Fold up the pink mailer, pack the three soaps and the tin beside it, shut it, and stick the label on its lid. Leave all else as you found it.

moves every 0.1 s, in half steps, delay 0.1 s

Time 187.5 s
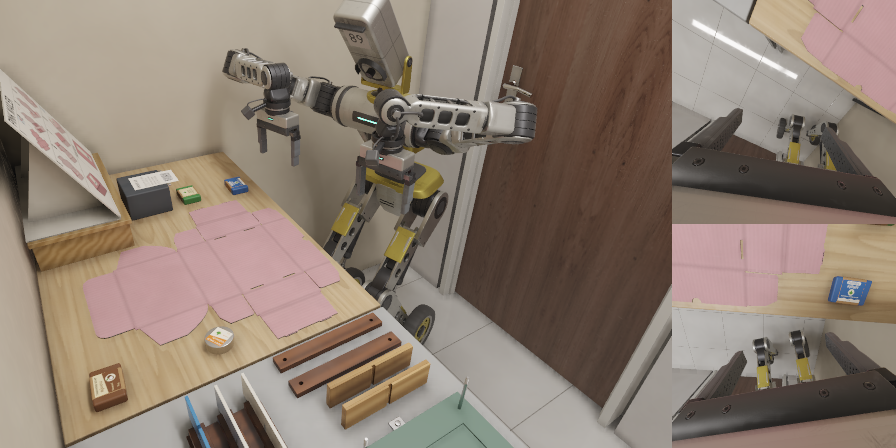C533 R469635534500600500423500564110e435591597 L533631471500600500423500564110e603588487

hold
R500494500 L500494500
R500482500e500482500 L500482500e500482500
R500464500e500464500 L500464500e500464500
R500452500e500454500 L500452500e500454500
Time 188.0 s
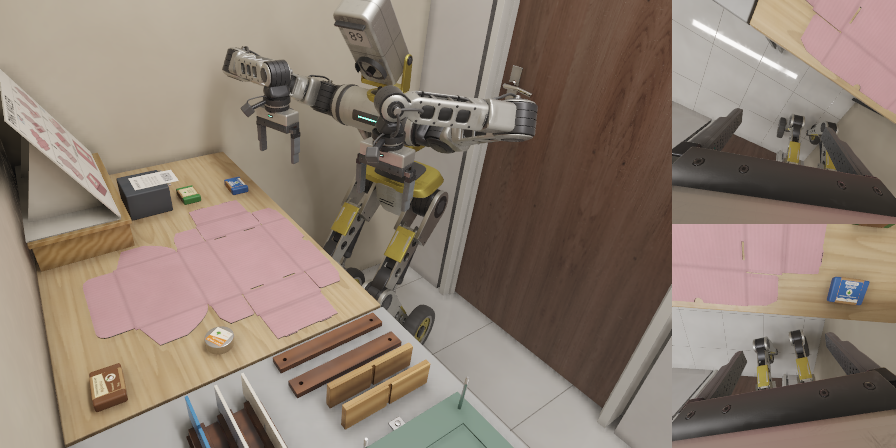C533 R469632534500600500423500564110e435589597 L533628471500600500423500564110e603586487

R500448500e502454500 L500448500e498454500
R500452500e502456500 L500452500e498456500
R500458500e500458500 L500458500e500458500
R500468500e498462500 L500466500e502460500
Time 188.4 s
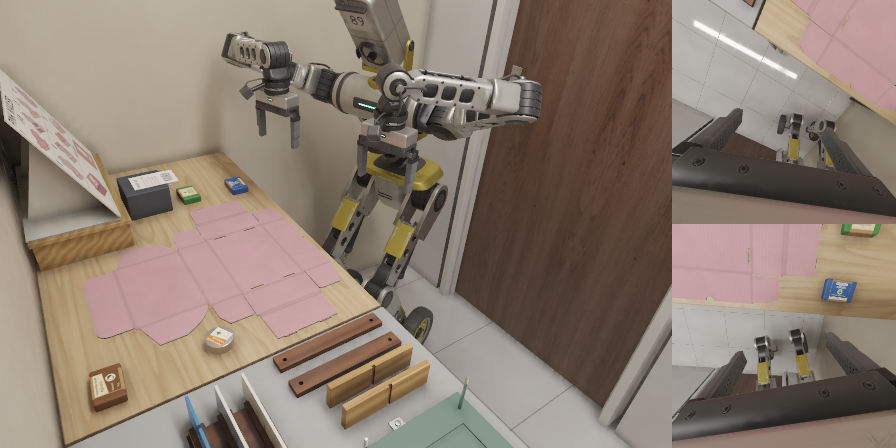C533 R469621535500600500423500564110e435579597 L533618472500600500423500564110e603577487

R500482500e498472500 L500482500e502472498
hold
hold
hold
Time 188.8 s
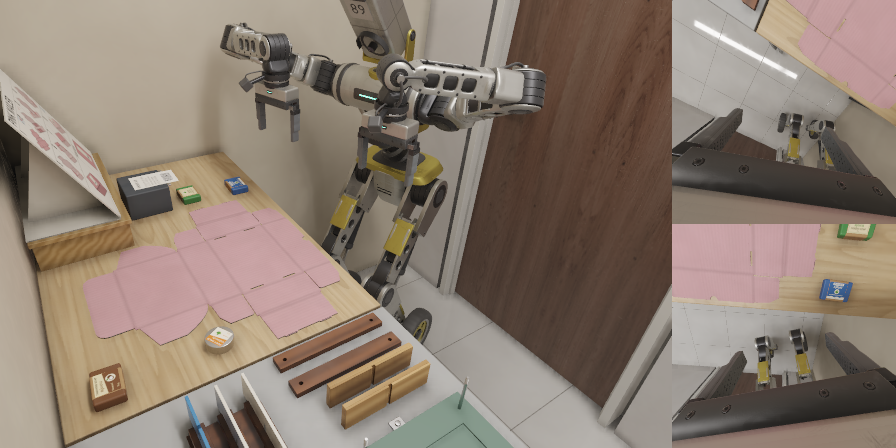C533 R469618534500600500423500564110e435573597 L533614471500600500423500564110e603571487

hold
hold
L500498500 B500500503
B500500512
B500500523
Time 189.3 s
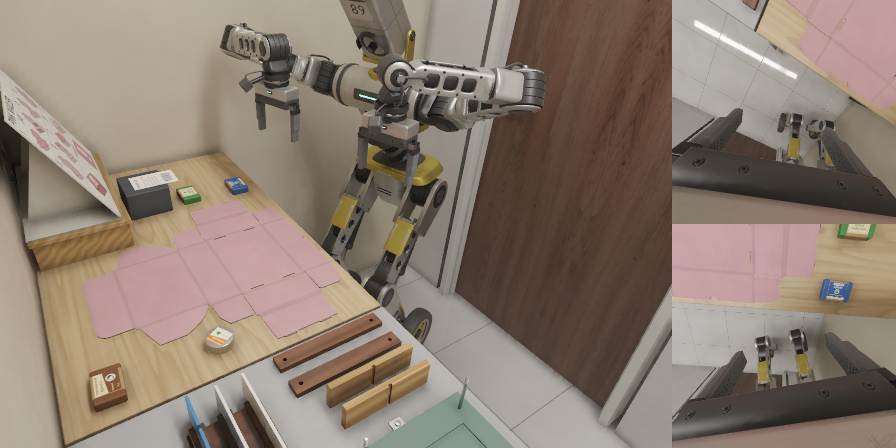C533 R469618534500600500423500564110e435574597 L534614471500600500423500563110e603571487

L502500500 B500500535
B500500546
R502500498 L502500500 B500500556
L502500500 B500500563
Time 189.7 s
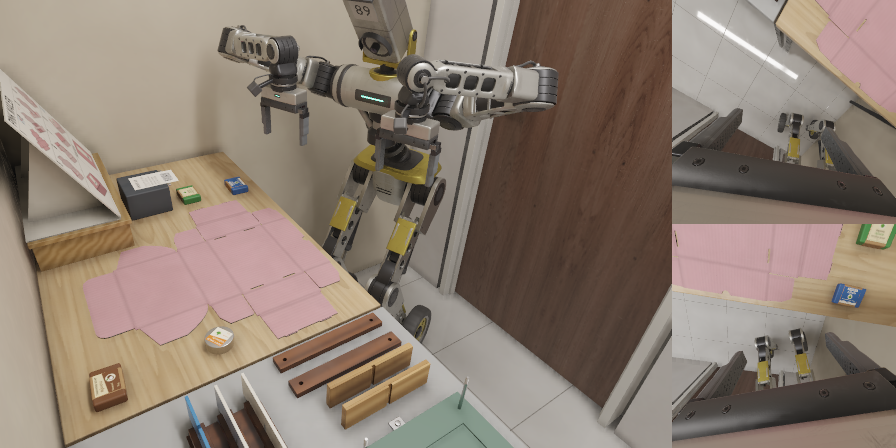C533 R476618527500600500417500556110e435574586 L546614471500600500417500556110e614571493

L502500500 B500500570
B500500575
B500500577
B500500578
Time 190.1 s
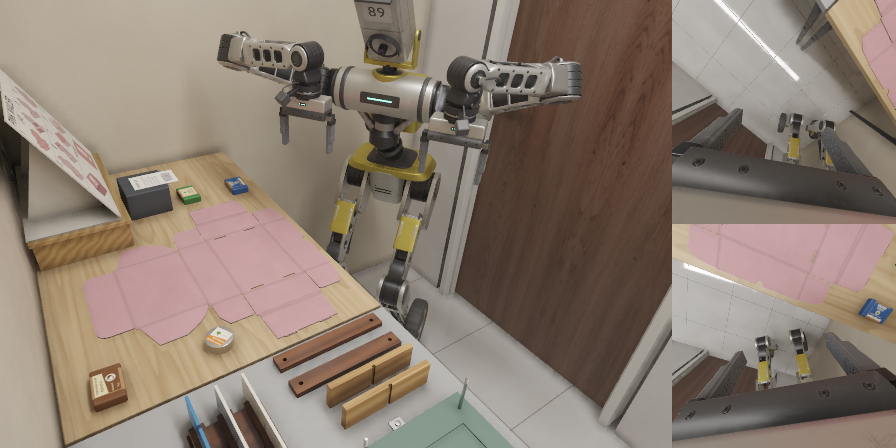C533 R492618513500600500407500538110e440574562 L572614473500600500407500537110e634571508

B500500578
B500500576
B500500571
B500500564
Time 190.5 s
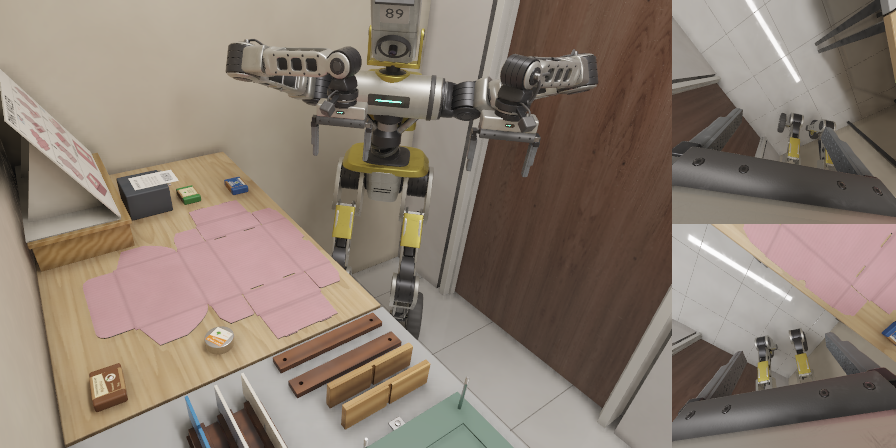C533 R512618502500600500401500515110e451574538 L600614481500600500401500515110e652571530

B500500557
B500500548
B500500538
B500500526
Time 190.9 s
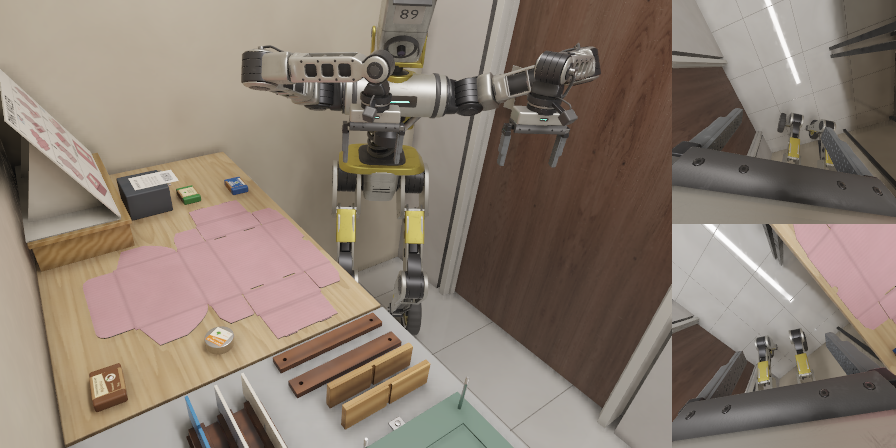C533 R529618497500600500400500498110e463574522 L619614492500600500400500498110e662571549

R498500500 L498500498 B500500515
B502500505
R498500500 B510500500
B523500499
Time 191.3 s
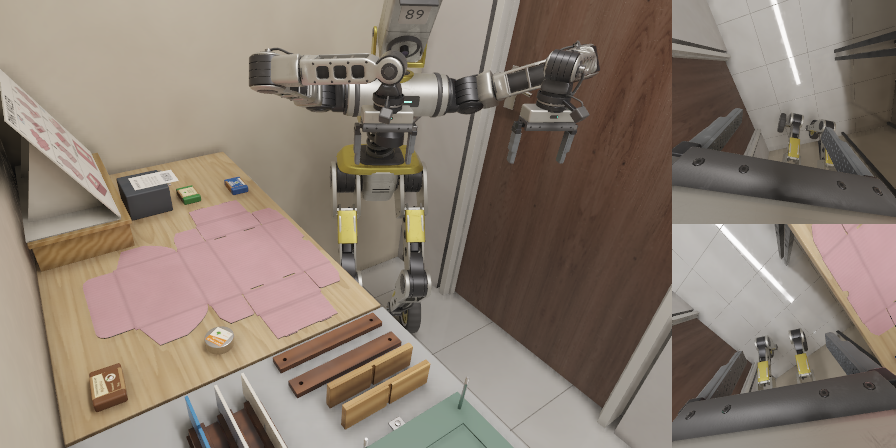C533 R535618496500600500400500493110e466574517 L625614495500600500400500492110e664571555

B536500500
B547500501
R500500498 B555500501
B560500501
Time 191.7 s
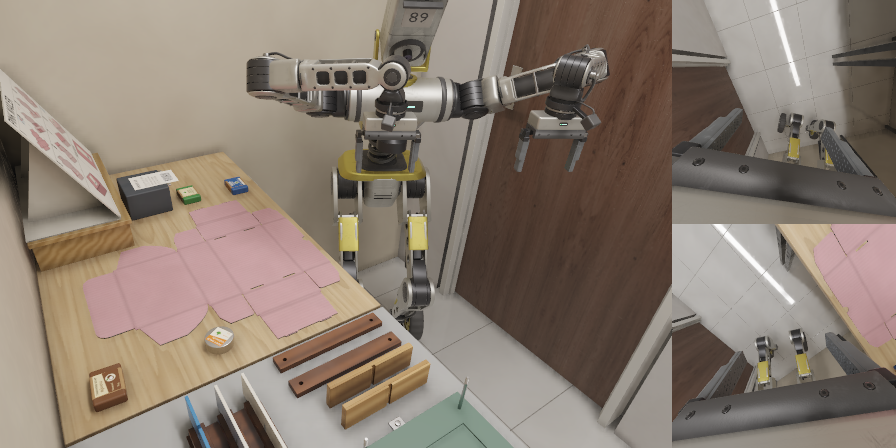C533 R535618482500600500400500493110e467574504 L625614482500600500400500492110e665571541

B564500500
B565500500
B563500501
B557500501
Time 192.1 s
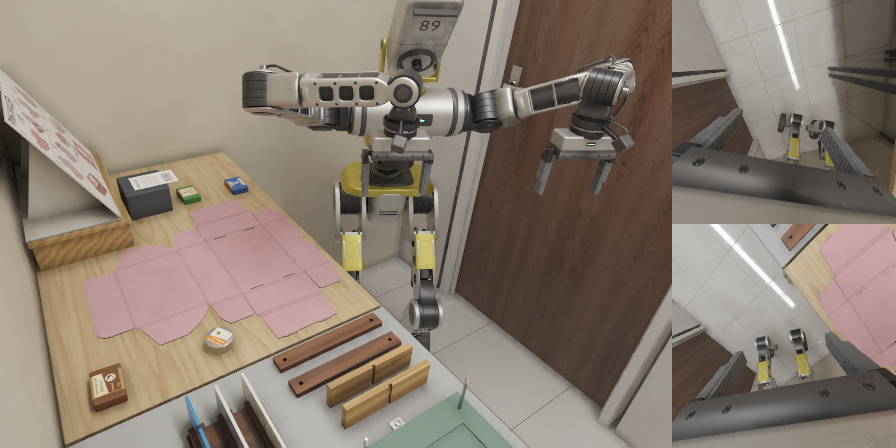C533 R537618455500600500400500493110e469574476 L627614454500600500400500492110e667571514

B550500500
B541500500
B531500500
B518500500
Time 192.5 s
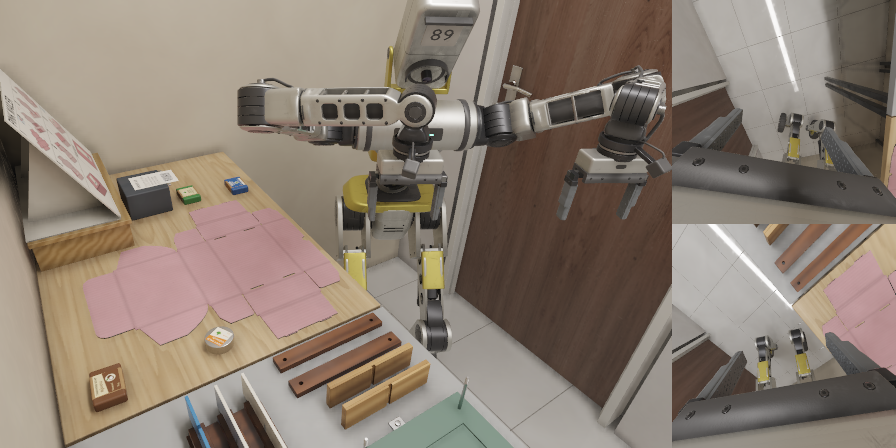C533 R539618433500600500400500492110e471574454 L629614432500600500400500492110e669571492

hold
B500500494
B499500485
B500500476
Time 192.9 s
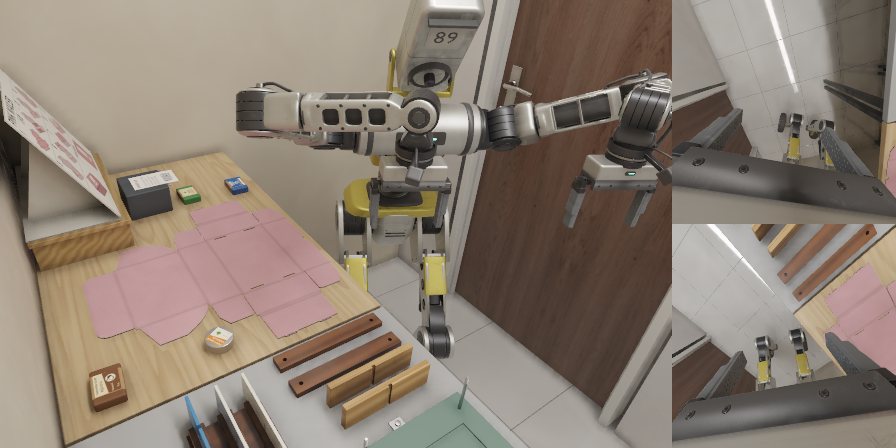C533 R539618429500600500400500493110e471574450 L629614428500600500400500493110e669571487

L498500498 B501500467
R498500500 B501500458
L498500498 B500500450
B500500443
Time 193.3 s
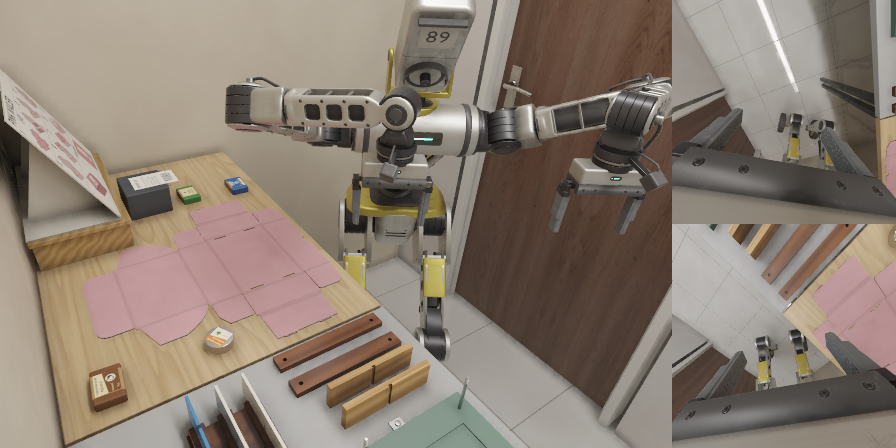C533 R530618430500600500400500502110e464574458 L619614421500600500400500502110e664571476

B500500436
B500500431
R498500502 L498500500 B500500426
B500500422
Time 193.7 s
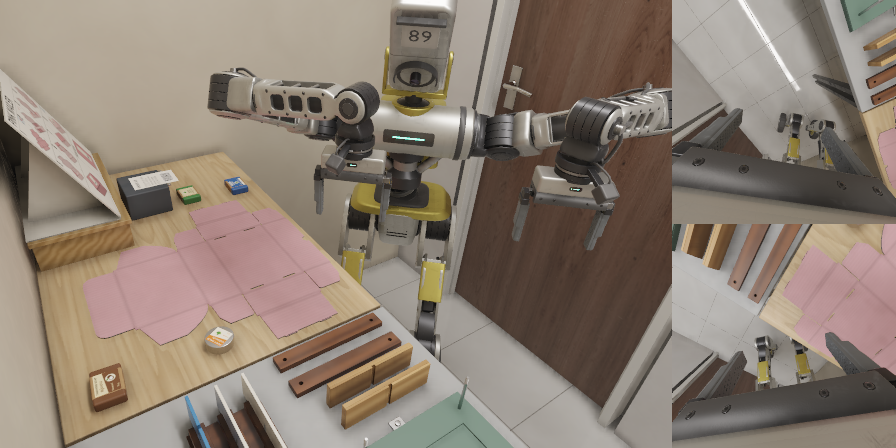C533 R512618437500600500402500521110e452574476 L598614410500600500402500521110e652571456

B500500420
B500500418
L500500500 B500500418
B500500418
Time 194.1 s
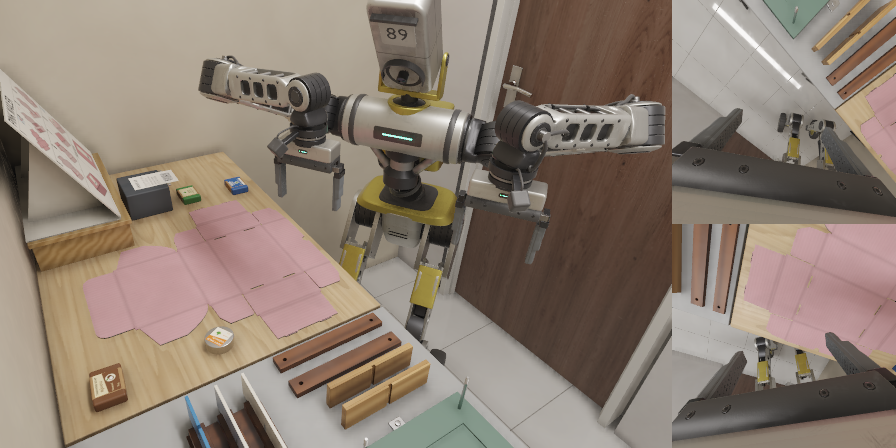C533 R491618450500600500410500544110e443574502 L568614404500600500410500543110e632571435

B500500420
B500500423
B500500427
B500500432
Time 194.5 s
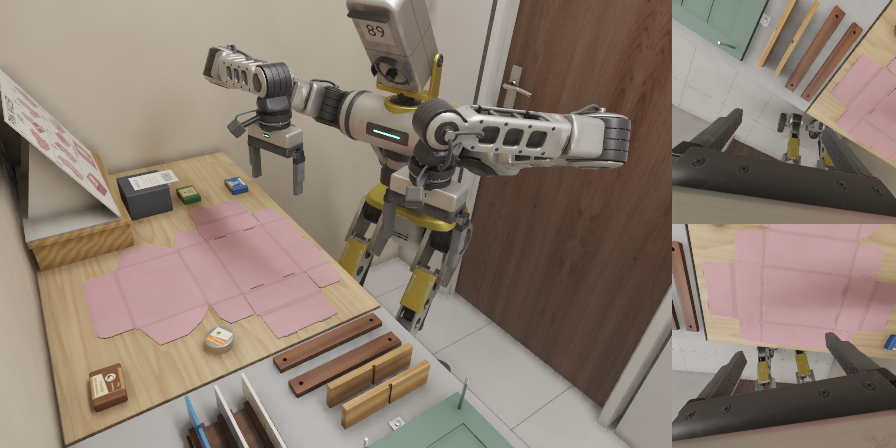C533 R474618467500600500423500564110e440574530 L538614404500600500423500564110e608571419

B500500438
B500500444
R500500498 L502500500 B500500451
B500500459
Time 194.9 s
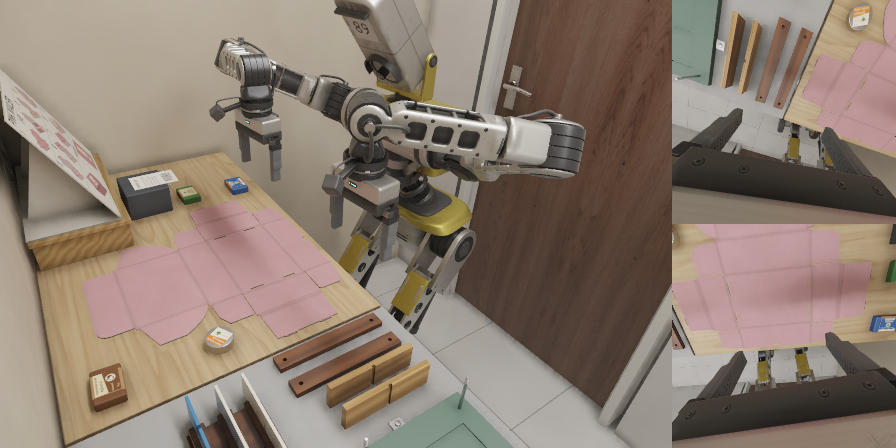C533 R464618483500600500437500577110e442574551 L515614409500600500436500577110e586571411

B500500468
R502500500 B500500478
L502500498 B500500487
R502500498
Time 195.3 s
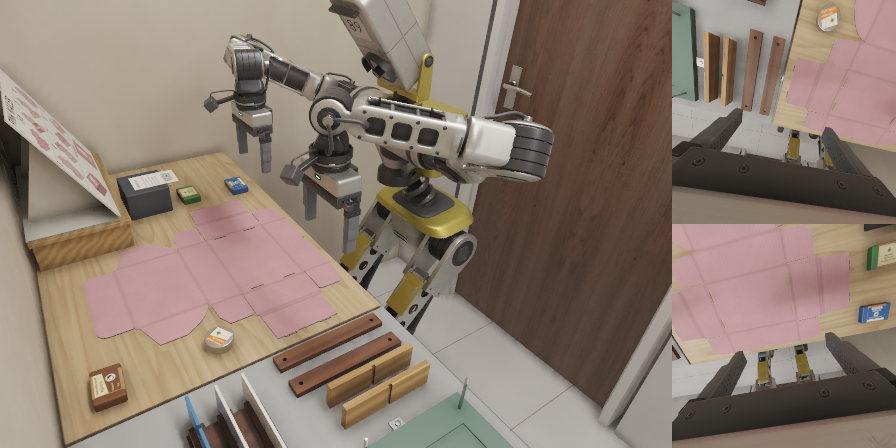C533 R460618493500600500445500583110e445574562 L503614414500600500444500583110e574571408

hold
hold
hold
R499536522498500498489 L499536536502500502490
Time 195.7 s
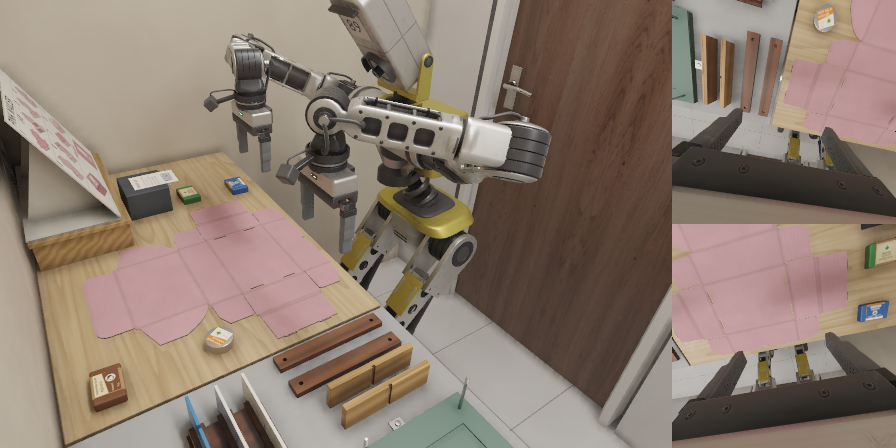C533 R460618493500600500445500584110e445574563 L502614414500600500445500584110e573571408

R498570545498500498477 L496572571502500502479
R498584557496500499500 L494588588502500502500
R499582555495502497489 L496586587504502501490e479508497
R499584553495502497500 L498588585505502503500
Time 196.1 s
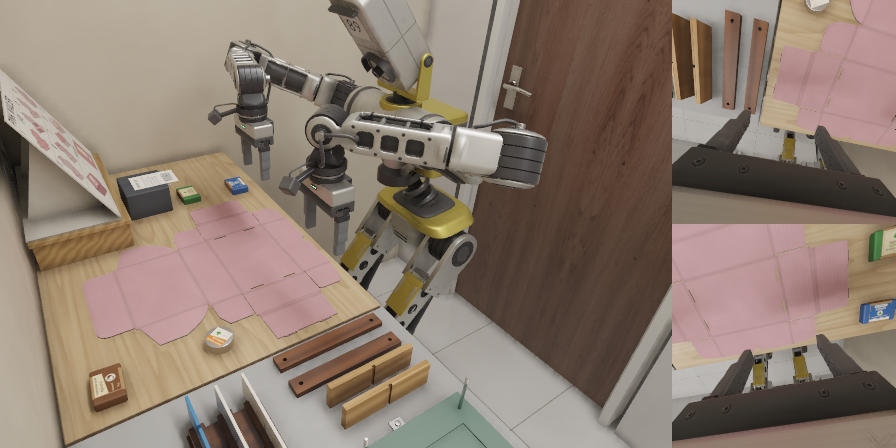C533 R459630501501600498445502584087e443580572 L502626426499600501445499584089e572574407

R497584551498500498494e498540557 L495588583505500503491
R498582543498500498500e501536548 L496588575504500501500
R500580532498500498500 L498590559504500501500
R500580518 L499592538
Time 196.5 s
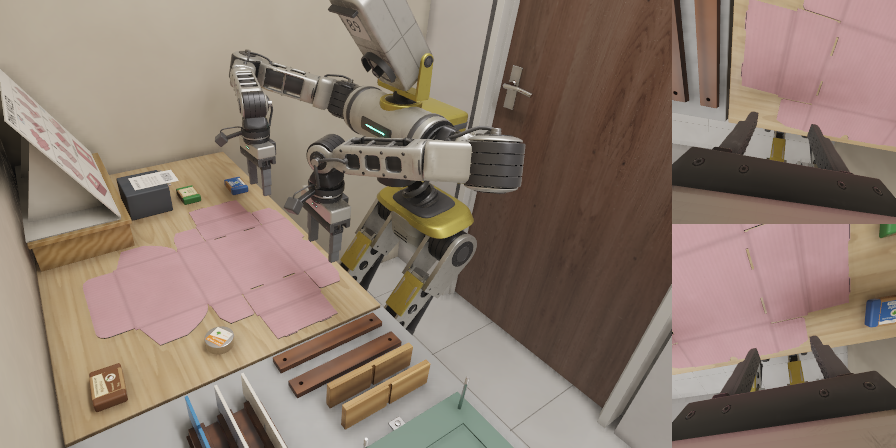C533 R459648511503600495446505584070e442589584 L501645443498600504446496584070e564576407

R499578508 L499590520
R498562502 L499570508e473524498
R500542502 L501546504e486514498
R500526500 L500526500e492508499
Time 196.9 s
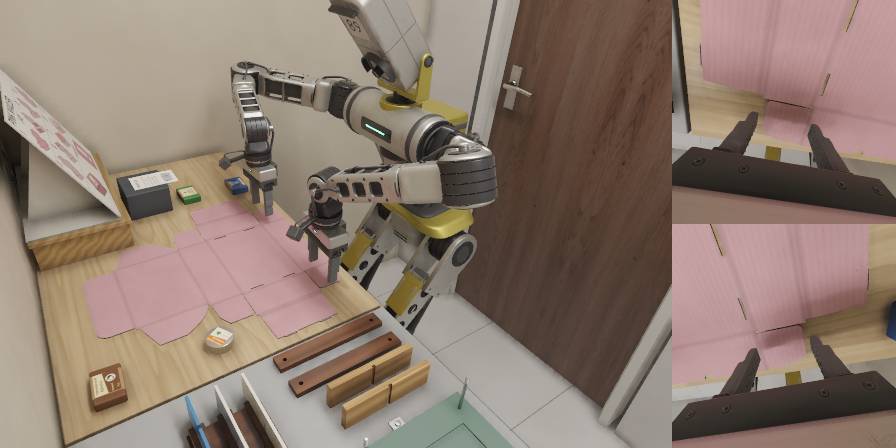C533 R459664514503600495446506584070e441597586 L501664449497600505446494584070e556582406

R500518500 L500516500
R500512500 L500512498
R500508500 L500508500
L500508500
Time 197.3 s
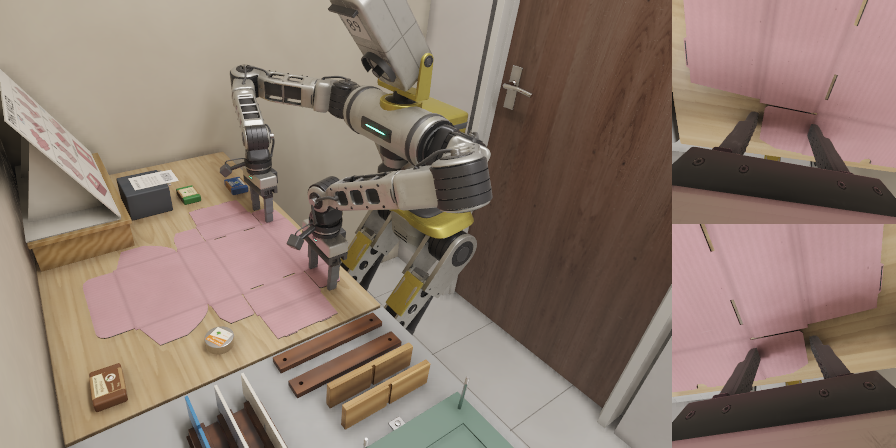C533 R459668514503600495446506584070e441599585 L501668449497600505446494584070e554583406

hold
hold
R505504491 L493504507
R510502484 L488502516
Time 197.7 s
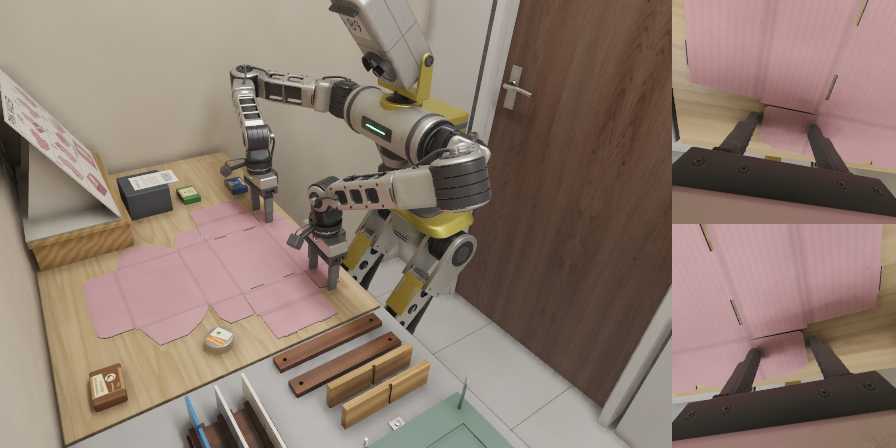C533 R459668514502600496446505584070e441599585 L501668449497600504446495584070e554583406

R510500484 L488500516
R505498493 L495498507
R505486493 L495486507
R507472491 L495470509
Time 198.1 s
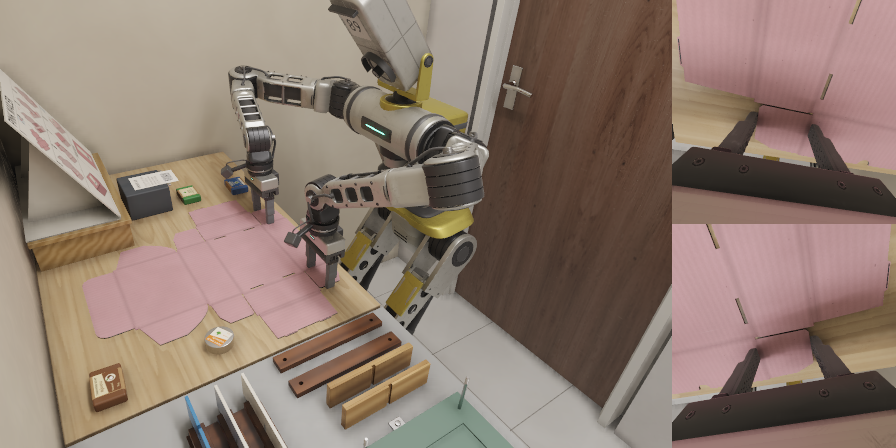C533 R460668512502600496446504584071e440599583 L500668451498600504445496584071e552583407

R508458487 L492458513503502504500
R513454480 L486454518
R519454473e499472480 L481454527
R519462473494500497491 L481462527505500503491
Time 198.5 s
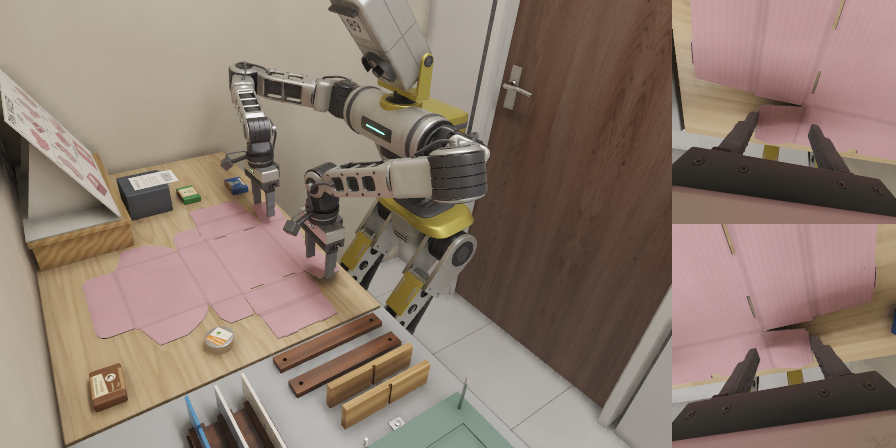C533 R461660511502600496446504584071e441596582 L499660452498600504446496584071e553580408

R502484498484500490500 L498484500513500508500
R482510529475500483485 L517512474524502515491e586534466
R473542542473500481500 L527540458529502518500e606560461
R477558536471500482494 L523556463529500520494e599566470
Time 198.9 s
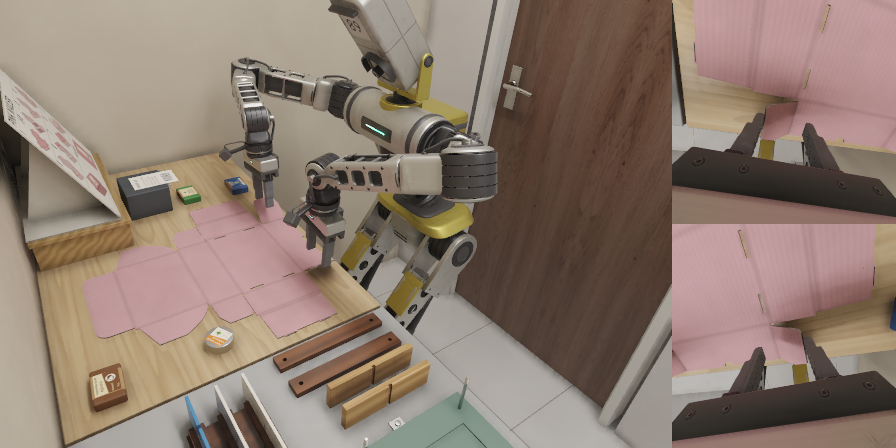C533 R461657512508599488447515583054e442595589 L499657452493599512446486583054e559581406

R490544516475500483500 L512544484526500517500
R503518495480500487496 L497518506520500513496
R512494482487500492500 L486494518513500508500
R513478476494500497500 L485480522507500505500
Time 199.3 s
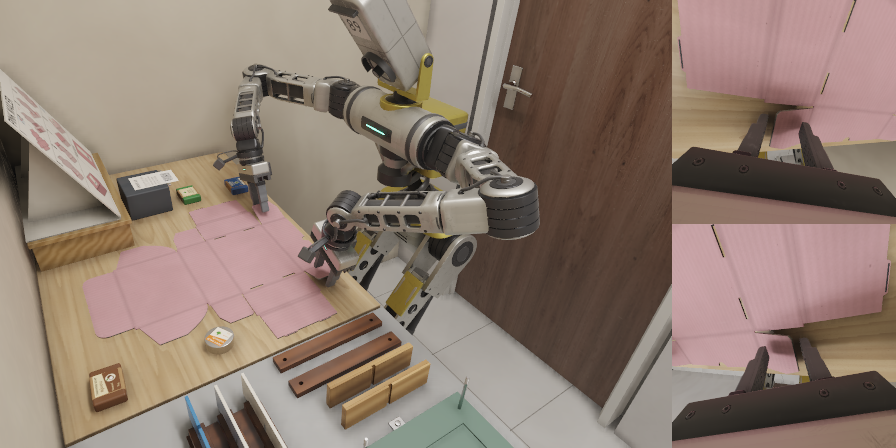C533 R459665515519593470450536579044e447603603 L502665448481593530450464579044e574592401

R518466471498500498500 L481468527
R522462467498500498494 L480460533500500500494
R527464460 L473464540
R530472453500500500495 L470474547500500500496e449472511
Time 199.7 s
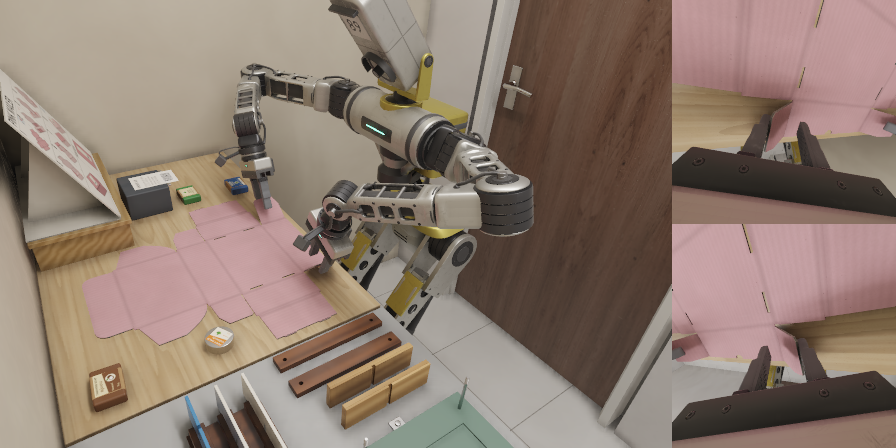C533 R462659509521592467450539578038e446601599 L498659454479592533451461578038e570589402

R531488449 L466490549e439476514
R533506449 L467504551
R530522455e486496443 L470520547
R525532462e489502451 L477532537
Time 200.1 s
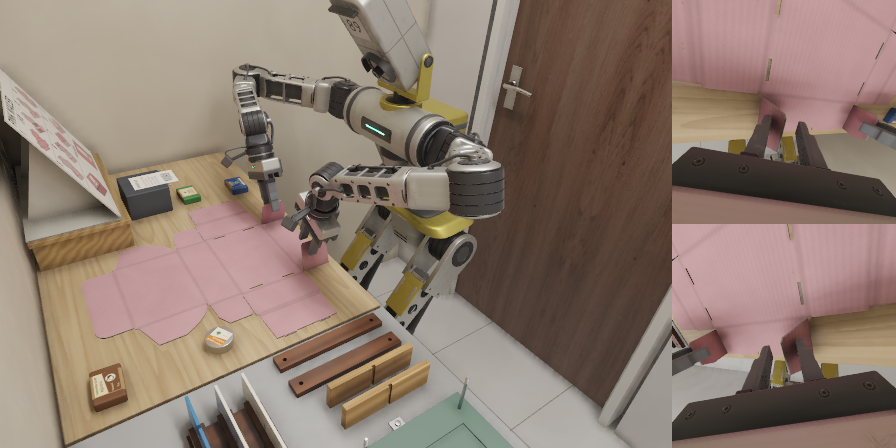C533 R469656499521592467450539578034e441599587 L491656464479592532450462578034e558585405

R517538474 L483540526
R512540484 L488540516
R505530493 L495530507
R500512500 L500510500
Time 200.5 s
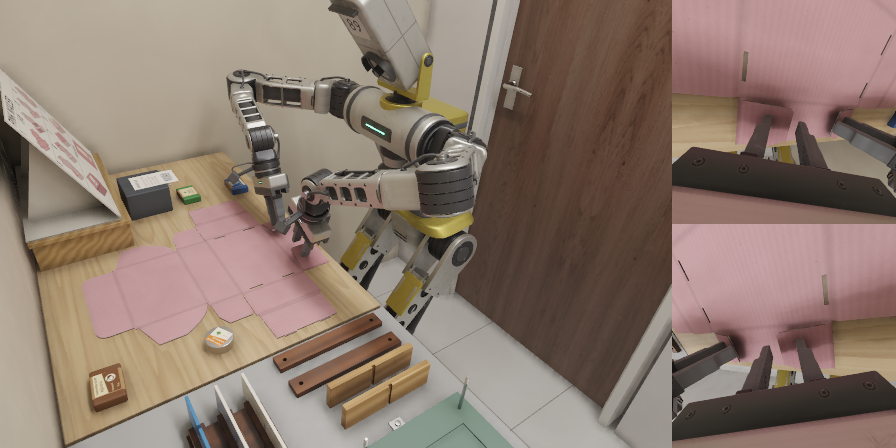C533 R473663493521592467450539578033e440601579 L487664470479592533451461578034e548587407

R495486507505500503500 L505484493495500497500
R488460516511500507500 L512460482489500491500
R478452533522500515500 L522452469478500485500
R470464547532500524496 L530464455467500482496e497444523
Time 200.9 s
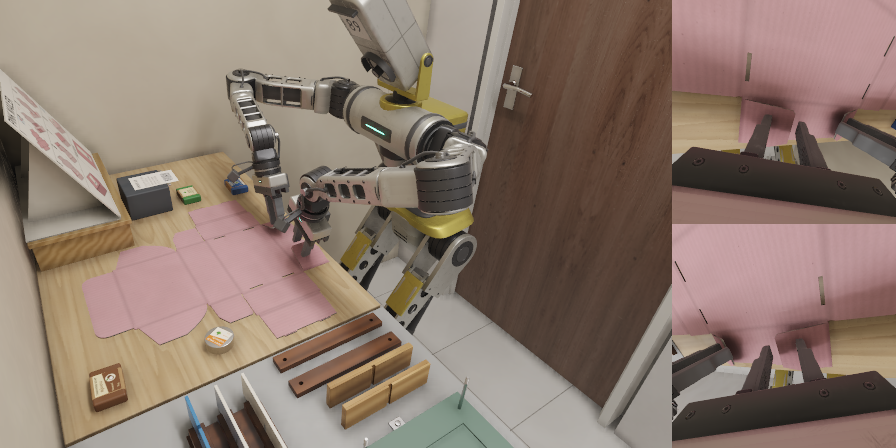C533 R472660494519594471449535579034e440599578 L488660469482594529449466579034e549584408

R464490547528502541500 L529490446452498490500e488440530
R462508544519504552500 L525510446444496504500
R476510528509502537500 L514510468463496507500
L503502490486498504500
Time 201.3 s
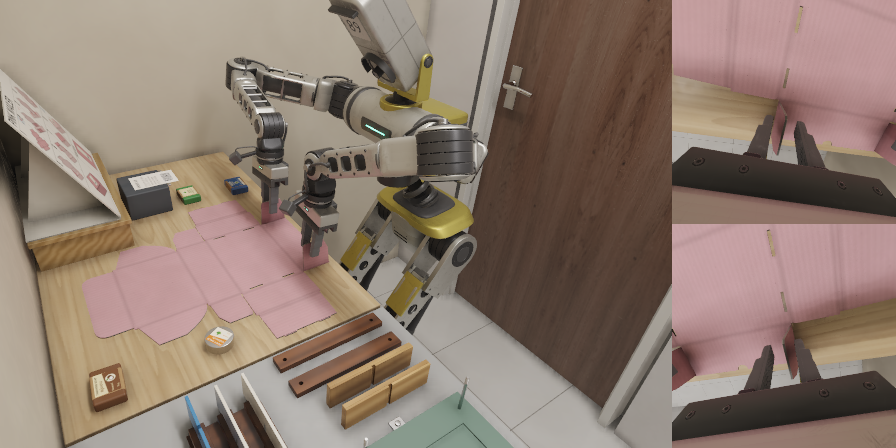C533 R465657504492599489446505584030e440591575 L494657458487599497447496584030e547573413

R498502500 L500500498
hold
R500500500
hold
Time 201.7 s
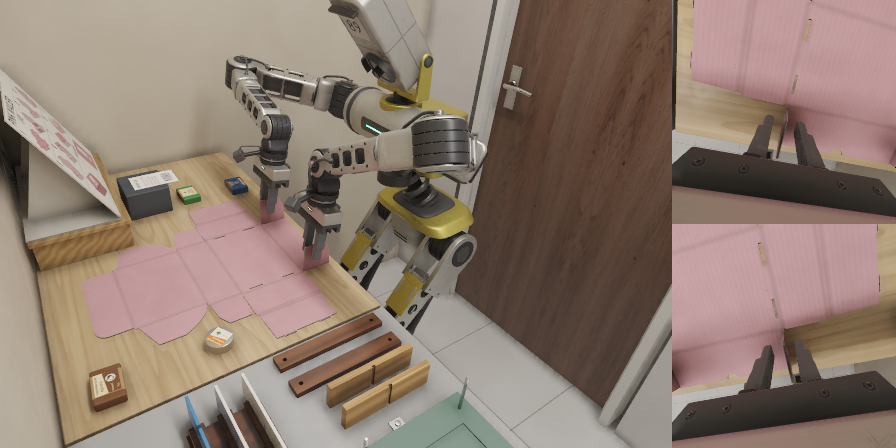C533 R463658505486598490446501584030e440590574 L494657457485598491446500584030e546571414

R500500500500500502485 L500500500500500500485
hold
R500500500
L498502500
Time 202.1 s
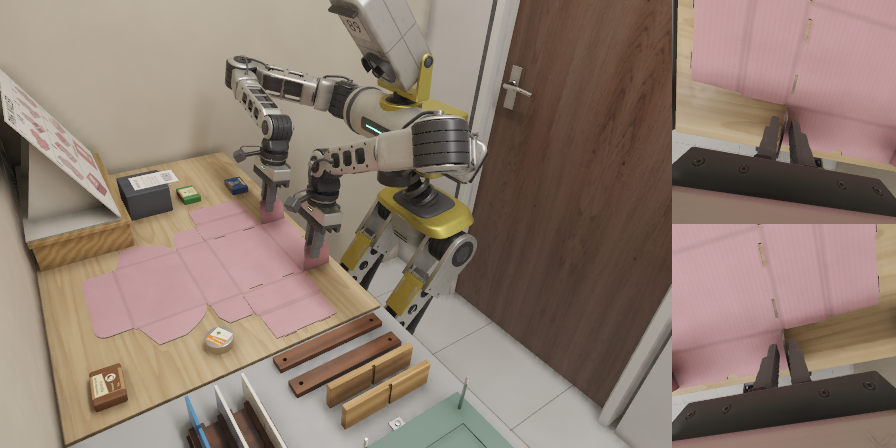C533 R463658505485598490446500584015e440590574 L494657457485598491446500584015e546571414

R498500500500500500485 L498502500500500500485
hold
R496500503504502497500 L500500498499500496500
R492498499512502484500 L495498495508500485500
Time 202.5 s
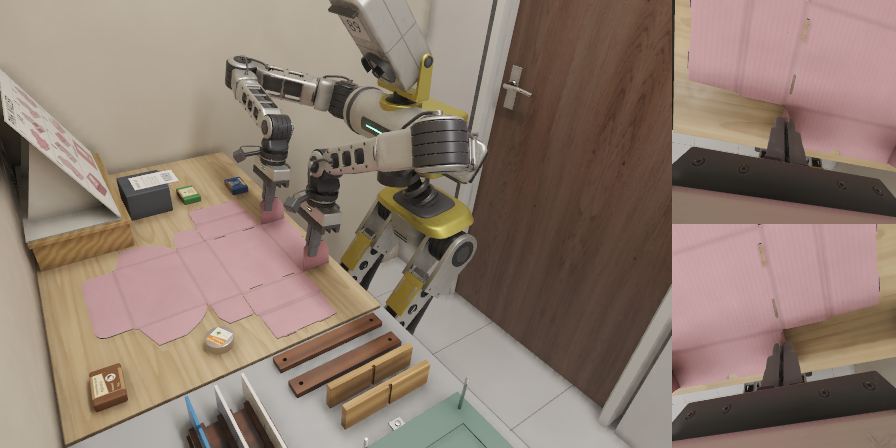C533 R463658505485598490446501584002e440590574 L494658457485598491446499584002e546571414

R487498496520500471500 L490498489518500469500
R483502490529500460500 L486502486525500458500
R481508491534500453500e496514456 L484508484530500452500
R478518489534500451500 L482518484529500450500
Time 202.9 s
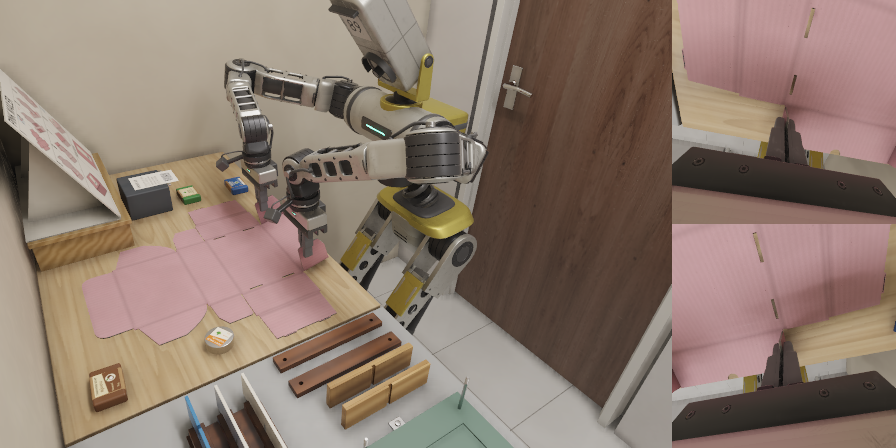C533 R461657503509599505446501584002e440592571 L491657456508599506446499584002e543576413

R478528489530500455500 L482528484528502454500
R476538489521500473500 L479536483516502472500
R474546487509500491500 L477544481507500489500
R470552484502500502500 L473552478
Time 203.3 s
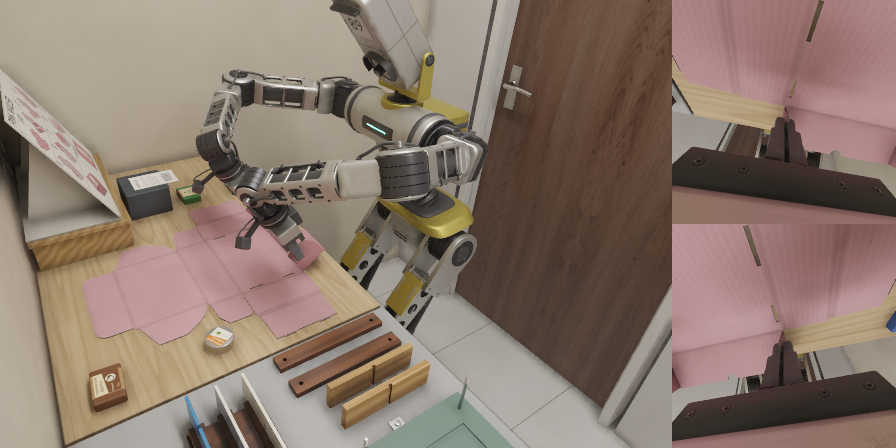C533 R457657501537590523446501584002e440596560 L487657453536590524446500584002e532586416

R468558484 L471556478
R470560486 L475558479
R476556489 L480554485
R481550493 L484550486
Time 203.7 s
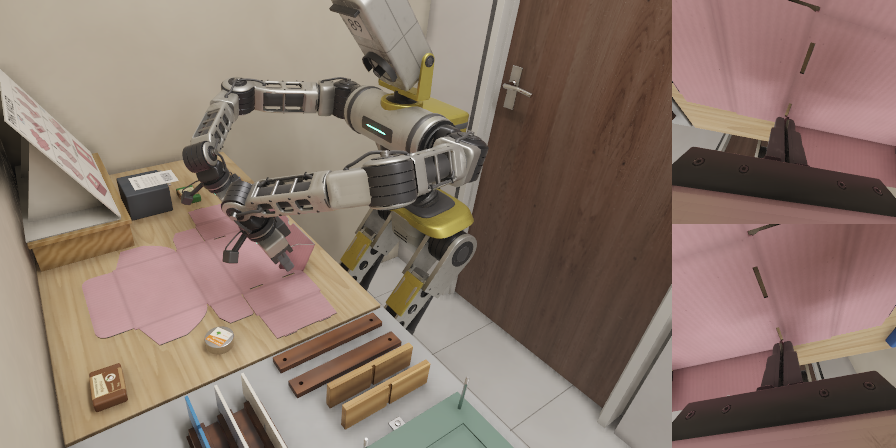C533 R451662497538589524446501584003e440600554 L482662450537589525445500584002e528591418

R485542496497498506521 L488542489497502505521e493508505
R490524497 L493524493e502500500
R494494499493500509524 L497498494495500509530e513486492
R484466498483500525500 L492466487485500526500
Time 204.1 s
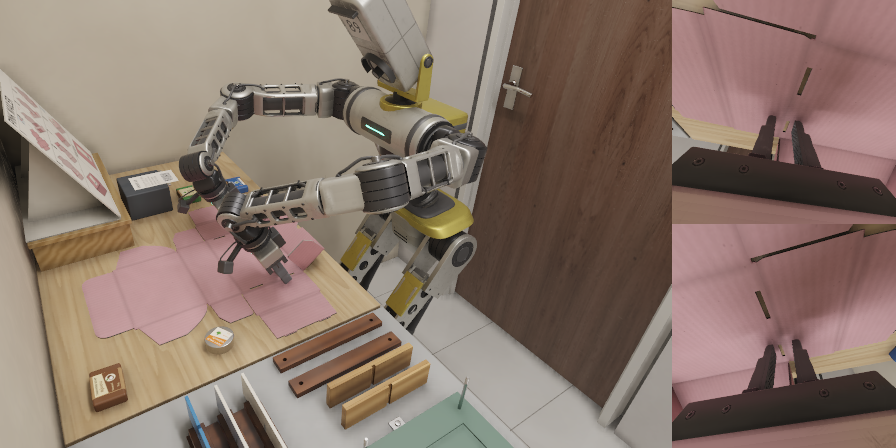C533 R449667496537590524446500584037e440602552 L480667448537590523446500584037e526593419

R472452500473500538522 L488452473475500542522
R457458512469500539500 L496458456476500544500
R444472530474500530505 L505472437483500537505
R437490553481502521500e502488589 L521490420489498526500e580484465
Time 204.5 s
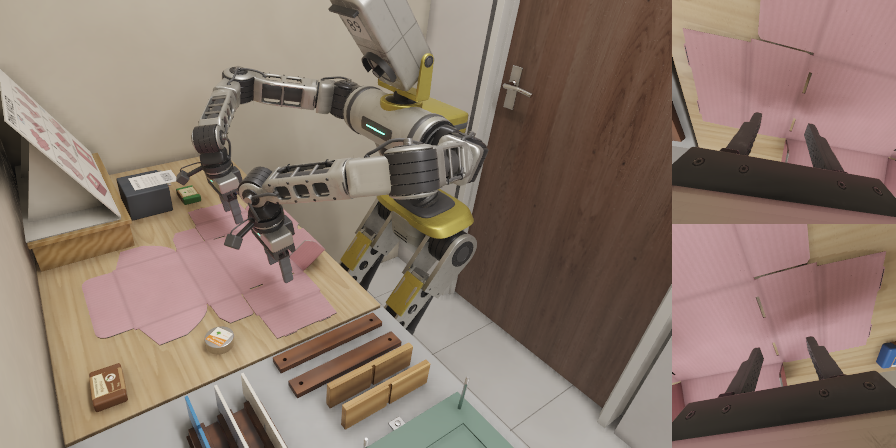C533 R442658498513599506446502584066e439595564 L479658441511599509446498584066e536583414

R437502571486502512504e507498594 L538504412494498517504e584498464
R437512583489500508500 L550512410498500512500e586510466
R443516583493500505500 L553516416499500510500e581516473
R467514553 L535512447499500504500
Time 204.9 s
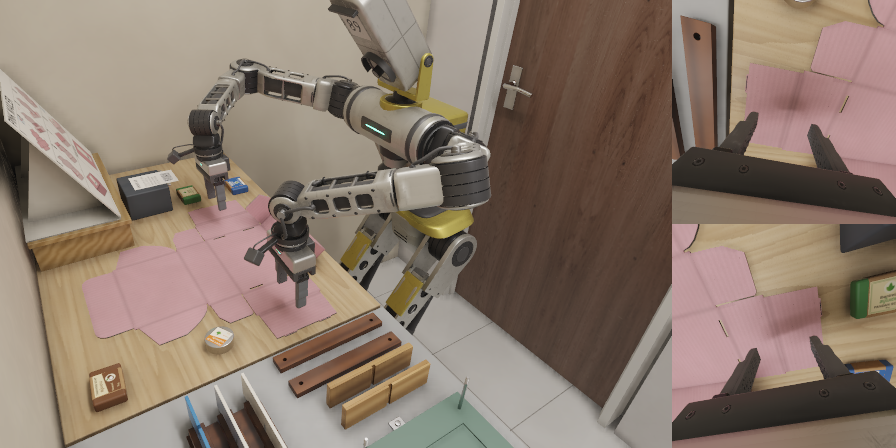C533 R428659514504600495446506584070e441594584 L487659422498600506446494584069e554582406

R488506518500500502500
L500502498
R500500500 L500502500
hold
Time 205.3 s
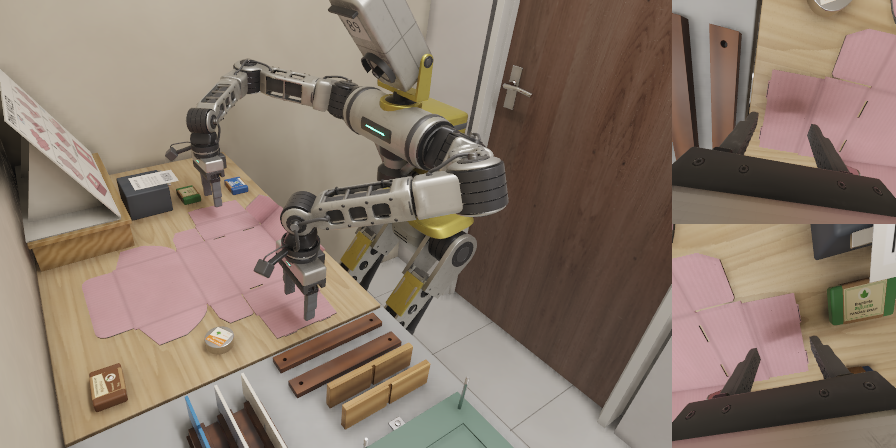C533 R426660518503600495446506584070e443596590 L490660417497600505446494584069e560584404

hold
R504528501 L504528501
R508552503 L510552503
R508546501 L509546505e503532492
R506522497 L501522504e501524494
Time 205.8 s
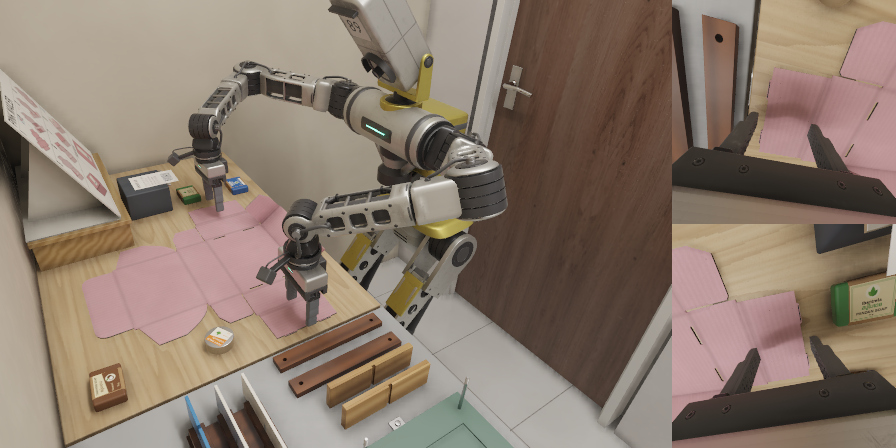C533 R427665518503600495446506584070e442598590 L491665418497600505446494584069e560586404

R507508491 L493508509e492510499
R510504484 L490502516
L492502513
R505500493 L497500506
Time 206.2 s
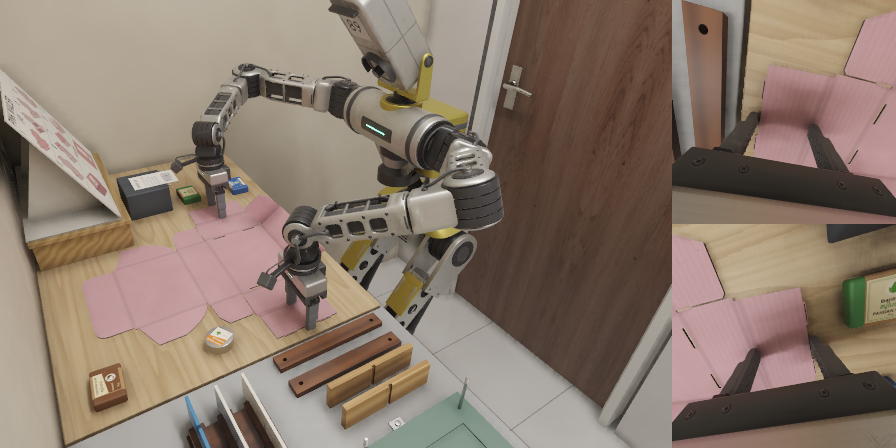C533 R428668517503600495446505584070e442599588 L491668420497600505446494584070e559589403

R505486491 L495486507
R507470491 L495470509
R510456484 L490456516
R513450478 L487450522
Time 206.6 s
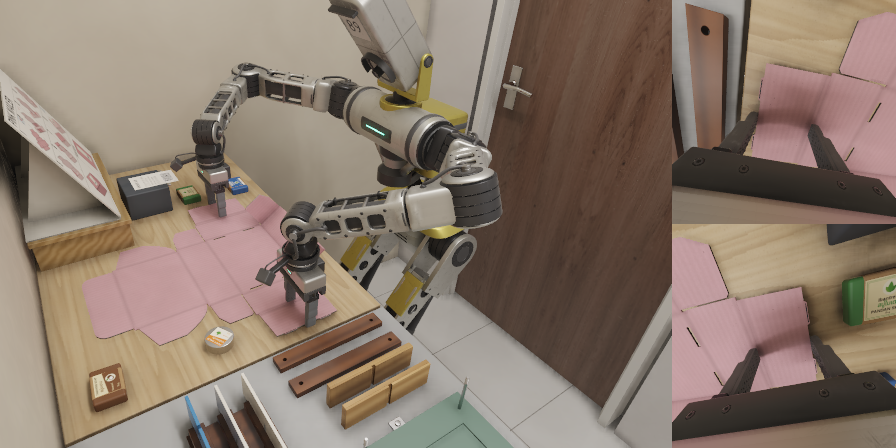C533 R428665517502600496446504584071e442598588 L490665420498600504446496584071e559588404

R520452471 L480452531
R523456464 L477458536
R530464455e496480468 L470464545
R533474449e495482464 L467472551
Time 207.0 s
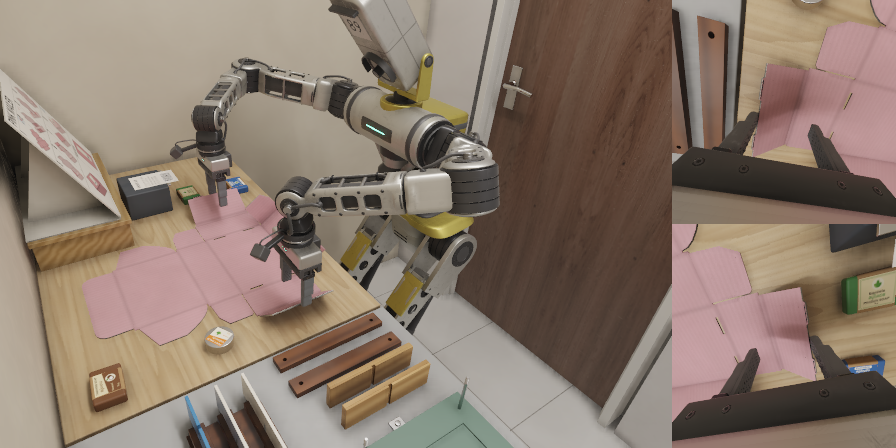C533 R431655512502600496446504584071e441594585 L488655424498600504446496584070e557584405

R537486444e496484454 L463486556
R535492447 L465492553
R520480469 L478478531e482484513
R499464490 L488464504
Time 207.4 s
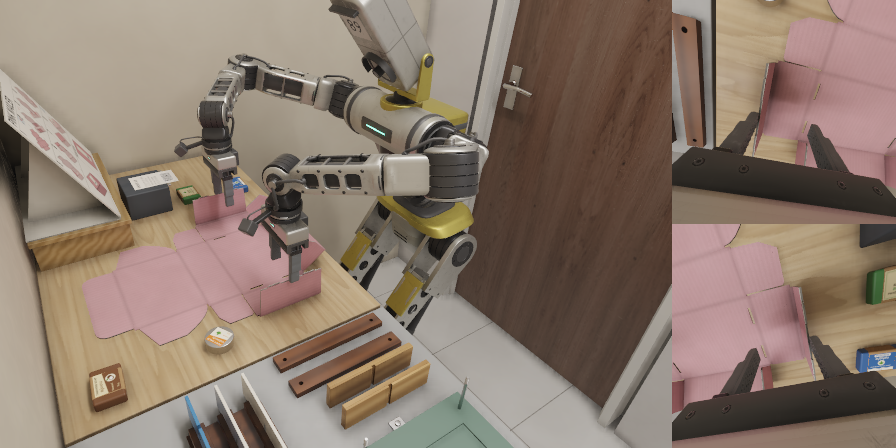C533 R438650502502600496446504584070e441590576 L481650435498600504446495584070e549581409

R467478480 L468478476
R438510460 L440512458
R424536450 L425536452
R429544453 L427544455
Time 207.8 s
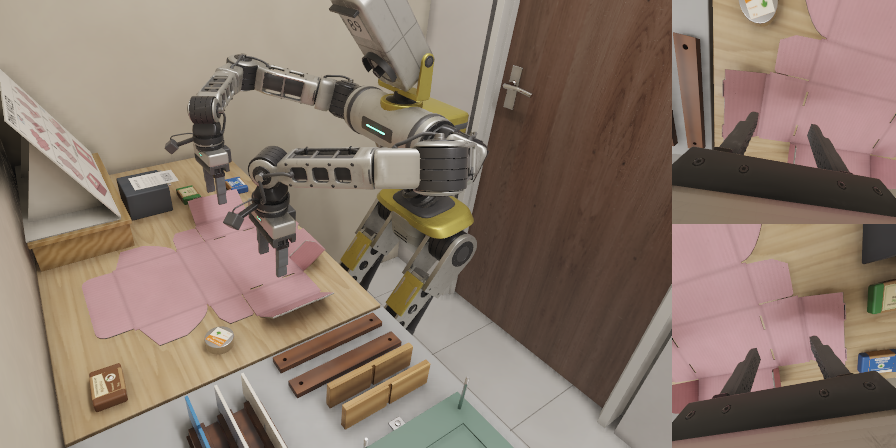C533 R432647497503600495446506584070e440589570 L474647431497600505446494584069e544580411

R438554458 L436554460e442536522
R447562465 L447562465
R469542478 L469542480
R489516493 L489516493
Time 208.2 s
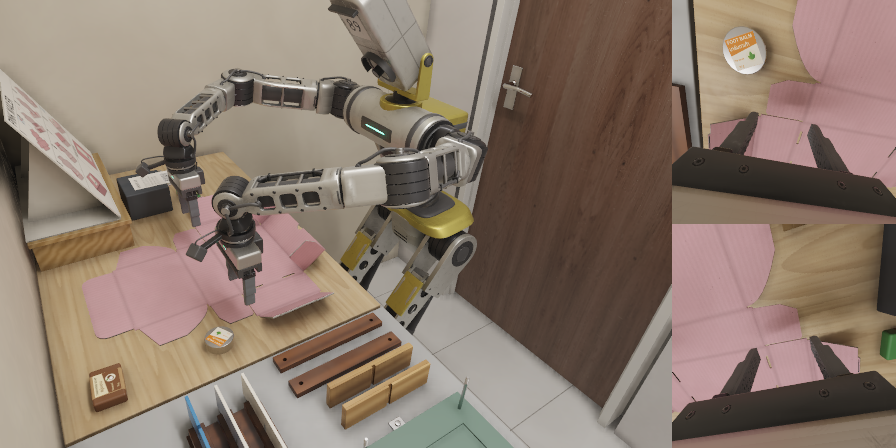C533 R418658488504600495446506584070e440596558 L460658422498600506446494584069e532589415

hold
hold
R498528500 L498528500
R498550500 L498550500
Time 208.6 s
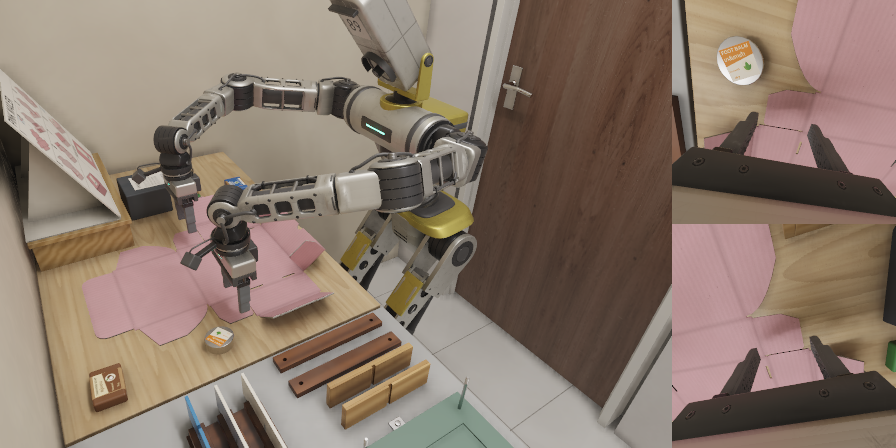C533 R417660487503600495446506584070e440597557 L458660422497600505446494584069e531590416

R500546498 L498546500
R501522496 L498522502
R507508491 L495508511
R510502484 L490502516
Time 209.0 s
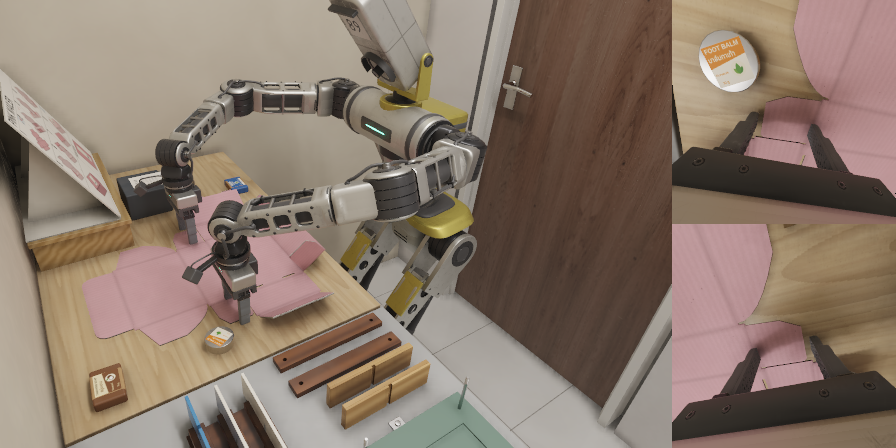C533 R416668486503600495446506584070e440601556 L458668422497600505446494584069e529595416

R508502487 L492502513
R505500493 L497500505
R505486493 L495488507
R507472491 L495472509
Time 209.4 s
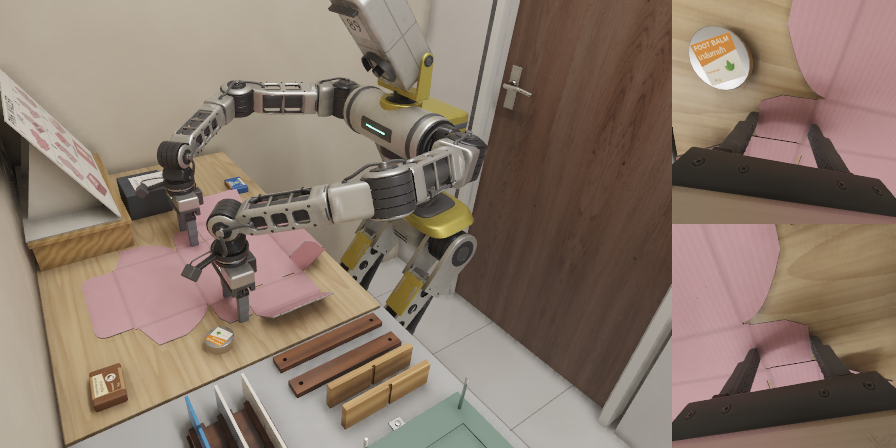C533 R417668485503600496446505584070e440601554 L457668423497600504446495584070e528595417

R510458486 L492458515e499474506
R513454480 L489454520
R519454473 L482454529
R519462473495498497492 L482462529505500503492
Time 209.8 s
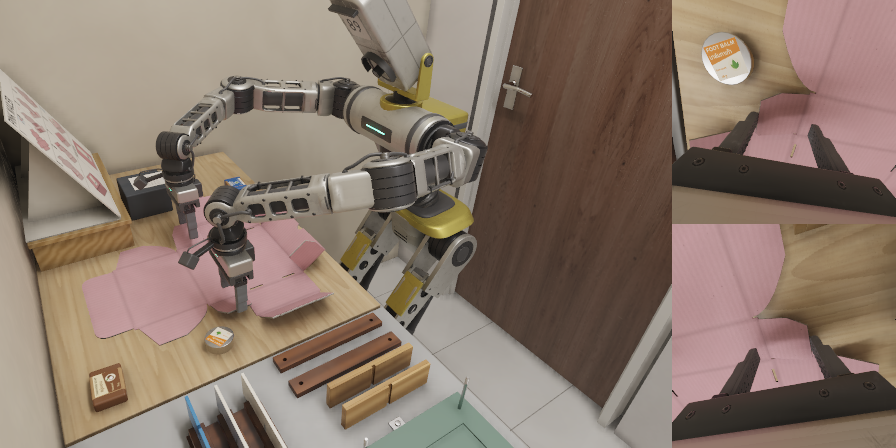C533 R418660484502600496446505584070e440598553 L456661425498600504446495584070e528590418

R502484498487498492500 L498484502513500508500
R483510526476500485488 L518510471522502515485
R471542542473500481500e489534578 L528542456529500518500
R475558538471500482494 L525558464529500518494
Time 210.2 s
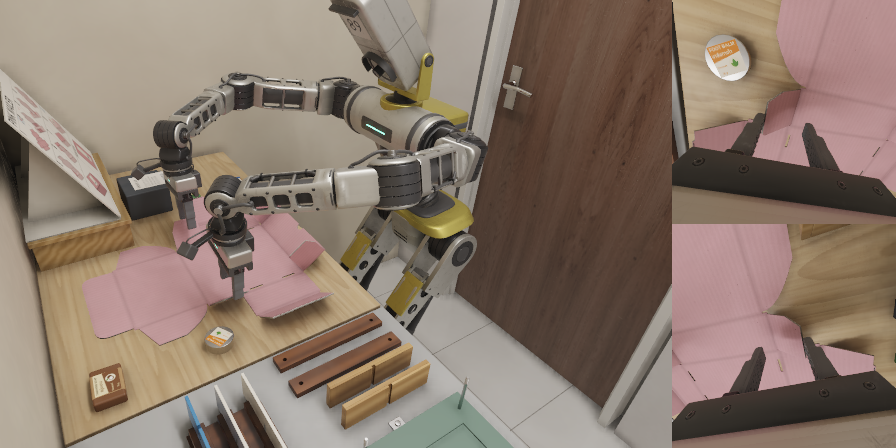C533 R418656484507599488446514583054e440598558 L456656424492599512447486583054e532590415

R490544516475500483500 L510544484525500517500
R503518495480500487496 L495518507520500513496e519520489
R511494480487500492500 L488494518513500508500
R515480478493500495500 L487480522507500505500
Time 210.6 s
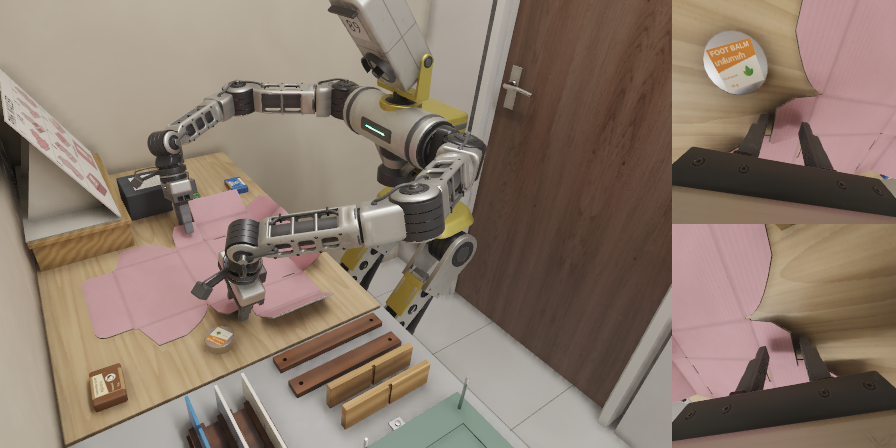C533 R416665488519594470449535579044e439605567 L459665421481594530450465579044e540599409

R519466473 L481466527
R522460467498500498494 L478460533500500500494
R527464458 L473464540
R530474453500500500496 L470474547500500500496
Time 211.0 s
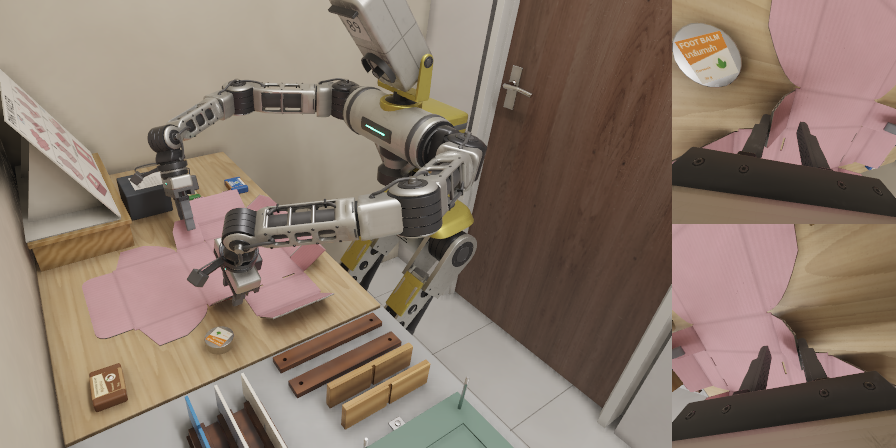C533 R419659482521592467450539577038e439604565 L455659426479592532450461578038e538597410

R533488449 L467488551
R533504449 L467504551
R530522455 L470520545e465504523
R525534464 L475532538
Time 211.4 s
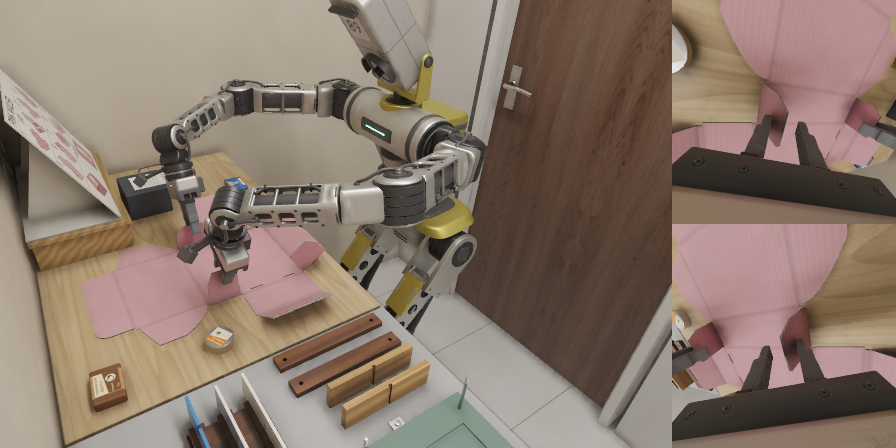C533 R426656471521592467450539577034e440602557 L449656437479592532450461578034e532596414

R517542475 L481540527
R510542483e503512481 L490542517
R505530491 L495530507
R500510498 L500512500
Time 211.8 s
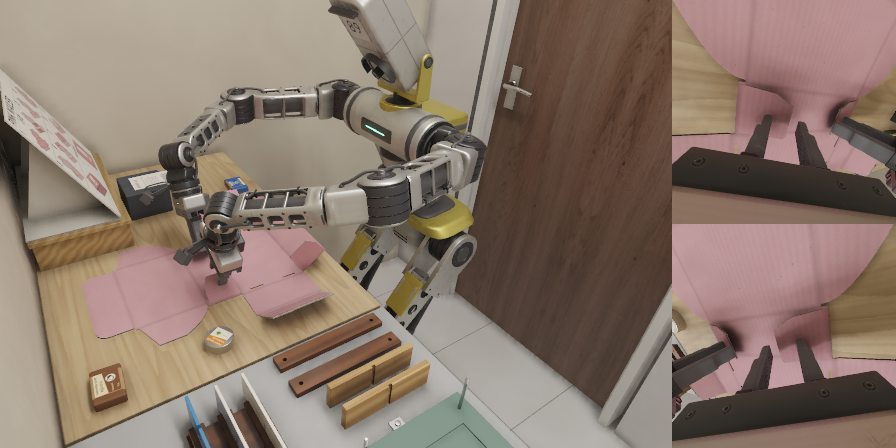C533 R430664465521592467450539577034e441606552 L444663443479592532450461578034e527599418

R495486507505500503500 L505486491495500497500
R490462517511500507500 L512462482491500491500
R478452533522500515500 L522452467478500485500
R470464547535500519496 L530464453468500476496
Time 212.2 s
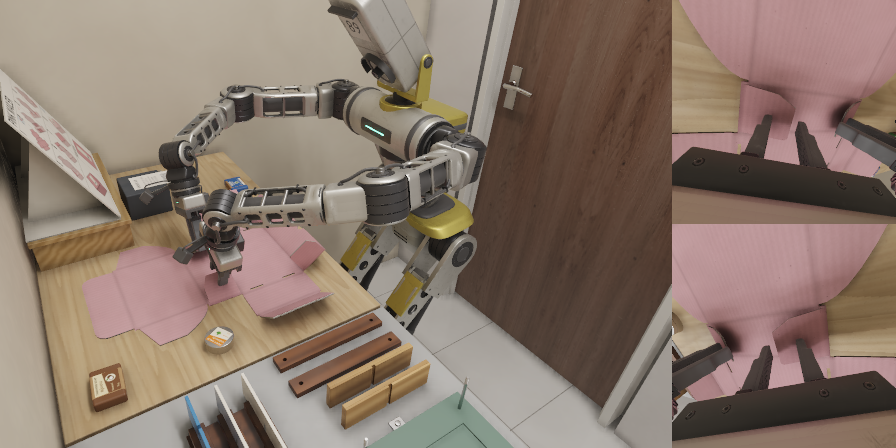C533 R429661467519594471449535579034e441603551 L445661441482594529449466579034e527597418

R467490551548498512500 L533490449471502462500
R470508548553496501500 L532508453477504453500
R482510531534498497500 L521512473487502467500e459506540
hold
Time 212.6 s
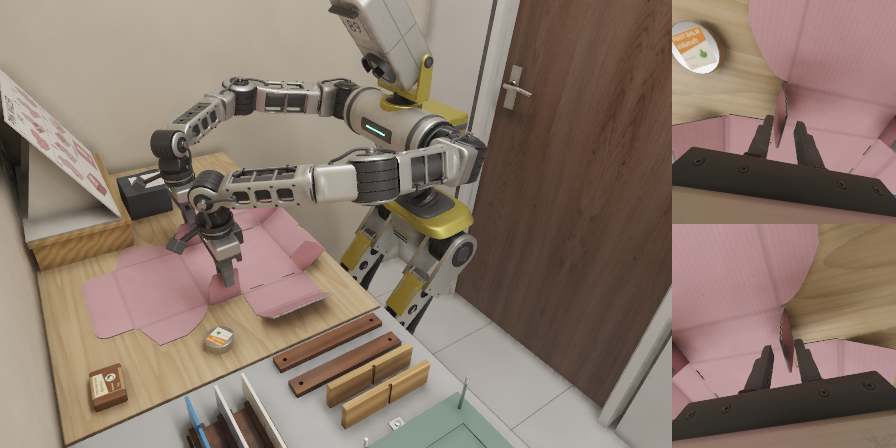C533 R423657477511599502446505584030e444597543 L452657431506599509446496584030e520592425

hold
hold
R500502498502500500500
R500500500 L500500500
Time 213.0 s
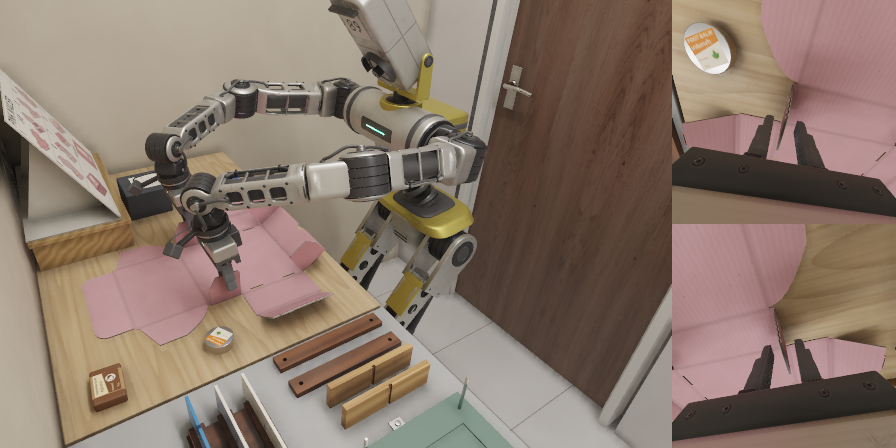C533 R422658478512599507446501584030e444597541 L453658430511599507446500584030e518592427

hold
R500500500500500500485 L500500500500500500485
hold
R500500498500500500479 L502500500500500500479
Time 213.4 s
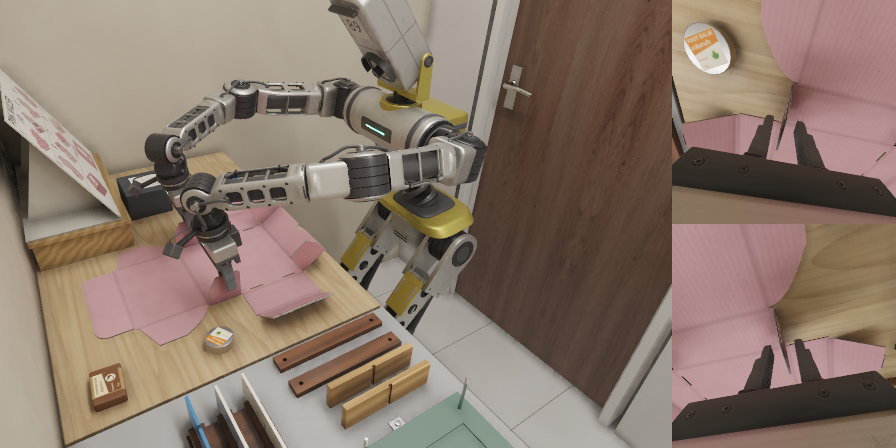C533 R422658479512599508446500584021e445597540 L453658430511599507446500584021e518592427

hold
R500500502499500504500 L504500497498500500500
R503496506490500516500 L508496501490500514500
R507494509482500531500 L513494504479500527500
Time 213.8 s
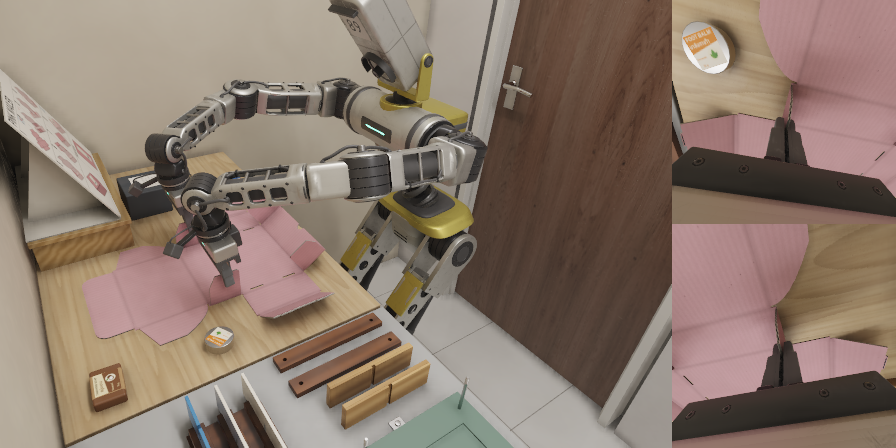C533 R423658478512599507446500584002e444597540 L453658431511599507446500584002e519592426

R512496514475500542500 L517496508473500536500
R514500516472500546500 L521500507469500543500e562446467
R517510518470500547500 L523510509470500545500
R519520518472500546500 L525520509469500543500
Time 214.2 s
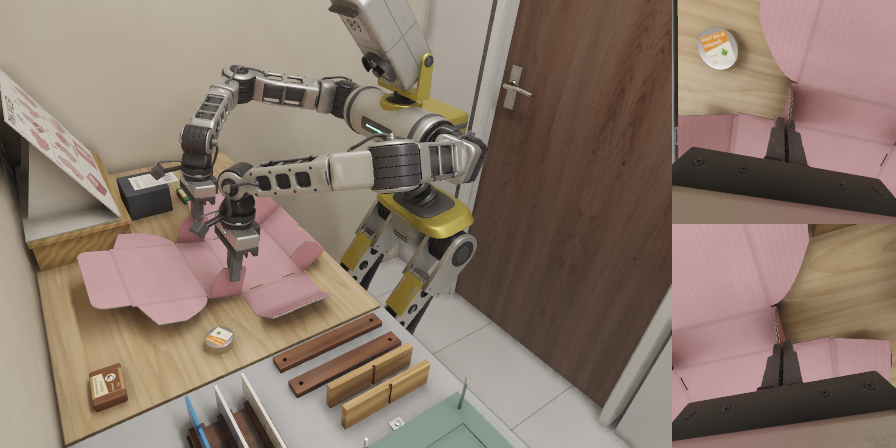C533 R425656480485598490446500584002e441591556 L456656433484598490445500584002e531582418

R523528519479500537500 L528530512476500532500e526500484
R525536521487500522500 L530536514484500518500e514520484
R530542524497500506500 L535542517495500505500e507518489
R536550527 L541550523
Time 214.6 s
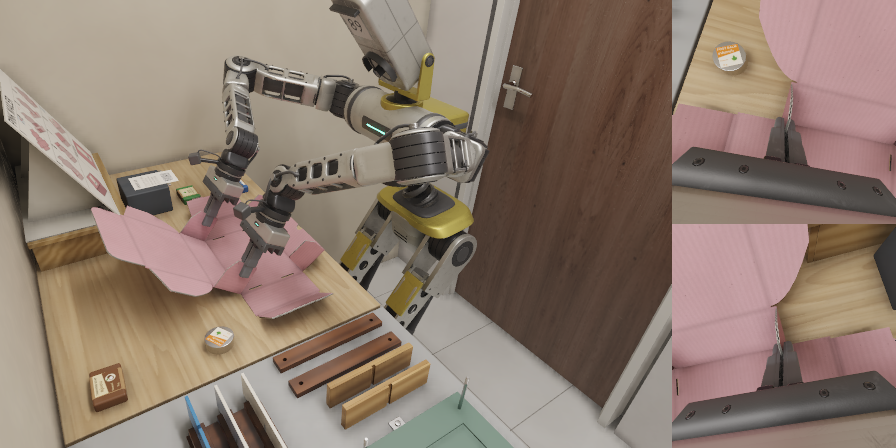C533 R429656482455584470445500584002e440589566 L460656435455584471446500584002e538578415

R536556527 L541554523
R534560526 L539560521
R527560522 L532560516
R523558519 L526558513
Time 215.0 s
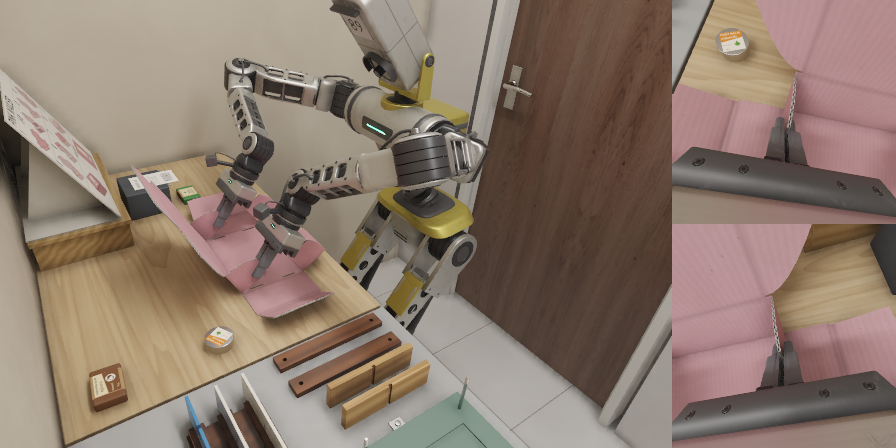C533 R435660486452582469445500584001e440591568 L466659439451582469446500584003e539579414

R514546512 L517548506
hold
R501528506507500491500 L506528499
hold
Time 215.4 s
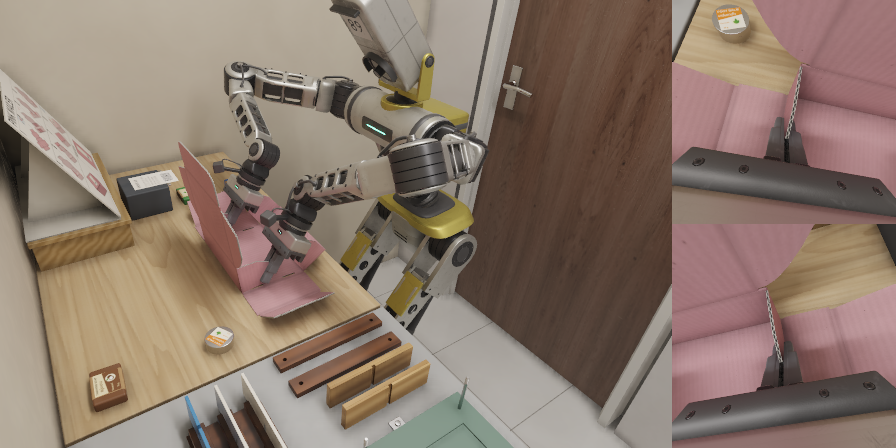C533 R438664488454583469445500584002e440593568 L469664441453583470446500584002e538582414

hold
L493512491507498491516
R498522502 L482504486507498489508
L482500488
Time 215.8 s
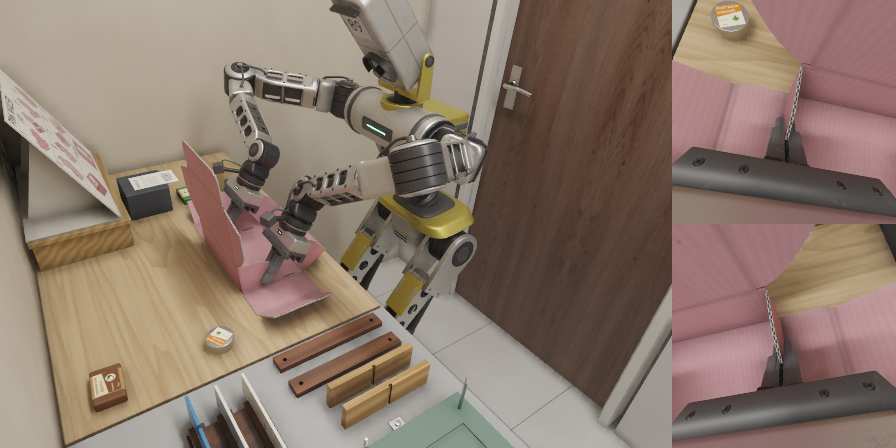C533 R438664488454584470445500584002e440593568 L469665441455584471446500584008e538582414

hold
L498500498502500498500
hold
hold
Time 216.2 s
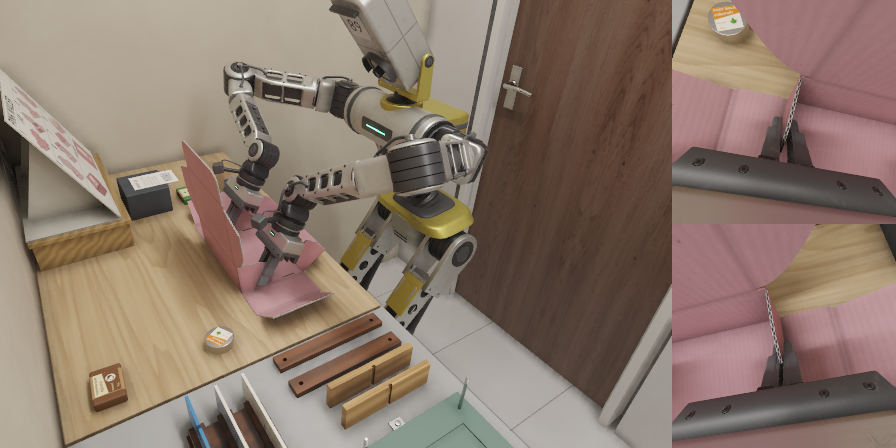C533 R438664488454584470445500584002e440593568 L467664439458586472445500584010e538581414

L498502498500500500490
hold
hold
hold
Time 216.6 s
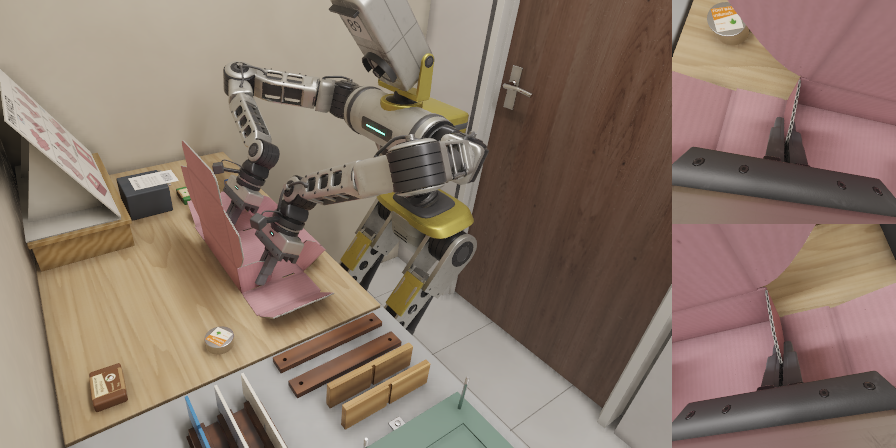C533 R438664488454584470445500584002e440593568 L466664439458586473445500584003e538581414

R498520502505500493524 L500504498
R498508502 L500510498
R505492505505502493538 L500514498
R529470518507500489500
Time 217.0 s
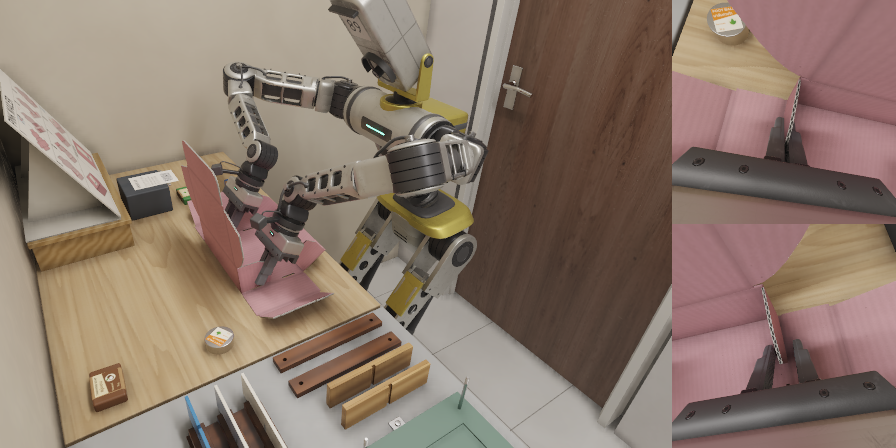C533 R438665489456585471445500584039e440593568 L466664439457586472445500584002e538582414

R556470539512500484500e505468520 L502514498
R565472546508500487500e507470521
R565474546
R565476544500500500500
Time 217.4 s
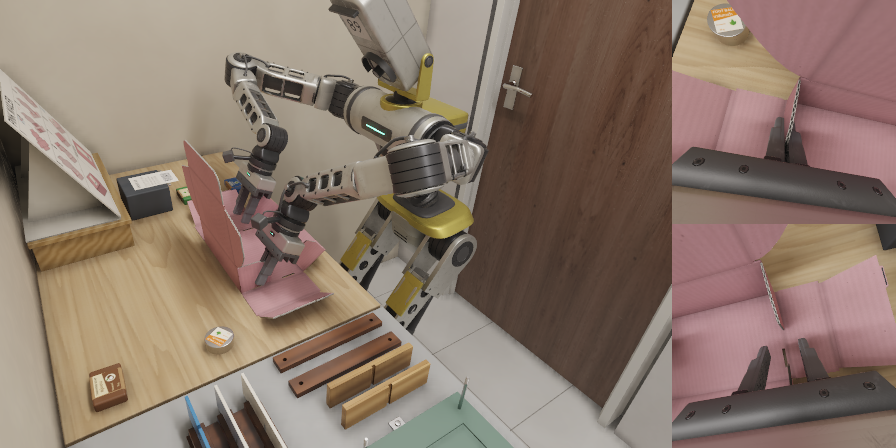C533 R450658496463590475445500584040e441588571 L466664439457586472446500584002e538582414

R560478540498500502500
R536486525
R511496509
hold
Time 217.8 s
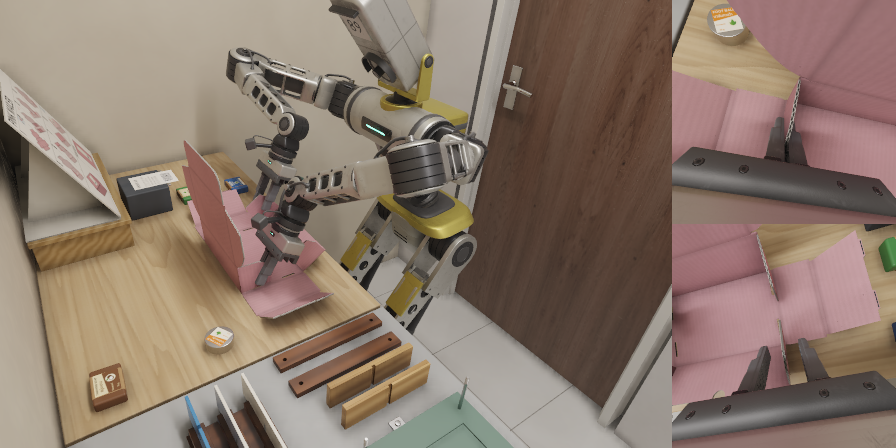C533 R460654503462589474445501584040e442585574 L466664439457586472446500584002e538582414

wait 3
R500502498
R499502496
hold
hold
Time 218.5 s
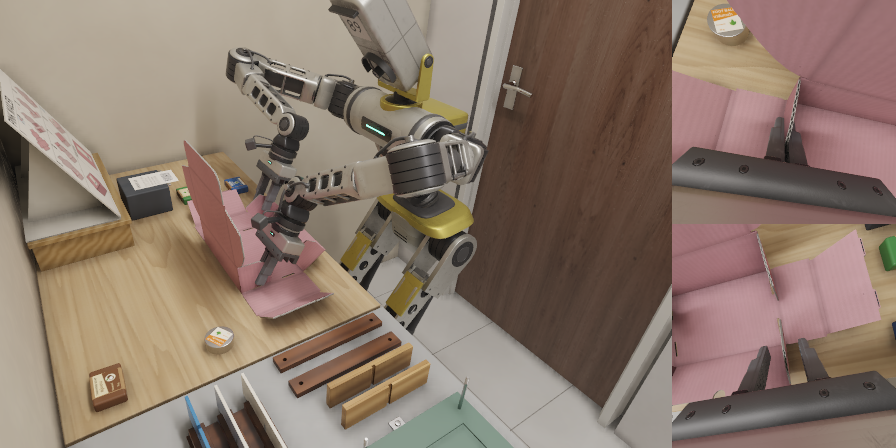C533 R460654503462589475445501584040e442585574 L466664439457586472446500584002e538582414

R498502500
R498502500500500500480
R500502498
R499502496500500500466
R497500494
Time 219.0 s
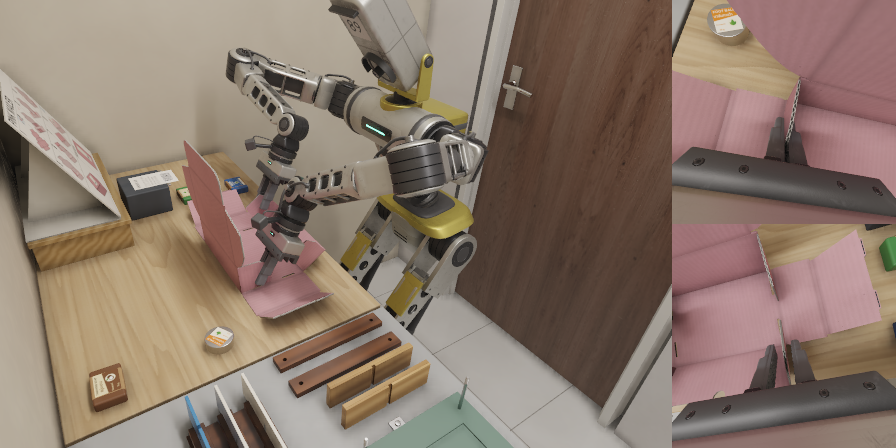C533 R460654503462589475445501584020e442585574 L466664439457586472446500584002e538582414

R495502495504500497500
R486502490512502486500
R478504485520502471500
R467510478530502455500
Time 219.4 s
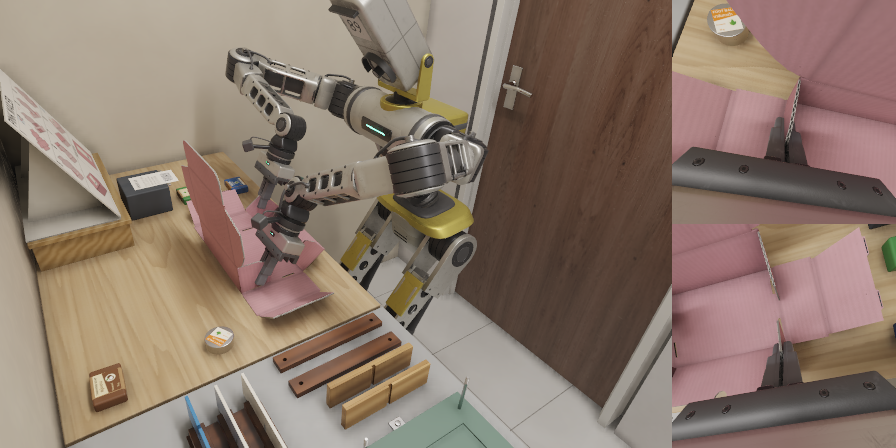C533 R459654502466592478445500584002e442585573 L466664439457586472445500584002e538582414

R460518475535502447500
R460530473530502453500
R462540473522504467500
R464552475508502487500
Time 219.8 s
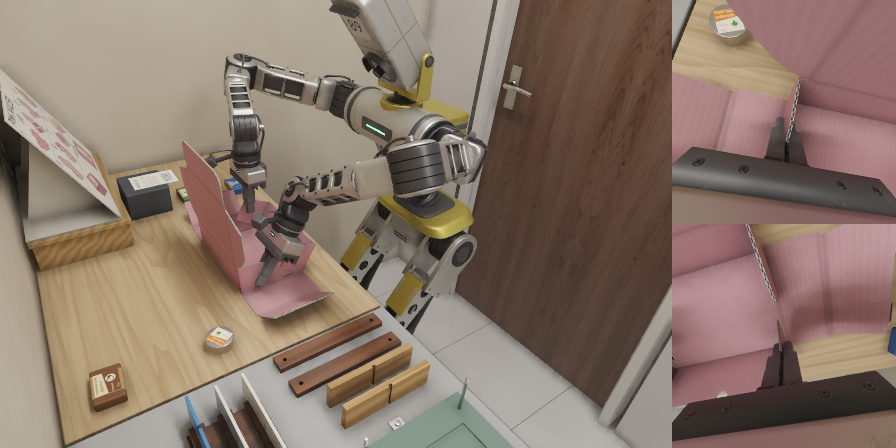C533 R453656498503600502445500583002e440588567 L466664439457585471445500583002e538582414

R471558480500502500500
R484552488 L500516498500502500500
R495542497 L497516496497502505500
R500534500 L495518497493502509500e499526492
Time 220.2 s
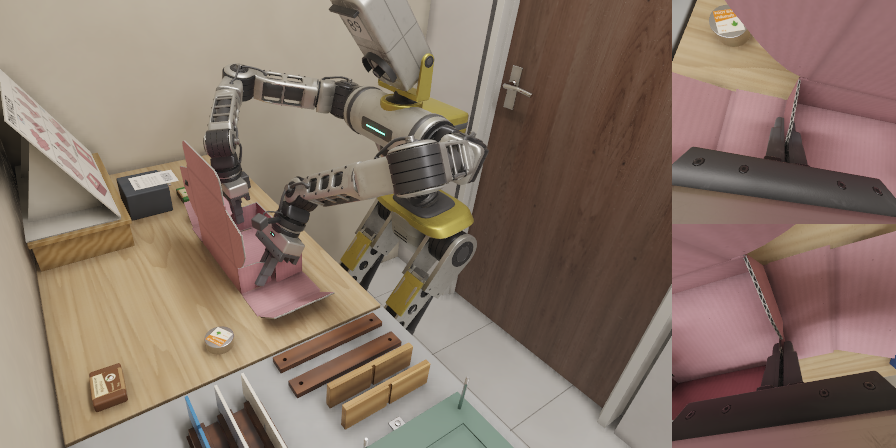C533 R447661494511599507445500584003e440593561 L466665439456585471445500584002e538582414

L494516499493500509500e497530492
L494516499495500509500
hold
hold
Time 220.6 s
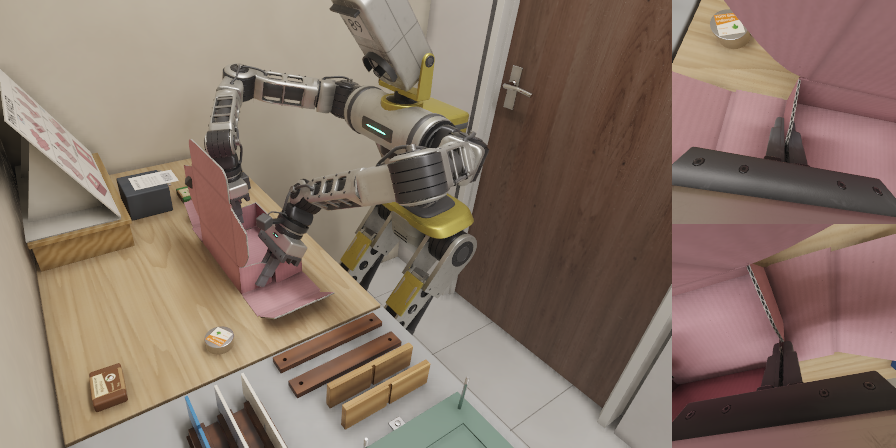C533 R447661494509599506445500583002e440593561 L466665439452582469446500584002e538585412

R500510500500502502522
R500484500498502502500e503482506
R498442502495502505500
R497416510491502507490
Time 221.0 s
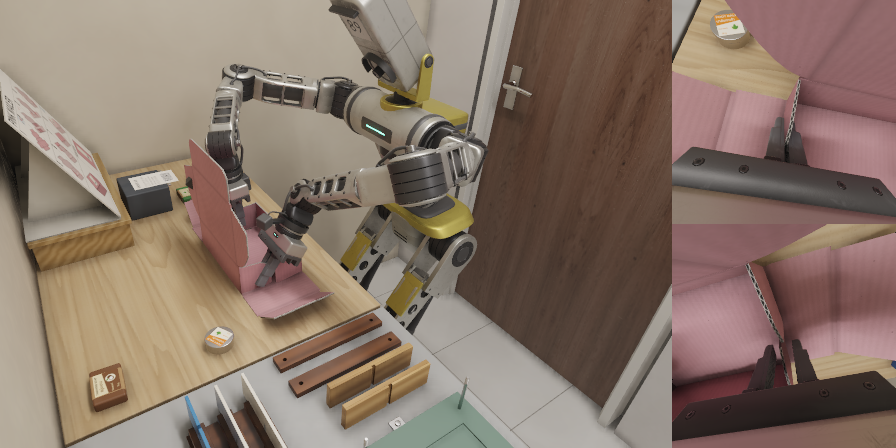C533 R447660494509599506445500584024e440592561 L466665439452582469446500584002e539585412

R485424524489500508500
R469444539486500504493
R448470549486500500500
R433490558488500498500
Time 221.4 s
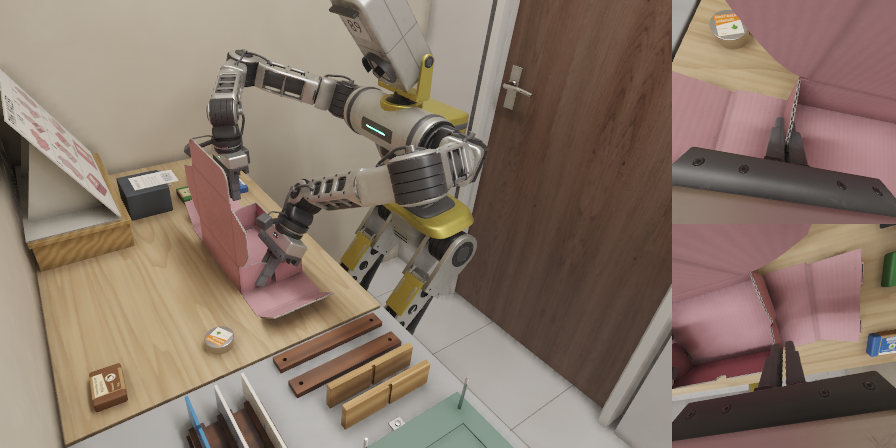C533 R444645499504600498446504584006e441585572 L466665439452582469446500584002e538585412

R424504561489500495500e508518570
R420512561491500495493e510516561
R421518557493500495500
R426526550493500495500
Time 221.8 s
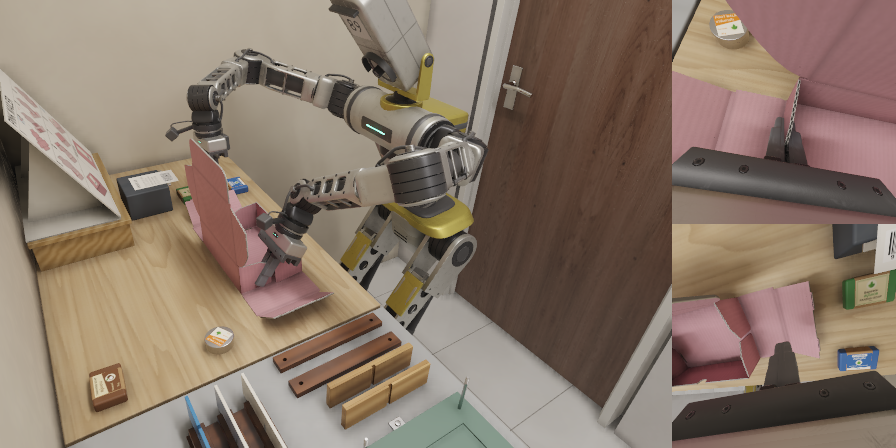C533 R429644512507599489446513583000e443589588 L466665439452582469446500584002e538585412

R442544534493500495500
R458564518493500495500
R474584502493502495500
R486592490491502495500
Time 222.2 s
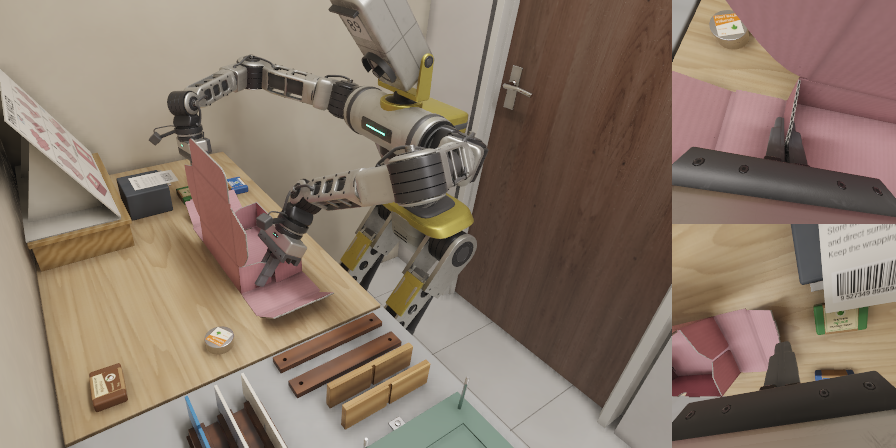C533 R417653520511598483446520582000e444595593 L466665439452582469446500584002e538585412

R496564488
hold
hold
R498500500
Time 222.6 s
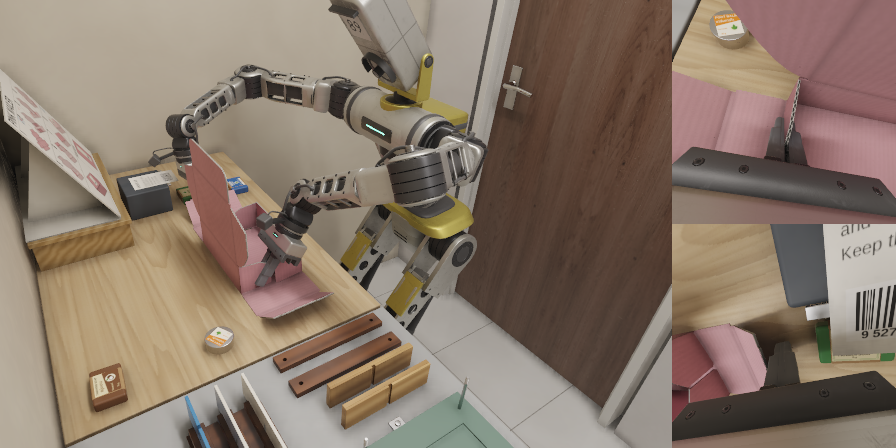C533 R415666519513597480447524582000e443600592 L466665439452582469446500584002e538585412

R501502494500500498500
R516506468493498495500
R530510439487496492500e493502475
R534508437487498494500
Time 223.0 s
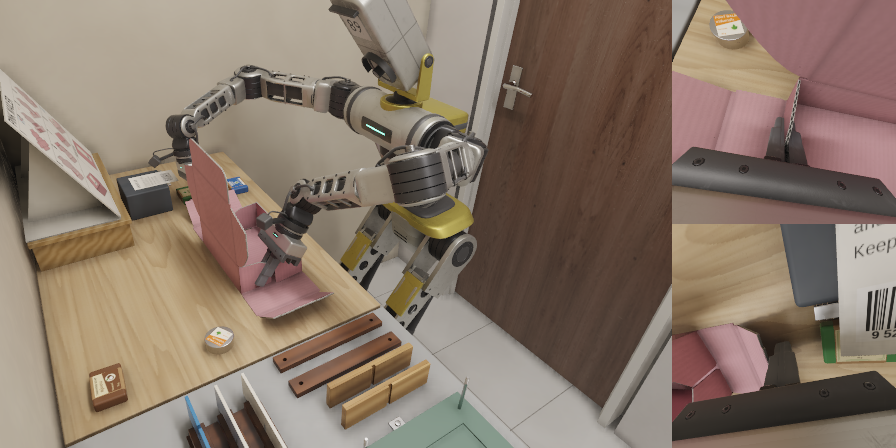C533 R417666516514596478447527581000e442601591 L466665439452582469446500584002e538585412

R531500447488500498500
R523478464479502497500
R515452476467502496500
R520438469458504500500
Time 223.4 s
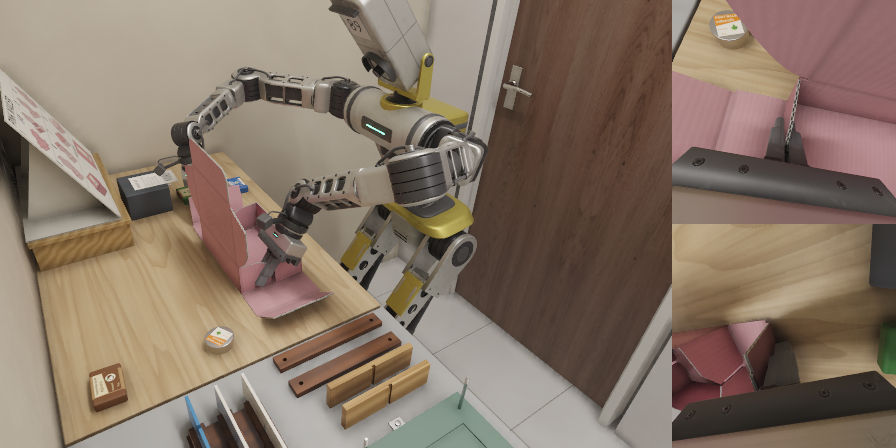C533 R423665506517593467448537577000e442601589 L466665439452582469446500584002e538585412

R528438456452504503500
R539450442452504505500
R542464436454506506510
R544486435463506507500
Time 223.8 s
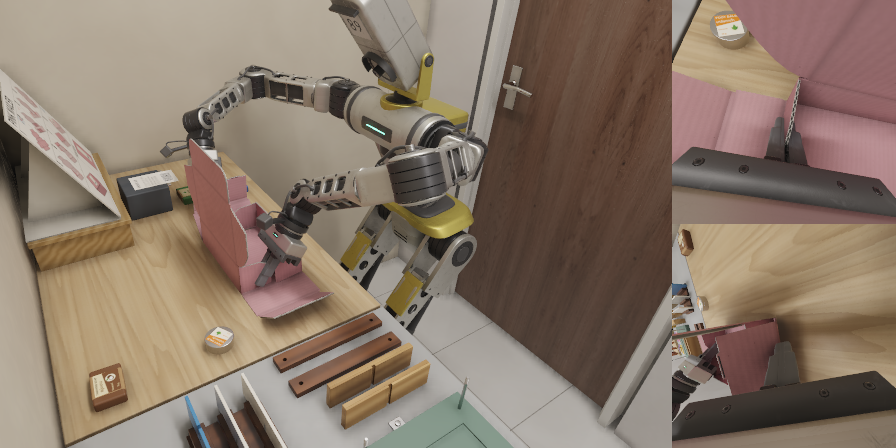C533 R428652498514577438449559562000e445603599 L466665439452582469446500584002e538585412

R539504442475504509527e495504491
R529508460492506513500
R526504468507506519519
R524510466528508526500
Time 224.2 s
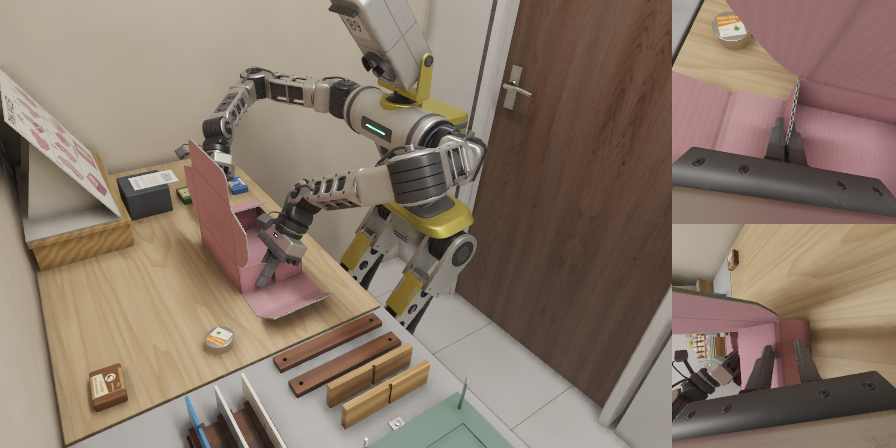C533 R434649487504565424447566553030e446603599 L466665439452582468445500583002e538585412

R513514474547514534510
R507516481556518541500
R504520485554520543492
R497522496546518540500
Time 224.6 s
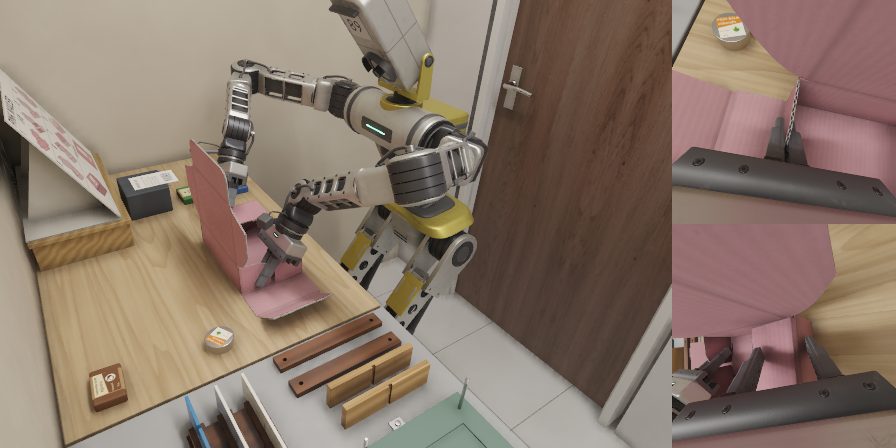C533 R439651482481582446440534572058e441594582 L466665439451581468445500584002e538585412

R494522503533514536482
R495528505517508522500
R499536504503502508490
R495538509498498500490
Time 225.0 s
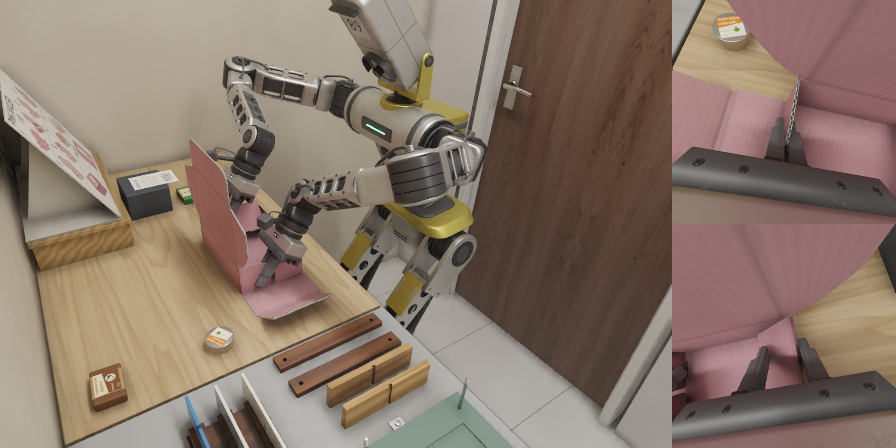C533 R438655482454584470445500583040e440589564 L466665439451581468445500583002e538585412

R495538509499498496477
R491532511e499510506
R495530507
R497532506
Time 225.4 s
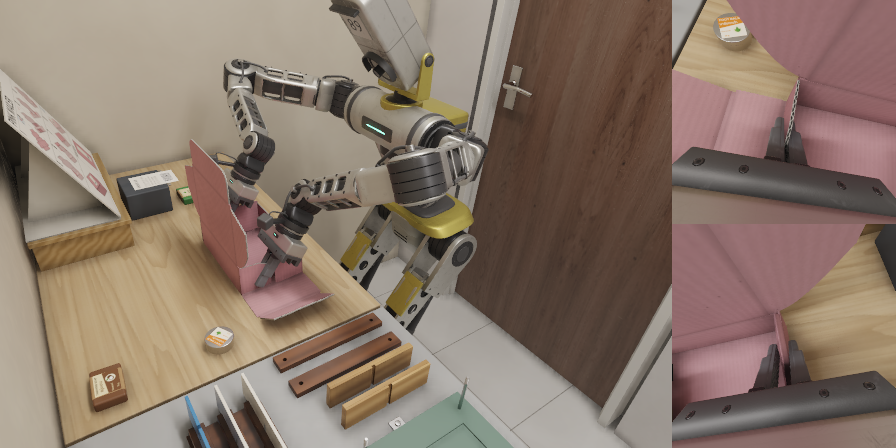C533 R436658485454583469445500583013e440591567 L466665438451581467445500583002e538585412

R497536505
R499542504
R499546504
R499548504
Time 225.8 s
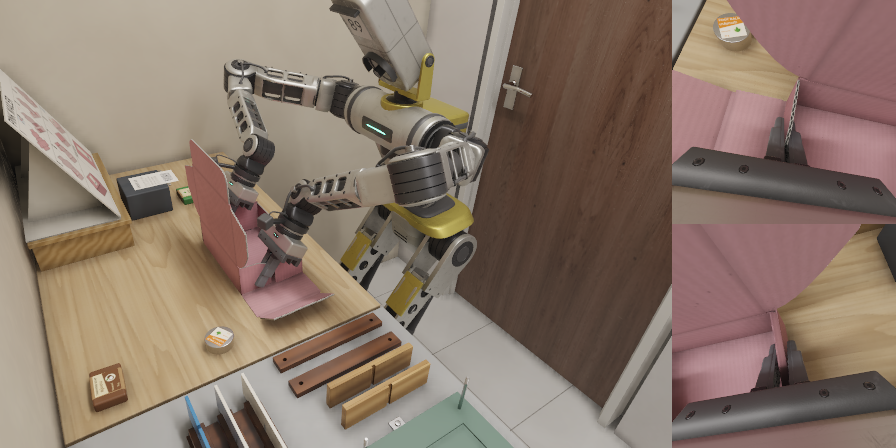C533 R436661485453583468444501583011e440592567 L466665438451581468445500583002e538585412

R498546502
R498546502
R498550502
R498554502
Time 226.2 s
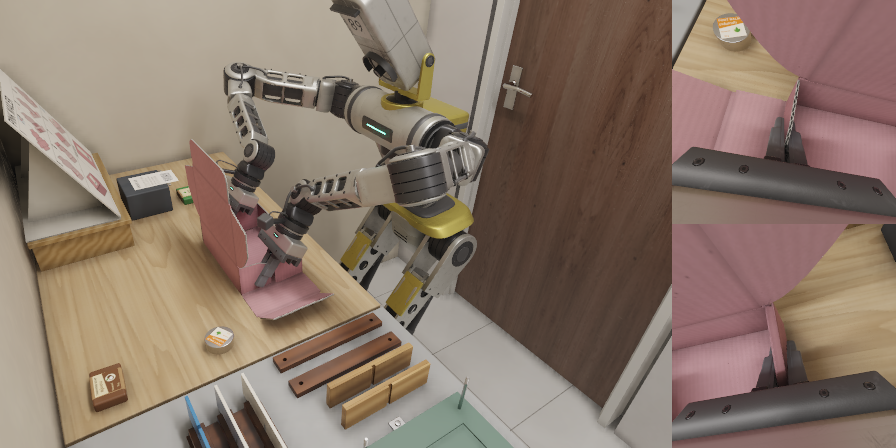C533 R436664485454583469445500583010e440593566 L466665438451581468445500583002e538585412

R498554500
R498554500
hold
hold
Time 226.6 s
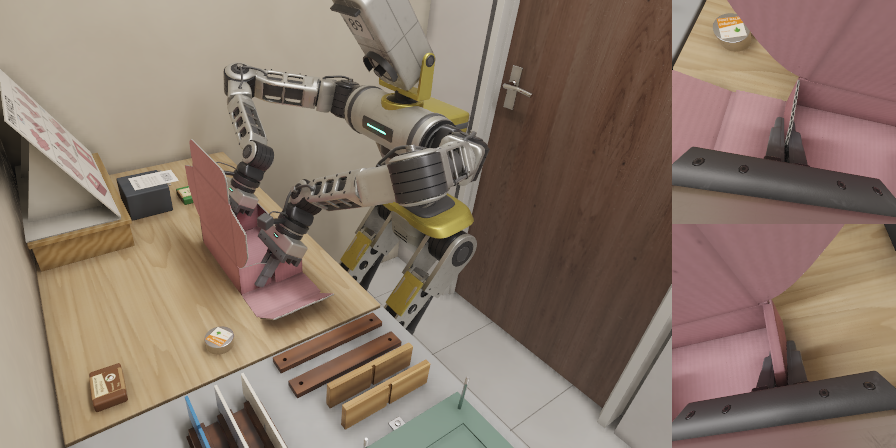C533 R436665486455584470445500584010e439594566 L466665438451581468445500583002e538585412

hold
hold
hold
hold
hold
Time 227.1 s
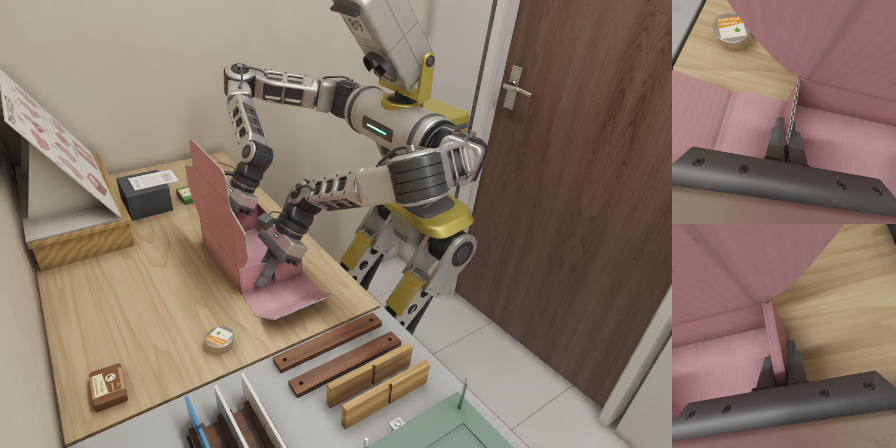C533 R436665486456585471445500583009e439594566 L466665438451581468445500583002e538585412

hold
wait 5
R496552499
R496554499
hold
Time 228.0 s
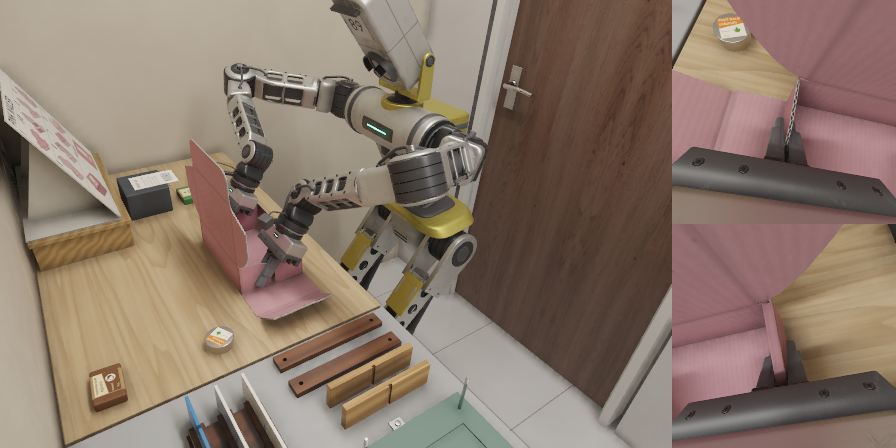C533 R436665486456585470445501583010e439594566 L466665438451581468445500583002e538585412

R496556499
hold
hold
hold
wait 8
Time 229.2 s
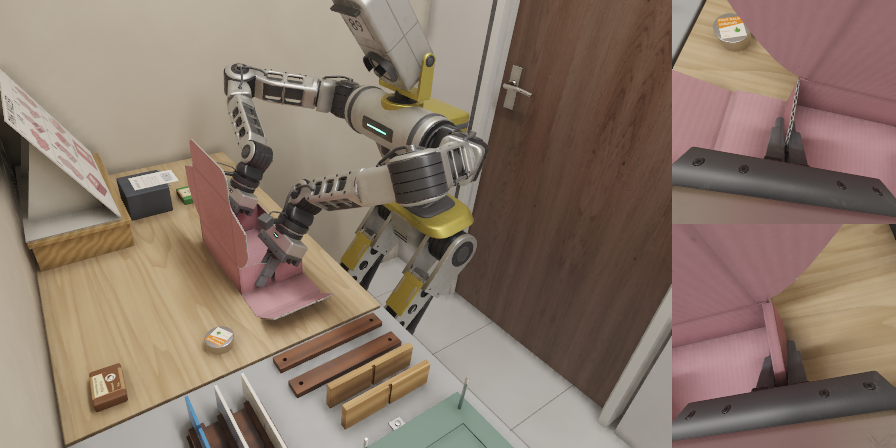C533 R436665486457585470445501583010e439594566 L466665438451581468445500583002e538585412

hold
hold
hold
hold
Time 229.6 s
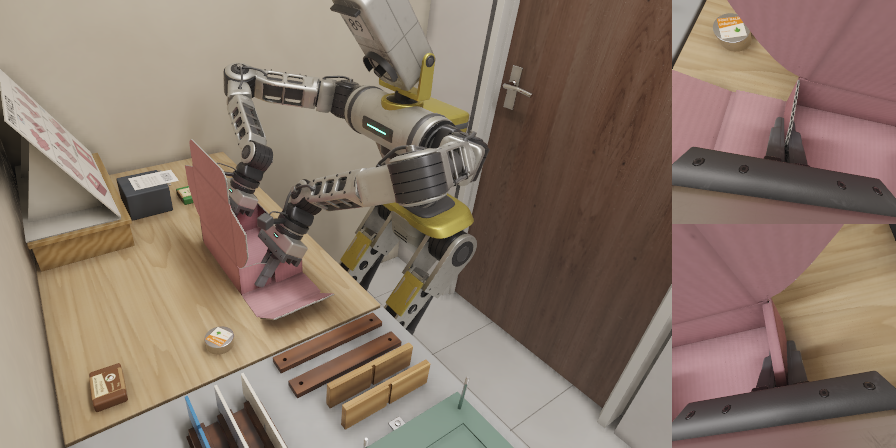C533 R436665486456585471445500583010e439594566 L466665438451581468445500583002e538585412

hold
hold
R494534499497498505495 L498504502498502502538
R494516499497498505495 L502490500500502500540
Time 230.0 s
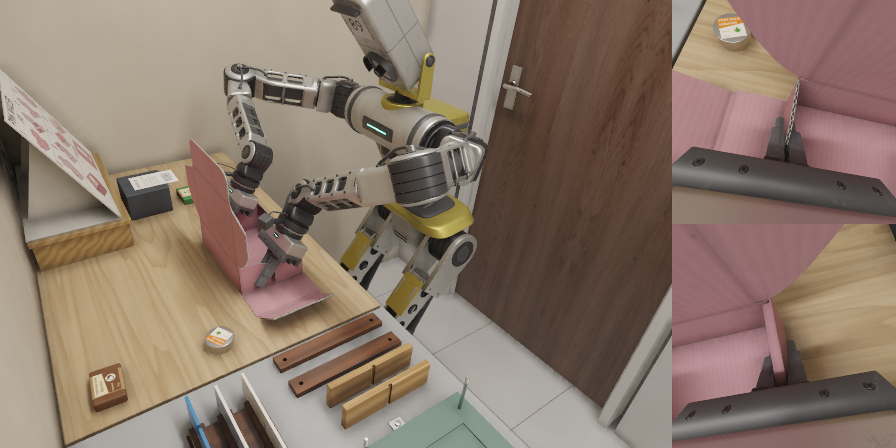C533 R436665486456585471445500583010e439594566 L466665438451581468445500583002e538585412

R494512499497500506495 L512478500505500491540
L527470502513498480533
L547474522525498462500
L560478542533500449467
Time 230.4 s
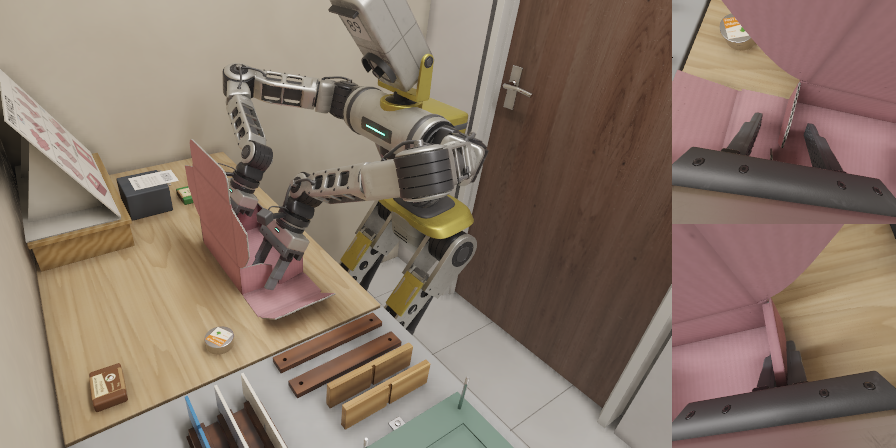C533 R436665486457585471444500583009e440594566 L469661439458586471445501583069e542582412

L532484554529502458500
L499484551519502475500e467492521
L493462519512500486500e489484512
L504434483509500493485e526478496
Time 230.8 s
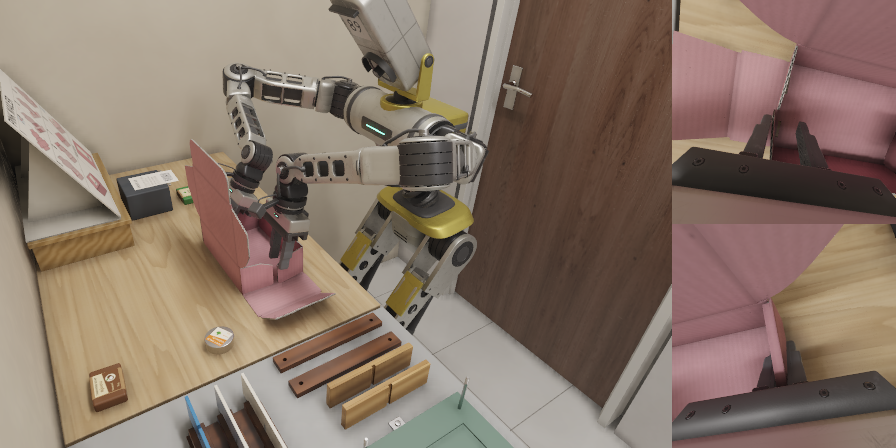C533 R436665486457585471444500583009e440593566 L476656448484598489445500584036e540579414

L516434453510500497500
L524452438512500498490
L530476423514500498500
L532496411514500498500
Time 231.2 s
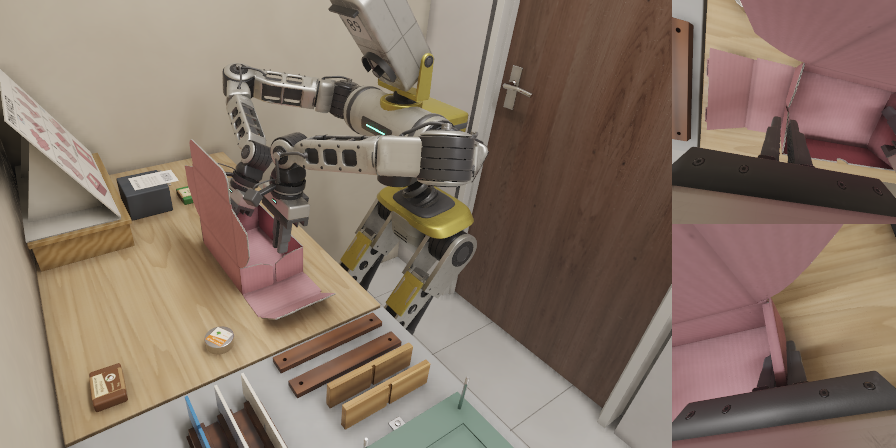C533 R436665486457586471444500583009e440593566 L479643441487599497445496584011e549576410

L534510407514502498500
L534516407514502498489e556528480
L532520409512500496500
L527528416512500496500
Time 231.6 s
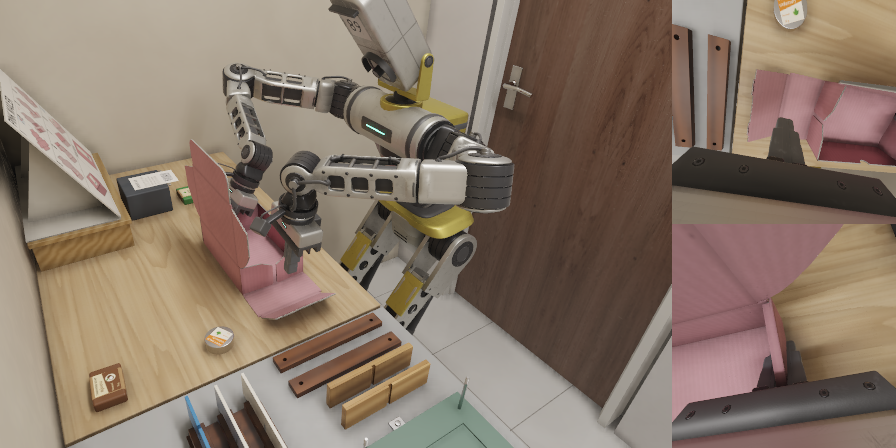C533 R436665486457586471444500583009e440593566 L486643421488599508446487583000e563583404

L517546435512500500500
L506566457510500503500
L493586479508500503500
L485594494507500505500e483534496
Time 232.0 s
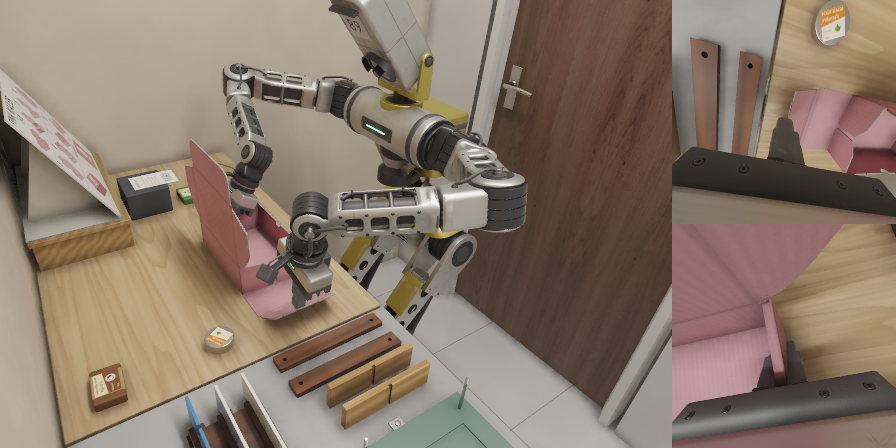C533 R436665486457586471444500583009e440593566 L491653407489598517446480582000e568590402

L488564500
hold
R494512501 L498502500500500500500
L500500500
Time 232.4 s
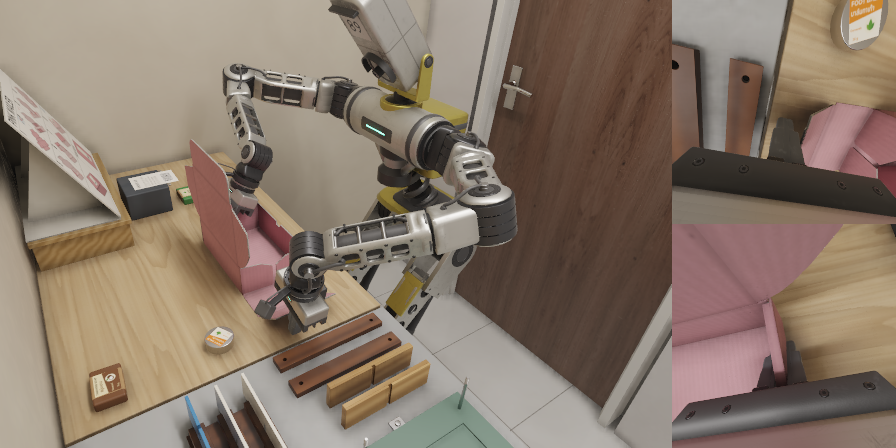C533 R436665486457586471444500583009e440594566 L489666406487597520447476581000e566595401

L497502505502500502500
L482504529507498505500
L467508555511498509500
L464508559511500509500
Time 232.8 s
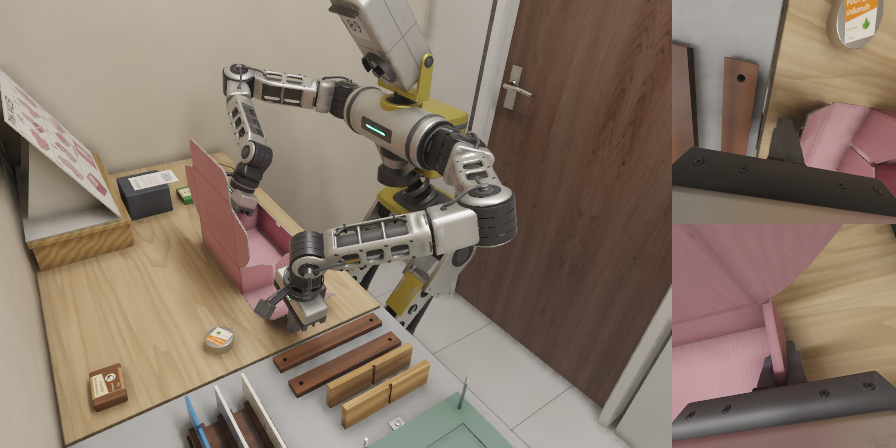C533 R436665486457585471444500583009e440594566 L487666409485596522446473580000e565595401

L466500549510500511500
L474478534511498519500
L483454523514496528500e544494496
L481440527515496538500
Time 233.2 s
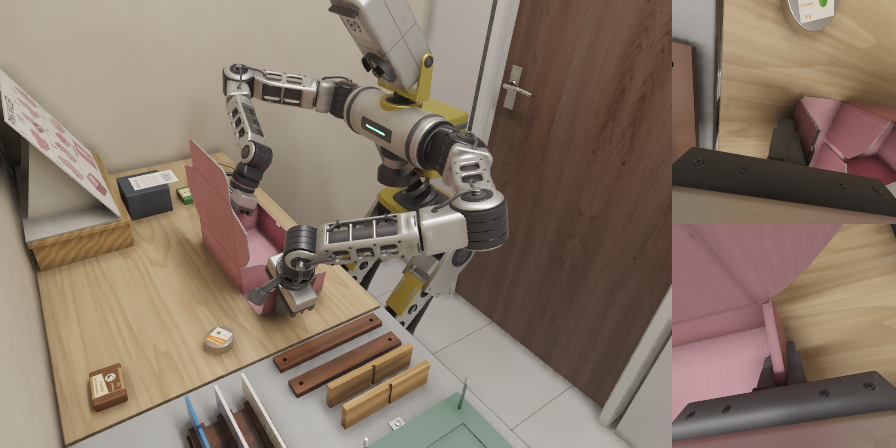C533 R436665486457586471444500583009e440594566 L480665419476593529449462577000e564597401

L471438542514496544500
L461448556512494547500
L458462562510494545510
R494512499495500507500 L458484562505496538500
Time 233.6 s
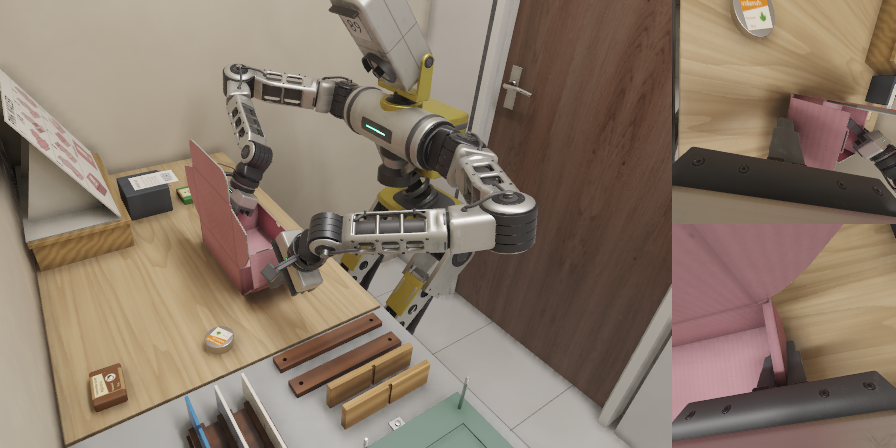C533 R436665486457586471444500583009e440594566 L475652427448577536461441571000e575598401

L460500558502496528521
L470508545492494513500e468478502
L482506531480492501520e460458505
L484512528463490481500e431444511
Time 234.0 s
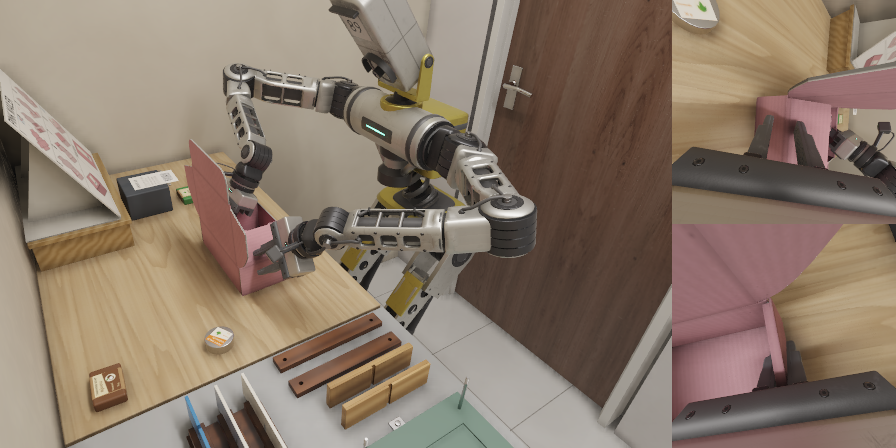C533 R436665486457586472445500583009e440594566 L468649438431564533472434569030e573597401

L483514521449486469509e400434524
L484518514443482463500
L489522508441480464492
L494522499446482471500
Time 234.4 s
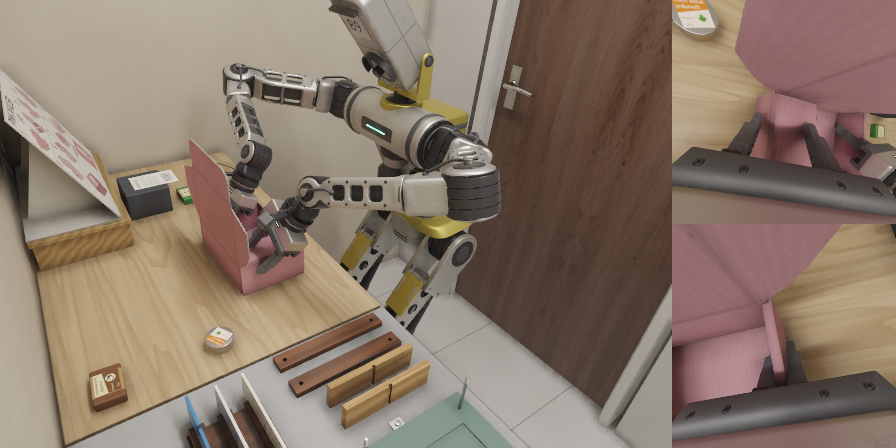C533 R436665486457586471444500583009e440593566 L465651443443582503455465583059e555585405

L499520494455486482488
L505526489473492494500
L505534493490498499490e481506509
L507534489498500500486
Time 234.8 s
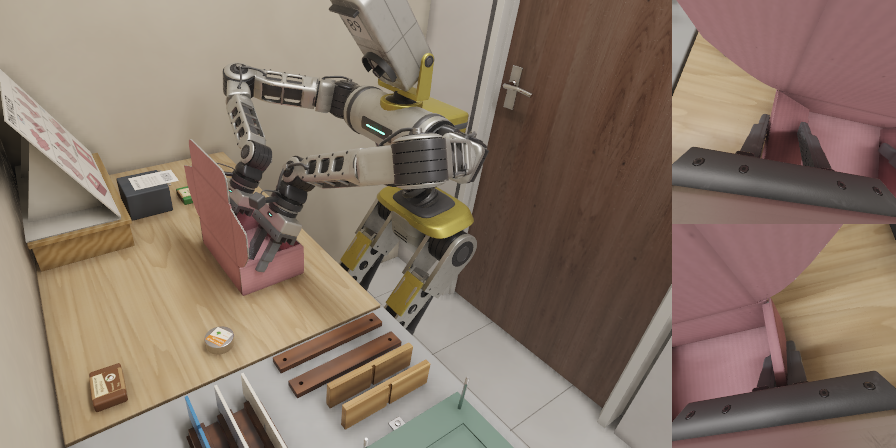C533 R436665486457586471444500583009e440593566 L465655442455584470444500583040e538579414

L507532491500500500490
L509528489502500500490
L510528486502500498490
L507526489502500498491
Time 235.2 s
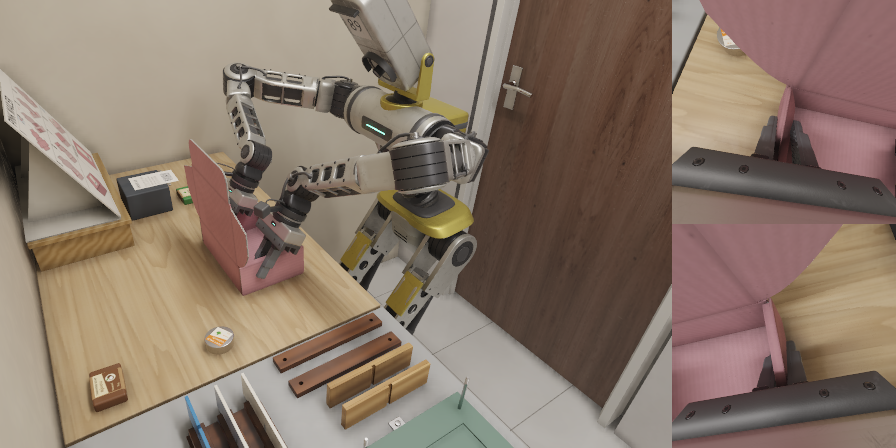C533 R436665486457586471444500583009e440593566 L466659440454583469444500583018e539581413

L505526491
L503532495
R496512499 L503536495
L501536496
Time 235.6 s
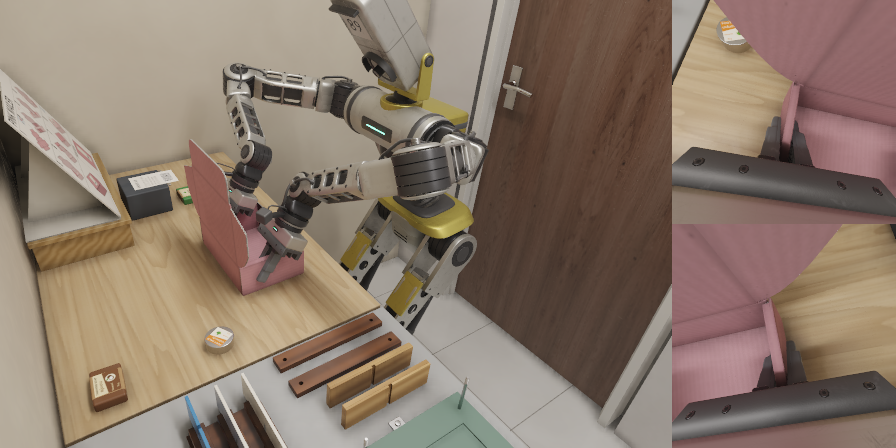C533 R436665486457586471444500583009e440593566 L467662439453583469444499583010e539583412

L501538496
L501542496
L501546496
L501546496
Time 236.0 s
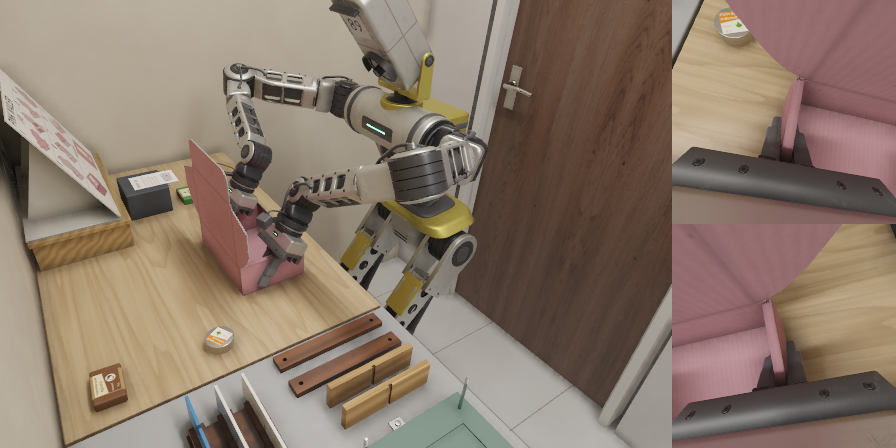C533 R436665486457586471444500583009e439593566 L467665439455584469444500583010e538584412

L499550494
hold
L499548494
hold
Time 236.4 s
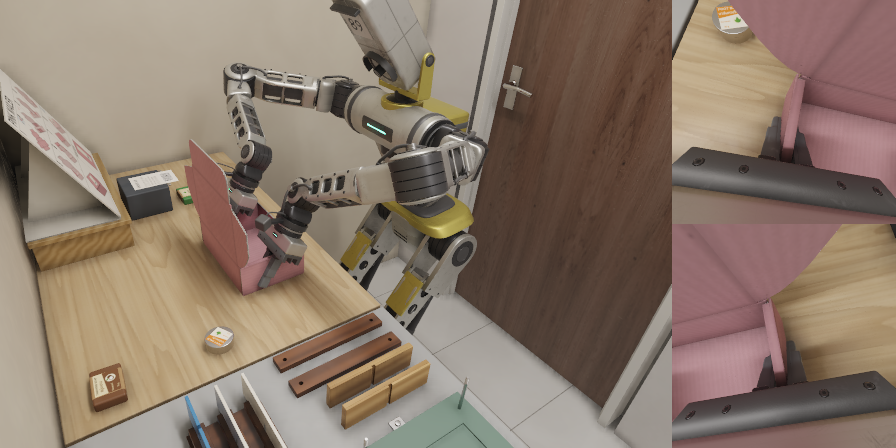C533 R436665486457586471444500583009e439594566 L467665439456585470444500583010e538585412

hold
hold
R494504497495500507515 L495522495497502505514e492506503
R492496497 L493500495
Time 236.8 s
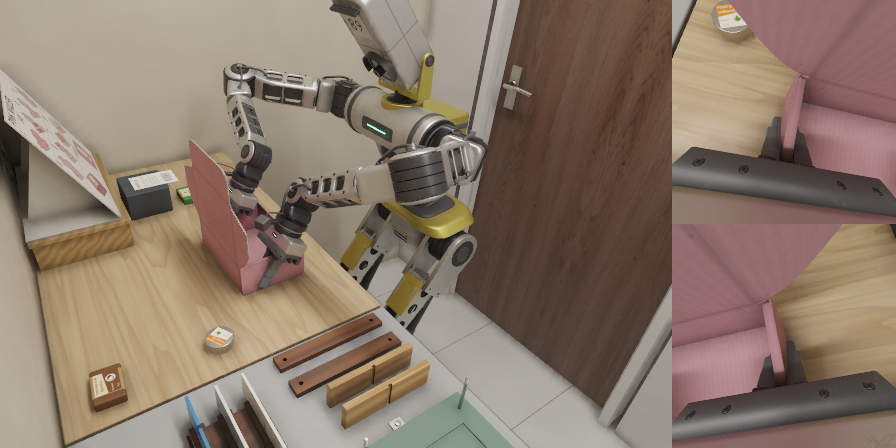C533 R436665486457586471444500583009e439594566 L467665439456585471444500583010e538585412

R492488497 L493486493
R494476501499500504500 L497472494497500505500
R512440511505500493500 L515438508503500494500
R530410524512500482504 L531402520510502483500
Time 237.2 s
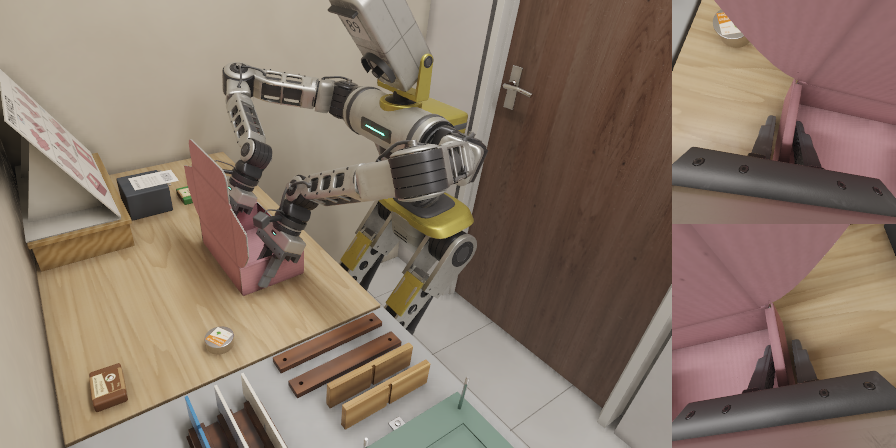C533 R435663485456585470444500583024e440592567 L467662439456585471444500583024e539582413

R530408542515500478500 L539394517511514480500
R522426560515502478518 L539406505510528484505e569462490
R509452583515502478500e514478573 L534422485507548491500e584486478
R498474605515502478519 L530434472503566495504e593512469
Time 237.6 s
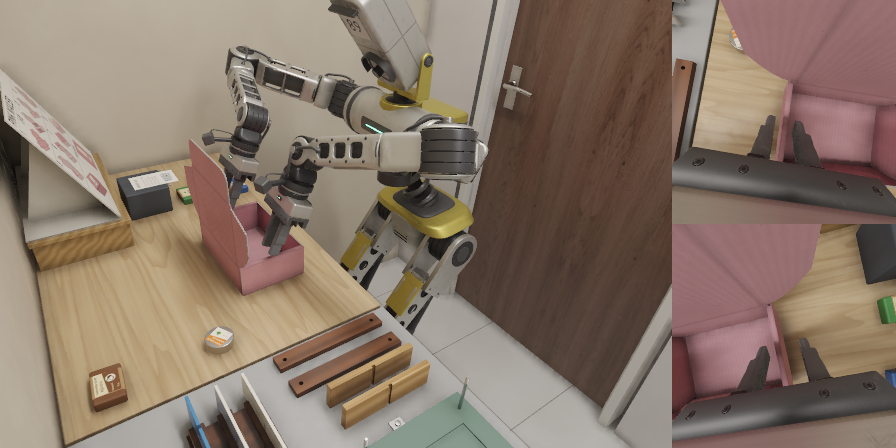C533 R441645494468592478445500583046e442583575 L474642442464591481453500588029e551572412

R490490618515502478500 L529442462502574500500e589530470
R485496627515504478518 L529446458500578502503e580534477
R483498629515504478500 L529446458500580502500e562530483
R483502629515504478518 L529446458500580502504e543524490
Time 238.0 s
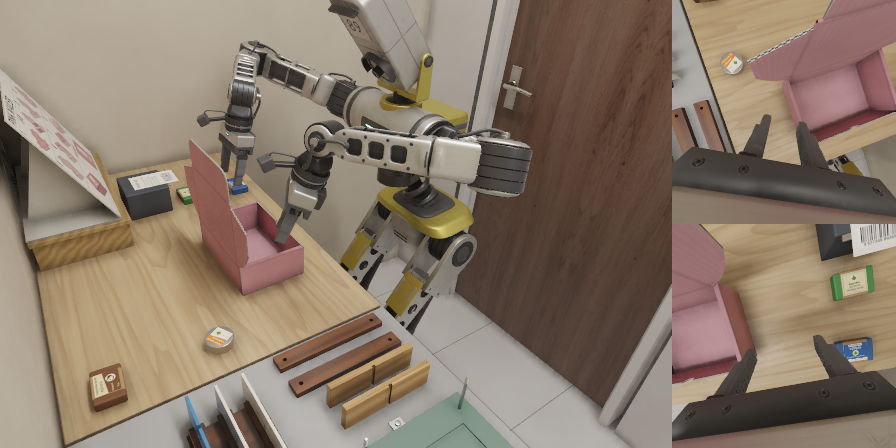C533 R439641518483598488446501584083e447585596 L481628434461592502503499600036e569577406

R484510621513504480500 L529448458500580502500
R485522609512502482500 L529446458499580504504
R483542585509502489500 L527446458499580504500
R484558563507502493500 L525452460500574502500
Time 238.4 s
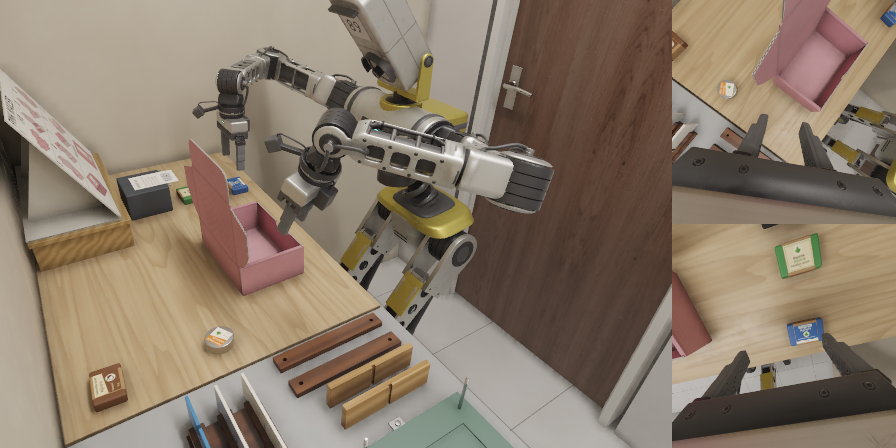C533 R436642543496600497448501586101e456593614 L487616425467591525558499581044e575582404

R490544534 L515470476500548502500
R496518513502500498500
hold
R500500500
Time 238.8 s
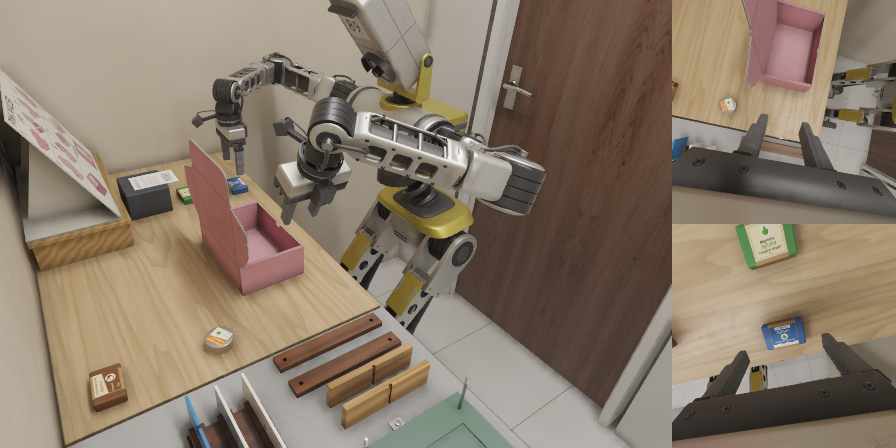C533 R434650551500600500449500586101e459598619 L490609420476590536583500555044e572582404

L500502500
hold
hold
R500498500
hold
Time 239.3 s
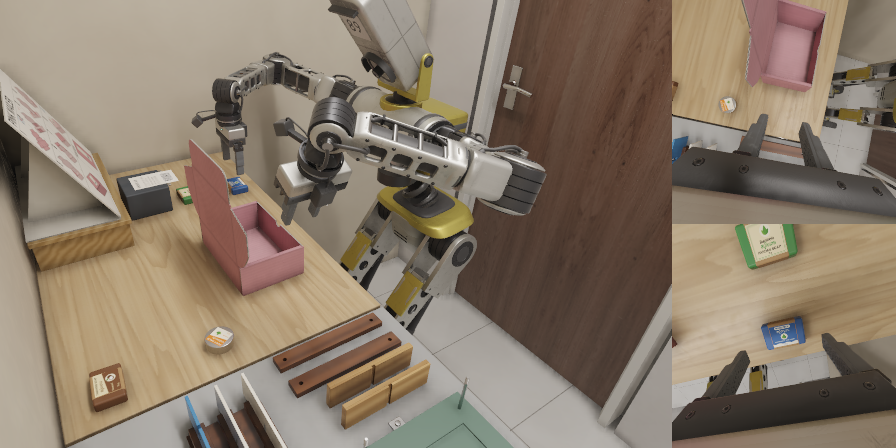C533 R434650551500600500449500586101e459598619 L491609420476590535583500556044e572582404

hold
hold
R504536499500498500500
R506570497
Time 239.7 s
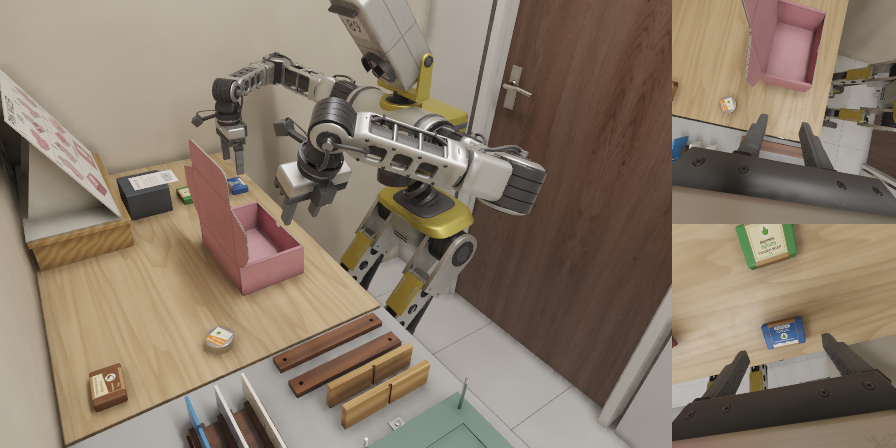C533 R434651551500600500449500586101e459597619 L491609420476590535583500556044e572582404

R504574497
R502558498500498500497
R502538500
R500522500
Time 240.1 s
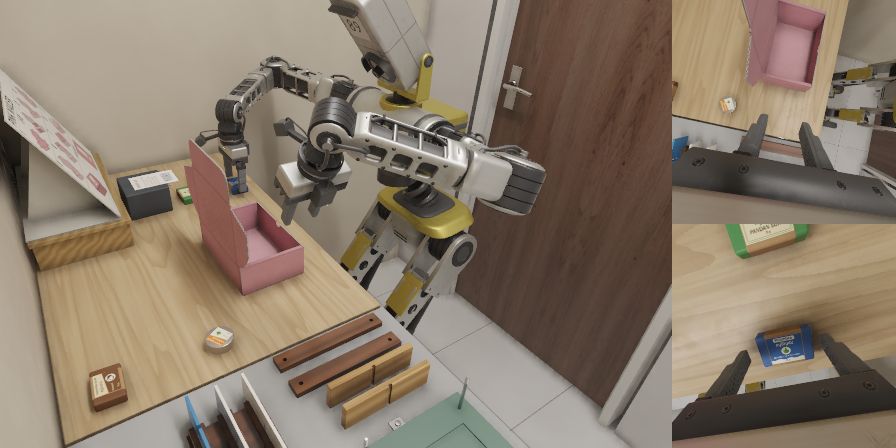C533 R435665551500600500447500585098e458600618 L491609420476590535583500556044e572582404

R500510500
hold
R500500500
R500500500500502500483
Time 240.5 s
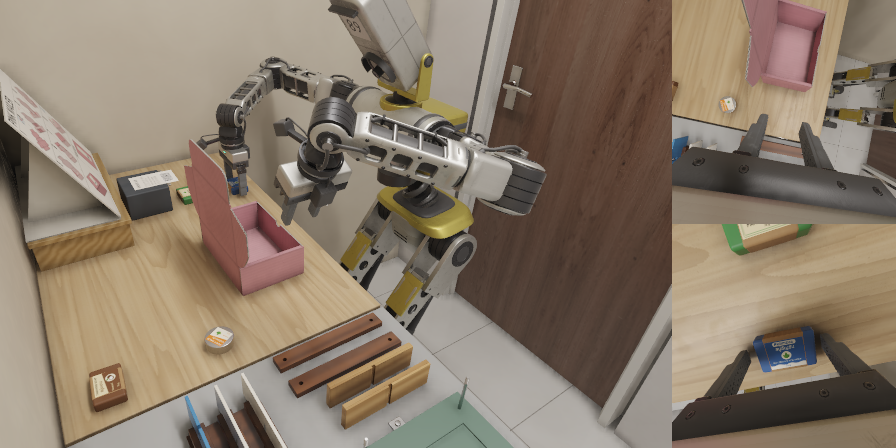C533 R435667551500600500447500585098e458600618 L491609420476590535583500556044e572582404

hold
R500500500500500500500
hold
hold
R500500500500500500492
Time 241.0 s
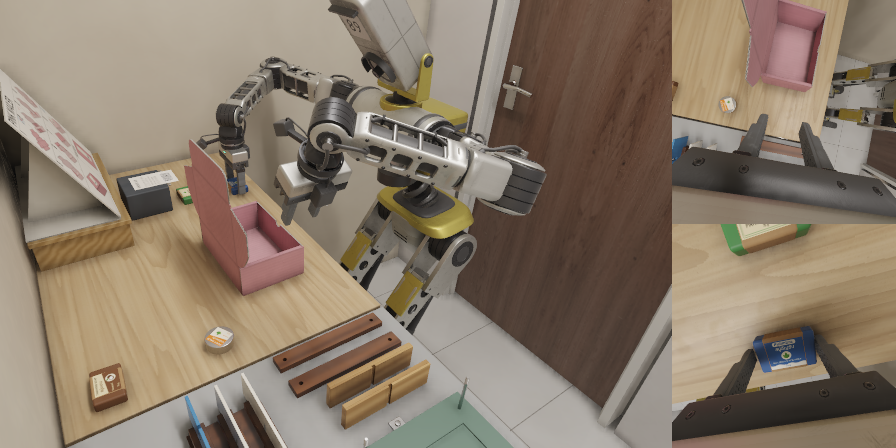C533 R435667551500600500448500585081e458600618 L491609420476590535583500556044e572582404

hold
R500496500
R500478500
R500456500
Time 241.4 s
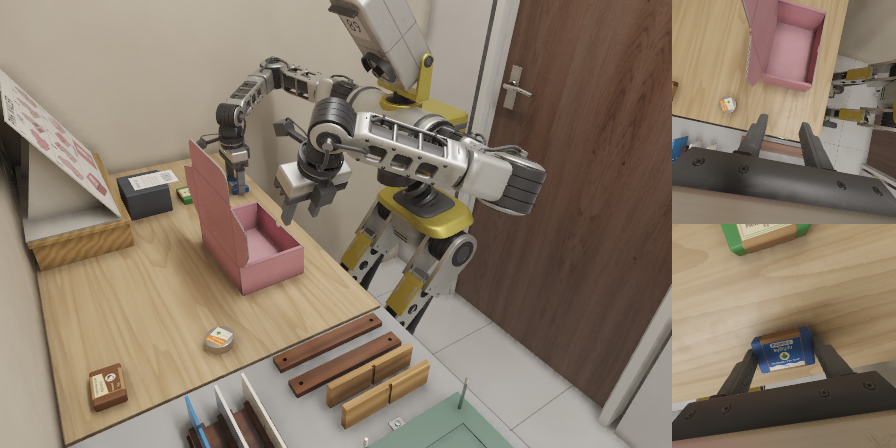C533 R435666551500600500448500585075e458600618 L490610420476590535583500556044e572582404

R500434500e504484501
R500424500e505478503
R500448500e502486502
R500482500
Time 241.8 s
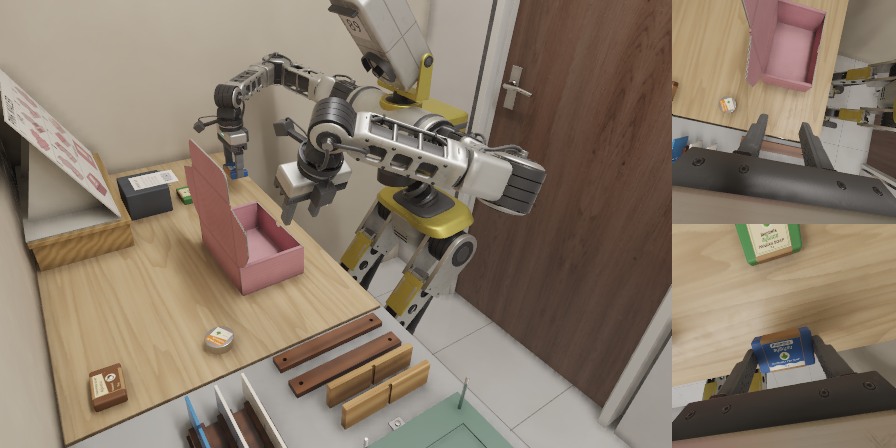C533 R435652551500600500448500585075e459598619 L491609420476590535583500556044e572582404

hold
hold
R507464481
R515430460
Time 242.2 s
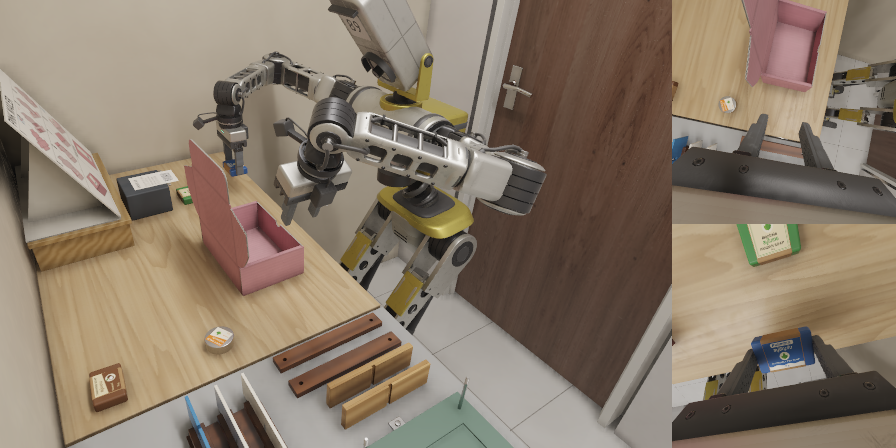C533 R435651551500600500448500585075e459597619 L490610420476590535583500556044e572582404

R525436430500498500500
R532466407
R535488388500498500500
R538498378e457454389
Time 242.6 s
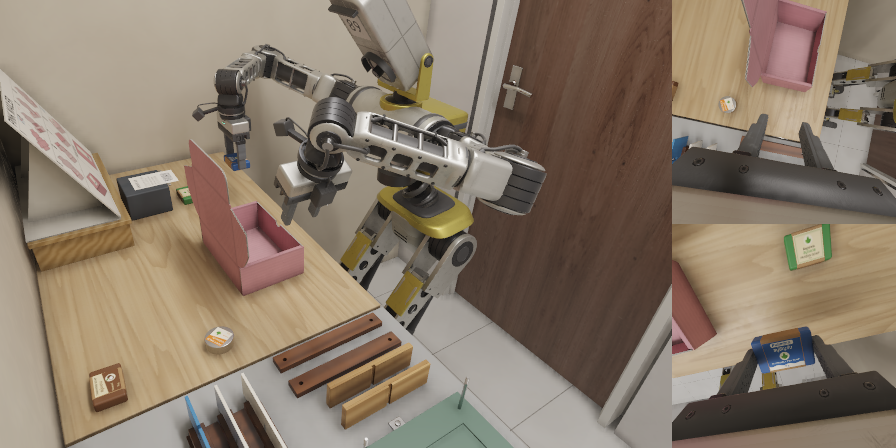C533 R440640534500600500447500585075e452589608 L490610420476591535583500556044e572582404

R539500374498498500500e465458380
R539500374498498500500e475466374
R539502374498496500500e484476371
R539504375e495484374
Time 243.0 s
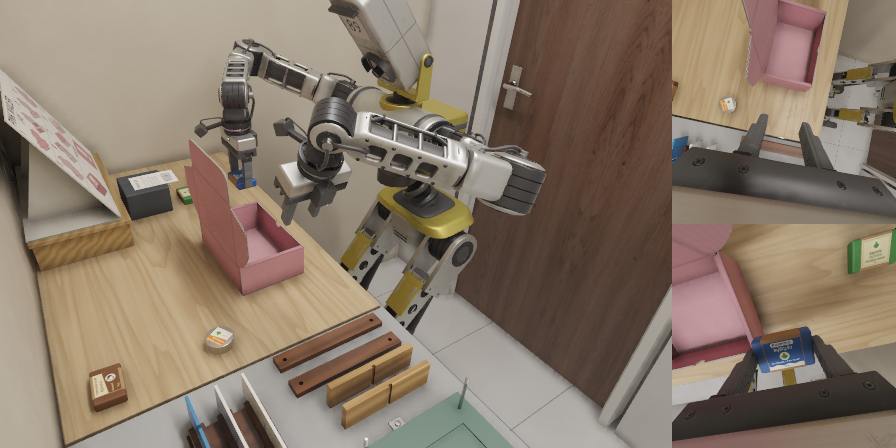C533 R449640507500600500446500584075e444581582 L490609420476591535583500556044e572582404

R537514388e502498385
R530530407498498500500e505510404
R521554434e503522431
R513574460e499532452
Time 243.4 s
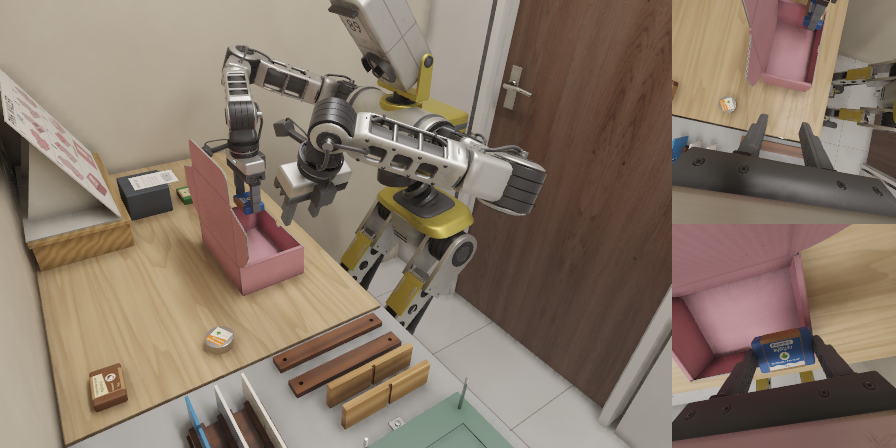C533 R456645485500600500444500583075e444580557 L491609420476590535583500556044e572582404

R505588481e496540470
R501588494
R500564498
R500538500
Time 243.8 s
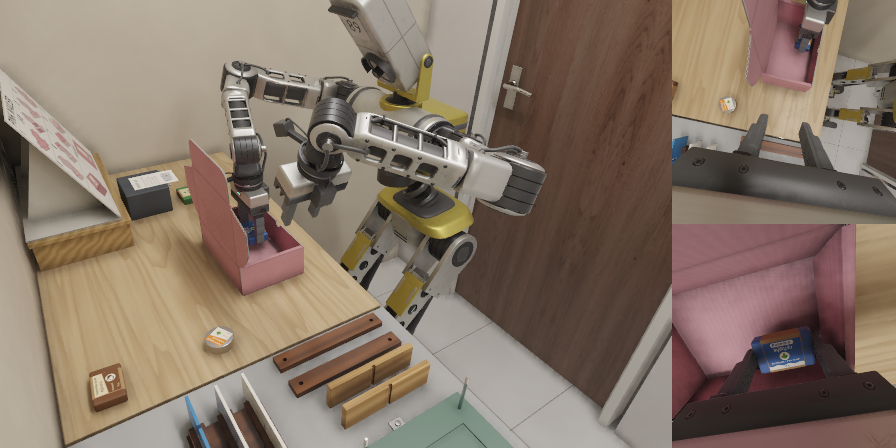C533 R457663481500600500444500583075e443588549 L490610420476590535583500556044e572582404

R500518500500500500500
R500508500500500500508
hold
hold
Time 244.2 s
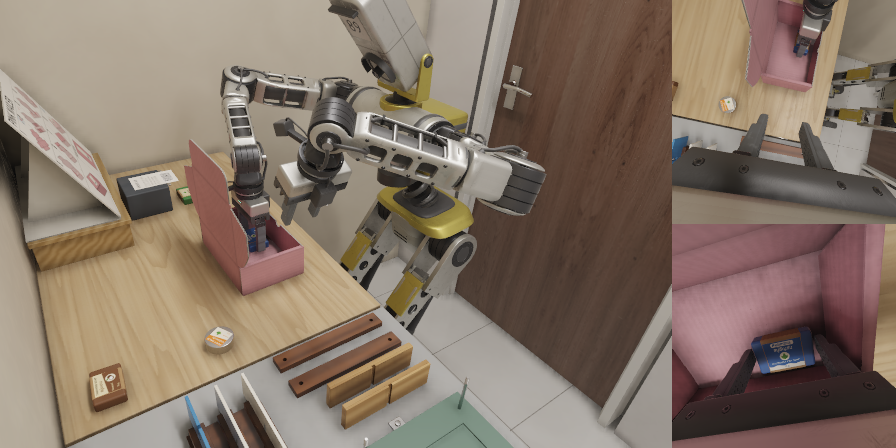C533 R457666481500600500444500583083e443590548 L490609420476590535583500556044e572582404

hold
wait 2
R500482500
R500460500
R498428502
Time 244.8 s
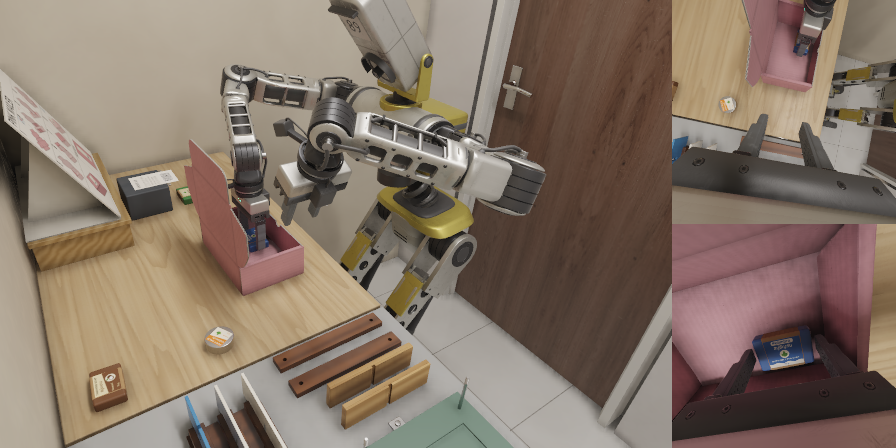C533 R457663481500600500444500583083e443590549 L490610420476590535583500556044e572582404

R495404507500500500503
R485406520499500504500
R469426539495502507510e502460556
R448456564491502511500e498474585
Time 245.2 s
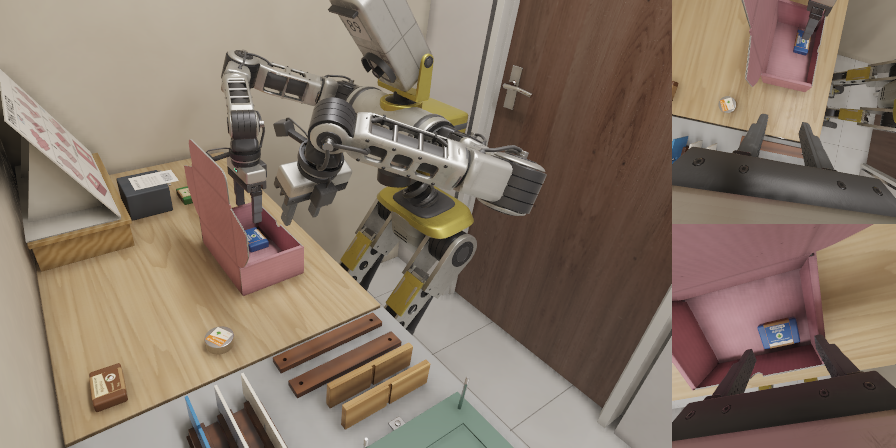C533 R455645484497600498444500583083e444582554 L491610420476590535583500556044e572582404

R433478584490504517516e496490605
R422492593489504520500e500506619
R418496594488504518503
R414498593490502516500
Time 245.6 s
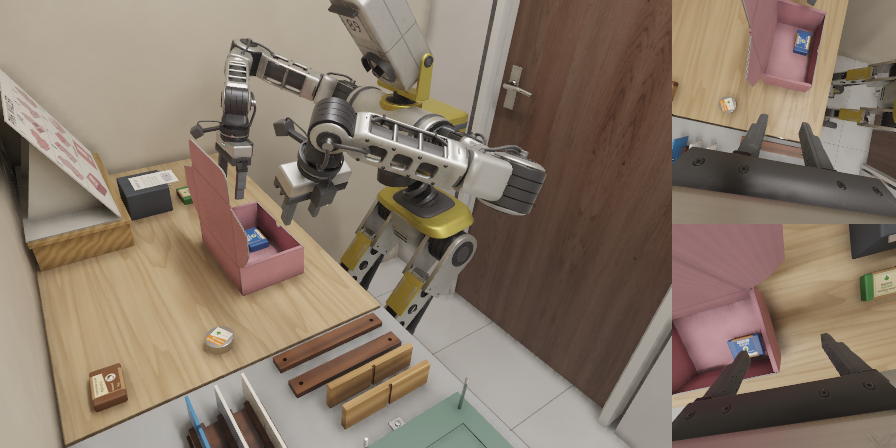C533 R440640502485598490447500585102e443579575 L491609420476590535583500556044e572582404

R411498589493502511500
R406500583497502506500
R402502578e520520560
R405510574
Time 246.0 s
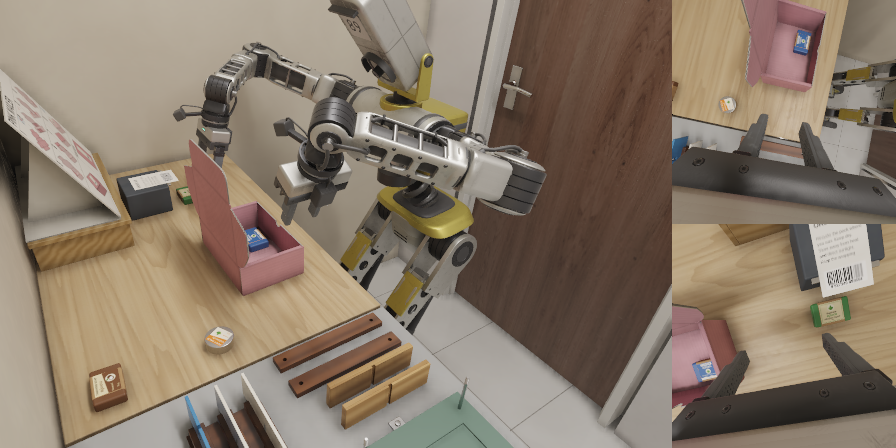C533 R421640521478597486448501585102e447586598 L491610420476590535583500556044e573582404

R416518566
R435542553
R453558541
R477542521
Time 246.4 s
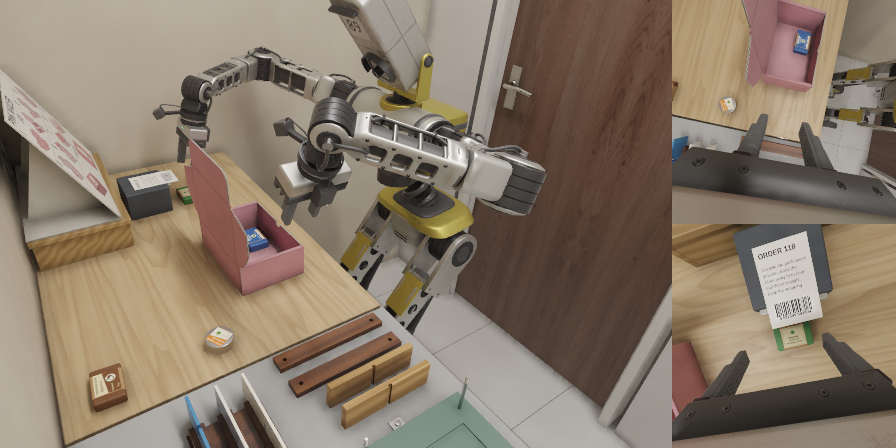C533 R405647534479597486448501585102e450591605 L491609420476590535583500556044e572582404

R493514507
hold
hold
R504534497500498500500
R506568497500496500500
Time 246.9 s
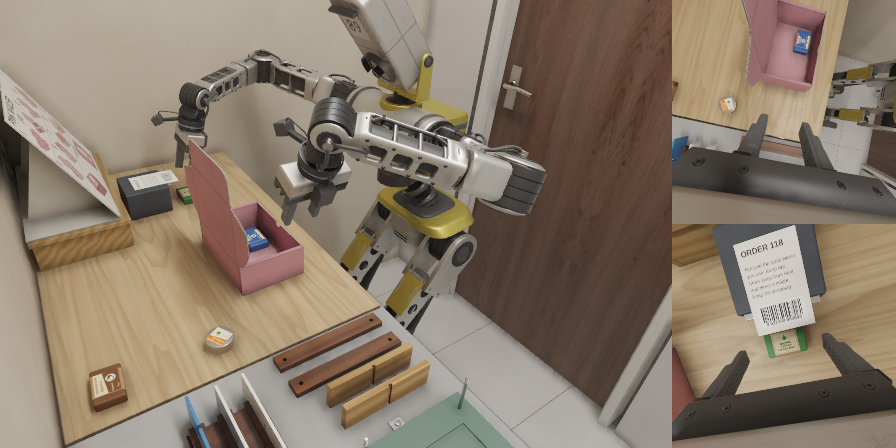C533 R403650536478597486448500585102e450593606 L491610420476590535583500556044e572582404

R504574499500496500500
R502558500500498500496
R500538500
R500522500
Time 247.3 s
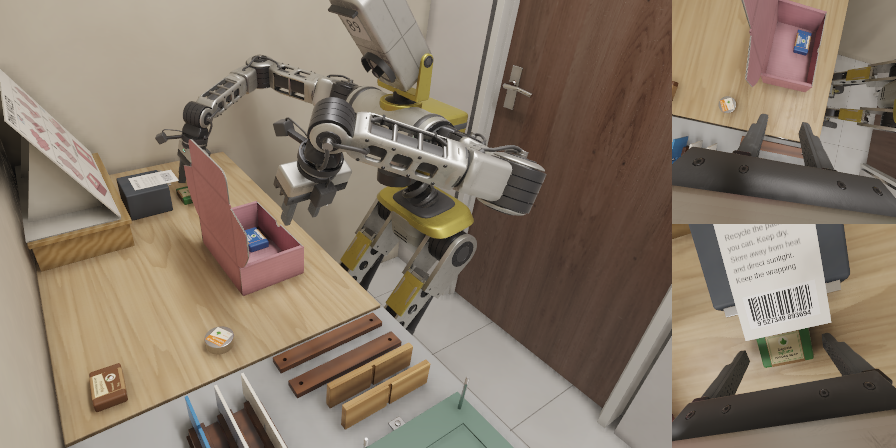C533 R404664535479597486446500584099e449597605 L490609420476590535583500556044e572582404

R500510500
hold
R500500500
R500498500500500500483
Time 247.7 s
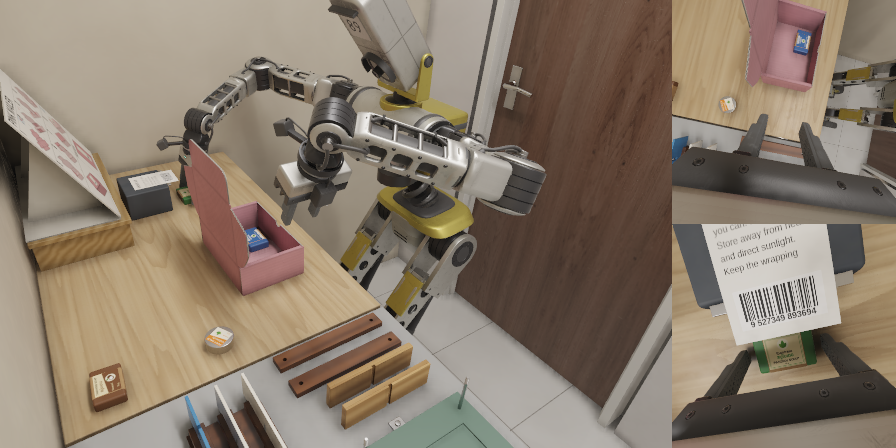C533 R404667535478597486446500584098e449598605 L490610420476590535583500556044e572582404

hold
R500500500
Re500492498
R500500500500500500492
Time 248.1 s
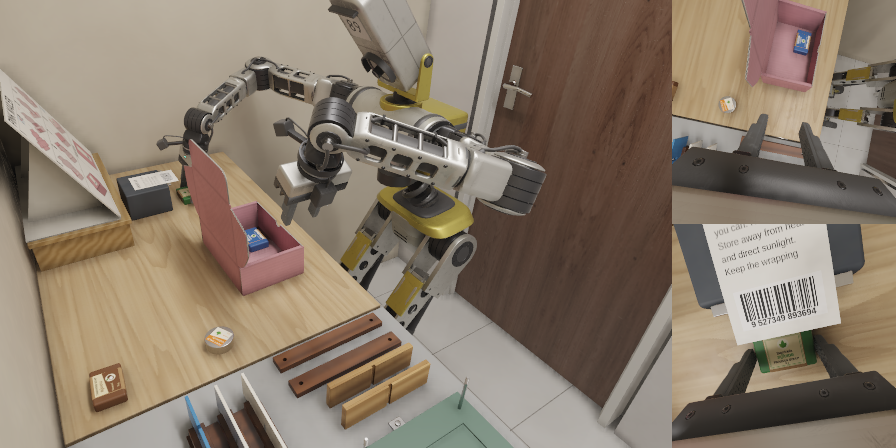C533 R404667535478597486446500584081e449598605 L491610420476590535583500556044e572582404

hold
R500496500
R500478500
R500454500
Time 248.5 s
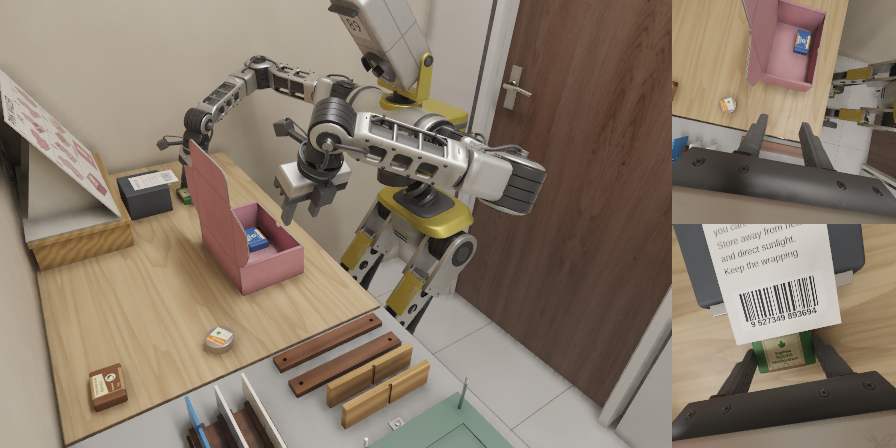C533 R404667535479597486446500584075e449596605 L490610420476590535583500556044e573582404

R500432500
R500424498
R500450500
R500482500
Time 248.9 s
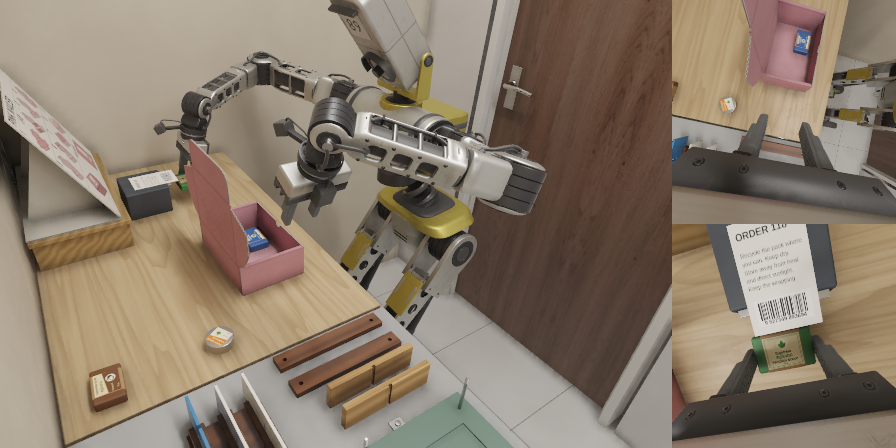C533 R404654535478597486446500584075e450594606 L491610420476590535583500556044e573582404

hold
hold
R516462486
R534430469
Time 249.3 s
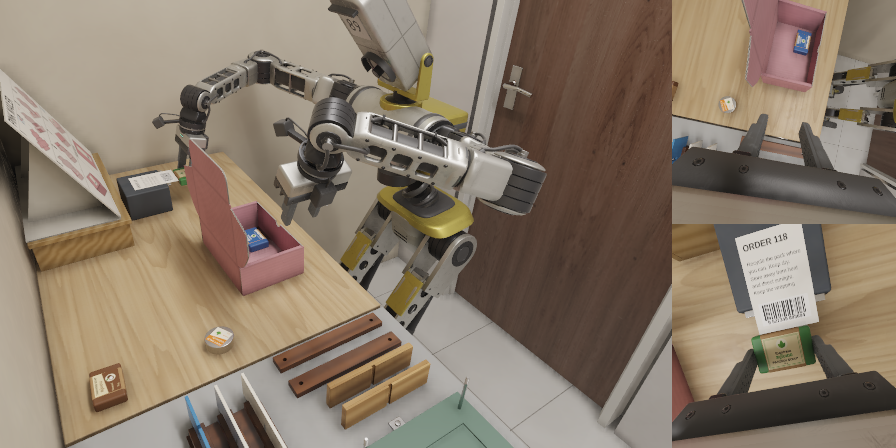C533 R404651535479597486446500584075e450593606 L490610420476590535583500556044e573582404

R561436447e495466476
R582468432
R594488420
R599498412
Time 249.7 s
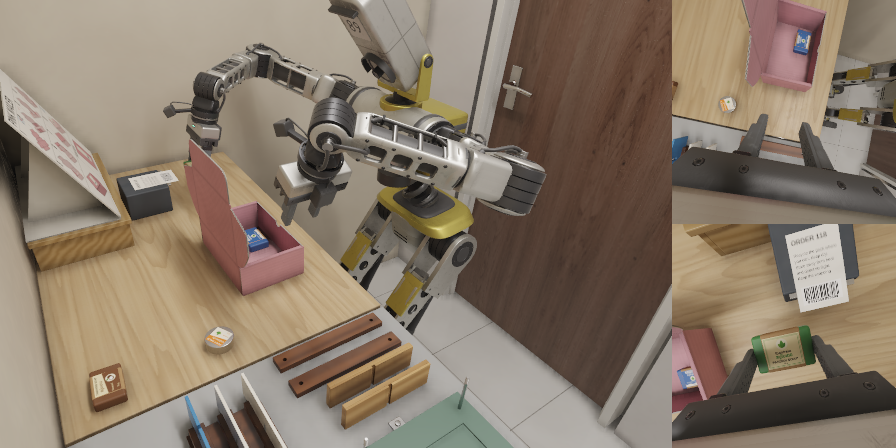C533 R418640523478597486446500584075e449587602 L491610420476590535583500556044e572582404

R591502401e478464410
R580502392500498500500
R569500384
R558502381
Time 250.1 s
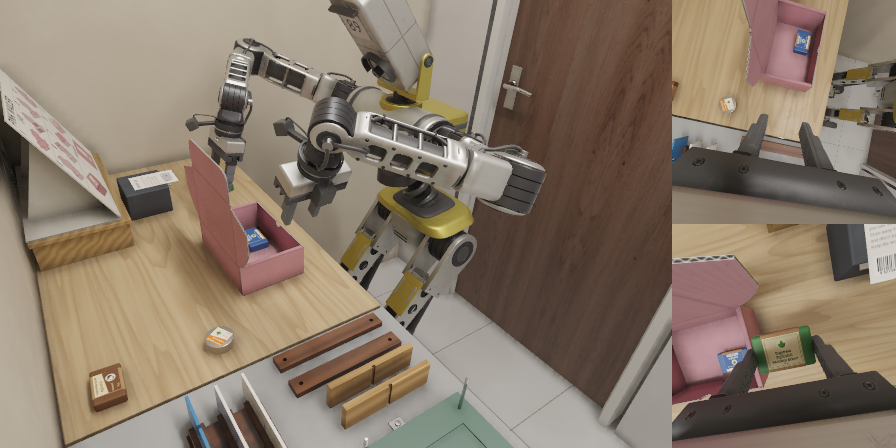C533 R437640501478597486445499584075e444580583 L490609420476590535583500556044e572582404

R547512387498498498500
R537528400e506506396
R516554423498498500500e505518419
R499574446
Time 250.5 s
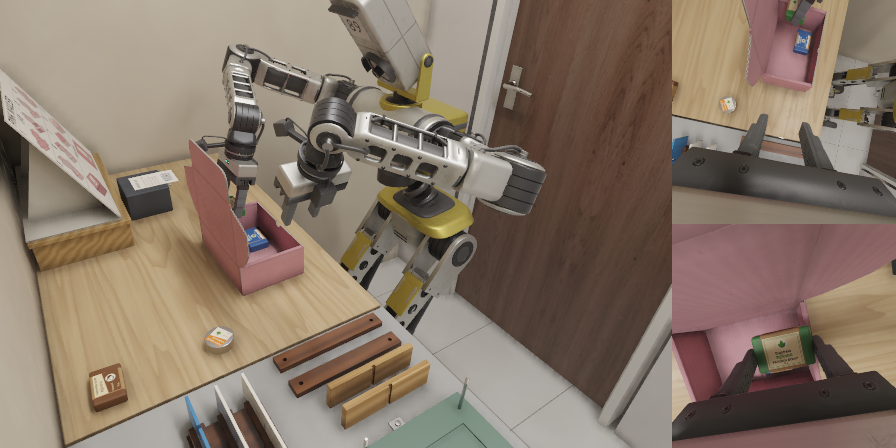C533 R446644478479597486445500583075e444579558 L491610420476591535583500556044e572582404

R487588467
R483588480
R487566492
R492540499
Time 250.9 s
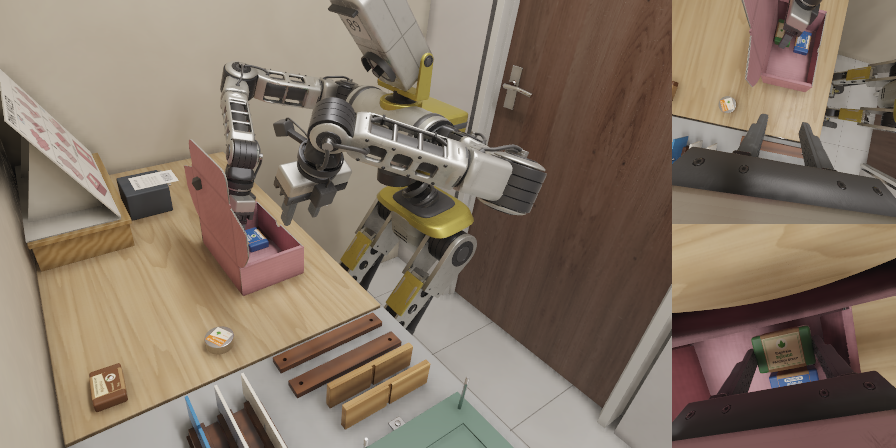C533 R444662471479597486444500583075e443588548 L490610420476590535583500556044e573582404

R496518501
R498508500500498500508
hold
hold
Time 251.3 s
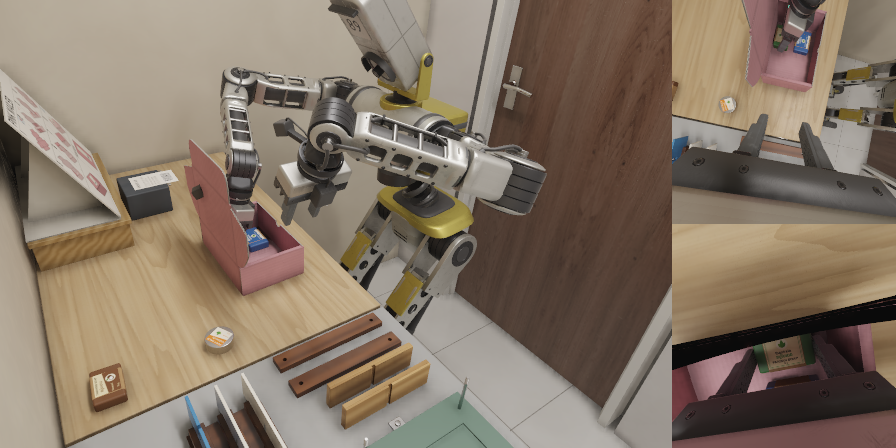C533 R443666471479597485444500583083e443591547 L490610420476590535583500556044e573582404

hold
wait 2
R500482500 L531518459499474496509
R502460502 L561538417499448492518e576524498
R515428508 L577546399499438492500e589530502
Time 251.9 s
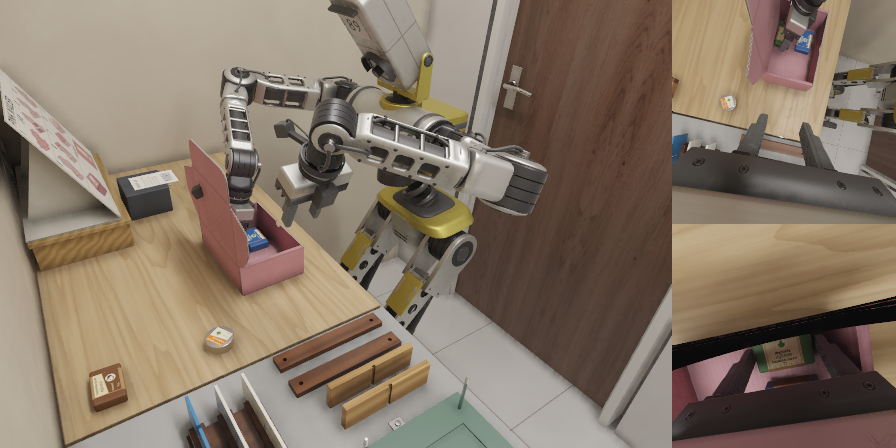C533 R443665471479597485444500583083e443590547 L492611417475591533579500561053e575583403

R525404521500502500497 L575544401497438492509
R527404537e507442539 L573544401497438492500
R527420551502500498491 L575544401499438490509
R522442570504500497500 L573544401499438490500
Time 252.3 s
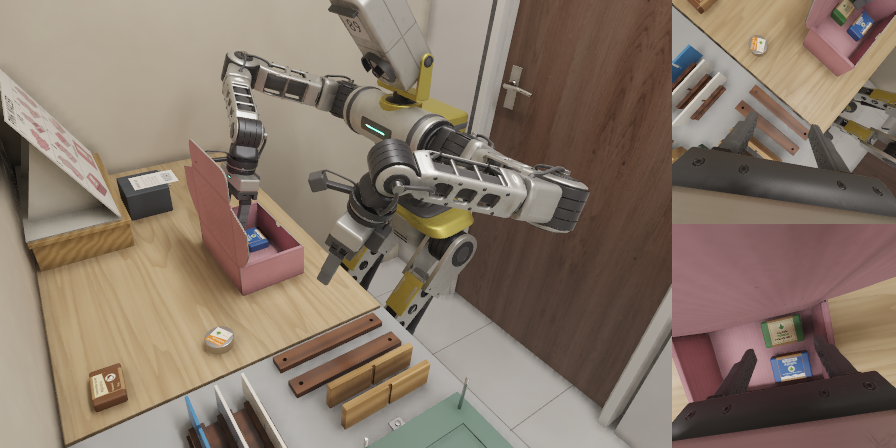C533 R448647475478596485444501583080e444580553 L509621395468593518543497590071e593590404

R518462586504500497491 L573546401497438490510
R517474597 L573546401497438492500
R516476601501502496491 L573544401497438492509
R516478601503502495500 L569542402497440492500
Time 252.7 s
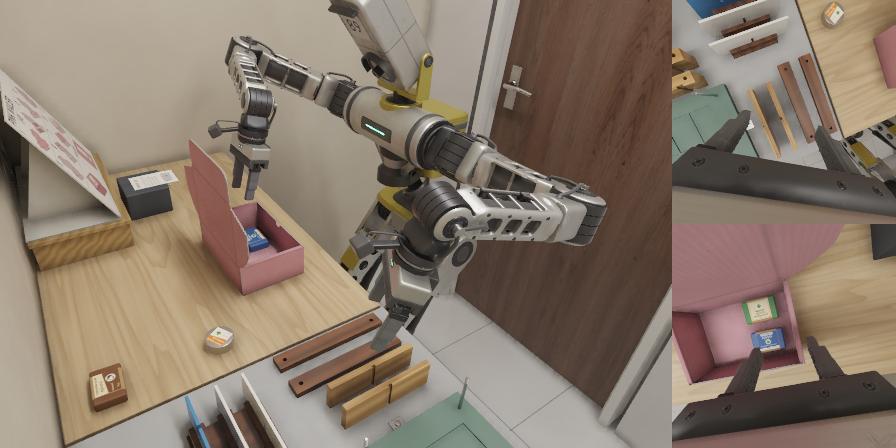C533 R452637493479597486444500583062e444576569 L524630373469595502497497600090e602597406

R516480601503502495491e517502597 L557540401497444492503
R516480601504502497500 L527532401497456494500
R513480595504502497500 L493520402497468494500e434470479
R508488559 L459510409499478496500e402460475
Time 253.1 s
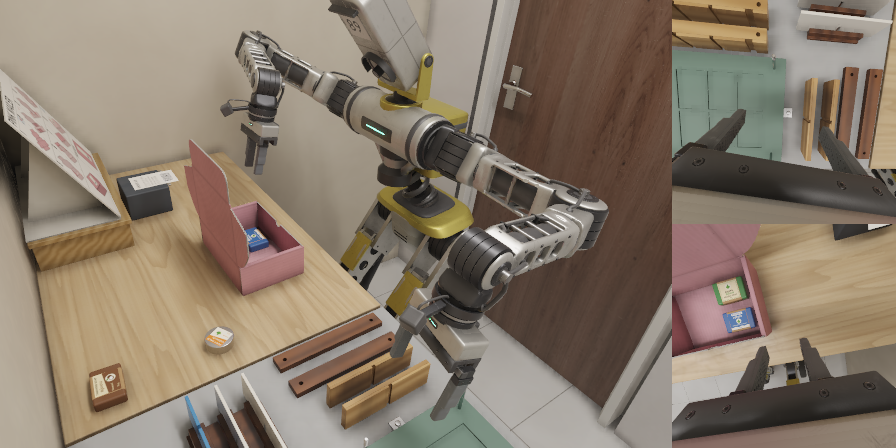C533 R456632514481597487445501584044e448577591 L536639352475596490458499591102e602598406

R503498522502500498500 L442502417498480498500
L447502439498468500500
L465502464498452500500
L482500484498438500500
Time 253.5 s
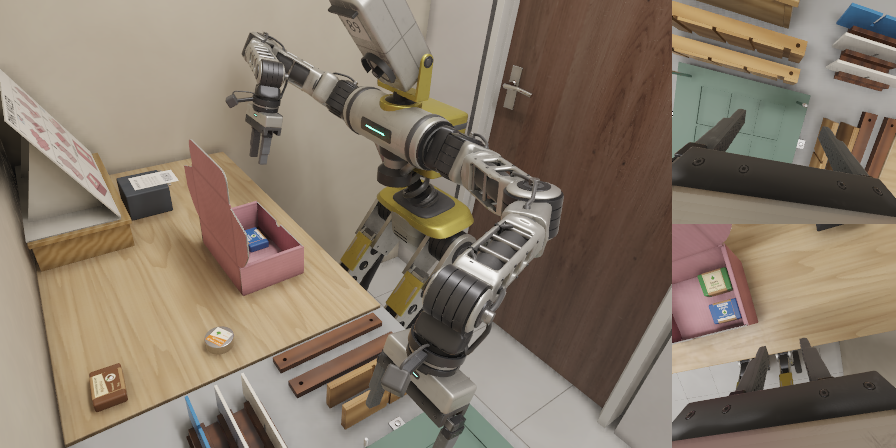C533 R457631522482598488445500584044e450579598 L527641335480597485441500580102e581592402

L491502495498434500500
R500500500 L496502499498456500500
hold
L498500500
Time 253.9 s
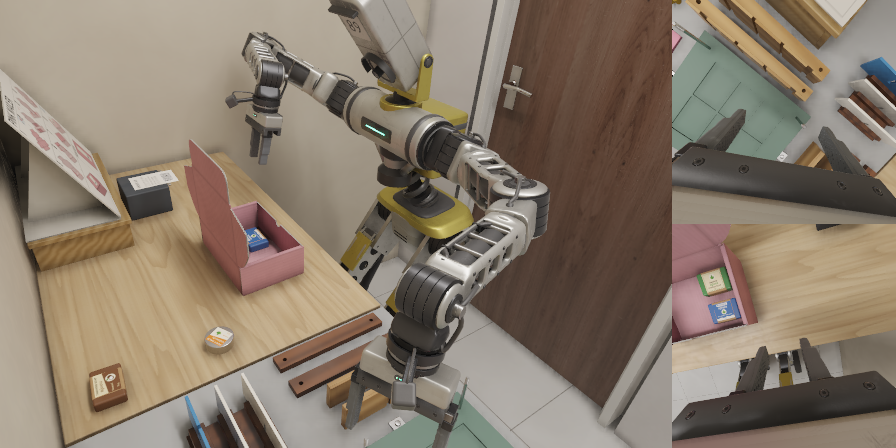C533 R457631522483598488445500584044e450579598 L525641333488597477413501550102e577592401

L498500500500500502500
hold
hold
B501500493
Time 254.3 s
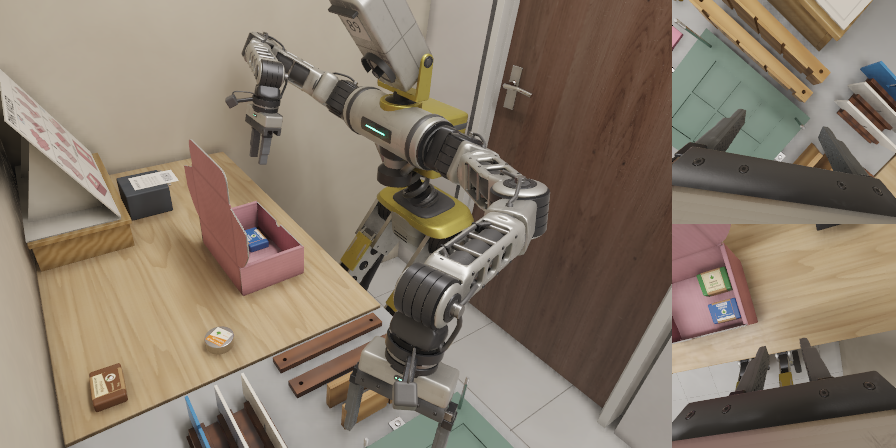C533 R457631522483598488445500584044e450579598 L525641333487597477413500549102e577592401

B504500480
B507500465
L496500501 B509500452
R500500502 L496500503 B511499441
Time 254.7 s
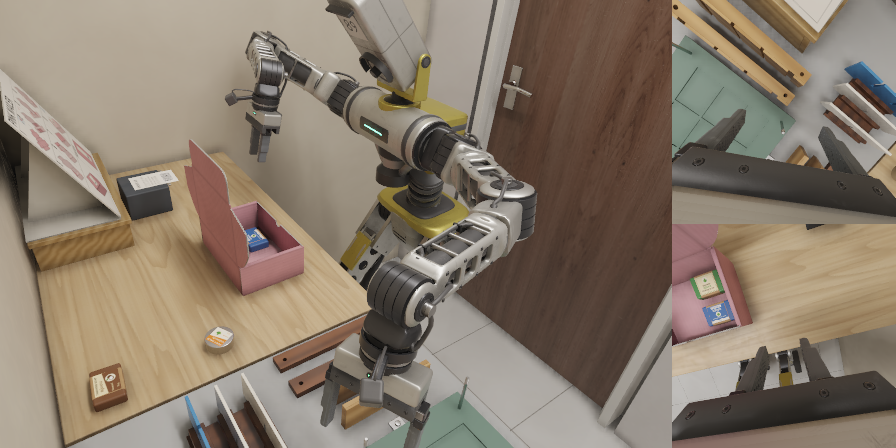C533 R455631526482598489450500587044e453579603 L513641334486597478416500554102e569592400

L496498503 B513499433
B514499428
L498500500 B514499426
B514499427
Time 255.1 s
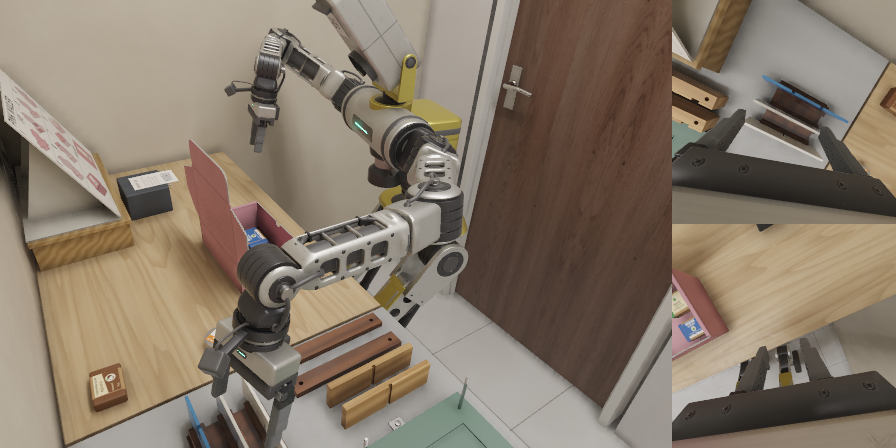C533 R452631543480598493468500595044e465579619 L471641344482597481428500569102e539592397

B513499431
B511499437
R500500500 B510500447
B508500458
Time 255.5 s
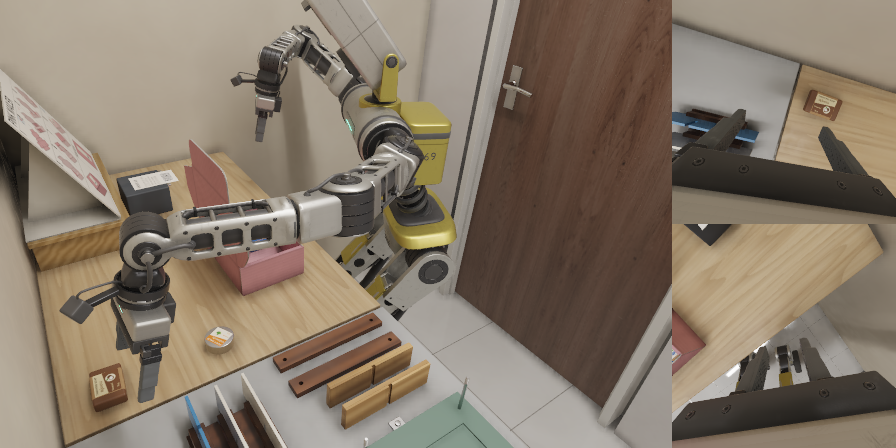C533 R453631561479598497488500599044e480579633 L429641362479597485443500582102e507592400

L502500498 B505500472
L504500497 B502500486
R500500498 L505498495500500500500
hold
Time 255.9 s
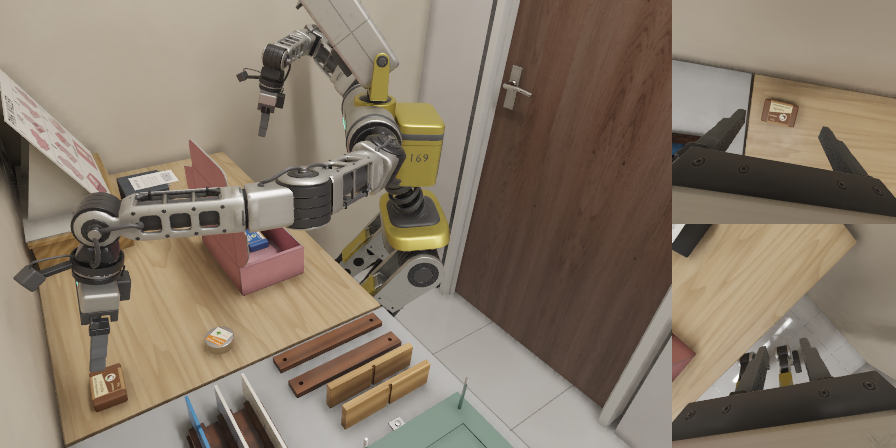C533 R454631569479598499497500600044e488579638 L413641373477597487451500587102e494592404

hold
hold
L506544499
L510586499
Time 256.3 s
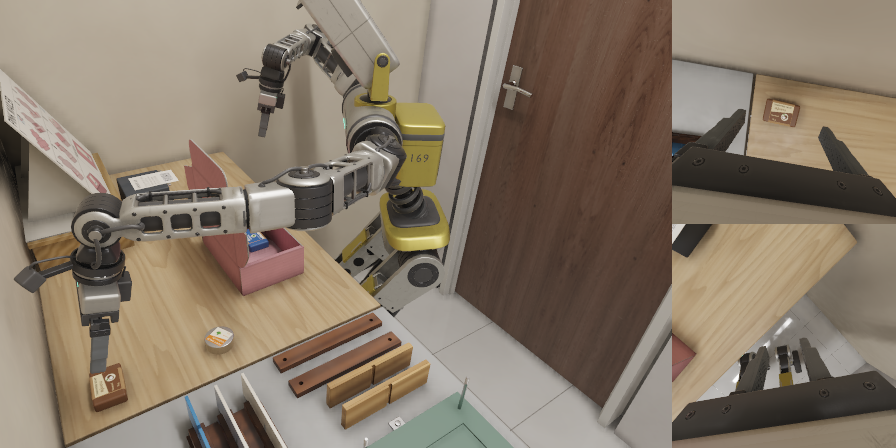C533 R454631569479598499497500600044e488579638 L414641372477597487451500587102e494592403

L510592497
L502570500
L500558502
L500552500500500500496
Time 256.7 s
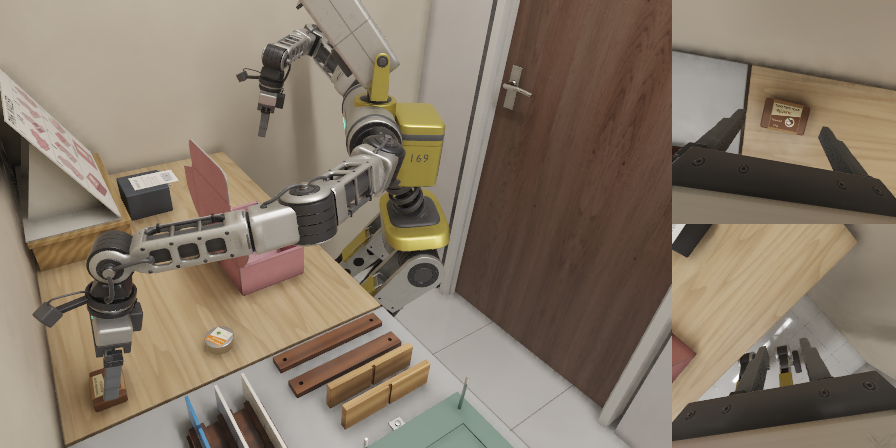C533 R454631569479598499497500600044e488579638 L415658372478597487451500587102e495598402

L500538500
L500522500
hold
L500502500
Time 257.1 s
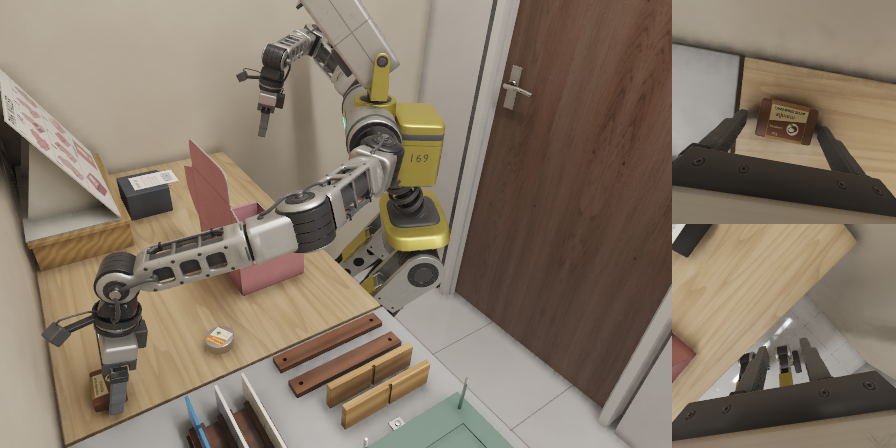C533 R454631569479598499497500600044e488579638 L415666372478597487451500587098e495601402

L500500500500500500483
hold
L500500500500500500491
hold
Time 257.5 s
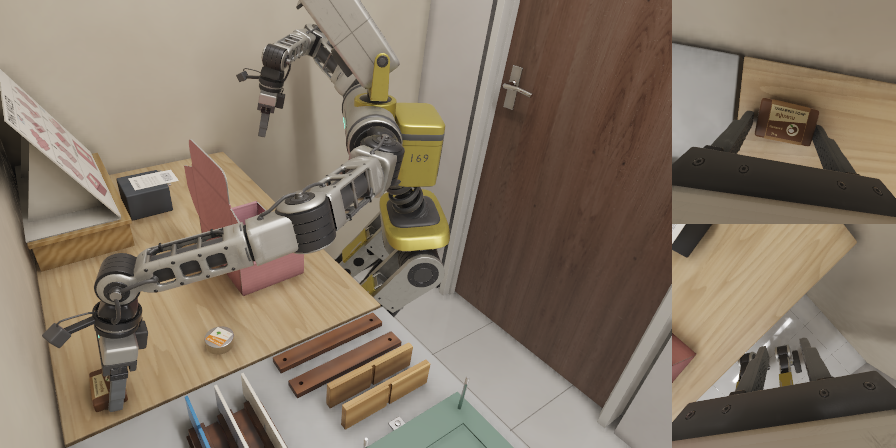C533 R454631569479598499497500600044e488579638 L415667372478597487451500587081e495601402

L502496500
L502478500
L500456500e504480499
L498432500e504470501
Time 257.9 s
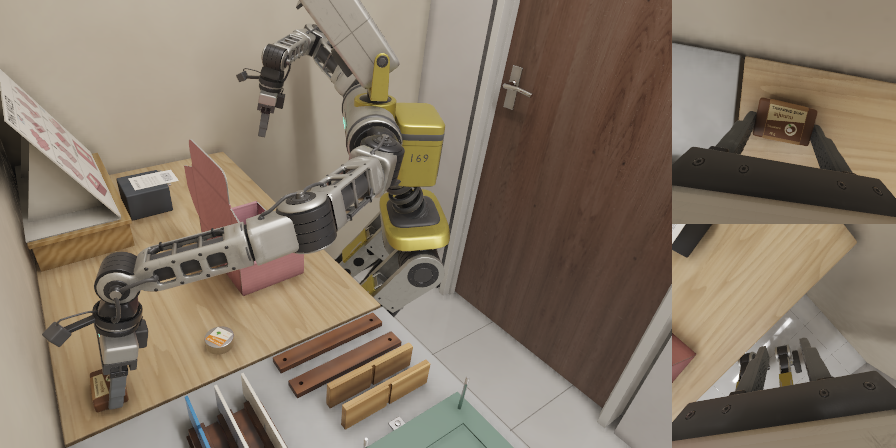C533 R454631569479598499497500600044e488579638 L415665372478597487451500587075e495600402

L498418500
L500408500
L500410500
L500442500
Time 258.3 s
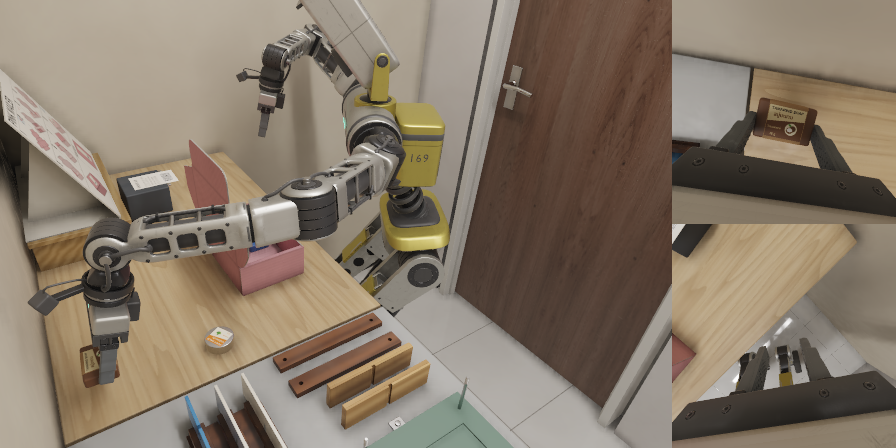C533 R454631569479598499497500600044e488579638 L415648372477597487451500587075e496594402

hold
hold
hold
B500500501
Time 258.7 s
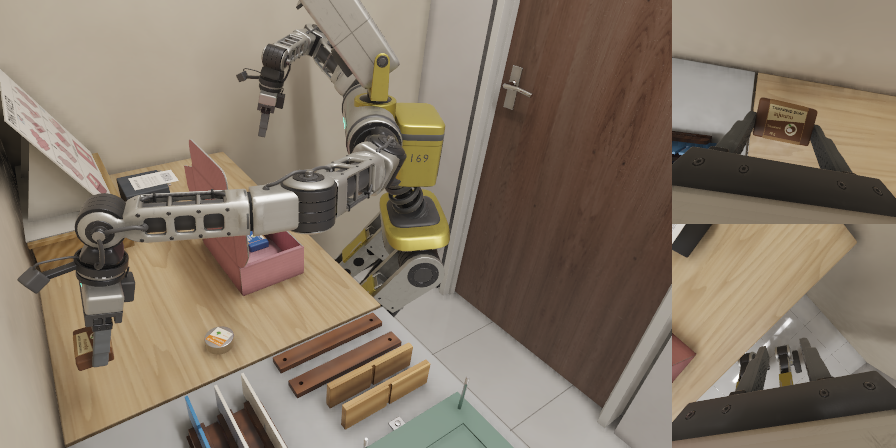C533 R454631569479598499497500600044e488579638 L415641372478597487451500587075e496592403

B498500508
B496500520
L504498497 B494500534
R500500498 B491500547
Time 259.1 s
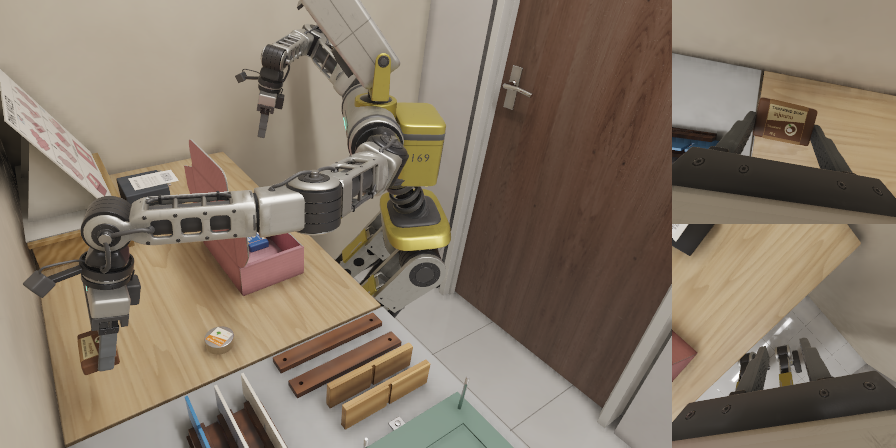C533 R453631567479598499495500600044e486579636 L420641369478597487449500586075e499592401

R500500498 L502500498 B489499558
L504500499 B487499566
B486499572
B486499574
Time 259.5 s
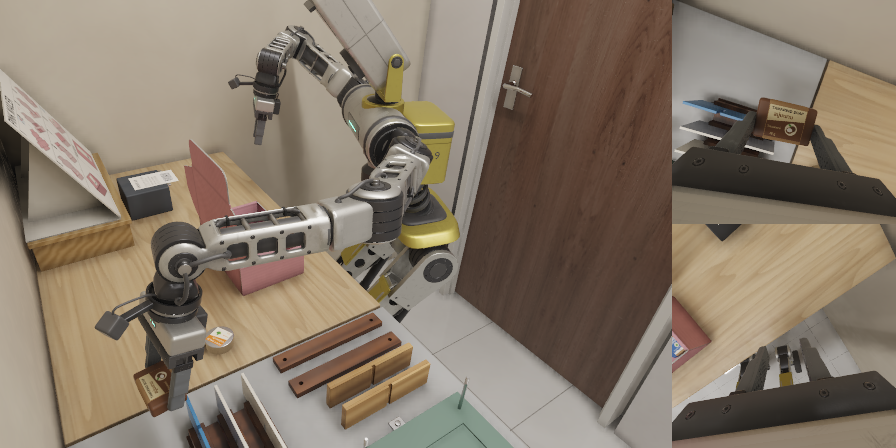C533 R452631552480598495478500598044e472579626 L452641352480597483435500576075e525592397

B486499574
R500500500 L500498500 B487499570
B488499564
L498500500 B490499555
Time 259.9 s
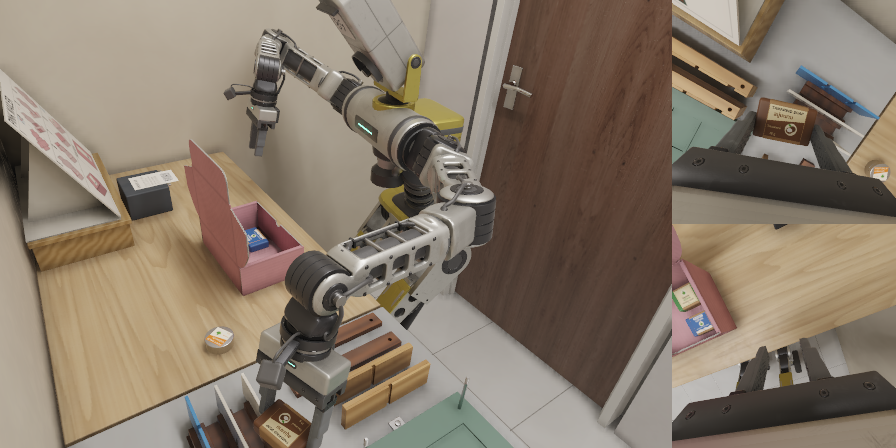C533 R454631533481598491457500590044e457579610 L498641337484597479420500560075e559592397

B492500544
B494500531
L498500500 B497500516
R498500502 L494498501
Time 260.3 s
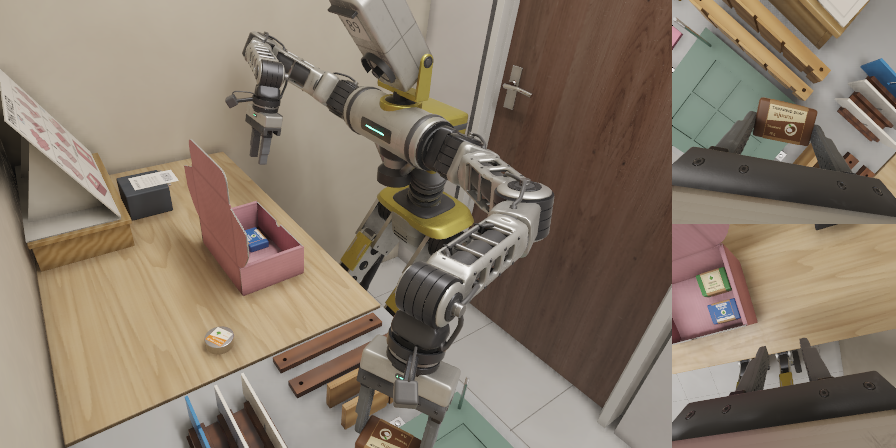C533 R457631521483598489445500584044e450579598 L527641333487597477413500549075e580592401

L494498501
hold
hold
R481486497498528486500 L500498500500534500500
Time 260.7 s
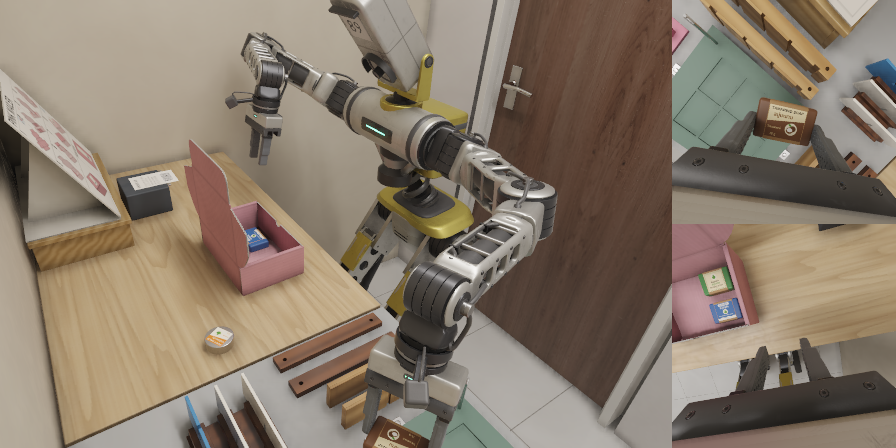C533 R457631521483598488445500583044e450579597 L528641333488597477412500548075e580592402

R460472491494556475500 L500496502500564500500
R452468488494566469500 L510496513500570500500
R454468490494566469500 L522496527500560500500
R454468490494568471500e499496494 L540496555500540500500
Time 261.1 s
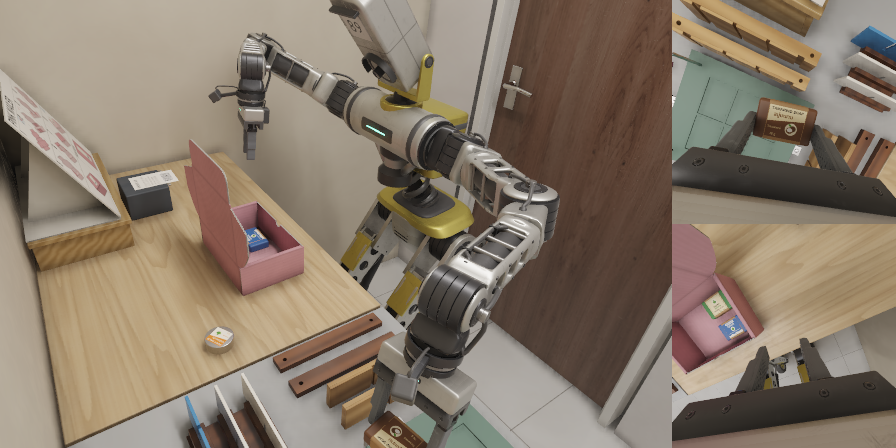C533 R450626519494599489475509596044e449579597 L529641335481597483435500576075e582594402

R454466488496568470500e501488492 L551498580500522500500
R454466488494566469500 L534500598
R454468490494566469500 L503500609
R454470490494566471500 L465498616502496500500
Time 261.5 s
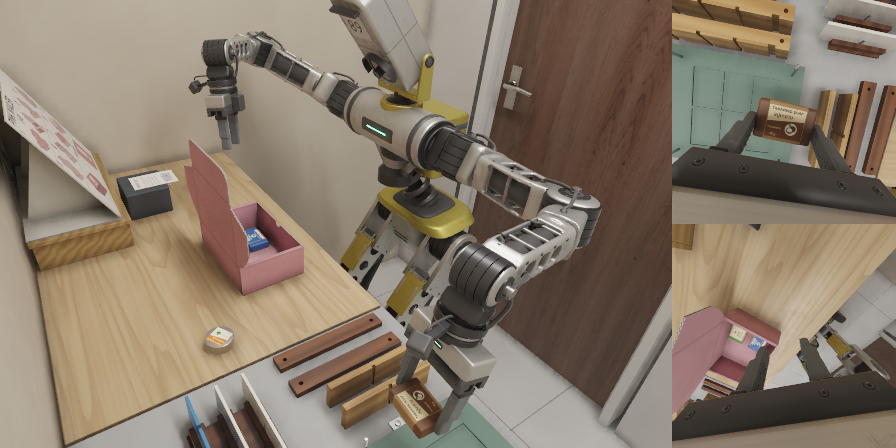C533 R441619517511598483527513595044e449578596 L537640350477597487452500588075e602598406

R454468488494566471500 L439500617
R454468488494566471500 L426502619502496500500
R456470490494562471500e501494496 L421500618e472480490
R473480494496538482500 L423498618502496500500
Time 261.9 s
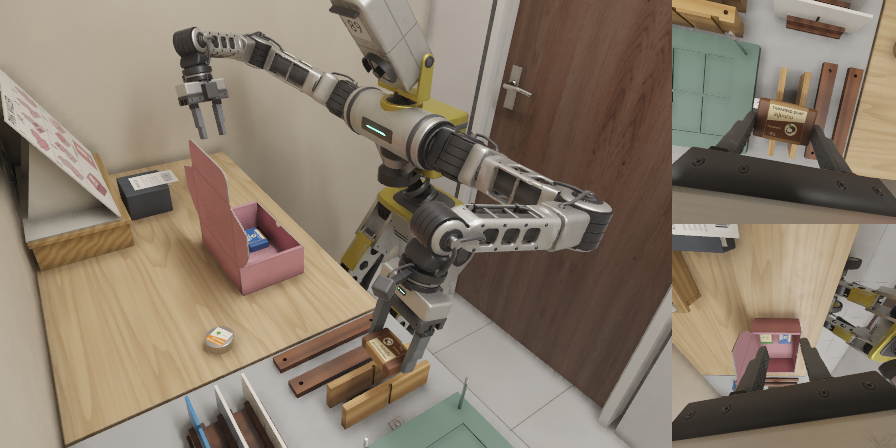C533 R431612515522593471572505570044e448579594 L527640375478597487450501587075e605600407

R490492497499514494500 L423498618
R500500500 L424502619502496500500
L421502618500496502500
L421500618500496502500e408458488
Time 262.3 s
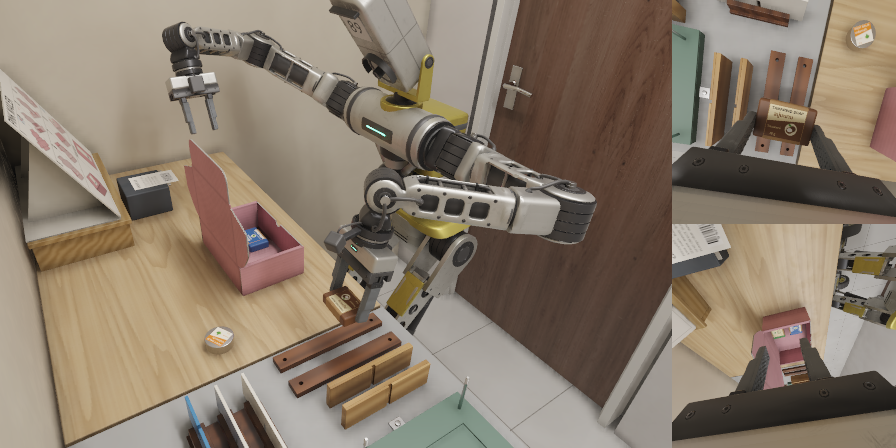C533 R427609514524591465583499556044e449578594 L511640400479597486448501586075e594594404

L423500618e395454496
L423498618502498500500e384454506
L423500618502498500500e377460517
L423500618500496500500e375466527
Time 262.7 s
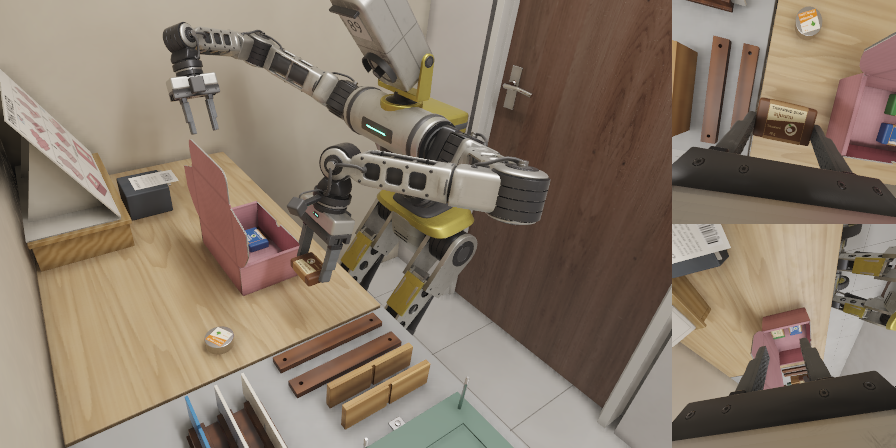C533 R427609514524591465583500556044e449577594 L494640425479597486447501584075e572585403

L425502615e374470541
L430510607502498502500e385480548
L438524593502498502500
L457550567
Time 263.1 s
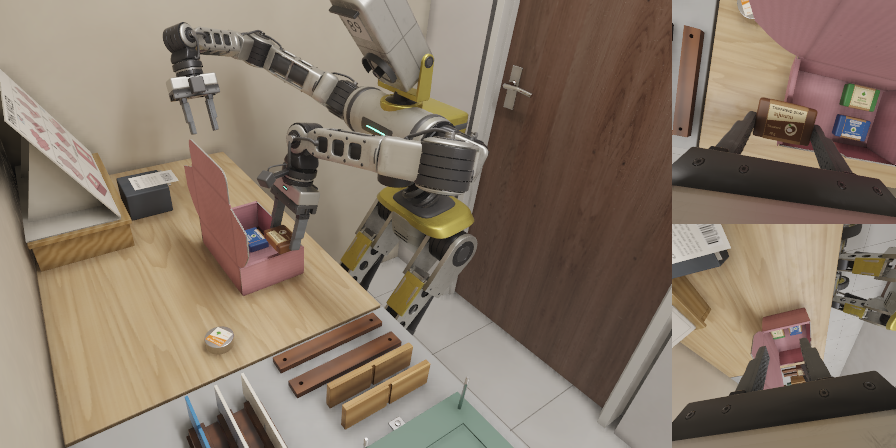C533 R427609514524591465583500556044e449577594 L479641450479597485445501583075e545578412

L471574542
L487590520
L493590507e475540506
L498568500
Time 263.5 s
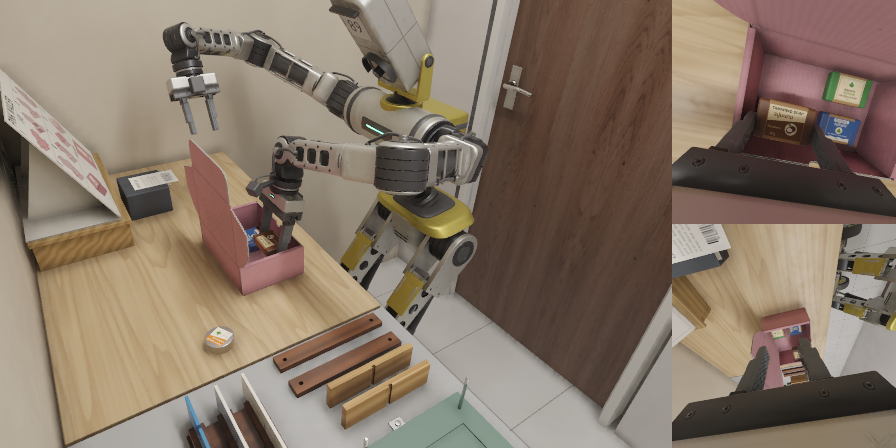C533 R427609514524591465583500556044e449577594 L472656460479597486444500583075e532584417

L500540500
L502518500
L500506500500500500508
hold
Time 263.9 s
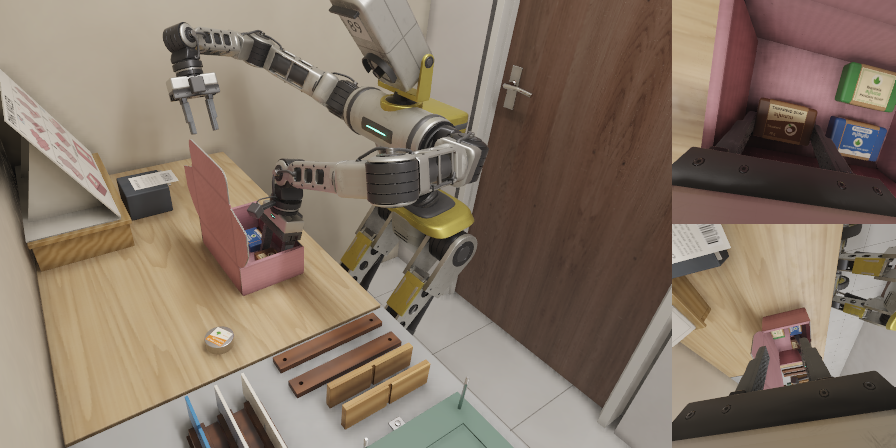C533 R427609514524591465583500556044e449578594 L472666460479597486444500583075e530589418

hold
hold
hold
hold
L502484500
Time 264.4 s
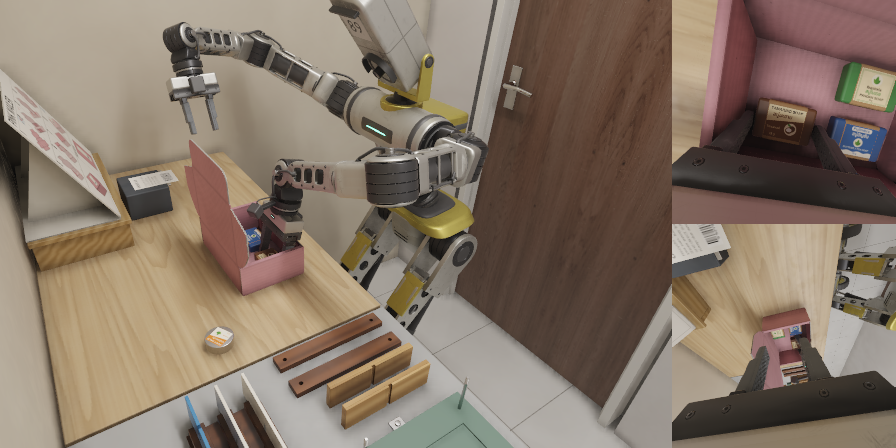C533 R427609514524591465583500556044e449578594 L472666460479597486444500583082e529589418

L502462498
L500424498
L503398494
L517404474e545452488
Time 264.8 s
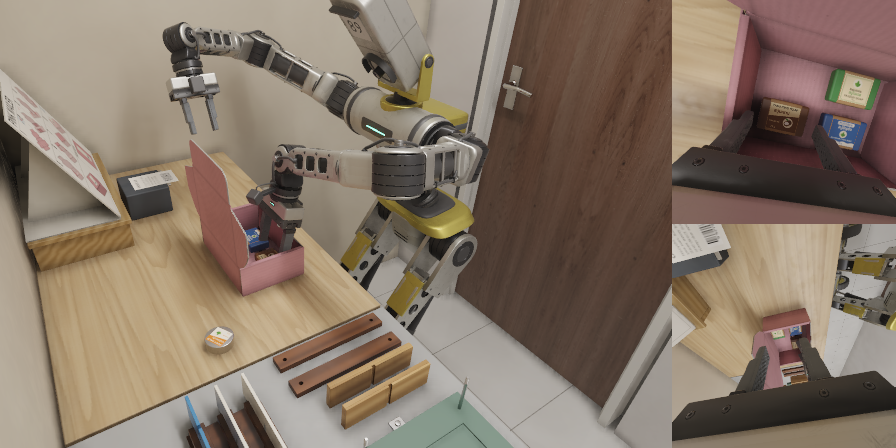C533 R427609514524591465583500556044e449578594 L472654460479597486444500583083e532585417

L529428450
L546458421
L559480399500500500497
L565494386e615518454
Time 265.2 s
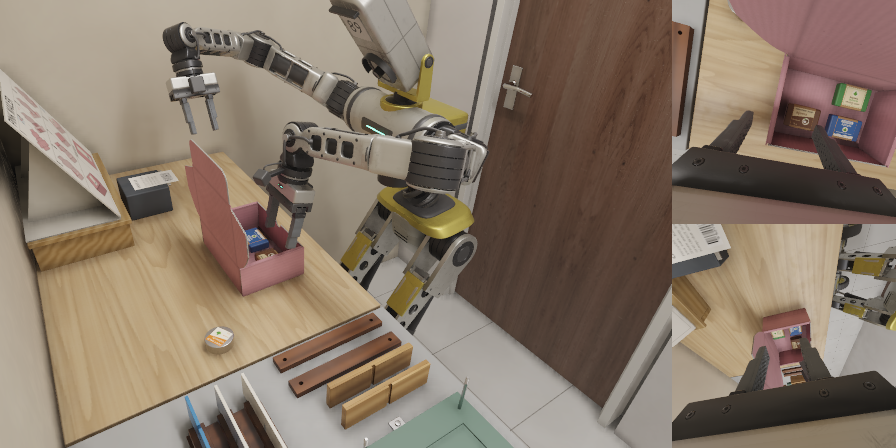C533 R427610514524591465583500556044e449578594 L479641447478597486444500583083e545579412

L563498384e612520466
L539498390
L509500392
L467500395
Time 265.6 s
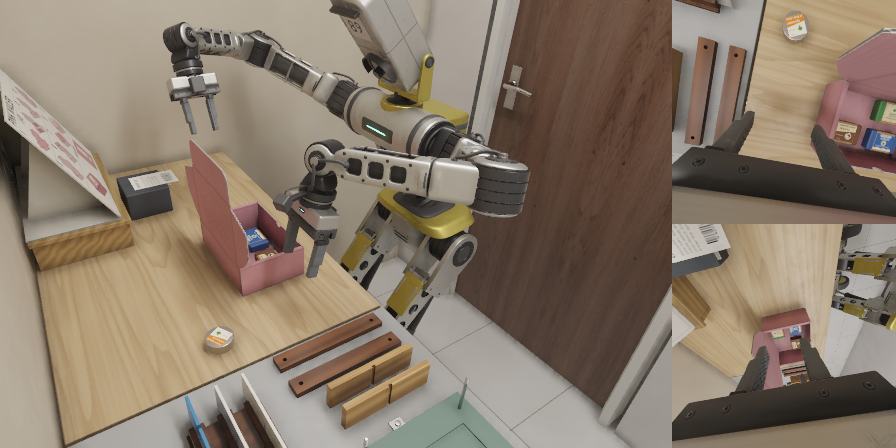C533 R427609514524591465583500556044e449578594 L490640423478597486444499583080e568584404

L434500402
L411498413e429500510
L401500427e412498518
L396508452e401504526
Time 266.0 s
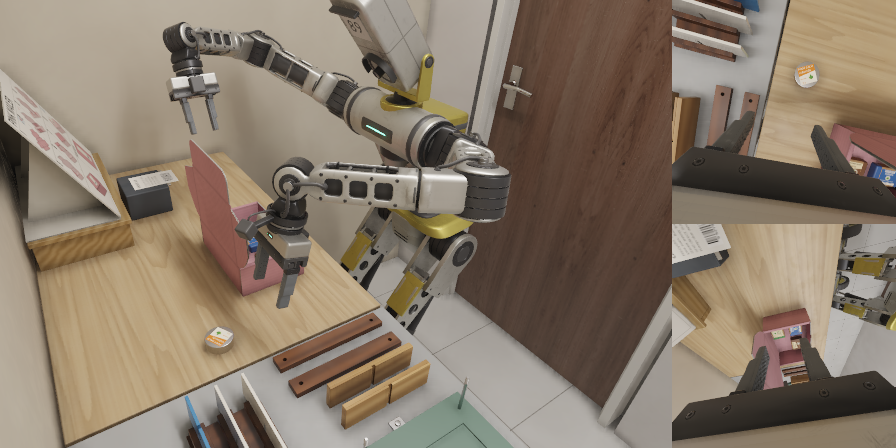C533 R427609514524591465583500556044e449578594 L476640403479597486444500583080e561586404

L398518478e401514532
L419540499e421520529
L447558507
L473544506
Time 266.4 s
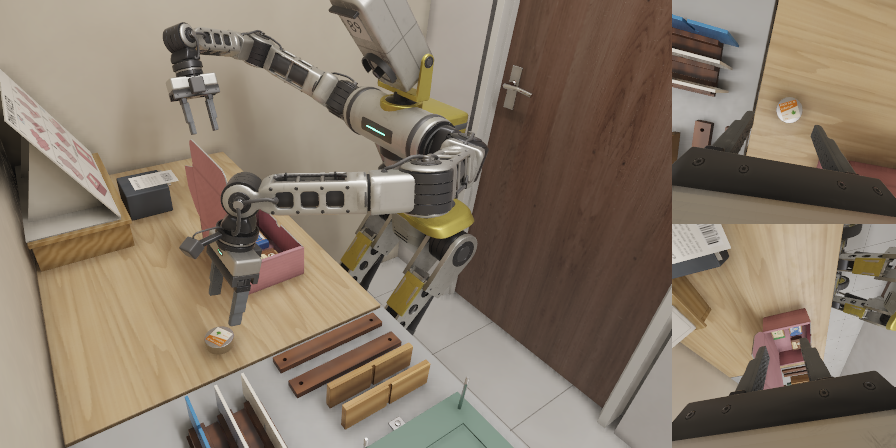C533 R427610514524591465583500556044e449578594 L457646398479597486444500583080e542588410

hold
hold
hold
hold
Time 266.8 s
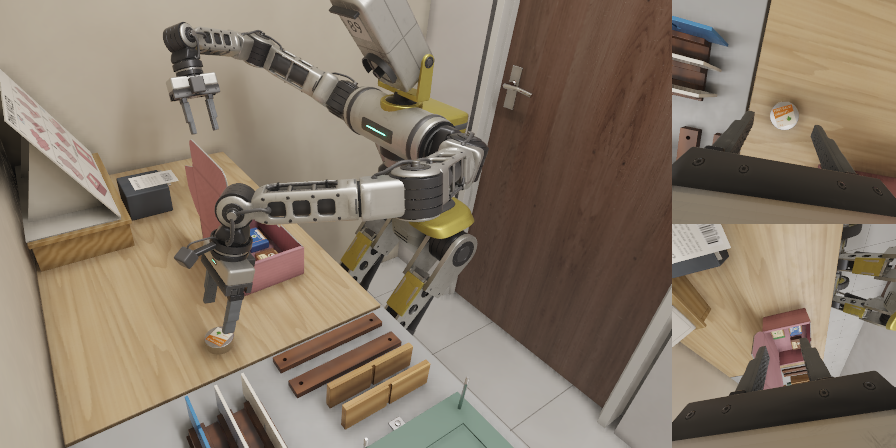C533 R427609514524591465583500556044e449578594 L455650399479597486444500583080e539591411

hold
L499536504
L497568506
L499576506
L500558502500500500495
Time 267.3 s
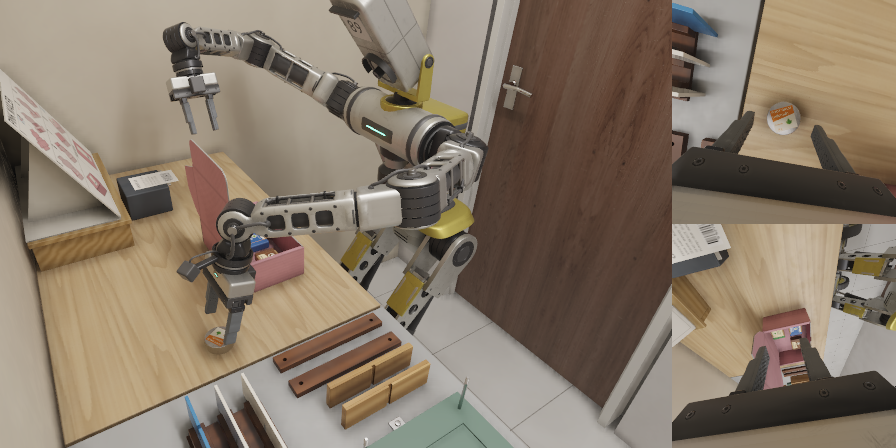C533 R427609514524591465583500556044e449578594 L455659399479597486444500583080e538595411

L500538502
L500522500
hold
hold
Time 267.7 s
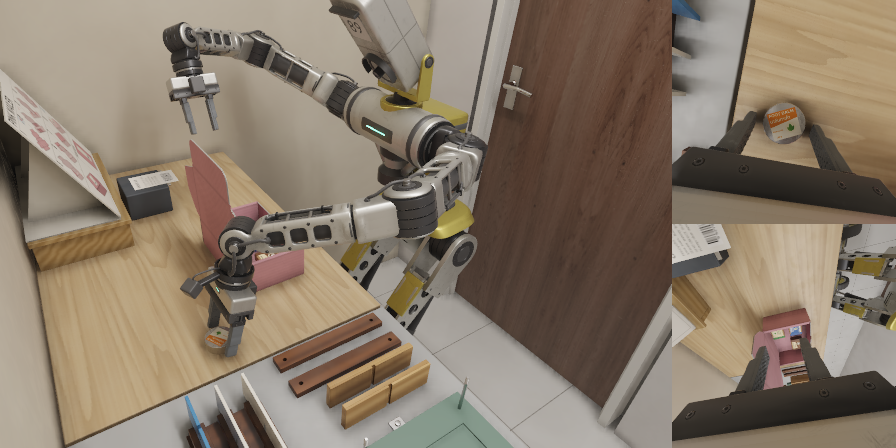C533 R427609514524591465583500556044e449578594 L455667400479597486444500583075e537599411

L500500500500500500483
hold
L500500500500500500492
hold
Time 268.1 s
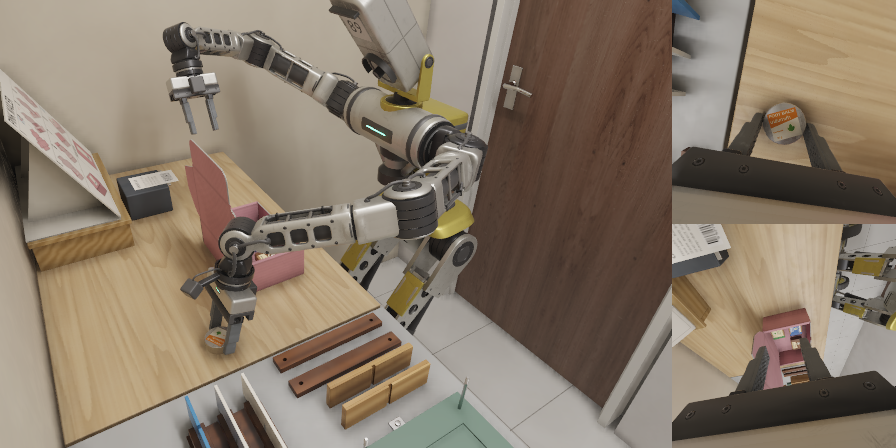C533 R427609514524591465583500556044e449578594 L455667400479597486444500583052e537599411

L500496500
L500478500
L500456500500500500497e504472501
L500432500
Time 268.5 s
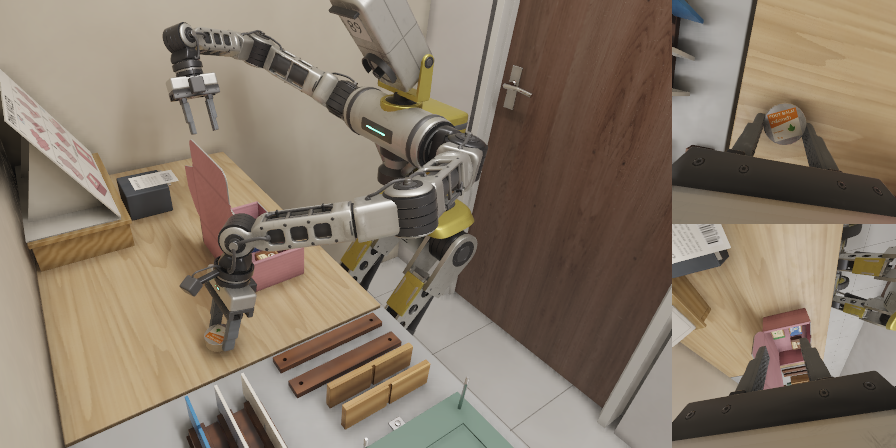C533 R427609514524591465583500556044e449578594 L455664400479597486444500583052e537599411

L500424500
L500448500
hold
hold
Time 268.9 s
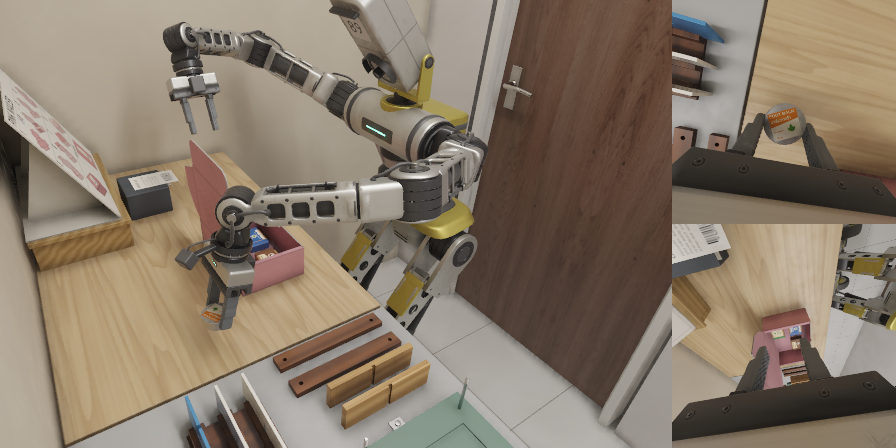C533 R427609514524591465583500556044e449578594 L455652400479597486444500583052e538592411

hold
L514464496
L531432494
L560436496
L583468503e585474472
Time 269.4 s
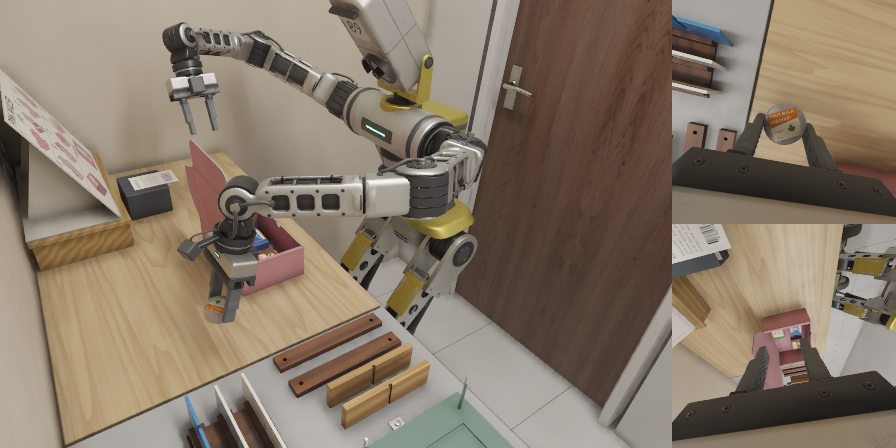C533 R427609514524591465583500556044e449578594 L458644399479597486444500583052e542589410

L596488525
L598496553
L593502574
L582502586
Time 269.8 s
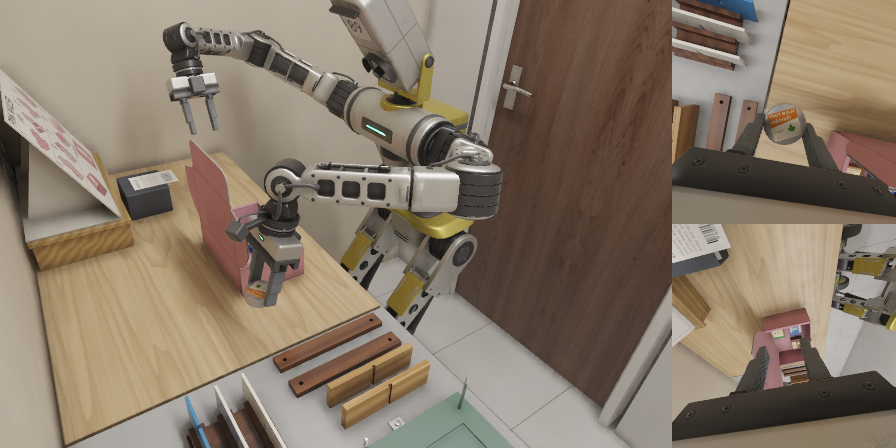C533 R427609514524591465583500556044e449578594 L477640404478597485444500583052e561585404

L553502592e528488500
L517500595
L473502597
L438502595
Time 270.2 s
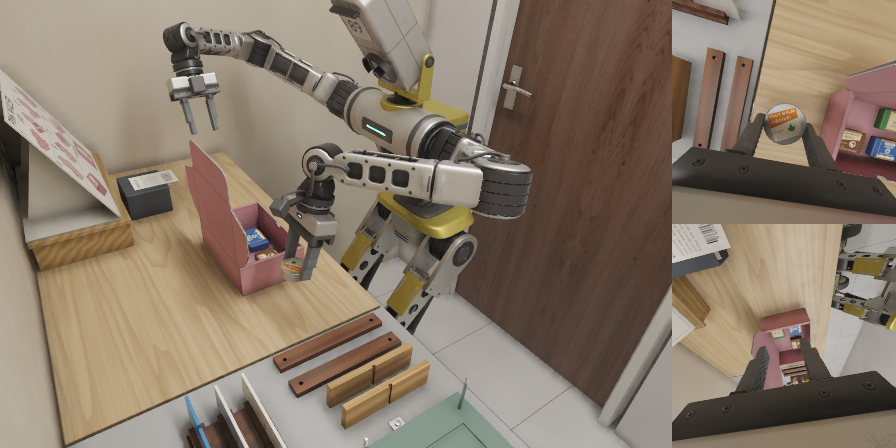C533 R427609514524591465583500556044e449578594 L489640423478596485444500583052e567583404

L418502594e386476538
L414504591e387480548
L420516578
L430534560
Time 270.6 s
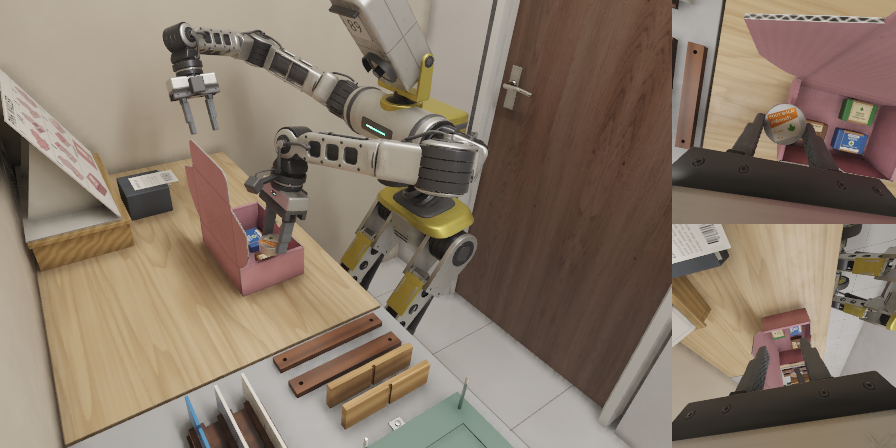C533 R427609514524591465583500556044e449577594 L473640443479597485444500583052e545579412

L444556536
L457574514
L469584498e469540510
L479582491
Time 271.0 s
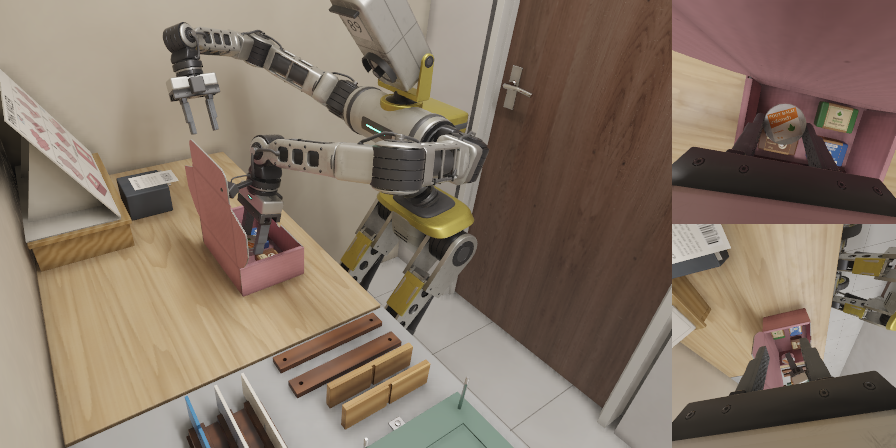C533 R427609514524591465583500556044e449577594 L461651452479597486444500583052e530585419

L487562492
L495540497
L500518500
L502506500500500500508
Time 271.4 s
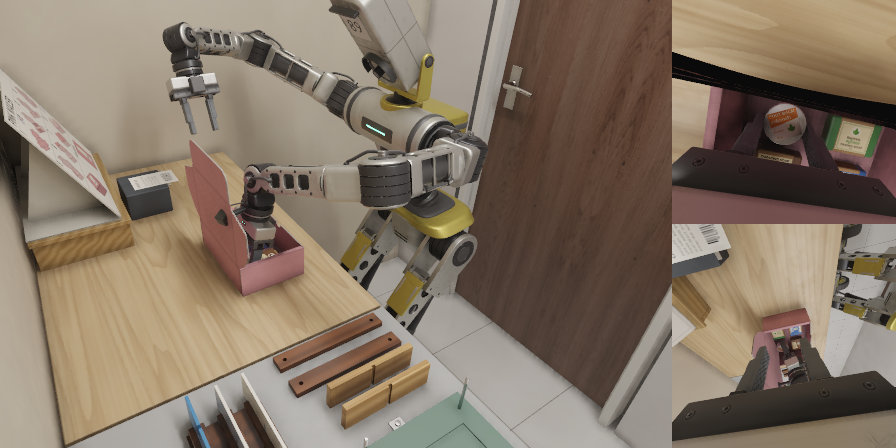C533 R427609514524591465583500556044e449577594 L458665451479597486444500583052e527592420

hold
hold
L500500500
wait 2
R486504456 L500484500
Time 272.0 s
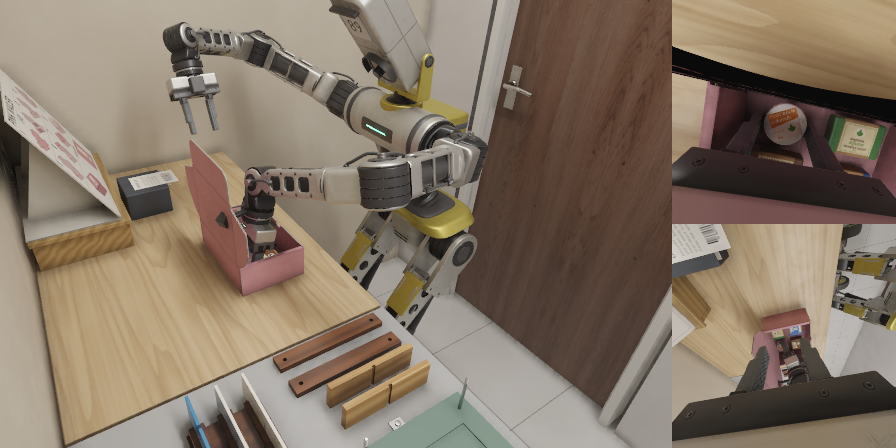C533 R427609514524591465583500556044e449577594 L458666451479597486444500583060e527592420

R472510411 L502462502
R469514389 L513430506
R470512397 L524404515500502502500e526444496
R483506436 L532398512500514502500
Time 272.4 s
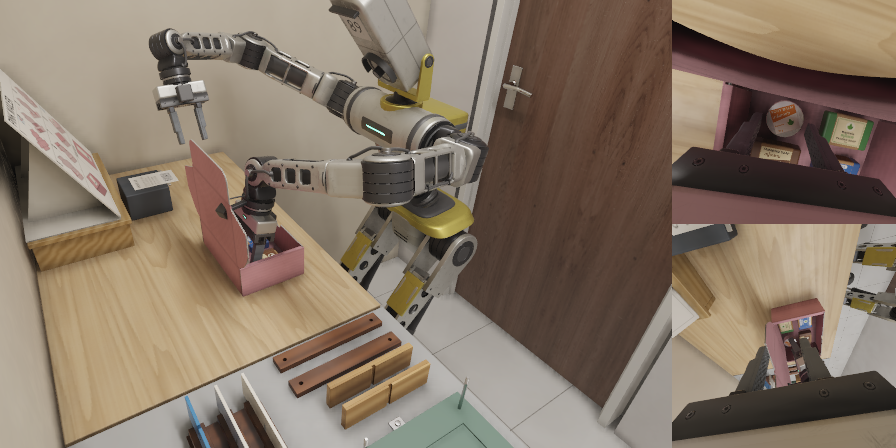C533 R422611499524591466583499556044e445576579 L459658451479597486444500583060e528588419

R495502476 L532410500500526502496
L530430486501544504500
L529444474501558508500
L529452464501568508497
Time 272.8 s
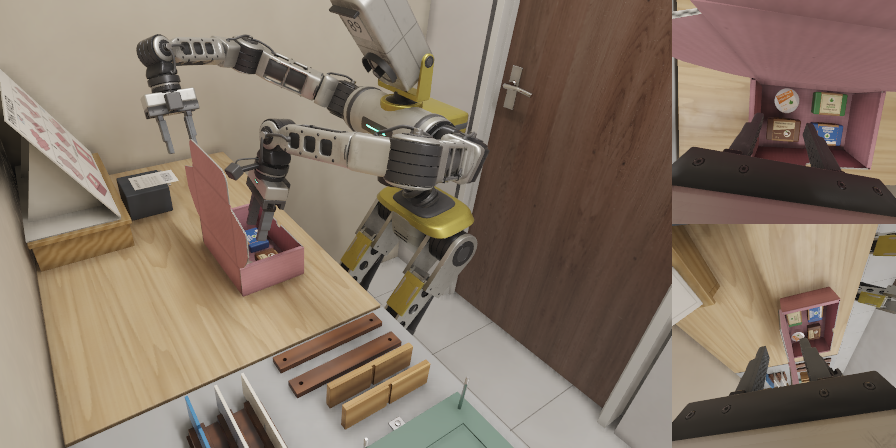C533 R420612491524591465583499556044e444576570 L466638452474596491461498592056e538580415

L531454461501572508494e576510465
L531456461501574508500
L529456462501574508500
L529456460501574508500
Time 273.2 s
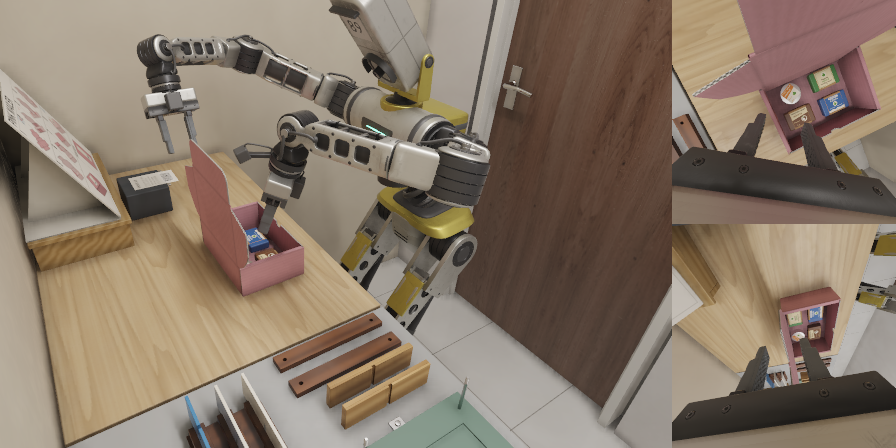C533 R420612491524591465583500556044e444576570 L472628444467594507512496599050e554582407

L529456460501574508495
L527456460501572510500
L519460459501568508500e508506497
L498466456501554506500e484496504
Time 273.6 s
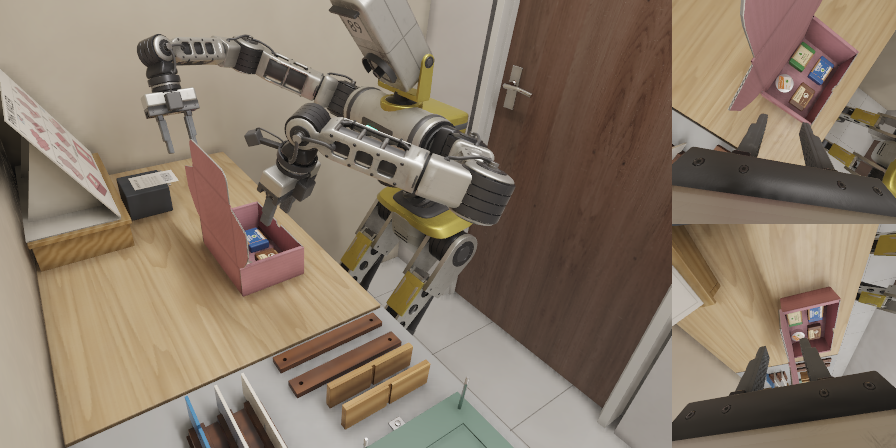C533 R420612491524591465583500556044e444576570 L478619435470592526562498579045e562587404

L473474453501538504500
L449484449500522502500
L434490448
L453496468
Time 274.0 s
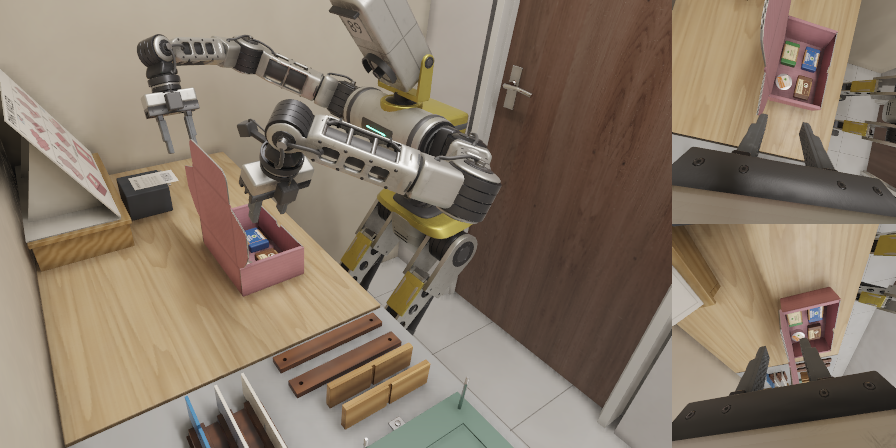C533 R420612491524591465583500556044e444576570 L474613425477590536583499556045e555586406

L482500488
hold
hold
L500500500498500500500
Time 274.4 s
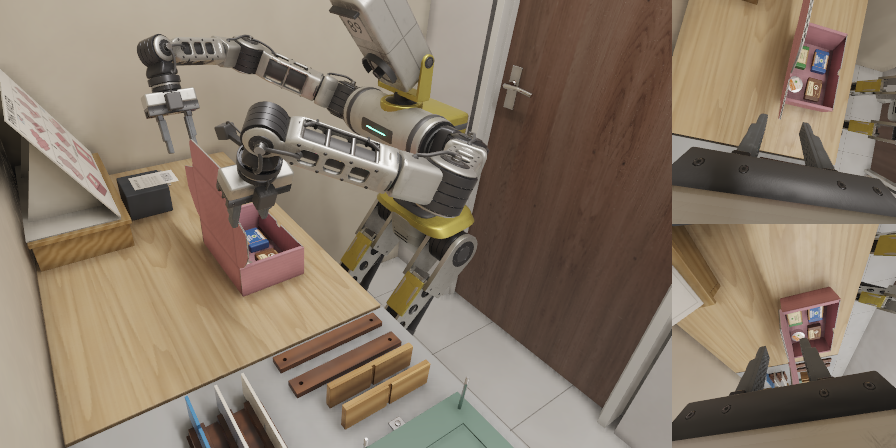C533 R420612491524591465583500556044e444576570 L468612421477590536583499556045e548586408

hold
R498500500
hold
hold
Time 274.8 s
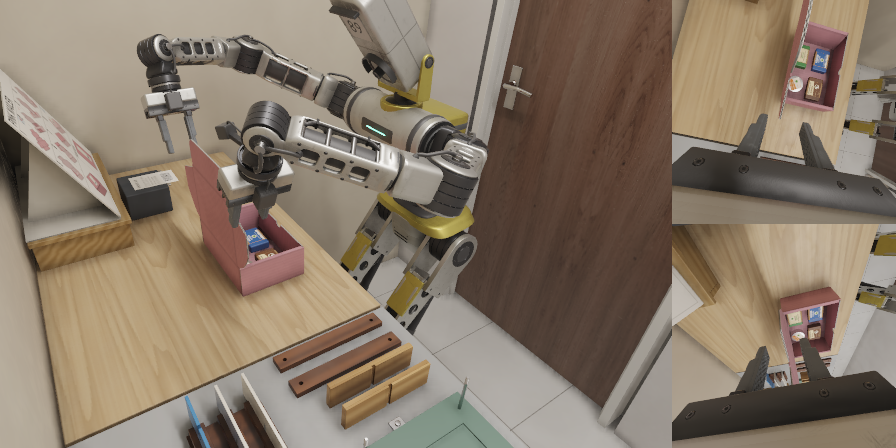C533 R420612491524591465583500556044e444576570 L468612421477591535583500556045e549586408

R500500502
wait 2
R510538484500502500500 L488538514
R521572473500504500492 L478572527500502500491e495524497
R519570475 L479570525
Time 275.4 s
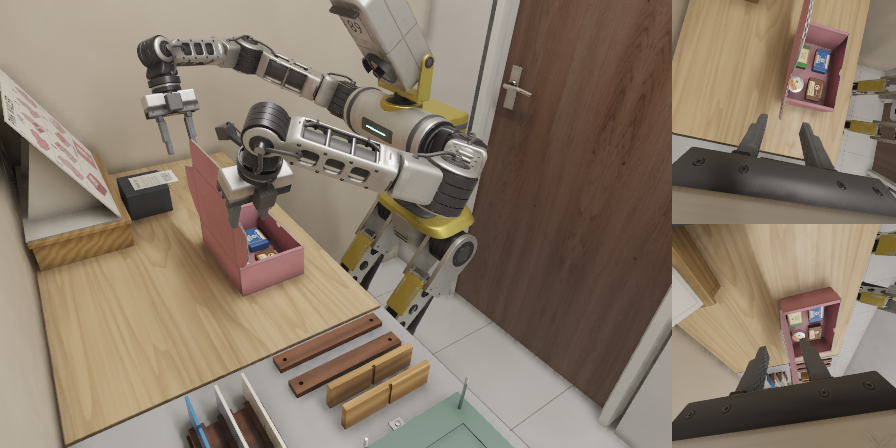C533 R421615490523591465583500556044e444577570 L467615422476591535583500556045e548587408

R510540484498500500482 L488540516500500500482
R505516493 L497518508
R502506498500500500482 L500506502500500500482
hold
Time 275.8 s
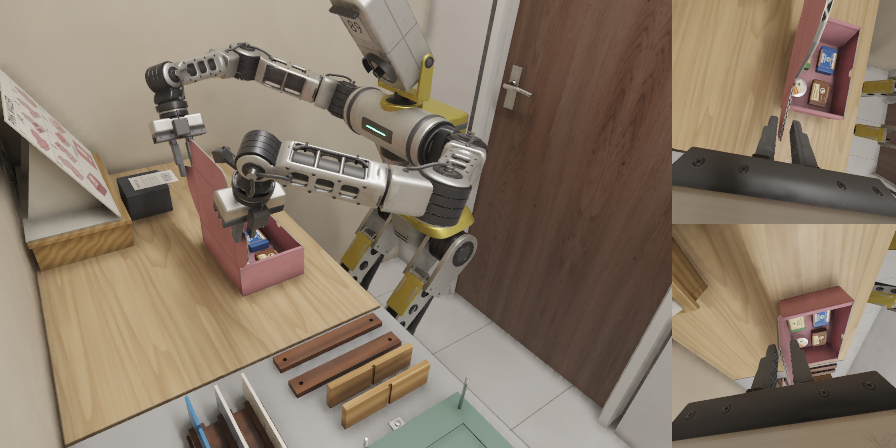C533 R423625486523591465584500555018e443581570 L464625426477591535583500555018e547590407

R502500502500504500500 L502500500500496500500
R509500505500528500500e506486527 L507500507500472500500
R517500510500554500500e512472547 L514500514500446500500
R527500508500574500500 L519500522500426500500
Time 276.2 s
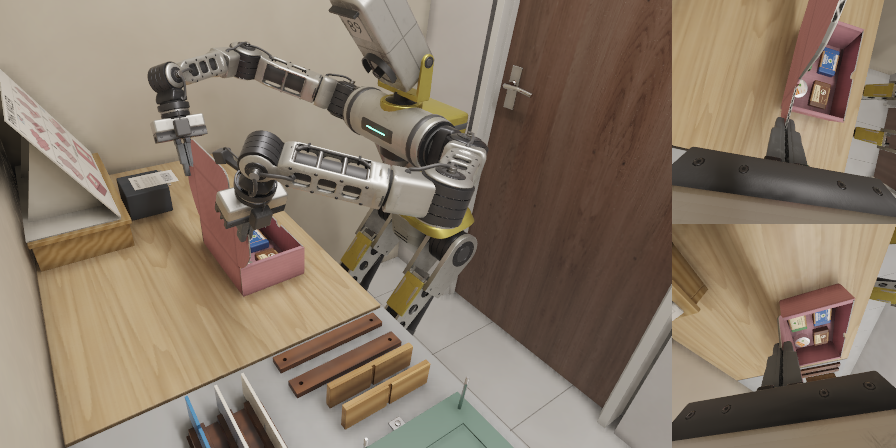C533 R424625487520591463588500548002e443580573 L465625426474591533578500562002e550590406

R531500506502586500500 L518500526500414500500
R532500500502590500500 L512500529502410500500
R532500496502588498500 L506500529502410498500e501462510
R529500490502588498500e536430467 L500500528502410498500
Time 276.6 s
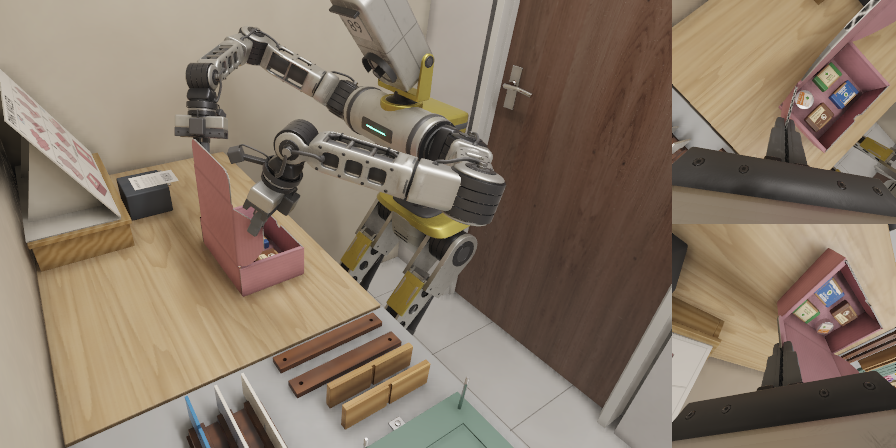C533 R430625488495590457599501489002e448571582 L468625431459590512529501596002e559587404

R528500486502590498500 L496500531502408498500
R526500482502590498500e532444427 L494500529500408498500
R521500479502588498522e527460418 L489500526500412500522
R512498486502554500500e519478445 L492498515500446500500
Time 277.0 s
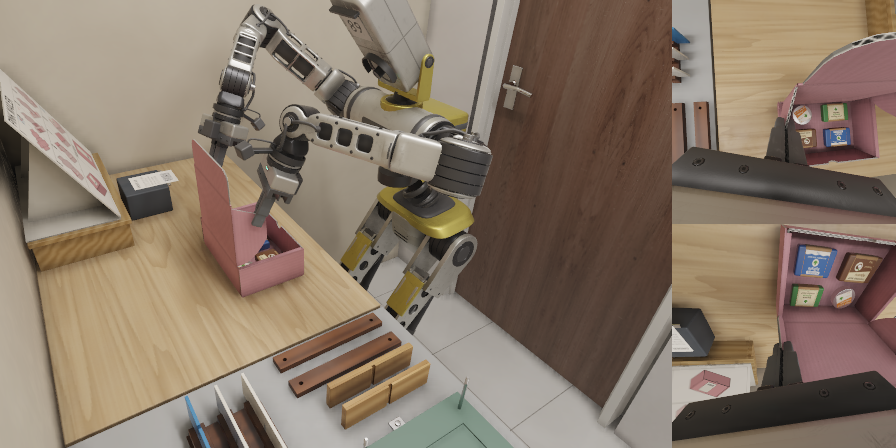C533 R436625485471590469572500431002e455557572 L468625438461591484463500593002e551577410

R504496497500506500512 L501496504500494500509
R494488513498464500500 L511488490500536502500
R487482524496436501504 L518482481501564504503
R484476530490424503500 L523478475499576510500
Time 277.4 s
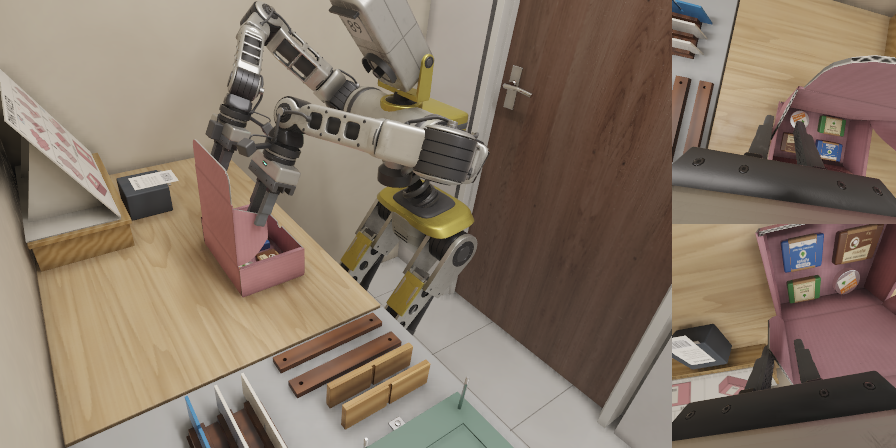C533 R437624485467590473563500422029e456556569 L468624439463590479452500588029e549575411

R483474535485422508500 L524474470498578518503
R478476531475424507500 L522474467501576524500e591548471
R473482526466424505503e478608588 L515482466506576527500
R468490518460428501506e476622564 L505492465510574531504e552568485
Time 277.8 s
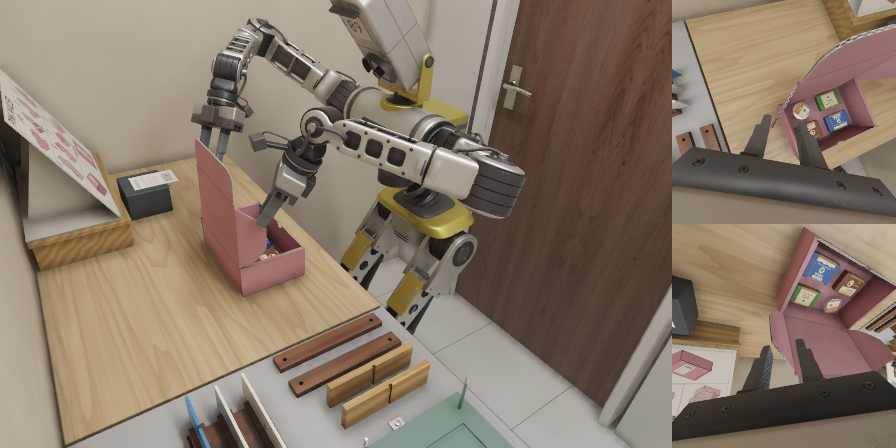C533 R433619491485585449595497468033e451571591 L473619433447585505507498600035e568585404

R463500513459432498500e478616531 L497502462512570531500e520586487
R463506507459432494503e478602499 L493510463514568528503e489586493
R466512501450434491500e479584477 L490518469516566526500e466572501
R473516496442438486500e478576457 L485524478515564524500e444550504
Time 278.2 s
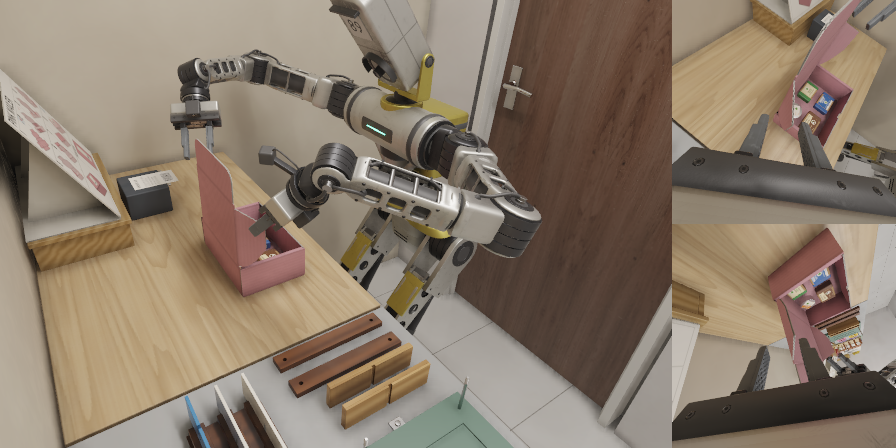C533 R426618495519566427598494520042e446595599 L473618425443570542556496583042e573601401

R488516486434454479500 L483532492511548519500
R501518478433472471500 L481536507506530513500
R506514483455488478500 L487526512
R503506492481496491500 L495510507500504502500
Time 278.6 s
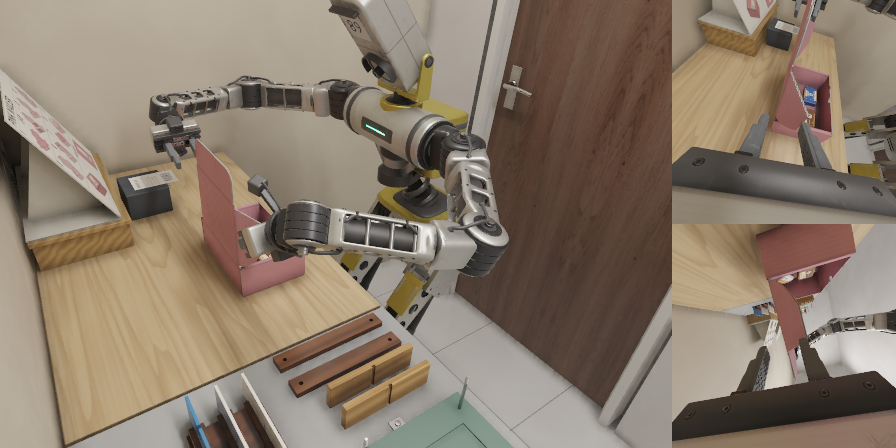C533 R423621492553523418584499554042e443611590 L469625423454558567582499557042e563610402

hold
L500500498
hold
hold
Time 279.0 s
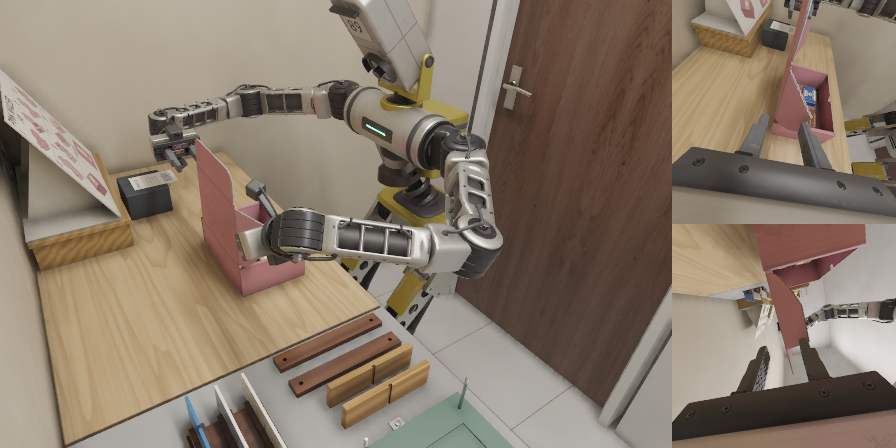C533 R423622491555514418583500555042e443615589 L469626423454557568583500556042e562611402

hold
R519504479 L487502520500502500500
R537506459500502500500 L473506540
R539504448 L466506549500502500500
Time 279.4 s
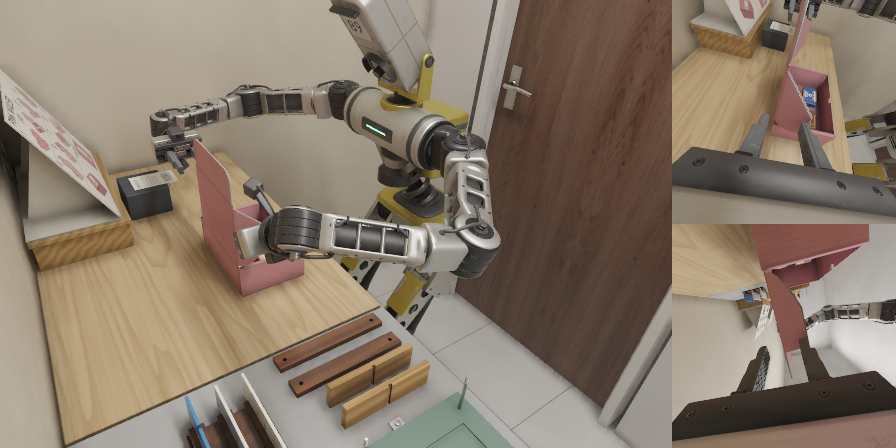C533 R426622488555514418583500555042e443615589 L467626426455557569584500555042e561611402

R535500449 L464504549
R533500449 L466502549
R530502453500502500490e495496478 L468502547500500500490e476492503
R527500460 L473500540e476490505
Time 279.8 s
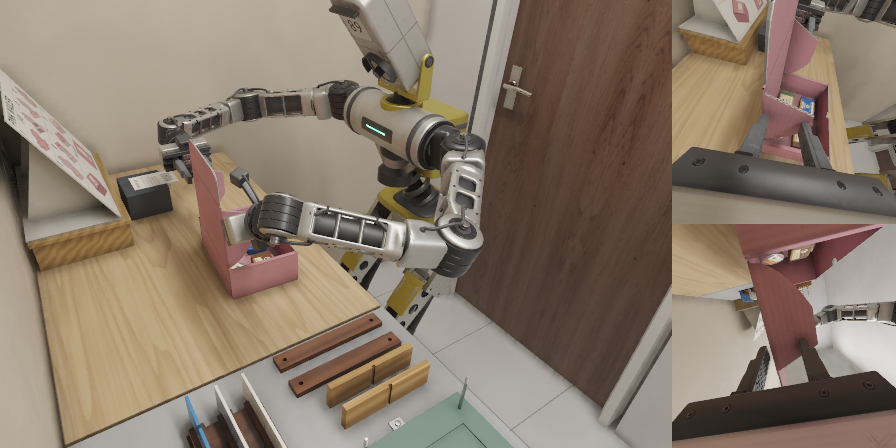C533 R433623478554514417584500555042e442616585 L460627436456557569584500554037e555612404

R520500469500500500476 L478498533500500500486e483500506
R511500474 L481498521e483502506
R503500479500500500497 L483498510500500502482
R498502488 L488500504
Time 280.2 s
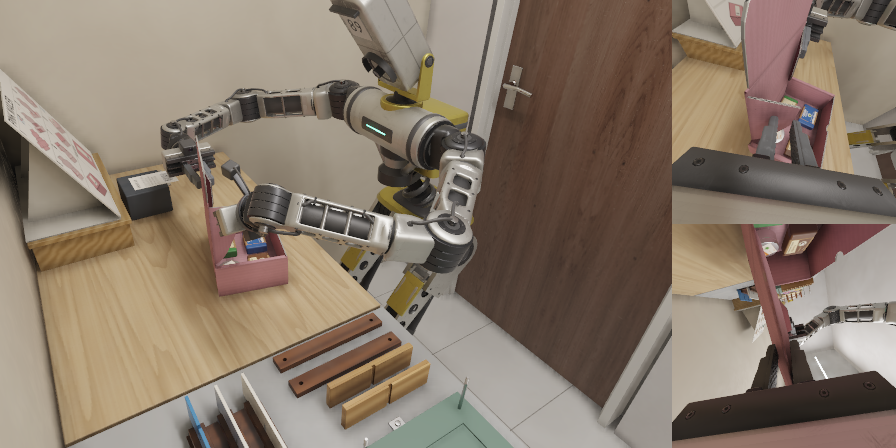C533 R436622472554514417584500554016e441615581 L455627442455558569584500555003e551611405

R501500492 L494500503
R510500483 L496500501500500500500
R518500471500500500497 L498500500
R522502469
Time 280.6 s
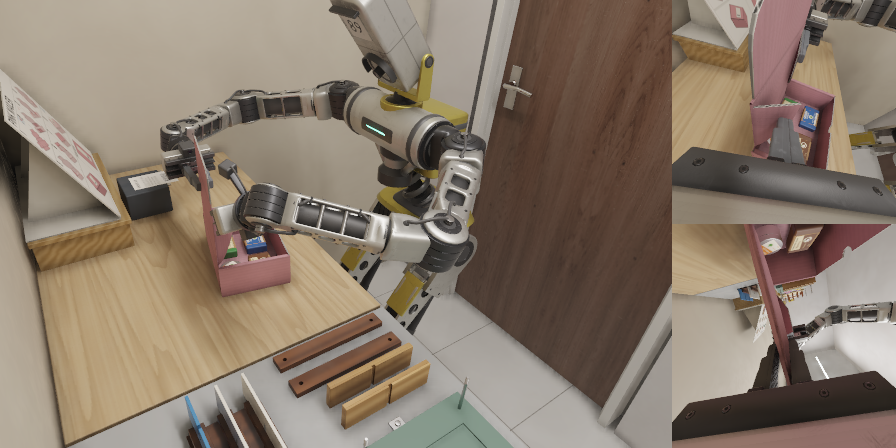C533 R436622469553514416584500554014e441616579 L454627442455557569584500554000e549611405

R521500475502498500493
R514502484502498500487
hold
hold
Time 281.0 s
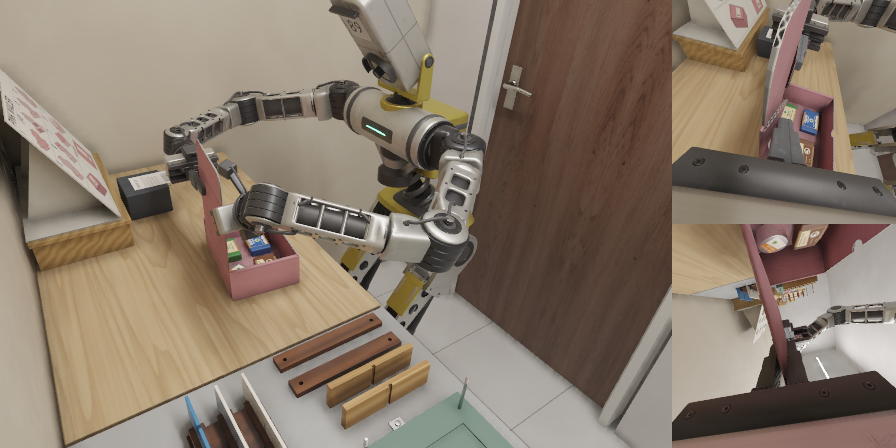C533 R439622464553514416584500554010e440616576 L454627442455557569584500554000e549611405

hold
L484500490500514500528
L477500477500526500535
L495494446500518500500
L523486414498502500505
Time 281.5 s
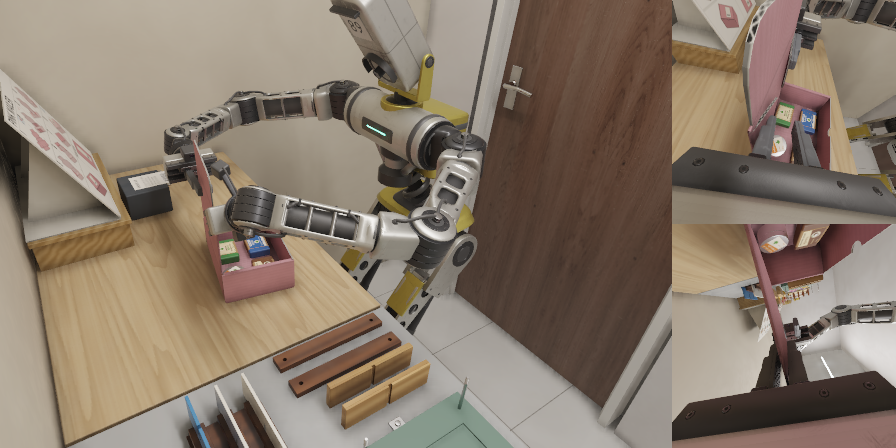C533 R437622463547514413588500548011e440616577 L453627441464557574590500544033e543610408

L531470399496494501500
L520456408492492499479
R514502512 L497438434481494495500
L479430467474498487464e448416535
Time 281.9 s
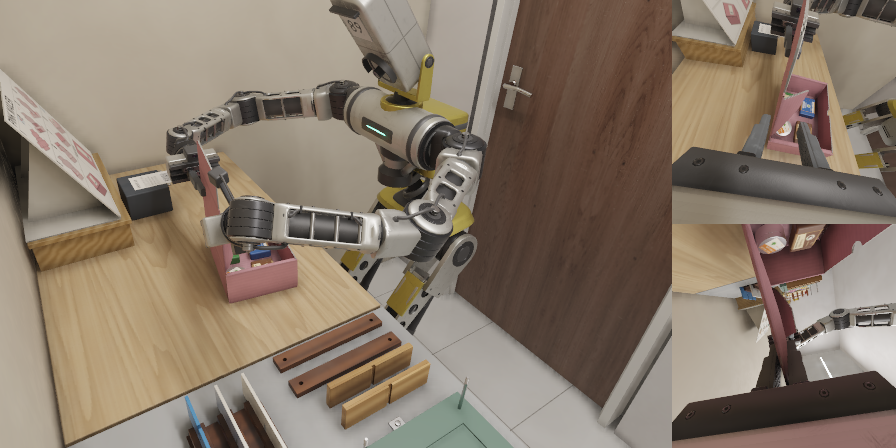C533 R440622464552514416585500553010e440616576 L457621425466559573591500542036e542606408

L464430499472498486500
L457438524472498488500
L455458553478498489500
L456472575483500492500
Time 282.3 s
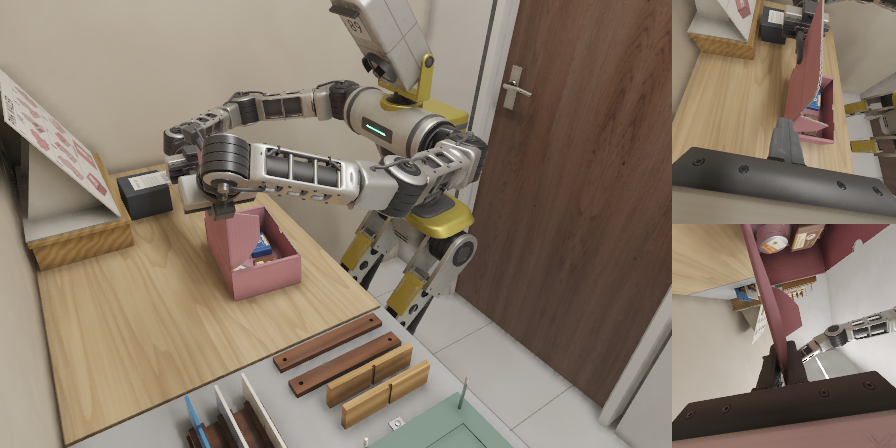C533 R440622464554514417584500554010e440616575 L451607423471575560590500543000e529589418

L457484587487500494500
L458486593489500495500
L458486595491500495500
L458486595491500495500
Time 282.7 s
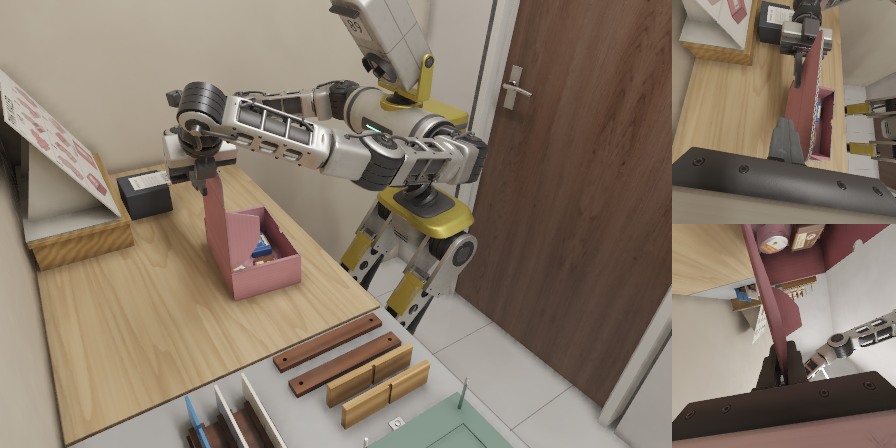C533 R440622464554514417584500554010e440616576 L442603441475582552590500543000e521584428

L458488595489500495500e462474574
L464488590492500497500e466474573
L493494564
L525500535498500500500
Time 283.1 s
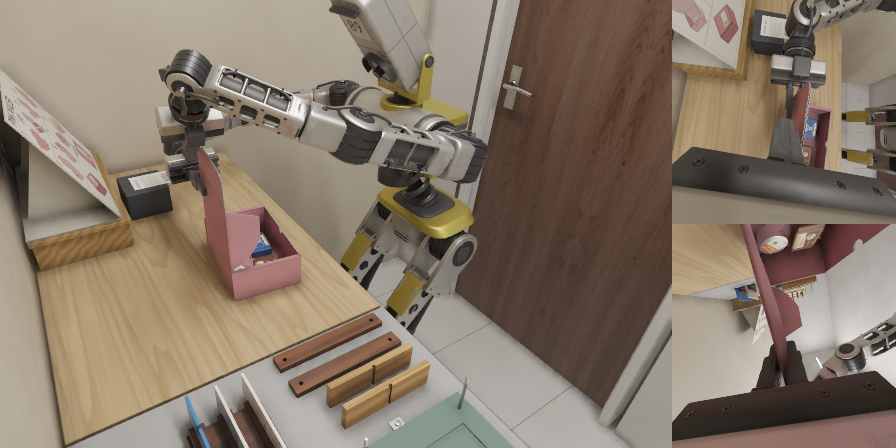C533 R440622464554514417584500554010e440616576 L434600461478586546590500543000e512579443

L545502516500500500520
L538518515
L528534512502500500532
L511552505
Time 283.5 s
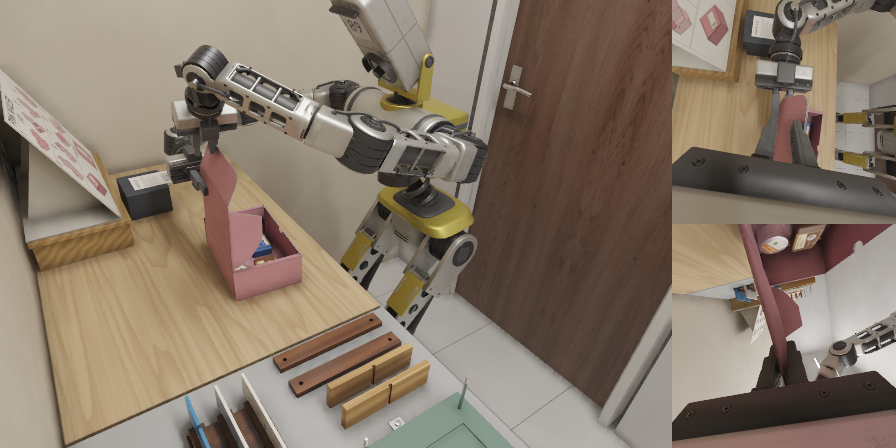C533 R441623464554514417584501555010e440616576 L440601467478587545590501544020e518581433

R494500499502502498500 L498558498
L491562493500502498497e501524490
L495554495e503518490
L499534496e503512492
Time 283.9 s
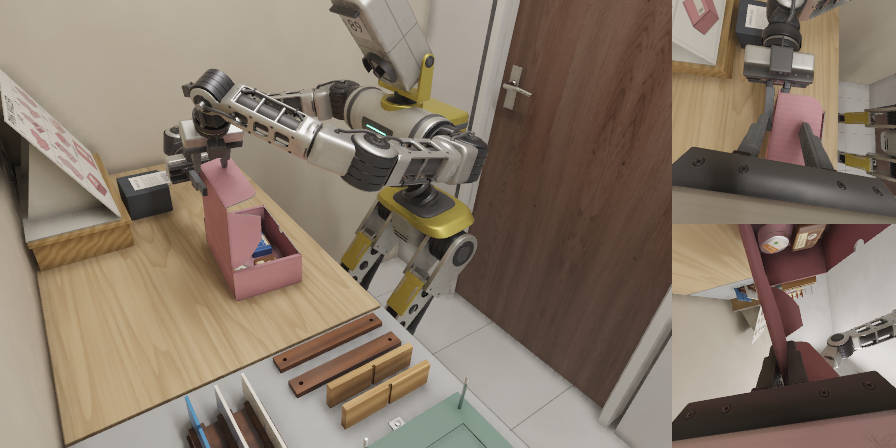C533 R440623464554514417584500554010e440616575 L441611468478586546590500543044e520586428

Le499508496
hold
hold
hold
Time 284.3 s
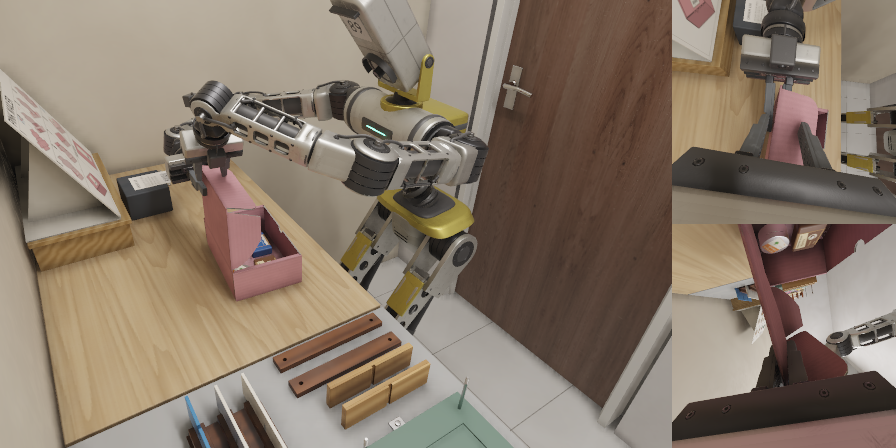C533 R440623464554514417584500554010e440616575 L441615468478586546590500543041e520588427

hold
R496500503500510500518
R489500510502518500523
R472498544504514499500
R456496579506506503504
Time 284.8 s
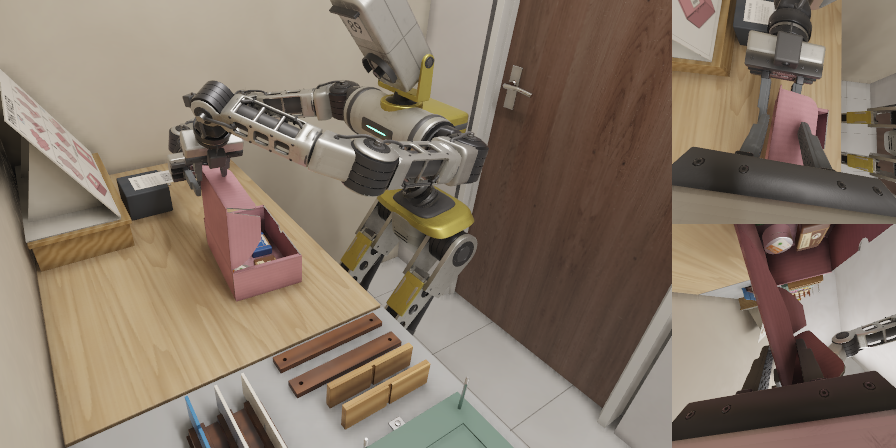C533 R439623466547515413588500548033e441616579 L441615468478586546590500543041e520588427

R448496592513502506500
R449502582520500511478
R455532557522500511500e502476518
R462566529517500510462 L501506496498498500497
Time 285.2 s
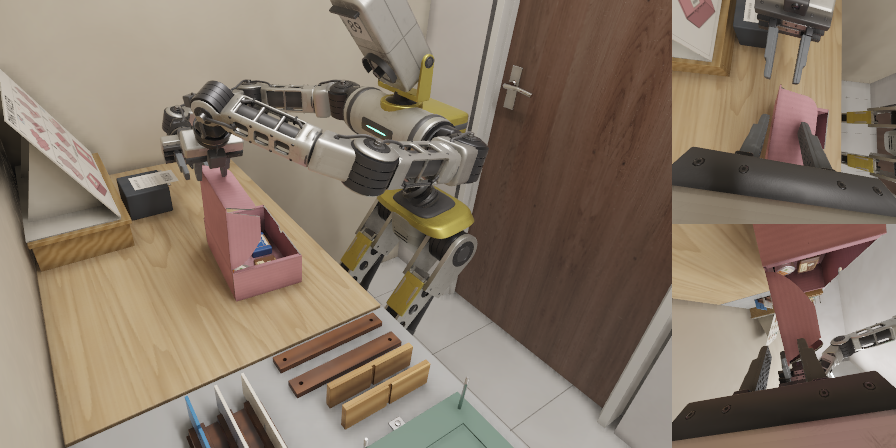C533 R428623484544527414589500546023e443612591 L441615468478586546590500543041e520588427

R472602502511498505500 L510510499496496499497
R485626480506498501500 L518514502495494497500
R501620460502500502500 L527520506491494495500
R516596443 L536526509487498496500
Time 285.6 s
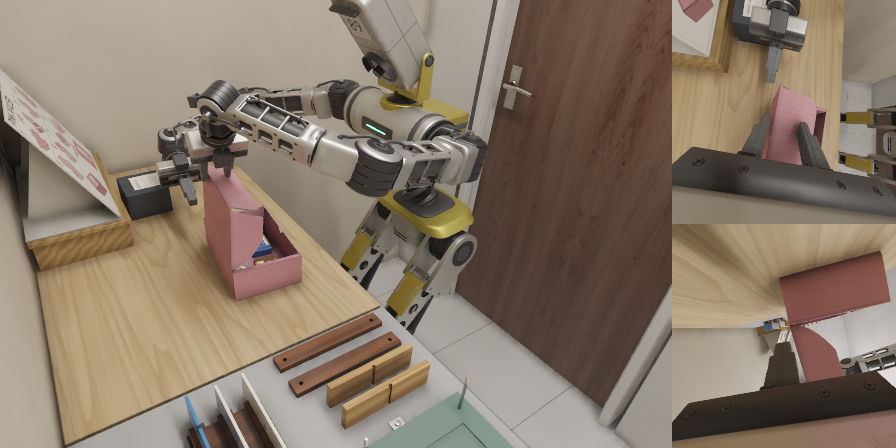C533 R423645483544534417588499547000e442616587 L443616469478587543589500546038e522588425

R534564421e496528442 L540530513486500498500
R542536411 L540536515482500500503
R536516441 L541542517475498506500
R524508481 L541546519467498511500
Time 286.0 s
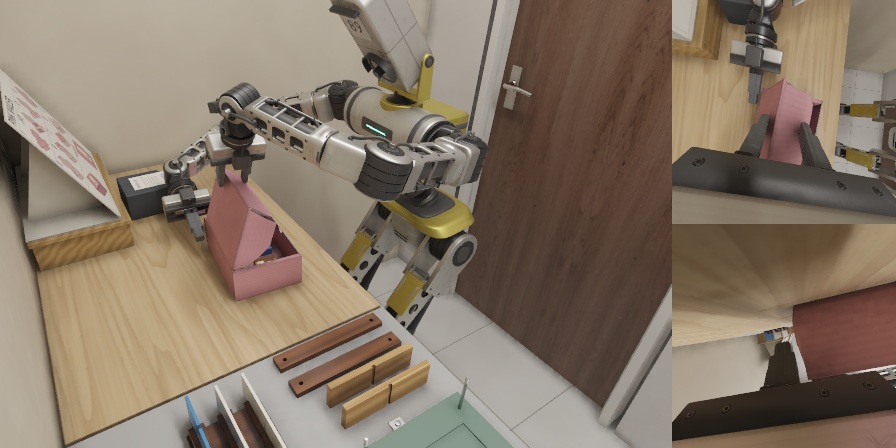C533 R431657467544534417588500547000e442623575 L451622473478592533588505547042e525587422

R510502501 L539552517461496513497
L536556515456494516500
R500500500 L530558514456492518500e493466521
L526560511458492516500
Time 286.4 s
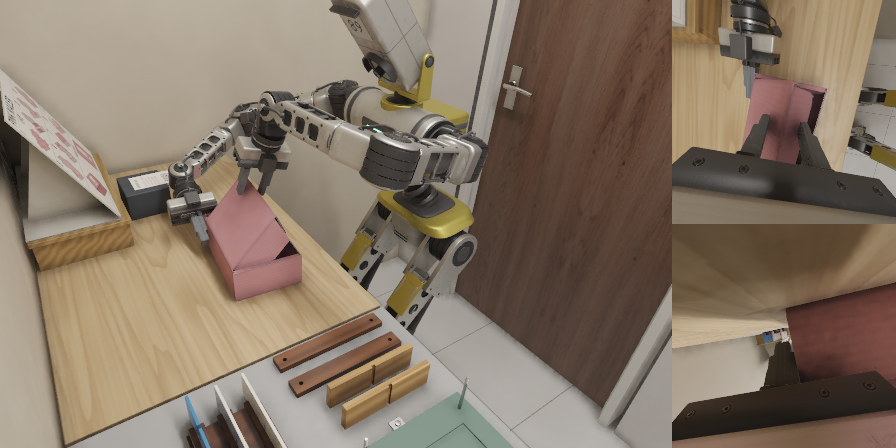C533 R433658466544534417589500546000e442624574 L460631477466594504585529545040e528583421

L517556508465490513500
L513548504471490508497
L506530501482494504508
hold
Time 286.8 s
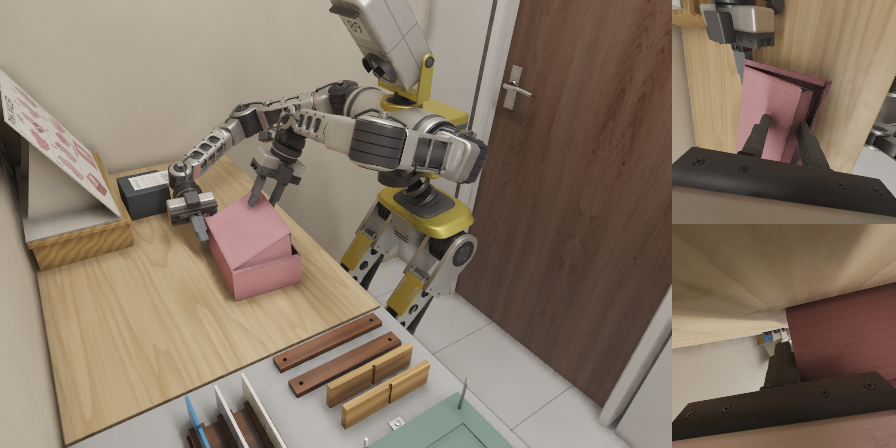C533 R433658466544534417589500547000e442624574 L464641479458588479578547541038e523578429

hold
hold
hold
L500500500
hold
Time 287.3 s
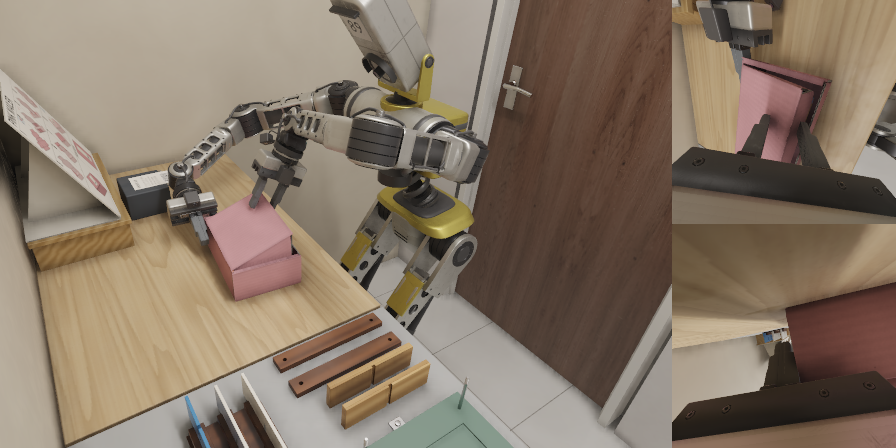C533 R433658466544534417588500547000e442624574 L464642479458588478578547541039e522578430

hold
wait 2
L495504497
R500502498 L494506497
hold
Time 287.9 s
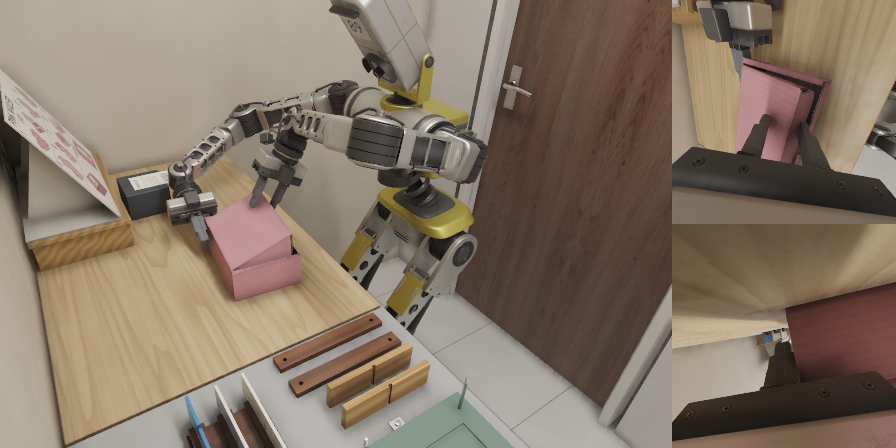C533 R433658466544534417589500547000e442624574 L464642479458588478578547541039e522578430

L495504497
hold
hold
L508512503500500500527
L519522507
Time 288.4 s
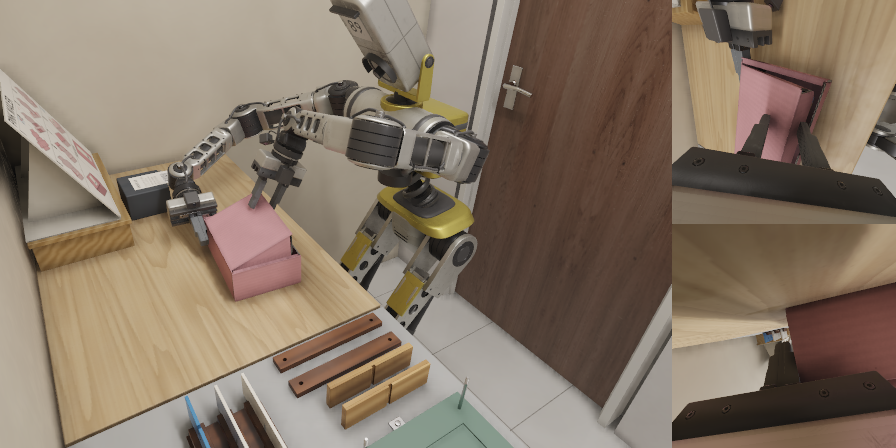C533 R433658466544534417589500546000e442624574 L464642479458588478578547541039e522578430

L519532509
L513532508
L509534505
L506532503
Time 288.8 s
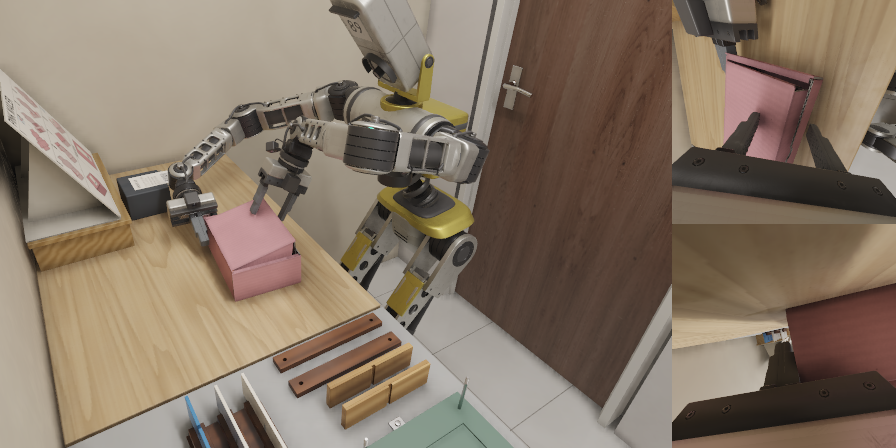C533 R433658466544534417588500547000e442624574 L467648480458588478578548541066e521580430

L504530501
L502526502
L500522502
L500516500
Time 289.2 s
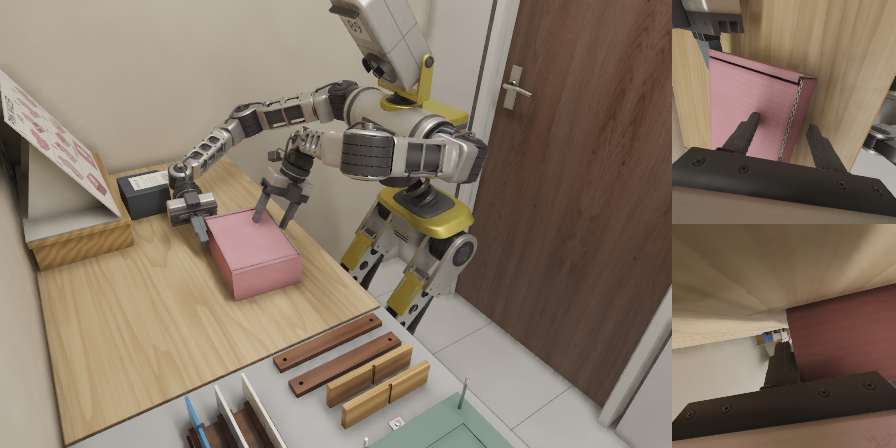C533 R433658466544534417589500547000e442624574 L468654481458588478578547541066e519583430

L500512500
hold
hold
R473480542 L500490500
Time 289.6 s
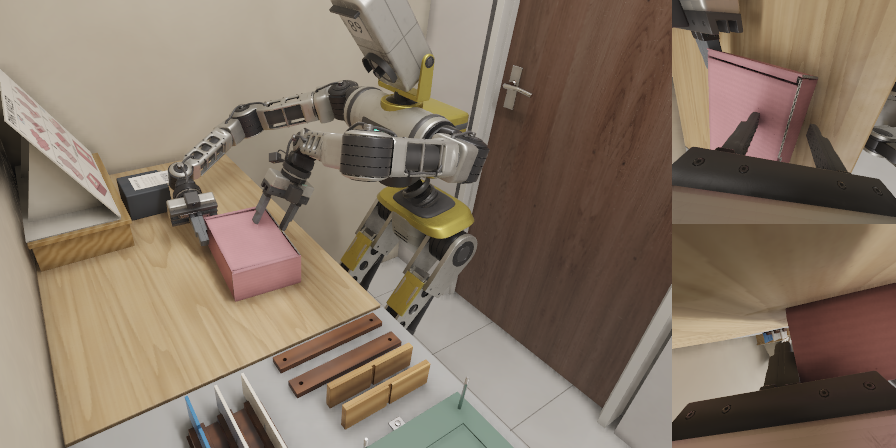C533 R433658466544534417589500546000e442624574 L468655481457587477577549541066e519584430

R449458582500500502510 L501470494505500495506
R434450592504504512506 L502452459519502493500e559486443
R436458575511504525500 L508450422537508489507e602502405
R432466550520508544509 L509450402545510488500
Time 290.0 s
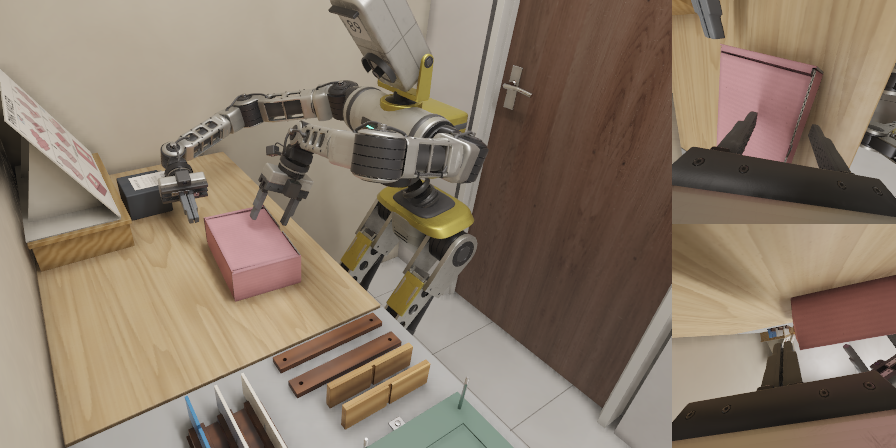C533 R422650481540539417589504545002e442620583 L468648475460591486580542544080e524582425

R428472532527510561517 L509450402547508488506
R425474524530512571500 L509450404547508488500
R422476519532514574509 L511452402545508488506
R424478517533516576500 L511452402545510488500
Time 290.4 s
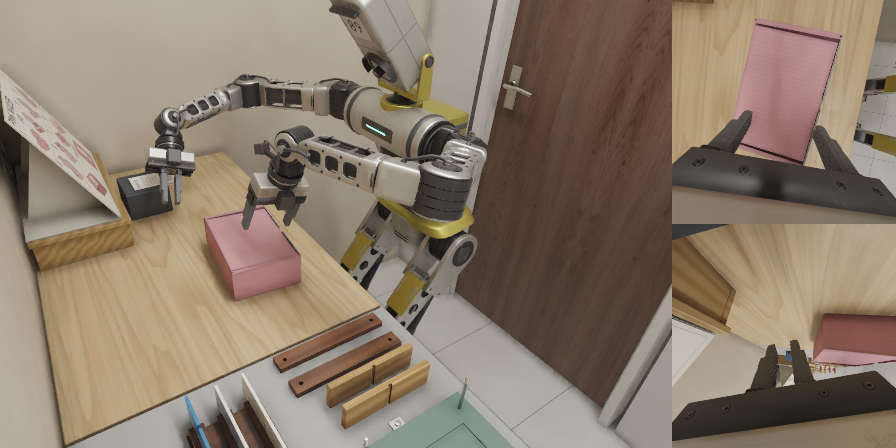C533 R407644488509566426583535542028e442607589 L470637454469593521585517549092e548588408

R424478517533516578508 L510456410541510490500
R424478517533514578500e503446490 L505472445525506494500
R427476514530512573500
R453484510518508546500 L500500502
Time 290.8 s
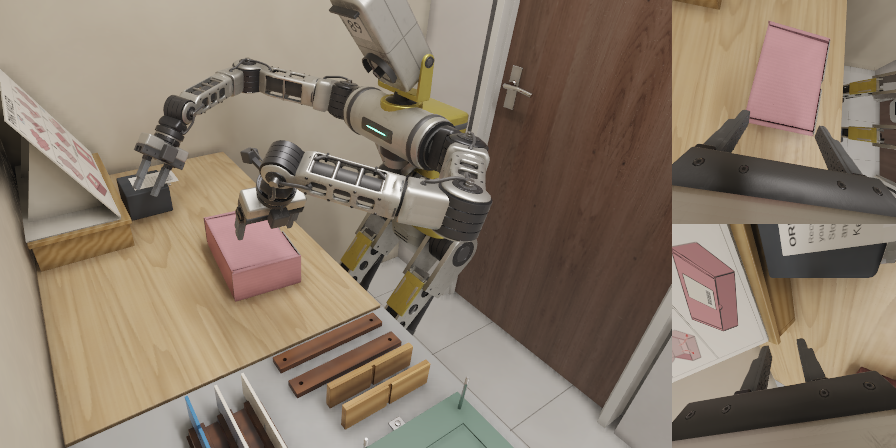C533 R391639492461574445558566547036e442595588 L472629439476586544589500546091e555594404

R482494504506504517500 L500502502500500500500
L500500500
hold
L500500500
hold
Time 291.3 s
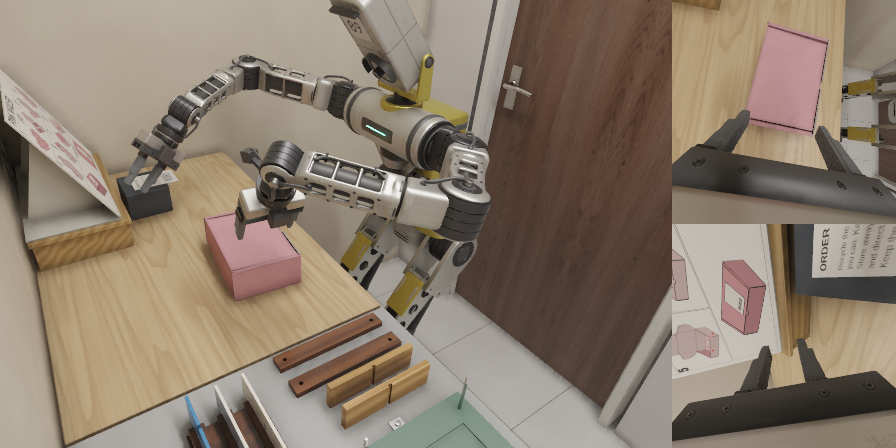C533 R387638493450571450550571549036e442592586 L472629439477586545589500546091e555594404

R502502500
hold
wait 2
B497500495
B487500481
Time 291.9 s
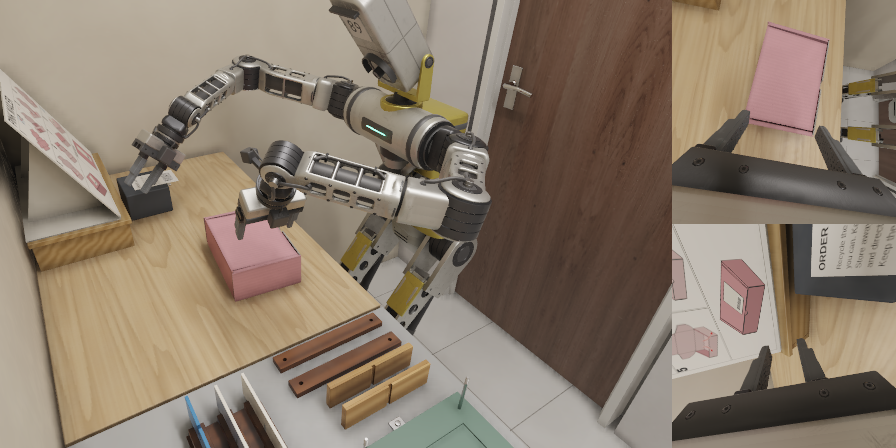C533 R387638493450571450550571549036e442592586 L472630439477586544589500546091e555594404

R500500502 B474501463
R501498506 L501498506 B465502449
L501498504 B462502445
B466501450
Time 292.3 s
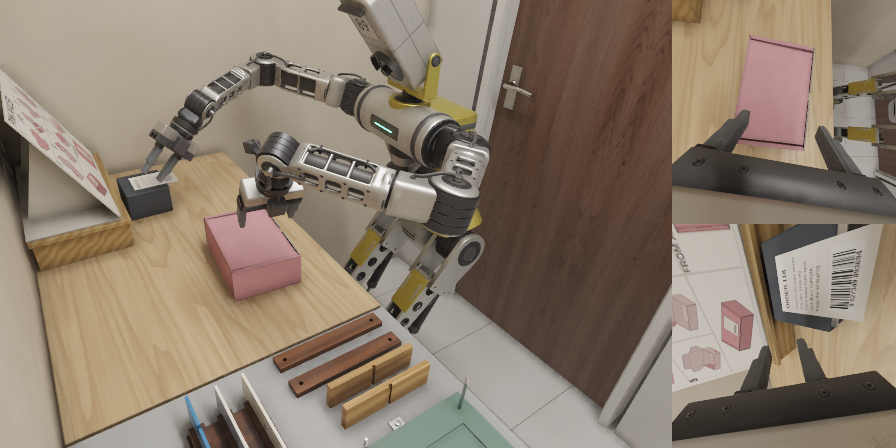C533 R392638514445571455555571544036e456592602 L471630452481586547593500538091e551594409

B475501464
R500500498 B489500483
R499502494502500500500 L499502494
hold
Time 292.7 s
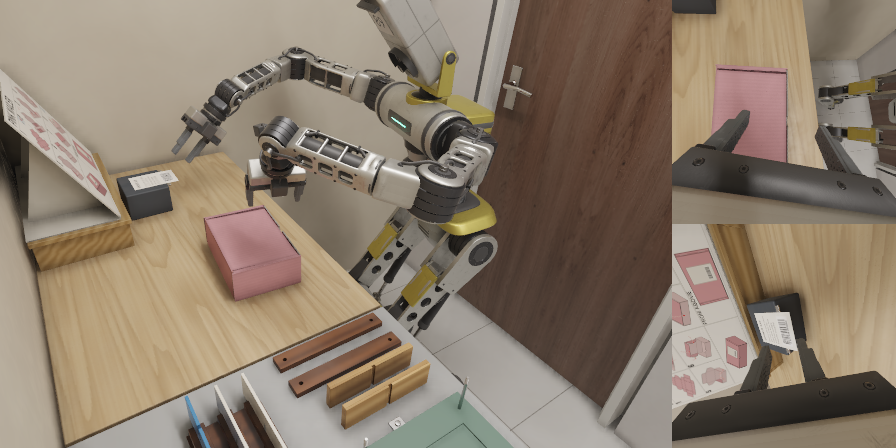C533 R402638538440570461559571538036e475593618 L473629468486587548596500527091e547594416

hold
hold
hold
hold
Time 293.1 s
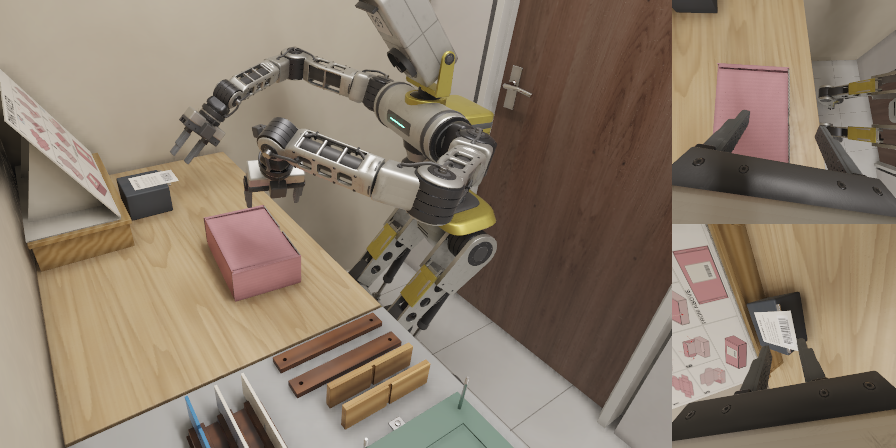C533 R401638537441571462559571539036e474592617 L473630467486586548596500527091e547595416

R491528493
R480554487
R477562483500502500500
R480546485
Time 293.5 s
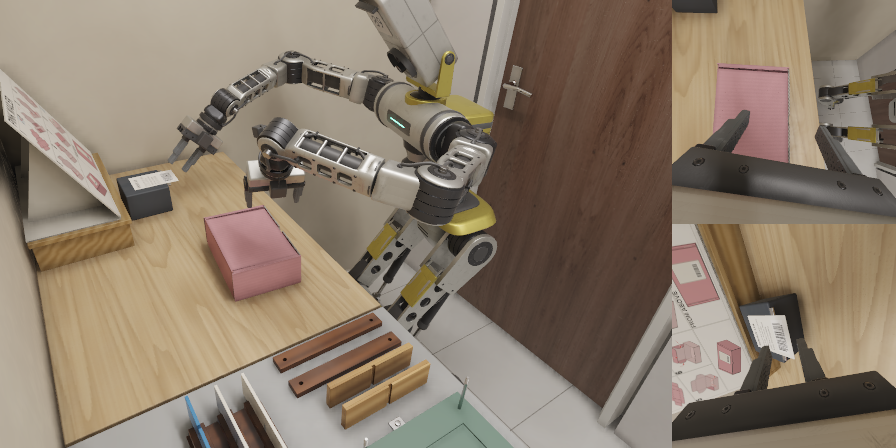C533 R398646535441571462560571538036e472595615 L473630467486586548596500527091e547595416

R475524481
R467502480500500500492
R474486483
R487480492500500500478
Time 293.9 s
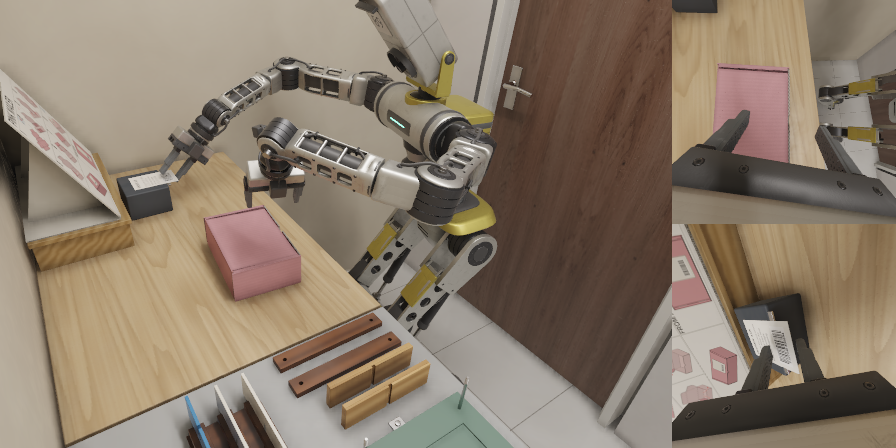C533 R392650531441571462560570538028e469598608 L473630467486586548596500527091e547595416

R496484499
R500498500500500500488
R508504503
R511508507
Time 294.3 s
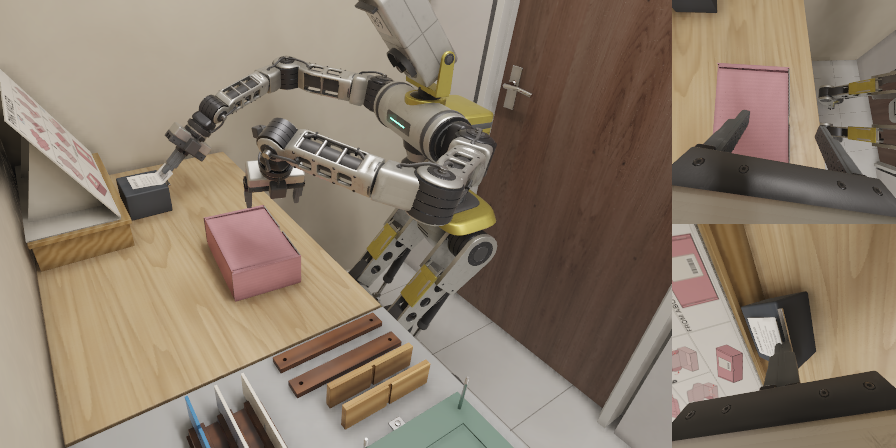C533 R391647531440570462559571538000e469597607 L473630467486586548596500527091e547595416

hold
R507508505
R507490505
R509466505502500498500
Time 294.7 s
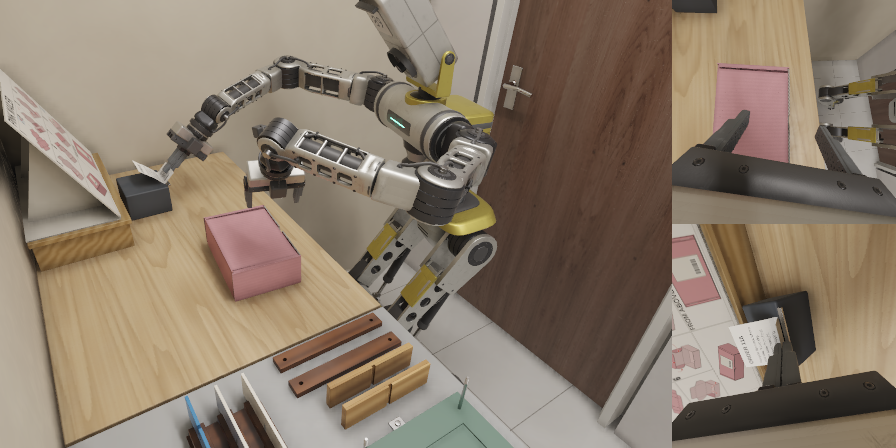C533 R392646531439570462559572537000e469597608 L473630467486586548596500527091e547595416

R512432498495500507500e511472519
R520416487490500516500e513468522
R540430466490500516500
R561456445491502511500
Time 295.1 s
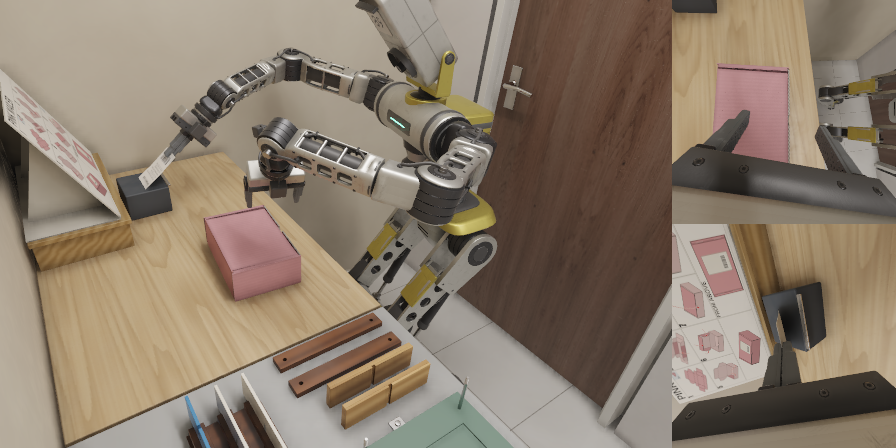C533 R396632530435564459554577534000e471592612 L473630467486586548596500527091e547595416

R581478426495504509500
R593492415497504506500 L499502492500498500500
R598498408497504505500 L499518450500490500500
R600500408496504503500e484488428 L497534404500480500500
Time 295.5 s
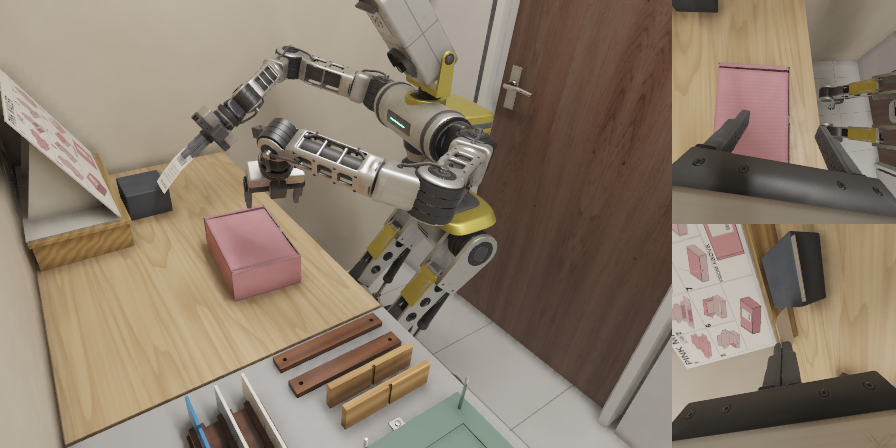C533 R414628513430558458550581530000e470589608 L472630465485586548596500529091e547595416

R600498408499504504500e488480413 L497544387500476500500
R599498410499504504500 L496548398500478500500
R599500410497504505500 L498558428500486500500
R599500410 L498562456500492500500
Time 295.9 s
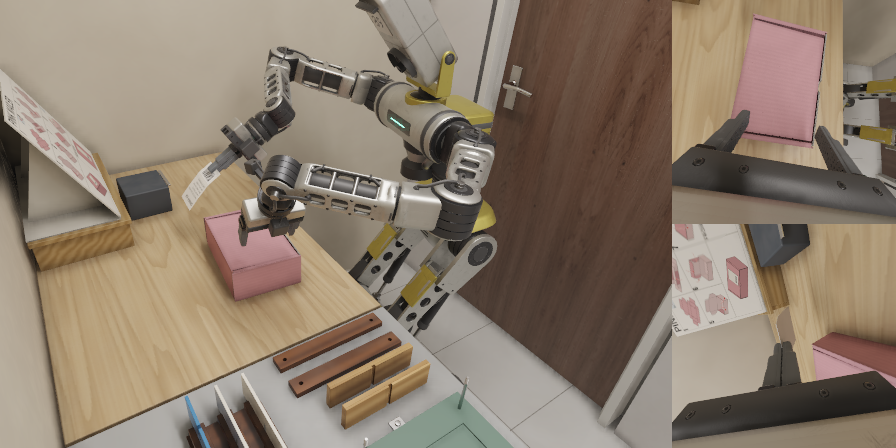C533 R435628494427555459548583527000e467586590 L472640443478586545590500544091e555599412

R597500410499504504500 L499548480498496500500
R591502415497504505500e526492383 L499530494498498500500
R579516429497502506500e529504399 L500522500
R559528445497502506500e524514424 L500522500
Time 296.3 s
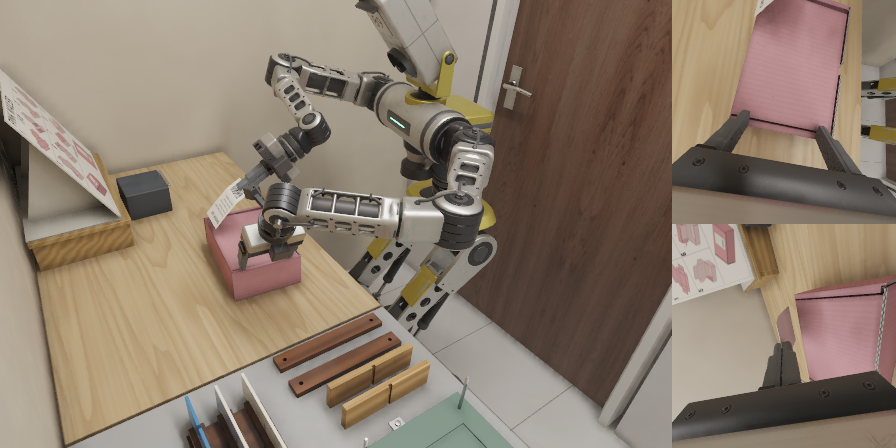C533 R455628475424552460546585524000e470585565 L471648439477586545589500546092e556604411

R532524469
hold
R498502498
hold
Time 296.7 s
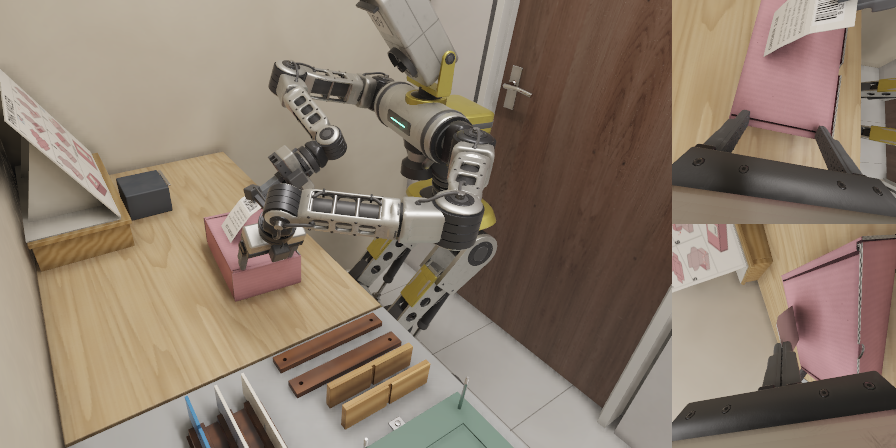C533 R462631469423550460544587523000e474587554 L471648439477586545589500546091e556604411

L502522500
hold
R495500497
hold
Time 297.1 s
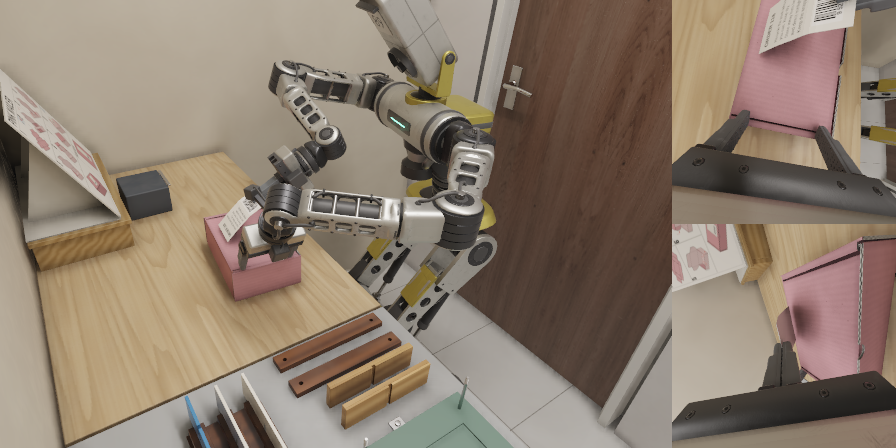C533 R461632469423550460544587523000e474588554 L471648439476586545589500546091e556604411

hold
R498502498
hold
hold
R500518500
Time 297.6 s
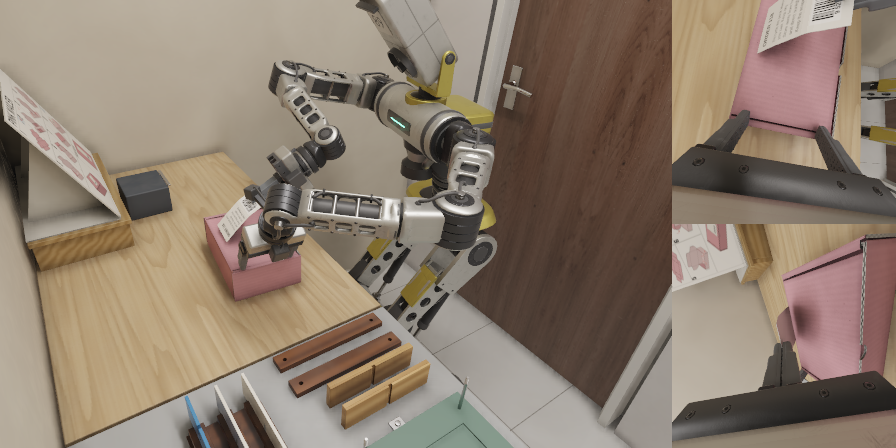C533 R461632469423550460544587523000e474588554 L471648439476586545589500546091e556604411

R504536501
R510544503497500505500
R515542506495500511500
R513538506494500513500
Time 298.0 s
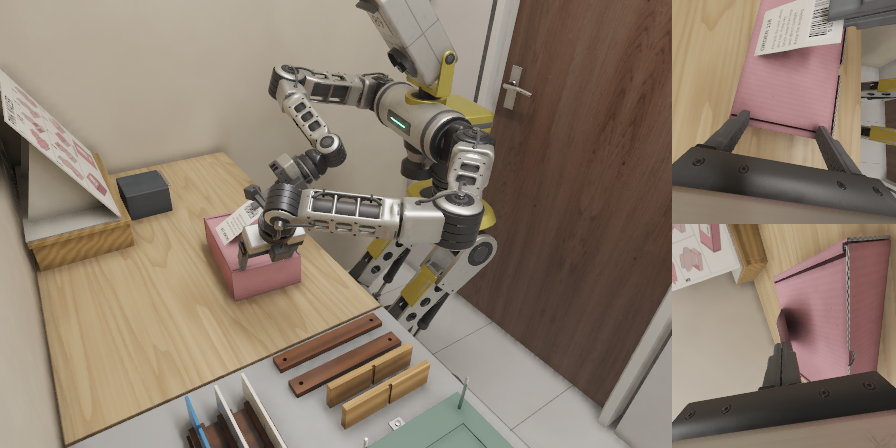C533 R462637470422548460543588522000e473591553 L471648439476586545589500546091e556604411

R511532505493500511500
R508526503495500509500
R506522503497500508500e508502485
R504514501e507496489
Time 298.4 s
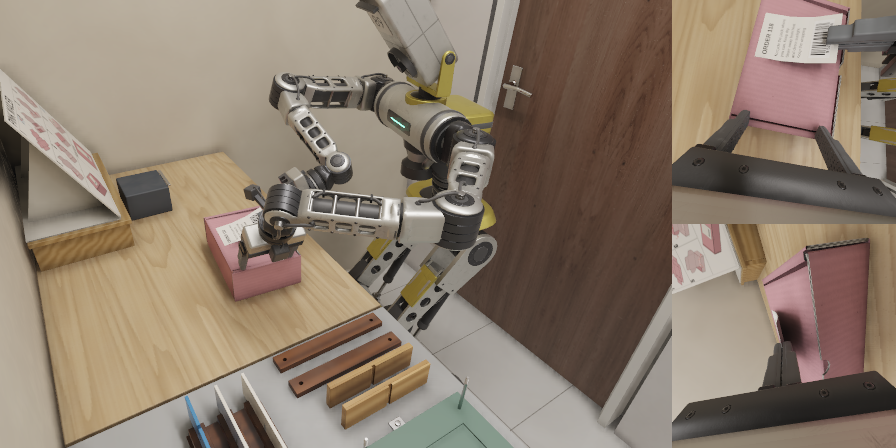C533 R465644471418540458536592518000e474595551 L471648439476586545589500546091e556604411

R500504500498500502514e503494495
R498498498e500498500
R498494498
R513494506
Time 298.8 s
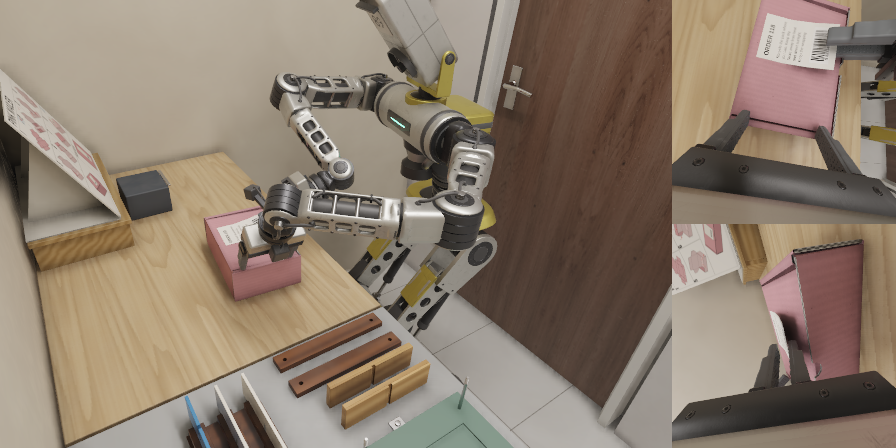C533 R465645471417537457533593517014e475594549 L471648439476586545589500546091e556604411

R530496516e507482493
R537496519e514470486
R533496518e513476488
R519500509 Le500500498
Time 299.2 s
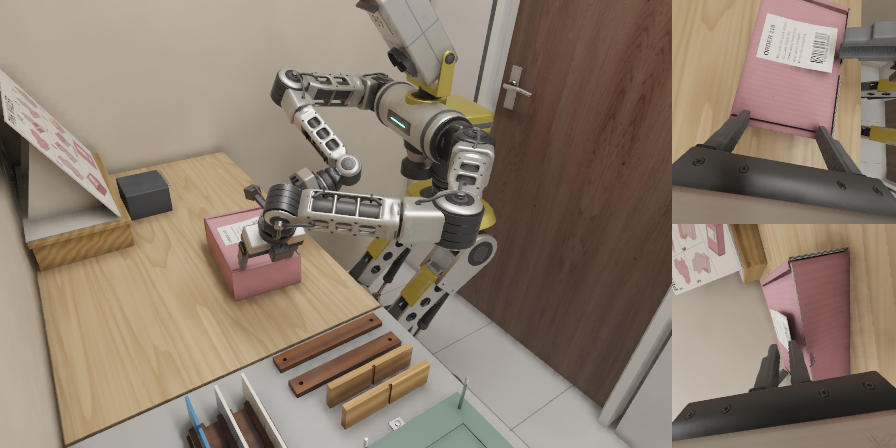C533 R471644474418537457533593517014e476591548 L471648439476586545589500546091e556604411

hold
hold
hold
hold
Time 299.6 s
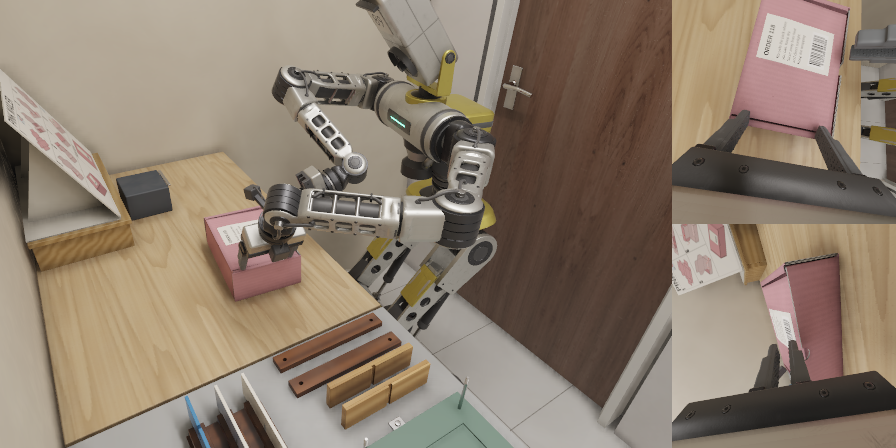C533 R473644475417537457533593517014e477590547 L471648439476586545589500546091e556603411

hold
R500502498
R502502498
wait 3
R470488484511500480494
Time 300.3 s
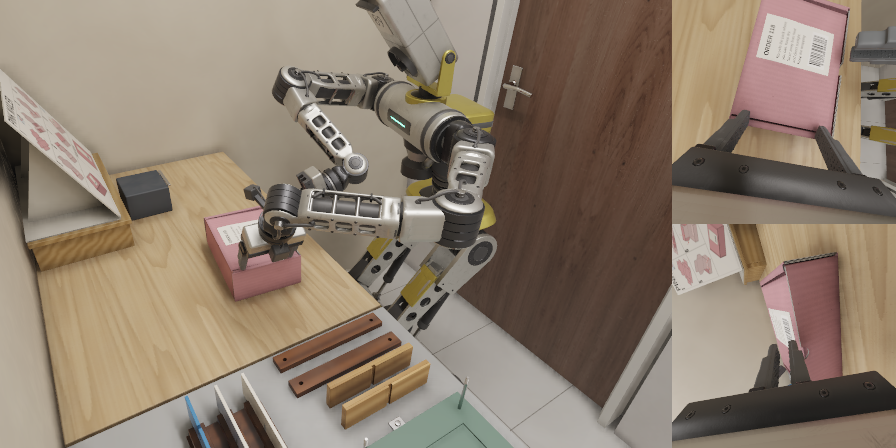C533 R474644475417537457533593517014e477590547 L471648439476586545589500546091e556603411

R441476470521500463493
R424478462521500461500
R422494458517500465495
R419508457514500470500
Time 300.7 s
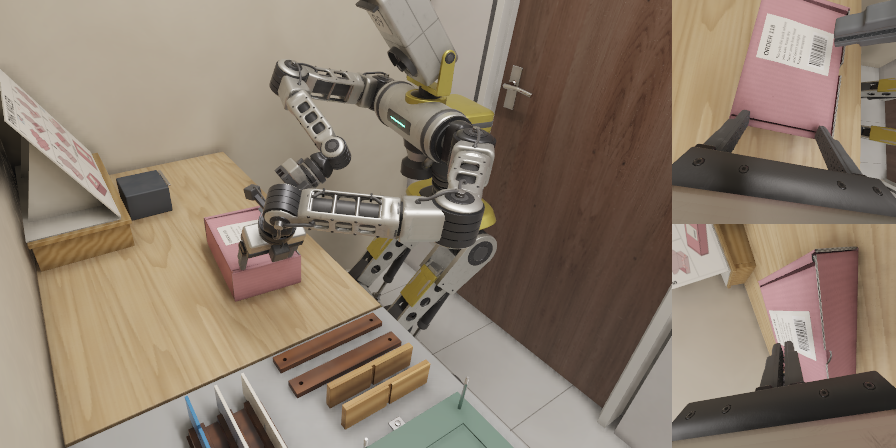C533 R464640470427557463551582526004e475587552 L471648439476586545589500546091e556603411

R422516458512498472500
R433528465511498478500
R448536473508500485500
R472536484
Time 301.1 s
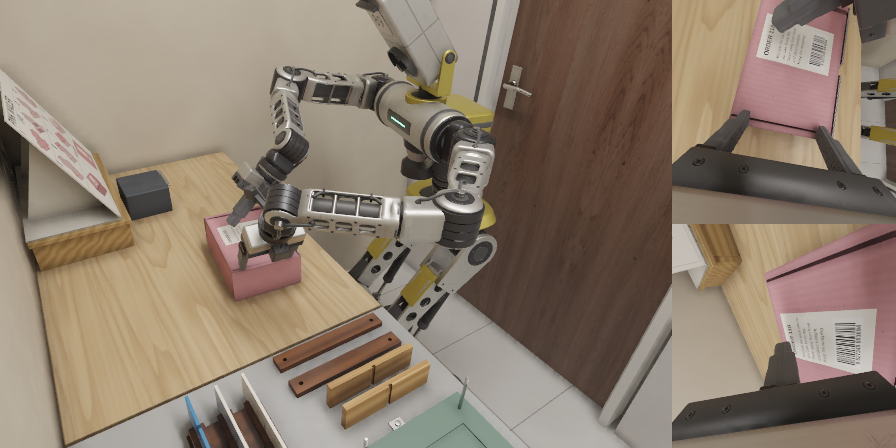C533 R448643462440574469566567534000e475591550 L471648439476586545589500546091e556603411

R494526497
R522514511
R541506523
R554506527
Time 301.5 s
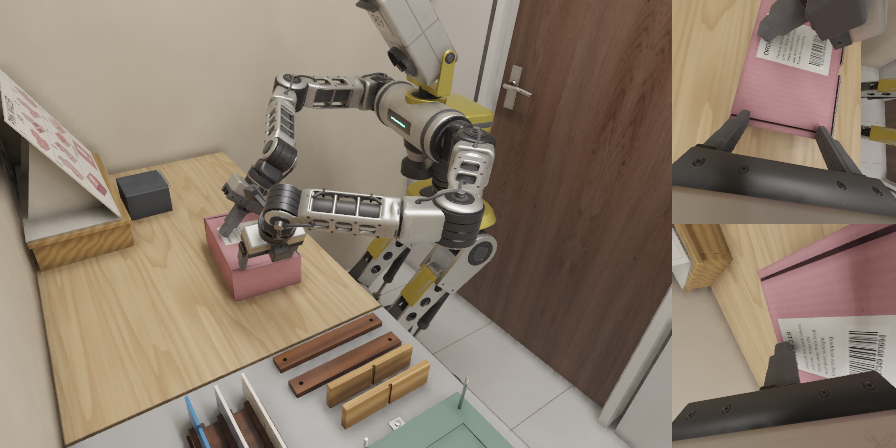C533 R446648461442576470568565535000e475594548 L471648439476586545589500546091e556603411

R554506529
R554506529
R554506527
R554506527502500498500
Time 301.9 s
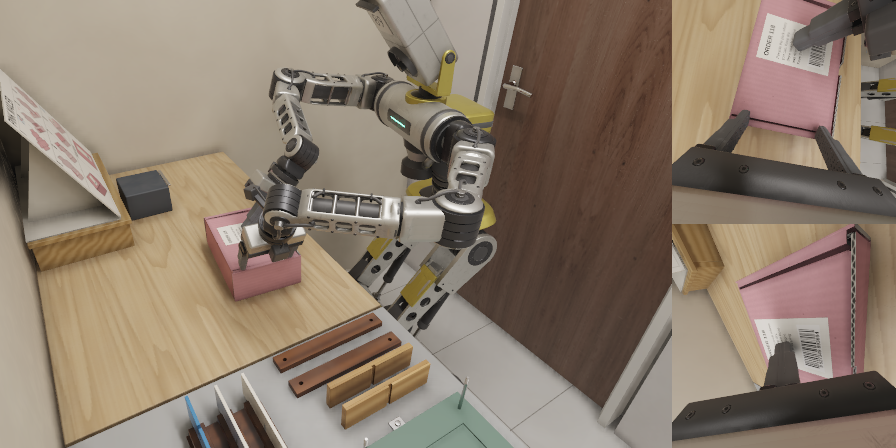C533 R458649467442576470568565534000e474592552 L471648439476586545589500546091e556603411

R552506525
R532504516
hold
hold
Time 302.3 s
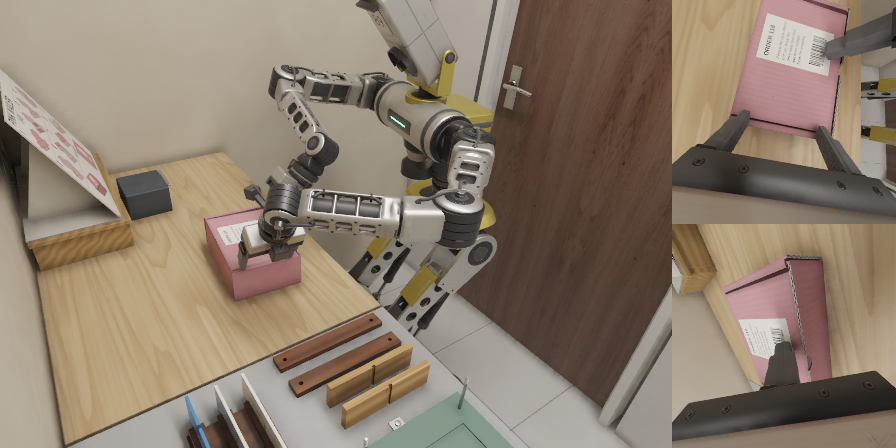C533 R468649472442576470568565535000e473590554 L471648439476586545589500546091e556603411

hold
R500486498
R499468504502500500523 L500518500
R498446533506496499500 L500496500
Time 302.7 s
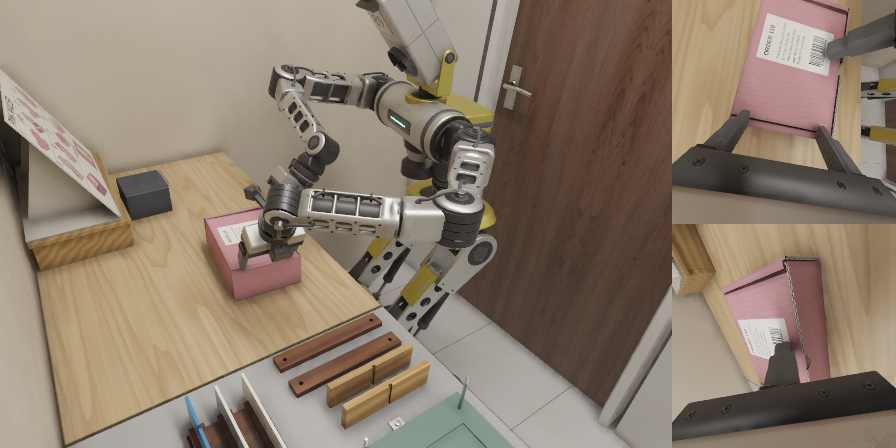C533 R468648472443577470568564535000e473590554 L471648439476586545589500546091e556603411

R499436563510490497537 L506468499498498498500
R501428579512488496500 L531426494497492494500
R503426582512488498523 L561400486494484489500
R503428582512488498500 L576394479494480485500e553454491
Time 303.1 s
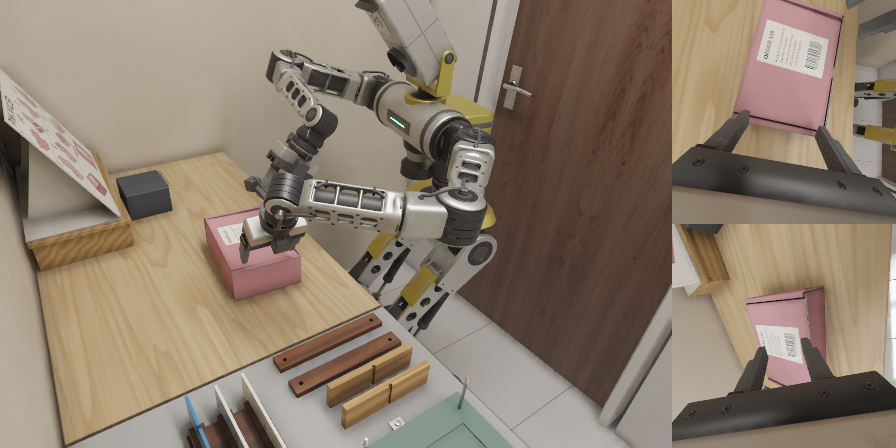C533 R468635483446579472567561542047e471581565 L474641439478587544588499548091e558600411

R502436576512488498500 L572404482496480484500e550456495
R501460548508492499500 L545440490497488490500e528476498
R500484518 L518478496
hold
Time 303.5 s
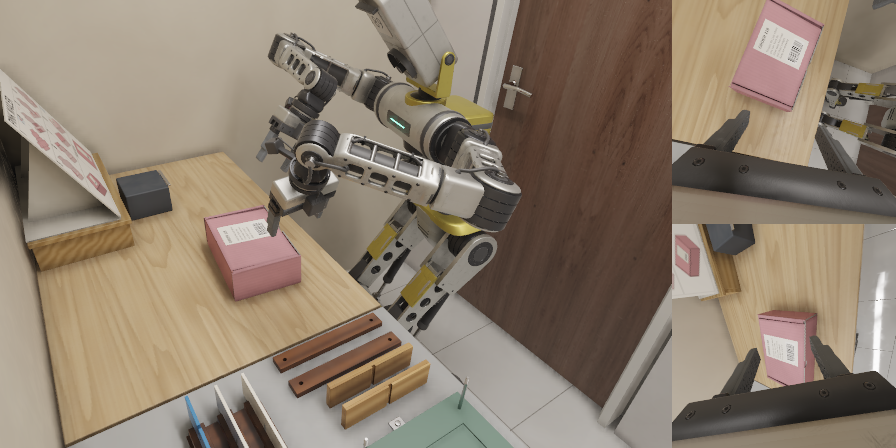C533 R469622498449581473563557552070e471575580 L488622435480591537580494559091e568593409

hold
hold
hold
hold
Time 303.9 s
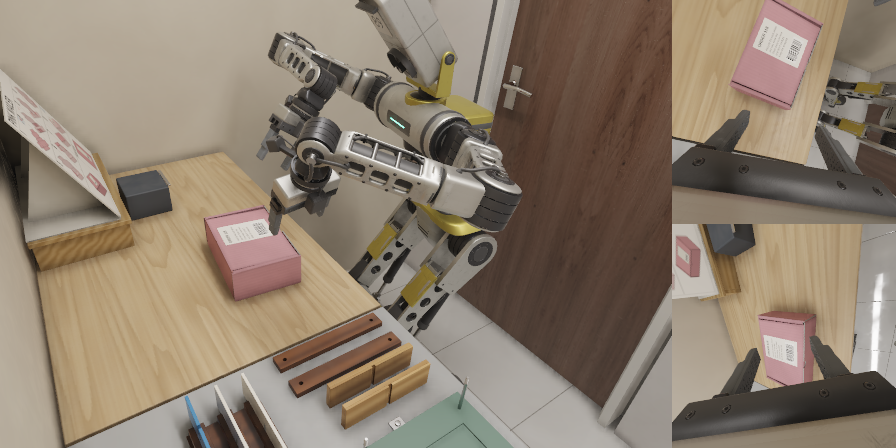C533 R469622498449582473564557552070e471575580 L488622435480591537580493559091e568593409

hold
hold
hold
hold
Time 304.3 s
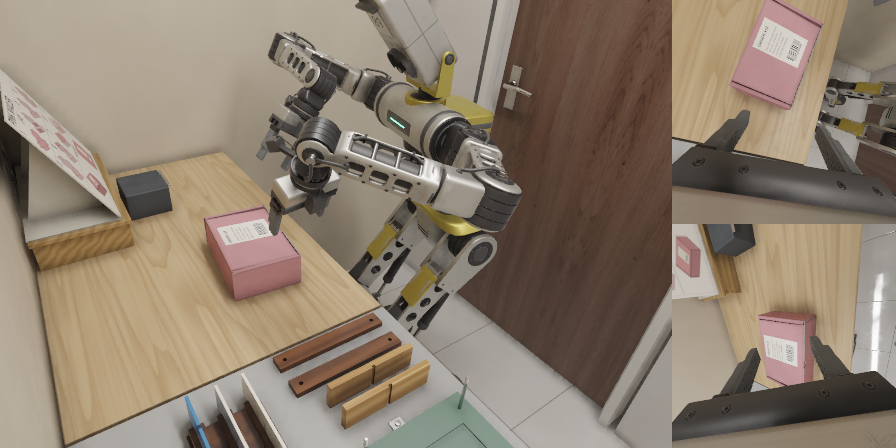C533 R469622498449582474564557552070e471575580 L488622435481591537580493559091e568593409

hold
hold
hold
hold
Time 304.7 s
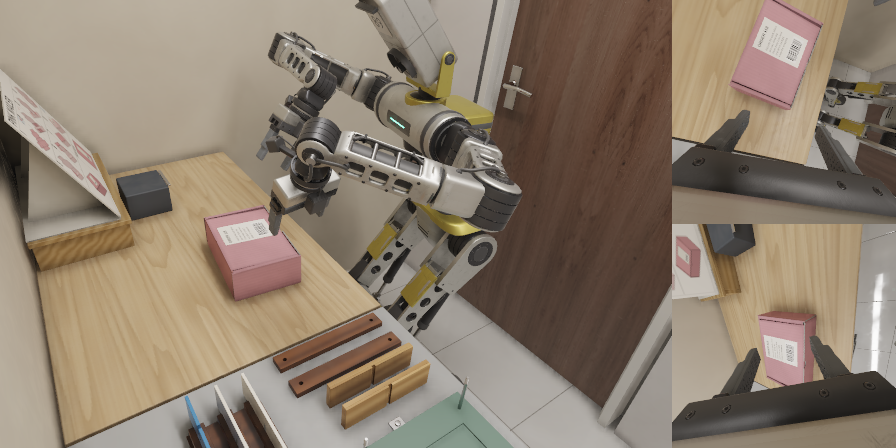C533 R469622498449582474564557552070e471575580 L488622435481591537580493559091e568593409

done
